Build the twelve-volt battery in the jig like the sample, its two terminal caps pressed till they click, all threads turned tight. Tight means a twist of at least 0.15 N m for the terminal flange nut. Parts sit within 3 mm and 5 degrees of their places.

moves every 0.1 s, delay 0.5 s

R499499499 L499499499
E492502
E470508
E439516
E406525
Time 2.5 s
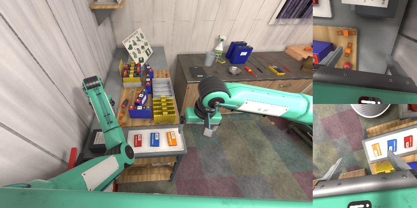C548 R540614315500600500400500503110e631574305 L423653372500600499400500503110e463633296 E502548

E379533
E361537
E354539
E360537
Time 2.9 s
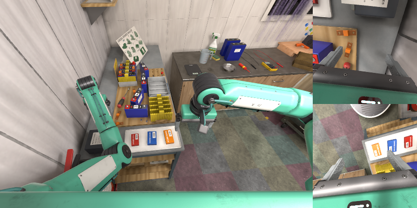C549 R534613318500600500400500496110e626573314 L413652366500600499400500496110e459632293 E498549

E377533
E404526
E439517
hold
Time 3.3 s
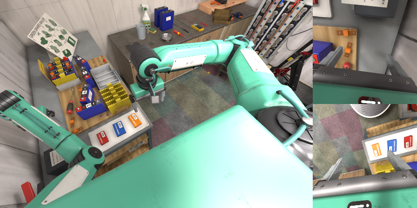C557 R486611325500600500416500446110e567571367 L357650305501600499415500447110e433630265 E468557

hold
hold
hold
hold
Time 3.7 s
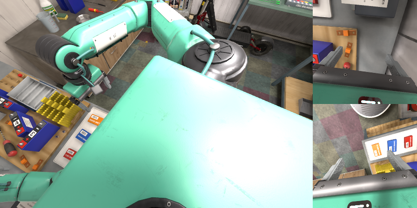C565 R443609307500600500453500412110e492568384 L340648227501600500453500412110e426627229 E438565

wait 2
E510498
E533495
E565490
E597485
E623482
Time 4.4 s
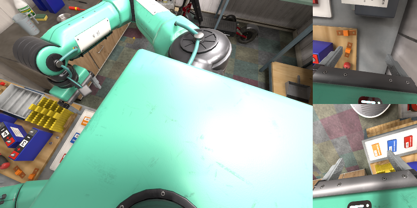C566 R438608303500600500459500409110e482568383 L341647216501600500459500409110e427627225 E434566

E638479
E643479
E635480
E616483
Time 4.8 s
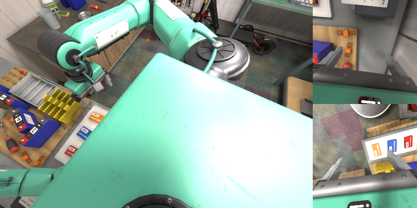C564 R450609313500600500444500417110e507569384 L340648243501600500444500417110e426628237 E444564

E586487
E551492
hold
hold
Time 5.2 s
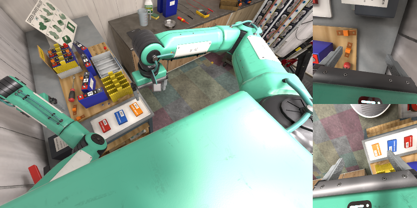C559 R503610327500600500407500463110e590570354 L373649331501600499407500463110e440629278 E478559

hold
hold
hold
hold
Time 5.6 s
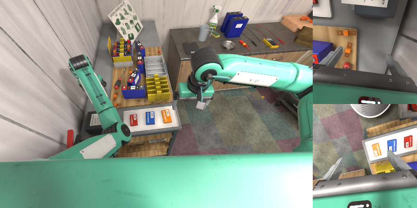C556 R536611320500600500400500498110e627571314 L415650369500600499400500498110e460630296 E499556

hold
B500496503
B501490508
L501499499 B502482514
B503474520
B503467526
B504461530
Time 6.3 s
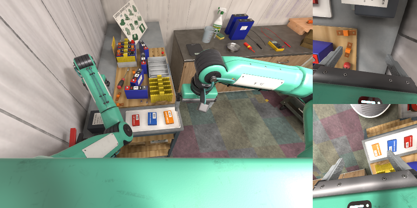C556 R537611319500600500400500500110e628571312 L418650371500600499400500500110e461630297 E500556

B505456535
B506451540
B507445543
B508441546
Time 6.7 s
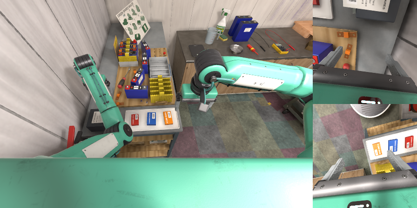C556 R537611319500600500400500500110e629571312 L418650371501600499400501500110e462630297 E500556

R502500499 B508437550
B508434552
B509432553
B509432554
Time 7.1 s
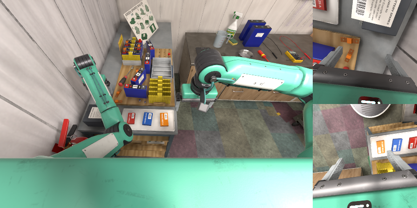C556 R537611319500600500400500500110e629571312 L418650371500600499400500500110e461630297 E500556

B509431555
B509431555
B509432554
B509434552
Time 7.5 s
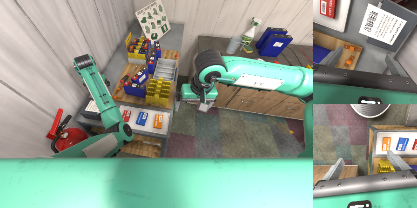C556 R537611319500600500400500500110e629571312 L418650371500600499400500500110e461630297 E500556

B508436550
B508440548
B507444545
B506449540
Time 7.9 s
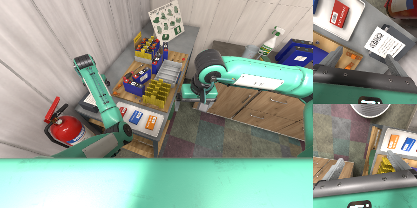C556 R537611319500600500400500500110e628571312 L418650371500600499400500500110e461630297 E500556

B505454536
B505460532
B504467527
B503473521
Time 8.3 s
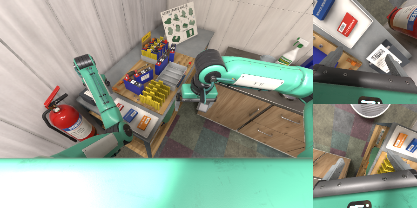C556 R537611319500600500400500500110e628571312 L418650371500600499400500500110e460630297 E500556

B502480515
B501488510
B500495505
B501496503
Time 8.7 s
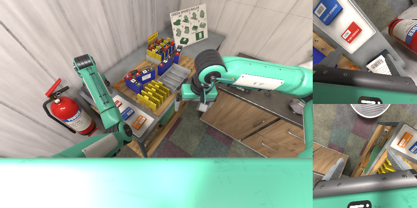C556 R537611319500600500400500500110e627571312 L417650371500600499400500500110e460630297 E500556

B503493505
B506487510
B509481514
B512475518
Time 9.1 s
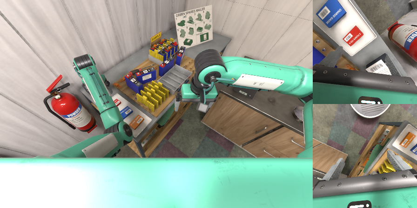C556 R537611319500600500400500499110e627571312 L417650371500600499400500500110e460630296 E500556

B514470522
B516465527
B519461530
B521457533
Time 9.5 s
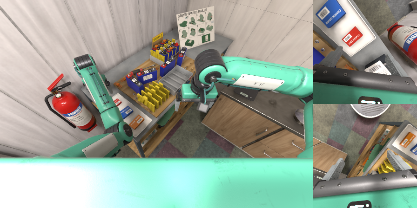C556 R538611319500600500400500500110e630571312 L418650371501600499400501500110e462630297 E500556

B523453537
B525449540
B527446542
B528443544
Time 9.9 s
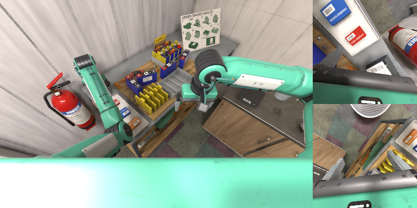C556 R537611319500600500400500500110e629571312 L418650371500600499400500500110e461630297 E500556

B529440546
B530439547
B531438548
B532436549
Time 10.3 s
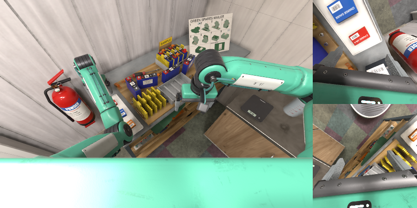C556 R537611319500600500400500500110e629571312 L418650371500600499400500500110e461630297 E500556

B532436549
B532437549
B532437549
B531438548
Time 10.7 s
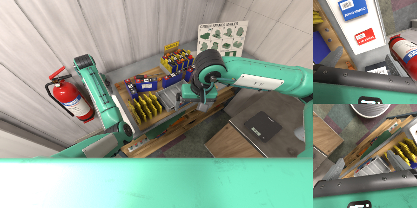C556 R537611319500600500400500500110e628571312 L418650371500600499400500500110e461630297 E500556

B530440547
B529442545
B528444543
B526447541
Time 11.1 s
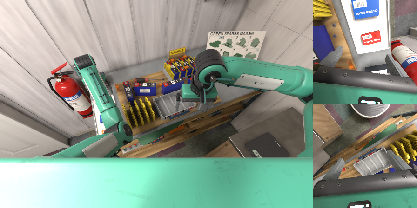C556 R537611319500600500400500500110e628571312 L418650371500600499400500500110e460630297 E500556

B524450538
B522454535
B520459532
B518463529
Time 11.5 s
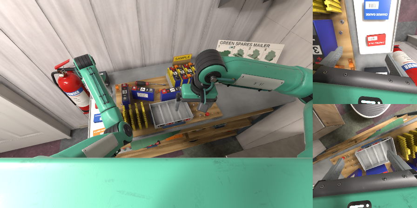C556 R537611319500600500400500500110e628571312 L418650371500600499400500500110e461630297 E500556

B516468525
B513473521
B510478517
B507483512
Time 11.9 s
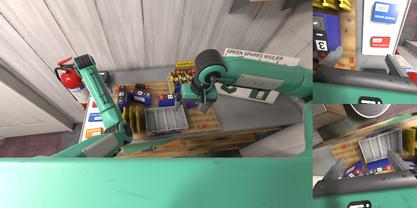C556 R537611319500600500400500500110e628571312 L418650371500600499400500500110e460630297 E500556

B505489508
hold
hold
hold
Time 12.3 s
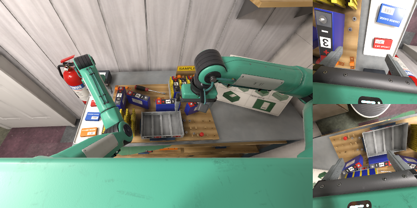C556 R537611319500600500400500499110e628571311 L417650371500600499400500500110e460630296 E500556

hold
hold
hold
L501498500
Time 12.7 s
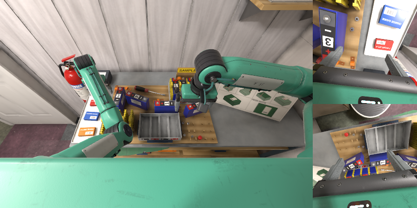C556 R537611319500600500400500500110e627571312 L417650371500600499400500500110e460630296 E500556

L503495504502502500500
L508490510504506499500e497497505
L515483517505510498500e495496507
L522477523507513498500e495493510
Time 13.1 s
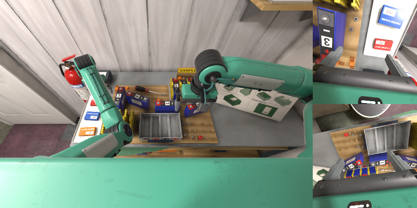C556 R537611319500600500400500500110e629571312 L418650371500600499400500500110e461630297 E500556

L530471528509516498500e495492511
L537465530511519498500e494490513
L543460530512523498500e493488515
L548454530513526498500e491486517
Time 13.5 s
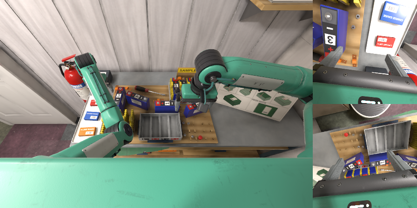C556 R537611319500600500400500500110e628571312 L420648374501600502400501504110e461629297 E500556

L552450527513527499500e488484519
L554447523514528501500e486482520
L553445518515529503500e483480521
L551444513515528504500e479478522
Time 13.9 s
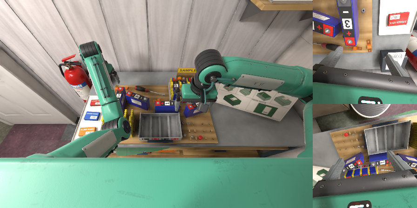C556 R537611319500600500400500500110e628571312 L433636386505599514404501528110e459626302 E500556

L548445508515527505500e475475523
L544449502515526507500e471472523
L541456496513525509500e468470521
L538465490511524509500e467468519
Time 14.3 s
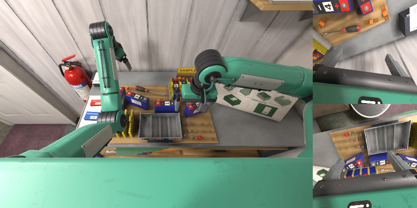C556 R537611319500600500400500500110e628571312 L456615398514595529424492564110e454620309 E500556

L533476485508524510500e466467517
L527489482505523511500e465466514
L520500480501521511500e465465511
L512509478498519511500e466464509
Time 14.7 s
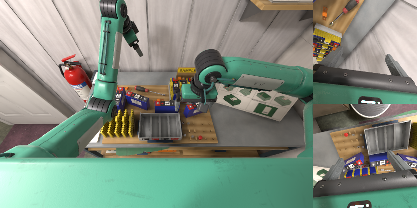C556 R537611319500600500400500500110e628571312 L477591403520588542457469585110e443609319 E500556

L504517477496516511500e467466506
L495522478493514510500e469468503
L487524478491511509500e470470500
L481526478490508509500e471470498
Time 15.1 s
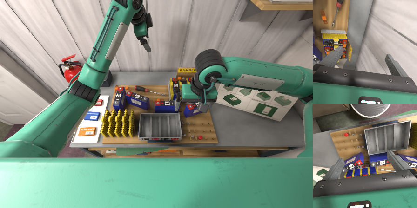C556 R537611319500600500400500500110e628571312 L493581398521587545496454589110e428594326 E500556

L477526480490506508500e474472497
L474524481489504507500e477475496
L473522482489503505500e479477495
L474519483490501504500e481481494
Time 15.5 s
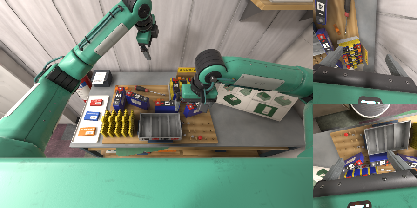C556 R537611319500600500400500500110e628571312 L495588389516592535526462589110e414579329 E500556

L476516484491500504500e485483495
L479513486492499503500e487485495
L482509489494499502500e489489495
L486506492495499501500e492493496
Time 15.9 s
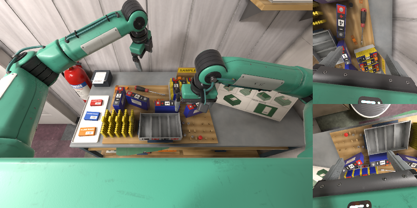C556 R537611319500600500400500500110e628571312 L486600380507598519538480590110e402567328 E500556

L490505493496499501500e496497498
L495503496e498498499
L498500498
hold
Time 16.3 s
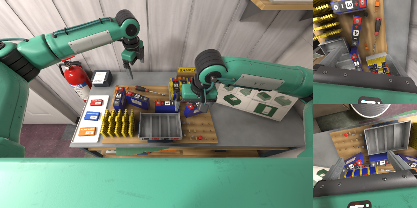C556 R537611319500600500400500500110e629571312 L476608373502600505539495592110e394559325 E500556

hold
hold
hold
L500498498
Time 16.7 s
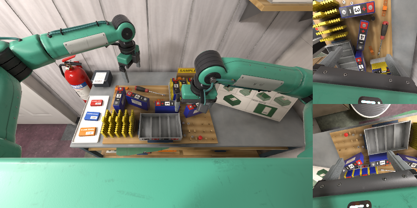C556 R537612319500600500400500500110e629571312 L471611371500600500538500592110e391557323 E500556

hold
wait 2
R500502499e500505500 L499502499e502504501
R500509499e500511501 L499509499e502511501
R500517499e499518501 L500517499e502519501
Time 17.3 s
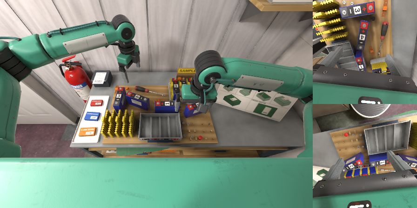C556 R537612319500600500400500500110e629571311 L471611371500600500538500592110e391557323 E500556

R499522499e499523500 L500522499e502524501
R499524499e500523499 L500524499e502523501
R500522498e500521499 L500522499e502521501
R500518499e500520500 L500518498e502520501
R500518499e500520500 L500517498e502520501
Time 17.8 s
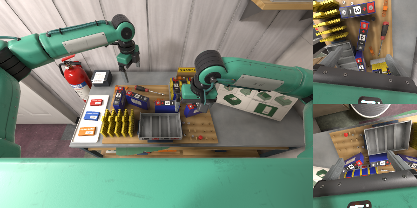C556 R537611319500600500400500500110e629571312 L471610371500600500538500592110e391556323 E500556

R500517499e500519501 L499517499e502519501
R500511499e499515502 L499512499e502516501
hold
hold
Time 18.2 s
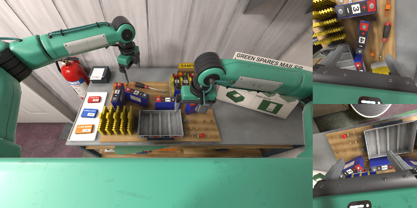C556 R537613319500600500400500500110e629572311 L471612371500600500538500592110e391557323 E500556

hold
hold
hold
R505501500 L500507498500500500460
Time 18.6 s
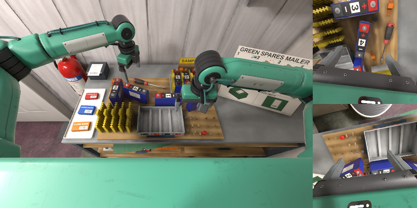C556 R537611319500600500400500500110e629571312 L471610371500600500538500592110e391556323 E500556

R513501501 L501515495500500500460
R524501502 L502525492500501500460
R535501504 L502532491500501500470
R543502505 L502528493
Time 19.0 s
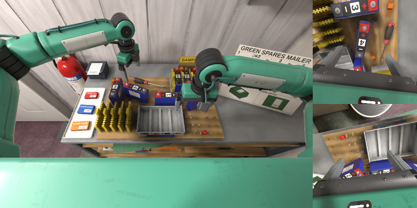C556 R537610319500600500400500499110e629570312 L471609371500600500538500592110e391555323 E500556

R547502506 L501518497
R548502507 L500508499
R547503507 L499502499
R547503506
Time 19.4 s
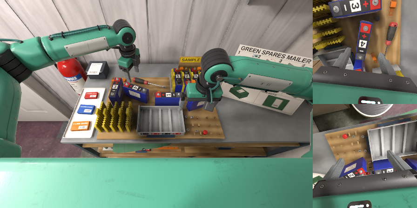C556 R543611320500600500400500499110e634570307 L471616369500600500539500592062e391559323 E500556

R547502506e519488460
R544501506e515488465
R537501505e511491472
R526501503
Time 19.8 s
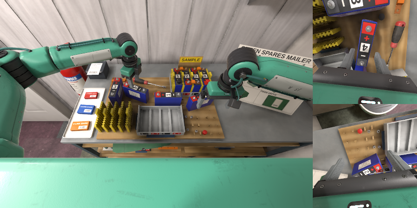C556 R563612323500600500400500499110e649567288 L472625368500600500539500592051e390564323 E500556

R515500502
R506500500
hold
hold
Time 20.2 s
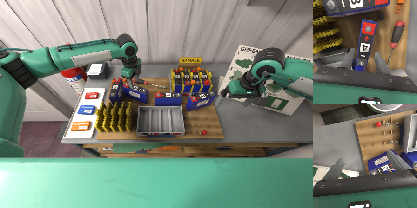C556 R584615327500600500400500499110e658563270 L472626368500600500539500592051e390564323 E500556

R499499499
hold
hold
R498498498
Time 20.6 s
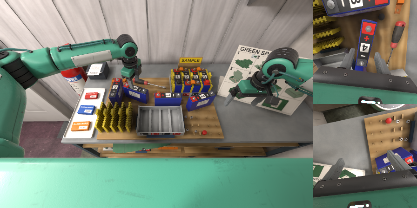C556 R593615328500600500400500499110e660561264 L472626368500600500539500592051e390564323 E500556

L498500499
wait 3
L499506499
L499514499
L499522499
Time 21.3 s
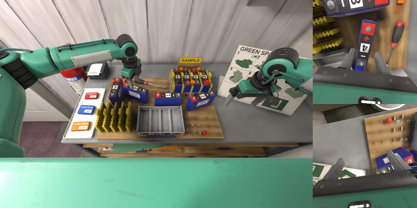C556 R592615328500600500400500499110e660561264 L471626368500600500539500592051e390564323 E500556

L499526499
L499523498501500499500
L499516499
L499508499
hold
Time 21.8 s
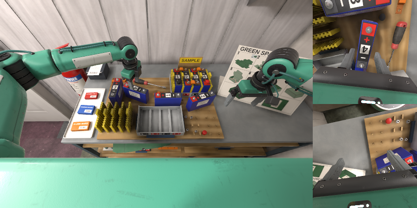C556 R592615328500600500400500499110e660561264 L471630368500600500539500592051e390566323 E500556

R499499499
L499499499500500500460
L499499499500500500460
L499499499500500500460
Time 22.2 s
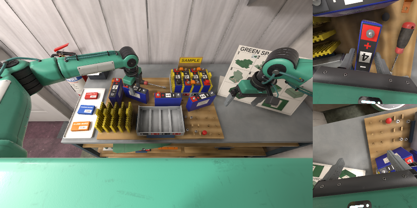C556 R592615328500600500400500499110e660561264 L471640368501600500539500592051e391571322 E500556

L499499499500500500490
L499499499500500500490
L499499499500500500490
hold
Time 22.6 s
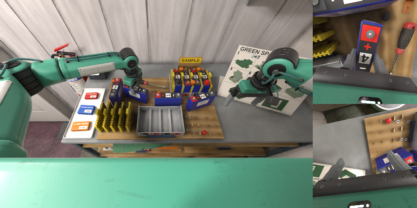C556 R592615328500600500400500499110e660561264 L471640368501600500539500592040e391572322 E500556

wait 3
L499493499
L499484499
L499468499e499483503
L500457498501499500500
L501449497
L504450496500496500500
L513461490500486500500
L524473481500476499500
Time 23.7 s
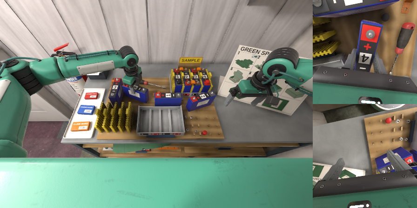C556 R592615327500600500400500499110e660561263 L471637367500600499539500592040e391571321 E500556

L534480474500467499500e519494510
L539482470501461500500e524493512
L541484468500458500500e528494513
L541486467500457499500e532496513
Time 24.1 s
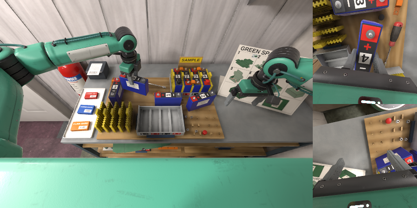C556 R592614328500600500400500500110e661561264 L473617367500600500533500595040e390561323 E500556

L541490467500457499500e534499512
L541494467500457499500e536502511
L540501467500457500500e538504510
L540507468500457500500e539508508
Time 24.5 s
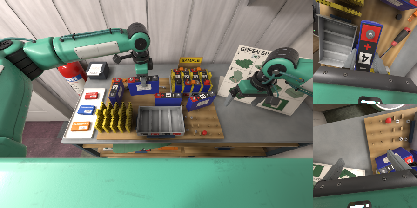C556 R592615327500600500400500499110e660561264 L488611355500600500480500598040e398558327 E500556

L539511469500459499500e539511506
L535514471500463499500e536512504
L525521479499472499500e528517501
L515524487500482499500e517518499
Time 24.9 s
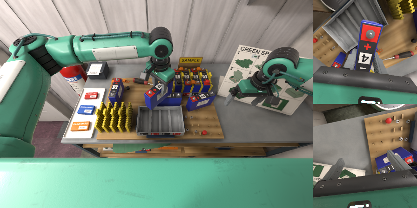C556 R592615328500600500400500499110e660561264 L507608341500600500423500564040e412558332 E500556

L505521494500492500500e508512499
L499514498500498500500e502508499
L498505499e501505499
hold
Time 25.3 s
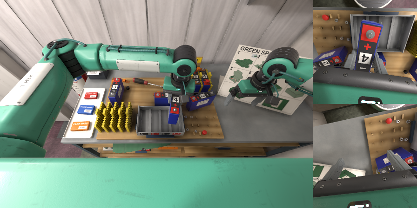C556 R592615328500600500400500499110e660561264 L524616329500600500401500510040e429562335 E500556

hold
hold
L499500499
L498506500499500500500
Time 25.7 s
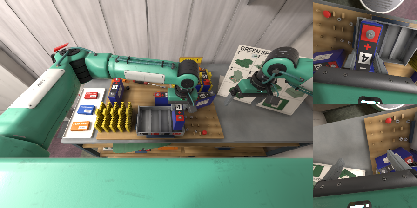C556 R592615328500600500400500499110e660561264 L526626327500600500400500499040e434569335 E500556

L498511499
L498513499500500500500e501506499
L499514499e501507499
L500514499e501507499
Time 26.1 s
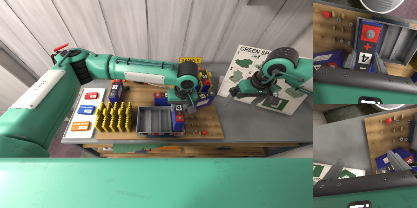C556 R592615328500600500400500499110e660561264 L526626327500600500400500499040e434570335 E500556

L499511498e501508498
L499507498e501504499
L499502498
hold
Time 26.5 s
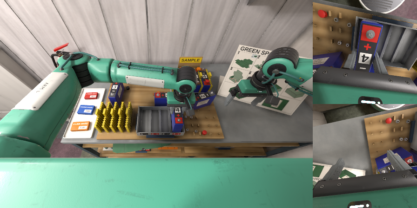C556 R592615328500600500400500499110e660561264 L526633327500600499400500499040e434572334 E500556

L499497499
hold
L499500499500500499510
L499500499500500499504
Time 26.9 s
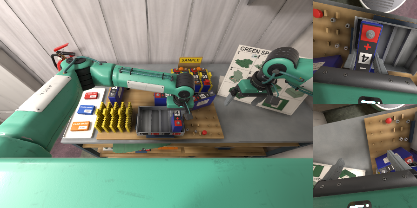C556 R592615328500600500400500499110e660561264 L526639327500600500400500499040e434576333 E500556

hold
hold
hold
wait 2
L498492499501500500500
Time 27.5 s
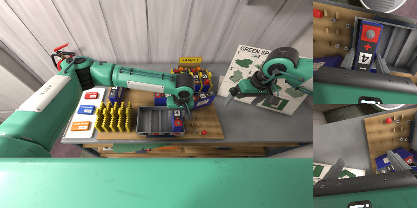C556 R592615328500600500400500499110e660561264 L527639327501600500400501499050e434576334 E500556

L498484500
L495475501
L489470504500500500506
L475476511500501501500
L462487518
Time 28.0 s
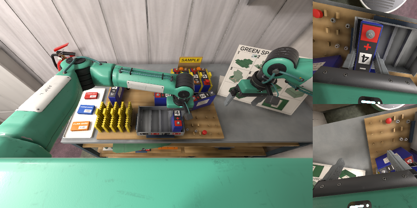C556 R592615328500600500400500499110e660561264 L526639327500600500400500499044e434576334 E500556

L454494522500501500500e455492494
L452496523e454493491
L452497522500501500500e457494489
L453497522500502500500e458495487
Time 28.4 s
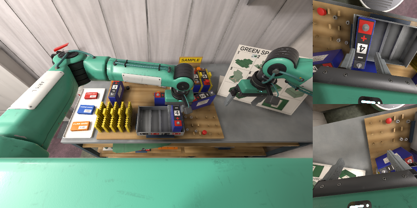C556 R592615328500600500400500499110e660561264 L523628329500600500400500499050e431571334 E500556

L453497523e462495486
L452496523500501500500e462494484
L452496523
L452497523500501501500
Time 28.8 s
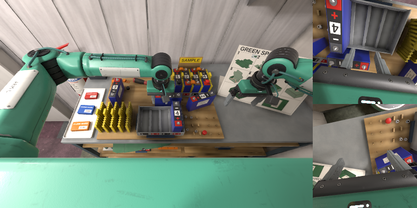C556 R592615328500600500400500499110e660561264 L503626339500600500400500501050e413568332 E500556

L452497523500502501500
L452497523
L452497523500501500500e474494482
L453497522500501500500e480494485
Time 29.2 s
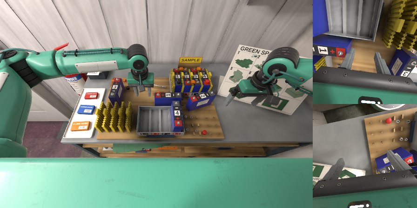C556 R592615328500600500400500499110e660561264 L482624349501600500400501503050e394565325 E500556

L458498520500501500500e484497487
L465500517500501500500e488499490
L478505511
L490509504
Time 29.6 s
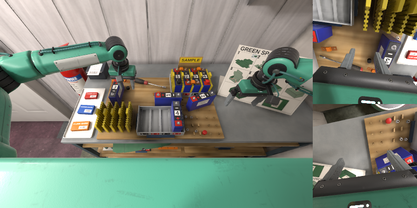C556 R592615328500600500400500499110e660561264 L461623360500600500400500505050e380563317 E500556

L497506500
L499502499
hold
hold
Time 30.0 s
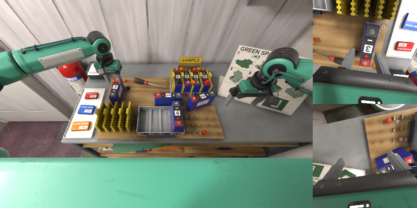C556 R592615328500600500400500499110e661561264 L444623369501600499400501507050e372561310 E500556

hold
hold
L500499499
hold
L500499499
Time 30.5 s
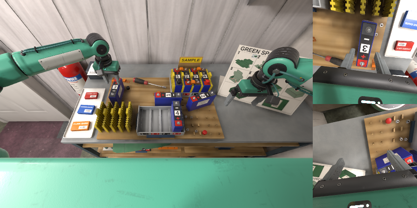C556 R592614328500600500400500499110e660561264 L443626369500600499400501507050e372562309 E500556

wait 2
L499506499
L499515499
L499523500
L499526500501500500500
L499523499
L500517499
L500509499
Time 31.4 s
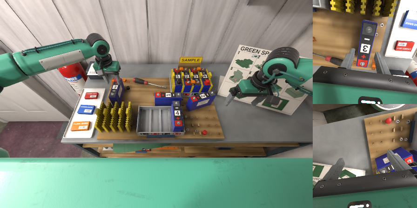C556 R592614328500600500400500499110e660561264 L443627369500600499400500507050e372563309 E500556

hold
hold
L499499498500499500460
L499499499500499500460
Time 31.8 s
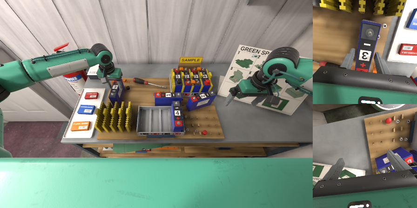C556 R592614328500600500400500499110e660561264 L443638369500600500400500507050e373568309 E500556

L500499499500500500460
hold
hold
hold
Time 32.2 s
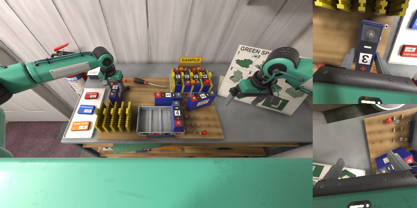C556 R592614328500600500400500499110e660561264 L443640370500600500400500507050e373569309 E500556

L500492499
L500484499e500490502
L500469500500500500500
L499457499
L500448498
L502449497
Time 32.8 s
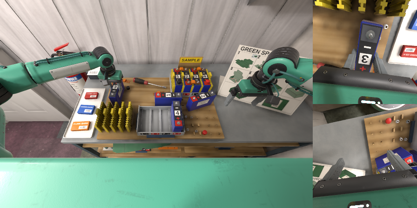C556 R592614328500600500400500499110e661561264 L443640369500600500400500506040e373569309 E500556

L510458494
L520468488e508487508
L532479479500499500500e512491511
L541487473e518496515
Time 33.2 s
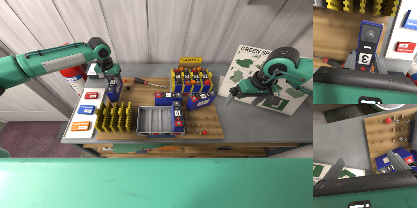C556 R592614327500600500400500499110e661561263 L442627369500600499400500506040e372564309 E500556

L545492471501499500500e521498517
L545493471e524498518
L545493471500499499500e528500519
L544493471500498499500e530499519
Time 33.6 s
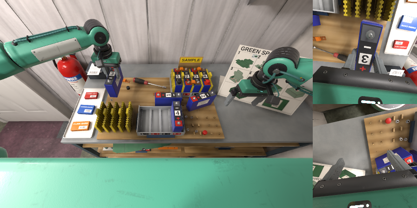C556 R593614328500600500400500499110e661561264 L449612366500600500400500506040e373557310 E500556

L544493471500498500500e532500519
L544492471e535500519
L545492471500499499500e538498518
L544493471e541496517
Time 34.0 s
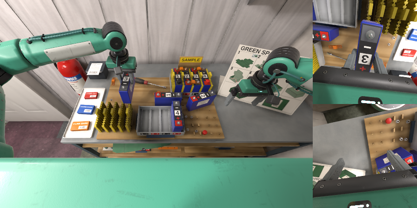C556 R592614328500600500400500499110e660561264 L469610353500600500400500504040e381556317 E500556

Re499499503 L544494472500499500500e542497516
L542497473500499500500e542502513
Re499499502 L534505477e535504510
L523517483e527511505
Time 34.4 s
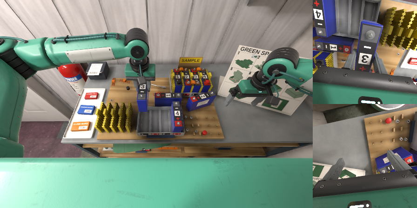C556 R592615328500600500400500499110e660561264 L489609341500600500400500501040e395556326 E500556

L511527491500499500500e514517502
L502531497e503517500
L498527499e500516499
L498514500e499509499
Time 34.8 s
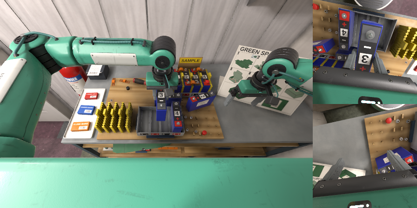C556 R592616328500600500400500499110e660561264 L508609330500600500400500500040e413557333 E500556

L499504498e500505499
Le500501500
hold
hold
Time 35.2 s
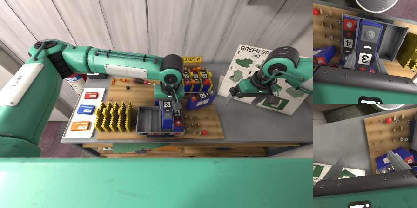C556 R592614328500600500400500499110e660560264 L513621327500600500400500499040e421562334 E500556

hold
hold
L498496499
hold
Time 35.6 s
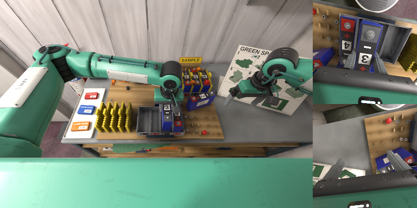C556 R592615328500600500400500499110e660560264 L513625327500600500400500499040e421565334 E500556

hold
hold
L499501498
L499507497500501499500
L499511498
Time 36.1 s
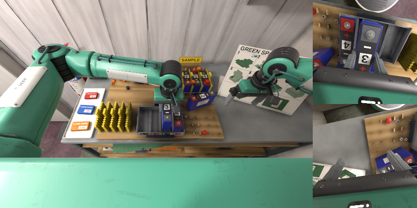C556 R592614328500600500400500499110e660561264 L513625327500600500400500499040e420565334 E500556

L499514499500500500500
L499515499
L499515497e502507499
L499511497e501506499
L499508497e501506499
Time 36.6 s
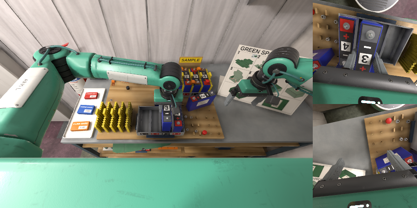C556 R592615328500600500400500499110e660561264 L513628326500600500400500499040e420567333 E500556

L499503498e501502500
Le501500500
hold
hold
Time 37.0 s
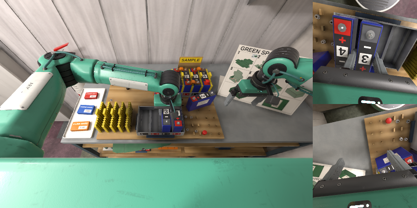C556 R592615328500600500400500499110e660561264 L513636327500600500400500499040e420571333 E500556

L499500497499500500510
L499500497499500500504
hold
L500499499499500499500
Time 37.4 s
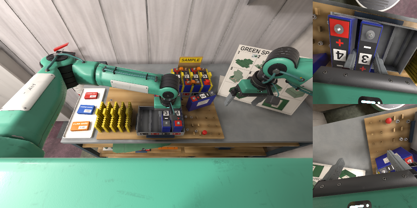C556 R592615328500600500400500499110e660561264 L513639327500600500400500499040e421573332 E500556

hold
L498500499
L498500499
hold
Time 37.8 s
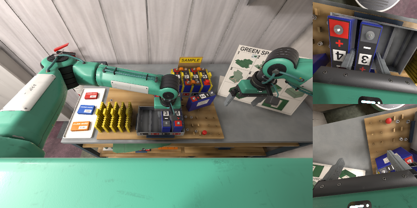C556 R592615328500600500400500499110e660561264 L513639326500600500400500499046e421573333 E500556

hold
R496499502500504500460 L499493499
R491501506500510500460 L498485499501500501500
R484503513500518500460 L495475500
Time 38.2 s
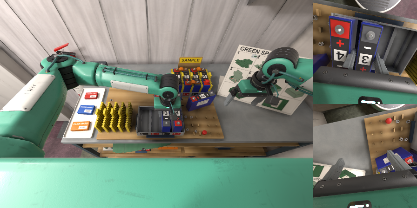C556 R592615328500600500400500499110e660561264 L513639326501600499400501499044e420574332 E500556

R477504520500527500467 L490468499e492479502
R469506526500536500500 L475473499
R464507530500543499500 L460482499
R462508532500545499500 L451489499
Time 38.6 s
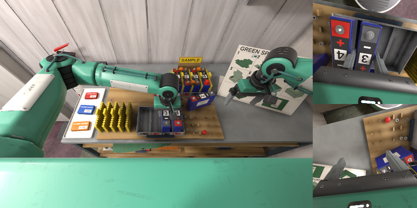C556 R591615329500600500400500504093e660561265 L513637327500600499400500499044e420573333 E500556

R463508531501544500500e471512542 L448492498
R470508526501538500500 L449493498
R477507520501529500500 L449493498
R486510511501517500500 L449493498
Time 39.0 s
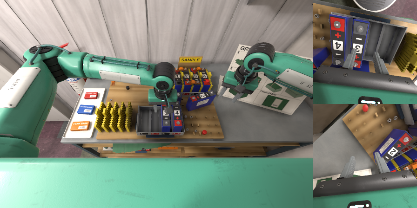C556 R580617339500600499413500549050e654566279 L505626327500600500400500499044e414565333 E500556

R494511504501507500500 L448492499e451491467
R498506499500502500500 L449492499e453491464
R500501499 L449493499e456492461
L449493499
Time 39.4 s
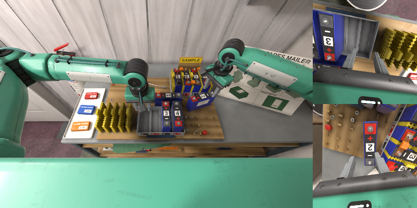C556 R566622352500600499457501590050e643572296 L483623326500600500400500499044e393562324 E500556

L449493499
L449493499
L450493499
L453493499
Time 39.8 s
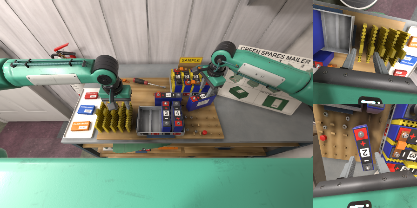C556 R563626354501600499467501594050e639574300 L460620326501600500400501499044e372559309 E500556

L458494499
L470495499
L483497500
L493498500
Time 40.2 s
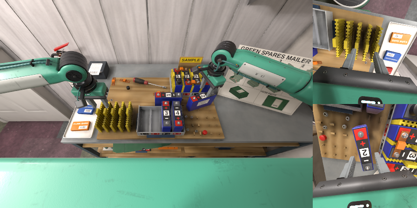C556 R564625354500600500467501594050e639574300 L437616326501600500400501499044e355556289 E500556

L498499499
hold
hold
hold
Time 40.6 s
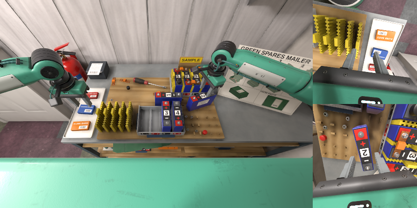C556 R564625354501600500467500594050e640574300 L422614326501600500400501499044e346555272 E500556

hold
R501499499 L502499499
R502499498 L503499499e502497505
hold
L501499499
hold
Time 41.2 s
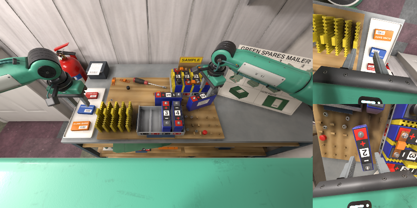C556 R564625354501600500467501594050e639574300 L420614326500600500400500499044e346555270 E500556

hold
R500507500
R501516500501500501500
R501523499
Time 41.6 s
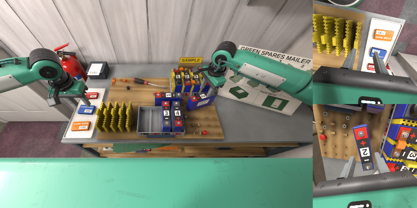C556 R564626354501600500467501594050e640574300 L421615326500600500400500499044e346555271 E500556

R501527499
R501525499
R500518499
R500508499500500500500
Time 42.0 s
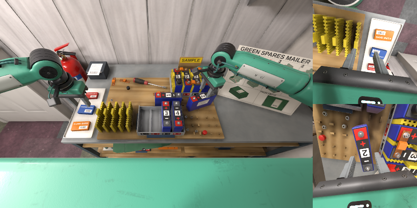C556 R564628354500600500467500594050e640575300 L421615326500600500400500499044e346555271 E500556

hold
hold
R501499499500500500460
R501500499500500500460
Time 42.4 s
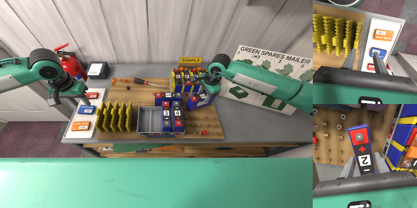C556 R564639354500600500467500594050e639579298 L421615326500600500400500499044e346555271 E500556

R500500499500500500460
hold
hold
hold
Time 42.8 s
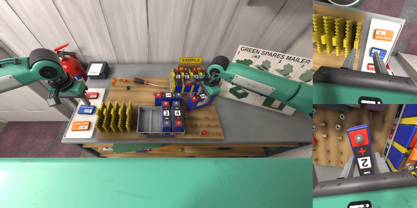C556 R564640354500600500467500594049e639580298 L421615326500600500400500499044e346555271 E500556

R500493499
R500485499
R500470500
R500458499
R500449499
R499448499
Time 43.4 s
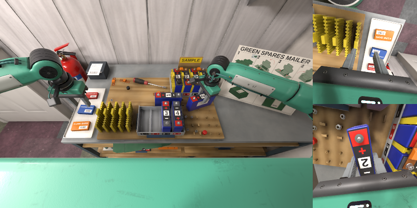C556 R564640354500600500467500594040e639580298 L421615326500600500400500499044e346555271 E500556

R499451499
R499455499
R497463498501499500500
R493472496501496500500
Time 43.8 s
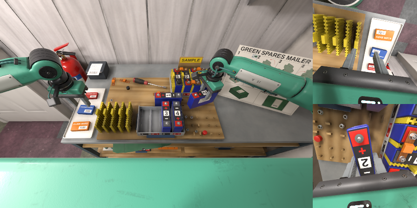C556 R564631354500600499467501594040e640577298 L421615325500600500400500499044e345555270 E500556

R483484492500490500500
R472493488500485500500e486498516
R462497483500479500500e481500520
R455498480500475500500e475502524
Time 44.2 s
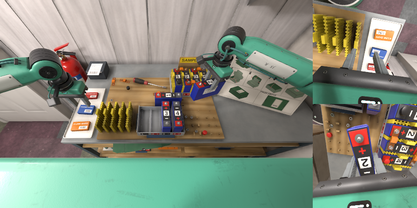C556 R564611354500600499467501594040e640569301 L421615326500600500400500499044e346555270 E500556

R452498479500474500500e472500526
R451498479500474500500e470490527
R452497479500474500500e466489527
R453497479500474500500e462495526
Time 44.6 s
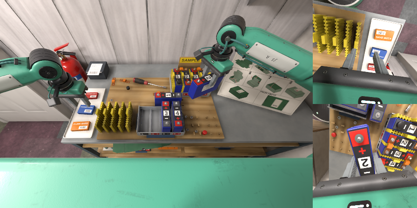C556 R557604351500600500454500589040e636567305 L421615326500600500400500499044e345555270 E500556

R453498479500474501500e459499524
R453498479500474501500e458501522
R454497479500474500500e455501521
R458500481500476500500e457501517
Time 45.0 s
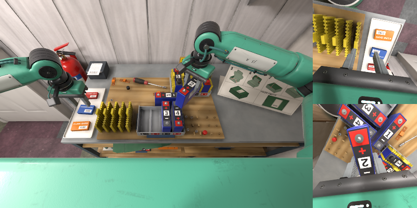C556 R536605342500600500423500564040e624566316 L421614326500600500400500499044e346555270 E500556

R469511486500483501500e471508509
R483523491500490501500e484513503
R495532495500496500500e494518499
R501533498500499500500e500518497
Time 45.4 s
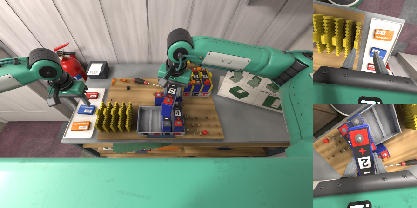C556 R515606333500600500404500528040e607565327 L421615326500600500400500499044e346555270 E500556

R502525499
R501514499
R501504498
hold
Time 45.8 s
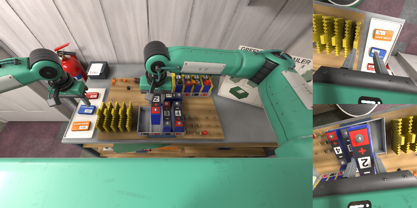C556 R501612327500600500400500500040e593569332 L421615326500600500400500499044e347555271 E500556

hold
hold
hold
R501501499
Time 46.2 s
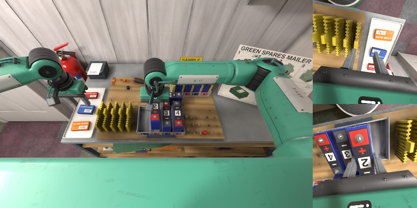C556 R500625327500600500400500499040e593575330 L421614326500600500400500499044e346554270 E500556

R502507499501500500500
R502511499
R501514499
R501515499
R501516500
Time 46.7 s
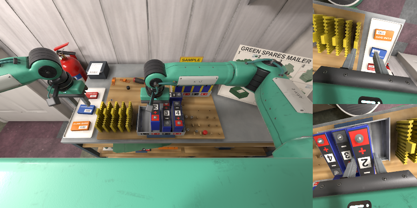C556 R500625327500600500400500499040e593575330 L421614326500600500400500499044e346555270 E500556

R501512500
R502508499 L501499499
R501502499
hold
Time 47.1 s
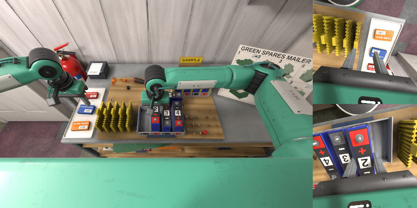C556 R500631327500600500400500499040e593578330 L421614326500600500400500499044e346555271 E500556

hold
R501501499500500500510
R501501499500500500504
hold
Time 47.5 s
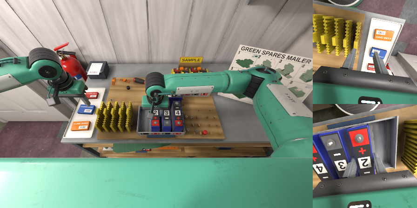C556 R500639327500600500400500499040e594582328 L421614326500600500400500499044e346555271 E500556

hold
hold
R501499498
hold
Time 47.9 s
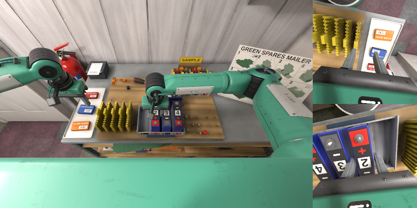C556 R500639327500600500400500499050e594582329 L421614326500600500400500499044e346555271 E500556

hold
hold
R501493499
R501485499
R501475500500501500500
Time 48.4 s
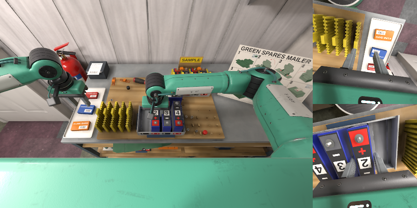C556 R500639327500600500400500499044e593582328 L421614326500600500400500499044e346555271 E500556

R502467501500503500506
R506470506500512500500
R511478513500523500500
R516487521500535500500
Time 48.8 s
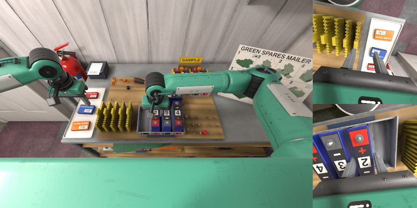C556 R500637327500600500400500499044e593582329 L421614326500600500400500499044e346555271 E500556

R519493527500544500500
R520496529500547500500
R520496529500548500500
R520496528500547500500
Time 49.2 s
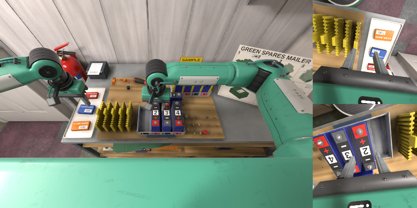C556 R502625329500600500401500513050e595576330 L421614326500600500400500499044e346555271 E500556

R519496527501545500500
R516497523501538500500
R513500517500529500500
R508505510500518500500
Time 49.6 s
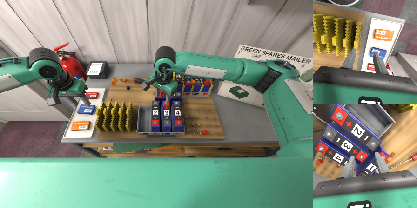C556 R510622342500600499430500571050e601575328 L421614326500600500400500499044e346555271 E500556

R504508504501508500500
R502506500
R501502499500500500500
hold
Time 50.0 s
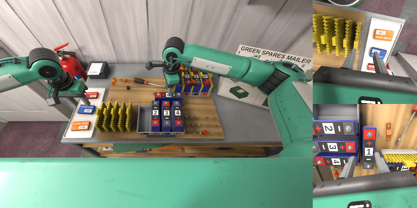C556 R517621353500600500486500599050e605576326 L421614326500600500400500499044e346555271 E500556

hold
R500506499
R500514499500500500500
R500523499500501499500
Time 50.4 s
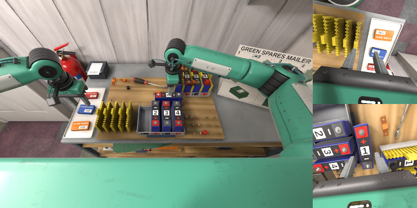C556 R518624355500600500498500600050e606577325 L421614326500600500400500499044e346555271 E500556

R500527499
R500523499
R501517499
R501508499
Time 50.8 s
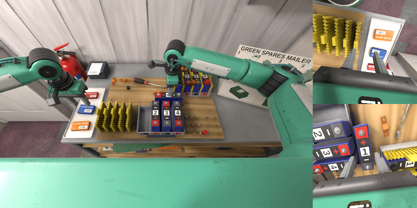C556 R518626355500600500498500600050e606578325 L421614326500600500400500499044e346555271 E500556

R501502499
hold
R501499499500500501460
R501499499500500501460
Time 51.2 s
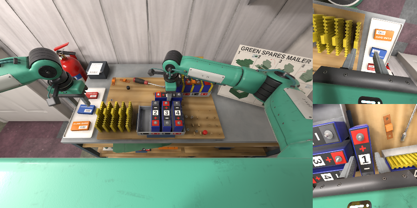C556 R518637355501600500499501600050e605583324 L421614326500600500400500499044e346555271 E500556

R501499499500500500460
R501499499500500500490
R501499499500500500490
R501499499500500500490
hold
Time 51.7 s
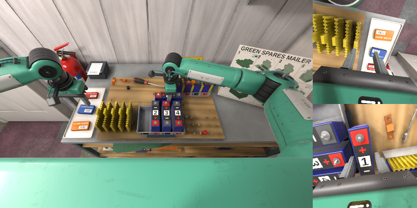C556 R518638355500600500499500600050e605584323 L421614326500600500400500499044e346555271 E500556

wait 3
R501492499
R501483499
R500467499
R500453499
R501448499
R500449499
R499452498501502500500
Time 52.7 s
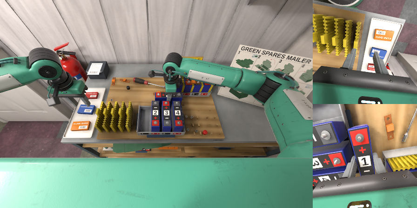C556 R518638355500600499499501600040e606584323 L421614326500600500400500499044e346555270 E500556

R496455496501506500500e496471507
R489468488500517500500e493476507
R480482480500529500500e488479508
R472492472500540500500e483484509
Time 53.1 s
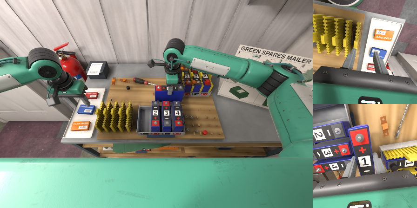C556 R518622355500600499499501600040e606576325 L421614326500600500400500499044e346555270 E500556

R467494469501548500500e476491510
R465496466500551500500e471499510
R466496466500552500500e468503509
R468497468500549499500e468504508
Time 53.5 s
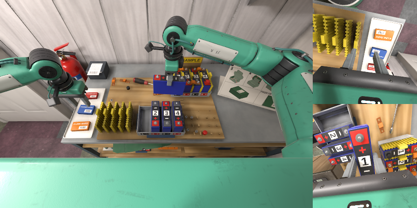C556 R515605353500600500512500599040e603566328 L421615326500600500400500499044e346555270 E500556

R471499471500544500500e469502507
R479509478500533500500
R488520487500520500500
R496531494500510500500
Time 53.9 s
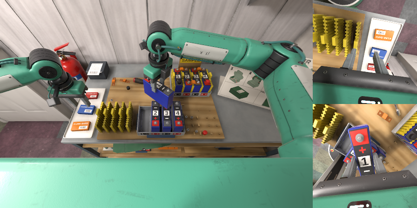C556 R501604340500600500573501568040e593562332 L421615326500600500400500499044e346555270 E500556

R500535497
R502527498
R502516499
R501505499
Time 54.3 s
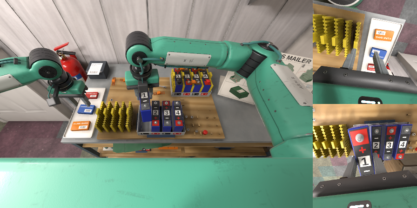C556 R489606328500600500600500509040e581564335 L421614326500600500400500499044e346554271 E500556

hold
hold
hold
hold
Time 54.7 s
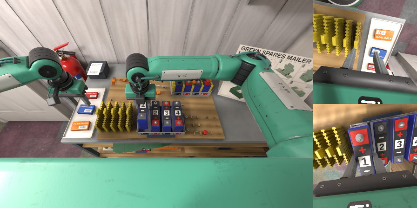C556 R487621326500600500600500501040e579572334 L421614326500600500400500499044e346554270 E500556

hold
R502501499
R502507499
R502512499
R501514499
R501515499
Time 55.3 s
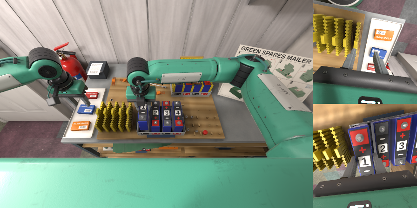C556 R487623327500600500600500501040e580573334 L421614326500600500400500499044e346554271 E500556

R501515499
R501512498
R501508498
R502502499
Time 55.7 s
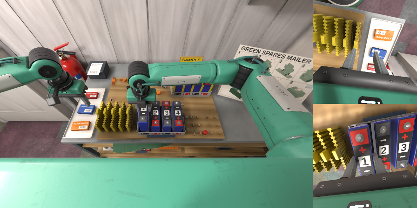C556 R487628327500600500600500501040e580576333 L421614326500600500400500499044e346554271 E500556

hold
R501497499
hold
R501501499500500500510
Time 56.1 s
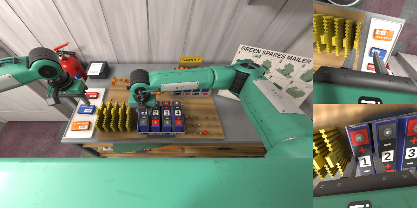C556 R487636327500600500600500501040e580580332 L421614326500600500400500499044e346554271 E500556

R501501499500500500504
R501501499499500499500
hold
hold
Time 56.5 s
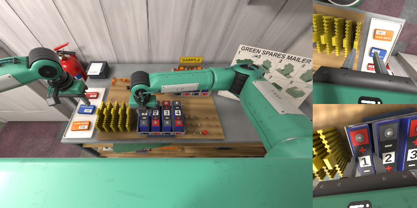C556 R487637327500600500600500501040e580581332 L421614326500600500400500499044e346555271 E500556

hold
hold
hold
R501493499
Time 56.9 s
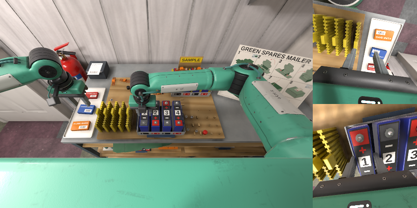C556 R487638327500600499600500501044e580581332 L421614326500600500400500499044e346555271 E500556

R502485500501500501500 L500500499
R506476500
R513471499 L502499499500500500480
R529476499 L508500499
R543486499 L515502500
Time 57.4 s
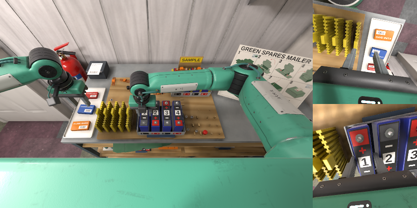C556 R487637327501600499600499501044e580581332 L421614326500600500400500499044e346555271 E500556

R551491499 L528504501e512501527
R553493499 L540506502e519501539
R552494499 L547509502e524504545
R551494498 L550510502
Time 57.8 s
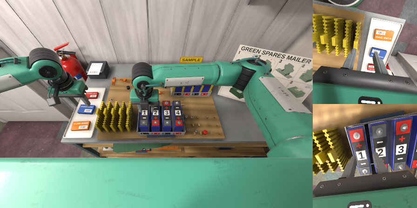C556 R491627327500600500600500501044e583576333 L421614326500600500400500499032e346555271 E500556

R551493498 L551510502
R552493499 L551509502
R552493499 L547509502
R552493499 L540510501e534507532
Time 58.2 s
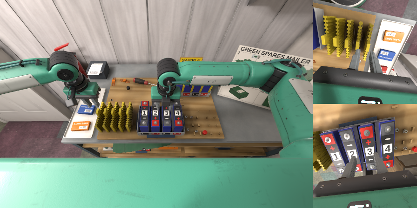C556 R513624327499600500600501501044e604573327 L435618327500600500400500499024e351556282 E500556

R551493499e540487461 L525512500
R550493499 L510511499
R549493498 L501506499
R550493498 L499502499
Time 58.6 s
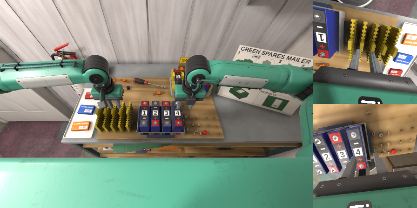C556 R536621327499600500600501501044e625570315 L457623328500600500400500499024e365560303 E500556

R551493499
R550494500
R547494500
R541494499
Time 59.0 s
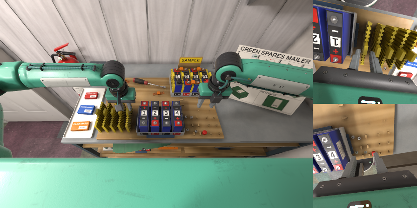C556 R559619328499600500600501501044e644565297 L466628329500600500400500499024e375563312 E500556

R529495499
R517497499
R507499499
R502499499
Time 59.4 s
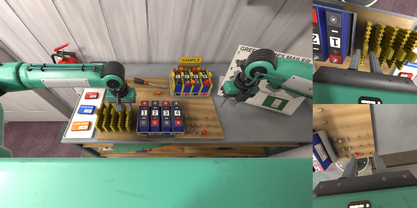C556 R581616328499600500600501501044e656561276 L466628329500600500400500499024e375563312 E500556

hold
hold
hold
hold
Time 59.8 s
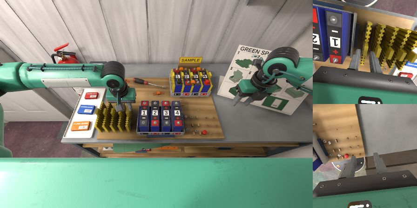C556 R593615328500600499600500501044e660558264 L466628329500600500400500499024e375563312 E500556

R498499499 L498499499
R497499499
hold
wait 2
L499503499
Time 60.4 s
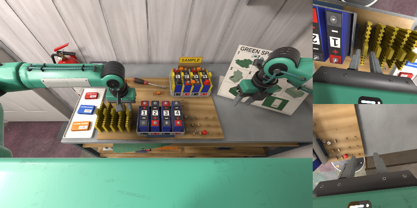C556 R593615328500600499600500501044e661558264 L466628329500600500400500499024e375563312 E500556

L498508500
L498513500
L499516500
L499514499
L499510499
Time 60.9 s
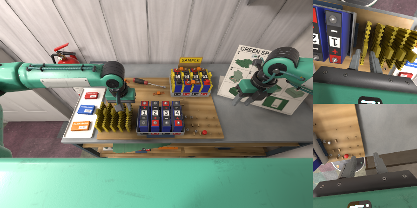C556 R593615328500600499600500501044e661558264 L466628329500600500400500499024e375563312 E500556

hold
hold
L500499499500499500483
hold
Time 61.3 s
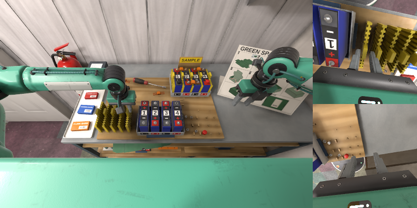C556 R593615328500600499600500501044e661558264 L465634330500600500400500499024e375566312 E500556

hold
L499500499
hold
hold
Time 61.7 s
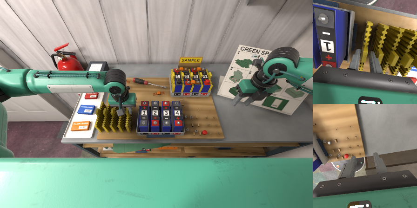C556 R593615328500600499600500501044e661558264 L465636329500600500400500499024e375568312 E500556

L499493499
L499485499
L499473499
L499462499e497480501
L500457498e499476502
L500456499e501479502
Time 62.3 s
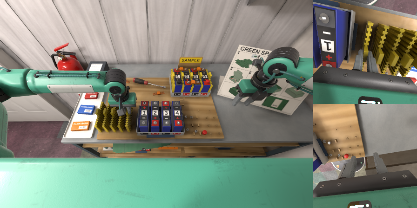C556 R593615328500600499600500501044e661558264 L465636330500600500400500498011e375568312 E500556

L503458499e503479504
Re500498502 L509463499
L524475498
L539488498
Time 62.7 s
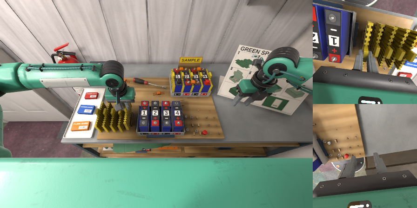C556 R593615328500600499600500501044e661558264 L465625329500600500400500498011e374562312 E500556

L548496498
L551499497
L552500496
L551500496e552500521
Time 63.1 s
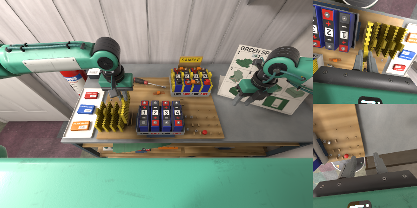C556 R593614328500600499600500501044e661558264 L467607330500600500400500498010e376552314 E500556

L551500497e550497517
L551500497500501499500
L551499497
L550499497
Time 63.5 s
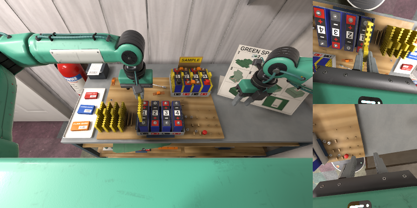C556 R593614328500600499600500501044e660557264 L487604329499600499400499498010e394551326 E500556

L545503496
L536506497
L521509498
L507511499
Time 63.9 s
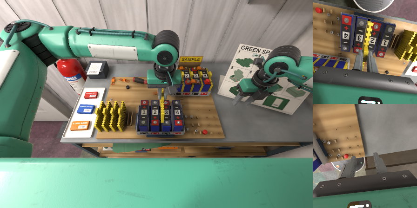C556 R593613328500600499600500501044e660557264 L511603328500600499400500499010e418549334 E500556

L500507499
hold
hold
hold
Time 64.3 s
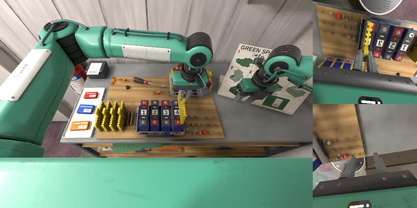C556 R592613328500600499600500501044e660557264 L531605327500600499400500499010e438550336 E500556

L500503499
L500508500
L499509500
L498508499
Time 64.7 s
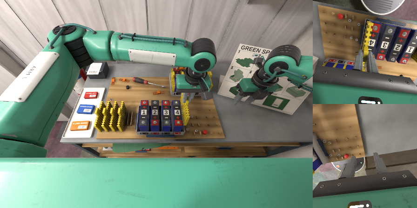C556 R592613328500600499600500501044e660557264 L533608327500600499400500499010e440552336 E500556

L499504499
L499501499
hold
hold
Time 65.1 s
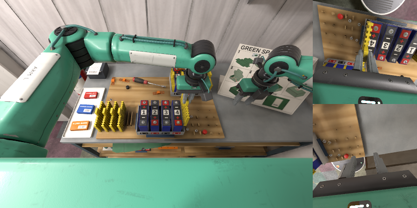C556 R592613328500600499600500501044e660557264 L533610327500600499400500499010e441553336 E500556

L499504499
L499511499501500500500
L499520498
L499527498
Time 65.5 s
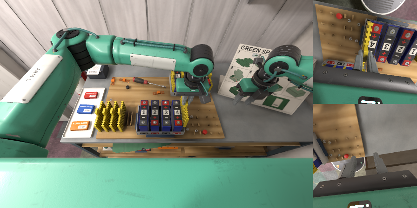C556 R592613328500600499600500501044e660557264 L533613327500600499400500499010e441555336 E500556

L499527499
L498524499
L498518499
L499512499
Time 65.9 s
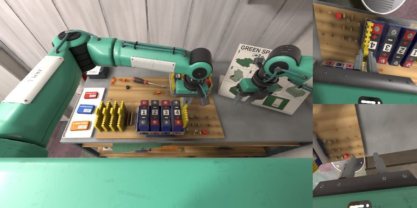C556 R592613328500600499600500501044e660557264 L533616327500600500400500499010e441556336 E500556

L499505499
hold
L499499499
hold
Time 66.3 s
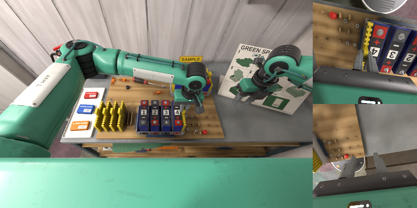C556 R592613328500600499600500501044e660557264 L533628327500600500400500499010e441563336 E500556

L499499499500500500512
hold
hold
L499499499499500499500
Le501498500
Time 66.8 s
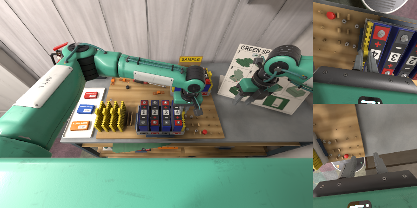C556 R592613328500600499600500501044e660557264 L533631327500600500400500499010e441565336 E500556

L499499499500500500500
hold
hold
hold
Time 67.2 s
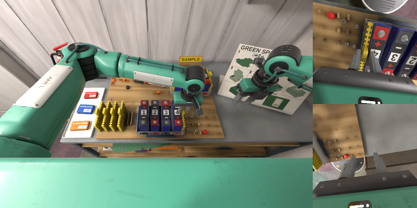C556 R592613328500600499600500501044e660557264 L533631327500600500400500499022e441565336 E500556

hold
hold
L499493499
L498486499
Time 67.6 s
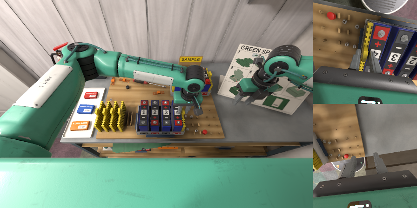C556 R592613328500600499600500501044e660557264 L533631327500600499400500499022e441565336 E500556

L495478499
L490475500
L476483500e478487501
Re500500501 L462493500
L453498500
L449500501
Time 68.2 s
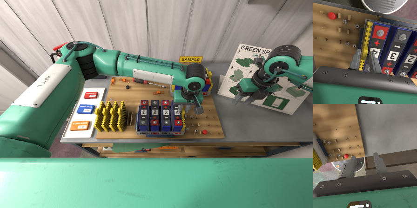C556 R592613328500600499600500501044e660557264 L533628327500600499400500499022e440564336 E500556

L448502500
L449501501
L450501501
L449501500
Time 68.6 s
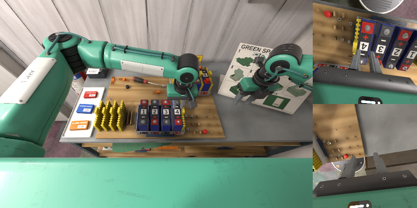C556 R592612328500600499600500501044e660557264 L523620328500600499400500499022e430557336 E500556

L448502500
L448502500e452496474
L449501501
L450501501
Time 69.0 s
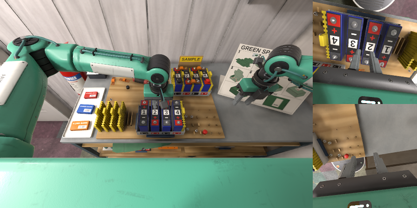C556 R593613328500600500600500501044e660557264 L501621328501600499400501499022e408558331 E500556

L455503500
L462504500
L476508500
L490510500
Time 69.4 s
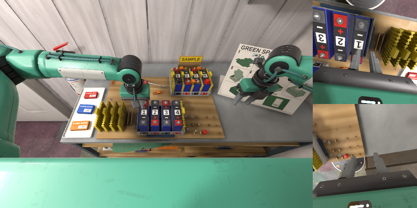C556 R593613328500600499600500501044e661557264 L478623329501600499400501499022e386558321 E500556

L498506500
hold
hold
hold
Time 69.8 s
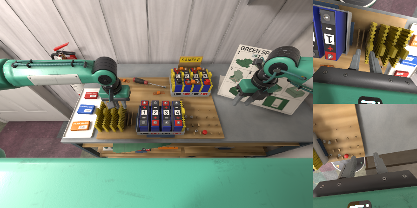C556 R593614328500600499600500501044e661557264 L459624329501600499400501499022e369558307 E500556

L499503498501500500500
L499508498
L499513499
L499516499e503506502
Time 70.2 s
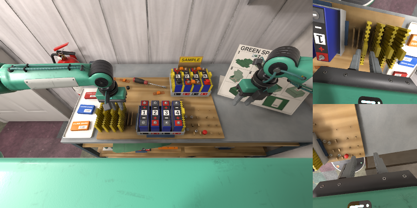C556 R593614328500600499600500501044e661557264 L456627329500600499400500499022e367560305 E500556

L499514499e503505502
L500509499e503503502
hold
L499501499
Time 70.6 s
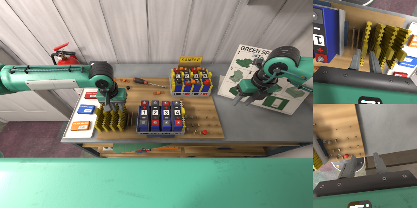C556 R593614328500600499600500501044e661557264 L456629329500600500400500499022e367561305 E500556

hold
L499499499500499500484
L499499499
hold
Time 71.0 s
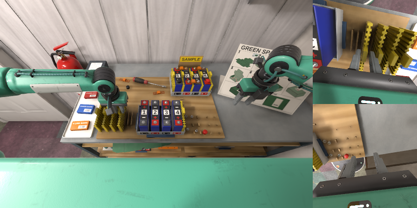C556 R593613328500600500600500501044e661557264 L456635329500600500400500499022e368562306 E500556

hold
hold
hold
L500493499
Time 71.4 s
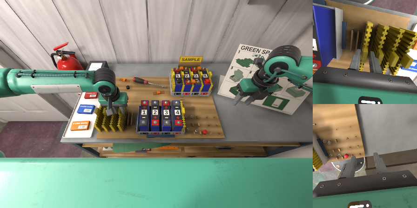C556 R593613328500600499600500501044e661557264 L456635329500600500400500498014e368562306 E500556

L500484499
L499472499
L499461499
L499456498
L500455499
L505458499e504478504
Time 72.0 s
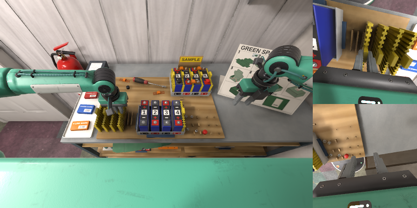C556 R593613328500600499600500501044e661557264 L456634329500600500400500498010e368562306 E500556

L513463499e513478511
L528475498
L543487497
L551493498
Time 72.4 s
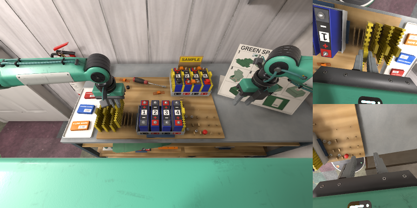C556 R593613328500600499600500501044e661557264 L456619329500600500400500498010e366555305 E500556

L553495497
L553496496e552496530
L553496496e553495526
L552495497e554496522
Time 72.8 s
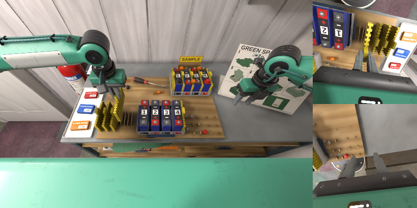C556 R593613328500600499600500501044e661557265 L463603329500600500400500498010e372546310 E500556

L552495497500501499500e552497518
L550496497e551498514
L546499497e547499510
L532509498
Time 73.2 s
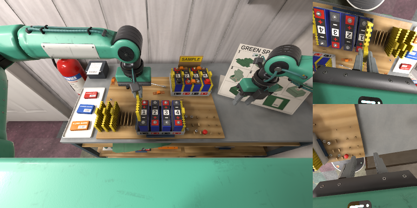C556 R593613328500600499600500501044e660557264 L486601328500600500400500498010e393544325 E500556

L518519498
L506520498
L500516499
L498508499
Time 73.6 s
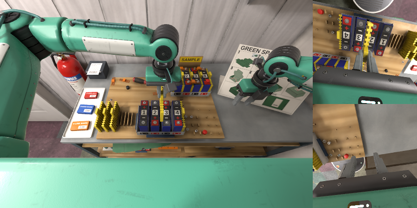C556 R593614328500600499600500501044e660557264 L510599327500600499400500499010e417543333 E500556

L499502499
hold
hold
L499503498
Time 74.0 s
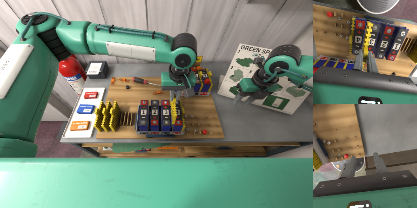C556 R592613328500600499600500501044e660557264 L520606327500600499400500499010e427546335 E500556

L499507498
L499508498
L499507499
L499504499
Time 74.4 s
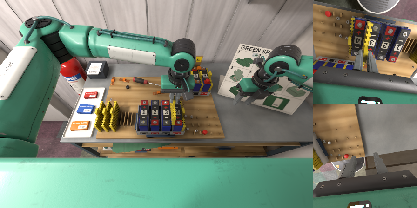C556 R592613328500600499600500501044e660557264 L520608327500600500400500499010e427547335 E500556

L498501499
hold
L499499499
L499500499500500501500
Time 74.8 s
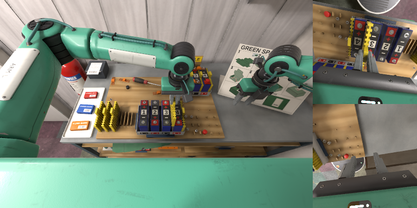C556 R592613328500600499600500501044e660557264 L520611327500600499400500499010e427549335 E500556

L499504499
L499511499
L499520499
L499527499
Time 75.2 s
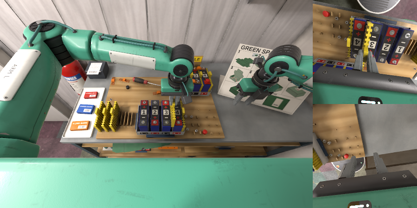C556 R592613328500600499600500501044e660557264 L520612327500600500400500499010e427550335 E500556

L499528499e502515500
L499524499e501511500
R499499499 L499518498
L499512498
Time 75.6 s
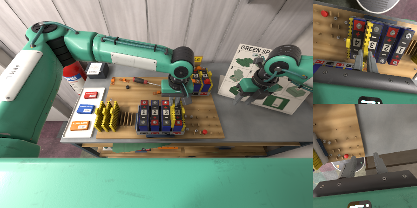C556 R592613328500600499600500501044e660557264 L520615327499600499400499499010e428551336 E500556

L499505499
hold
hold
L499499499500500499512
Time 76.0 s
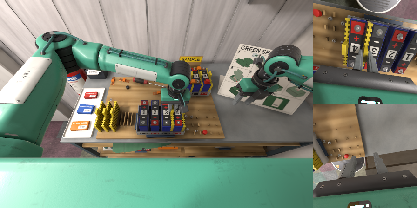C556 R592613328500600499600500501044e660557264 L520627327499600499400499499010e429557336 E500556

hold
hold
hold
hold
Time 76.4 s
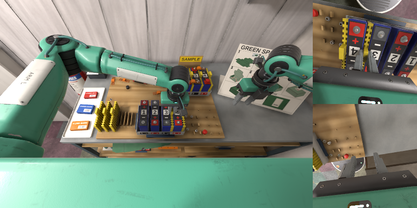C556 R592613328500600499600500501044e660557264 L520631327499600499400499499010e429559336 E500556

hold
L499492499
L498485499
L494478499
L487474499500500500503
L471482500
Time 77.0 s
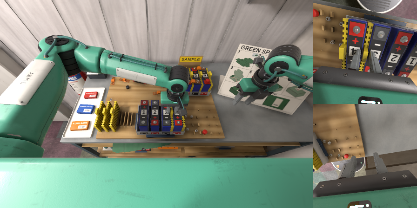C556 R592613328500600499600500501044e660557264 L520631327500600499400500499022e428559336 E500556

L456494501e457493493
L447501502
L445502501
L445502500
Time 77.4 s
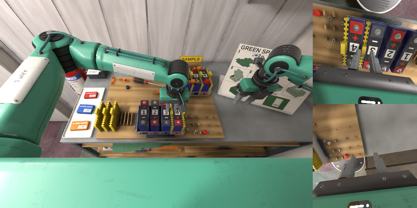C556 R592613328500600499600500501044e660557264 L518623327500600500400500499022e427556335 E500556

L446501501
L445501501e450496472
L445502501
L445502501
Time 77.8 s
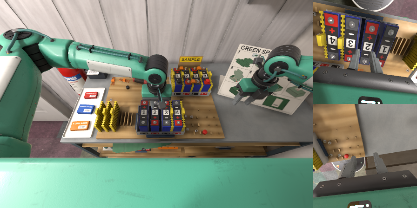C556 R592613328500600499600500501044e660557264 L499621328501600500400501499025e409553332 E500556

L446501502
L450502501
L457504501e470497468
L473508500e483499481
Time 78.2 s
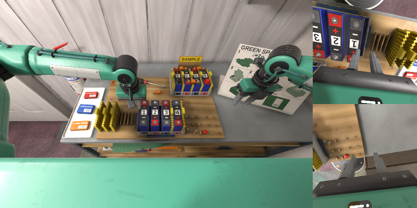C556 R593613328500600499600500501044e660557264 L475622328501600500400501499025e386552321 E500556

L488510500
L496507500
hold
hold
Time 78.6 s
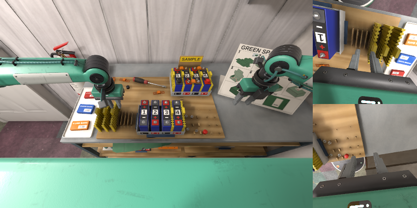C556 R593613328500600499600500501044e661557264 L452623329501600499400501499025e366553304 E500556

hold
hold
L500504499
L500508499
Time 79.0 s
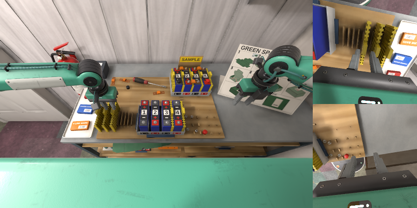C556 R593613328500600499600500501044e661557264 L447627329500600499400500499025e361554298 E500556

L500513499
L500516498
L499514498
L499510499
hold
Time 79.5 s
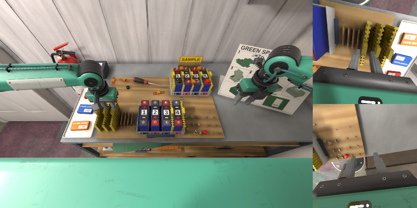C556 R593613328500600499600500501044e661557264 L447628329500600499400500499025e361554299 E500556

L500501499
L500499498501500500481
hold
L499499499
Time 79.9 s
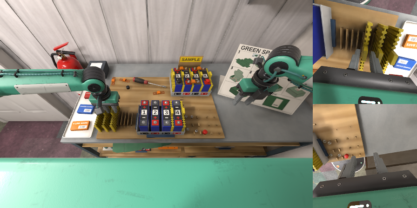C556 R593613328500600499600500501044e661557264 L447634329500600499400500499025e362557299 E500556

hold
hold
hold
L500493499
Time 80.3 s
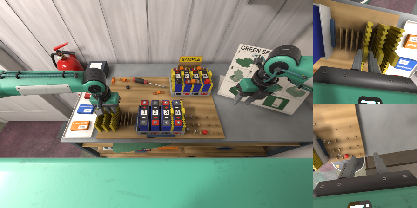C556 R593613328500600499600500501044e661557264 L447635329500600500400500499011e362558299 E500556

L500485499499500501500
L500474499
L500463499
L499458499e498480497
L500457499e497478497
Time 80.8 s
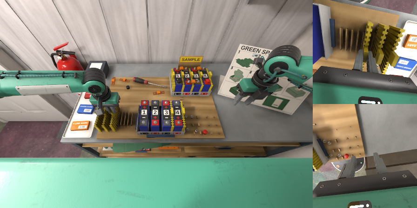C556 R593613328500600499600500501044e661557264 L447635329500600500400500499010e362558299 E500556

L503457498e501480500
L509461498500500500500e505482505
L524473499
L539485498
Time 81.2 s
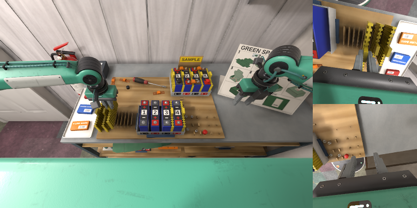C556 R593613328500600499600500501044e661557264 L447622329499600499400499499010e361554299 E500556

L548492498
L551494497
L551495496501500499500e546493534
L551495496e548493531
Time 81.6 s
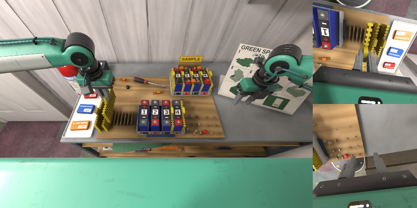C556 R593613328500600500600500501044e661557265 L450604329500600500400500499010e362544299 E500556

L551495497e549494528
L550496497e550496524
L548497497e548497520
L544500497e544499516
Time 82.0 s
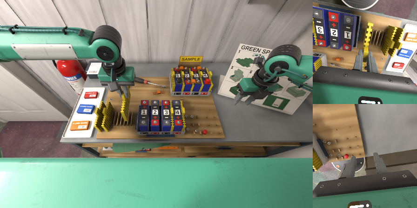C556 R593613328500600499600500501044e660557264 L472601328499600499400499499010e377540314 E500556

L530510497
L515520498
L504520498
L499514499
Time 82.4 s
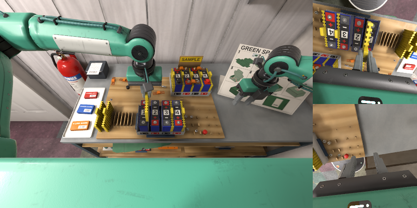C556 R593613328500600499600500501044e660557264 L495599328499600500400499499010e399537327 E500556

L499507499
L500502499
hold
hold
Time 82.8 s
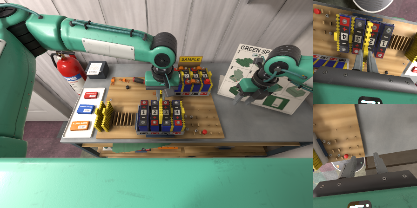C556 R592613328500600499600500501044e660557264 L506605327500600500400500499010e413539332 E500556

L498503500
L497507500499501499500
L498509500
L499509499
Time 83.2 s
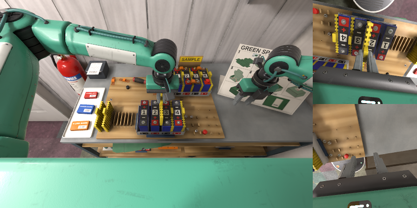C556 R593613328500600499600500501044e660557264 L507608327500600500400500499010e414542333 E500556

L499506499
hold
hold
hold
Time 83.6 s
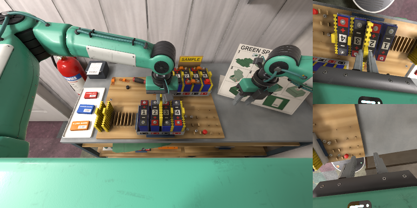C556 R592613328500600499600500501044e660557264 L506611327501600499400501500010e414543333 E500556

L499504499501500501500
L499511499
L499521499
L499528498e504514502
Re500501501 L499528498
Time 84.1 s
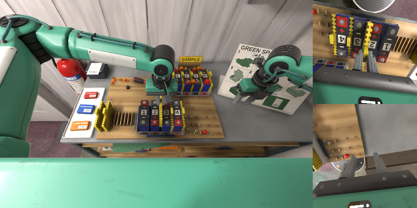C556 R592613328500600499600500501044e660557264 L506613327501600499400501500010e414545333 E500556

L499524498e503514501
L499519498e502509500
L500510499e503504501
L499506499
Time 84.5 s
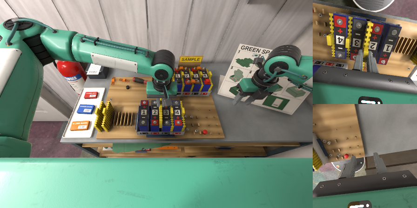C556 R592613328500600499600500501044e660557264 L506618328500600500400500500010e415548333 E500556

L499501499
hold
hold
L499500499500500500512
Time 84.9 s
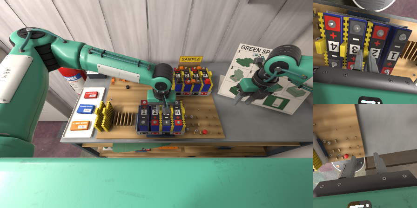C556 R593613328500600499600500501044e660557264 L506629327500600500400500500010e416553333 E500556

L499500499500500499500
hold
hold
L499499499
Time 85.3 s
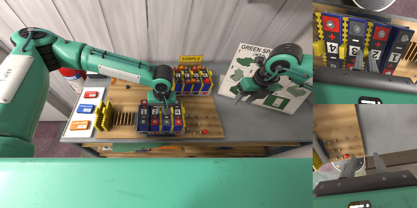C556 R593612328500600500600500501044e660557264 L507630327500600500400500500010e416553334 E500556

hold
hold
hold
L499493499
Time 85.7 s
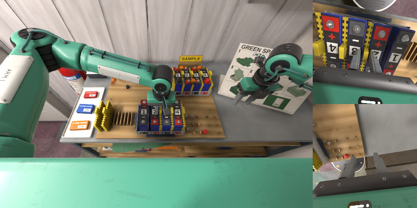C556 R592612328500600499600500501044e660557264 L506630327500600500400500500022e416554334 E500556

L498485499
L494477499
L488474499500500501503
L474482500
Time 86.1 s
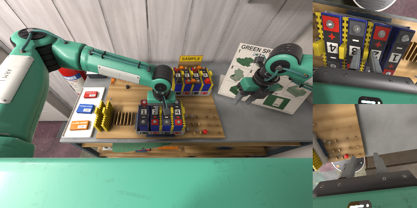C556 R592612328500600499600500501044e660557264 L506630327500600500400500500022e416554334 E500556

L459492501
L450499501e452497482
L447501501e451497478
L448502500e452499475
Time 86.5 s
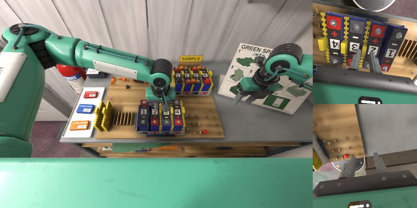C556 R592612328500600499600500501044e660557264 L505623327500600500400500500022e414551333 E500556

L448502501e452501471
L448502501e454501468
L447501501e455502464
L447501501500499500500e457500461
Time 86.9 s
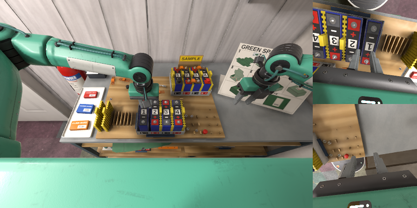C556 R592612328500600499600500501044e660557264 L487620328500600500400500500025e398547327 E500556

L448502501
L453503501
L460505500
L475508500
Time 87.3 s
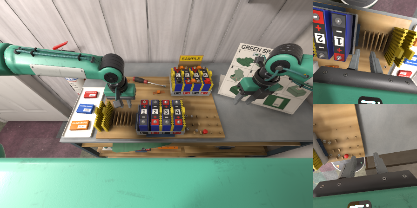C556 R593612328500600499600500501044e661557264 L464621329500600500400500500025e377547314 E500556

L489510499
L497506500
L500501500
hold
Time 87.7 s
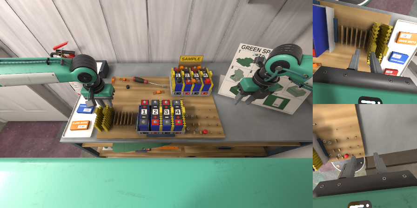C556 R593612328500600499600500501044e661557264 L442622329501600500400501499025e359548296 E500556

hold
L500503498
L500508498
L500513499
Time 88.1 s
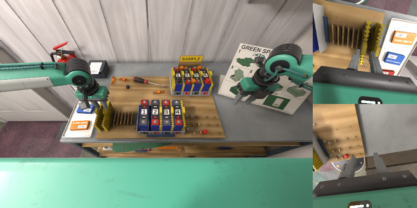C556 R593612328500600499600500501044e661557264 L437626330500600499400500499025e355550290 E500556

L500516499
L500514499
L500509498
L500504499
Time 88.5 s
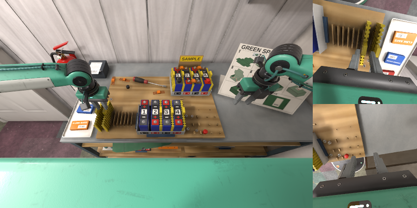C556 R593612328500600499600500501044e661557265 L438627329500600500400500499025e355551291 E500556

hold
hold
L499499499500500500481
hold
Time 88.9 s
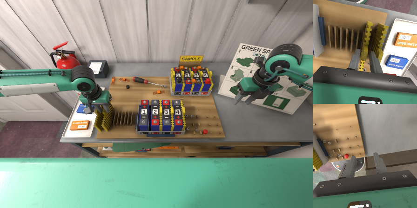C556 R593612328500600499600500501044e661557264 L438633329500600499400500499025e356554292 E500556

hold
hold
hold
hold
L500493498e500495501
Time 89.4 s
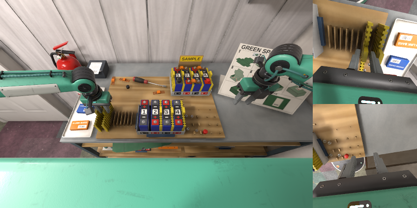C556 R593612328500600499600500501044e661557264 L438634329500600499400500499022e356554292 E500556

L500486498e501491500
L500475499
L500465500
L499459500
L500458499
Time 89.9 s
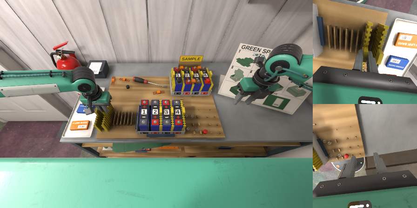C556 R593612328500600499600500501044e661557264 L438634329500600499400500499010e356554292 E500556

L502458499
L506461499e504482503
L519471498e514482516
L534482498
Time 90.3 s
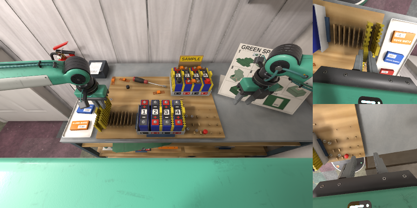C556 R593612328500600499600500501044e661557264 L438621329500600500400500499010e355549290 E500556

L544490498
L549494497
L550495496e541491539
L550495496e543489536
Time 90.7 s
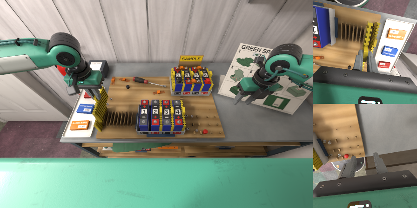C556 R593612328500600499600500501044e661557265 L440604329500600500400500499010e355542290 E500556

L549495496e543490532
L549495496e546494530
L546497497e545496526
L541501497e540498521
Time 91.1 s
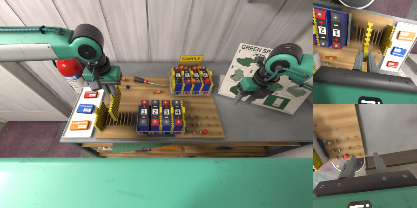C556 R593612328500600499600500501044e661557264 L460600328500600499400500499010e368537304 E500556

L527511498e529506515
L513520498e514510509
L503520498e506511505
L500514499
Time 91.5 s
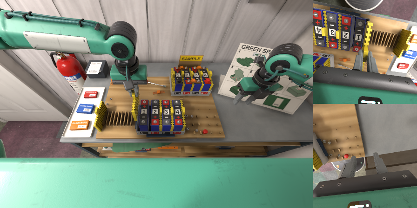C556 R593612328500600499600500501044e660557264 L482598327499600499400499499010e388533320 E500556

L499507499
hold
hold
hold
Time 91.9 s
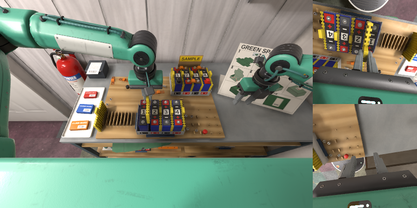C556 R592612328500600499600500501044e660557264 L493604327500600499400500499010e401534327 E500556

hold
hold
L499503499
L499508500
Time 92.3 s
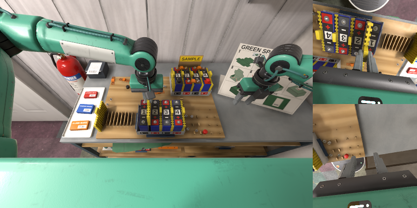C556 R593612328500600499600500501044e660557264 L493607327500600499400500499010e401536327 E500556

L499509500
L498508499
L498505499
L499501499
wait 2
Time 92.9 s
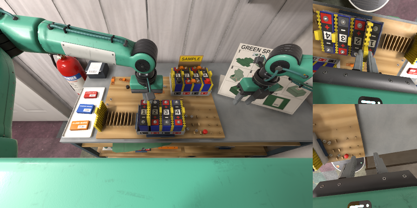C556 R593612328500600499600500501044e660557264 L493609327500600499400500499010e402538328 E500556

L499505498
L499512498
L499520499
L500527499
L499528498
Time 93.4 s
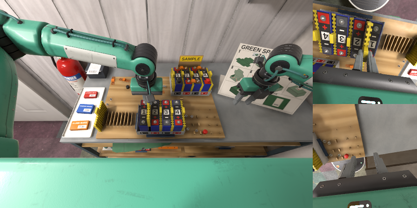C556 R593612328500600499600500501044e660557264 L493612327500600499400500499010e402539328 E500556

L499524498501501499500e504511502
L499518498e502508501
L500512498
L499506499
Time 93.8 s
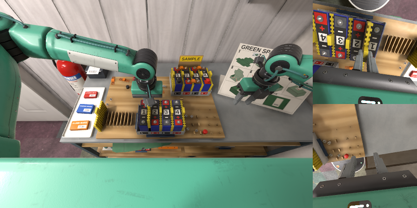C556 R593612328500600499600500501044e660557264 L493617327500600499400500499010e402542329 E500556

hold
hold
hold
L499499499500500500512
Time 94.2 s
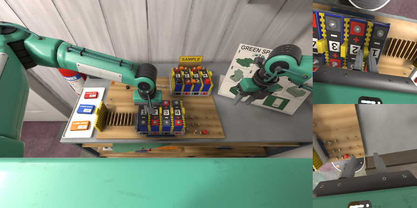C556 R593612328500600499600500501044e660557264 L493628327500600500400500500010e403548330 E500556

hold
hold
hold
hold
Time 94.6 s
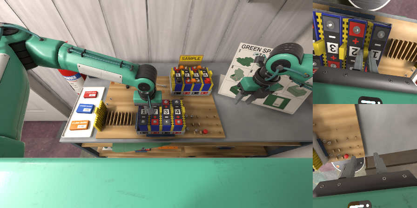C556 R593612328500600500600500501044e660557264 L493629327500600500400500500010e403549330 E500556

hold
L499494499500500501500
L499487499
L496478499
L490474499501500500503
L477482500
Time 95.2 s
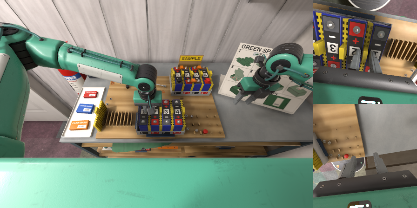C556 R593612328500600499600500501044e660557264 L493629327500600500400500500022e403549330 E500556

L463493501
L454499501e458498478
L450501501e455498473
L449502501e455501469
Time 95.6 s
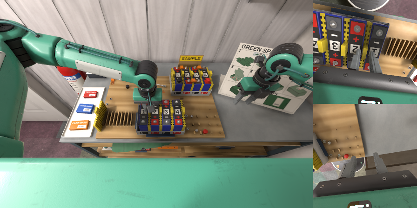C556 R593612328500600499600500501044e660557264 L492624327499600499400499500022e402546329 E500556

L449502501499500500500e457503466
L449501502e458503463
L449502502e461504461
L449502501e465504460
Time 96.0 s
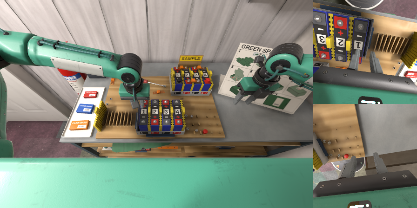C556 R593612328500600499600500501044e660557264 L478620327500600500400500500025e388543322 E500556

L451501501e469504460
L456503501e476505465
L463505500e481506470
L477508500
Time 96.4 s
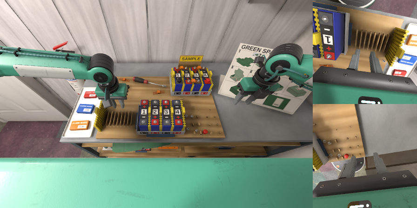C556 R593612328500600499600500501044e661557264 L456621328500600500400500500025e368544306 E500556

L491510500
L498506500
hold
hold
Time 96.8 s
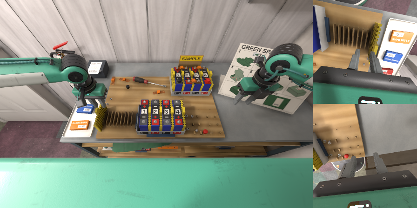C556 R593612328500600499600500501044e661557264 L435622329500600499400500500025e354546288 E500556

hold
hold
L500503499500499500500
L500508499501498500500
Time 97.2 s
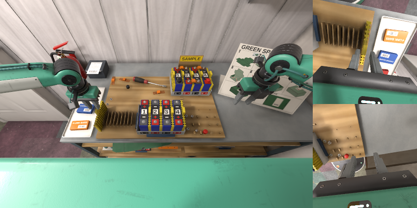C556 R593612328500600499600500501044e661557265 L428626329500600499400500500025e351548283 E500556

L500513498501498500500
L500516498
L500514499
L500509499
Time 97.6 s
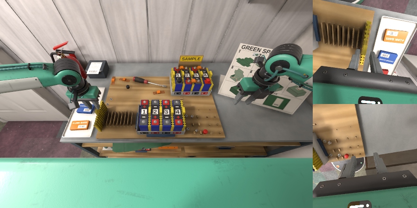C556 R593612328500600499600500501044e661557265 L428626329500600499400500500025e351548283 E500556

L500504499
hold
hold
L500499498500500500481
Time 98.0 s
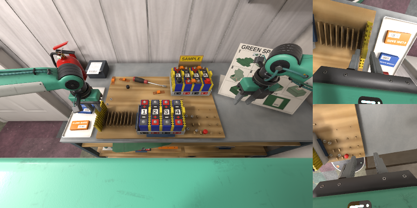C556 R593612328500600499600500501044e661557265 L428631329500600500400500498025e351550284 E500556

hold
hold
hold
hold
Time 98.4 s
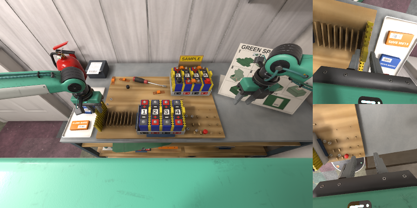C556 R593612328500600499600500501044e661557264 L428634329500600500400500497025e352551284 E500556

hold
L500493499
L500485499
L500473499499500500500e498488497
L502463499e499484498
L512461499e504485506
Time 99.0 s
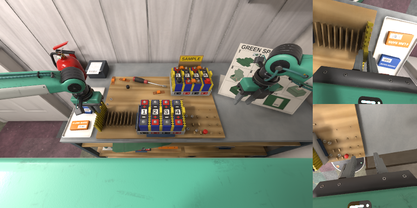C556 R593612328500600499600500501044e661557264 L428634329500600500400500497010e352551284 E500556

L523464498e510486516
L535470498e519484528
L544476498e527483537
L548479497501501500500e531485539
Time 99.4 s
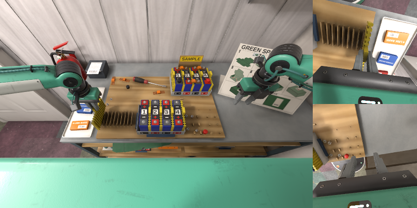C556 R593612328500600499600500501044e661557264 L429625329500600499400500498010e351549283 E500556

L548479497e534484537
L548479496e536482535
L548479497
L546484497
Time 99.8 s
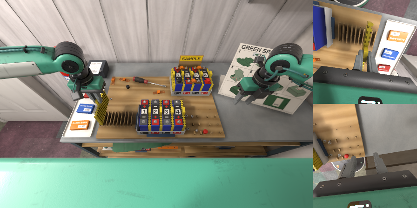C556 R593612328500600499600500501044e661557265 L441610329500600499400500497010e356541290 E500556

L543492497500501499500
L530506497
L516519498
L505521498e508509507
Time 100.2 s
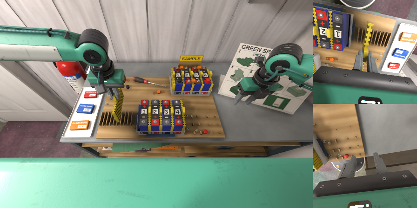C556 R593612328500600499600500501044e661557264 L462601328499600500400499498010e371534306 E500556

L499515499
L498507499
L499502499
hold
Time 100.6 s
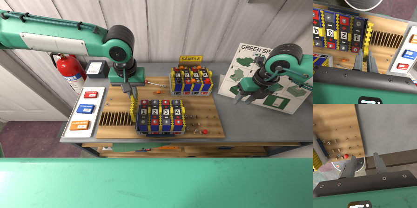C556 R593612328500600499600500501044e660557264 L478601327500600500400500499010e386531318 E500556

hold
L499503498
L499507498
L499509499
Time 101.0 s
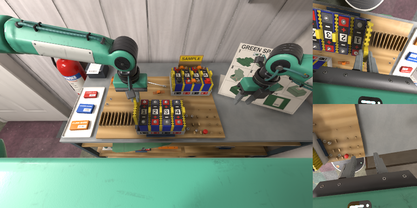C556 R593612328500600499600500501044e661557264 L480607327500600500400500499010e389534320 E500556

L499508499
L499505499
hold
hold
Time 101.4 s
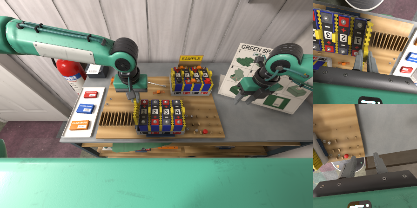C556 R593612328500600499600500501044e660557264 L480608327500600500400500499010e389534320 E500556

hold
L499504498
L499511498
L499521499
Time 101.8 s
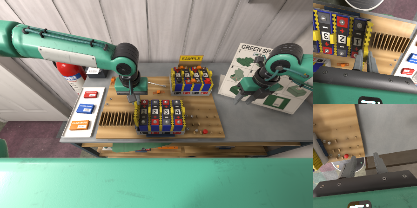C556 R593612328500600499600500501044e660557264 L480611327500600500400500499010e389536321 E500556

L499528499
L498528499500500500500e504514504
L498525499
L499518498
L499512498
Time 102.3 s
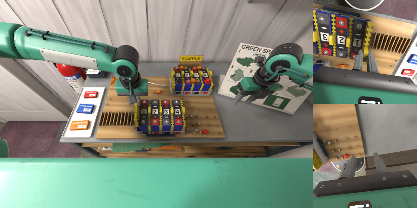C556 R593612328500600499600500501044e660557264 L480614327500600500400500499010e389538322 E500556

L499505499
L499501499
hold
hold
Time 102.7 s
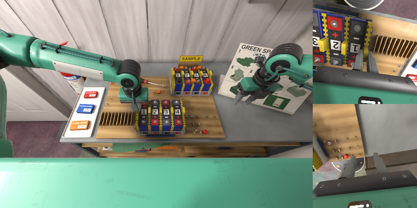C556 R593612328500600499600500501044e660557264 L479626327500600499400500499010e390544323 E500556

L499499499500500500512
hold
hold
hold
hold
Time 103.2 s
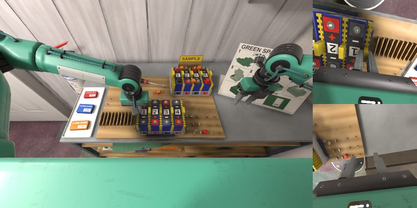C556 R593612328500600499600500501044e660557264 L479630327500600500400500499010e391546324 E500556

L499500499
hold
hold
hold
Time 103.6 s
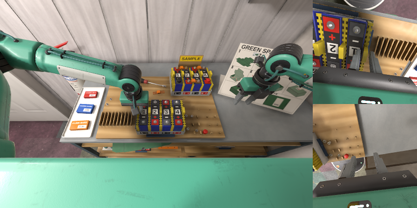C556 R593612328500600499600500501044e660557264 L479630327500600500400500499022e391546324 E500556

L499492499
L499485500500501500500
L502478504500504500500
L506474512500510499508
L512483524500520500500
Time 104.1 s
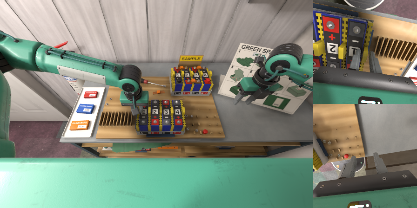C556 R593612328500600499600500501044e660557264 L479630327500600500400500499022e391547324 E500556

L518495535500529500500e522499511
L522503543500535500500e526503513
L523507546501537500500e528507513
L523509545501538500500e530512513
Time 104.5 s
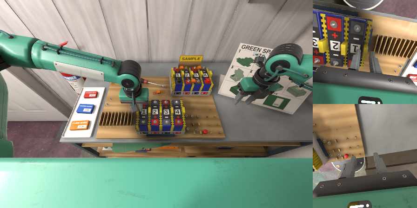C556 R593612328500600499600500501044e661557264 L480624328500600500400500502022e391543323 E500556

L523508545501538500500e534513513
L523509546501538500500e536514512
L522510545500537500500e536514510
L519513538500532500500e534515508
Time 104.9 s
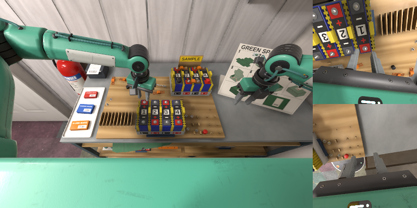C556 R593612328500600499600500501044e660557264 L487621343500600499409500542030e399542327 E500556

L514517529501525499500e527518506
L507525517501515499500e518519503
L502532506501506500500
L500535500501502500500
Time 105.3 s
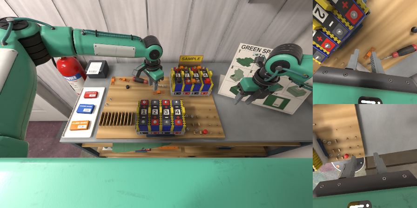C556 R593612328500600499600500501044e660557264 L498625363500600499447501585030e413547333 E500556

L499533499
L499526499
L499518499
L499508499
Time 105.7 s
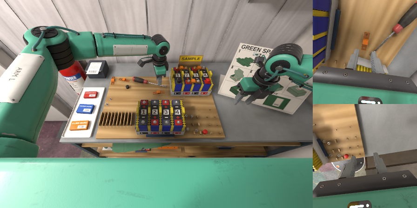C556 R592612328500600499600500501044e660557264 L504633377500600498482502598030e424554335 E500556

hold
hold
L499499499
hold
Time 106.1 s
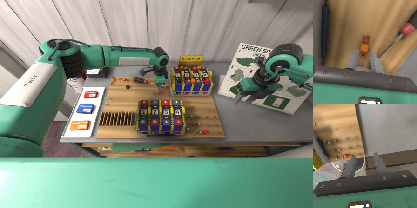C556 R592612328500600499600500501044e660557264 L505647377500600499484501599030e427563335 E500556

L499502498
L499507497501499500500
L499511497e502505499
L499512498e503506499
L499509498e505507500
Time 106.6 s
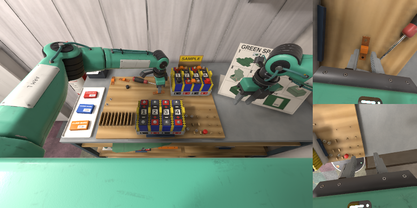C556 R592612328500600499600500501044e660557264 L505650377500600499484501599030e427564335 E500556

Le503503500
L499500499
hold
L499499499500500499470
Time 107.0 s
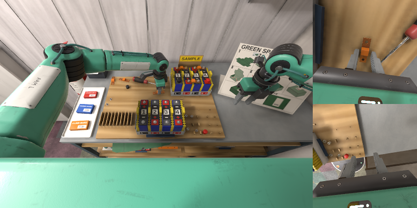C556 R592612328500600499600500501044e660557264 L505653377500600500483500599030e427566335 E500556

hold
hold
hold
hold
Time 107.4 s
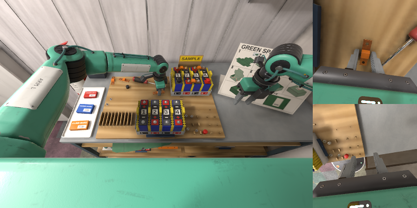C556 R592612328500600499600500501044e660557264 L505655376500600500483500599030e428567335 E500556

hold
L499493499
L499485498499500501500
L498473495
L496463490500501500500
L491461478500503500500e481476499
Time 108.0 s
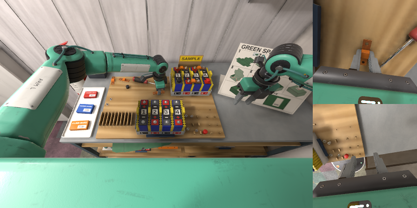C556 R592612328500600499600500501044e660557264 L505655376500600500483500599020e427567335 E500556

L487464466500504500500e475473497
L486466460500505500500e474476495
L485467459500506500500e473479493
L485468459500506500500e477480493
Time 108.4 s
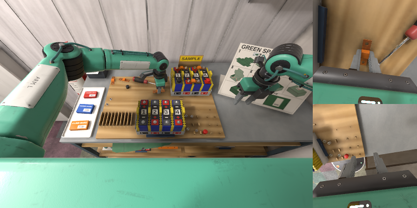C556 R592612328500600499600500501044e660557264 L504649376499600499483501599020e426563335 E500556

L486471459499505500500e477482492
L487482462499505500500e481487493
L489496467499504500500
L493506481
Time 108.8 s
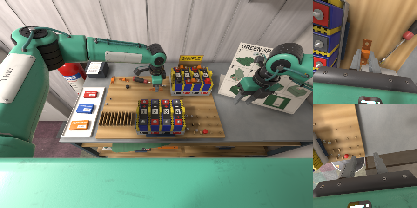C556 R592612328500600499600500501044e660557264 L500633363500600500489500599020e415552333 E500556

L497511493
L499508497
L499503498500501500500
hold
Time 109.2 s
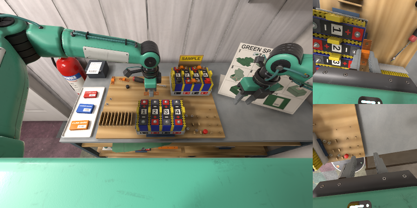C556 R593612328500600499600500501044e660557264 L494621346500600500497500600020e405543330 E500556

L499499499
hold
L500503500
L500507499
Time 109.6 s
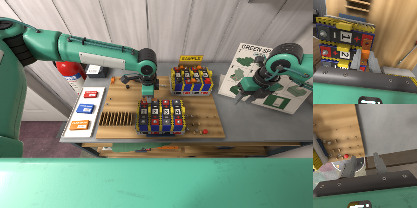C556 R593612328500600499600500501044e660557264 L493624341500600500499500600020e404545329 E500556

L499509499500501499500
L499508499
L499505499
hold
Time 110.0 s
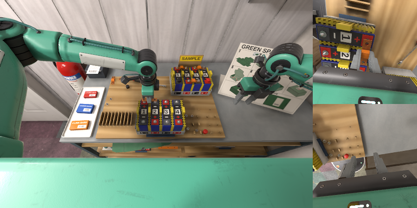C556 R593612328500600499600500501044e660557264 L493625341500600500499500600020e404545329 E500556

hold
L499499499500500501510
L499499499500500501509
hold
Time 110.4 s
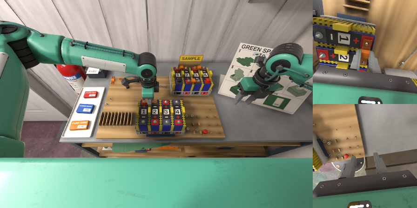C556 R593612328500600499600500501044e660557264 L493628341501600499500501600020e404548330 E500556

hold
hold
hold
L499492499
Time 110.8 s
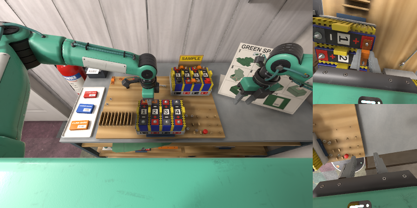C556 R593612328500600499600500501044e660557264 L493629341500600499500501600021e404548330 E500556

L498485500501500499500
L492480507501501499500
L485480516500502500500
L477488528500503500500e484492493
L470499537500504500500
L467505541500505500500
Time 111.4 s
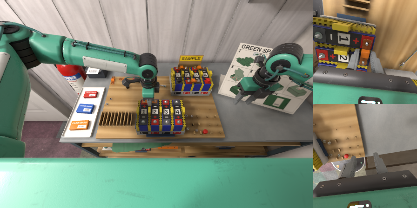C556 R593612328500600499600500501044e660557264 L493628341500600499500501600029e404547330 E500556

L467508541500505500500
L467509540500504500500
L467509540500504500500e495507498
L467508541501505501500e496505498
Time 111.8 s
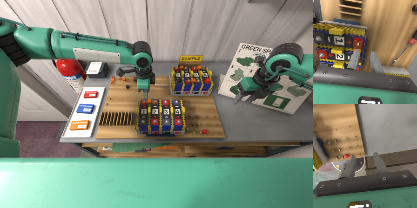C556 R593612328500600499600500501044e660557264 L487621348500600500503500600029e399544327 E500556

L467508541501505501500e501508501
L467509540501505500500e501511501
L467508540501505500500e505511503
L467508540501504500500e508510505
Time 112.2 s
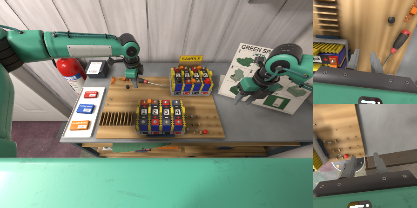C556 R593612328500600499600500501044e661557264 L473625367501600499510501599029e392548324 E500556

L469510539500504500500e513513506
L475515531501504500500e514514507
L483524521501503500500e515517507
L491530510
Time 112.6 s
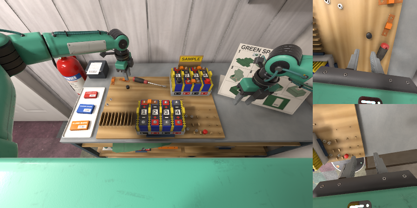C556 R593613328500600499600500501044e661557264 L458629385500600499518501598029e391551324 E500556

L497532502
L500526499
L500517498
L500508499
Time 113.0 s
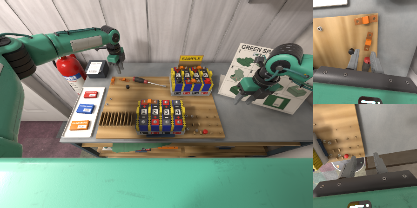C556 R593612328500600499600500501044e661557264 L445634402500600499524501597029e395556326 E500556

hold
hold
hold
L502501497
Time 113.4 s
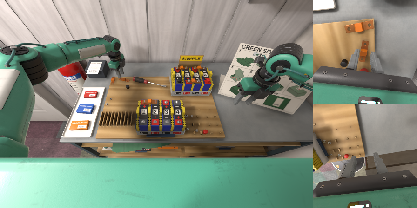C556 R593612328500600499600500501044e661557264 L442647405500600499525501597029e399563327 E500556

L505504496
L507507495
L508510495
L505510497
L501507499
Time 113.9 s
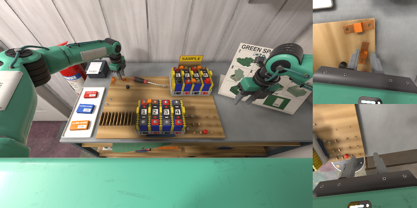C556 R593612328500600499600500501044e661557264 L443649405500600500525500597029e399565327 E500556

L499503499
hold
hold
L499499499500500500472
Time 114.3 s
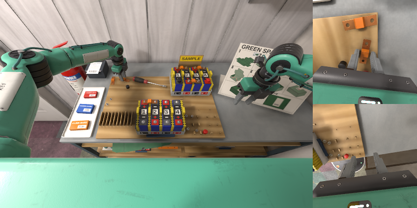C556 R593612328500600499600500501044e661557264 L446653403500600499525500597029e401567327 E500556

hold
hold
hold
hold
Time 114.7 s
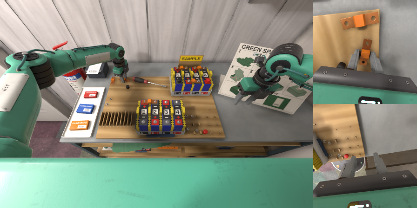C556 R593612328500600499600500501044e661557264 L446655403500600500525500597029e401568328 E500556

hold
L500493499e504495503
L500485498
L501474497500499500500
L505468493
L516470485500498500500
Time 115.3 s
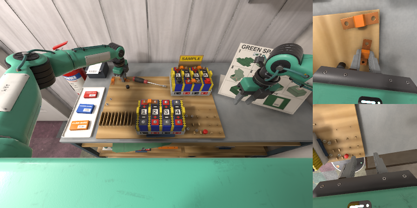C556 R593612328500600499600500501044e661557264 L446655403500600499525501597020e401568328 E500556

L527477475500497500500
L533482469500497500500e500487501
L536485468499497500500e506487503
L537486467499496500500e507490503
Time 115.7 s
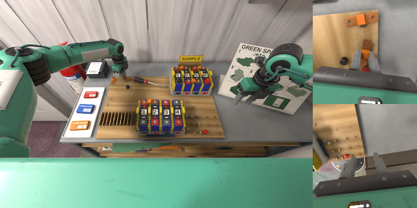C556 R593612328500600499600500501044e661557264 L447647403500600500524500597020e400564327 E500556

L537487467500496499500e508492504
L536488467500496499500e510492504
L536487467500496500500
L537486466500497500500
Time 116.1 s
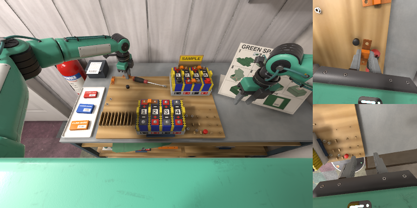C556 R593612328500600499600500501044e661557264 L459637392500600500520500598020e397557327 E500556

L537487466499497500500
L536487467499496500500
L536487467500496499500e523492507
L536486467500496499500
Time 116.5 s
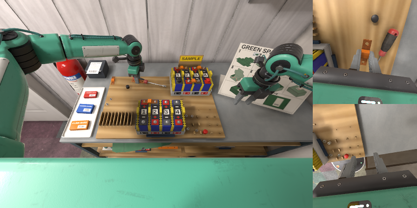C556 R593612328500600499600500501044e661557264 L476632378500600500514500599020e400552328 E500556

L536487466500496500500
L537488466500496500500
L536489468500497499500
L532495471500497499500e527496504
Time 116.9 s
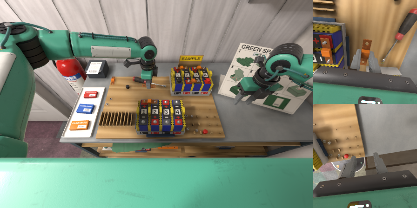C556 R593612328500600499600500501044e660557264 L493627364500600500508500600020e408549331 E500556

L525503476500497500500
L515508485
L505510493
L499507498
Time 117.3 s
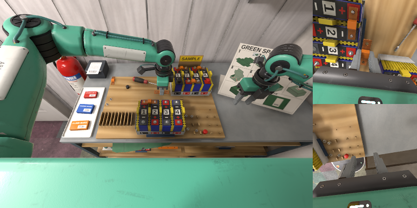C556 R593612328500600499600500501044e660557264 L510622349500600500502500600020e419546334 E500556

L499502499
hold
hold
L499503499
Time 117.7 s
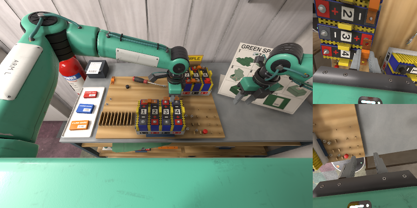C556 R592612328500600500600500501044e660557264 L520623341500600500499500600020e429545336 E500556

L499508499500501499500
L499509499
L499508499
L499505499500500500500
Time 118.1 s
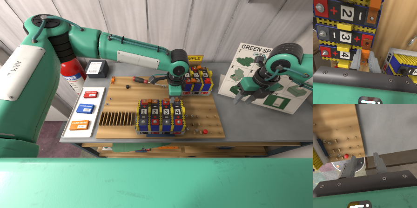C556 R592612328500600499600500501044e660557264 L520624341500600500499500600020e430546336 E500556

hold
hold
L499499499500500500510
L499499499500500500509
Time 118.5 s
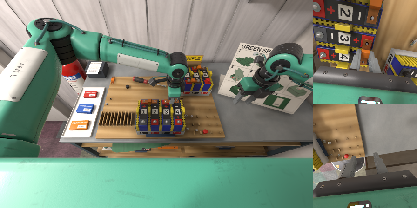C556 R592612328500600499600500501044e660557264 L520628341501600500500500600020e430548336 E500556

hold
hold
hold
hold
L499492499500500501500
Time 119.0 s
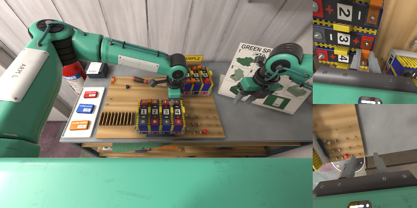C556 R592612328500600499600500501044e660557264 L520629341500600499500501600028e430549336 E500556

L498485500
L493480503500502500500
L486480507500506500500
L474487515500511500500e479493497
L464495523500516500500e469496495
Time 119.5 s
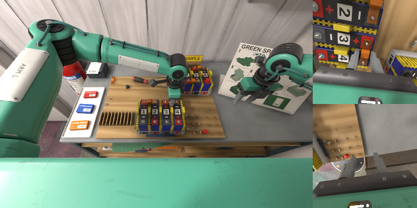C556 R592612328500600499600500501044e660557264 L520629341500600499500501600029e430549336 E500556

L458500527500518499500e465500493
L457502528500519499500
L456502528500519500500
L456502528500519500500
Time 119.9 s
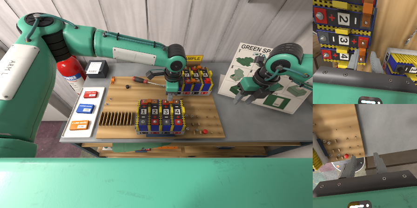C556 R592612328500600499600500501044e660557264 L516621344499600499507501600029e427546335 E500556

L456501528501520500500e474502491
L456501528501520500500
L456501528500519500500
L456502528500519501500
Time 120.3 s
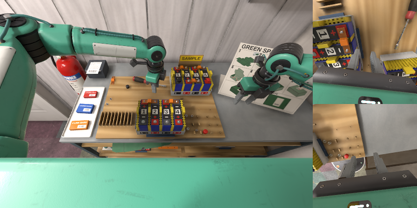C556 R592612328500600499600500501044e660557264 L498621356500600499534501594029e412545332 E500556

L457502528501520500500e482503491
L457502528501520500500e485502492
L456501528500519500500e487505493
L456501527500519500500e489506494
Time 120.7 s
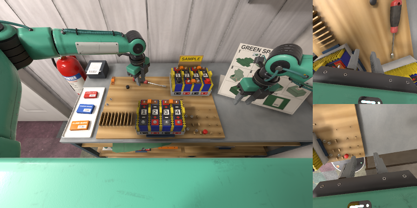C556 R593612328500600499600500501044e660557264 L478623369501600499560500580029e398547327 E500556

L456502528501520500500e493504496
L456502528501520500500
L458501528500519501500
L460502526500518501500
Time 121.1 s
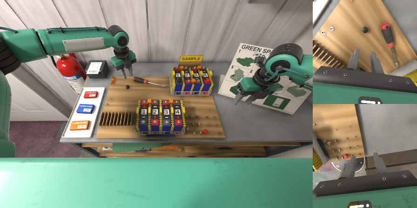C556 R593612328500600499600500501044e661557264 L459624382500600499581500558029e390548323 E500556

L469512519501515500500
L479522512501510500500
L490529505e508514505
L498532501e509515505
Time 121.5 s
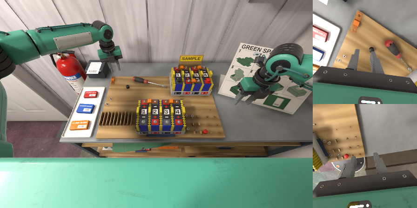C556 R593612328500600500600500501044e661557264 L440624394501600499595500532029e386550320 E500556

L501533499e508518503
L500532498e508518503
L499525498e508515504
L499517499e507510503
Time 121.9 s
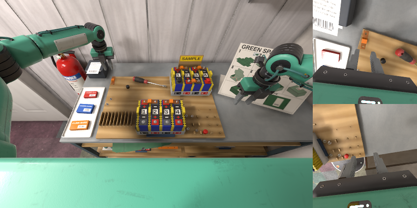C556 R593612328500600500600500501044e661557264 L428632402500600499599500513029e386555321 E500556

L500507499
hold
hold
hold
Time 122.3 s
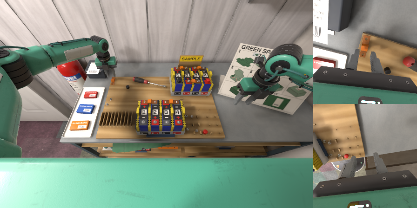C556 R593612328500600499600500501044e661557264 L427647402500600499599500513029e389562322 E500556

L499505499500503500500
L499510498500505499500
L500512498500504499500
L499511499500502500500
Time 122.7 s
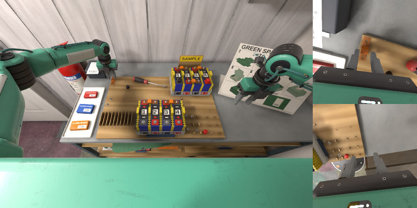C556 R593612328500600499600500501044e661557264 L427650402500600499599500513029e390564322 E500556

L499506499
hold
hold
L500500499500500500472
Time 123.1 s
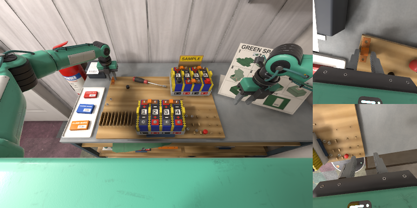C556 R593612328500600499600500501044e661557264 L427653402501600499600499508029e390566322 E500556

hold
hold
hold
hold
hold
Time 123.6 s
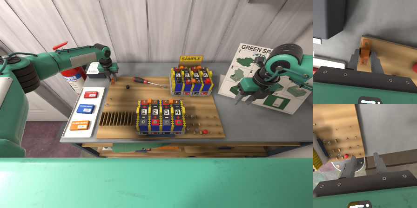C556 R593612328500600499600500501044e661557264 L427655402500600499600500507029e391568322 E500556

L500493498
L500485499
L499473499
L499463499
L500457498e495477499
L502457496500498500500
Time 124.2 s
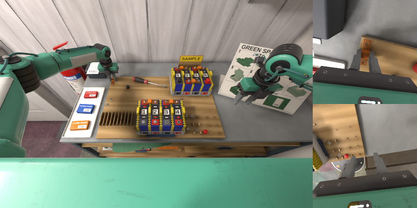C556 R593612328500600499600500501044e661557264 L427655402500600499600500507020e391568323 E500556

L509466487500494500500
L519476477500489500500
L526485468500485500500
L531490463499483500500e495491496
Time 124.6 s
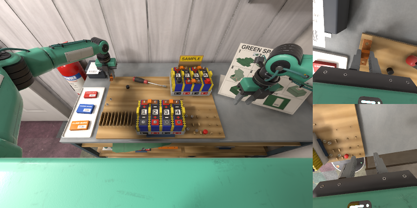C556 R593612328500600499600500501044e661557264 L428645402500600499600500507020e388563321 E500556

Re499499504 L533492461499482500500e497491498
L534492461500481500500e499493499
L534493460500481500500e502495501
L534492460500481499500e503495502
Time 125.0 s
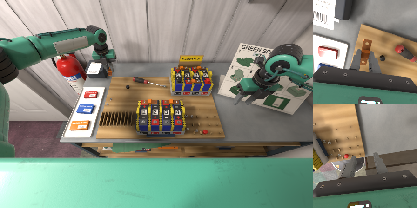C556 R593612328500600499600500501044e661557264 L432630397500600500599500516020e384554319 E500556

Re499502502 L534493460499481499500e506496504
L533492461499481500500e509495506
L533493461499482500500e511495507
L534492461500482499500e513494508
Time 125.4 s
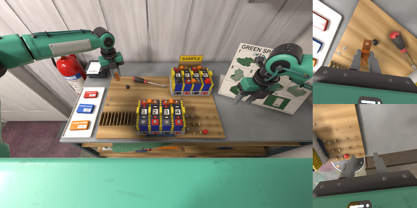C556 R593612328500600499600500501044e661556264 L447626380500600500590500543020e381550317 E500556

L534493460500481500500
L533493460500481500500
L533494460500481500500
L533495460499481499500e524495512
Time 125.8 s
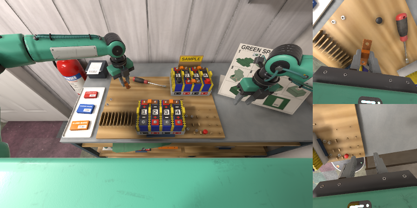C556 R593612328500600499600500501044e661557264 L462623363500600500574501567020e383547319 E500556

L533496460499481499500e529497513
L533498460500481500500e532500514
L533499460500481500500e535501514
L532500462500481499500e536501512
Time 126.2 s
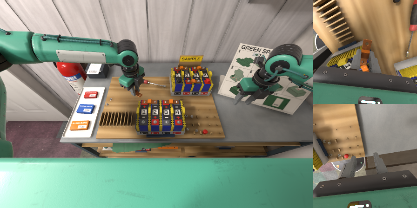C556 R593612328500600499600500501044e661557264 L477620346500600500552500585020e390545323 E500556

L527504467500484499500e532504510
L521509474499488500500e527508508
L512512485499493500500e517509505
L503513493500497499500
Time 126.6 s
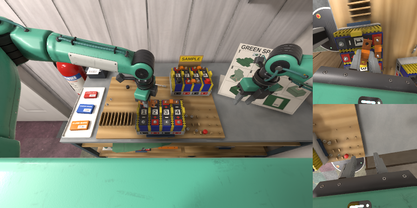C556 R593612328500600499600500501044e660557264 L493619329500600500526500597020e402544329 E500556

L499507498
hold
hold
hold
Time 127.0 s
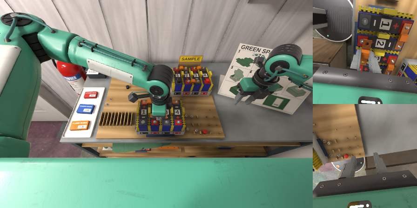C556 R592612328500600499600500501044e660557264 L505621315500600500502500600020e417545334 E500556

L500502499500500501500
L500505499
L500507499
L499507499
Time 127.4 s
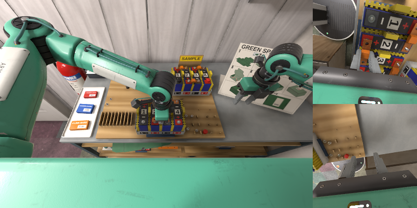C556 R592612328500600499600500501044e660557264 L506624313501600500499500600020e418547334 E500556

L499506499
L499505499
L499503499
hold
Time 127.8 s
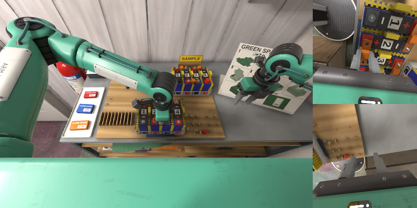C556 R592612328500600499600500501044e660557264 L507626313500600499499501600020e419548334 E500556

hold
L499499499500500500510
L499499499500500499509
hold
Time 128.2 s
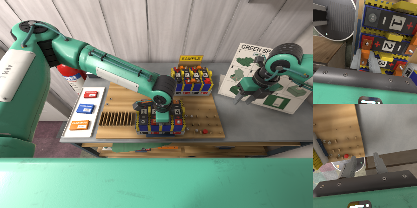C556 R592612328500600499600500501044e660557264 L507629313500600499499501600020e420550334 E500556

hold
hold
hold
L499493499
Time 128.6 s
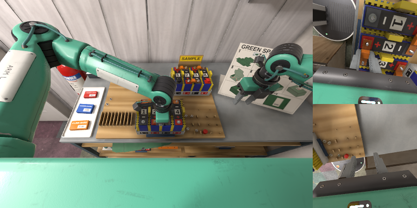C556 R592612328500600499600500501044e660557264 L507629313500600499499501600030e420550334 E500556

L498485499
L492478503500497501500
L485475509500492501492
L473483517500486500500
L462494524500481500500e457494487
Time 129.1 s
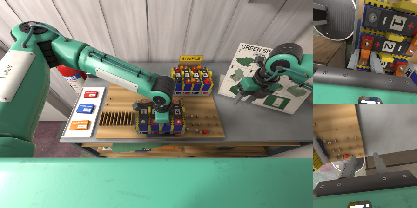C556 R592612328500600499600500501044e660557264 L507629313500600499499501600029e419550334 E500556

L455499527500477500500e454496483
L455500528500476500500e455499481
L456500528500476500500e459502480
L456502529501477500500e462502479
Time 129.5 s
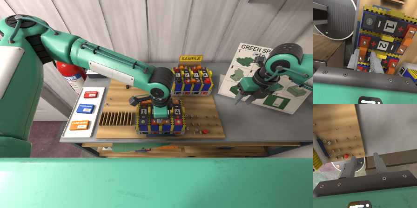C556 R592612328500600499600500501044e660557264 L504620316500600499493501600021e415545333 E500556

L456509528501477500500
L457514527500477500500
L458520526500478501500
L460524525500479501500
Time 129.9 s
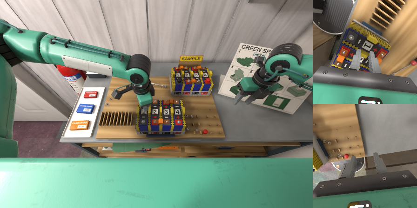C556 R593612328500600499600500501044e661557264 L486619327500600499461501592021e395543325 E500556

L461525525500480500500e483512486
Re499500502 L461525525501480500500e487510487
L461524525501479500500e489511490
L462524524501480500500
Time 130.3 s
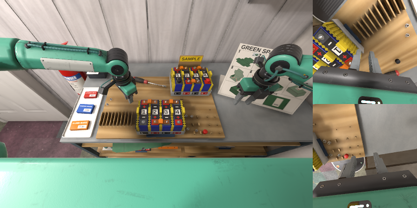C556 R593612328500600499600500501044e661557264 L467623340501600499431501572021e379546316 E500556

L465525522500482500500
L470522519500484500500
L481518511501490501500
L493513503501496501500
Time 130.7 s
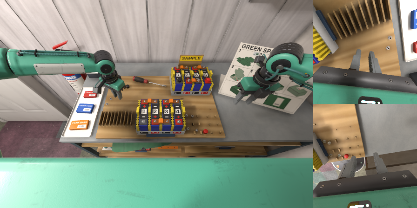C556 R593612328500600499600500501044e661557264 L449634352500600499412501547021e371551309 E500556

L499507500
hold
hold
hold
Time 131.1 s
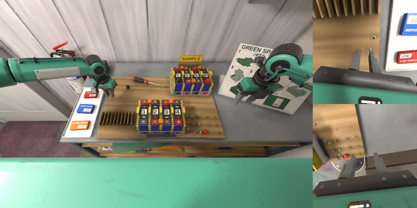C556 R593612328500600499600500501044e661557264 L434646362501600499402501520021e367557305 E500556

L500503499500494500500
L501507500500488499500
L500510500500488499500e504503504
L499510499500491500500
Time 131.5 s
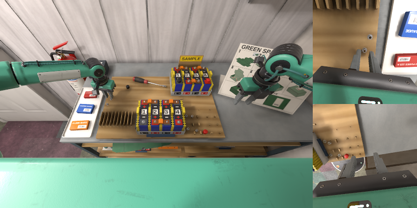C556 R593612328500600499600500501044e661557264 L431650363500600499401500516021e367559306 E500556

L500506499
L500502499500499500500
hold
hold
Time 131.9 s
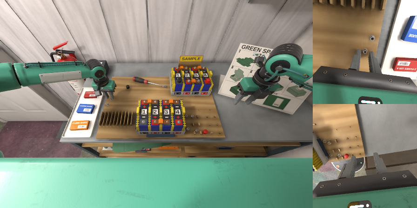C556 R593612328500600499600500501044e661557264 L432652363500600499400500505021e368560306 E500556

L500499499500500500480
hold
hold
hold
hold
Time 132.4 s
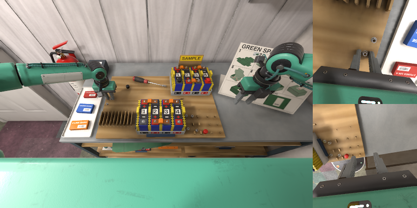C556 R593611328500600499600500501044e661557264 L432654363500600499400500499021e369560307 E500556

hold
L499493499
L499486499
L500475499
L500465499
L500459499
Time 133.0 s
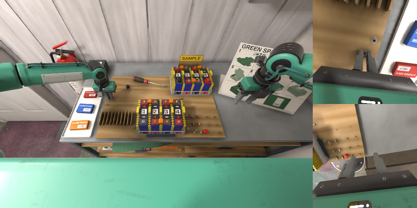C556 R593611328500600499600500501044e661557264 L432654363500600499400500499009e369560307 E500556

L500459499500500501500e496481496
L501458498500499500500e499479498
L503460497500498500500e500483499
L514471493500492500500
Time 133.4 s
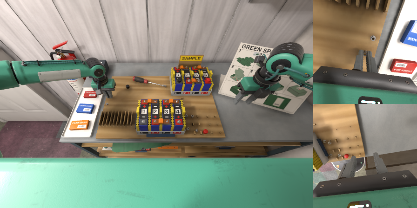C556 R593611328500600499600500501044e661557264 L432648363500600499400500499009e367557306 E500556

L526482488500486500500
L537492484500481500500
L543496482500476500500e521495520
L546498479500475500500
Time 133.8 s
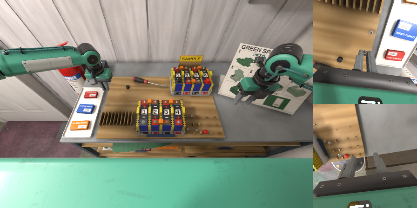C556 R593612328500600499600500501044e661557264 L432630363500600500400500498009e365549303 E500556

L546497479500475499500
L545498479500474499500
L545498479500474499500e531497522
L545497479500475500500
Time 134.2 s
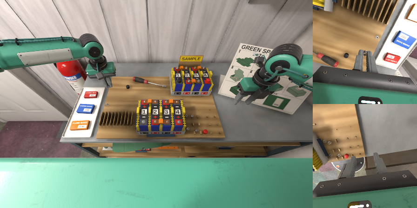C556 R593612328500600499600500501044e661557264 L443621359500600500402500479009e369547307 E500556

L544497480500476500500
L537501483500479499500
L528504487500484499500
L515507492500490499500
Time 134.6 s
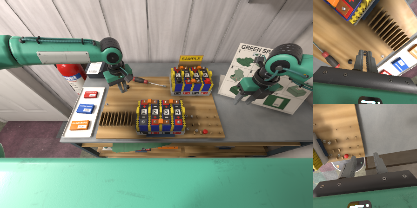C556 R593612328500600499600500501044e661557264 L463621350500600500418499443009e379545316 E500556

L505510496
L500507498
L499502499
hold
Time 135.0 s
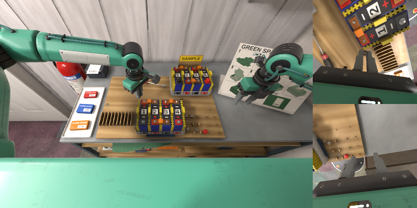C556 R593612328500600499600500501044e660557264 L482620342499600499443499418009e393544325 E500556

hold
L498501500
L496504501
L496505501
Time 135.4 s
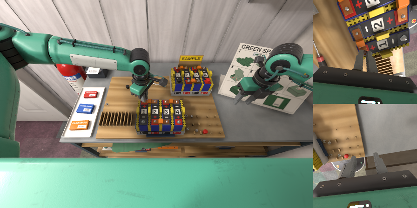C556 R593612328500600499600500501044e660557264 L487624340500600499451499413009e397547327 E500556

L497504500
L497502500
L498502500
L499502499501500501500
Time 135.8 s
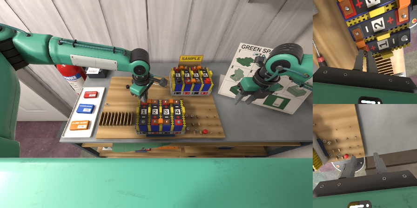C556 R593612328500600499600500501044e660557264 L487624340500600499450500413009e397547327 E500556

L499502499
hold
hold
L500499499500524500500e502497501
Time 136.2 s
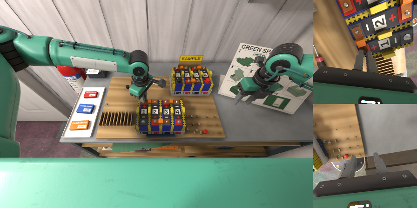C556 R593612328500600499600500501044e660557264 L486626341500600499450499413009e396548327 E500556

L500499499500548500500
L500499499500556500500
L499499499499557500500e500498500
L499499498499557500500
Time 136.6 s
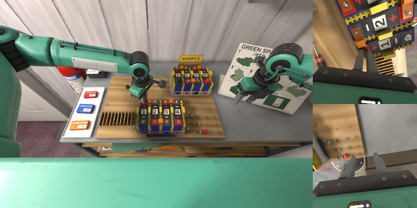C556 R593612328500600499600500501044e660557264 L486627341499600500450500413009e397548327 E500556

L500499498500556500500e502498501
L499499498500556500500
L499499498500557500500
L499499498500557500500e500499500
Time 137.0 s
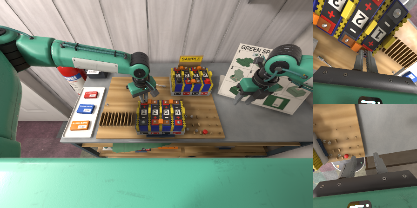C556 R593613328500600499600500501044e661557264 L486627341500600500406500465009e397549327 E500556

L499499498500557500500
L499499498500557501500
L499499499500557501500e502498501
L499499499500557500500
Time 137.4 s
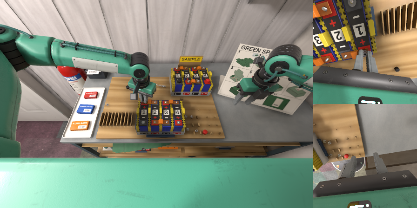C556 R593613328500600499600500501044e660557264 L486628341500600500413500548009e398548327 E500556

L499499499500556500500
L499499499500556500500e500497500
L499499499500557500500
L499499499500557500500
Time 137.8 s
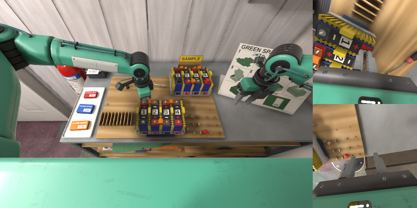C556 R593612328500600499600500501044e660557264 L486627341500600500481500598009e398547327 E500556

L499499499500557500500e499498500
L499499499500556500500
L499499499501556500500
L499499499500557499500e499500500
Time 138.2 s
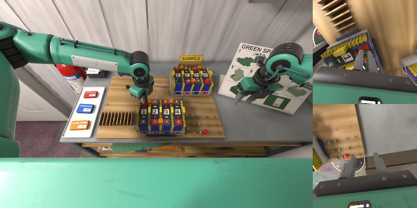C556 R593611328500600499600500501044e660556264 L486626341500600499563501578009e398545327 E500556

L499499499500557500500
L499499499500557500500
L499499499500553500500e500499500
L499499499500532500500
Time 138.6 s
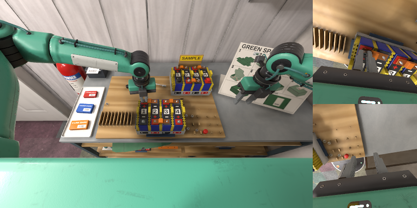C556 R593611328500600499600500501044e660557264 L486626341499600499600501502009e398545327 E500556

L499499499500511500500
hold
hold
L499499499500500499510
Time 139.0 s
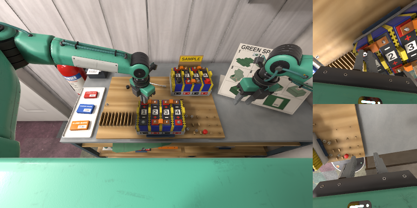C556 R593612328500600499600500501044e661557264 L486627341500600500566500425009e398546327 E500556

L500498499500500500505
L500497499500500500500
L499497499500496500500
L498497499500476500500
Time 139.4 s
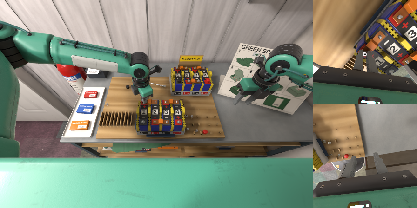C556 R593612328500600499600500501044e660557264 L486627341500600500551500414009e398545327 E500556

L499498499500454500500e500499500
L499499499500445500500
L499499499501444500500
L499499499501443500500e500500500
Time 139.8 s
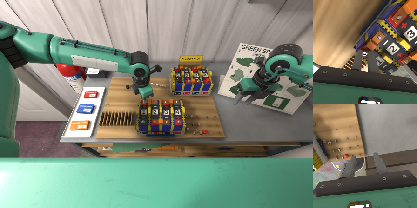C556 R593612328500600499600500501044e660557264 L486627341500600499551500414014e398545327 E500556

L499500499500443500500
L500499499500443500500e501501501
L499499499500443500500
L499500499500443500500e502500501
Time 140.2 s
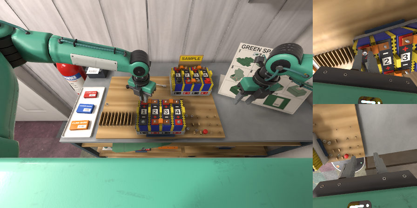C556 R593612328500600499600500501044e660557264 L486626341500600499594500466014e398545327 E500556

L499500499500443500500
L499499499500444500500
L499500499500444500500e500500500
L499499499500443500500
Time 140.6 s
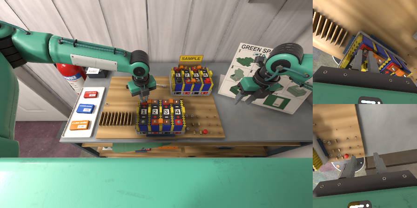C556 R593612328500600499600500501044e660557264 L486626341500600500587500550014e398545327 E500556

L499498499500443500500
L499499499500443500500e499500500
L499500499500443500500
L499499499500443500500
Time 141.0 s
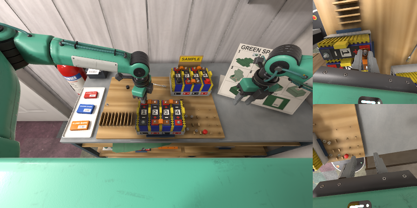C556 R593613328500600499600500501044e660557264 L486627341500600499518501598014e398547327 E500556

L499499499500443500500e499501500
L499499499500444500500
L499499499501444500500e500500500
L499500499500443500500
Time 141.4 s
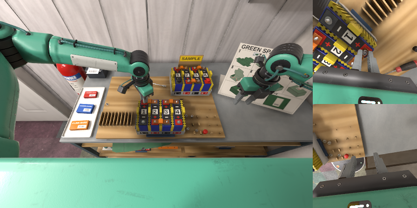C556 R593612328500600499600500501044e660557264 L486626341500600499436500576014e398545327 E500556

L499499499500443500500e502501501
L499499499500443500500
L499500498500447500500e499501500
L499502498500468500500
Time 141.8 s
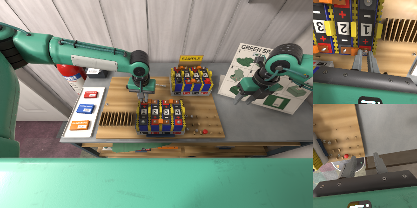C556 R593612328500600499600500501044e660557264 L486626341500600499400500500014e397546327 E500556

L499501499501489500500
L499501499
L499500499500500500486
hold
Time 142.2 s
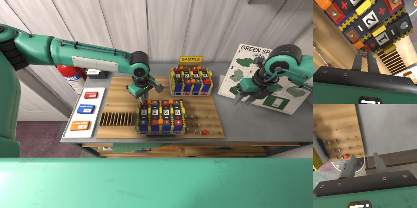C556 R593613328500600499600500501044e660557264 L486627341500600499435499424014e397547327 E500556

hold
hold
L499499499500504499500
L499499499500525499500
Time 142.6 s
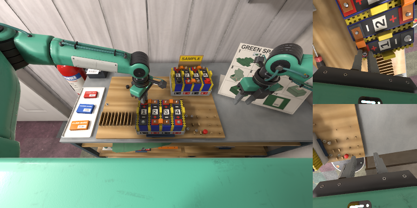C556 R593612328500600499600500501044e660557264 L486627341500600500451500413014e397547327 E500556

L499499499500546500500e500499500
L499499499500555500500
L499499499500556500500e503499501
L499499499500557500500
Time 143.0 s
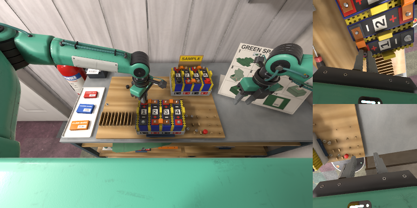C556 R593612328500600499600500501044e660557264 L486627341500600499450499413009e398547327 E500556

L499499499500557500500e502499501
L499499499500556500500
L499499499500557500500e500498500
L499499499500557500500
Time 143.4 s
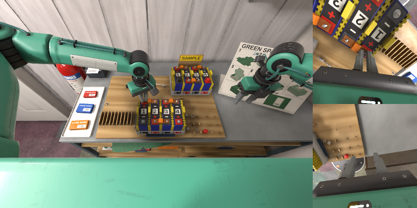C556 R593611328500600499600500501044e660557264 L486626341500600499407500464009e397546327 E500556

L499499499500557500500
L499499499500557500500e502499501
L499499499500556500500
L499499499500556500500e500498500
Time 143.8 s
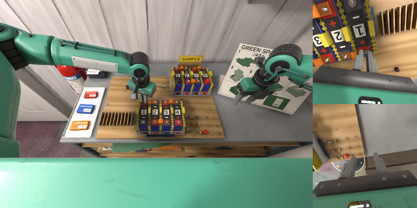C556 R593612328500600499600500501044e660557264 L486627341500600499412500548009e398547327 E500556

L499499499500557499500
L499499499500557500500e502500501
L499499499500557500500
L499499499500557499500e501498500
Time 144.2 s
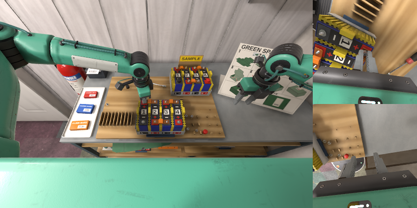C556 R593612328500600499600500501044e660557264 L486627341500600499481501598009e398546327 E500556

L499499499500557499500
L499499499500557500500
L499499499500556500500e502500501
L499499499500556500500
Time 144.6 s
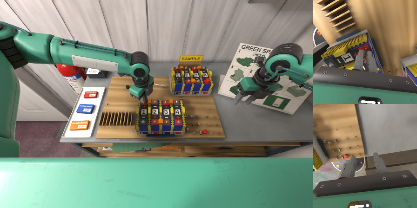C556 R593613328500600499600500501044e660557264 L486628341499600499563501578009e398546327 E500556

L499499499501557500500
L499499499500557499500e501499500
L499499499500553500500
L499499499500532500500
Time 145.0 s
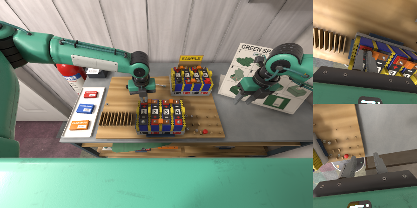C556 R593612328500600499600500501044e660557264 L486627341500600499600500501009e398545327 E500556

L499499499500511500500
hold
hold
L499499499500500500510
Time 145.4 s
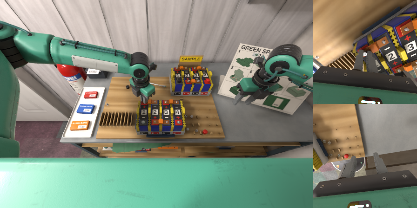C556 R593613328500600499600500501044e660557264 L486628341500600499566499425009e398545327 E500556

L500498499500500500505
L500497499
L499496499500496500500
L498497499500476500500
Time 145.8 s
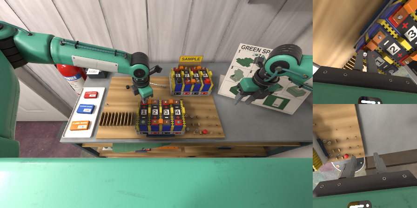C556 R593613328500600499600500501044e660557264 L486628341500600500551500414009e398545327 E500556

L498499499500454500500e501499500
L499500499501445500500
L500499499501444500500
L499498499500443500500e499501500
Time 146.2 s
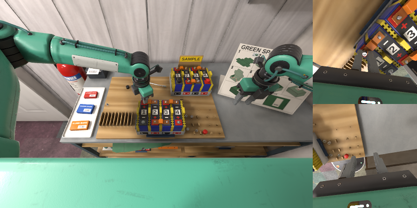C556 R593613328500600499600500501044e660557264 L486627341500600499551500414014e398545327 E500556

L498499499500443500500
L499500499500443500500e500498500
L499500499500443500500
L500499499500443500500
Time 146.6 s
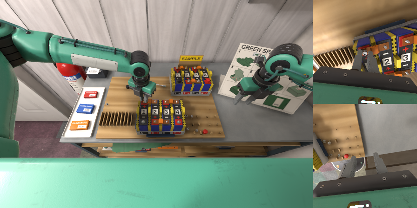C556 R593612328500600499600500501044e660557264 L486626341500600500594500466014e398544327 E500556

L499499499500443500500e499501500
L499499499500444500500
L499499499501444500500
L499499499500443500500e502501501
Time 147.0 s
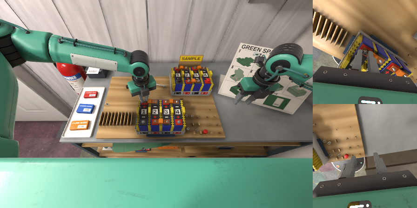C556 R593612328500600499600500501044e661556264 L486626341500600499586500550014e398544327 E500556

L499499499500443500500
L499500499500443500500e500500500
L499500498500443500500
L499498499500444500500e500499500
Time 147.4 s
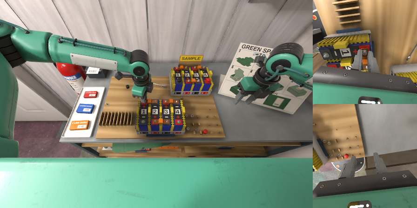C556 R593612328500600499600500501044e660557264 L486626341500600499518501598014e398544327 E500556

L499499499500444500500
L499500499500443500500
L499500499500443500500e502501501
L499499499500443500500
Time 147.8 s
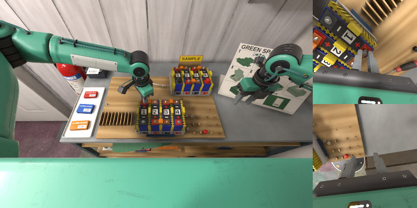C556 R593612328500600499600500501044e660556264 L486626341500600499435500576014e398544327 E500556

L499499499501443500500
L499500499501443500500e500501500
L499499499500448499500
L499501498500468499500
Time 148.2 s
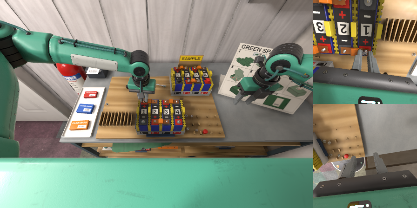C556 R593612328500600499600500501044e660557264 L486626341500600499400500500014e398545327 E500556

L499503498500489500500
hold
L499500499500500500486
hold
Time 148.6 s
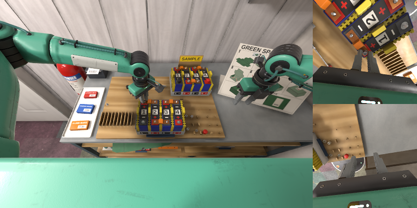C556 R593612328500600499600500501044e660557264 L486626341500600500435500424014e398545327 E500556

L499499499
hold
L499499499500504500500
L499499499500524500500e503497501
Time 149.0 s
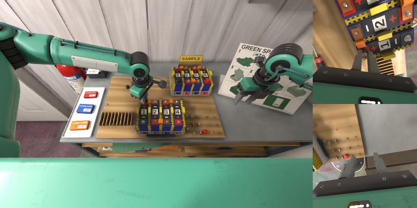C556 R593612328500600499600500501044e660557264 L486627341500600499451499413014e398546327 E500556

L499499499500546500500
L499499499500555500500
L499499499500556499500e501500500
L499499499500557499500
L499499499500557500500
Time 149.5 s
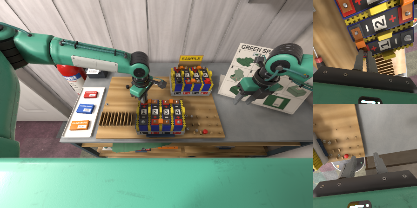C556 R593612328500600499600500501044e660557264 L486627341500600499449499414009e398546327 E500556

L499499499500557500500e503499501
L500499499500557500500
L500499499500556500500
L499499499500556499500e501499500
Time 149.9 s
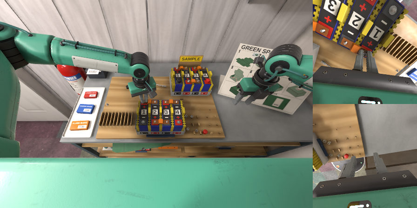C556 R593612328500600499600500501044e660557264 L486627341500600499403500474009e398546327 E500556

L499499499500557499500
L499499499500557500500
L500499499500557500500e500499500
L500499499500557500500
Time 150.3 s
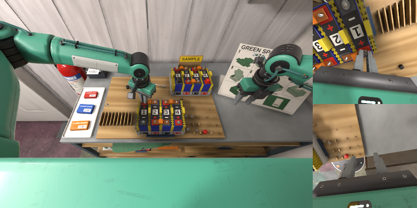C556 R593613328500600499600500501044e661557264 L486628341500600499419500558009e398546327 E500556

L499499499500557500500
L499499499500557499500e500500500
L499499499500557499500
L499499499500557500500
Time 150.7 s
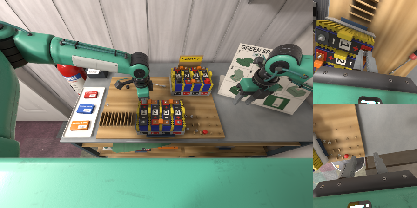C556 R593613328500600499600500501044e661557264 L486628341500600499492501600009e398546327 E500556

L499499499500556500500e503500501
L499499499500556500500
L499499499500557500500e500498500
L499499499500557500500
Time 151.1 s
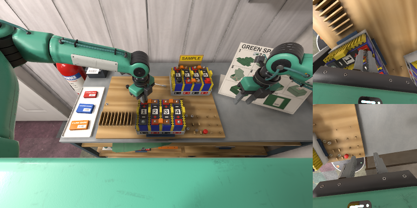C556 R593612328500600499600500501044e660557264 L486627341500600499571501570009e398544327 E500556

L499499499500557500500
L499499499500553500500e499499500
L499499499500532499500
L499499499500511500500
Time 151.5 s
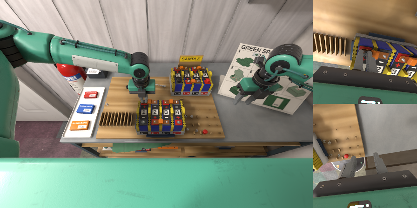C556 R593612328500600499600500501044e660557264 L486628341500600499600500491009e398545327 E500556

hold
hold
L499499499500500500510
L500498499500500500505
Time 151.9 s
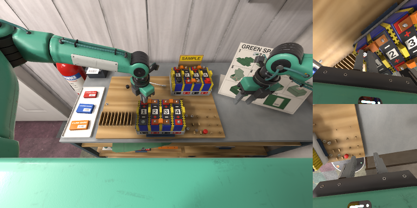C556 R593611328500600499600500501044e660557264 L486627341500600499559500419009e398544327 E500556

L500497499
L499496499500496500500
L498496499500476500500
L498498498500454500500e499499500
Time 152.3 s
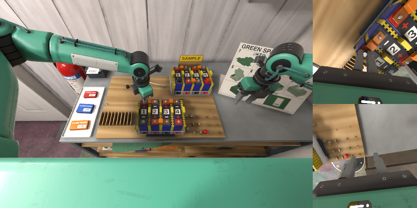C556 R593611328500600499600500501044e660557264 L486627341500600499551500414009e398544327 E500556

L499500498500445500500
L499500499501444500500e500499500
L499499499501443500500
L499498499500443500500
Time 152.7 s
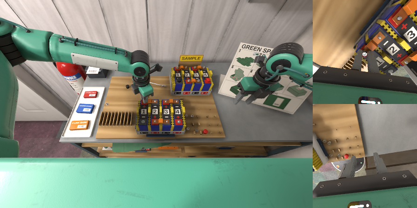C556 R593611328500600499600500501044e660557264 L486626341500600499553500415014e399543327 E500556

L499499499500443500500e502500501
L499500499500443500500
L499499499500443500500e502501501
L499500499500443500500
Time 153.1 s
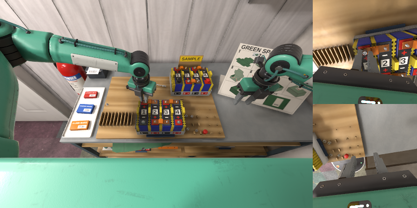C556 R593612328500600499600500501044e661557264 L486626341500600499597500476014e398543327 E500556

L499499499501444500500e500499500
L499500499500444500500
L499499499500443500500e500499500
L499499499500443500500
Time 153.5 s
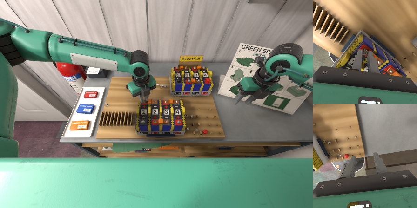C556 R593612328500600499600500501044e660557264 L486626341500600499581500559014e398544327 E500556

L499499499500443500500
L499499499500443500500e502500501
L499499499500443500500
L499499499500443500500e500499500
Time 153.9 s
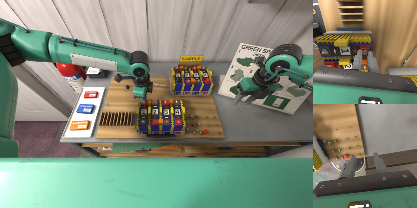C556 R593612328500600499600500501044e660557264 L486626341500600499507501600014e398544327 E500556

L499500499500444500500
L499499499501444500500
L499499499501443500500e499499500
L499499499500443499500
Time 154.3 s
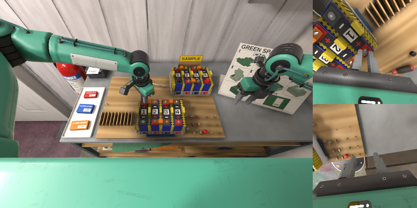C556 R593612328500600499600500501044e660557264 L486626341500600499428500569014e398544327 E500556

L499499499500443499500e501500500
L499500499500447500500
L500502499500468500500
L499504499500489500500
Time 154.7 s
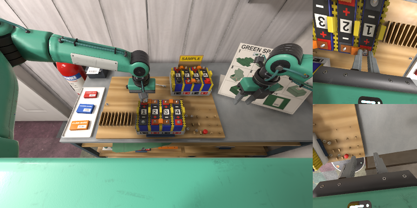C556 R593612328500600499600500501044e660557264 L486626341500600500401499489014e398544327 E500556

hold
L499500499500500500486
hold
hold
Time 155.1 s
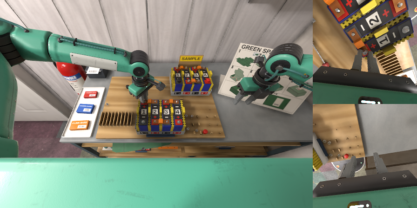C556 R593612328500600499600500501044e660557264 L486626341500600500443500418014e398543327 E500556

hold
L499499499500504500500
L499499499500525500500
L499499499500546500500e500498500
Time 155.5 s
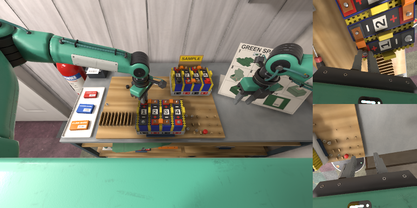C556 R593612328500600499600500501044e660557264 L486627341500600499451499413010e398544327 E500556

L499499499500555499500
L499499499500556500500e502499501
L499499499500556500500
L499499499500557500500
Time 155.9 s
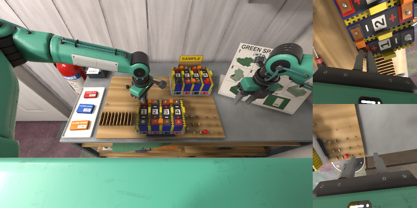C556 R593612328500600499600500501044e660557264 L486627341500600499444499417009e398544327 E500556

L499499499500557500500e500499500
L499499499500557500500
L499499499500557500500
L499499499500557500500e500498500
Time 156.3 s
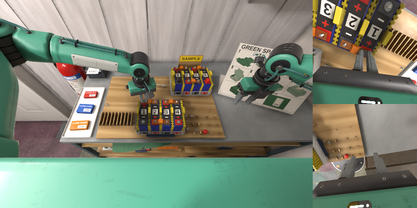C556 R593612328500600499600500501044e660557264 L486628341500600499401500485009e398544327 E500556

L499499499500557500500
L499499499500556500500
L499499499500556500500e502500501
L499499499500557500500
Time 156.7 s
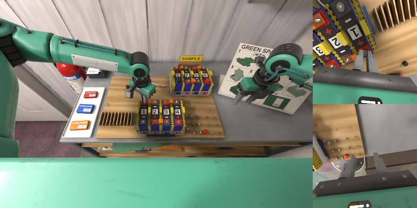C556 R593612328500600499600500501044e660557264 L486627341500600499425500566009e398544327 E500556

L499499499500557500500e502499501
L499499499500557499500
L499499499500557499500
L499499499501557500500e500500500
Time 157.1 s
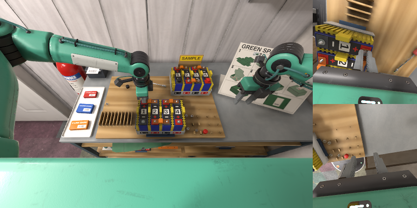C556 R593611328500600499600500501044e660557264 L486627341500600499502501600009e398544327 E500556

L499499499501557500500
L499499499500556500500e500499500
L499499499500556500500
L499499499500557500500e500498500
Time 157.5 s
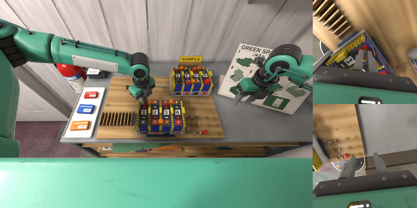C556 R593613328500600499600500501044e660557264 L486628341500600499578501562009e399544327 E500556

L499499499500557500500
L499499499500553500500
L499499499500533500500
hold
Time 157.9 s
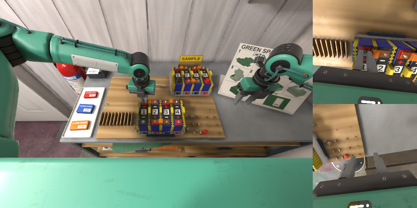C556 R593612328500600499600500501044e660557264 L486628341500600500598500480009e399544327 E500556

hold
hold
L499499499500500500510
L499499499500500500505
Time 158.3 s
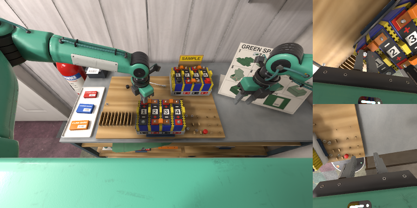C556 R593612328500600499600500501044e660557264 L486627341500600500554500416009e399543327 E500556

hold
hold
L500498499
L500495499
L499495499500487500500e500495500
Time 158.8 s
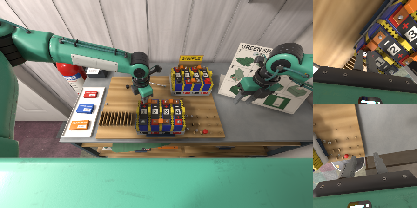C556 R593612328500600499600500501044e660557264 L486627341500600500551500414009e398544327 E500556

L498497499500464500500e500496500
L498499498500449500500
L499500498500444500500e499500500
L499499499500443500500
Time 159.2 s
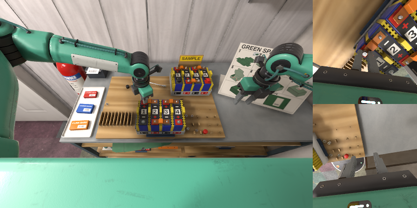C556 R593612328500600499600500501044e660557264 L486627341500600500551500414014e399544327 E500556

L499499499500443500500
L499499499500443500500e500499500
L499499499501443500500
L500499499501443500500
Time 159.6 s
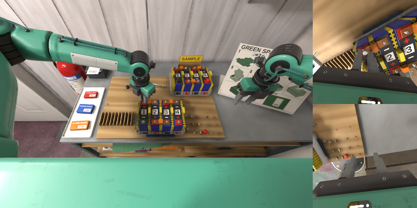C556 R593612328500600499600500501044e660557264 L486626341500600499584500446014e398543327 E500556

L499500499500443500500e502501501
L499500499500444500500
L499499499500444500500e500498500
L499499499500443500500
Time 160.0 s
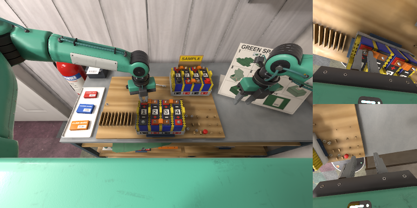C556 R593612328500600499600500501044e660557264 L486626341500600499595500530014e398542327 E500556

L499499499500443500500
L499499499500443500500e499499500
L499499499500443500500
L499499499500444500500e502499501
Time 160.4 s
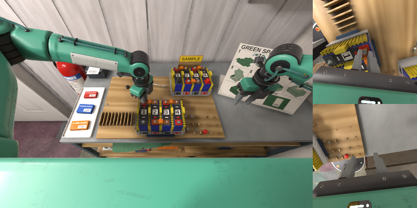C556 R593612328500600499600500501044e660557264 L486626341500600500538500592014e399543327 E500556

L499500499500444500500
L499500499501443500500e499500500
L499500498501443500500
L499499499500443499500e501500500
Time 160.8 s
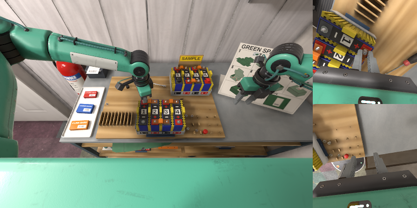C556 R593612328500600499600500501044e660557264 L486626341500600499454500589014e399542327 E500556

L499499499500443499500
L499499499500443500500e500498500
L499499499500443500500
L499500499500456500500
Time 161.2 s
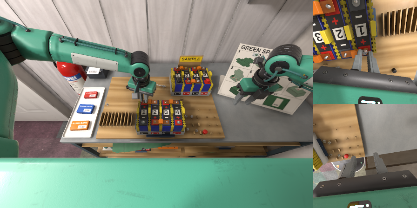C556 R593612328500600499600500501044e660557264 L486627341500600500402500522014e399542327 E500556

L499503499500480500500
L499504499
hold
L499500499500500500486
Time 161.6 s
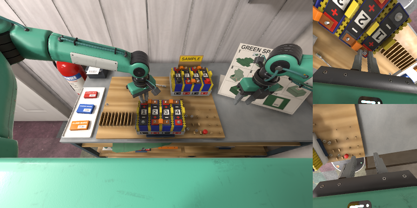C556 R593612328500600499600500501044e661557264 L486626341500600499421500439014e399541327 E500556

hold
hold
hold
L499499499500513500500
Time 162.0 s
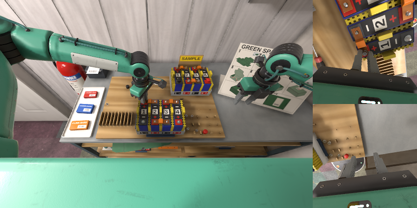C556 R593612328500600499600500501044e660557264 L486627341500600499451499413014e399542327 E500556

L499499499500536500500e502499501
L499499499500552499500
L499499499500556499500e501499500
L499499499500557500500
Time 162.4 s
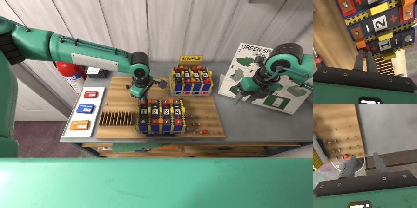C556 R593612328500600499600500501044e660557264 L486627341500600499451499413009e399542327 E500556

L499499499500557500500
L499499499500556500500e502501501
L499499499500556500500
L499499499500557500500
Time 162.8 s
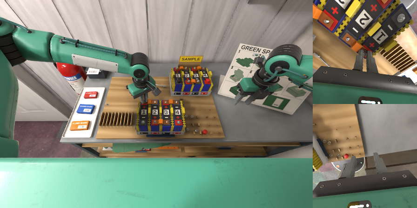C556 R593613328500600499600500501044e660557264 L486628341500600499411500454009e399543327 E500556

L499499499500557500500e500500500
L499499499500557500500
L499499499500557500500e500498500
L499499499500557500500
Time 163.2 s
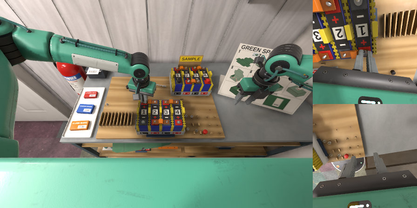C556 R593613328500600499600500501044e660557264 L486628341500600499408500538009e399543327 E500556

L499499499500556500500
L499499499500556500500e499500500
L499499499500557500500
L499499499500557500500e502500501
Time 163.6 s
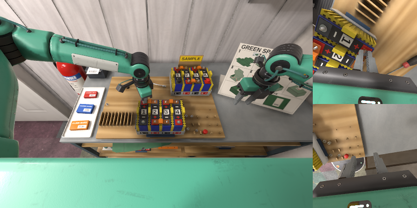C556 R593612328500600499600500501044e660557264 L486628341500600499471501596009e399543327 E500556

L499499499500557500500
L499499499500557500500
L499499499500557500500e500500500
L499499499500557499500
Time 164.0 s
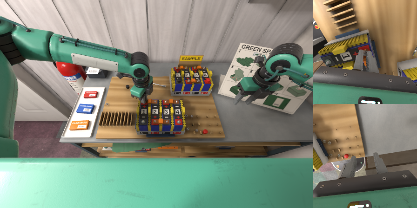C556 R593612328500600499600500501044e660557264 L486627341500600499554501584009e399542327 E500556

L499499499500557499500e501501500
L499499499500557500500
L499499499500557500500e500498500
L499499499500544500500
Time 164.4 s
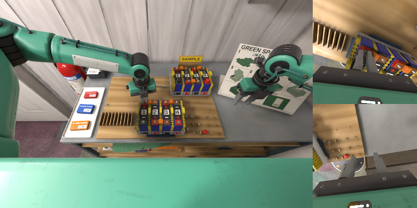C556 R593613328500600499600500501044e660557264 L486628341499600499599501513009e399544327 E500556

L499499499500522500500
L499499499
hold
hold
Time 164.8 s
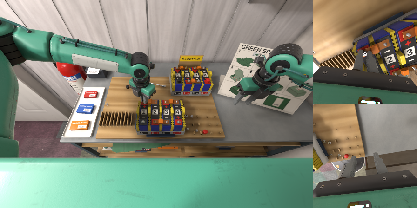C556 R593612328500600499600500501044e660557264 L486628341500600499574500433010e399543327 E500556

L499499499501500500510
L499499499501500500504
hold
hold
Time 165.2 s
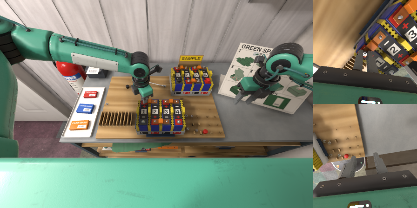C556 R593612328500600499600500501044e660557264 L486627341500600499551499414010e399542327 E500556

hold
hold
L499493499500500499500
L498486499499499499500
L495483499499496500500
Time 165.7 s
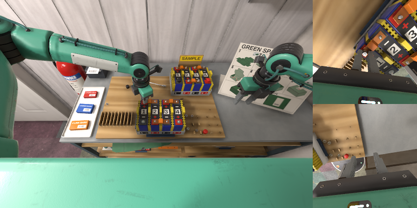C556 R593612328500600499600500501044e660557264 L486627341500600500551500414014e399542327 E500556

L492485500500490500506
L484491502500479500500
L475497505500469500500e481496490
L467500507500460500500e474497486
L462500508500453500500e471499483
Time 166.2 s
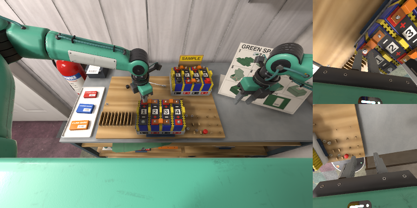C556 R593612328500600499600500501044e660557264 L486623341500600499552499414014e398541327 E500556

L461501507500450500500e472500482
L461500508500450501500e474500482
L461500508500451501500e475500481
L462500508500450500500e475502480
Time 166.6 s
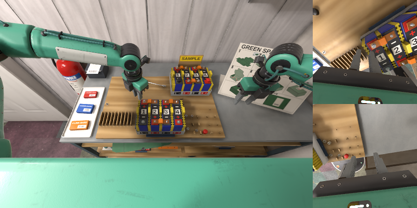C556 R593612328500600499600500501044e660557264 L478621343501600499580499440020e392539323 E500556

L462500508500450500500e478503481
L461501508500450501500e479502481
L461501507500450501500e481502481
L462501507500451500500e481502480
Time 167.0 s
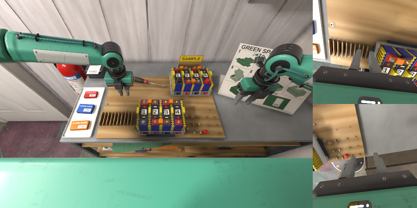C556 R593612328500600499600500501044e661557264 L461621347500600499599500511020e379538315 E500556

L466502507500456500500
L471506506500463501500
L481517503500476501500
L491527501500488500500
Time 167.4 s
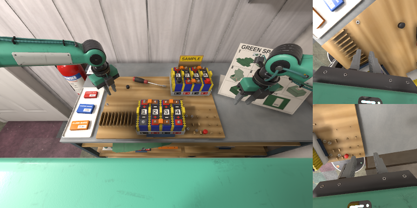C556 R593612328500600499600500501044e661557264 L444622350500600500563500578020e369539306 E500556

L497532500500495500500e503511506
L499534499e506511509
L500533499e505513508
L500532498e507514509
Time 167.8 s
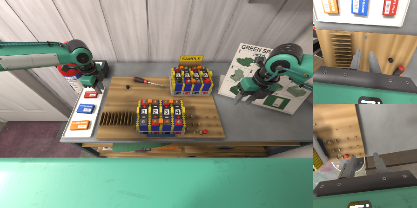C556 R593612328500600500600500501044e661557264 L430624354500600499506501600020e361541298 E500556

L500525499
L500516500
L500507499
hold
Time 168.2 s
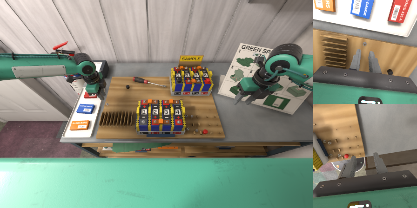C556 R593612328500600499600500501044e661557264 L428639354500600499499501600020e362546299 E500556

hold
hold
hold
L499500499501494500500
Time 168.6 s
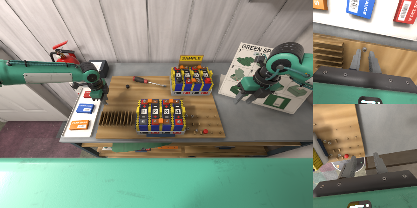C556 R593611328500600499600500501044e661557264 L428649354500600499499501600020e364550302 E500556

L499501499501485500500
L500503499500474500500
L500505499500466500500e501503502
L500505499500463500500e502503503
L500504499500466500500e502504502
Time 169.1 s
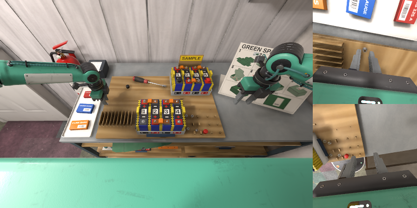C556 R593611328500600499600500501044e661557264 L428649354500600499498501600020e364550302 E500556

L500506499500477500500e502506502
L500507499500488500500e503506503
L500505499e503504503
L500502499501499500480e502499503
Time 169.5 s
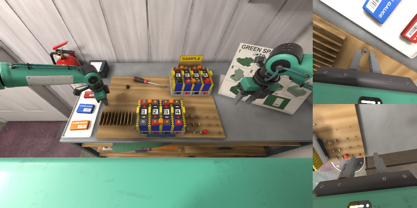C556 R593612328500600499600500501044e661557264 L428651354500600500456500590020e364553302 E500556

Le501499501
L500498499
hold
hold
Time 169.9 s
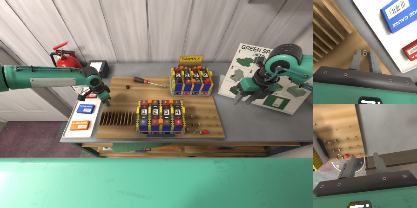C556 R593612328500600499600500501044e661557264 L428655354500600499431500573020e364555302 E500556

hold
L500493499499500499500
L500485499
L500473499
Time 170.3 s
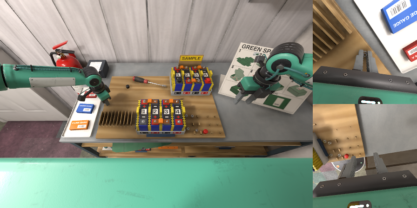C556 R593611328500600500600500501044e661557264 L428654354500600500431500572009e365554303 E500556

L500464499
L499458499
L500457499e495481493
L502458498500498501500e497480495
L506461497500495501500e500483498
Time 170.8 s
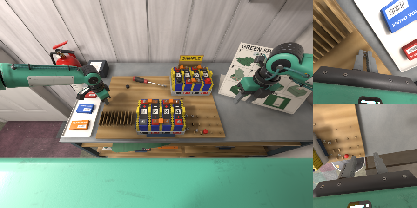C556 R593611328500600499600500501044e661557264 L428651354500600499431501572009e364553302 E500556

L518473495500487500500e508488507
L531486494500477500500
L541494492500469500500
L548496490500465500500
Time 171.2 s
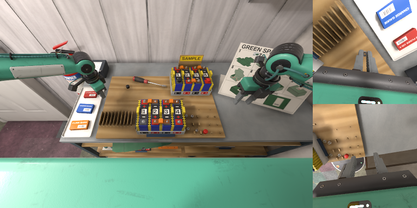C556 R593612328500600499600500501044e661557264 L429634354501600499431501572009e361546298 E500556

L551497489500463499500e533493530
L551498488500462499500
L550497488500462499500
L550497489500462499500
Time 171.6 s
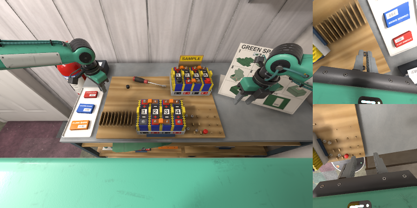C556 R593612328500600499600500501044e661557265 L436622352500600500418500557009e364540301 E500556

L550497490500462500500e542496526
L550497489500462500500e544495524
L549497489501462499500e543497520
L547499489501464499500e541498517
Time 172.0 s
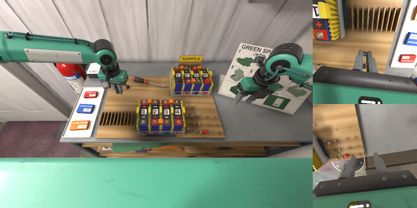C556 R593612328500600499600500501044e661557264 L459621348500600500400500504009e377537313 E500556

L539501491500470499500e538500514
L529504493500477499500
L516508496500486500500
L505510498500494500500
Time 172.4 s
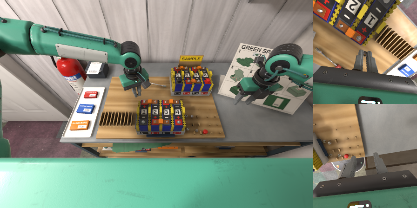C556 R593612328500600499600500501044e661557264 L481620344499600499414499449009e395536324 E500556

L500507499
L499502499
hold
hold
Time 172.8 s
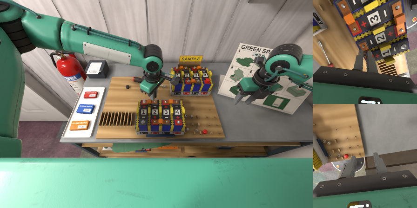C556 R592612328500600499600500501044e660557264 L499621340500600499446499416009e411536331 E500556

L498501500
L496504501
L496505500
L496504500
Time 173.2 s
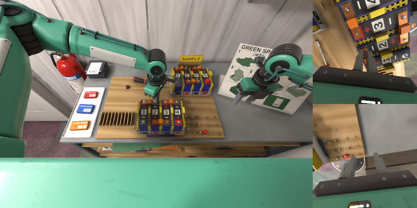C556 R593612328500600499600500501044e660557264 L501624340500600499451499413009e414538332 E500556

L497502500
L498502500
L499502499
L500502498
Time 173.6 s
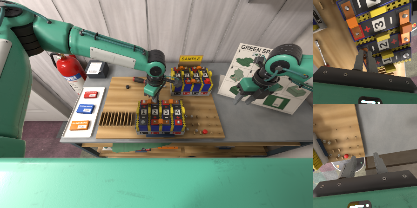C556 R593612328500600499600500501044e660557264 L500625340500600499451499413009e413538332 E500556

hold
hold
hold
hold
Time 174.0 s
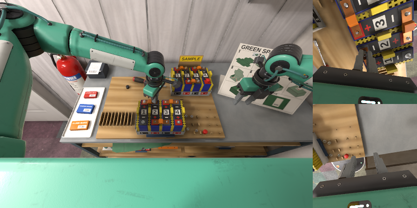C556 R593612328500600499600500501044e660557264 L500627341500600499451499413009e413539332 E500556

L499498498500524499500
L499499498500548499500e500503500
L499499498500556500500
L499499498500557500500e499501500
L498499498500557500500
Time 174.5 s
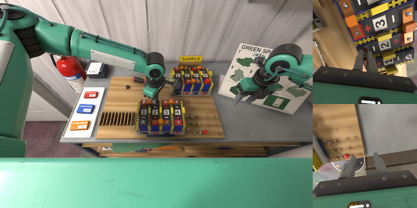C556 R593612328500600499600500501044e660557264 L500628341500600499451499413009e413540332 E500556

L498499498500557500500
L498499498500557500500e498502500
L498499498500557500500
L498499498500557500500
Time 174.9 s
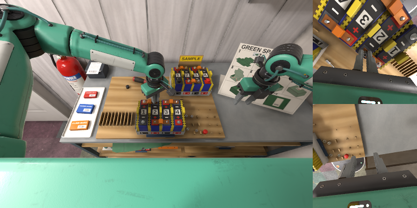C556 R593612328500600499600500501044e660557264 L500627340500600500411500454009e413540332 E500556

L497499499500556500500e499502500
L497499499500556500500
L498499499500557500500e500500500
L498499499500557501500
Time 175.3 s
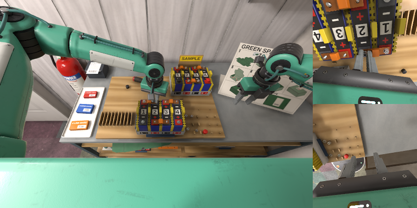C556 R592612328500600499600500501044e660557264 L499627340500600500408500539009e412541331 E500556

L498499500501557501500
L498499500500557500500e501503501
L498499500500556500500
L499499500501556500500e500500500
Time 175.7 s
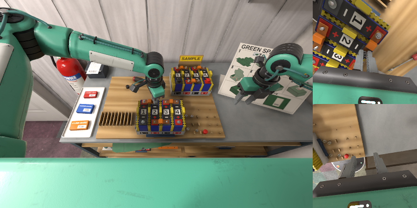C556 R592612328500600499600500501044e660557264 L499627341501600500470501595009e411542332 E500556

L499499500501557500500
L498499501500557500500
L499499501500557500500e502502501
L499499500501557500500
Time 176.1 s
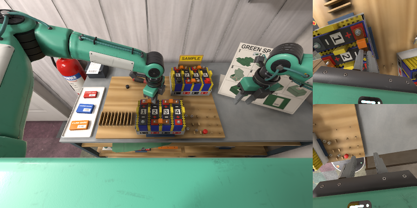C556 R592612328500600499600500501044e660557264 L499628341500600499555501584009e411543332 E500556

L499499500501556500500e501499500
L499499500500556500500
L499499500500553500500e502502501
L499499500500533500500
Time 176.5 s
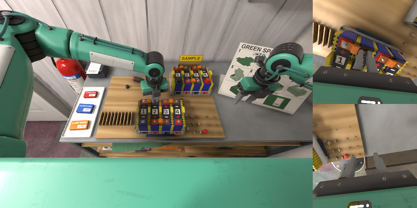C556 R592612328500600499600500501044e660557264 L499627341500600499599500512009e411543332 E500556

hold
hold
L499499500501500500500
hold
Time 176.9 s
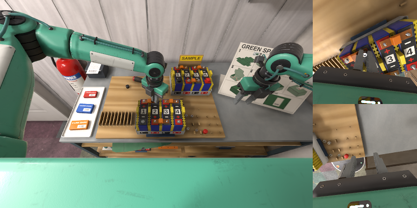C556 R592611328500600499600500501044e660557264 L499627341500600499574500432009e411543332 E500556

hold
L499499499500500500510
L499498499500500500505
L499497499
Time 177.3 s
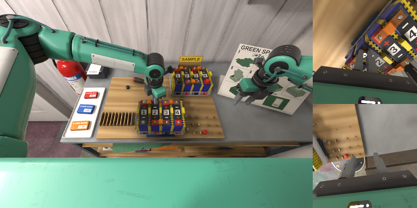C556 R593613328500600499600500501044e660557264 L500628341500600499551499414009e411545332 E500556

L499495498501496500500
L499496498501476500500
L498498499500454500500e501499500
L498499499500445500500
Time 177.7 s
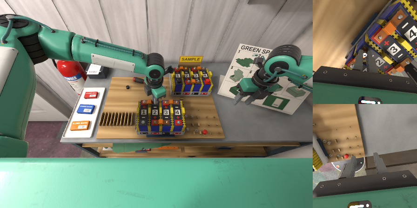C556 R593613328500600499600500501044e660557264 L500628341500600499550499414019e411545332 E500556

L499499499500444500500e501498500
L499499499500443499500
L499499499500443500500e501498500
L499499499500443500500
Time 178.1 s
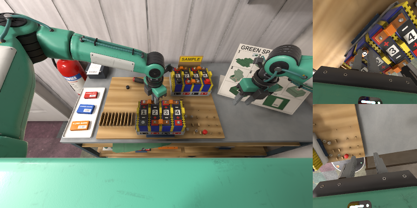C556 R593613328500600499600500501044e660557264 L500627341500600500563500423014e411544332 E500556

L500499499500443500500e501497500
L499500499500443500500
L499499499500443500500
L499499499500444500500e501497500
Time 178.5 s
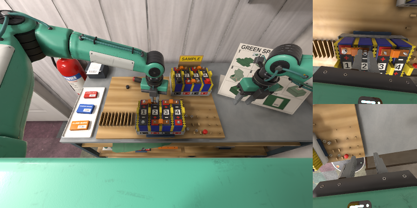C556 R593612328500600499600500501044e660557264 L499626341500600499600500497014e411543332 E500556

L499499498500444500500
L499499499500443500500
L499499499500443500500e503500501
L499499499500443500500
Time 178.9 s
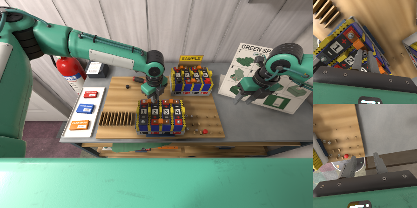C556 R593612328500600499600500501044e660557264 L499626341500600499566500575014e411541332 E500556

L499500499500443500500e501496500
L499500499500443500500
L499498499500444500500
L499499499500444500500e500497500
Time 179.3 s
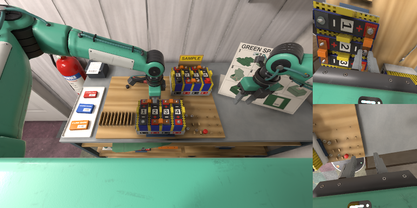C556 R593611328500600499600500501044e660557264 L499625341500600500485500599014e412540332 E500556

L499500499500443500500
L499499499500443500500e501496500
L499499499500443500500
L499499499501443500500
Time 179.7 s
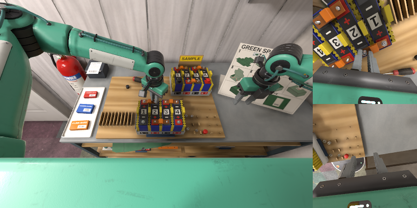C556 R593612328500600499600500501044e660557264 L499626341500600500414500552014e412539332 E500556

L499500499501447500500e501497500
L499501499500467499500
L499501499
L499501498
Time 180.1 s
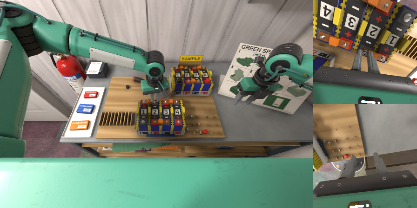C556 R593612328500600499600500501044e660557264 L499626341500600499405499468014e413538332 E500556

L499500498500500500486
hold
hold
L499499499
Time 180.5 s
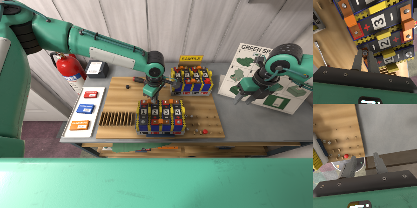C556 R593612328500600499600500501044e660557264 L499626341500600500450500414014e413537332 E500556

L499499499500504500500
L499499499500525500500
L499499499500546500500e501504501
L499499499500555500500
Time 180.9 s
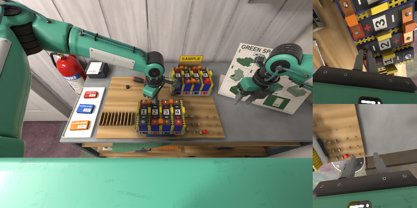C556 R593612328500600499600500501044e660557264 L499627341500600499451500413009e413537331 E500556

L499499499500556500500e499502500
L499499499500556500500
L499499499500557500500e501503501
L499499499500557500500
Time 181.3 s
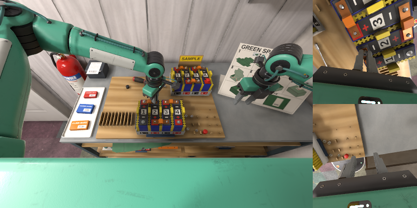C556 R593612328500600499600500501044e660557264 L499627341500600499437499422009e413538332 E500556

L499499499500557499500
L499499499500557500500e499503500
L499499499501557500500
L499499499500557500500e499500500
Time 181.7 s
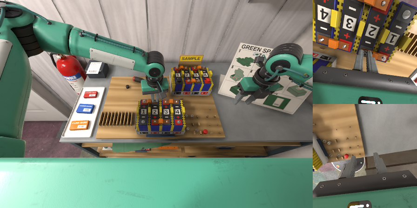C556 R593612328500600499600500501044e660557264 L499627341500600499400500496009e413539332 E500556

L499499499500556500500
L499499499500556500500
L499499499500557500500e499502500
L498499499500557500500
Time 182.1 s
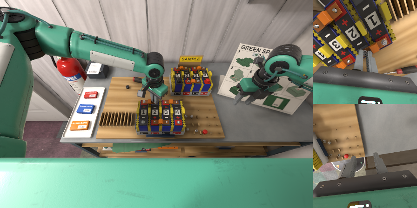C556 R593612328500600499600500501044e660557264 L500627341500600499433501574009e412541332 E500556

L499499499501557500500e499501500
L499499499500557500500
L499499499500557500500e501503501
L499499499500557500500
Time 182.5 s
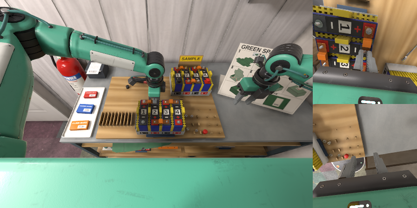C556 R593612328500600499600500501044e660557264 L500627341500600499513501599009e412542332 E500556

L499499499500556499500e500501500
L499499499500556499500
L499499499500557500500
L499499499500557500500e500500500
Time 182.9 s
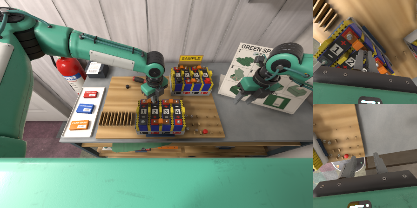C556 R592612328500600500600500501044e660557264 L499627341500600499585501553009e412542332 E500556

L499499499500553500500
L499499499500533500500
hold
hold
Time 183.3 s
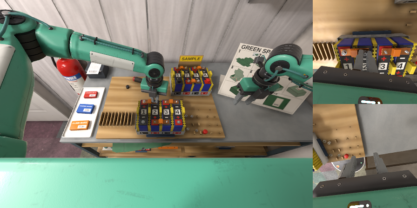C556 R593612328500600499600500501044e660557264 L499627341500600499595500470009e411543332 E500556

hold
L499499499501500500510
L499499499501500500505
L499499499500500500500
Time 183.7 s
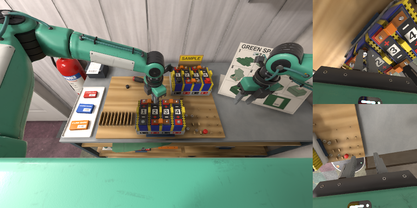C556 R593612328500600499600500501044e660557264 L499627341500600499552500414009e411543332 E500556

hold
L500498499
L499496499
L499496499500487500500
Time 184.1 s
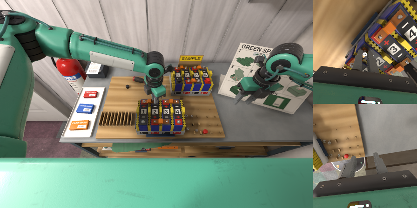C556 R593612328500600499600500501044e660557264 L499627341500600500551500414019e411543332 E500556

L499498499500464500500e499497500
L498499499500449500500
L499499499500444500500e500498500
L499500499500443500500
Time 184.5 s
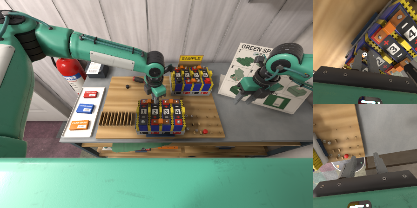C556 R593612328500600499600500501044e660557264 L500626341500600500551500414014e411543332 E500556

L499499499500443500500e500498500
L499499499500443500500
L499499499500443500500
L499499499501444500500e501497500
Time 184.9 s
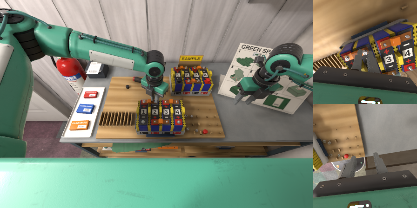C556 R593612328500600499600500501044e660557264 L499626341500600499590500456014e411542332 E500556

L499499499500444500500
L499499498500443500500e503499501
L499500499500443500500
L499500499500443500500e502496500
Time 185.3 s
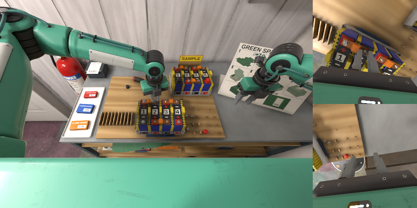C556 R593612328500600499600500501044e660557264 L499626341500600499591500541014e411541332 E500556

L499500499500443500500
L499498499500443500500
L499498499500443500500e500497500
L499499499500444500500
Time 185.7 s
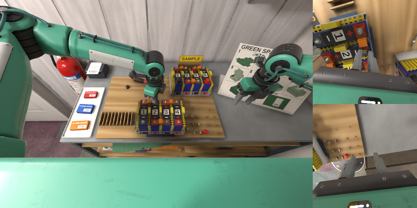C556 R593613328500600499600500501044e660557264 L499626341500600500528500596014e412541332 E500556

L499499499500444500500e501496500
L499500499500443500500
L499500499500443500500e501497500
L499499499500443500500
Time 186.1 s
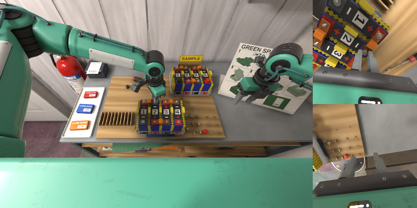C556 R593612328500600499600500501044e660557264 L499626341500600500444500583014e412539332 E500556

L499498499500443500500
L499499499500443499500e503497500
L499500499501444500500
L499500498501457500500
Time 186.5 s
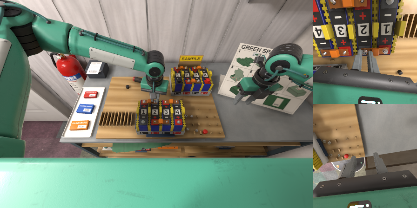C556 R593612328500600499600500501044e660557264 L499626341500600499401500511014e413538332 E500556

L499502498500479500500
L499503499
hold
L499500499500501500486
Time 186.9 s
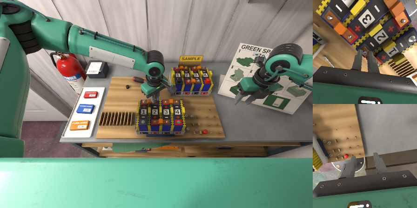C556 R593612328500600499600500501044e660557264 L499626341500600499428500431014e413536331 E500556

L499499499
hold
hold
L499499499500513499500
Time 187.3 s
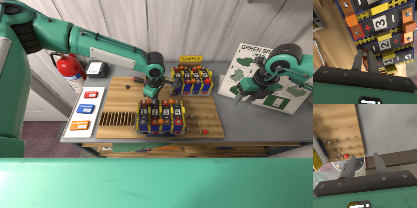C556 R593612328500600499600500501044e660557264 L499627341500600499451499413014e414536332 E500556

L499499499500536499500e500501500
L499499499500551500500
L499499499500556500500
L499499499500557500500e498503500
L499499499500557500500
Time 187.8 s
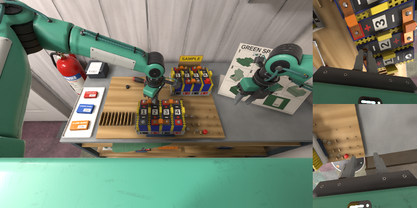C556 R593612328500600499600500501044e660557264 L499627341500600499450499413009e414536332 E500556

L499499499500557500500
L499499499500556500500e500504501
L498499499500556500500
L498499499501557500500e499501500
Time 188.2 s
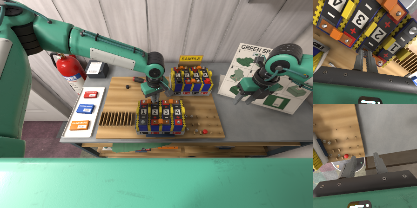C556 R592612328500600499600500501044e660557264 L499627341500600499407500464009e413538332 E500556

L498499499500557500500
L498499499500557500500e502504501
L498499499500557500500
L499499499501557500500e500501500
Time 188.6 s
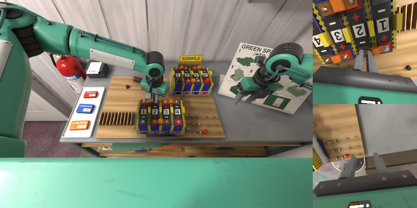C556 R593612328500600499600500501044e660557264 L500627341500600499413500548009e413539332 E500556

L499499499501556500500
L499499499500557500500
L499499499500557500500e502502501
L498499499501556500500
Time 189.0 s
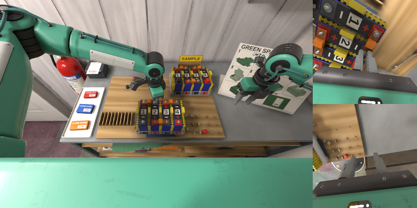C556 R592612328500600499600500501044e660557264 L499628341500600499481501598009e412541332 E500556

L498499499501557500500e500501500
L498499499500557500500
L499499499500557500500e500501500
L499499499500557500500
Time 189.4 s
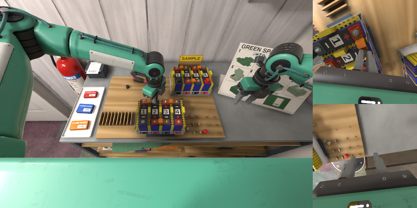C556 R592612328500600499600500501044e660557264 L499627341500600499563501577009e411541332 E500556

L499499499500557500500
L499499499500557500500e501501501
L498499499500543500500
L499499499500520500500
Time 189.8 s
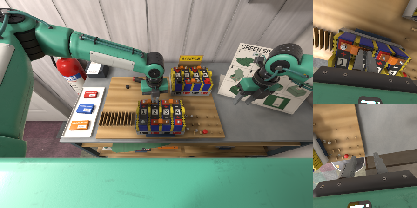C556 R592612328500600499600500501044e660557264 L499627341500600499600500502009e411542332 E500556

L499499499500505500500
hold
hold
L499499499500500500510
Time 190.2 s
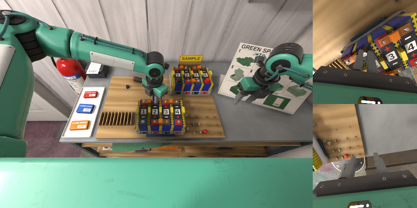C556 R592612328500600499600500501044e660557264 L499628341500600499565500424009e411543332 E500556

L499498499500500500505
L499496499
L499495499500496500500
L499496499500476500500
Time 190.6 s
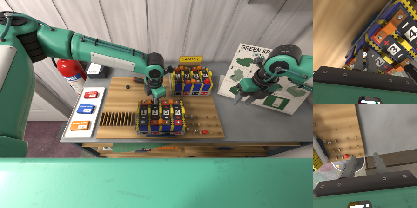C556 R592613328500600499600500501044e660557264 L499628341500600499551500414009e412544332 E500556

L499498499500454500500e502499500
L499500499501445500500
L499499499501444500500e501498500
L499499499500443499500
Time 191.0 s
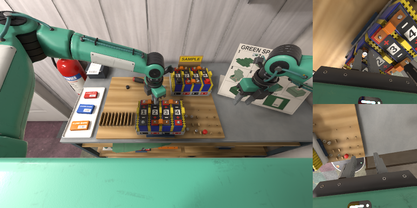C556 R593613328500600499600500501044e660557264 L500627341500600499551499414014e411543332 E500556

L499499499500443500500e500497500
L498500499500443500500
L499499499500443500500e501496500
L499499498500444500500
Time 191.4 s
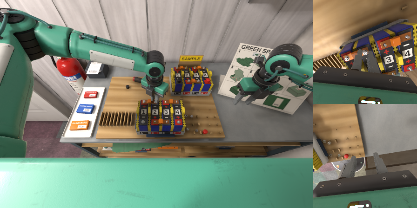C556 R593612328500600499600500501044e660557264 L499626341500600500590500456014e412542332 E500556

L499499499500444500500e501497500
L499500499500443500500
L499499499500443500500e501497500
L500499499500443500500
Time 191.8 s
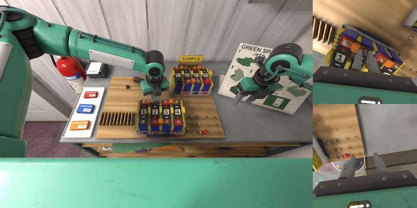C556 R593612328500600499600500501044e660557264 L499626341500600500591500541014e412541332 E500556

L499499499500443500500
L499499499500444500500e500497500
L499499499500444500500
L499499499500443500500e502496500
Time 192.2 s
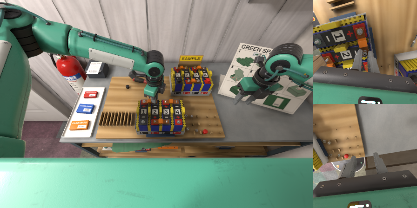C556 R593612328500600499600500501044e660557264 L499626341500600500528500596014e412539332 E500556

L499500499500443500500
L499499499500443500500e501496500
L499499498500443499500
L499499499501443500500e502496500
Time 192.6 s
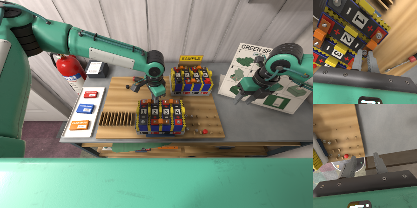C556 R593612328500600499600500501044e660557264 L499626341500600500445500583014e413538331 E500556

L498500499500443500500
L499499499500444500500e502496500
L499500499500448500500
L500501499500467500500
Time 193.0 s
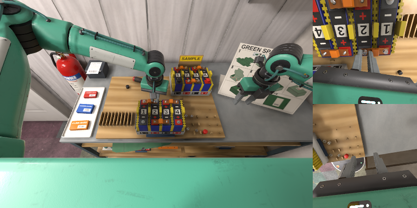C556 R593612328500600499600500501044e660557264 L499626341500600499401500511014e414536331 E500556

L500503498
L499502499
L499501499501500499486
hold
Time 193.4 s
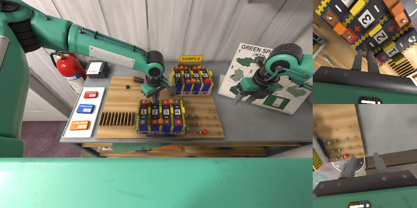C556 R593612328500600499600500501044e660557264 L499626341500600499428499431014e414535331 E500556

hold
hold
L498499499500504500500
L498499499500525500500e502500500
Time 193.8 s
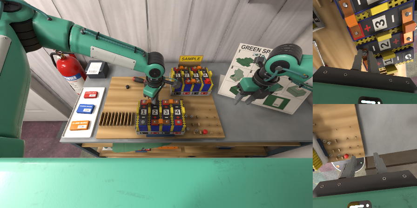C556 R593612328500600499600500501044e660557264 L499627341500600499451499413014e415535332 E500556

L499499499500546500500
L499499499500555501500
L498499499500556500500e501505501
L498499499500556500500
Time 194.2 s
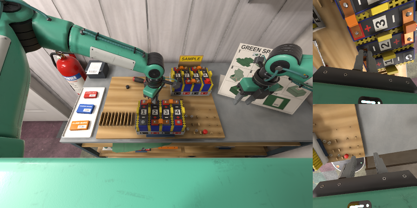C556 R593612328500600499600500501044e660557264 L500628341500600500451500413009e414535331 E500556

L499499499500557500500
L499499499500557500500e501505501
L498499499500557500500
L498499499501557500500e500502500
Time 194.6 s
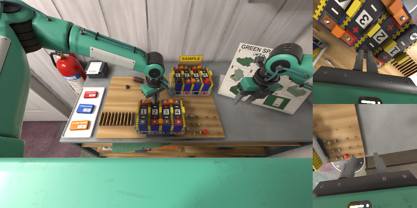C556 R592612328500600499600500501044e660557264 L500627341500600500411500455009e414536332 E500556

L498499499501557500500
L498499499500557500500e499503500
L499499499500556500500
L499499499500556500500e501503501
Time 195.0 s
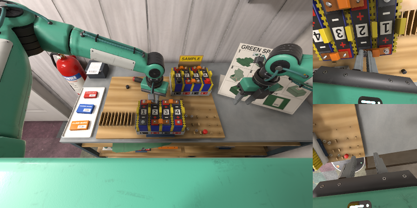C556 R592612328500600499600500501044e660557264 L500628341500600499408501539009e413538332 E500556

L499499499500557500500
L498499499501557500500e499503500
L498499499501557500500
L499499499500557500500e502503501
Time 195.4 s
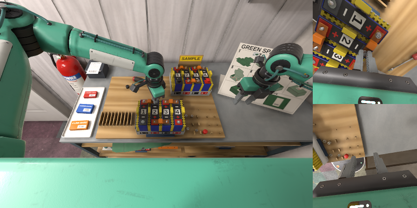C556 R592612328500600499600500501044e660557264 L499627341500600499471501596009e412539332 E500556

L499499499500557500500
L498499499500556500500e499501500
L498499499500556500500
L499499499500557500500e499501500
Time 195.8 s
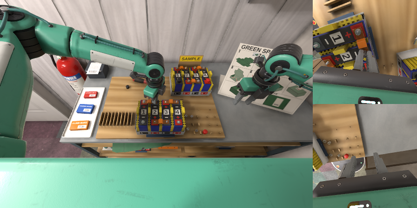C556 R592612328500600499600500501044e660557264 L499627341500600500554500584009e412540332 E500556

L499499499500557500500
L498499499500557500500
L498499499500553500500e499500500
L498499499500532500500
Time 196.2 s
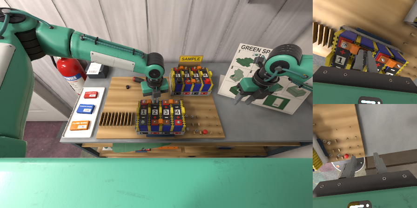C556 R592612328500600499600500501044e660557264 L499628341500600499599500513009e412541332 E500556

L499499499500511500500
hold
hold
L499499499500500500510
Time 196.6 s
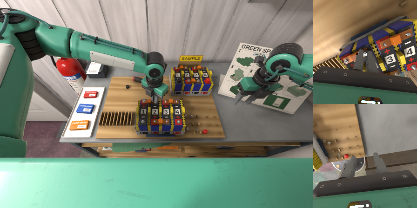C556 R592612328500600499600500501044e660557264 L499627341500600499573500432009e411542332 E500556

L499498499500500500505
L499496499
L499494499500496500500
L499495499500476500500
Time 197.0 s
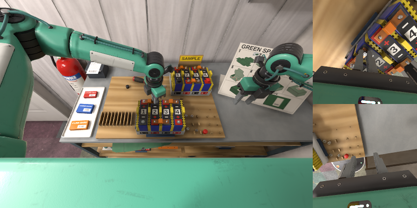C556 R592612328500600499600500501044e660557264 L499627341500600499551499414009e412542332 E500556

L499498499501454500500
L499499499500445500500e501496500
L499499499500444500500
L499499499500443500500
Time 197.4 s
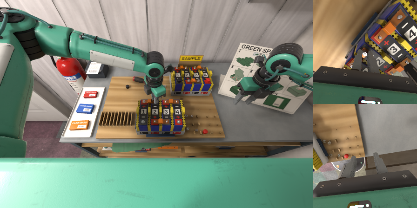C556 R593612328500600499600500501044e660557264 L500627341500600499551499414014e412541332 E500556

L499500498500443500500e501498500
L498500499500444500500
L499499499500443500500
L499499499500443500500e504498501
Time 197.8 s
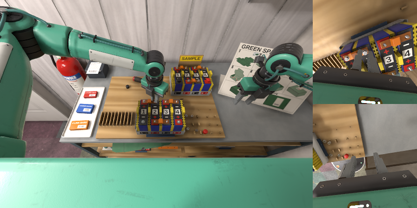C556 R593612328500600499600500501044e660557264 L500626341500600499590499456014e412540332 E500556

L499499499500443500500
L500499499500443500500e502496500
L499500499500444500500
L499499499500444500500e502497500
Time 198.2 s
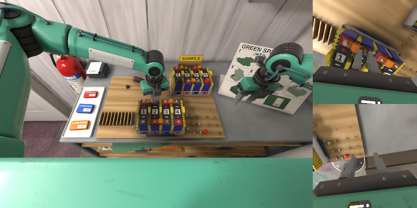C556 R593612328500600499600500501044e660557264 L499626341500600500592500540014e412539331 E500556

L499499499500443500500
L499499499500443500500e501496500
L499499499500443500500
L499499499500443500500e502496500
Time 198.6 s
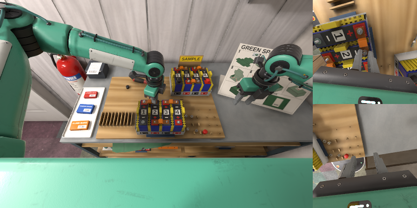C556 R593612328500600499600500501044e660557264 L500626341500600500528500596014e413538332 E500556

L499499498500443500500
L499499499500443500500e502496500
L499499499500444500500
L499499499500444500500e502496500
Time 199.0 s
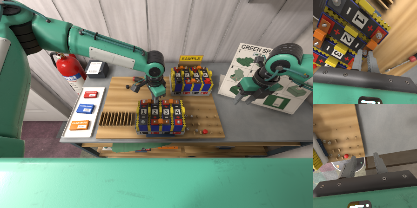C556 R593612328500600499600500501044e660557264 L499626341500600500445500583014e413536331 E500556

L499499499500443499500
L499499499501443500500e503496500
L498500498500447500500e506495500
L499502498500467500500
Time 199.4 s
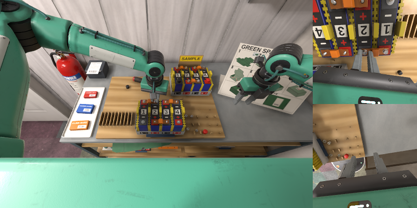C556 R593612328500600499600500501044e660557264 L499626341500600499401500511014e414535331 E500556

L500504499
hold
L499500500500500499486
hold
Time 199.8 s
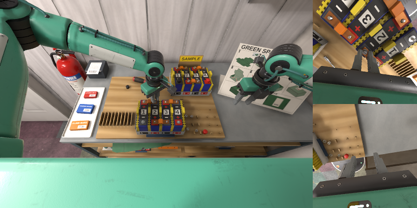C556 R593612328500600499600500501044e660557264 L499626341500600500428500431014e415533331 E500556

hold
hold
L499500499500504500500
L498499499501525500500
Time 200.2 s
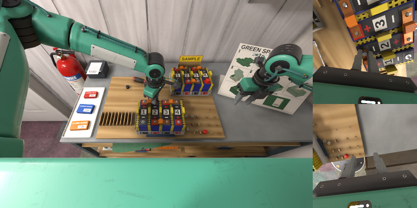C556 R593612328500600499600500501044e660557264 L500628341500600499451499413014e416532331 E500556

L498499499501546500500e499504500
L499500499500555500500
L499500499500557501500e499505501
L498499499500557500500
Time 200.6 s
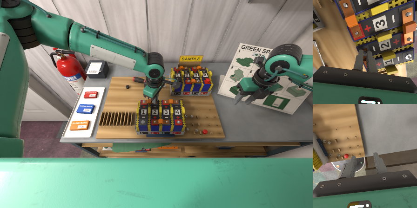C556 R592612328500600499600500501044e660557264 L500628341500600499451500413009e416533331 E500556

L499499499500556500500e499505501
L499499499500556500500
L499499499500557500500e500505501
L499499499500557500500
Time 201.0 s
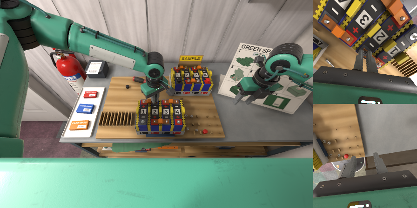C556 R592612328500600499600500501044e660557264 L499627341500600500411500455009e415534331 E500556

L499499499501557500500e500505501
L499499499500557500500
L499499499500557500500e499502500
L499499499500556500500
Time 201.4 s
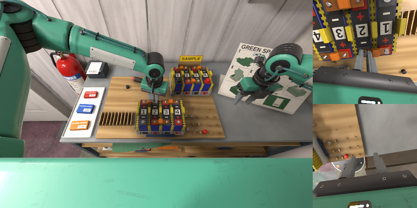C556 R592612328500600499600500501044e660557264 L500627341500600499408500539009e414536332 E500556

L499499499500556500500e498503500
L499499499500557500500
L499499499500557500500e500504501
L499499499500557500500
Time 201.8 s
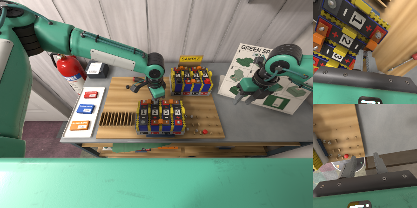C556 R592613328500600499600500501044e660557264 L500628341500600499471501596009e413539332 E500556

L499499499500557499500e499502500
L499499499500557499500
L498499499500557500500
L498499499500557500500e499501500
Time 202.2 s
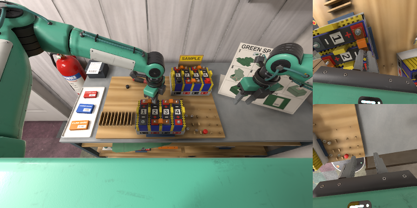C556 R593612328500600499600500501044e660557264 L500627341500600499554501584009e413539332 E500556

L499499499500557500500
L499499499501557500500
L498499499501553499500e500502500
L498499499500533500500
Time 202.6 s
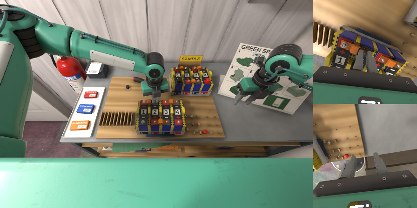C556 R593612328500600499600500501044e660557264 L500628341500600499599500512009e412540332 E500556

hold
L499499499500502500500
hold
L499499499500501500510
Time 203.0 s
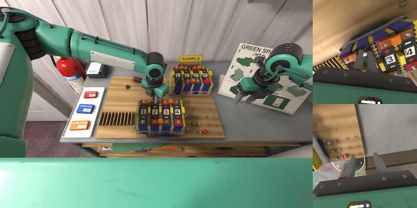C556 R592612328500600499600500501044e660557264 L499628341500600500574500432009e412542332 E500556

L499499499500501500505
hold
hold
hold
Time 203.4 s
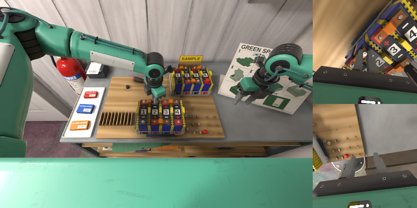C556 R592612328500600499600500501044e660557264 L499628341500600499551500414010e412541332 E500556

hold
hold
R495502499500496500476 L498493499
R490506500500490500500 L495486498500498500500
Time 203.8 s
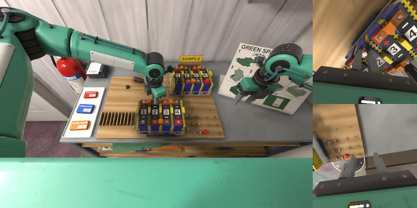C556 R593612328500600499600500501044e660557264 L499628341500600499550499414015e412541332 E500556

R483512502500482500500 L484481496500495500500
R476519504501474500500 L471480494500492500515
R468525505501465500500 L458485493500488500500e459489483
R462530506500458500500 L449491491500486500500e454491478
R460532506500456500500 L446494490500485500500e452495474
R460533506500456500500 L447494490500485500500e453497471
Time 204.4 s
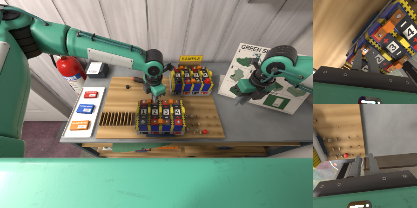C556 R590614328500600499599500512020e660557266 L498624340500600499552499415015e411540331 E500556

R461533506501456500500 L447493489500485500500e454499467
R462531506501457501500 L447493489500485501500e455501464
R467527504500462501500 L447494490500485501500e455502460
R474523504500471500500 L447494490500484500500e459505457
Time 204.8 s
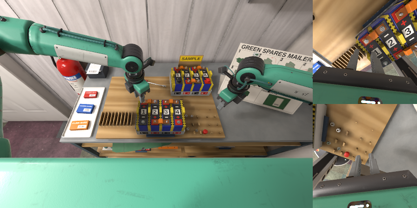C556 R575627331500600499577500563020e655563279 L479618337500600500567500426030e394535324 E500556

R485519502501483500500 L447494489499484500500e460506453
R494514500501493501500 L447493490499485501500e464509452
R499507499 L452494490500486501500e470510454
R500502499500500500500 L458494491500488501500e477509459
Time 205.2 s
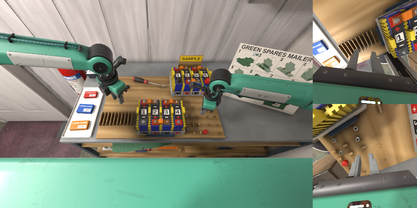C556 R559641334500600499522501598020e644571295 L456615333500600500583500444030e373534308 E500556

L469496494500491501500e486506471
L481498497500494501500e492504483
L492498499
hold
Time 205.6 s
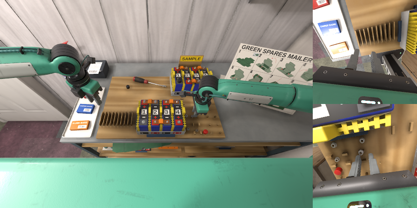C556 R553649335500600500499500600020e638576301 L432613328501600499594499465030e355537287 E500556

R501499499
L501499498500500500500
hold
hold
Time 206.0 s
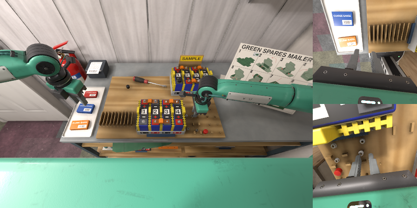C556 R553649335500600500499500600020e638576302 L420611327500600500597500477030e347540272 E500556

R501499499 L501499499
R502500499 L502499499
hold
hold
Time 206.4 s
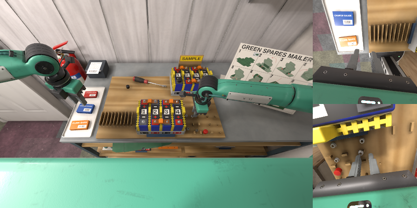C556 R553649335500600500499500600020e638576301 L420611326500600499597500477030e347540271 E500556

hold
R495500499500499500500
R489502499
R481505499500498500500
R477508499500497500500e481506517
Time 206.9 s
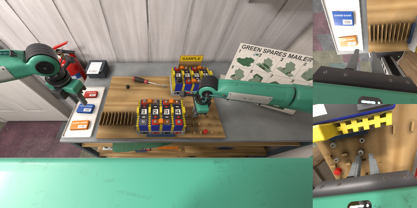C556 R553649335500600500499500600020e638576301 L420611326500600499597500477030e347540272 E500556

R482510499
R492512499500499500500
R498507499
hold
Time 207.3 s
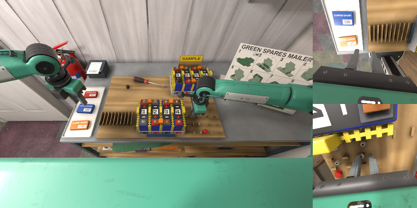C556 R550650335500600500498500600020e636576303 L420611326500600500597500477030e347540272 E500556

hold
R501499499500500501480
hold
hold
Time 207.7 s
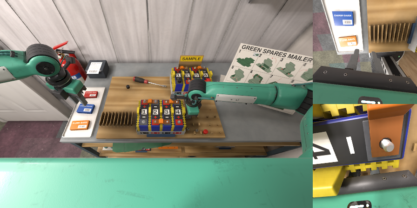C556 R544655335501600499495501600020e631579308 L421612326500600499597500477030e347540272 E500556

R500499499
hold
hold
hold
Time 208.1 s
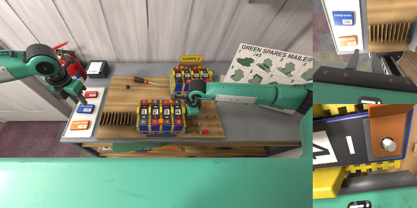C556 R544655335500600499495501600011e631580308 L420612326500600500597500477030e347540272 E500556

R501492499501500499500
R501484499
R500472499
R500462499
R500457499500499500500
R500457500500497500500
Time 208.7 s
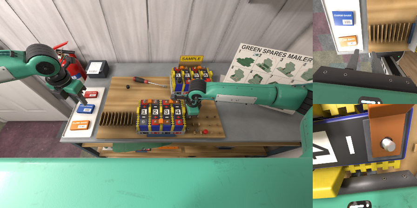C556 R544654335500600499495501600010e631580308 L420612326500600499597500477030e347540272 E500556

R498464500499486500500
R495473501499473500500
R492482502500461500500e494485509
R490489503500452500500
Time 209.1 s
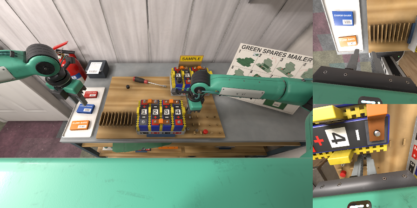C556 R544641335500600500495500600010e632575308 L420612326500600499597500477030e347540272 E500556

R490492503500449500500
R490493503500449501500
R490492503500448501500
R490492503500448500500
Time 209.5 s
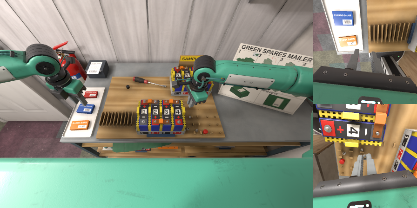C556 R542626336500600500466500594010e632567310 L420612326500600499597500477030e347540272 E500556

R490493503500448500500e490492509
R490495503500449500500e489492509
R490496503500449501500e489494508
R490498502500449501500
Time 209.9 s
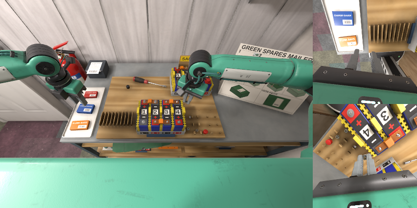C556 R537623337500600500410500543010e628563314 L420612326500600499597500477030e347540272 E500556

R492500502500454500500
R493503502501461500500
R496508501501476500500
R499511500500490500500
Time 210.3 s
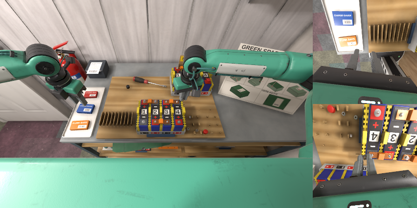C556 R532620339500600500406500465010e623560318 L420612326500600499597500477030e347540272 E500556

R500507499500496501500
hold
hold
hold
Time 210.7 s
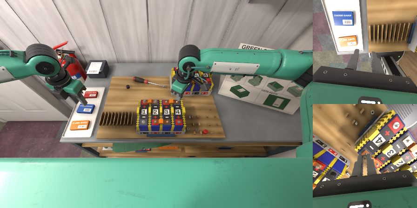C556 R529621340500600500446500416010e620559321 L421612326500600499597500477030e347540271 E500556

R500502500
R498505500500500499500
R498505500
R499504500
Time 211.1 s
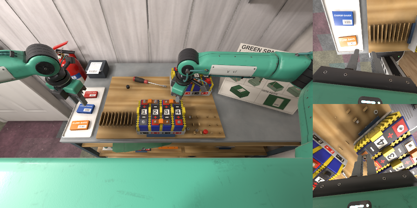C556 R528624340500600500451500413010e619561321 L420612326500600499597500477030e347540271 E500556

R499503500
R499502500
R500501499
R501501499
hold
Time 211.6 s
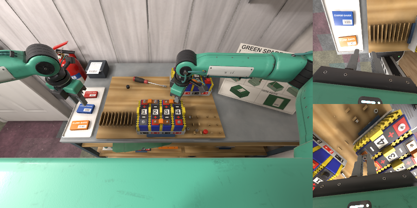C556 R527626341501600500451500413010e618562321 L420612326500600499597500477030e347540271 E500556

hold
R501500499500524500500
R501499499500549501500
R501499499500557501500
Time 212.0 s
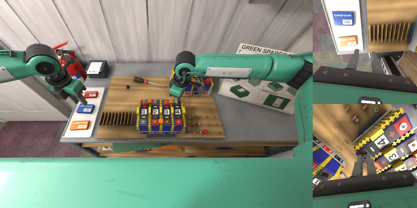C556 R527627341501600500451500413010e617563322 L420612326500600500597500477030e347540272 E500556

R501499499500556500500e501504499
R501499499500556500500
R501499499500557500500
R501499499500557500500
R501499499500556500500
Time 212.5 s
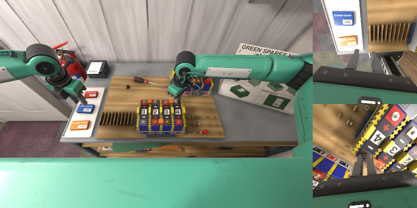C556 R527627341500600500423500436010e618564321 L420612326500600499597500477030e347540272 E500556

R501499499500556500500
R501499499500557500500e498504500
R501499499500557500500
R501499499500557500500
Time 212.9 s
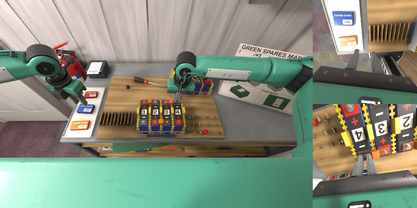C556 R527628341500600500402500518010e618566321 L421612326500600499597500477030e347540272 E500556

R501499499500557499500
R501499499500557499500
R501499499500557500500
R501499499500556500500
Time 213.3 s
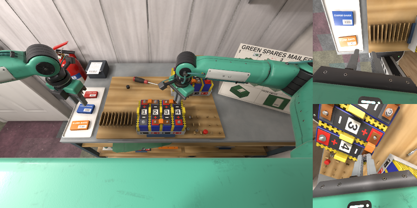C556 R527627341500600500450500587010e618569320 L420612326500600499597500477030e347540272 E500556

R501499499500556500500
R501499499500557500500
R501499499500557499500e498506500
R501499499500557499500
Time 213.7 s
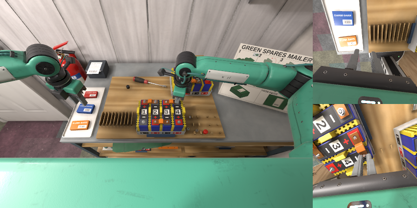C556 R527627341500600500535500594010e618573320 L420612326500600499597500477030e347540272 E500556

R501499499500557500500
R501499499500557500500 L501499499
R501499499500557500500
R500499499500552500500
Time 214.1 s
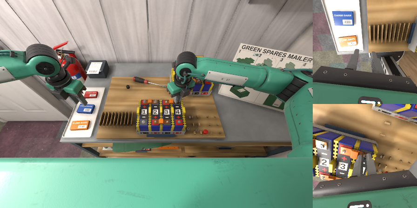C556 R527627341500600500594501534010e618577319 L420612326500600499597500477030e347540272 E500556

R500499499500532499500
R500499499500511500500
hold
R501499499500500500500
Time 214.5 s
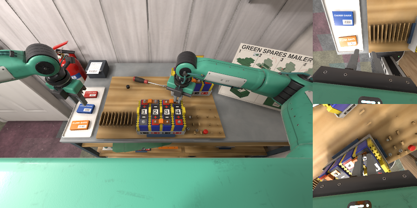C556 R527627341500600500586500449010e617580318 L420611326500600500597500477030e347540271 E500556

R501499499500500500510
R501499499500500500505
hold
hold
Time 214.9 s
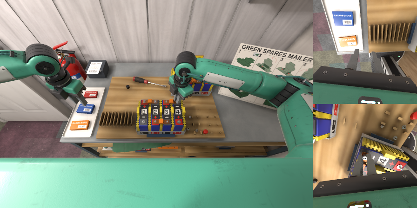C556 R527627341500600500551500414010e616583317 L420612326500600499597500477030e347540271 E500556

hold
R501498499
R501497499500496500500
R501497499500476500500
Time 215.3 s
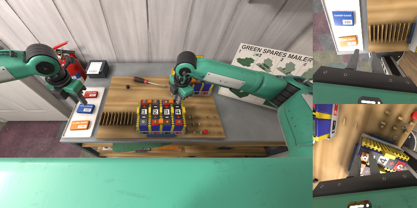C556 R527627341500600500551500414017e617583317 L420612326500600499597500477030e347540272 E500556

R501498499500454500500
R500499499500445500500e501486504
R500500499500444501500
R501499499500444501500
R501499499500443500500
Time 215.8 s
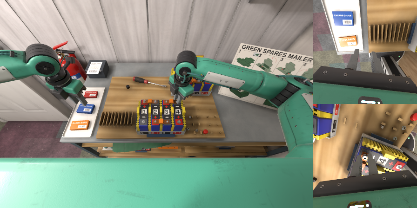C556 R527627341500600500557500418015e617583317 L420612326500600499597500477030e347540272 E500556

R501499499500443500500
R501499499500443501500
R501499499500443501500
R501499499500444501500
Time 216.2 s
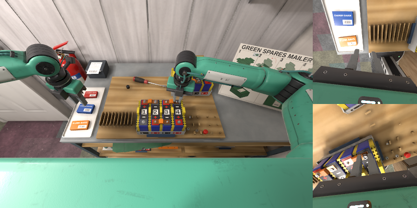C556 R527627341500600500599500487015e617578319 L420612326500600499597500477030e347540272 E500556

R501499499500444501500e500490502
R501500499500443500500
R501499499500443500500
R500499498500443501500
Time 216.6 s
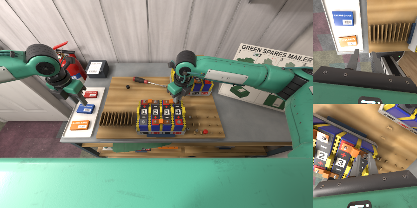C556 R527627341500600499574500568015e618575319 L420612326500600499597500477030e347540272 E500556

R501499499500443501500
R501499499500444501500
R501499499500444500500
R501499499500443500500e500491502
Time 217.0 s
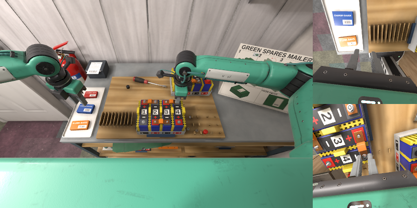C556 R527627341501600499496501600015e618571320 L420612326500600499597500477030e347540272 E500556

R500499499500443501500
R501499499500443501500
R501500499500443500500
R501499499500444500500
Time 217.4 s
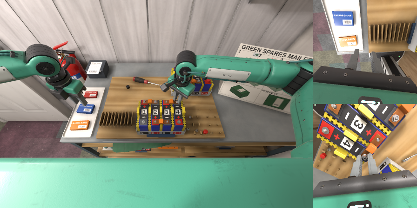C556 R527627341500600499421500561015e618569320 L420612326500600499597500477030e347540272 E500556

R500499499500444501500e498492502
R501500499500447501500
R501501499501467500500
R501502499501489500500
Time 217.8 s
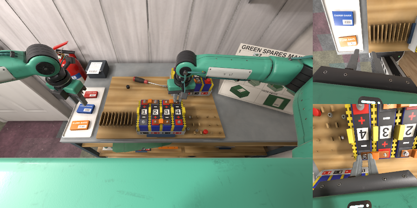C556 R527627341500600499402500478015e618565321 L420612326500600499597500477030e347540272 E500556

hold
R501500499500500500485
hold
hold
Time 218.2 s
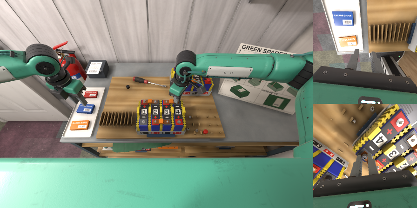C556 R527627341500600499447499415015e618562321 L420612326500600499597500477030e347540272 E500556

hold
R501499499500504500500
R501499499500525500500
R501499499500546500500
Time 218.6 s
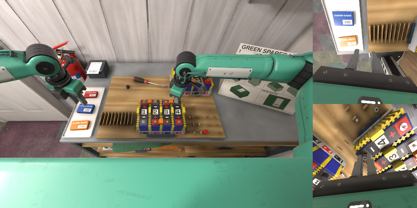C556 R527627341500600500451500413010e618562321 L420612326500600499597500477030e347540271 E500556

R501499499500555500500
R501499499500556500500
R501499499500557500500
R501499499500557500500
R500499499500556500500e499504500
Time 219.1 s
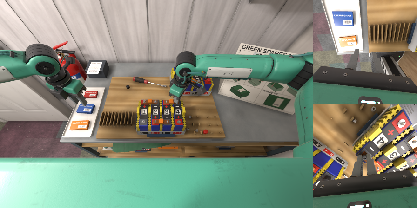C556 R527627341500600500437500422010e618563321 L420612326500600499597500477030e347540271 E500556

R500499498500556500500
R500499499500557500500
R500499499500557500500
R500499499500557500500
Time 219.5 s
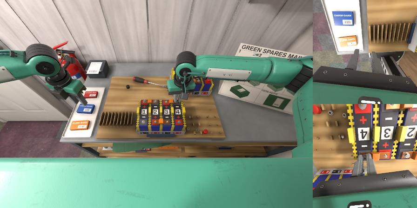C556 R527627341500600500400500497010e618566321 L420612326500600499597500477030e347540271 E500556

R501499499500557500500
R501499499500557500500
R500499499500556500500
R500499499500556499500
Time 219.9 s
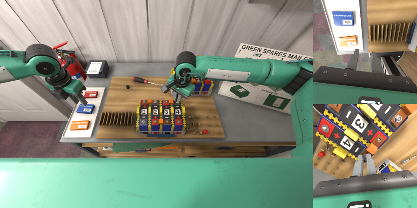C556 R527627341500600500433500574009e618569320 L420612326500600499597500477030e347540271 E500556

R500499499500557499500e498505500
R500499499500557500500
R501499499500557500500
R501499499500557500500
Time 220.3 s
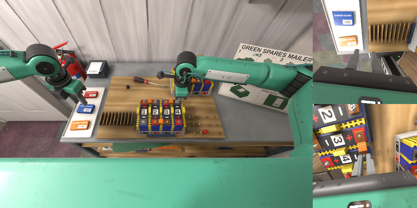C556 R527628341500600499514501599009e618573320 L420612326500600499597500477030e347540272 E500556

R500499499500557500500
R501499499500557499500
R501499499500556499500
R501499499500556500500
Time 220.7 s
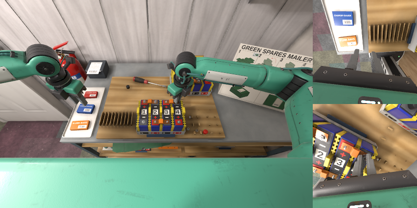C556 R527628341500600499585500553009e617576319 L420612326500600499597500477030e347540272 E500556

R501499499500553500500
R501499499500533500500
R501499499500511499500
hold
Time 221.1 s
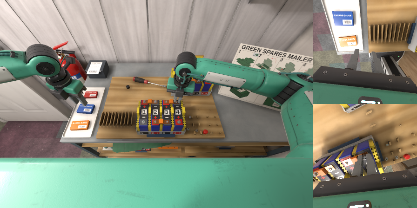C556 R527628341500600500595500469009e617581318 L420612326500600499597500477030e347540272 E500556

R501499499500500500500
R501499499500500500510
R501499499500500500505
hold
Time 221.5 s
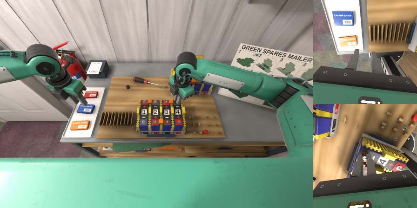C556 R527628341500600500552500414009e617585317 L420612326500600499597500477030e347540272 E500556

R501498499
R501496499500496500500
R500496499500476500500e502491503
R500498499500454500500
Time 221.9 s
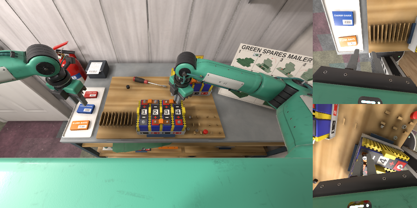C556 R527628341500600500550500414019e616585317 L420612326500600499597500477030e347540272 E500556

R501499499500445501500
R501500499500444501500
R501500498500443500500
R501499499500443500500
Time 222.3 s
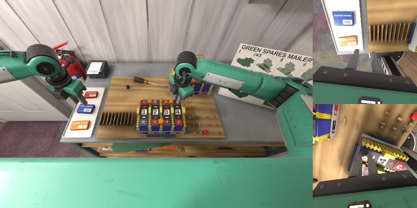C556 R527627341500600499552499415014e616584317 L420612326500600499597500477030e347540272 E500556

R500499499500443501500
R501499499500443501500e502489502
R501499499500444501500
R501499499500444501500
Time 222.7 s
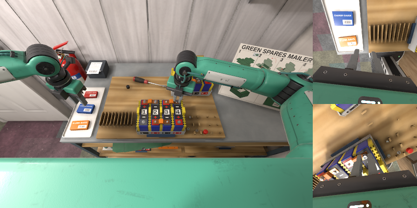C556 R527627341500600499597500476014e617580318 L420612326500600499597500477030e347540272 E500556

R501499499500443501500
R501499499500443501500
R501499499500443500500
R501499499501443500500e500490502
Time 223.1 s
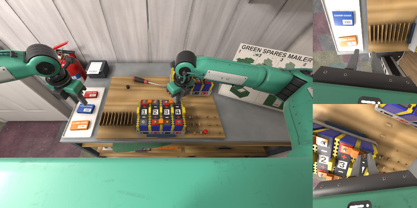C556 R527627341500600499581500559014e617575319 L420612326500600499597500477030e347540272 E500556

R500499499500444501500
R501499499500444501500
R501500499500443500500
R501500499500443500500
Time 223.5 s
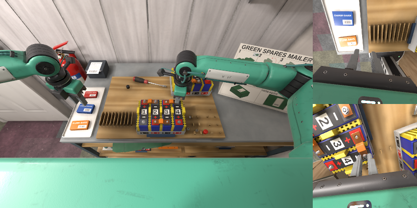C556 R527627341500600499507501600014e618572320 L420612326500600499597500477030e347540272 E500556

R500499499500443501500
R501499499500443501500
R501499499500443500500e500491502
R501499499500444500500
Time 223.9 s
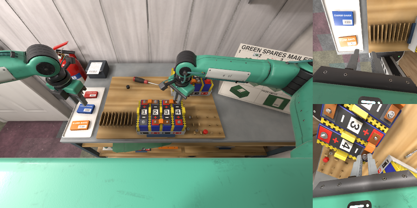C556 R527627341500600500428500569014e618569320 L420612326500600499597500477030e347540272 E500556

R500499499500444500500
R501500499500447500500
R501501499500467500500
R501502499
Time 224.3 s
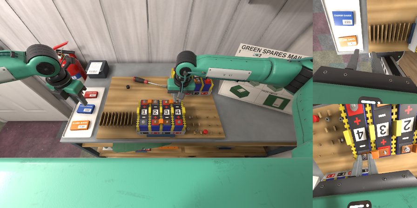C556 R527627341500600500401500489014e618567321 L420612326500600499597500477030e347540272 E500556

R501502499
R501501499500500500486
hold
hold
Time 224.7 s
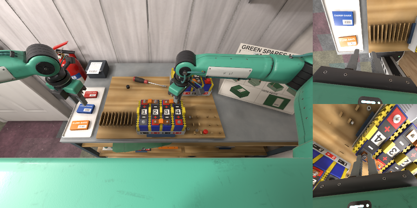C556 R527627341500600499442500418014e618563321 L420612326500600499597500477030e347540272 E500556

hold
R501499499501504501500
R501499499501524500500
R501499499500546500500
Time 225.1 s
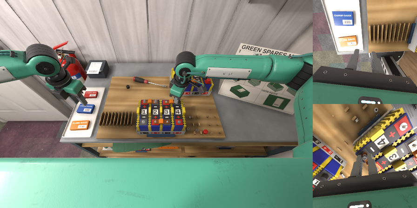C556 R527628341501600499451500413010e618564321 L420612326500600499597500477030e347540272 E500556

R501499499500555500500e499503500
R501499498500556500500
R500499498500557500500
R500499498500557500500
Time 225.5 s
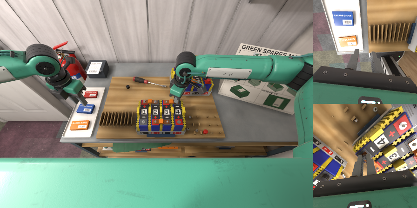C556 R527628341500600500444500417009e618564321 L420612326500600499597500477030e347540271 E500556

R500499498500556500500
R500499498500556500500
R500499498500557500500
R500499498500557500500
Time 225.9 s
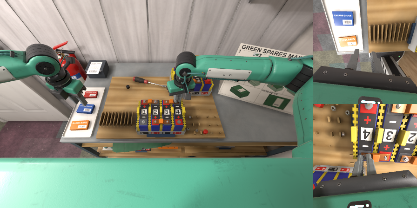C556 R527628341500600500401500485009e618565321 L420612326500600499597500477030e347540271 E500556

R500499499500557500500
R500499499500557500500e500506499
R500499499500557500500
R501499499500556500500
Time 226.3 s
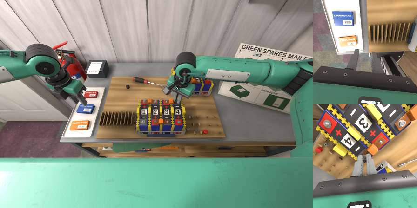C556 R527628341500600500425500566009e618569320 L420612326500600499597500477030e347540271 E500556

R501499499500556500500
R500499499500557500500
R500499499500557500500
R500499499500557500500
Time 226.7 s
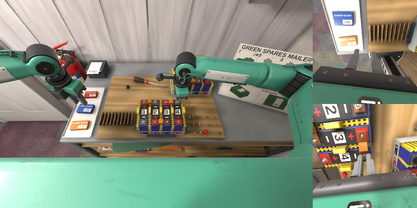C556 R527628341500600500503500600009e618572320 L420612326500600500597500477030e347541271 E500556

R500499499500557500500
R500499499500556500500e498507499
R501499499500556500500
R501499499500557500500
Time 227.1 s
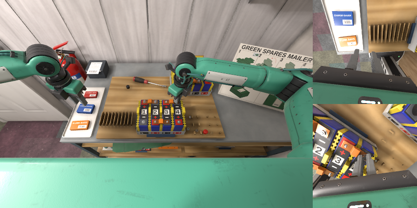C556 R527628341500600500578500562009e618576319 L420612326500600499597500477030e347540272 E500556

R501499499500557500500
R501499499500553499500
R501499499500533500500
R501499499500511500500
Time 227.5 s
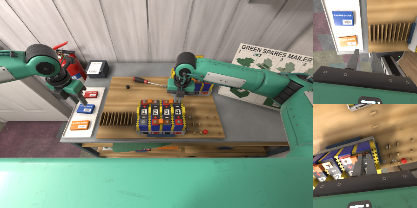C556 R527628341500600500598500480009e617580318 L420612326500600499597500477030e347540272 E500556

hold
hold
hold
hold
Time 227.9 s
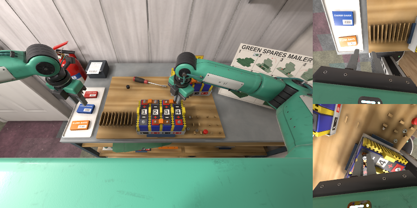C556 R527628341500600500554500416009e616585317 L420612326500600499597500477030e347540272 E500556

hold
R502499499
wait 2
R502499499500500500510
R502499499500500500505
R501497499
R501495499500496500500
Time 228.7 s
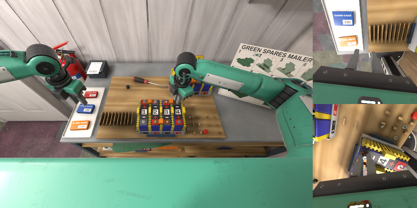C556 R527628341500600500551500414009e616585317 L420612326500600499597500477030e347540272 E500556

R500496499500476500500
R500498499500454500500
R500499499500445500500
R501499499500444500500e503488503
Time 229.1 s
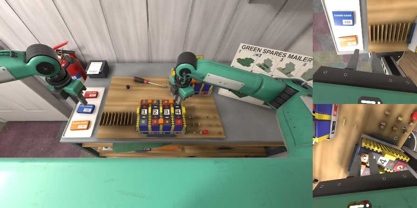C556 R528628341500600500550500414018e617585316 L420612326500600499597500477030e347540272 E500556

R501499499500443501500
R501499498500443501500
R501499499500443501500
R501499499500443500500
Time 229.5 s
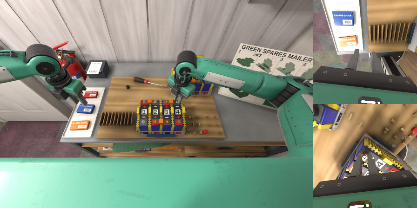C556 R527627341500600500578500438014e617583317 L420612326500600499597500477030e347540272 E500556

R501499499500444500500e500489503
R500499499500444501500
R501500499500443501500
R501499499500443501500
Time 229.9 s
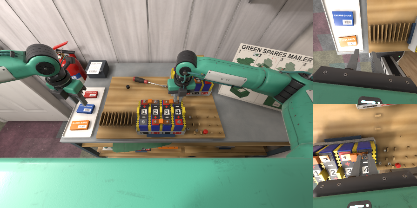C556 R527627341500600499598500519014e618578318 L420612326500600499597500477030e347540272 E500556

R501499499500443501500
R501499499500443500500
R501499499500444500500e501491502
R500499499500444501500
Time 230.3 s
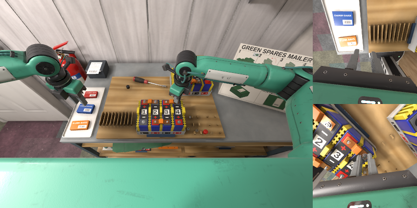C556 R527627341500600499548501588014e618574319 L420612326500600499597500477030e347540272 E500556

R500499499500443501500
R501499499500443500500
R501500499500443500500
R501500499500443501500e500493501
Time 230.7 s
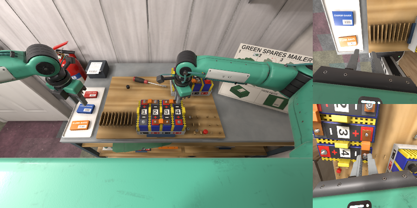C556 R527627341500600499464501593014e618571320 L420612326500600499597500477030e347540272 E500556

R501499499500444501500
R501499499500444500500
R500499499500443500500
R500499499500447501500
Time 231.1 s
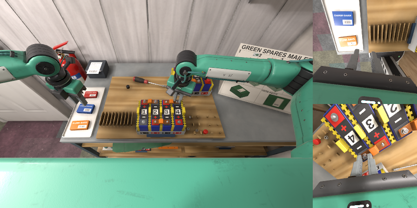C556 R527626341500600499405501532014e618568321 L420612326500600499597500477030e347540272 E500556

R501502499500467501500
R502504499
hold
R501500499501500500486
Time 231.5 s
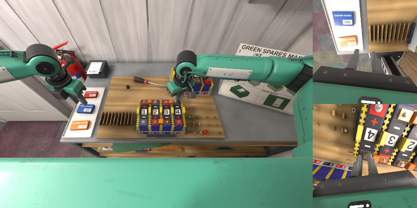C556 R527627341500600499414500448014e618565321 L420612326500600500597500477030e347540272 E500556

hold
hold
hold
R501499499500504500500
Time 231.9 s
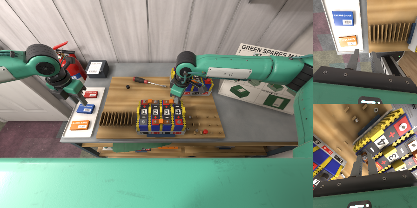C556 R527628341500600499451499413014e618565321 L420612326500600499597500477030e347540272 E500556

R501499499500524500500e498499501
R500499499500546500500
R501499499500555500500
R501499499500556500500
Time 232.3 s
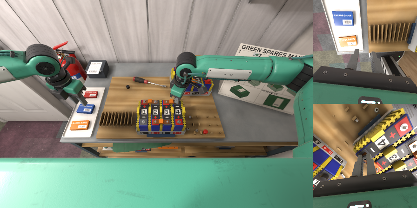C556 R527628341500600500451500413009e618565321 L420612326500600499597500477030e347540272 E500556

R501499499500557500500
R501499499500557500500
R501499499500557500500
R501499499500557500500
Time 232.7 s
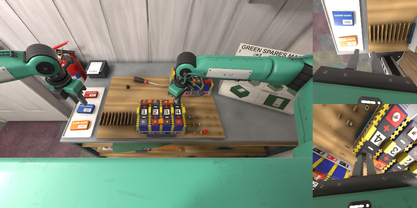C556 R527628341500600500423500436009e618565321 L420612326500600499597500477030e347540272 E500556

R501499499500557499500e499505500
R501499499500556499500
R501499499500556500500
R502499499500557500500
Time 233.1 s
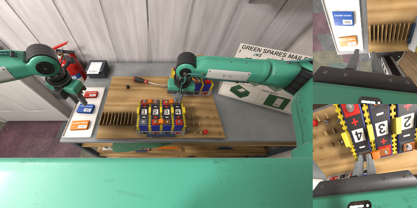C556 R527628341500600500402500518009e618568320 L420612326500600499597500477030e347540271 E500556

R502499499500557500500
R501499499500557500500
R501499498500557499500
R501499498500556499500e498506500
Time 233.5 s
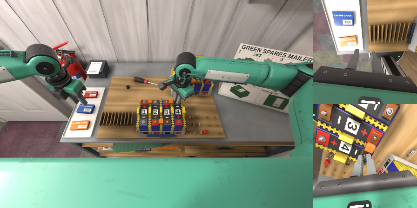C556 R527628341500600500450500587009e618571320 L420612326500600499597500477030e347540271 E500556

R501499498500556500500
R502499498500557500500
R501499498499557500500
R501499498499557500500
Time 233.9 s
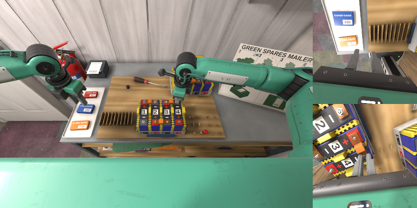C556 R527628341500600500535500594009e618576319 L420612326500600499597500477030e347540271 E500556

R501499498500557499500
R501499498500556499500
R501499498500556500500
R501499498500553500500
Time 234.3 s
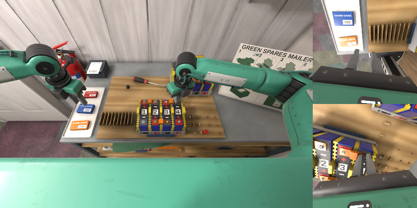C556 R527628341500600500594500534009e618579318 L420612326500600499597500477030e347540271 E500556

R501499498499533500500e498503500
hold
R501499498500501500500
hold
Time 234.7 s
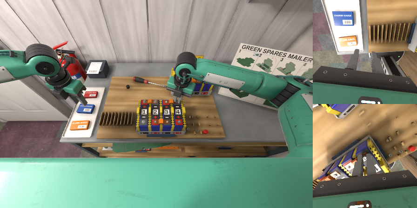C556 R527628341500600500586500449009e617584317 L420612326500600499597500477030e347540271 E500556

R501499498500500500510
R501499499500500500505
R502498499
R502496500
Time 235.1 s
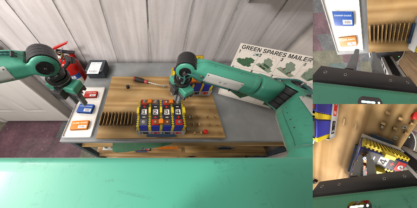C556 R527628341500600500551500414009e616586316 L420612326500600499597500477030e347540271 E500556

R501495500500496500500
R500496499500476500500
R499498498500454500500
R499499498500445500500
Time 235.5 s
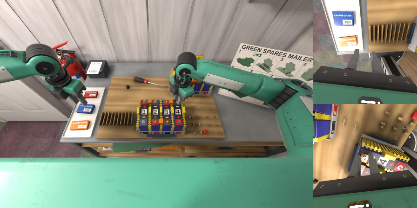C556 R527628341500600500550500414016e616586316 L420612326500600499597500477030e347540271 E500556

R500499499500444500500
R501499499500443501500
R501499499500443501500
R501499499500443500500
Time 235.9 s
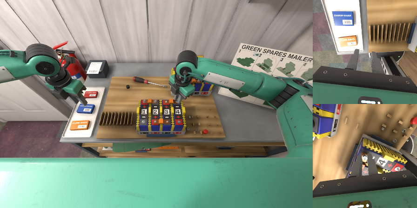C556 R528627341500600500564500423014e617584317 L420612326500600499597500477030e347540272 E500556

R501499499500443500500
R501500499500444501500e501489502
R501499499500444501500
R501499499500443501500
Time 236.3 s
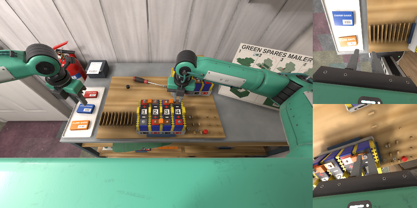C556 R527626341500600500600500498014e617580318 L421612326500600499597500477030e347540272 E500556

R501499499500443500500
R501499499500443500500
R501500499500443501500
R501499499500443501500
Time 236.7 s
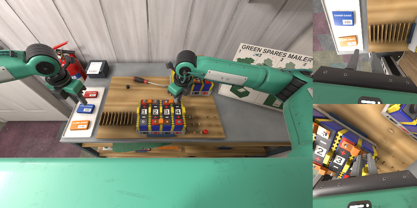C556 R527627341500600500566500575014e618576319 L420612326500600499597500477030e347540272 E500556

R501498499500444500500e501490502
R500499498500444500500
R500500499500443501500
R501500499500443501500
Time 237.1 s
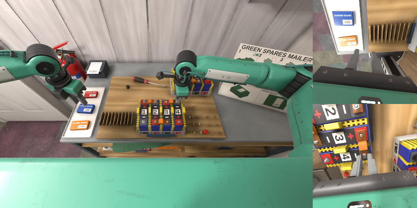C556 R527627341500600500485500599014e618573320 L420612326500600499597500477030e347540272 E500556

R501499499500443500500
R501499499500443500500
R501499499500444500500
R501499499500444500500e499492502
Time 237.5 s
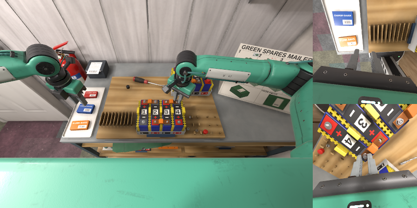C556 R527627341500600500415500552014e618569320 L420612326500600499597500477030e347540272 E500556

R501500499500447501500
R501502499500467501500
R501504499500489500500
hold
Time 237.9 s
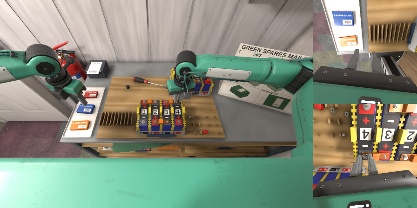C556 R527627341500600499405500468014e618567321 L420612326500600499597500477030e347540272 E500556

R500500499501500500486
hold
hold
hold
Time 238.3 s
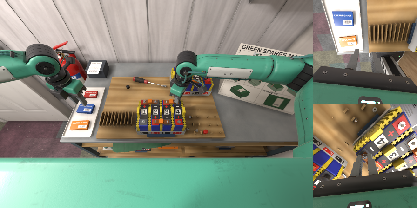C556 R527627341500600499449499414014e618564321 L420612326500600499597500477030e347540272 E500556

R501499499500504500500
R501500499500524500500
R501500499500546500500
R501500499500555500500
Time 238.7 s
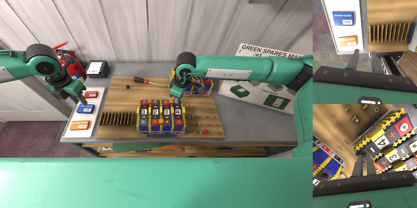C556 R527628341500600500451500413009e618565321 L420612326500600499597500477030e347540271 E500556

R501500499500557500500
R501500499500557500500e501504499
R501500499500556500500
R501499499500556500500
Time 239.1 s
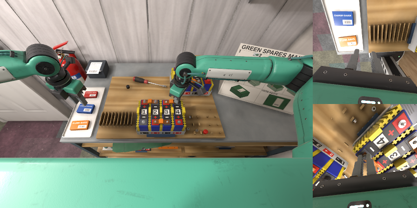C556 R527628341500600500438500422009e618565321 L420612326500600499597500477030e347540272 E500556

R501499499500557500500
R501499499500557500500
R501499499500557500500
R501499499500557500500
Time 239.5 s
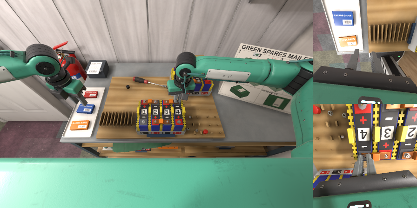C556 R527628341500600500400500497009e618568320 L420612326500600499597500477030e347540272 E500556

R501499499500557499500
R501499499500557499500
R501499499500557500500
R501499499500556500500e500505499
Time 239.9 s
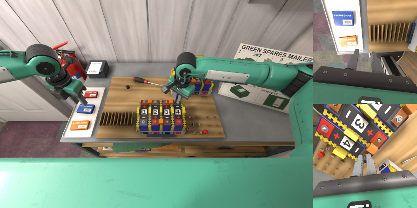C556 R527628341500600500433500574009e618572320 L420612326500600499597500477030e347540272 E500556

R501499499500556500500
R501499499500557500500
R501499499500557499500
R501499499500557499500
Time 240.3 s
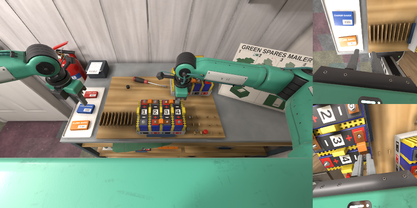C556 R527628341500600500514500599009e618576319 L420612326500600499597500477030e347540272 E500556

R501499499500557500500
R501499499500556500500
R501499499500556500500
R501499499500557500500
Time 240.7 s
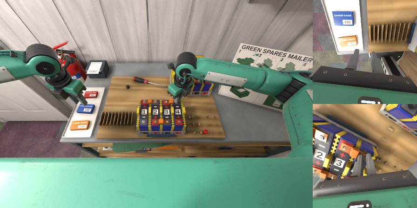C556 R527628341500600500585500553009e618579318 L420612326500600499597500477030e347540271 E500556

R501499499500554499500
R501499498500534499500
R501500499500512500500
hold
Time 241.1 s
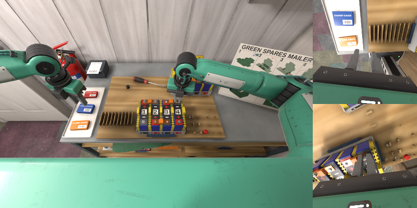C556 R527628341500600500595500470009e617584317 L420612326500600499597500477030e347540271 E500556

hold
hold
R501500499500500500510
R501500499500500500504
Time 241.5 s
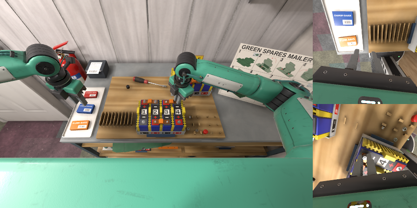C556 R527628341500600500552500415010e616588316 L420612326500600499597500477030e347540271 E500556

hold
hold
hold
hold
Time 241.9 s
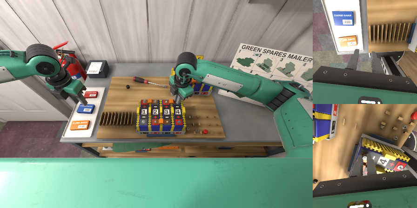C556 R527628341500600500551500414010e616588316 L420612326500600499597500477030e347540272 E500556

hold
R501492499500499500500
R502485498500497500500
R504482497500486500500e505479505
R507483496500474500508e509470505
R511488495500462500500e512477500
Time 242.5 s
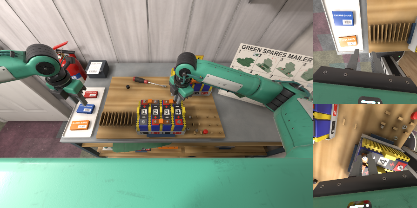C556 R527628341500600500551500414014e616588316 L420612326500600499597500477030e347540272 E500556

R513495493500453500500
R514497493500449501500
R514498493499449501500
R513498493500449500500
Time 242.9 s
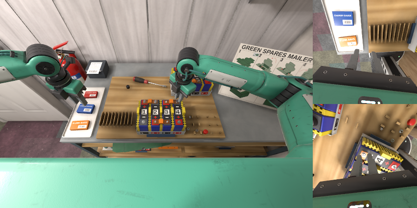C556 R528622340500600500563500423015e617584317 L420612326500600499597500477030e347540272 E500556

R513498493500449500500
R514499493500449501500
R514499493500449501500e513490491
R514499493500449500500
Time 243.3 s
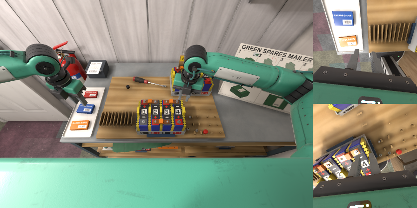C556 R534620338500600499599500483022e623576316 L420612326500600499597500477030e347540272 E500556

R513500493500450500500
R512505494500455501500
R510511495500462501500
R506521496500476500500
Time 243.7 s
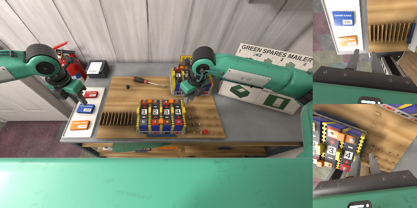C556 R540620335500600499582500558022e628573312 L420612326500600499597500477030e347540272 E500556

R503530498500490500500
R501534499
R501535499
R501534499
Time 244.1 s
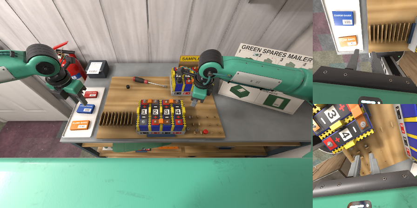C556 R545621333500600500523500597022e634570308 L420612326500600499597500477030e347540272 E500556

R501532499e497512498
R500525499e497508500
R500517499
R500508499
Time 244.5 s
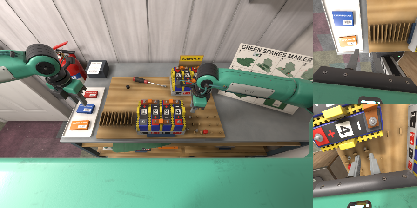C556 R546635332500600499508501600022e635576305 L420612326500600499597500477030e347540272 E500556

hold
hold
hold
hold
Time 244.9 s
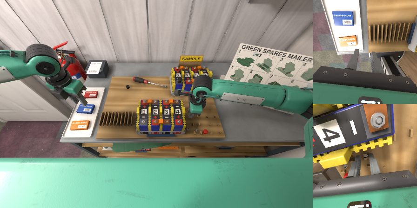C556 R546648333500600499508501600022e634581304 L420612326500600499597500477030e347540272 E500556

hold
R500499499
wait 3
R500506500500499500500
R499512500
R499514499
R500511499
R501506498
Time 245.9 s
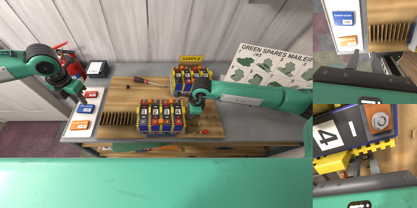C556 R546649333500600499508501600022e634582304 L420611326500600499597500477030e347540272 E500556

R501502499
hold
hold
R501499499500500499478
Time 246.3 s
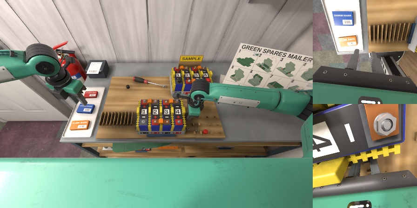C556 R546653333500600499507501600022e633584304 L420611326500600499597500477030e347540272 E500556

hold
hold
hold
hold
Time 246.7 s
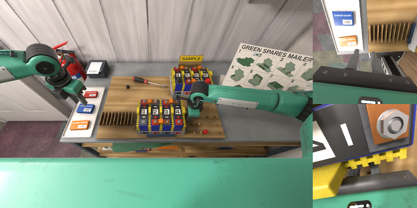C556 R546655333500600499507501600022e633585303 L420611326500600499597500477030e347540272 E500556

hold
R500495499501500501500
R500491499
R500490499
R500490499500500501500
R500493501500500504500
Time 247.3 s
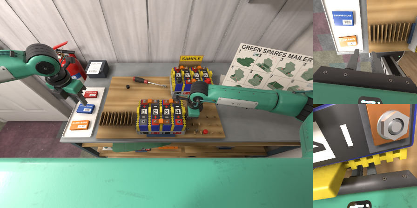C556 R546655333501600499507501600010e633585304 L420611326500600499597500477030e347540272 E500556

R501497503500500507500
R502499505501500508500
R502498506501500510500
R501498506501500511500
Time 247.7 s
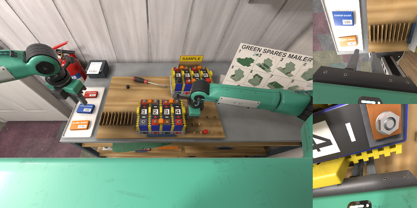C556 R546652333500600500507500600010e633584304 L420611326500600499597500477030e347540272 E500556

R501498506502500512500
R501498507501500514500
R502498508501500514500
R502498508502500515500
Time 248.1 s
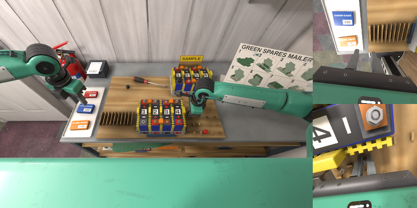C556 R546651334491600500507500600010e637583300 L420611326500600499597500477030e347540272 E500556

R502497508502500516500
R502497509501500516500
R502498509501500515500
R502498509501500515500
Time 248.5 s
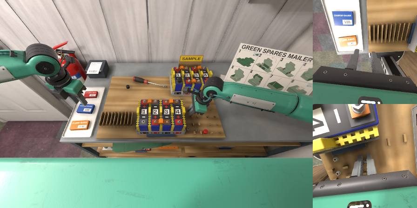C556 R546650337473596502507500600010e642583293 L420611326500600499597500477030e347540272 E500556

R502498508501500516500
R503498508502500515500
R503498508502500514500e502505492
R502498508501500514500
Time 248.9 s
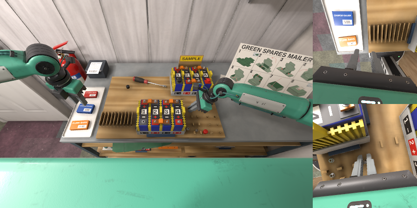C556 R547649342451587503507500600010e647583286 L420611326500600500597500477030e347540272 E500556

R502498508501500513500
R502498506501500511500
R501498505501500510500
R501499504501500509500
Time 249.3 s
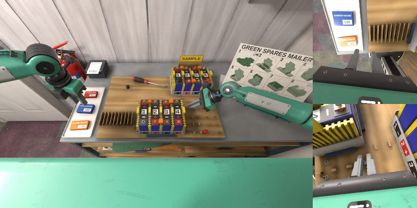C556 R548649346432574504507500600010e649585280 L420611326500600499597500477030e347540272 E500556

R501500503501500508500
R501503501
R500507500
R500508500
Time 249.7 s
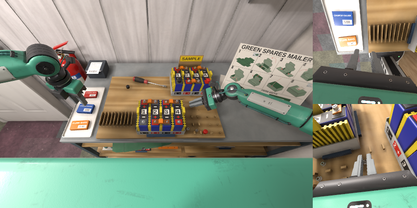C556 R549649349419559505507500600010e649589277 L420612326500600499597500477030e347540272 E500556

R500508499
hold
hold
R500499499
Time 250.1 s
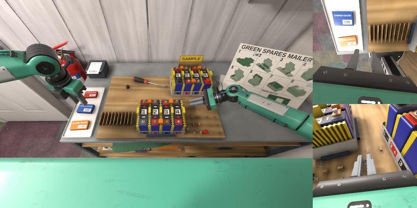C556 R549649351413550506507500600010e648593275 L420612326500600499597500477030e347540272 E500556

hold
hold
R500500499
hold
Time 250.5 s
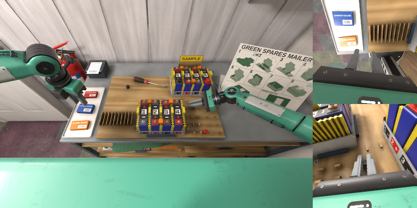C556 R549653351414550506507500600010e647595275 L420612326500600499597500477030e347540272 E500556

R500500499499500500500
R500500499499500500510
hold
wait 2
R500498499
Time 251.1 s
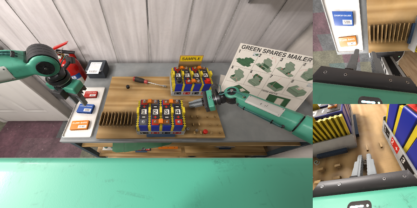C556 R549653351414550506507500600010e647595275 L420612326500600499597500477030e347540272 E500556

R500495499
R500492499
R500490499
R500490499
R500494499500498498500
R501498498500495496500
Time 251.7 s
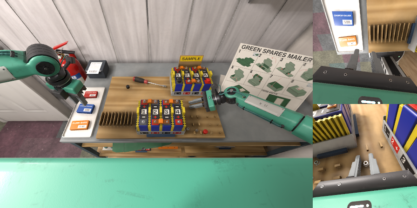C556 R549653351414550505507501600020e647595276 L420612326500600499597500477030e347540272 E500556

R500500498500494495500
R500500498500493495500
R500500497500492494500
R500500497501492493500
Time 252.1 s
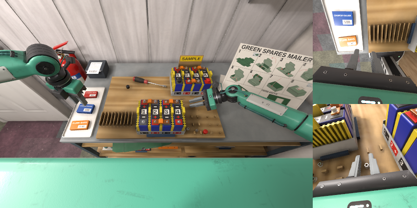C556 R549649351414550505507501600020e648593275 L420612326500600499597500477030e347540272 E500556

R500500497501491493500
R501500498501490493500
R501500498501490492500
R501500498502490491500
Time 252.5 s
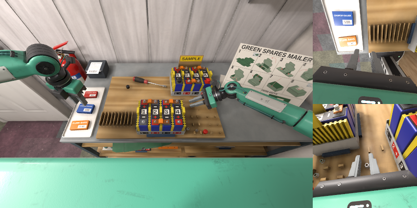C556 R549649351417556498498501600020e647592279 L420612326500600499597500477030e347540272 E500556

R501500498503489491500
R501500497503489491500
R501500497503488491500
R501500498503488491500
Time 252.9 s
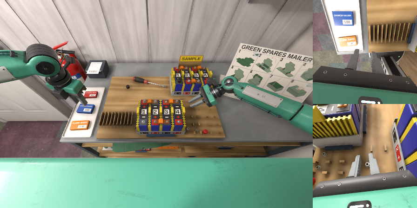C556 R549649350425564487484501599020e645591284 L420612326500600499597500477030e347540272 E500556

R502500499504488491500e491492517
R502500498505487491500
R502499498505487491500
R502499499505488491500
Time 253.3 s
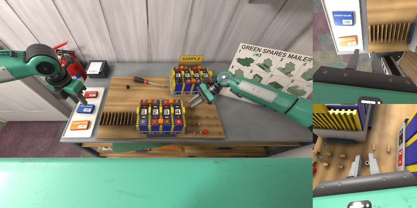C556 R550650349437575479468500595020e642589290 L420612326500600499597500477030e347540272 E500556

R502500499506488492500
R502500499506487492500
R501499500507487492500
R501499500507488493500
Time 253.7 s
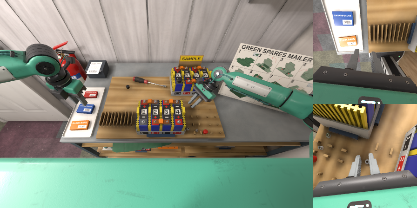C556 R551650349453584473451500587020e639586296 L420612326500600499597500477030e347540272 E500556

R502499500507489494500
R502500500507489494500
R501499500507489494500
R501499501507489495500
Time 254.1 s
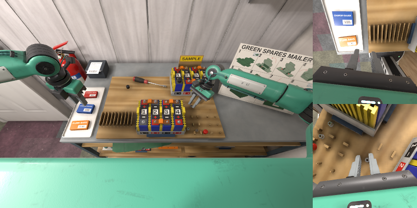C556 R552650349469591473435501576020e636583301 L420612326500600499597500477030e347540272 E500556

R501499501507490496500
R501499500507491496500
R501499500506491496500
R501499501506491497500
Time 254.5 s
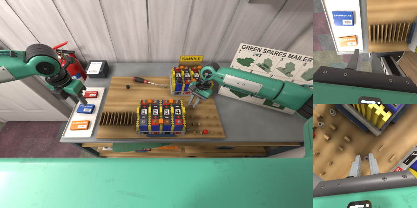C556 R552650349483596479422500563020e634582304 L420612326500600499597500477030e347540272 E500556

R500499500506492497500
R500499500505493497500
R500498500505494498500
R501498500504495499500
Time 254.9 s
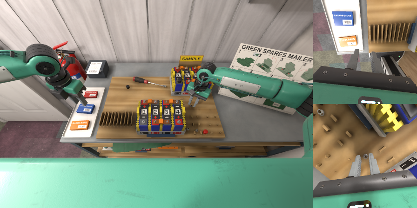C556 R552650350493599488413500550020e633580305 L420612326500600499597500477030e347540272 E500556

R501499500502497499500
hold
hold
hold
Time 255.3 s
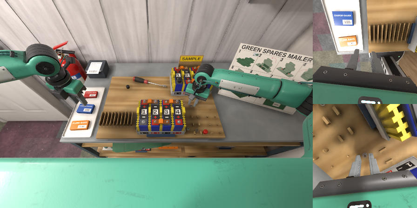C556 R552650351499600496408501538020e632579306 L420612326500600499597500477030e347540272 E500556

R501501499500494501500
R501503499501486501500
R501505499501477500500
R501507500500472500500
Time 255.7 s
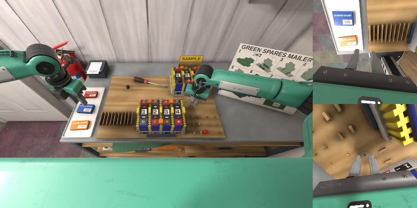C556 R552650351500600499406501534020e632579306 L420612326500600499597500477030e347540272 E500556

R501508500500479500500
R501508499500489500500
R500505499
R500501499500499500480
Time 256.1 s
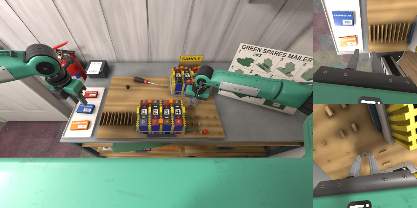C556 R552651351500600500402500519020e633579306 L420612326500600499597500477030e347540272 E500556

hold
hold
hold
hold
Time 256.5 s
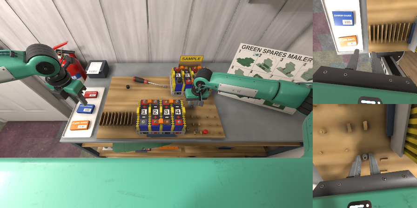C556 R553655351500600499400500492020e632579306 L420612326500600499597500477030e347540272 E500556

hold
R501493499
R501485499
R500473499
R500463499
R501458499e503479503
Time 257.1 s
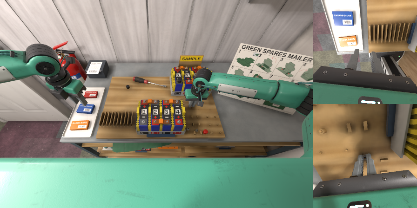C556 R553655351500600499400500492009e632579307 L420612326500600499597500477030e347540272 E500556

R500456499
R498457498500498500500
R494461497500495500500
R483472494500487500500
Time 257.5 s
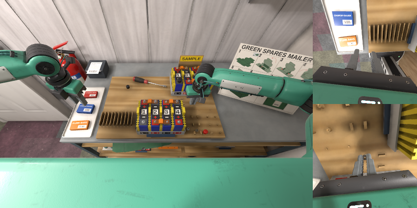C556 R553646351500600500400500492009e633577306 L420612326500600499597500477030e347540272 E500556

R470484491500478500500
R459492488500470500500
R452495486500465500500
R450497485500464500500
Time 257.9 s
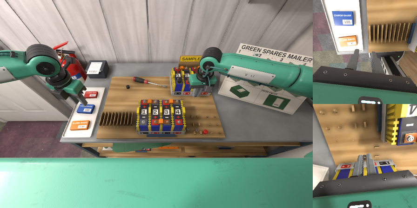C556 R552628351500600500401500490009e634568307 L420612326500600499597500477030e347540272 E500556

R453498485500465500500
R461501487500471501500
R470504490500478501500
R483508494500487501500
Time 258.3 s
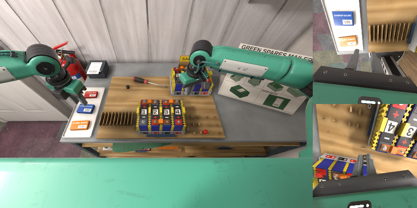C556 R537621347500600500411500454009e627565315 L420612326500600499597500477030e347540272 E500556

R494510497500494500500
R500507498
R501502499
hold
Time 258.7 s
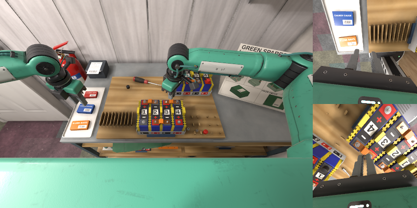C556 R518621341500600500443500418009e611566325 L421612326500600499597500477030e347540272 E500556

hold
R500502500
R499504500
R499504500
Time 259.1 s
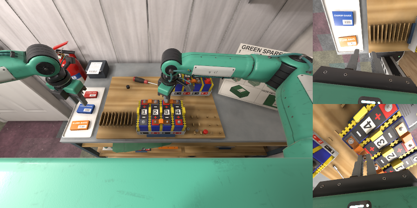C556 R515625340500600499451500413009e606568327 L421612326500600499597500477030e347540272 E500556

R499503500
R499503500
R500502500
R500503499501500501500
R501504499
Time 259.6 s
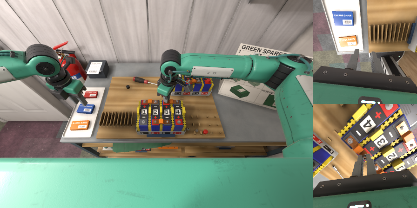C556 R514626341500600499451500413009e606568327 L420612326500600499597500477030e347540272 E500556

hold
hold
hold
R501500499500524500500
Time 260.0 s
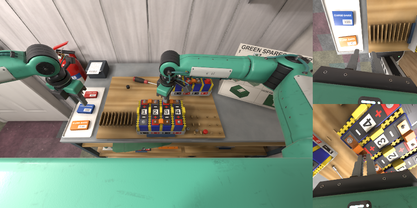C556 R513627341500600500451500413009e605569328 L420612326500600500597500477030e347541272 E500556

R501499499500548500500
R501499499500556500500e500506499
R501499499500557500500
R501499499500557500500
R501499498500557500500
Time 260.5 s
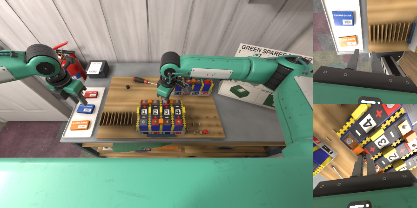C556 R514628341500600500451500413009e606570327 L420612326500600499597500477030e347540272 E500556

R501499498500557500500
R500499498500556500500
R501499498500556500500
R501499498500557500500
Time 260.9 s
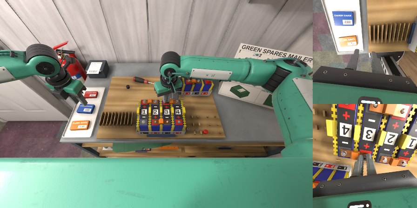C556 R514628341500600500403500475009e606572326 L420612326500600499597500477030e347540271 E500556

R501499498500557500500
R500499499500557500500
R500499499500557500500
R500499499500556500500
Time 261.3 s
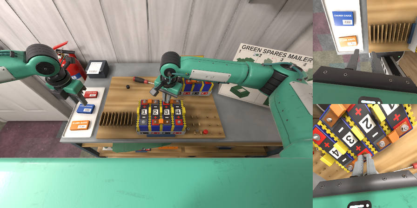C556 R514628341500600500418500558009e605576325 L421612326500600499597500477030e347540271 E500556

R500499499500556500500
R500499499500557500500
R500499499500557500500e501503499
R500499499500557500500e501497501
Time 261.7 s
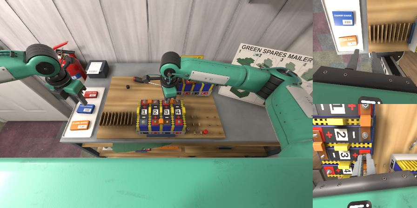C556 R514628341500600500492500600009e605581324 L421612326500600499597500477030e347540271 E500556

R501499500500557500500
R501499500500557500500e500500500
R501499500500557500500e500496501
R501499500500557500500
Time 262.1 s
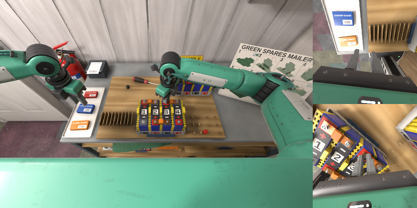C556 R514628341500600500571500570009e604586323 L420612326500600499597500477030e347540271 E500556

R501499500500556500500e499504499
R501499500500552499500e500495502
R501499500500533499500
R501499499500512500500
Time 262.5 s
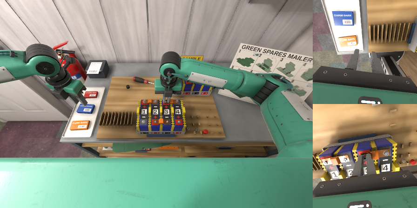C556 R514628341500600499600500490009e604586323 L420612326500600499597500477030e347540272 E500556

hold
hold
R501499499500500500510
R501499499500500500505
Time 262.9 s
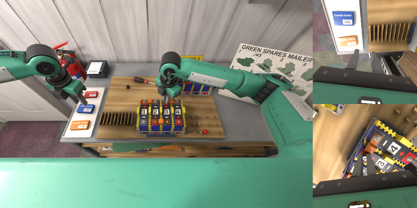C556 R513628341500600499559500419009e604585323 L420612326500600499597500477030e347540272 E500556

R501497499
R501496499500496500500
R501497499500476500500
R501498499500454500500
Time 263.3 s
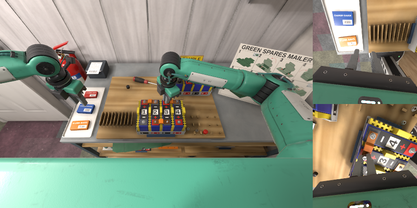C556 R513628341500600499550500414009e604586323 L421612326500600499597500477030e347540272 E500556

R502499499501445501500
R502499499500444501500
R501499499500443500500
R500499499500443500500
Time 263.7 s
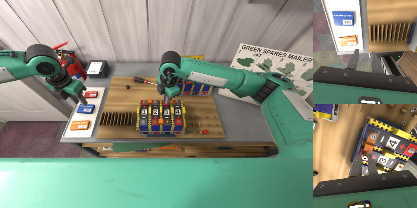C556 R513627341500600499552499415014e604585324 L421612326500600499597500477030e347540272 E500556

R500499499500443501500e501488503
R501499499500443501500
R502499498500443501500
R501499499500444501500
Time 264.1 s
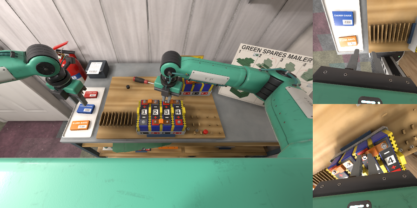C556 R514627341500600500597500475014e605581325 L421612326500600499597500477030e347540272 E500556

R501499499500444500500
R500499499500443500500
R501500499500443501500
R501499499500443501500e502491501
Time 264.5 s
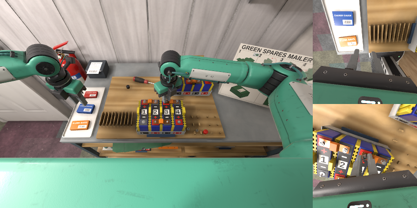C556 R514627341500600500581500559014e605575326 L421612326500600499597500477030e347540272 E500556

R501498499500443501500
R501499499500443500500
R501500499500443500500
R501499499500443501500
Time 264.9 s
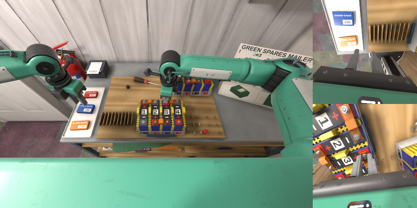C556 R514627341500600500507500600014e605572327 L421612326500600500597500477030e347540272 E500556

R501499499500444501500
R501499499500444500500e499491502
R501499499500443500500
R501499499500443501500
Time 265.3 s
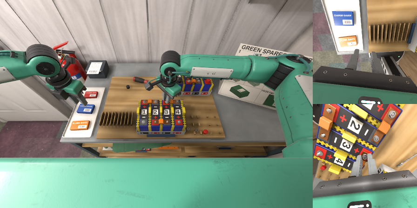C556 R514627341500600500428500569014e606568327 L421612326500600499597500477030e347540272 E500556

R501499499500443501500
R501500499501447500500
R501501499501468500500
R501502498500489500500
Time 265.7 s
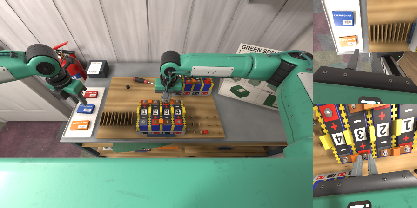C556 R514627341500600499401500489014e606565328 L420612326500600499597500477030e347540272 E500556

hold
R501500499500500500486
hold
hold
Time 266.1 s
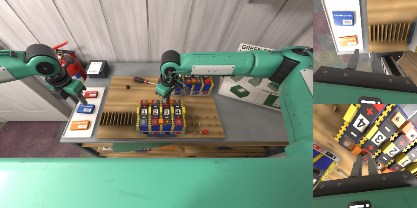C556 R514627341500600500443500418014e606563328 L420612326500600499597500477030e347540271 E500556

hold
R501499499500504500500
R501499499500524500500
R501499499500546500500
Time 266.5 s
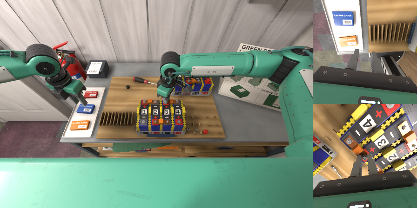C556 R514627341500600500451500413013e606563328 L421612326500600499597500477030e347540271 E500556

R501499499500555500500e499503500
R501499499500556500500
R501499499500557500500
R501499499500557500500
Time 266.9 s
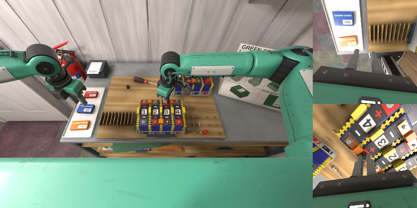C556 R514627341500600500449500414009e606563328 L421612326500600499597500477030e347540271 E500556

R501499499500557500500
R501499499500557499500
R501499499500557499500
R501499499500556500500
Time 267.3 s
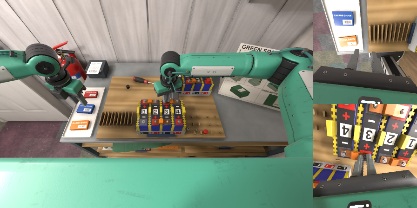C556 R514627341500600499403500474009e606564328 L420611326500600499597500477030e347540271 E500556

R501499499500556500500
R501499499500557500500
R501499499500557499500
R501499499500557499500
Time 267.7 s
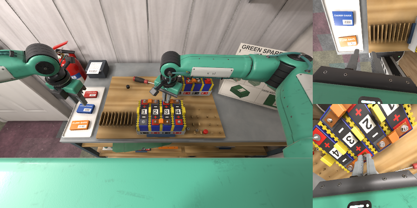C556 R514627341500600499419500558009e606568327 L421611326500600500597500477030e347540271 E500556

R501499499500557500500
R501499499500557500500
R501499499500556500500
R501499499500556499500
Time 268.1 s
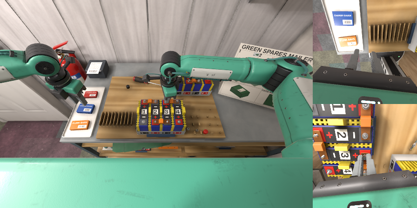C556 R514627341500600500492500600009e606571326 L421611326500600499597500477030e347540271 E500556

R501499499500557499500
R501499499500557500500
R501499499500557500500
R501499499500557500500
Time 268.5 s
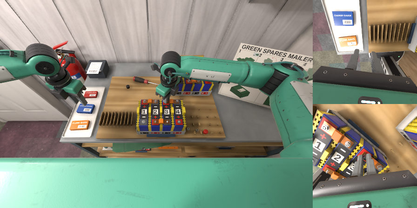C556 R514627341500600500571501570009e606576326 L421611326500600499597500477030e347540271 E500556

R501499499500556500500
R501499499500552500500
R501499499500533500500
hold
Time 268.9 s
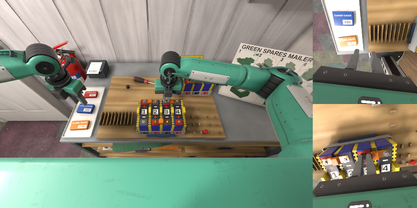C556 R514627341500600500600500491009e605580325 L421611326500600499597500477030e347540271 E500556

hold
R501499499500500500500
R501499499500500500510
R501499499500500500505
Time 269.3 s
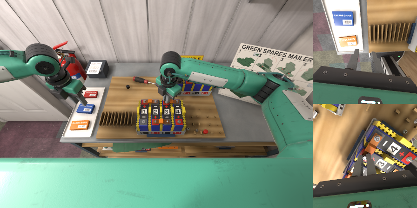C556 R514627341500600500559500419009e604586323 L421611326500600499597500477030e347540271 E500556

hold
R501497499
R501496499500496500500
R501497499500476500500
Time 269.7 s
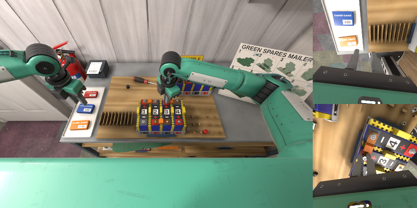C556 R514627341500600500551500414009e604586323 L421611326500600499597500477030e347540271 E500556

R501499498500454500500
R501499499500445501500e503485503
R501499499500444501500
R501499499500443500500
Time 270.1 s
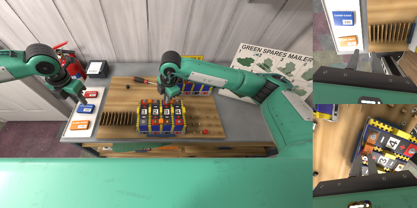C556 R514627341500600500551500414014e604586323 L421611326500600499597500477030e347540271 E500556

R501499498500443500500
R500499499500443501500
R501499499500443501500
R501499499500444500500
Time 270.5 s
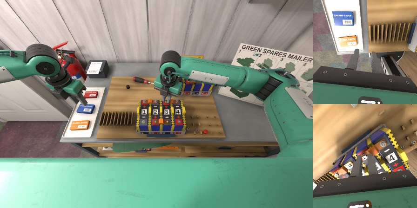C556 R514627341500600500594500466014e605582324 L421612326500600499597500477030e347541272 E500556

R501499499500444501500
R501499499500443501500
R501499499500443500500
R501499499500443500500
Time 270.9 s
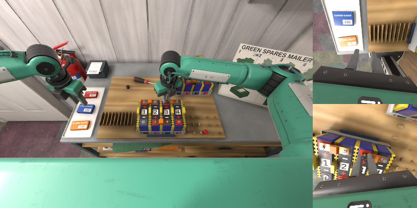C556 R514627341500600500586500550014e605577325 L421612326500600499597500477030e347540272 E500556

R501500499500443501500
R501499499500444501500e500489502
R501499499500444500500
R501499499500443500500
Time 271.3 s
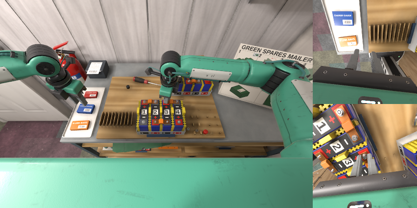C556 R514627341500600500517500599014e606573326 L421612326500600499597500477030e347540272 E500556

R501499499500443501500
R501499499500443501500
R501499499500444500500
R501499499500444500500
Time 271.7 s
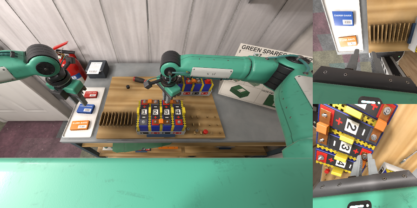C556 R514627341500600500436500577014e606569327 L420612326500600499597500477030e347540272 E500556

R501499499500443500500
R501499499500443500500
R501500498500447501500
R501501499500468501500
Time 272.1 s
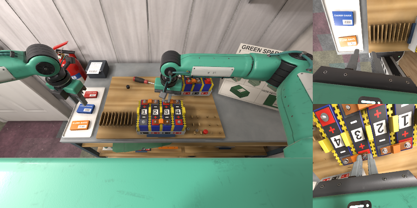C556 R514627341500600500400500500014e606566327 L420612326500600499597500477030e347540272 E500556

R501503499500489500500
hold
R501500499500500500486
hold
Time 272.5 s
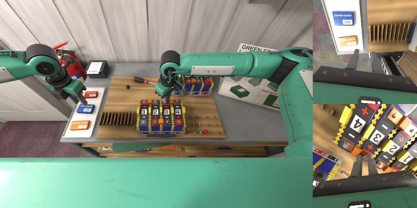C556 R514627341500600500435500424014e606564328 L421612326500600499597500477030e347540271 E500556

hold
hold
R501499499501504500500e498497501
R501499499501525500500
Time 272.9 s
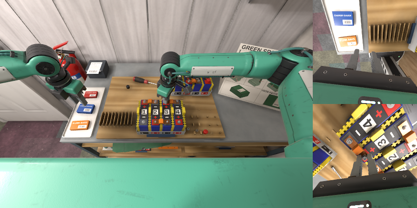C556 R514628341500600499451499413011e606564328 L421612326500600499597500477030e347540271 E500556

R501499499500546500500
R501499499500555500500
R501499499500556500500
R501499499500556500500
R501499499500557500500
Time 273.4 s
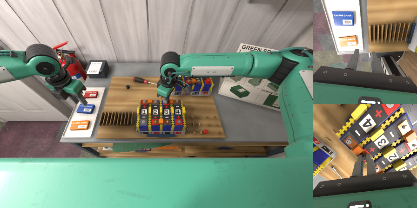C556 R514628341500600500449500414009e606563328 L421612326500600499597500477030e347540272 E500556

R501499499500557499500
R501499499500557499500
R501499499500557500500
R501499499500557500500
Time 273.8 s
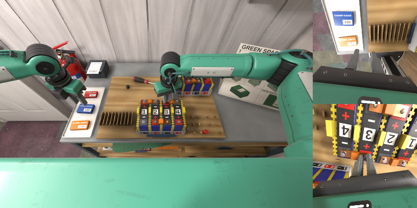C556 R514628341500600500403500475009e606565328 L421612326500600499597500477030e347540271 E500556

R501499499500556500500
R501499499500556500500
R501499499500557500500
R501499499500557500500e499506499
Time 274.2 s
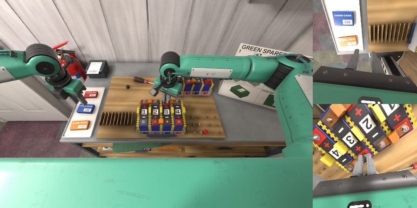C556 R514628341500600500418501558009e606569327 L421612326500600499597500477030e347540271 E500556

R501499499500557499500
R501499499500557499500
R501499499500557500500
R501499499500556500500
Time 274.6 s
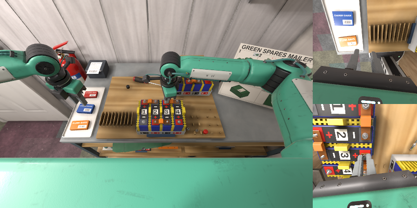C556 R514628341500600500491500600009e606573326 L421612326500600499597500477030e347540271 E500556

R501499499500556500500
R501499499500557500500
R501499499500557500500
R501499499500557499500
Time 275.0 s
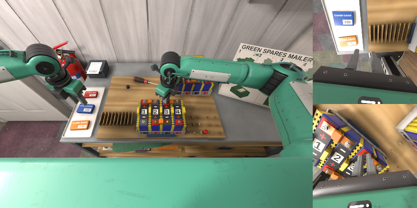C556 R514628341500600500571500570009e605576326 L421612326500600499597500477030e347540271 E500556

R501499499500557499500
R501499499500553500500
R501499499500532501500
R501499499500511500500
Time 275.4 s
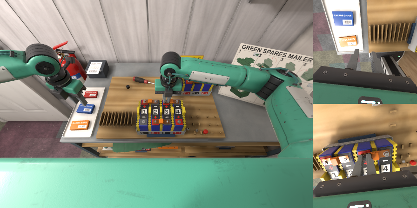C556 R514628341500600500600500491009e605581324 L421612326500600499597500477030e347540271 E500556

hold
hold
R501499499500500500510
R501499499500500500505
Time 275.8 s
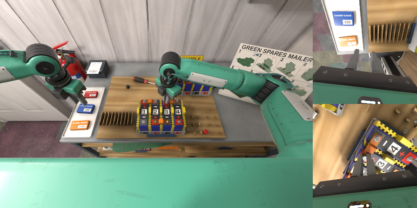C556 R514628341500600500559500419009e604586323 L421612326500600499597500477030e347540271 E500556

R501497499
R501495499500496501500
R501496499500476501500
R501498499500454500500
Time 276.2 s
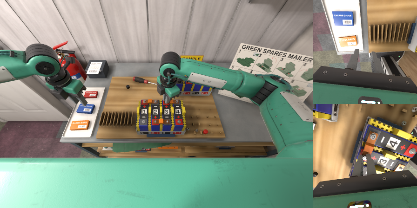C556 R514628341500600500551500414009e604587323 L421612326500600499597500477030e347540272 E500556

R501499498500445500500
R501499499500444500500
R501499499500443500500
R501499499500443501500
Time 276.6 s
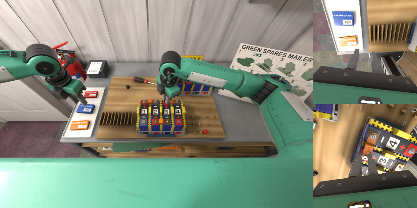C556 R514627341500600500553500415014e604587323 L421612326500600499597500477030e347540271 E500556

R501499499500443501500e503488502
R501499499500443501500
R500499499500444501500
R501500498500444500500
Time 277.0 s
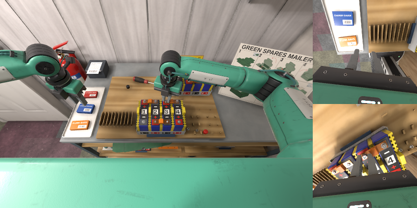C556 R514626341500600500597499476014e605582324 L421612326500600499597500477030e347540272 E500556

R501499499500443500500
R501499499500443501500
R501499499500443501500
R501499499500443500500
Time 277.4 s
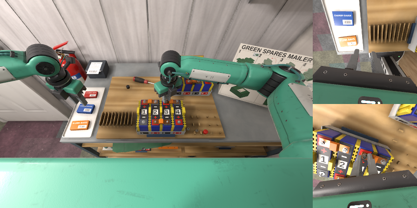C556 R514627341500600500580500559014e605577325 L421612326500600499597500477030e347540272 E500556

R501499499500443500500e501490502
R501499499500444501500
R501499499500444501500
R501499499500443500500
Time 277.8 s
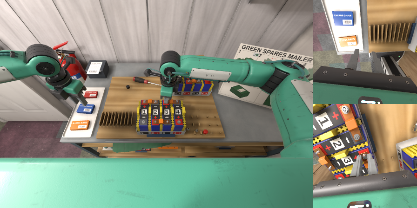C556 R514627341500600500507500600014e606573326 L421612326500600499597500477030e347540272 E500556

R501499499500443500500
R500499499500443501500
R501499499500443501500
R501499499500443500500e499490502
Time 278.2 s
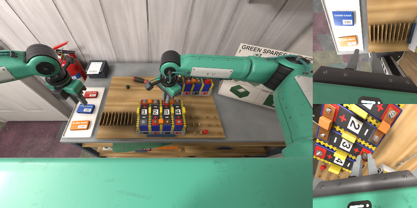C556 R514627341500600500428500569014e606569327 L421612326500600499597500477030e347540272 E500556

R501499499500444500500
R501500499500448500500
R501502499500467500500
R501503499
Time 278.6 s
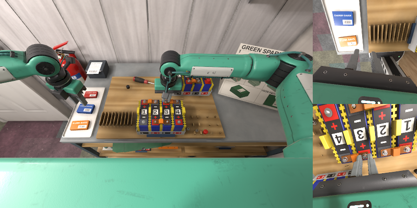C556 R514627341500600500401500489014e606566327 L421612326500600499597500477030e347540272 E500556

R501502498
R501501499500500500486
R501500499
hold
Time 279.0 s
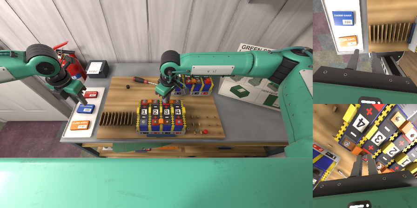C556 R514627341500600499442500418014e606563328 L421612326500600499597500477030e347540272 E500556

R501499499
R501499499501504501500
R501499499501524500500
R501499499500546500500
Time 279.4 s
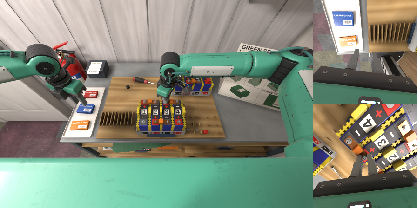C556 R514628341500600499451500413009e605563328 L421612326500600499597500477030e347540271 E500556

R501499499500555500500
R501499499500556500500
R501499499500557500500
R501499499500557500500
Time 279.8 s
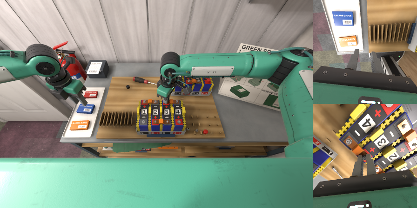C556 R514628341500600500444500417009e606563328 L421612326500600499597500477030e347540271 E500556

R501499499500557500500
R501499499500557500500
R501499499500557499500
R501499499500557500500
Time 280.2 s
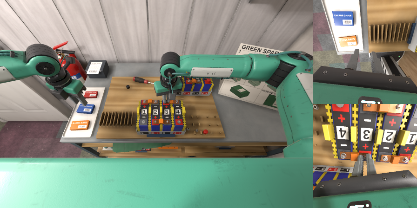C556 R514628341500600500401500485009e606566327 L421612326500600499597500477030e347540271 E500556

R501499499500556500500
R501499499500556500500
R501499499500557499500e500506499
R501499499500557499500
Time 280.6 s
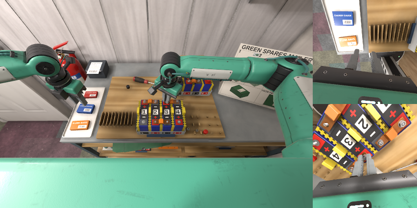C556 R514628341500600500425500567009e606570327 L421612326500600499597500477030e347540271 E500556

R501499499500557500500
R501499499500557500500
R501499499500556500500
R501499499500556499500
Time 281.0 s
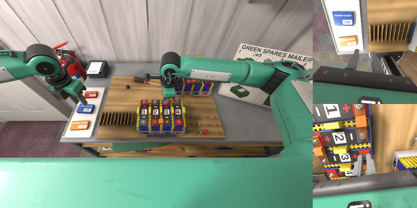C556 R514628341500600500503500600009e606574326 L421612326500600499597500477030e347540271 E500556

R501499499500557499500
R501499499500557500500
R501499499500557500500
R501499499500557500500
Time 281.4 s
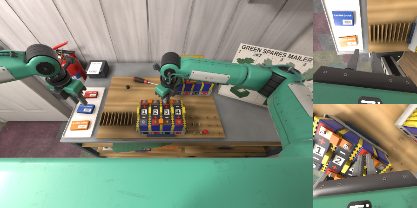C556 R514628341500600500578500562009e606578325 L421612326500600499597500477030e347540271 E500556

R501499499500557500500
R501499499500553500500
R501499499500532500500
R501499499500511500500
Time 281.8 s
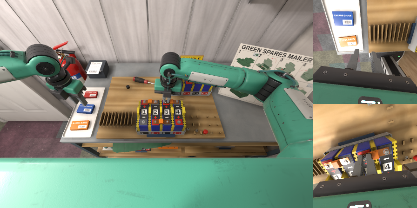C556 R514628341500600500598500480009e605583324 L421612326500600499597500477030e347540272 E500556

hold
hold
R501499499500500500510
R501499499500500500505
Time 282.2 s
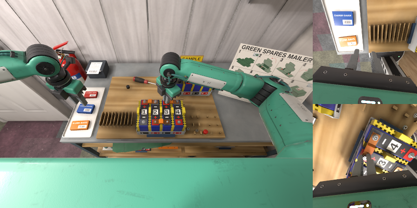C556 R514628341500600500554500416009e604588322 L421612326500600499597500477030e347540272 E500556

R501496499
R501494499500496500500
R501496499500476500500
R501499498500454500500
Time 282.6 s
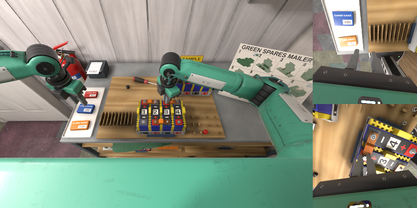C556 R514628341500600500550500414009e603589322 L421612326500600499597500477030e347540272 E500556

R501499499500445501500
R501499499500444501500
R501499499500443500500
R501499499500443500500
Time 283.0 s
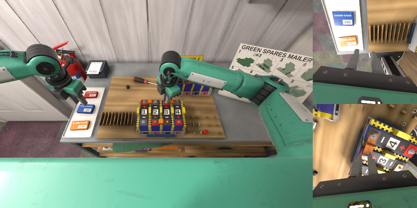C556 R514627341500600500557500418014e603588323 L421612326500600499597500477030e347540272 E500556

R501499499500443501500e502487503
R501499499500443501500
R501499498500444500500
R501499498500444500500
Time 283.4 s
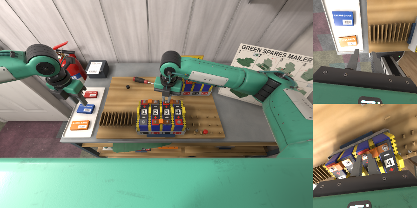C556 R514627341500600500599500487014e604583324 L421612326500600499597500477030e347540272 E500556

R501499499500443501500
R501499499500443501500
R501499499500443500500
R500499499500443501500
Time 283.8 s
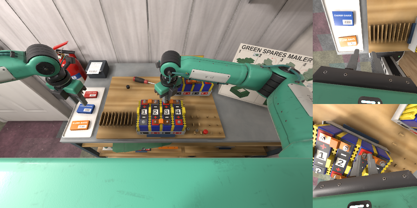C556 R514627341500600500574500567014e605578325 L421612326500600499597500477030e347540272 E500556

R500499499500443501500
R502500499500443500500
R501499499500444500500e501490502
R501499499500444500500
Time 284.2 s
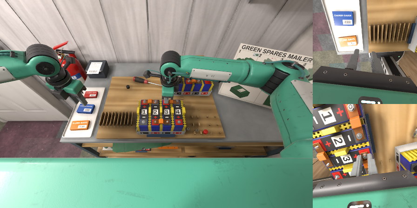C556 R514627341500600500496500600014e606574326 L421612326500600499597500477030e347540272 E500556

R501499499500443500500
R501499499500443501500
R501499499500443501500
R501499499500443500500
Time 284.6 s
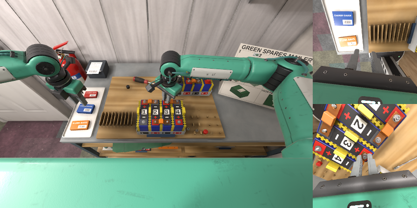C556 R514627341500600500421500561014e606570327 L421612326500600499597500477030e347540272 E500556

R501499499500443500500
R501500499500447500500
R501502499500468500500
R501504499500489500500
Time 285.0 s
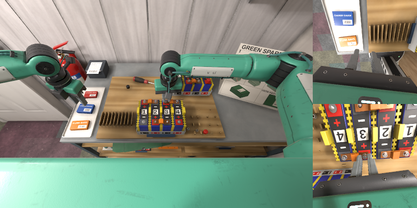C556 R514627341500600500402500478014e606567327 L421612326500600499597500477030e347540271 E500556

R501503499
R501501499500500500486
hold
hold
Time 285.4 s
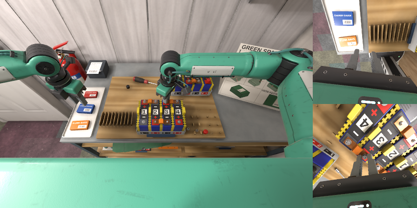C556 R514627341500600500447500415014e606564328 L421612326500600499597500477030e347540272 E500556

hold
R501499499500505500500
R501499499500525500500e500500500
R501499499501545500500
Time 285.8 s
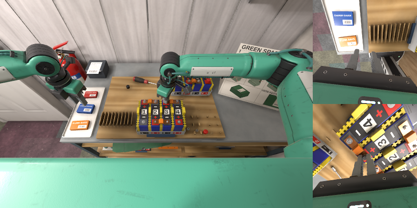C556 R514628341500600499451500413009e605565328 L421612326500600499597500477030e347540271 E500556

R501499499501555500500
R501499499500557500500
R501499499500557500500
R501499499500556500500
R501499499500556500500
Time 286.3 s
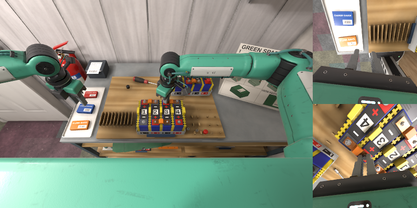C556 R514628341500600499437500422009e605565328 L421612326500600499597500477030e347540271 E500556

R501499499500557500500
R501499499500557500500
R501499499500557500500
R501499499500557500500
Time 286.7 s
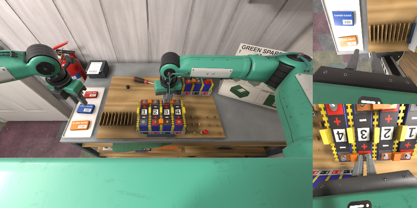C556 R514628341500600500400500496009e606568327 L421612326500600499597500477030e347540271 E500556

R501499499500557500500
R501499499500557499500
R501499499500556499500
R501499499500556500500
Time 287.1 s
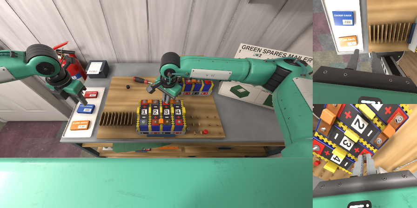C556 R514628341500600500433500574009e606572326 L421612326500600499597500477030e347540272 E500556

R501499499500557500500
R501499499500557500500
R501499499500557499500
R501499499500557499500
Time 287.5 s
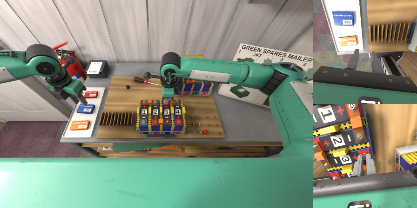C556 R514628341500600499514501599009e606576326 L421612326500600499597500477030e347540272 E500556

R501499499500557500500
R501499499500557500500e498509498
R501499499500557499500
R501499499500557499500e498505499
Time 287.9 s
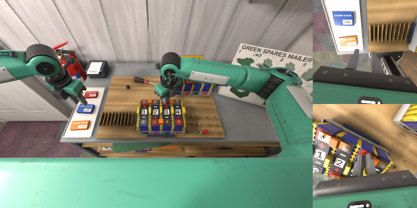C556 R514628341500600500585500553009e605581324 L421612326500600499597500477030e347540272 E500556

R501499499500553500500e501496501
R501499499500533500500
R501499499500512500500
hold
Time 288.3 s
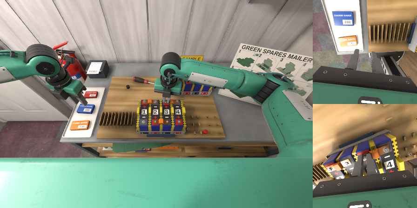C556 R514628341500600500595500470009e604585323 L421612326500600499597500477030e347540272 E500556

hold
R501499499500500500510
R501499499500500500504
hold
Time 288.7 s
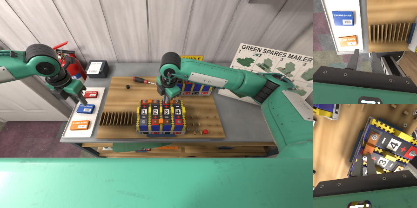C556 R514628341500600500553500415010e604585323 L420612326500600499597500477030e347540272 E500556

hold
hold
hold
hold
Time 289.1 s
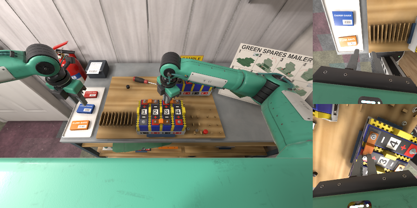C556 R514628341500600500551500414020e604586323 L420612326500600499597500477030e347540272 E500556

hold
R501493498
R502486498500498500500
R506481496500490500500
R512480492500480500506
R519487487500467500500
R525496484500456500500
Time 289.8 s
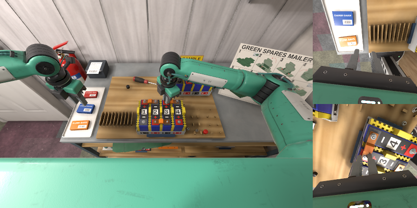C556 R514628341500600500551500414014e604585323 L421612326500600499597500477030e347540272 E500556

R527499482500451500500
R527499482500450501500
R527499482500449501500
R528500482500449500500e527489483
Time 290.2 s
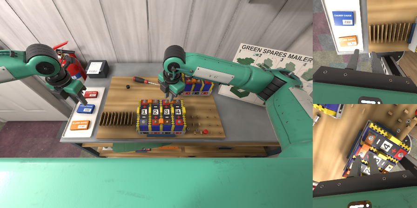C556 R517620338500600500569500428020e607581324 L421612326500600499597500477030e347540271 E500556

R528501482500449500500e528489481
R527504482500449500500e525492480
R526517482500450500500e525499477
R525530483500452500500
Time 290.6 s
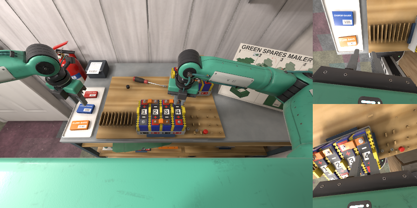C556 R529620331500600500600500494020e618578318 L420612326500600499597500477030e347540272 E500556

R524539485500456500500
R521542486500460500500
R518540488500467500500
R514534490500474500500
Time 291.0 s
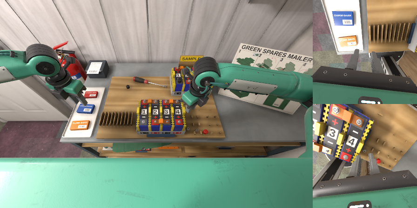C556 R540622324500600500575500566020e631574310 L420612326500600499597500477030e347540272 E500556

R508524494500484500500
R503516497500494500500
R501508498
R500502499500500500500
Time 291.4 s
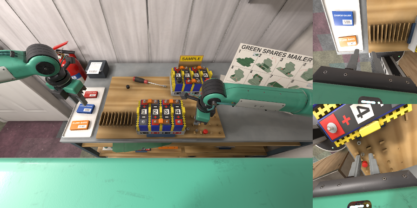C556 R550639317500600500519500598020e640577299 L420612326500600499597500477030e347540272 E500556

hold
hold
R495500499500502500500
R488502499500504500500e490505511
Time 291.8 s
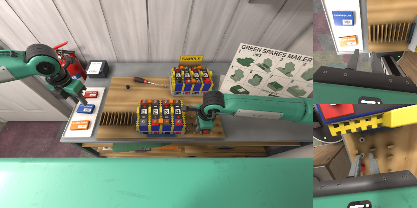C556 R553650315500600500499500600020e643580294 L420612326500600499597500477030e347540272 E500556

R480505499500506500500e484508517
R477507500500507500500
R483508500500506500500
R492508499
R498505498
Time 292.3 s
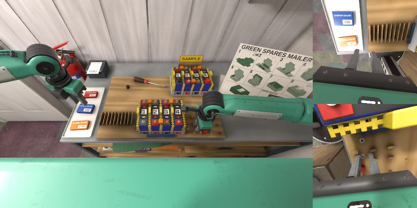C556 R552650315500600500501500600020e642581294 L420612326500600500597500477030e347540272 E500556

hold
hold
R500500499500500500480
hold
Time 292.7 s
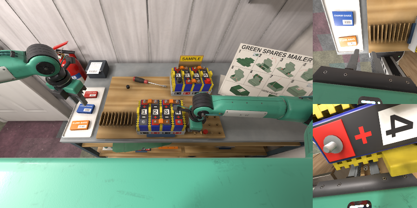C556 R544653315500600499510501600020e635585301 L421612326500600499597500477030e347540272 E500556

hold
hold
hold
hold
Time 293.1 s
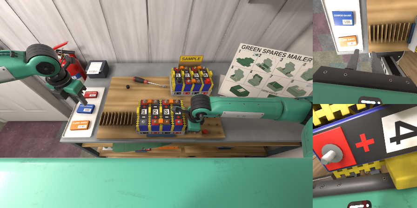C556 R543654315500600499510501599020e634586301 L420612326500600500597500477030e347540272 E500556

R501493500
R501485500
R501475499
R500466498
R500459499
R500458499500498500500
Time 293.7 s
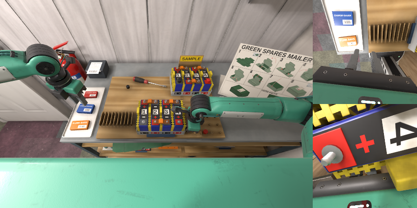C556 R543655315500600499510501599010e634587301 L420612326500600499597500477030e347540272 E500556

R497463499500489500500
R492469498500478500500
R487476498500466500500e488484517
R484482498500456500500e484485519
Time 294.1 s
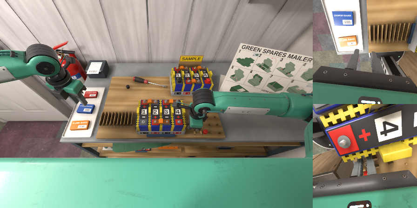C556 R543644315500600500510500599010e635582302 L420612326500600499597500477030e347540272 E500556

R483486498500452500500e483489518
R483489497500452501500e483493515
R483492497500452501500e482492515
R483496497500451500500
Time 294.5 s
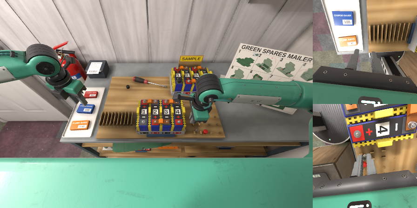C556 R541628315500600500493500600010e634575306 L420612326500600499597500477030e347540272 E500556

R483498498500451500500
R483499498500451500500
R484499497500451500500
R484499497500451501500
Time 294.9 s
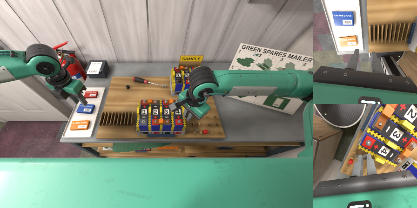C556 R534621315500600500430500571010e627569314 L420612326500600499597500477030e347540272 E500556

R483499497500452501500
R484500498500453500500e481494511
R486502498500458500500e484495509
R489504498500466500500e488497507
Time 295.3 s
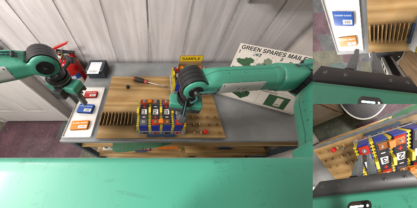C556 R526620314500600500400500504010e619567320 L420612326500600499597500477030e347540272 E500556

R494507498500480501500e493502503
R498510498500492501500e498506500
R501507499500497500500e500507499
Re500501500
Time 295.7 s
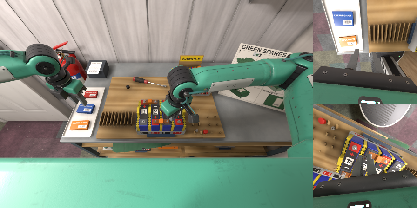C556 R518620313500600500424500435010e611565325 L420612326500600500597500477030e347540272 E500556

hold
hold
R499501499
R498503500501500500500
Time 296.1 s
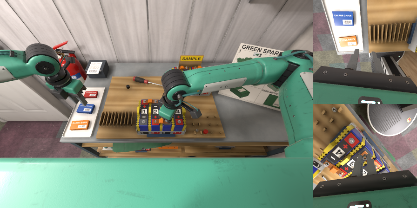C556 R515623313500600499450499413010e607566327 L421611326500600499597500477030e347540272 E500556

R498504501
R498504501
R499503500
R500502499
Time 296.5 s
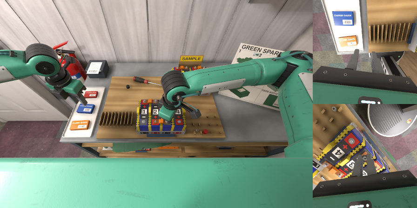C556 R515624313500600499451499413010e607566327 L421611326500600499597500477030e347540272 E500556

R500503499
R501503499
R501503498
hold
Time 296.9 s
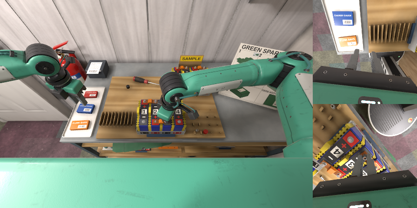C556 R514626313500600500451500413010e605567328 L421611326500600499597500477030e347540272 E500556

R501500498
hold
R501500498500504500500
R501500499500524500500
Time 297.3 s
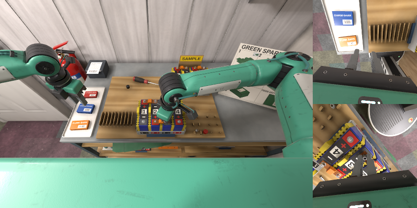C556 R514627314500600500451500413011e605567328 L420611326500600500597500477030e347540272 E500556

R501499499499546500500
R501499499499555501500
R501499499500556500500
R501499498500557500500
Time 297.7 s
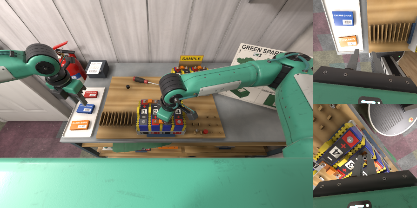C556 R514627313500600501450501413010e605567328 L421611326500600499597500477030e347540272 E500556

R501499498500557500500
R501499498500557500500
R501499498500557500500
R501499498500557500500
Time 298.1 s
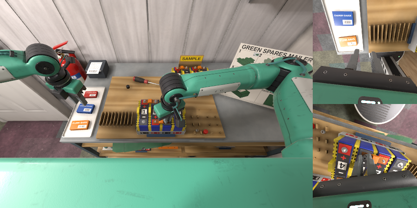C556 R514627313500600500407500464010e606571327 L421611326500600499597500477030e347540271 E500556

R500499498500556500500
R500499498500556500500
R500499498500557500500
R500499498500557500500e499509497
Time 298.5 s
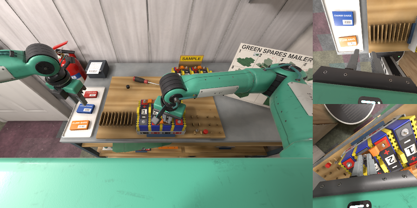C556 R514627313500600500413500549010e606576325 L420611326500600499597500477030e347540271 E500556

R500499498500557500500e500499500
R500499498500557500500
R500499498500556500500e499505498
R500499499500556500500e500497501
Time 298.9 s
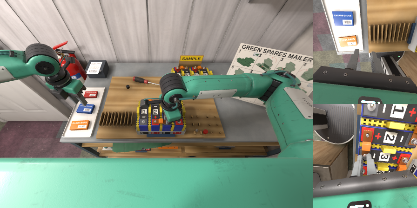C556 R514627313500600499481501598010e605582324 L420611326500600499597500477030e347540271 E500556

R500499499500557500500
R500499499500557500500e499500500
R500499499500557500500e500493502
R500499499500557500500
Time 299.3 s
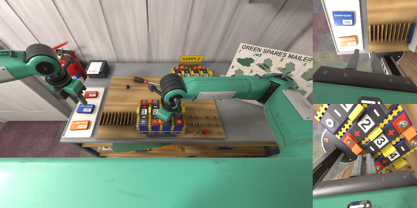C556 R514627313500600500563500577010e605584323 L420612326500600499597500477030e347540271 E500556

R500499499500556500500
R500499499500556500500
R500499499500553500500
R500499499500533500500
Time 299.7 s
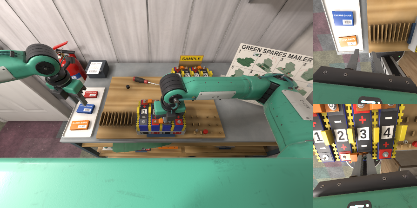C556 R514627313500600500600500501010e605585323 L420612326500600500597500477030e347540272 E500556

R500499499500511500500
hold
hold
R501499499500500500510
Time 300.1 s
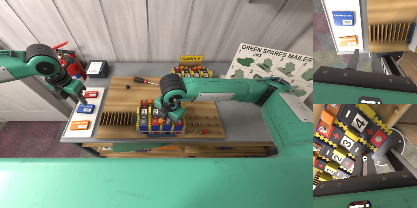C556 R513627313500600500566500425010e605588322 L420612326500600499597500477030e347540272 E500556

R501499499500500500504
R501498499
R501497499500496501500
R501497499500476501500
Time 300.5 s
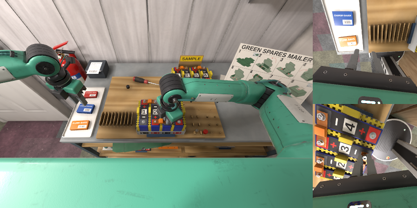C556 R513627313500600500550500414010e604590321 L420612326500600500597500477030e347540272 E500556

R502498499500454500500
R502499499500445500500e503483505
R501499499500443500500
R501499499500443500500
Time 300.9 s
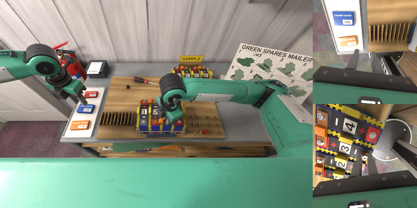C556 R513627313500600500551500414014e604590322 L421612326500600499597500477030e347540272 E500556

R500500499500443501500
R501499499500443501500
R501499499500443501500e502483504
R501499499500444500500
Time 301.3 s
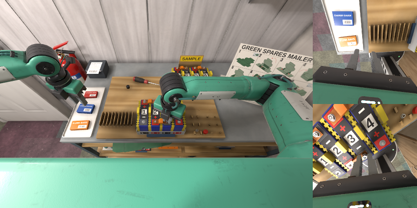C556 R514626313500600499594500465014e605585323 L421612326500600499597500477030e347540272 E500556

R501499499500444500500
R501499499500443501500
R501499499500443501500
R501499499500443500500
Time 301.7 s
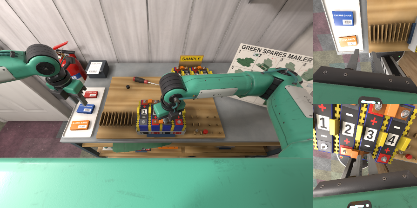C556 R514626313500600500587500550014e605580325 L421612326500600499597500477030e347540272 E500556

R501500499500443500500
R501499499500444500500e500488502
R501499499500444500500
R501499499500443501500
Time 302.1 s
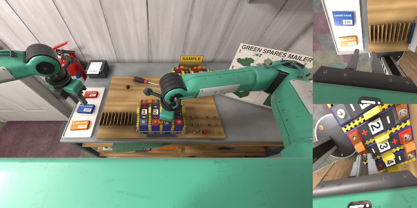C556 R514626313500600500517500598014e606573326 L421612326500600499597500477030e347540272 E500556

R501500499500443501500
R501500499500443500500
R501499499500443500500e498489502
R500499498500443500500
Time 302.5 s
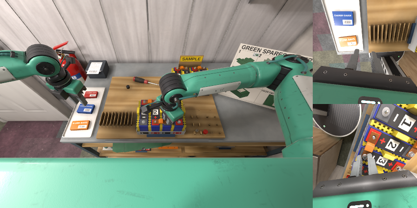C556 R514627313500600500436500577014e605569327 L421612326500600499597500477030e347541272 E500556

R501499499500443500500
R501499499500444500500
R501500499500448500500e499489502
R501501499500467500500
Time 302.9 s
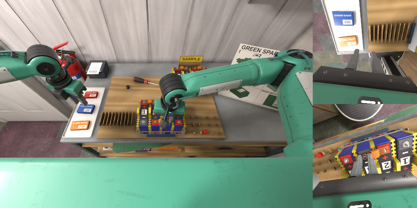C556 R514627313500600500400500500014e605565328 L420612326500600499597500477030e347541272 E500556

R501502499
hold
R502500499500500500486
hold
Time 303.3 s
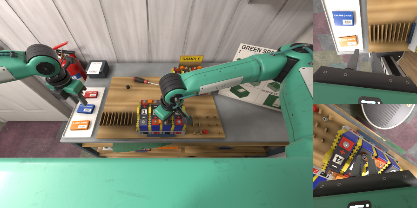C556 R514626313500600500435500424014e605561329 L421612326500600500597500477030e347540272 E500556

hold
hold
R501499499500504500500
R501499499500524500500
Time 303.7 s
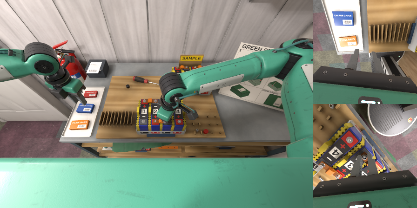C556 R514626313500600500451500413014e604558329 L421611326500600500597500477030e347540271 E500556

R501499499500546500500
R501499499500555500500
R501499498500557500500
R501499498500557500500
R501499498500556500500
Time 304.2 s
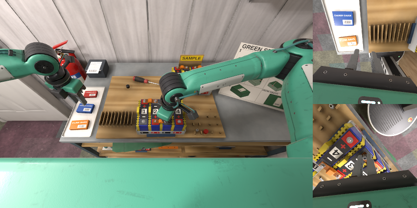C556 R514626313500600500449500414010e605558329 L421611326500600499597500477030e347540271 E500556

R501500498500556500500
R501500498500557500500
R501499498500557500500
R500499498500557500500
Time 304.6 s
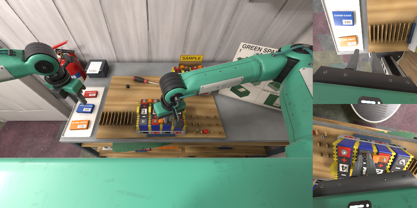C556 R514626313500600500403500475010e605562328 L421611326500600499597500477030e347540271 E500556

R500500498500557500500
R500500499500556500500
R500499499499556500500
R500499499500557500500
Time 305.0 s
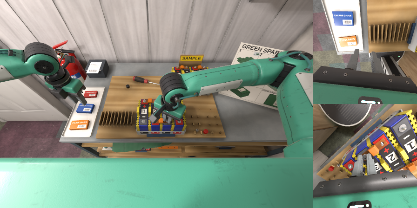C556 R514626313500600500418500558010e606567327 L421611326500600499597500477030e347540271 E500556

R500500499500557500500
R500500499500557500500
R500500499501557500500
R501500499501556500500
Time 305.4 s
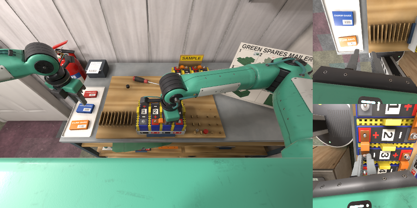C556 R514626313500600500492500600010e605572327 L420611326500600499597500477030e347540271 E500556

R501500499500556501500e501511494
R500500499500557500500
R500500499500557500500
R500500499500557500500e500500500
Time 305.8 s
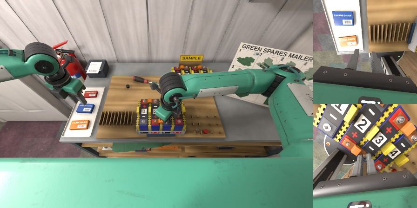C556 R514626313500600499571500570010e605578325 L420611326500600499597500477030e347540271 E500556

R501499499500557500500e501495501
R501499499500553500500
R501499499500532500500
R501499499500511500500
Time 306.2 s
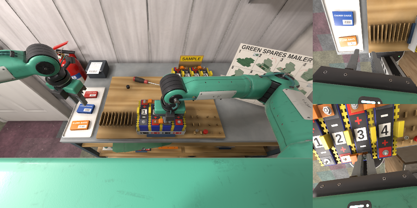C556 R514628313500600500600500491010e605584323 L421612326500600500597500477030e347540272 E500556

hold
hold
R501499499500500500510
R501499499500500500504
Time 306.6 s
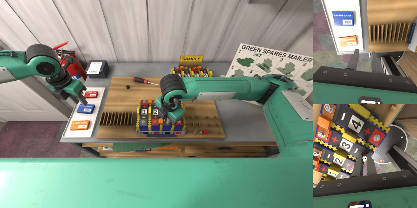C556 R514628313500600500559500419010e605586323 L421612326500600499597500477030e347540272 E500556

R501497499
R501496499500496500500
R501497499500476500500
R501499498500454500500
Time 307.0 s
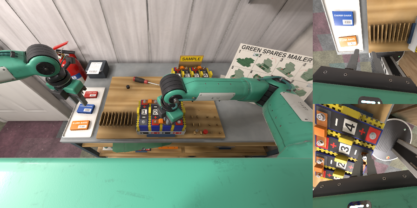C556 R514628313500600500550500414010e605587322 L421612326500600499597500477030e347540272 E500556

R501499499500445500500e502484505
R501499499500444501500
R501499499500443501500
R501500499500443500500
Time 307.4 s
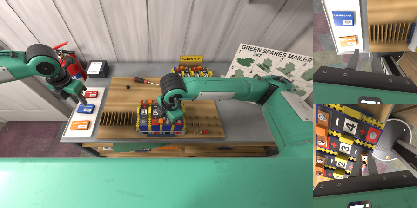C556 R514627313500600500552500415014e605586323 L421612326500600499597500477030e347540272 E500556

R501499499500443500500
R501499499500443501500e501486503
R501499499500444501500
R501499499500444500500
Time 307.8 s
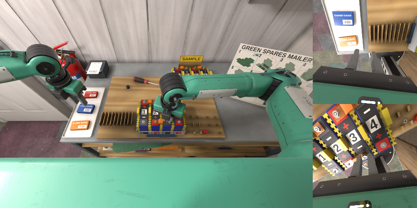C556 R514626313500600500597500476014e606580324 L421612326500600499597500477030e347540272 E500556

R500499499500443501500
R501500499500443501500e501489501
R501499499500443500500
R501499499500443500500
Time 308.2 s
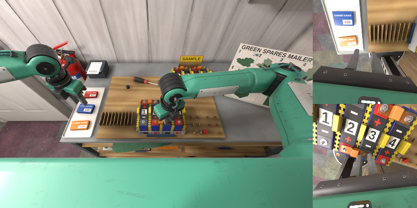C556 R514626313500600500581500559014e606575326 L421612326500600499597500477030e347540272 E500556

R501499499500443501500
R501499499500444501500e500489501
R501500499500444500500
R501499499500443500500
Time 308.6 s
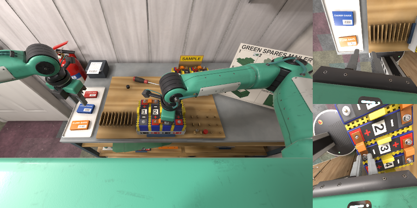C556 R514627313500600500507500600014e606570327 L421612326500600499597500477030e347540272 E500556

R501499498500443500500
R501499499500443500500
R501500499500443500500e499488502
R501500499500443501500
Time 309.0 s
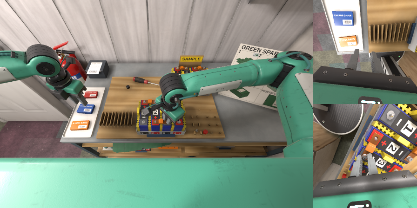C556 R514627313500600500428500569014e605566328 L421612326500600499597500477030e347541272 E500556

R501499499500443500500
R501499499500448500500
R501501499500468500500
R501503499500489500500
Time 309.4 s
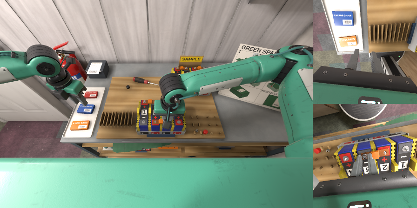C556 R514627313500600500401500489014e605562328 L421612326500600499597500477030e347541272 E500556

R501502499
R501500499500500500486
hold
hold
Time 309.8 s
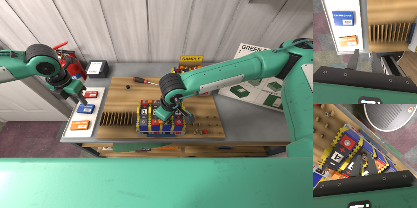C556 R514627313500600500442500418014e604557329 L421612326500600500597500477030e347540272 E500556

hold
R501499499500504500500
R501499499500524500500
R501499499500546500500
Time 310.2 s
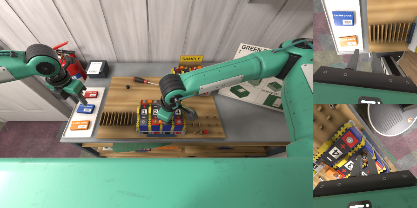C556 R514628313500600500451500413011e604558329 L421612326500600499597500477030e347540272 E500556

R501499499500555500500
R501499498501556500500e501507499
R501499498501557500500
R501499498500557500500
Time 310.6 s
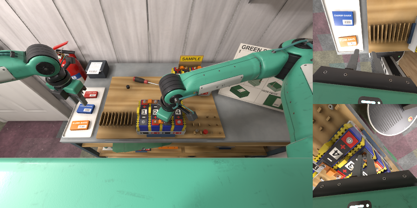C556 R514628313500600500444500417010e604558329 L421612326500600499597500477030e347540272 E500556

R501499498499557500500
R501500498500557500500
R500499498500556500500e501508499
R500499499500556500500
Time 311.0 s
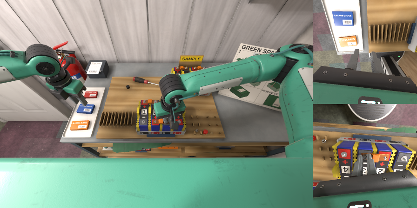C556 R514628313500600500401500485010e605561328 L420612326500600499597500477030e347540271 E500556

R500499499500557500500
R500500499500557500500
R500500499500557500500
R500500499500557500500
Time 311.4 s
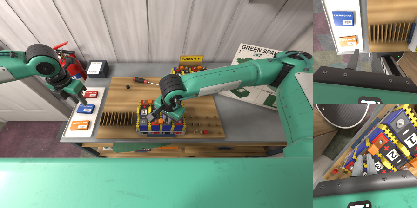C556 R514628313500600500425500567010e605566328 L421612326500600499597500477030e347540271 E500556

R500500499501557500500
R500499499501556500500
R500499499500556500500
R500500499500557501500e501511496
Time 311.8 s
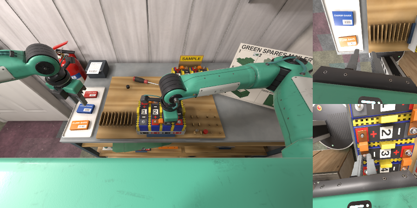C556 R514627313500600500503500600010e605570327 L420611326500600500597500477030e347540272 E500556

R500500499501557500500
R501499499500557500500
R501499499500557500500
R501500499500556500500
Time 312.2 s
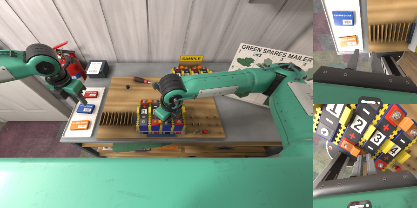C556 R514627313500600500578500562010e605576326 L420612326500600499597500477030e347540272 E500556

R501499499500556500500
R501499499500553500500
R501499499500533500500
R501499499500511500500
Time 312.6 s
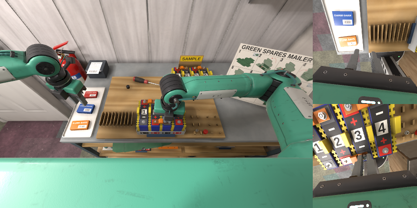C556 R514628313500600499598500480010e606581324 L421612326500600499597500477030e347540272 E500556

hold
hold
R501499499500500500510
R501499499500500500504
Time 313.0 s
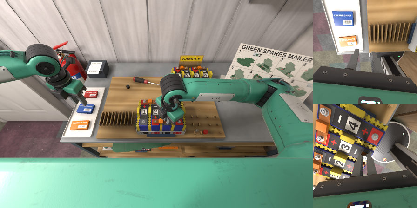C556 R514628313500600500554500416010e605588322 L421612326500600499597500477030e347540272 E500556

R501497499
R501495499500496500500
R501496499500476500500e500489504
R501499499500454500500e501485505
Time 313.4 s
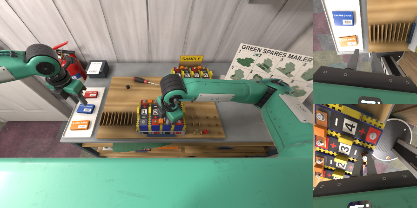C556 R514628313500600500551500414011e605589321 L421612326500600499597500477030e347540272 E500556

R501499499500445500500
R501499499500444500500
R501499499500443501500
R501499499500443501500e502484504
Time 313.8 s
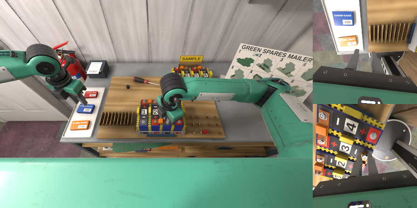C556 R514626313500600500557500418014e605588322 L421612326500600499597500477030e347540272 E500556

R501500498500443501500
R500499499500443501500
R501499499500444500500
R501499499500444500500
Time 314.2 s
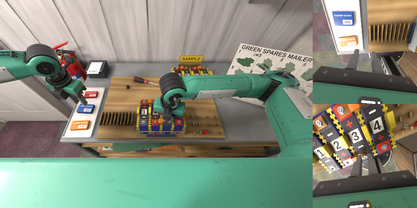C556 R514626313500600500599500487014e605582324 L421612326500600499597500477030e347540272 E500556

R501500499500443501500
R501499499500443501500e501486502
R501499498500443500500
R501499499500443500500
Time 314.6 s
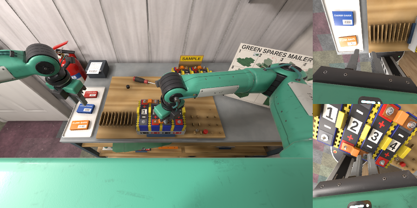C556 R514626313500600500574500568014e606576326 L421611326500600499597500477030e347540272 E500556

R501500499500444501500
R501499500500444501500
R501499499500443500500
R501499499500443500500e498489502
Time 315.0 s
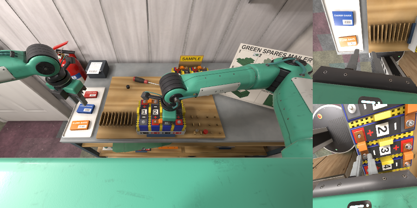C556 R514627313500600500496500600014e606571327 L421612326500600499597500477030e347541272 E500556

R501499499500443500500
R501499499500443500500
R501499499500444501500
R501500499500444501500e499488501
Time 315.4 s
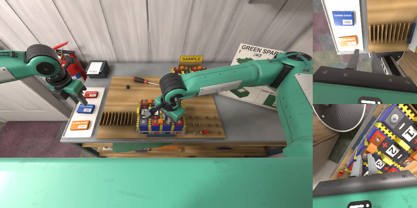C556 R514627313500600500421500561014e606567327 L421612326500600499597500477030e347540272 E500556

R501500499500443500500
R500499499500447500500
R501501499500468500500
R502503499500489500500
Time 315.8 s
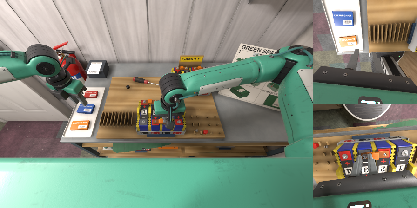C556 R514627313500600500402500478014e605563328 L421612326500600499597500477030e347540272 E500556

hold
R501501499500500500486
hold
hold
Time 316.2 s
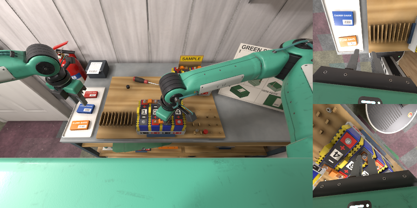C556 R514627313500600500447500415014e604558329 L421612326500600499597500477030e347540272 E500556

hold
R501499499500504500500
R501499499500525500500
R501499499501546500500
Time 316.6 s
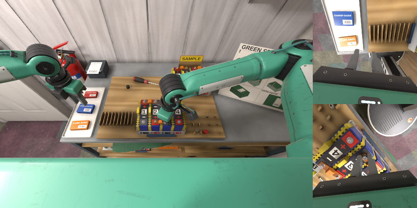C556 R514628313500600500451500413011e604558329 L421612326500600499597500477030e347540272 E500556

R501499499501555500500
R501499499500556500500
R500499499500556500500
R500499499500557500500
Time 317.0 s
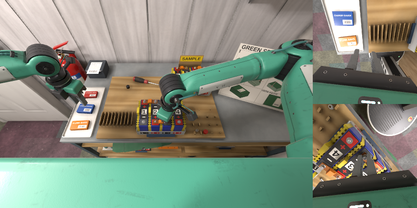C556 R514628313500600499444500417010e604558329 L421612326500600499597500477030e347540272 E500556

R500499499500557500500e502507499
R501499499500557500500
R501499499501557500500
R500499499501557500500
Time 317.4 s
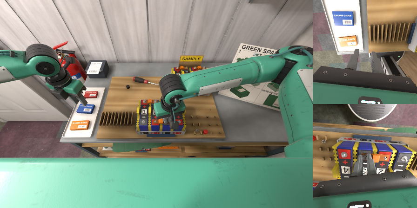C556 R514628313500600500401500485010e605563328 L421612326500600499597500477030e347540272 E500556

R501499499500556500500
R501499499500556500500
R501499499500557500500
R500499499500557500500
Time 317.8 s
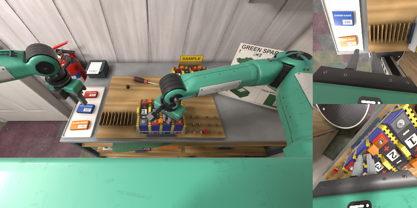C556 R514627313500600500425500567010e605566328 L420611326500600499597500477030e347540272 E500556

R501499499500557500500
R501499499500557500500
R501499499500557500500
R501499499500556500500
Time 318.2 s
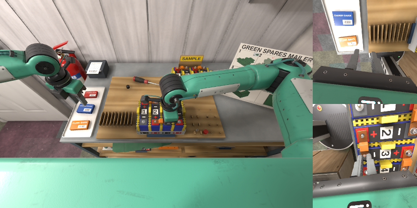C556 R514627313500600500503500600010e606572327 L420611326500600500597500477030e347540272 E500556

R501499499500556500500e498511496
R500499499500557499500
R500499499500557499500
R501499499500557500500
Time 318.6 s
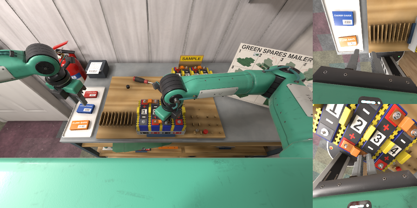C556 R514627313500600499579501562010e606578325 L421611326500600499597500477030e347540272 E500556

R501499499501557500500
R501499499500553500500e498512496
R500499499500532500500
R501499499500511500500
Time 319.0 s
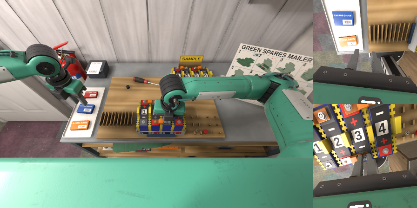C556 R514628313500600500598500480010e605584323 L421612326500600499597500477030e347540272 E500556

hold
hold
R501499499500500500510
R501498499500500500504
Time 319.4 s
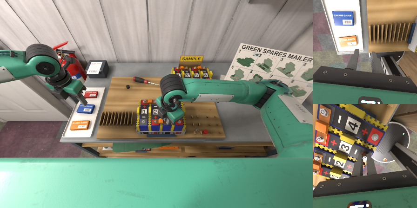C556 R514628313500600500554500416010e605590321 L420612326500600499597500477030e347540272 E500556

R501496499
R501495499500496500500
R501496499500476500500
R500498499500454500500e503473509
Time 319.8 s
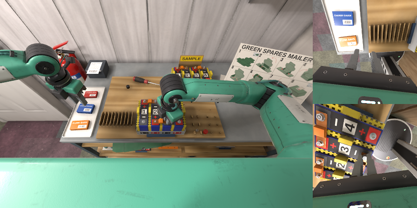C556 R514628313500600500550500414014e605590321 L420611326500600500597500477030e347540272 E500556

R501500498500445501500e504467509
R501499499500444501500
R501499499500443501500
R501499499500443500500
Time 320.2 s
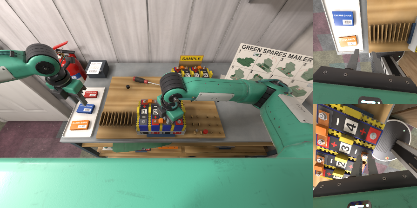C556 R514626313500600500557500418014e604590322 L421611326500600499597500477030e347540272 E500556

R501499499500443500500e500485504
R500499499500443501500
R501499499500444501500
R501499499500444500500
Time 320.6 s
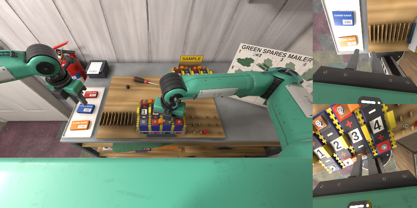C556 R514626313500600500599500486014e606579325 L421612326500600499597500477030e347540272 E500556

R501500498500443500500
R501499499500443501500e501487502
R501499499500443501500
R501499499500443500500
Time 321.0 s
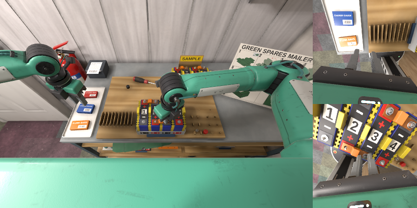C556 R514626313500600500574500567014e606574326 L421612326500600499597500477030e347540272 E500556

R501500499500443500500
R501499499500444500500
R501499499500444500500e500487502
R501499499500443501500
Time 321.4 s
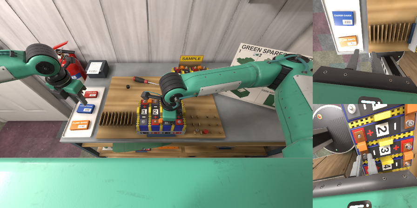C556 R514626313500600500496500600014e606568327 L421611326500600499597500477030e347540272 E500556

R501499499500443501500
R501500499500443500500
R501499499500443500500
R501499499500443500500
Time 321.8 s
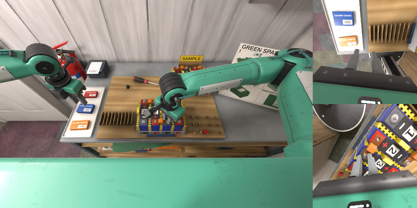C556 R514626313500600500421500561014e605565328 L421611326500600499597500477030e347540272 E500556

R501500499500443500500e498491501
R501500499500447500500
R501502499500468500500
R501504499500489500500
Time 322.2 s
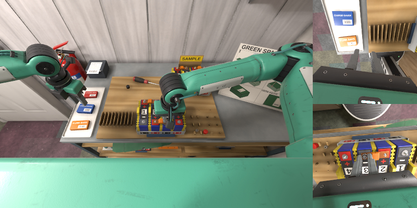C556 R514626313500600500402500478014e605560329 L421612326500600499597500477030e347540272 E500556

R501503499
R501500499500501500486
R501499499
hold
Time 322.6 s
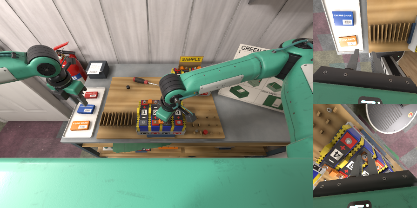C556 R514628313500600500447500415014e604558329 L421613326500600499597500477030e347541272 E500556

hold
R501499499500504500500
R501499499500524500500
R501499499501545500500
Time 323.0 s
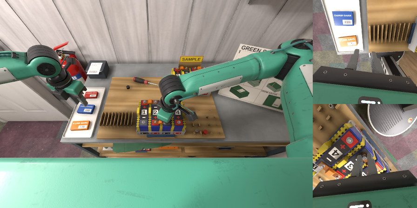C556 R514629313500600500451500413011e604558329 L421613326500600499597500477030e347541272 E500556

R501499499501555500500e502508499
R501499499500557500500
R500499499500557500500
R500499499500556500500
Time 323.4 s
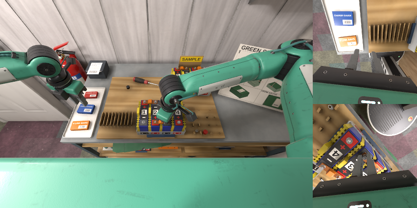C556 R514629313500600499444500417010e604558329 L421613326500600499597500477030e347541272 E500556

R500499499500556500500
R500499499501557500500e502507499
R500499499501557500500
R500499499500557500500
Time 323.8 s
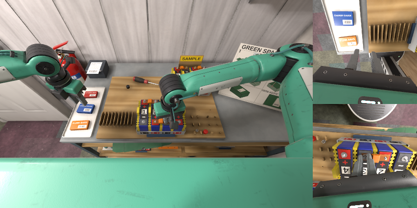C556 R514628313500600500401500486010e605561329 L420612326500600500597500477030e347540271 E500556

R500499499500557500500
R500499499500557500500
R500499499501556500500
R500499499501556500500
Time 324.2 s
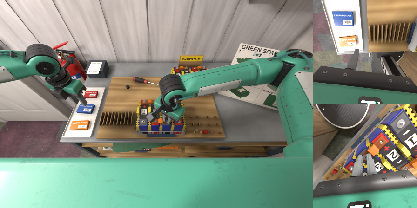C556 R514628313500600500425500566010e605565328 L420612326500600500597500477030e347540272 E500556

R500499499500557500500
R500499499500557500500e501509498
R500499499501557500500
R501499499501557500500
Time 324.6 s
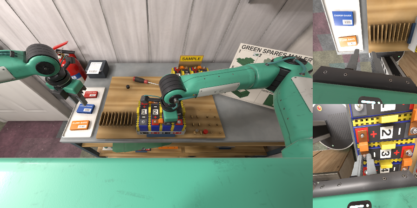C556 R514628313500600499503501600010e605570327 L420612326500600499597500477030e347540272 E500556

R500499499500557500500
R500499499500557500500
R501499499500557500500
R500499498500556500500
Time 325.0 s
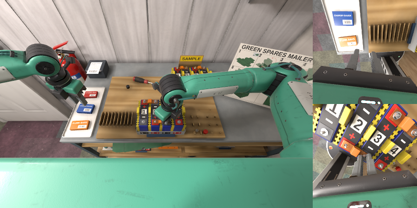C556 R514628313500600500578500562010e605575326 L420612326500600499597500477030e347540272 E500556

R500499498500556500500
R500499498500553500500
R500499499500533500500
R501500499500512500500
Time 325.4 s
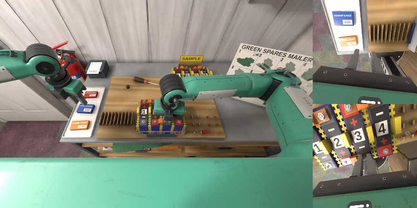C556 R514628313500600500598500479010e605581324 L420612326500600499597500477030e347540271 E500556

hold
hold
hold
hold
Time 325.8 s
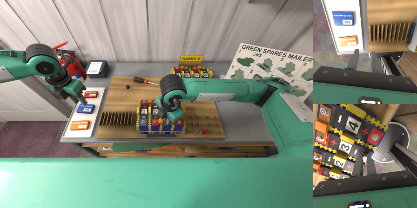C556 R514628313500600500555500416010e605588322 L420612326500600499597500477030e347540271 E500556

R501499499500500500510
R501498499500500500505
R501496499
R501495499500496500500
R501496499500477500500e501489504
R501498499500456500500e502484505
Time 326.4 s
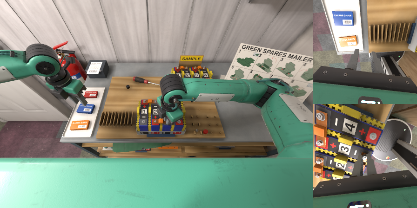C556 R514628313500600500551500414010e605589322 L421612326500600499597500477030e347540272 E500556

R501499499500447500500
R501499499500446501500
R501499499500446501500
R501499499500446500500
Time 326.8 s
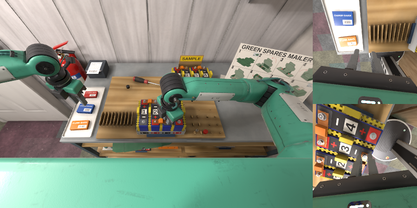C556 R514627313500600500553500415015e605588322 L421612326500600499597500477030e347540272 E500556

R501499498500446500500e500486504
R500499499500446501500
R501500499500445501500
R501500499500449501500
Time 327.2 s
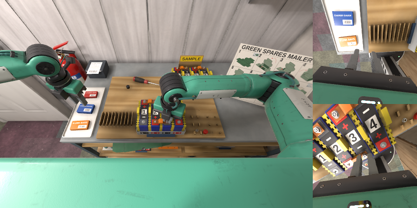C556 R514626313500600499596500474015e605582324 L421612326500600499597500477030e347540272 E500556

R501502499500469500500
R501504499500490500500
R501503499
R501501499500500500485
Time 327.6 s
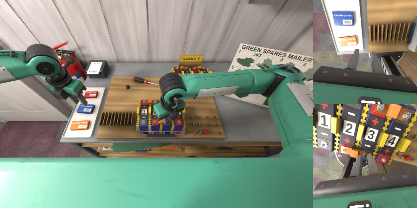C556 R514626313500600499584500554015e606577326 L421612326500600499597500477030e347540272 E500556

hold
hold
hold
R501500499501503500500
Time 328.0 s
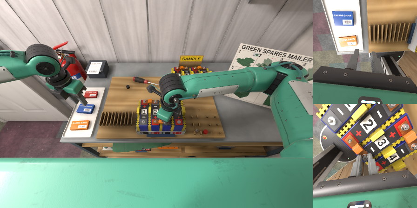C556 R514628313500600499549500587015e606575326 L421612326500600499597500477030e347540272 E500556

R501500499501515500500
R501500499500528500500e501504499
R501500499500534500500
R501499498500532500500
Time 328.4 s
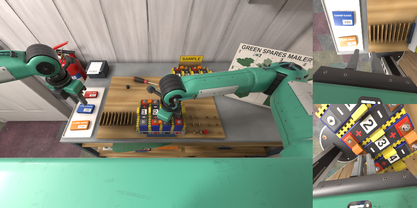C556 R514628313500600499549500587010e606575326 L420612326500600499597500477030e347540272 E500556

R501499499500520500500
hold
hold
R501499499501514500500
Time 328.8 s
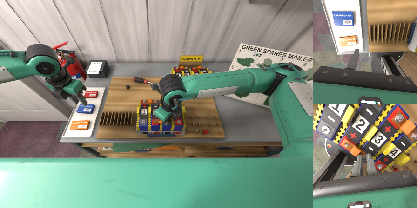C556 R514628313500600500572500570010e606576326 L420612326500600499597500477030e347540272 E500556

R500499499501529500500
R500499499500534500500
R501500499500532500500
R501500499500519500500
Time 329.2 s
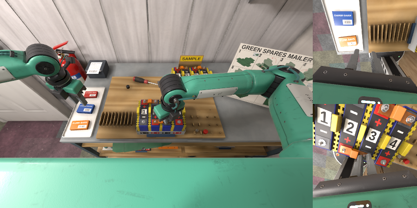C556 R514628313500600499586500551010e606578325 L420612326500600500597500477030e347540272 E500556

hold
R501500499500502500500
hold
hold
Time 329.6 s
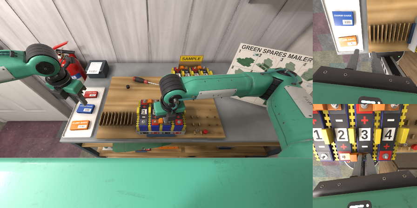C556 R514628313500600500599500512009e605580324 L420612326500600499597500477030e347540271 E500556

R501499499500515500500
R501499499500529500500
R501499499501534500500
R501500498501532500500
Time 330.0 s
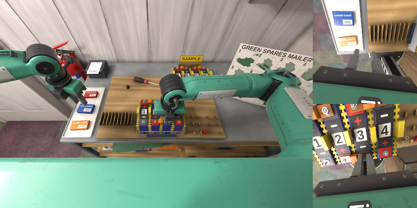C556 R514628313500600500600500501009e606581324 L420612326500600500597500477030e347540272 E500556

R500500498500520500500
hold
hold
R501500499499515500500e501500499
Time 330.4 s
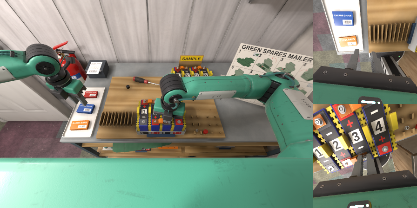C556 R514628313500600500596500473010e606583323 L421612326500600499597500477030e347540272 E500556

R501500499499529500500
R501500499500533500500
R500500499500531500510
R501500499500520500504
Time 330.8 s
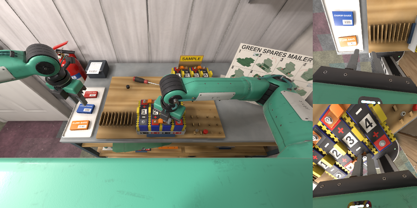C556 R514628313500600500587500451010e605586323 L420612326500600499597500477030e347540272 E500556

hold
hold
R500499499
hold
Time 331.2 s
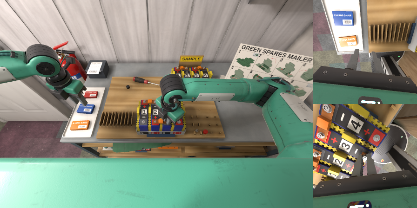C556 R514628313500600499560500420011e605588322 L420612326500600499597500477030e347541272 E500556

hold
hold
hold
hold
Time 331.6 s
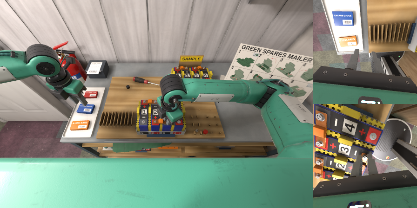C556 R514628313500600499550499414014e605589321 L421612326500600499597500477030e347540272 E500556

R501493499
R502487499500499500500
R505484499501493500500
R509484499500486500506e508479504
R515489499500474500500e516478500
R522496499500462500500e523484493
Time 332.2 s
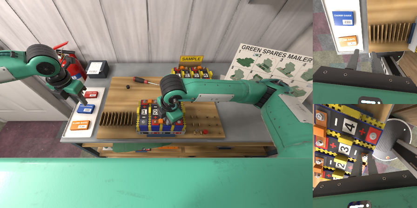C556 R514628313500600499551499414014e605589321 L421612326500600499597500477030e347540272 E500556

R526500499500455500500e526487489
R527500499500453500500
R527500498500451500500
R527499499500450500500
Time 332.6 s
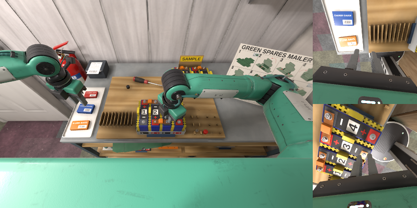C556 R515622313500600500560500420015e606584323 L421612326500600499597500477030e347540272 E500556

R527499499500451501500
R527500499500451501500
R527500499500451500500e525487480
R527500499500451500500e524486479
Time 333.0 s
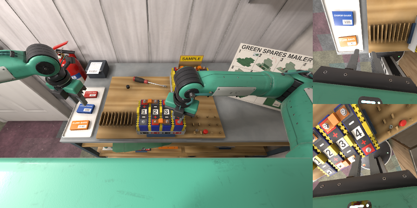C556 R526621313500600500596500472020e617577319 L420612326500600499597500477030e347540272 E500556

R527499499500450500500e524489477
R527500499500452500500e523490476
R523505499500458500500
R518511499500466500500
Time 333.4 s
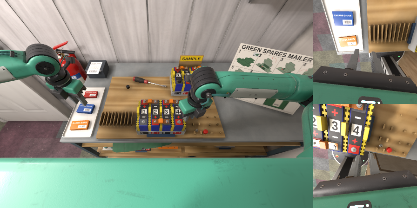C556 R537621313499600500589501546020e630573310 L420612326500600499597500477030e347540272 E500556

R511520499500479500500
R504529499500491500500
R501533499
R500533499
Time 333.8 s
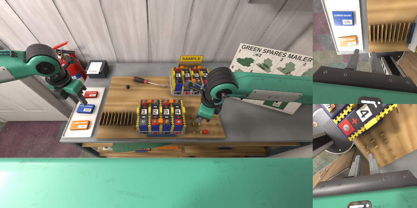C556 R549621314500600500534500594020e641567300 L420612326500600499597500477030e347540272 E500556

R500533499
R501531499
R500524499e498508500
R500516499
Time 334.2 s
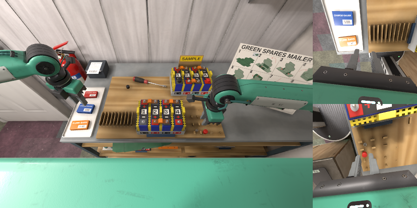C556 R554630314500600500500500600020e645570295 L420612326500600500597500477030e347540272 E500556

R500507499
hold
hold
R501504499
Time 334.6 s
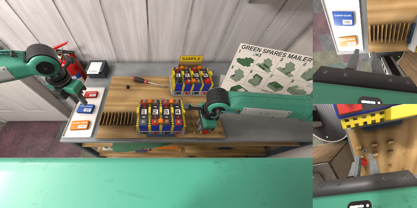C556 R554645313500600499499501600020e644577293 L420612326500600499597500477030e347540272 E500556

R501509499
R501511499500501500500
R501510499
hold
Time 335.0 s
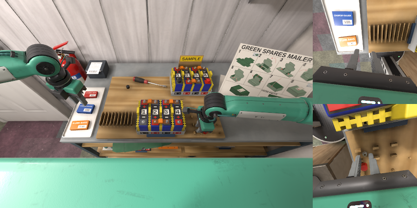C556 R554650313500600499499501600020e644578293 L420612326500600499597500477030e347540272 E500556

hold
R500500499501500500480
R501500499
hold
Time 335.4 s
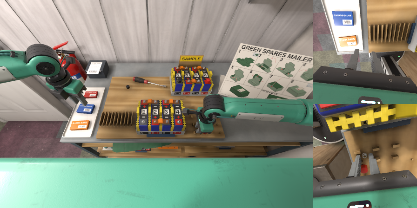C556 R555653314500600500500500600020e643580293 L420612326500600499597500477030e347540272 E500556

R500499499
hold
hold
hold
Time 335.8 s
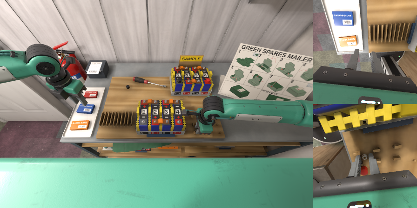C556 R555655313500600500500500600014e643581293 L420612326500600499597500477030e347540272 E500556

R501492499499500500500
R501484499
R500472499
R500462499
R500456499
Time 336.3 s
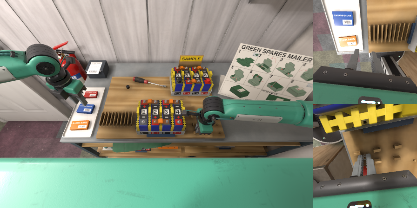C556 R555655313500600500500500600009e643581293 L420612326500600499597500477030e347540272 E500556

R500455499e504478504
R499456499500498500500
R495460499500493500500
R486473499500480500500
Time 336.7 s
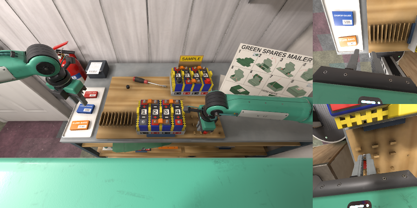C556 R555645313500600499500501600009e644578293 L420612326500600499597500477030e347540272 E500556

R477486499500467500500
R469494499500457500500e472498533
R465498499500451500500e468498535
R463499499500449501500e466500533
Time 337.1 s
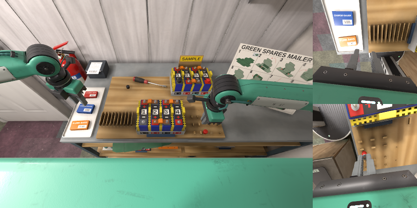C556 R554626314500600500498500600009e645569294 L420612326500600499597500477030e347540272 E500556

R463499499500448501500e464499531
R464499499500448500500
R464499499500448500500
R464499499500448501500
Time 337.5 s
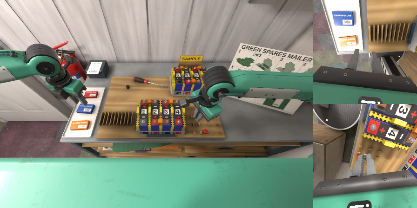C556 R543620313500600500446500584009e637566305 L420612326500600499597500477030e347540272 E500556

R464499499500448501500
R464499499500448501500
R465499499500449501500
R470501499500456501500
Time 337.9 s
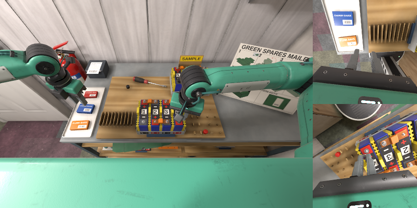C556 R527620313501600500402501520009e621565319 L420612326500600500597500477030e347540272 E500556

R477504499501466501500e476495509
R487508498501479500500e484500505
R496510499500491500500e494506501
R500507499
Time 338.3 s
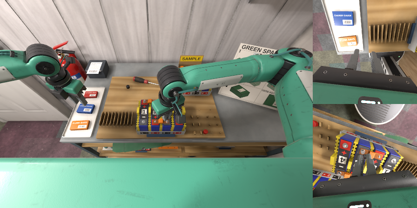C556 R510620313500600499418500443009e604564329 L421612326500600499597500477030e347540272 E500556

hold
R501500499
hold
hold
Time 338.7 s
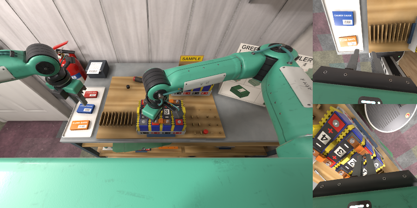C556 R501623313500600500450500413009e592564333 L421612326500600500597500477030e348541272 E500556

hold
R502499499
hold
hold
hold
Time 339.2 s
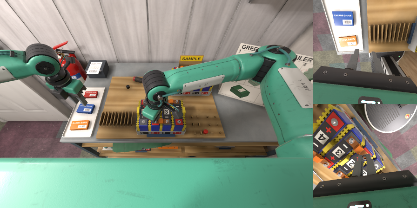C556 R501624313500600500451500413009e592565333 L421612326500600500597500477030e347540272 E500556

R500502499
R500505499
R499505499
R499504500
R499503500
R500503500
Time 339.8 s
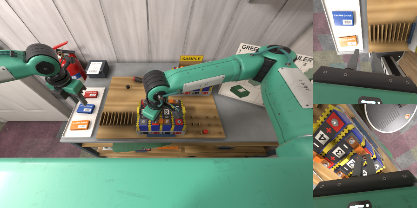C556 R501624313500600500450500413009e592565333 L421612326500600499597500477030e347540272 E500556

hold
R501504499
hold
hold
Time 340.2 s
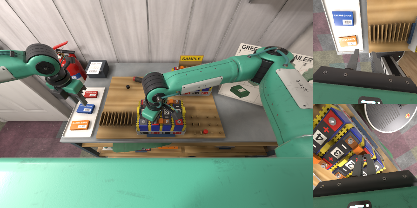C556 R501626313500600500451500413009e591566333 L421612326500600499597500477030e347540272 E500556

R502500499500524500500
R502499499500548500500
R502499499500556500500
R502499499500557500500
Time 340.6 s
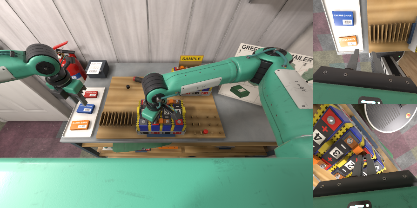C556 R500627313500600499450500413009e591567333 L421612326500600499597500477030e347540272 E500556

R502499499500557500500
R503499499500557500500
R503499499500557499500
R503499499500557499500
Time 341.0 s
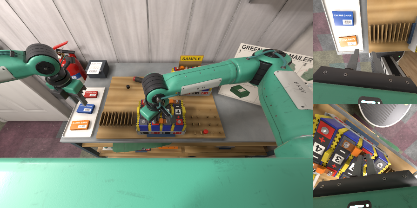C556 R500627313500600500423500436009e592569332 L421612326500600499597500477030e347540272 E500556

R503499499500557500500
R503499498500556500500
R503499498500556499500
R502499498500557499500e498517495
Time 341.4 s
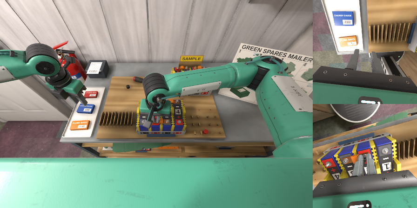C556 R501627313499600500402499518009e592574331 L421611326500600499597500477030e347540272 E500556

R502499498500557499500e498510497
R502499498500557499500e500498501
R502499498500557499500
R502499498500556499500e499500501
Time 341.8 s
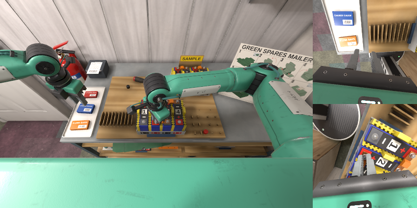C556 R501627313499600500450500587009e593579330 L421612326500600499597500477030e348540272 E500556

R502499498500556500500e500497501
R502499498500557500500
R501499498500557500500e500501500
R501499498500557499500e499494503
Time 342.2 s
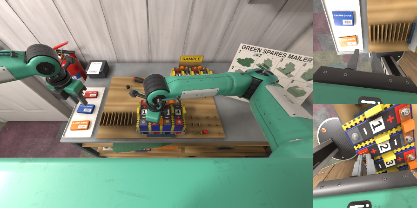C556 R501628313499600500535500594009e592583329 L421612326500600499597500477030e347540272 E500556

R501499498499557499500
R501499498499557500500
R501499498500556500500
R501499498500552500500
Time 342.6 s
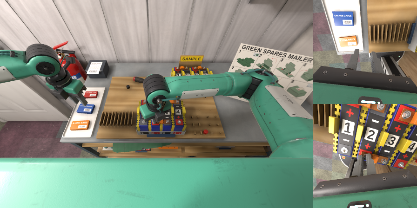C556 R501627313499600500594501534009e592585328 L421612326500600499597500477030e348540272 E500556

R501499498500533500500
hold
hold
hold
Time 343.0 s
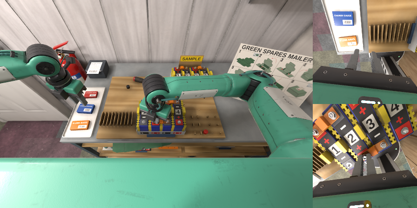C556 R501627313500600500586500449009e592586328 L421612326500600499597500477030e348540272 E500556

R501499498499500500510
R502499499500500500505
R502497499
R501496499500495500500
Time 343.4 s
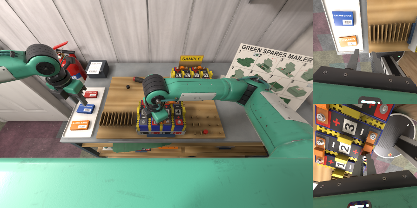C556 R500627313500600500551501414009e591591326 L421612326500600499597500477030e347540272 E500556

R500497499500475500500
R501499499500454500500
R502499500500445500500
R501499500500444500500e502481506
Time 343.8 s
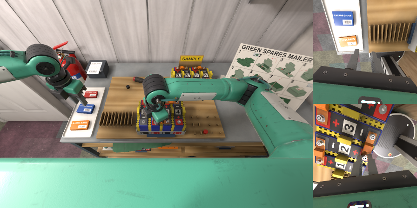C556 R501627313500600500550500414014e591591326 L421612326500600500597500477030e347540272 E500556

R501499499500444500500
R501499499500443500500
R501499499500443500500
R501499499500443500500
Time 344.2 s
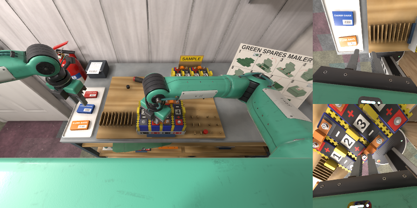C556 R501627313500600500584500446014e591587327 L421612326500600499597500477030e347540272 E500556

R501499499500443501500
R501499499500443501500
R501499499500444500500
R501499499500444500500
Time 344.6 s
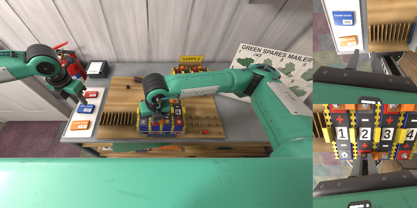C556 R501627313500600500595500530014e592580330 L421612326500600499597500477030e347540272 E500556

R501499499499443500500
R501499499500443500500e500485503
R501500498500443501500
R501499499500443500500
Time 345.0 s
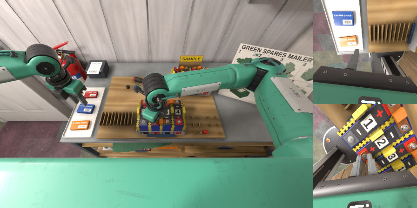C556 R501626313500600500538500593014e592575331 L421612326500600499597500477030e347540272 E500556

R501499499500444500500
R501499499500444500500
R501499499500443500500
R501499499500443500500
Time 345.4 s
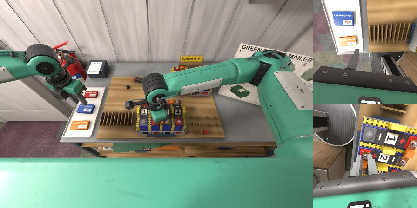C556 R501626313500600500454500589014e591569332 L421612326500600499597500477030e347540272 E500556

R501499499500443500500
R501500499499443500500
R501500499499444500500e498490501
R501499499500448500500
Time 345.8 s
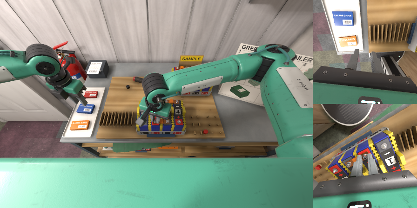C556 R501626313500600500402500522014e591564333 L421612326500600499597500477030e347540272 E500556

R501500499500467501500
R501502499
hold
R501500499501500500486
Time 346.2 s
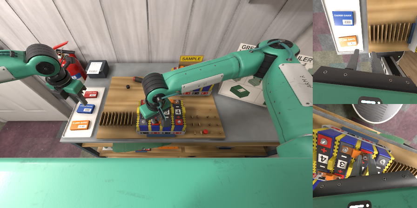C556 R501627313500600499421500439014e591561333 L421612326500600499597500477030e347540272 E500556

hold
hold
hold
R501500499500504500500
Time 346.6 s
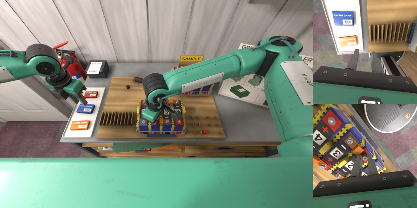C556 R501627313500600499451499413014e591558334 L421612326500600499597500477030e347540272 E500556

R501500499500524500500
R501500499500546500500
R501500499500555500500
R501500499500556500500
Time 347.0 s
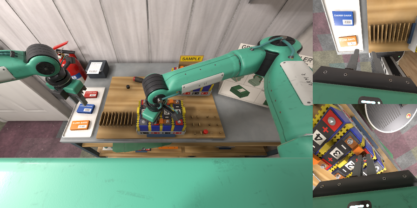C556 R501627313500600500451500413009e591558334 L421612326500600499597500477030e347540272 E500556

R501500499500557500500
R501500499500557500500
R502500499500557500500
R502500499500557500500e501509498
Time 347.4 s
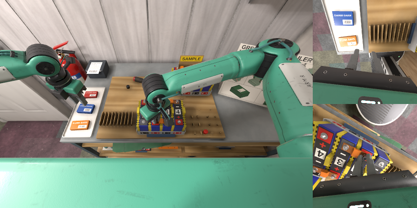C556 R501627313500600500417500445009e591560334 L421612326500600499597500477030e347540272 E500556

R502500499500557500500
R502500499500556500500
R502500499500556500500
R502500499500557499500
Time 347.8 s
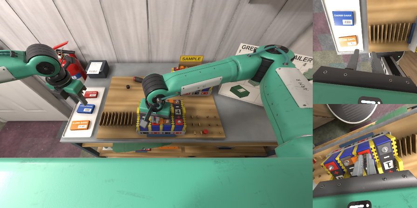C556 R501627313500600500404500528009e591565333 L421612326500600499597500477030e347540272 E500556

R502500499500557499500
R502500499500557500500
R502500499500557500500
R502500498500557499500
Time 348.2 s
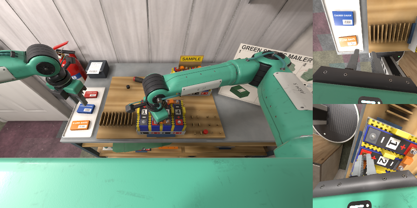C556 R501627313499600500460500592009e592569332 L421612326500600499597500477030e348540272 E500556

R502500498500556499500
R502500498500556500500
R502500498500557500500e501511497
R502500498500557500500
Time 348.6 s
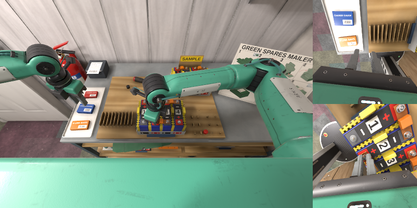C556 R501627313499600500545501589009e592575331 L421612326500600499597500477030e348540272 E500556

R502500498500557499500
R502500498499557499500e499500500
R501500498499557500500
R501500498500552500500
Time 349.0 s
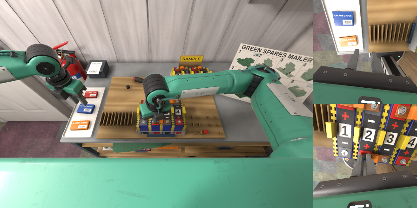C556 R501627313499600500597501523009e592581329 L421612326500600499597500477030e347540272 E500556

R501500498500532500500
R501500498500511500500
hold
hold
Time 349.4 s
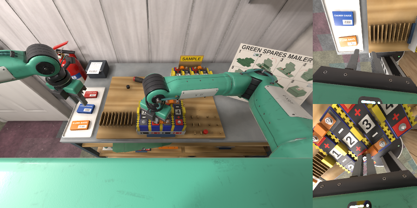C556 R501627313500600500580500440009e592584328 L421612326500600500597500477030e347540272 E500556

R501499498499500500510
R502499499499500500505
R502497499e502494502
R501496499500496500500e500492503
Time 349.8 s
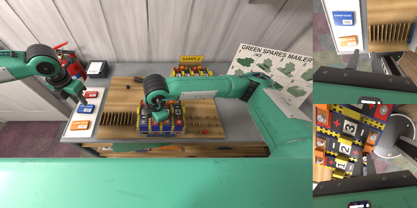C556 R501627313500600500551500414009e591587327 L421612326500600499597500477030e347540272 E500556

R500497499500475500500e500492503
R500499499500454500500
R501499499500445501500
R501499499500444501500
R501499498500444501500
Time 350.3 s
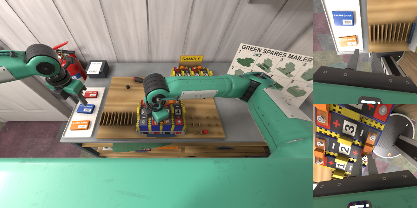C556 R501627313500600499550500414014e592586328 L421612326500600499597500477030e347540272 E500556

R501499499500443500500
R501499499501443500500e500484504
R501499499500443501500
R501499499500443501500
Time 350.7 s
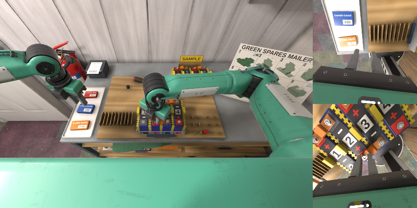C556 R501627313500600500590500456014e592582329 L421612326500600499597500477030e347540272 E500556

R501500499500443500500
R501499499500444500500
R501499499500444500500
R501499499500443501500e500486502
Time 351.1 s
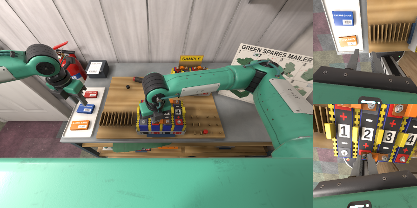C556 R501627313500600500592500540014e592575331 L421612326500600499597500477030e347540272 E500556

R501499499500443501500
R501499499500443500500
R501499499500443500500
R500500499500444500500
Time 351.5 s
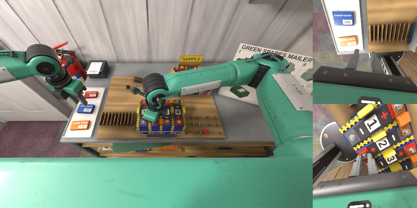C556 R501627313500600500528500596014e592570332 L421612326500600499597500477030e347540272 E500556

R501499499500444500500
R501499499500443500500
R501499499500443500500
R501499499500443500500e498490501
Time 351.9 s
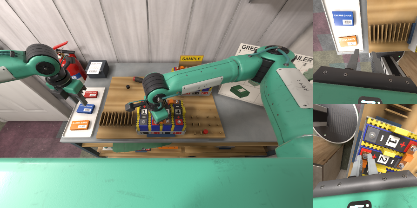C556 R501626313500600500444500583014e591565333 L421612326500600499597500477030e347540272 E500556

R501499499500443500500
R501500499500443500500
R501500499500447500500
R501501499500468500500
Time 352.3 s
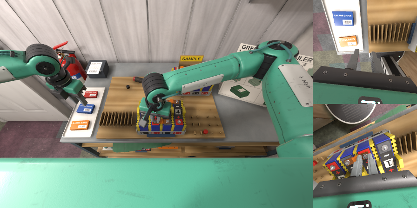C556 R501626313500600500401500511014e591561333 L421612326500600499597500477030e347540272 E500556

R501503499500489500500
hold
R501500499500501500486
hold
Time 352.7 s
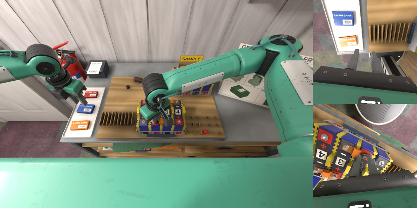C556 R501627313500600500428500431014e590557334 L421612326500600499597500477030e347540272 E500556

hold
hold
R501500499500504500500
R501500499500524500500
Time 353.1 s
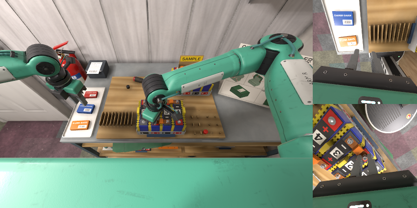C556 R501627313500600500451500413014e590557334 L421612326500600499597500477030e347540272 E500556

R501500499500545500500e502504500
R501500499500555501500
R501500499500557500500
R501500499500557500500
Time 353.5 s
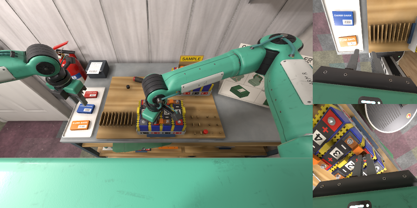C556 R501627313500600500451500413009e590557334 L421612326500600499597500477030e347540272 E500556

R501500499500557500500
R501500499500557500500
R502500499500557500500
R502500499501557500500
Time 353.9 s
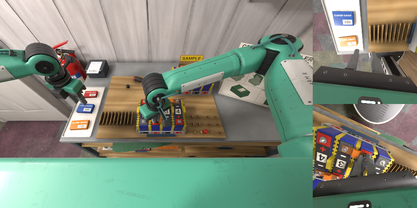C556 R501626313500600500411500454009e590558334 L421611326500600499597500477030e347540272 E500556

R502500499501557500500
R502500499500556500500
R502500499500556500500
R502500499500557500500
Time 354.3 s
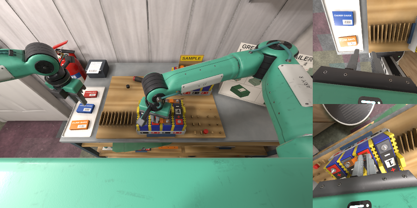C556 R501626313500600500408500539009e591562333 L421611326500600500597500477030e347540272 E500556

R502500499500557500500
R502500499500557499500
R502500499500557499500
R502500498500557500500
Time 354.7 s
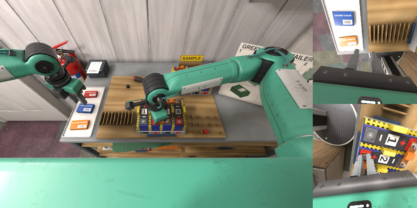C556 R501626313500600500470500595009e592567333 L421611326500600499597500477030e347540272 E500556

R502500498500557500500
R502500498500556500500
R502500498500556500500
R501500498499557500500
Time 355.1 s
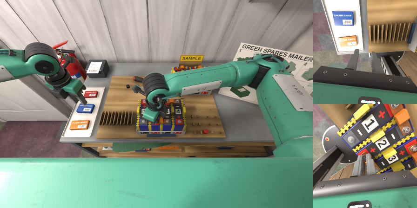C556 R501627313500600500554500584009e592572332 L421611326500600499597500477030e347540272 E500556

R501500498499557499500
R501500498500557499500
R501500498500553500500
R501500498500532501500
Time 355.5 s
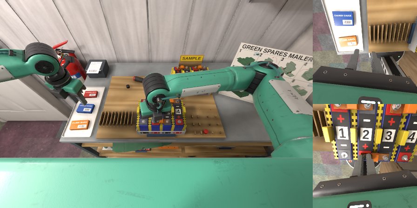C556 R501627313499600500599500513009e592578330 L421611326500600499597500477030e347540271 E500556

R501500499500511500500
hold
hold
R501500499500500500510
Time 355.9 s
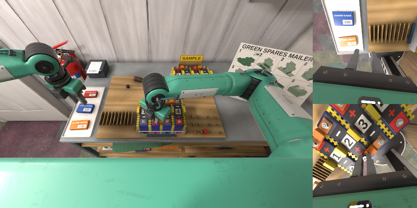C556 R501627313500600500573500432009e591585328 L421611326500600499597500477030e347540271 E500556

R501499499500500500505
R501497499
R501495499500496500500
R501496498500476500500
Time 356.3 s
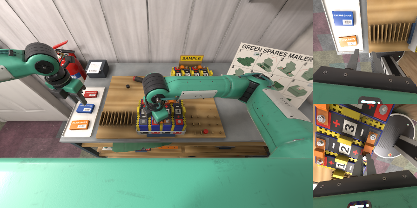C556 R501627313500600500550500413009e591588327 L421611326500600500597500477030e347540272 E500556

R501498498500454500500
R501499499500445501500e504481504
R501499499500443501500
R501499499500443500500
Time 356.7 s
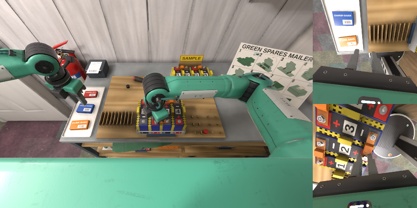C556 R501626313500600500550500413014e591588327 L421611326500600499597500477030e347540272 E500556

R501500499500444500500
R501499499500443500500
R501499499500443500500
R501499499500443500500
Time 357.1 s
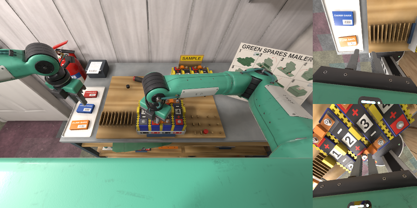C556 R501626313500600500589500455014e592583329 L421611326500600499597500477030e347540272 E500556

R501499499500443501500
R501499499500444501500
R501499499500444500500
R501499499500443500500e500485503
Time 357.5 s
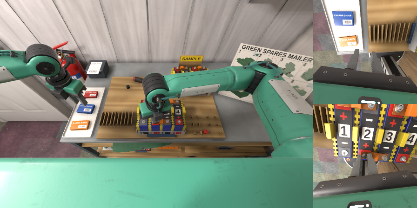C556 R501626313500600500592500540014e592577331 L421612326500600499597500477030e347540272 E500556

R501500499500443500500
R501499499500443500500
R501499499499443500500
R501499499500443500500
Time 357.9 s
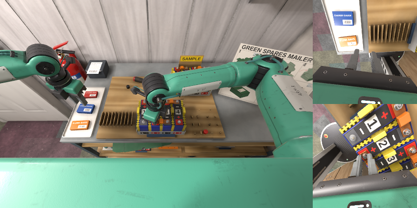C556 R501626313500600500528500596014e592572332 L421612326500600499597500477030e347540272 E500556

R501500499500444501500
R501499499500444501500
R501499499500443500500
R501499499500443500500e496489501
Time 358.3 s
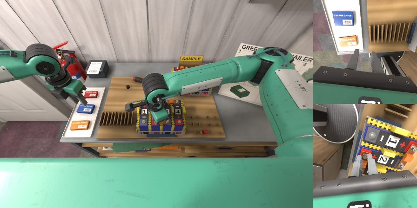C556 R501626313500600500444500583014e591566333 L421612326500600499597500477030e347540272 E500556

R500499499500443500500
R500499499500443500500
R501500499500447500500
R502502499500468500500
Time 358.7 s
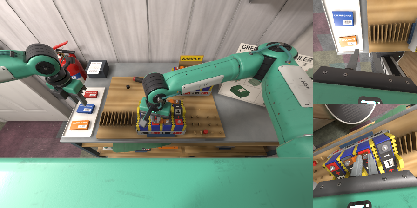C556 R501626313500600500401500511014e591562333 L421612326500600499597500477030e347540272 E500556

R502503499500489500500
R501502499
R501501499500500500486
hold
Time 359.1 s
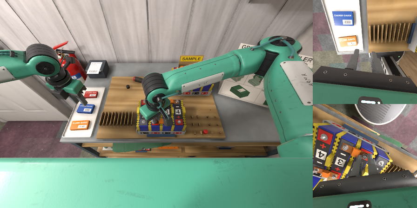C556 R501626313500600500428500431014e590558334 L421612326500600499597500477030e347540272 E500556

hold
hold
R501500499500504500500
R501500499500525500500
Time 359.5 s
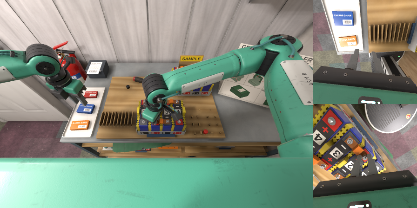C556 R501627313500600500451500413014e590558334 L421612326500600499597500477030e347540272 E500556

R501500499500546500500
R501500499501555500500
R501500499501557500500
R501500499500557500500e502508499
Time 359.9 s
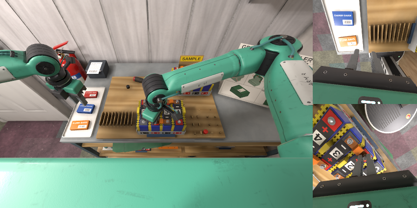C556 R501627313500600500451500413009e590558334 L421612326500600499597500477030e347540272 E500556

R501500499500557500500
R501500499500557500500
R502500499500556500500
R502500499500556500500
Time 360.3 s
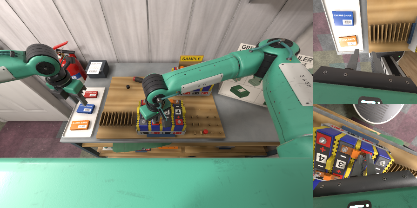C556 R501627313500600500411500454009e591561334 L421612326500600499597500477030e347540272 E500556

R502500499500557500500
R502500499500557500500
R502500499500557499500
R502500499500557499500
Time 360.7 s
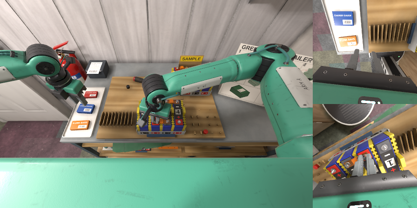C556 R501628313500600500408500539009e591565333 L421612326500600499597500477030e347540272 E500556

R502500499500557499500
R502500499500557500500
R502500498500557500500
R502500498500556499500e499510498
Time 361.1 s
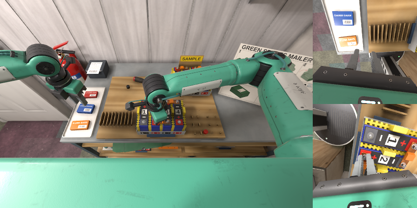C556 R501628313499600500470500595009e592570332 L421612326500600499597500477030e347540272 E500556

R502500498500556499500
R502500498500557500500
R502500498500557500500
R501500498499557500500
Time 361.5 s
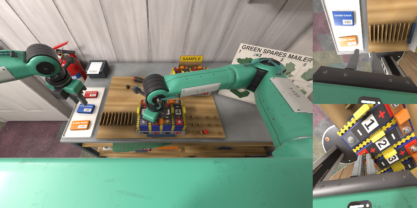C556 R501628313499600500554500584009e592576331 L421612326500600499597500477030e348540272 E500556

R501500498499557500500
R501500498500556500500
R501500498500552500500
R501500498500533500500
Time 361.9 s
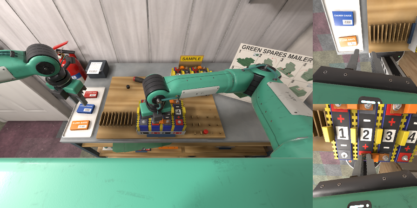C556 R501628313500600500599500512009e592581329 L421612326500600499597500477030e348540272 E500556

hold
hold
R501500499499500500500
hold
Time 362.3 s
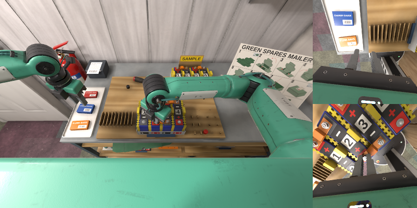C556 R501628313500600500574500432009e591588327 L421612326500600499597500477030e347540272 E500556

R501500498500500500500
hold
R501500499500500500510
R501500499500500500505
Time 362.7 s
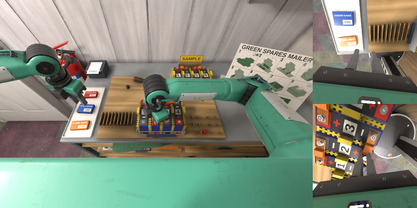C556 R501628313500600500551500414009e591591326 L421612326500600499597500477030e347540272 E500556

R502499499
R502496499
R501494499500496500500
R501496499500476500500
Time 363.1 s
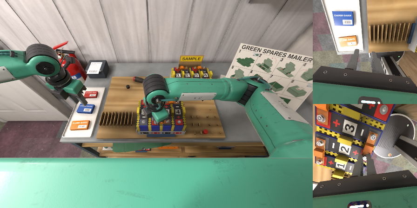C556 R501628313500600500551500414009e591591326 L421612326500600499597500477030e347540272 E500556

R500498499500454500500e503470510
R500499499500445500500e503463512
R501499499500444500500
R501499499500443501500
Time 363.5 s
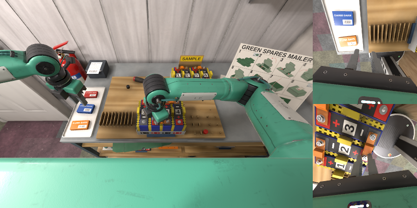C556 R501627313500600500550500414014e591591326 L421612326500600499597500477030e347540272 E500556

R501499499500443501500
R502499499500443500500
R501499499500443500500
R501499499500444500500
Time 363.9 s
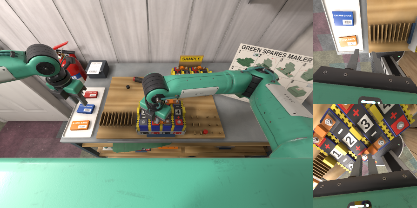C556 R501627313500600500590500456014e591581330 L421612326500600500597500477030e347540272 E500556

R501499499500444500500e500485503
R501499499500443501500
R501500499500443501500
R501499499500443500500
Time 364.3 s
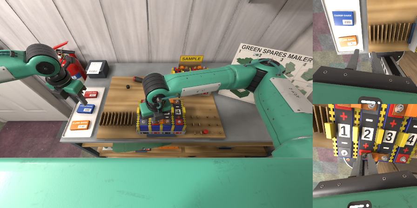C556 R501626313500600500591500541014e592575331 L421612326500600499597500477030e347540272 E500556

R501499499500443500500
R500499499500444500500
R501499499500444500500
R501499499500443500500e498490501
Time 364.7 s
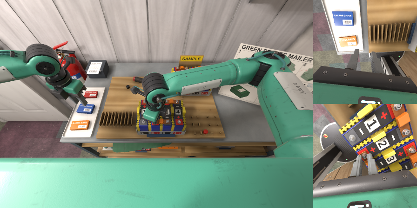C556 R501626313500600500528500596014e592569332 L421612326500600499597500477030e347540272 E500556

R501499499500443500500
R501500499500443500500
R501500498499443500500
R501499499500443500500
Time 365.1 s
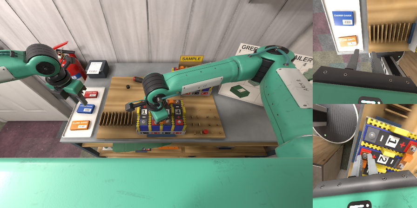C556 R501626313500600500445500583014e591565333 L421612326500600499597500477030e347540272 E500556

R501499499500444500500e498490501
R501499499500444500500
R501499499500447500500
R501502499500467500500
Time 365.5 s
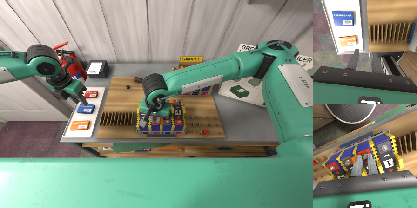C556 R501627313500600500401500511014e591561333 L421612326500600499597500477030e347541272 E500556

R501505499500489500500
hold
R501501499500500500486
hold
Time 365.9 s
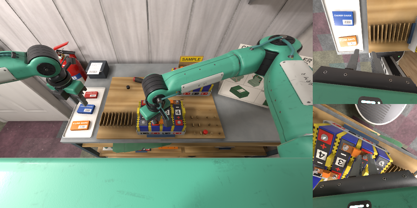C556 R501627313500600500428500431014e590557334 L421613326500600499597500477030e347541272 E500556

hold
hold
R501500499500505500500
R501500499500525500500
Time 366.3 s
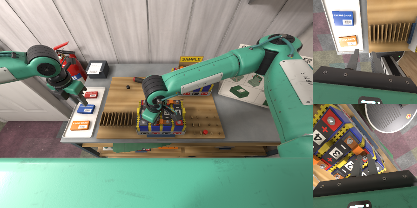C556 R501629313500600500451500413014e590557334 L421613326500600499597500477030e347541272 E500556

R501500499500546500500
R501500499500555500500
R502500499500557500500e503507499
R502500499501557500500
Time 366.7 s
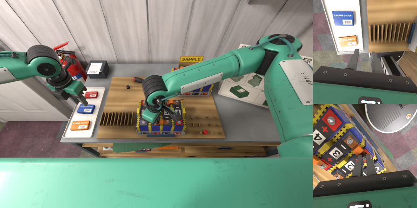C556 R501629313500600500450500413009e590557334 L421613326500600499597500477030e347541272 E500556

R501500499501557500500
R501500499500558500500
R501500499500557500500
R502500499500557500500
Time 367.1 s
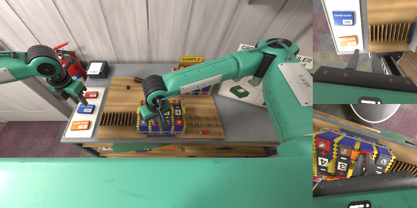C556 R501629313500600499407500464009e590560334 L421612326500600499597500477030e347540272 E500556

R502500499500557500500
R502500499500557500500
R502500499500557499500
R502500499500557499500
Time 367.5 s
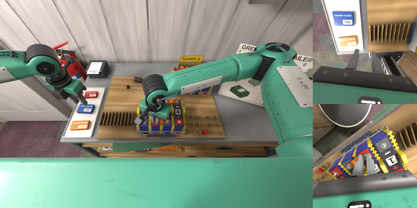C556 R501628313500600500413500549009e591563333 L421612326500600500597500477030e347540272 E500556

R502500499500556500500
R502500499500556500500
R502500499500557499500e498510498
R502500499500557499500
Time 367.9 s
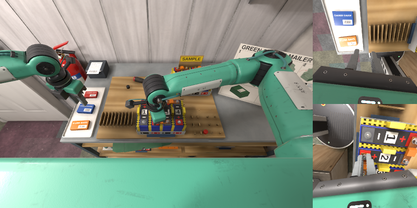C556 R501628313499600500481500598009e592568332 L421612326500600499597500477030e347540272 E500556

R502500499500557500500
R502500499500557500500
R501500499500557499500
R501500499500557499500
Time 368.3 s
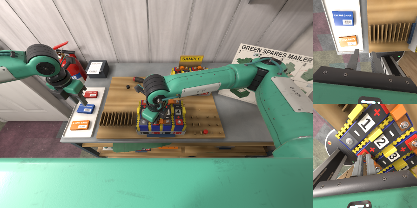C556 R501628313499600500563501578009e593574331 L421612326500600499597500477030e347540272 E500556

R501500499500557500500
R502500499500557500500
R502500499500553500500e499512496
R502500499500533500500
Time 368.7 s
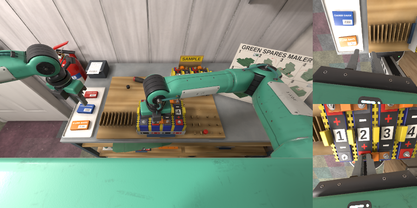C556 R501628313500600500600500502009e592580330 L421612326500600499597500477030e347540272 E500556

R501500499500512500500
hold
hold
R501500498500500500510
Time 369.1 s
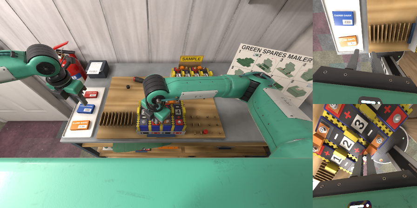C556 R501628313500600500567500425009e592587328 L421612326500600499597500477030e348540272 E500556

R501500498500500500505
hold
hold
hold
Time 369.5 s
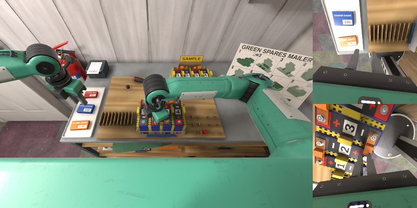C556 R501628313500600500551500414010e591588327 L421612326500600500597500477030e347540272 E500556

hold
hold
hold
R502493499
R504487499500500499500
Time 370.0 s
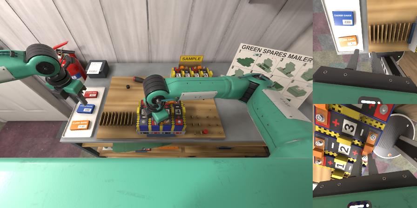C556 R501628313500600500551500414015e591588327 L421612326500600499597500477030e347540272 E500556

R514483499499501499500
R526483498500502500518e526483497
R539489497500503500500e541482491
R548496497500504500500
R551500497500504501500
R551501497500504500500
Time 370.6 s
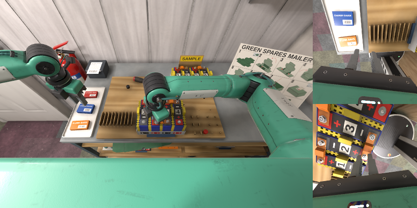C556 R501625313500600500551500414015e591587328 L421612326500600499597500477030e347540272 E500556

R551500497500504500500
R551500497500504500500
R552500497500504500500
R551501497500504500500
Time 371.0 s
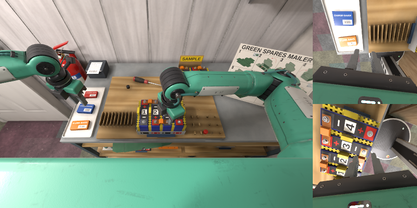C556 R517621313500600499547499412033e608581323 L421612326500600499597500477030e347540272 E500556

R548503497500504500500
R543506498500503499500e533485456
R530515498500502499500
R515525499
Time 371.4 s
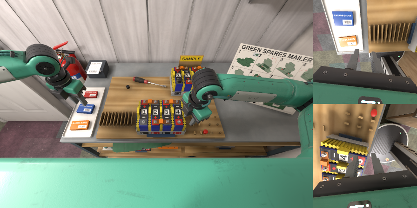C556 R539621312499600500541500409033e632578307 L420612326500600499597500477030e347540272 E500556

R505531499
R501533500
R500533499
R500531499
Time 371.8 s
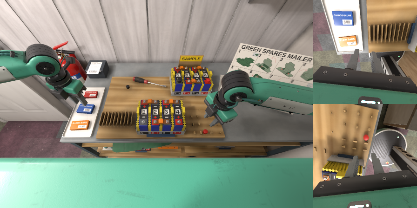C556 R560623311500600500536500407033e650572286 L420612326500600500597500477030e347540272 E500556

R500524499
R500515499
R500507499
hold
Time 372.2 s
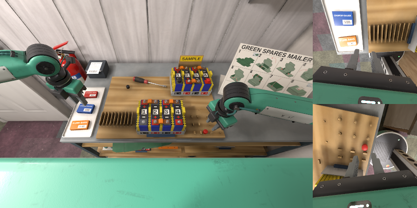C556 R565636311500600499536499407033e652576280 L420612327500600499597500477030e347540272 E500556

hold
hold
hold
hold
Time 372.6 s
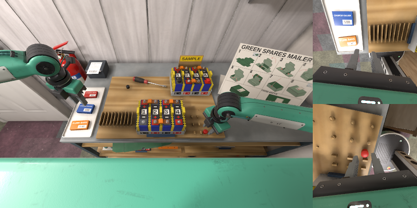C556 R565647311500600499536499407033e651580280 L420612326500600499597500477030e347540272 E500556

R499499499
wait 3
R500506499500501500500e499500502
R500513499
R500514499
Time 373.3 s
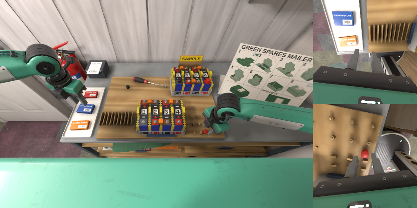C556 R565648311500600499536499407033e651580280 L420612327500600499597500477030e347540272 E500556

R500513499
R500507499
hold
hold
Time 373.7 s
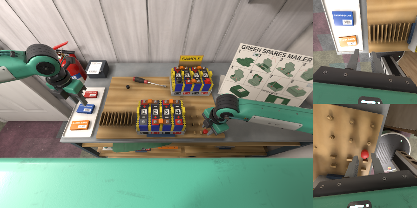C556 R564650311500600499535499406033e651581280 L420612327500600500597500477030e347540272 E500556

R501499499501500500467
hold
R500500499
hold
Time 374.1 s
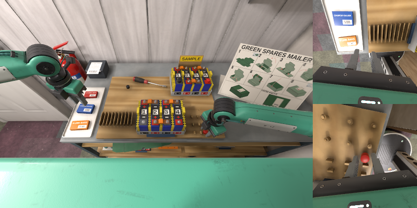C556 R564654311500600499535499406033e650583280 L420612326500600499597500477030e347540272 E500556

hold
hold
R500494499
R500487499499500500500
R500476499
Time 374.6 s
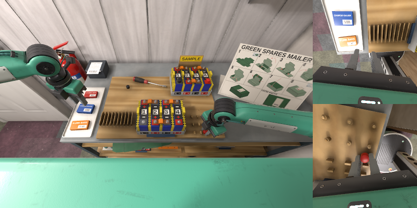C556 R564654311500600500535500406021e650583280 L420612327500600500597500477030e347540272 E500556

R499467499500499500500
R492464500500493500500
R483465501500484500500e491491523
R472469502500474500500
R463473503500466500500
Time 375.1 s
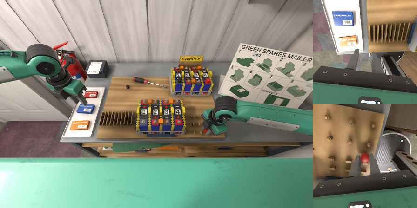C556 R564650311500600499535499406021e651582280 L420612327500600499597500477030e347540272 E500556

R459474504500463500500
R459474503500462501500
R460477502500463501500e463492541
R462481502501465501500
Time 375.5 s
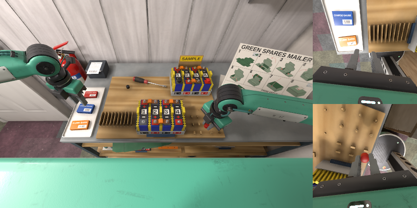C556 R559635312500600500551500414021e649577285 L420612327500600500597500477030e347540272 E500556

R468491502501470500500
R475501502500477500500
R486507501500487501500
R496510499500495501500
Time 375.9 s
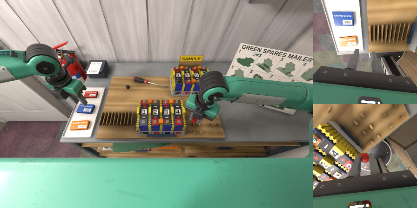C556 R541623313500600499589500455021e635577304 L420612326500600499597500477030e347540272 E500556

R501507498
R501502499
hold
hold
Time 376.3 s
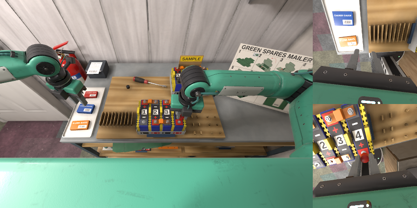C556 R528621315500600500600500495021e621575317 L421612326500600499597500477030e347540272 E500556

R501501498
R502503497
R502504496
R501504496
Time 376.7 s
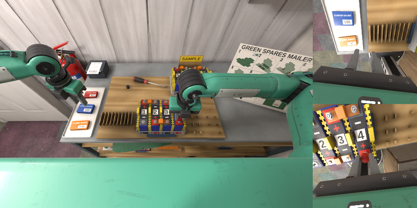C556 R527624314500600500600500497021e620577317 L420612326500600500597500477030e347540272 E500556

R500503497
R500502498
R501502499
R501502499
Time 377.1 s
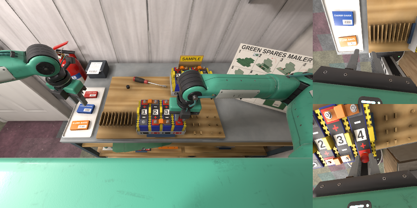C556 R528625314500600500600500497021e620578317 L420612326500600499597500477030e347540272 E500556

hold
hold
hold
R501503500
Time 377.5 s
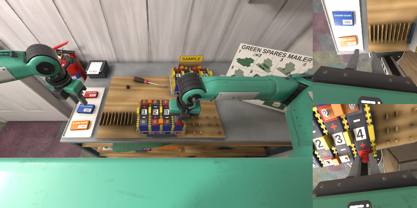C556 R527626313500600500600500497021e620579317 L420612326500600499597500477030e347540272 E500556

R501507500
R501508499
R501509499
R501510499
R501509499499500500500
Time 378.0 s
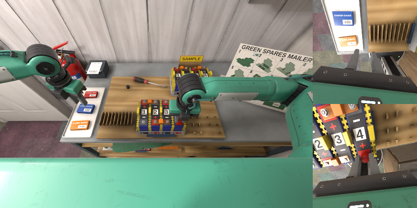C556 R527627313500600500600500497021e620579316 L420612326500600499597500477030e347540272 E500556

hold
hold
R501503499
R501498499
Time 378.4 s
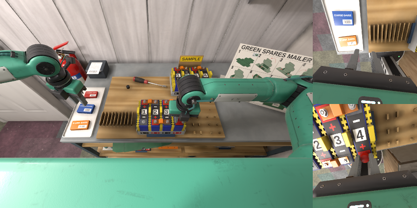C556 R527629314500600500600500497021e620580317 L420612327500600500597500477030e347541272 E500556

R500497499500500500500
hold
hold
hold
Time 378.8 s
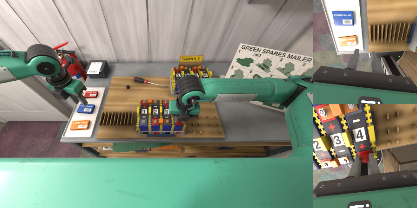C556 R527628314500600500600500497021e620580317 L420612327500600500597500477030e347540272 E500556

R500498499
R500499499500500500510
R500499499500500500508
hold
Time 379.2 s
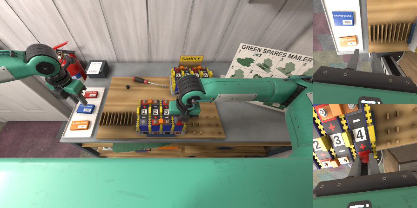C556 R527628313500600500600500497021e620580316 L420612326500600499597500477030e347540272 E500556

hold
hold
hold
hold
R501500499
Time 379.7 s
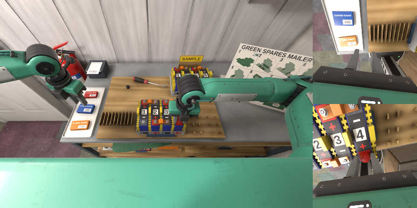C556 R527628313500600500600500497029e620580316 L420612326500600500597500477030e347540272 E500556

R502500499
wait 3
R501493499 L503501503500500500503
R503485499 L507505509
R512479502 L513510519500499500500
R524477504 L518514528
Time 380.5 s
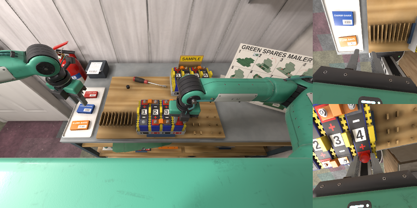C556 R528628313500600500600500497029e620580316 L420612326500600499597500477030e347540272 E500556

R539483507e537481475 L522517534
R549490509e544482464 L524519536501499500500
R553493509 L524519537501498500500
R553493510 L523519537
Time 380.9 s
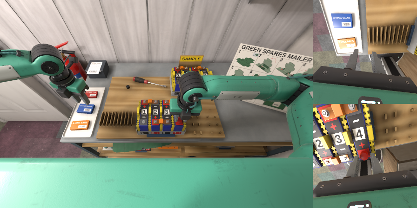C556 R529624314500600500600500497029e621579316 L422614330500600499597500477033e348540275 E500556

R552493510 L522520537500499500500e532506538
R552493510 L522520538501499500500e532508535
R552494510 L523520538501499500500e534510533
R551494510 L523520538501498500500
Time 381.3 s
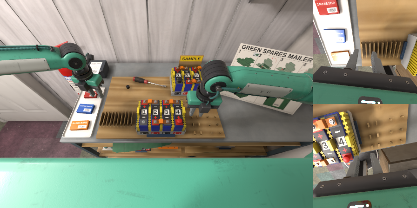C556 R546618317500600499600500497029e635571306 L431622345500600499598500479033e357539291 E500556

R548493510 L522519538
R543494508 L522519538501499499500
R531496505 L519520534
R518497503 L515519528501499500500e530516518
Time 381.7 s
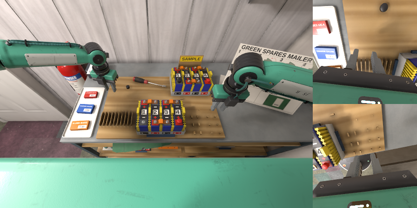C556 R570615323500600500600500497029e652565284 L441631362500600499598500481033e370542308 E500556

R507498501 L509516517e522511512
R501499500 L503512506e512507506
L499506500e505505503
hold
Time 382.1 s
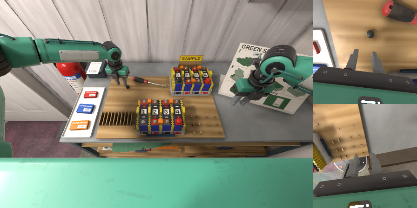C556 R590612327500600499600500497029e659560267 L451640380500600499598500483033e385549320 E500556

hold
hold
hold
hold
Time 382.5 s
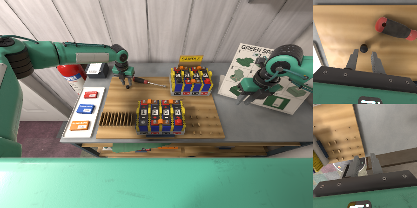C556 R593613328500600499600500497029e661559263 L455648386500600499599500483033e394555325 E500556

R498499499 L498499499
R497498499
L498499499
hold
hold
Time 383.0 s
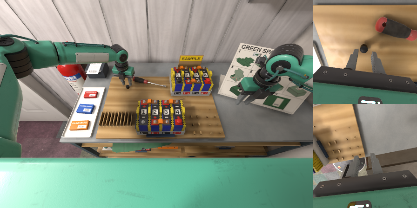C556 R593612328500600499600500497029e661559263 L455647386500600500599500483033e395554326 E500556

hold
L499506500499500500500
L499513501
L499515501
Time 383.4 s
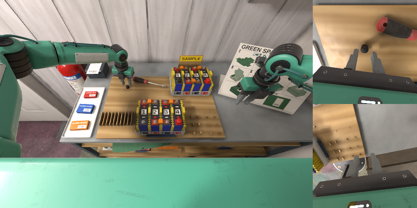C556 R593612328500600499600500497029e660559264 L455647386500600500599500483033e394554325 E500556

L499513500
L499507499
hold
hold
L499499499500500500467
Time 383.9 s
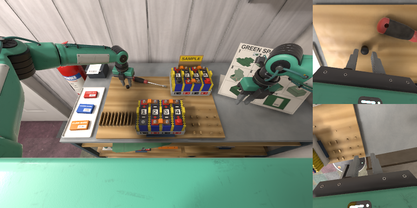C556 R593612328500600500600500497029e660559264 L454650386500600499599500483033e395556326 E500556

hold
hold
hold
hold
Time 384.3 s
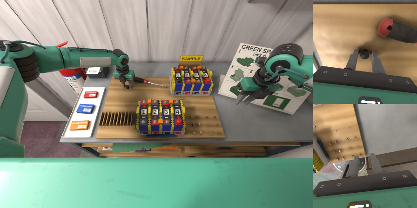C556 R593612328500600500600500497029e660559264 L454654387500600499599500483033e396558326 E500556

hold
L500493498501500499500
L501486496
L504478486
Re499500503 L510472475e492480496
L514471466e491478495
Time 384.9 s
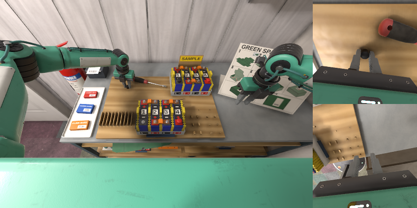C556 R593612328500600499600500497029e660559264 L454654387500600499599500483021e396558326 E500556

L516473459e492481495
L517474457e493483495
L517474457e496482496
L518475457499501500500
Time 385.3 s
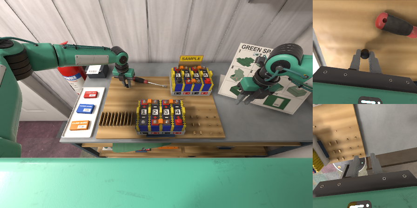C556 R593612328500600499600500497029e661559264 L456647382501600500599499483021e393555325 E500556

L518475456
L518474456
L518475457
L518479456e509486502
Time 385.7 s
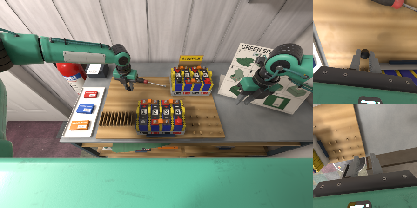C556 R593612328500600499600500497029e660559264 L464635365501600500599499483021e389546322 E500556

L519484454500501500500e512486504
L520490452e515490506
L519495453e518495508
L517502458e520501510
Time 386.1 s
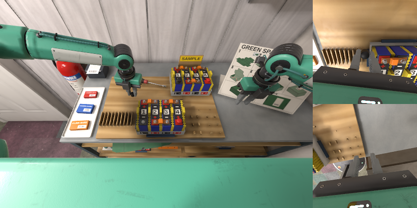C556 R593612328500600499600500497029e660559264 L472624347500600500598500482021e388538321 E500556

L514508465e519504510
L507512479
L502512492
L500507498
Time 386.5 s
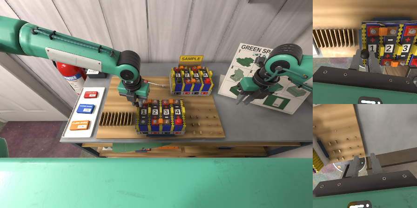C556 R593612328500600499600500497029e660559264 L481618327500600500598500482021e392532322 E500556

L499502499
hold
hold
L498502497
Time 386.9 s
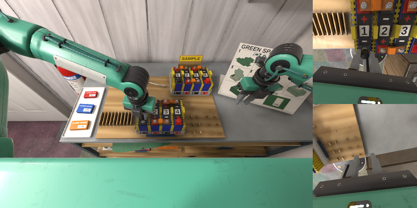C556 R593612328500600499600500497029e660559264 L486622315500600500598500482021e400533326 E500556

L498504496
L498505496
L498504496
L499503497
L499502498
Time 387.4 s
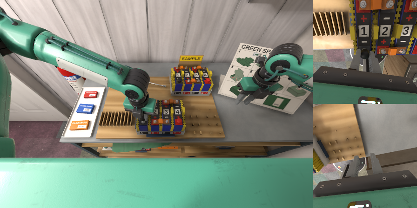C556 R593612328500600500600500497029e660559264 L487623314500600500598500482021e401535327 E500556

L499502499
L499502499
L499501499
hold
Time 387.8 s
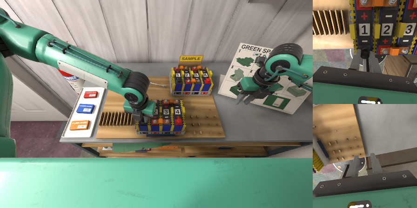C556 R593612328500600499600500497029e660559264 L486625313500600500598500482021e401536327 E500556

hold
L499503499
L499507499
L499508499
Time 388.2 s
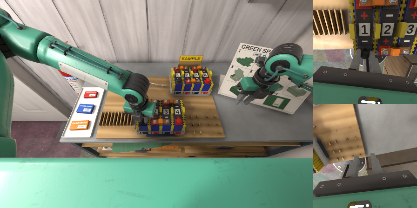C556 R593612328500600499600500497029e660559264 L486626313500600500598500482021e401537327 E500556

L499509499
hold
L499509499
hold
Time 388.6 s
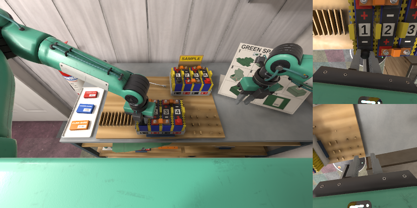C556 R593612328500600500600500497029e660559264 L486628313500600500598500482021e401537327 E500556

hold
L499503499
L499498499
hold
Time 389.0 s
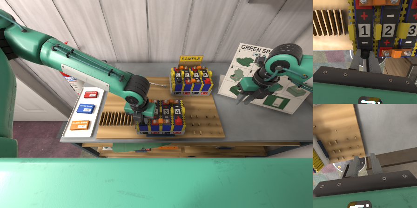C556 R593612328500600500600500497029e660559265 L486628314500600500598500481021e401538328 E500556

L499497499500500500500
hold
hold
L499498499
L499499499500500500510
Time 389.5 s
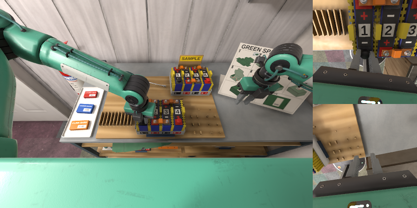C556 R593612328500600499600500497029e660559264 L486628313500600500598500481021e401538328 E500556

L499499499500500500508
hold
hold
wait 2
L499494499
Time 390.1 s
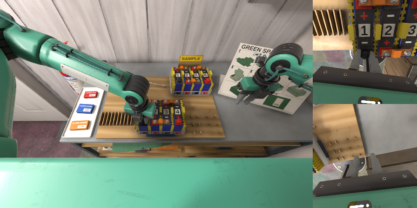C556 R593612328500600500600500497029e660559264 L486628313501600500598499481029e401538328 E500556

L497487499500500501500
L490479500e490484493
L481475503500500500531e478482486
L468480506e462487478
L456487509
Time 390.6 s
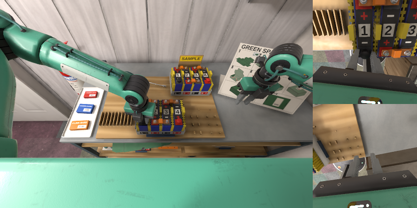C556 R593612328500600499600500497029e660559264 L486628313500600500598500481029e401538328 E500556

L451490510
L451491510
L455492510
L462493508e466501468
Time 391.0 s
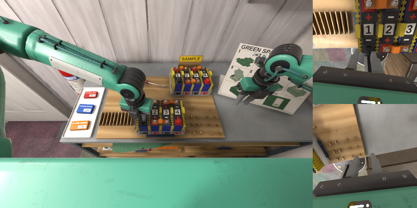C556 R593612328500600499600500497029e660559264 L482620314500600500598500481039e395532324 E500556

L472495505e479500477
L483497503e488501487
L493498501
L498499500
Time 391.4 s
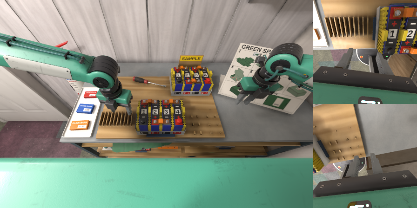C556 R593612328500600500600500497029e661559264 L462615319500600499598500481060e374531309 E500556

hold
hold
hold
hold
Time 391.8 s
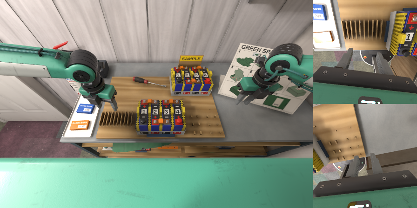C556 R593612328500600500600500497029e661559265 L449613322500600499598500481060e363532298 E500556

hold
L501499499
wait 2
L499500499
hold
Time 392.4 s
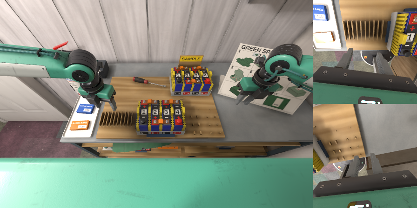C556 R593612328500600499600500497029e661559264 L449613322500600499598500481060e363533298 E500556

hold
hold
hold
hold
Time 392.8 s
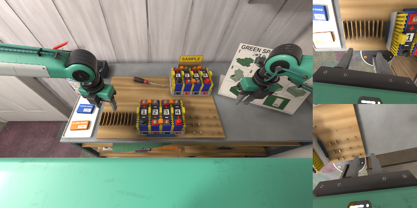C556 R593612328500600499600500497029e661559264 L449613322500600499598500481060e363532298 E500556

hold
hold
hold
hold
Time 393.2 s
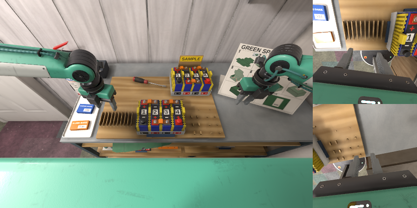C556 R593612328500600499600500497029e661559264 L449613322500600499598500481060e363532298 E500556

hold
hold
hold
hold
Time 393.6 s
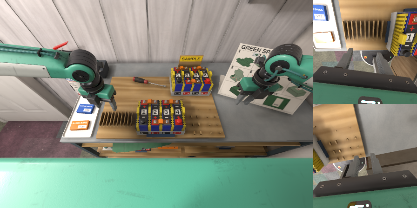C556 R593612328500600499600500497029e661559264 L449613322500600499598500481060e363532298 E500556

done
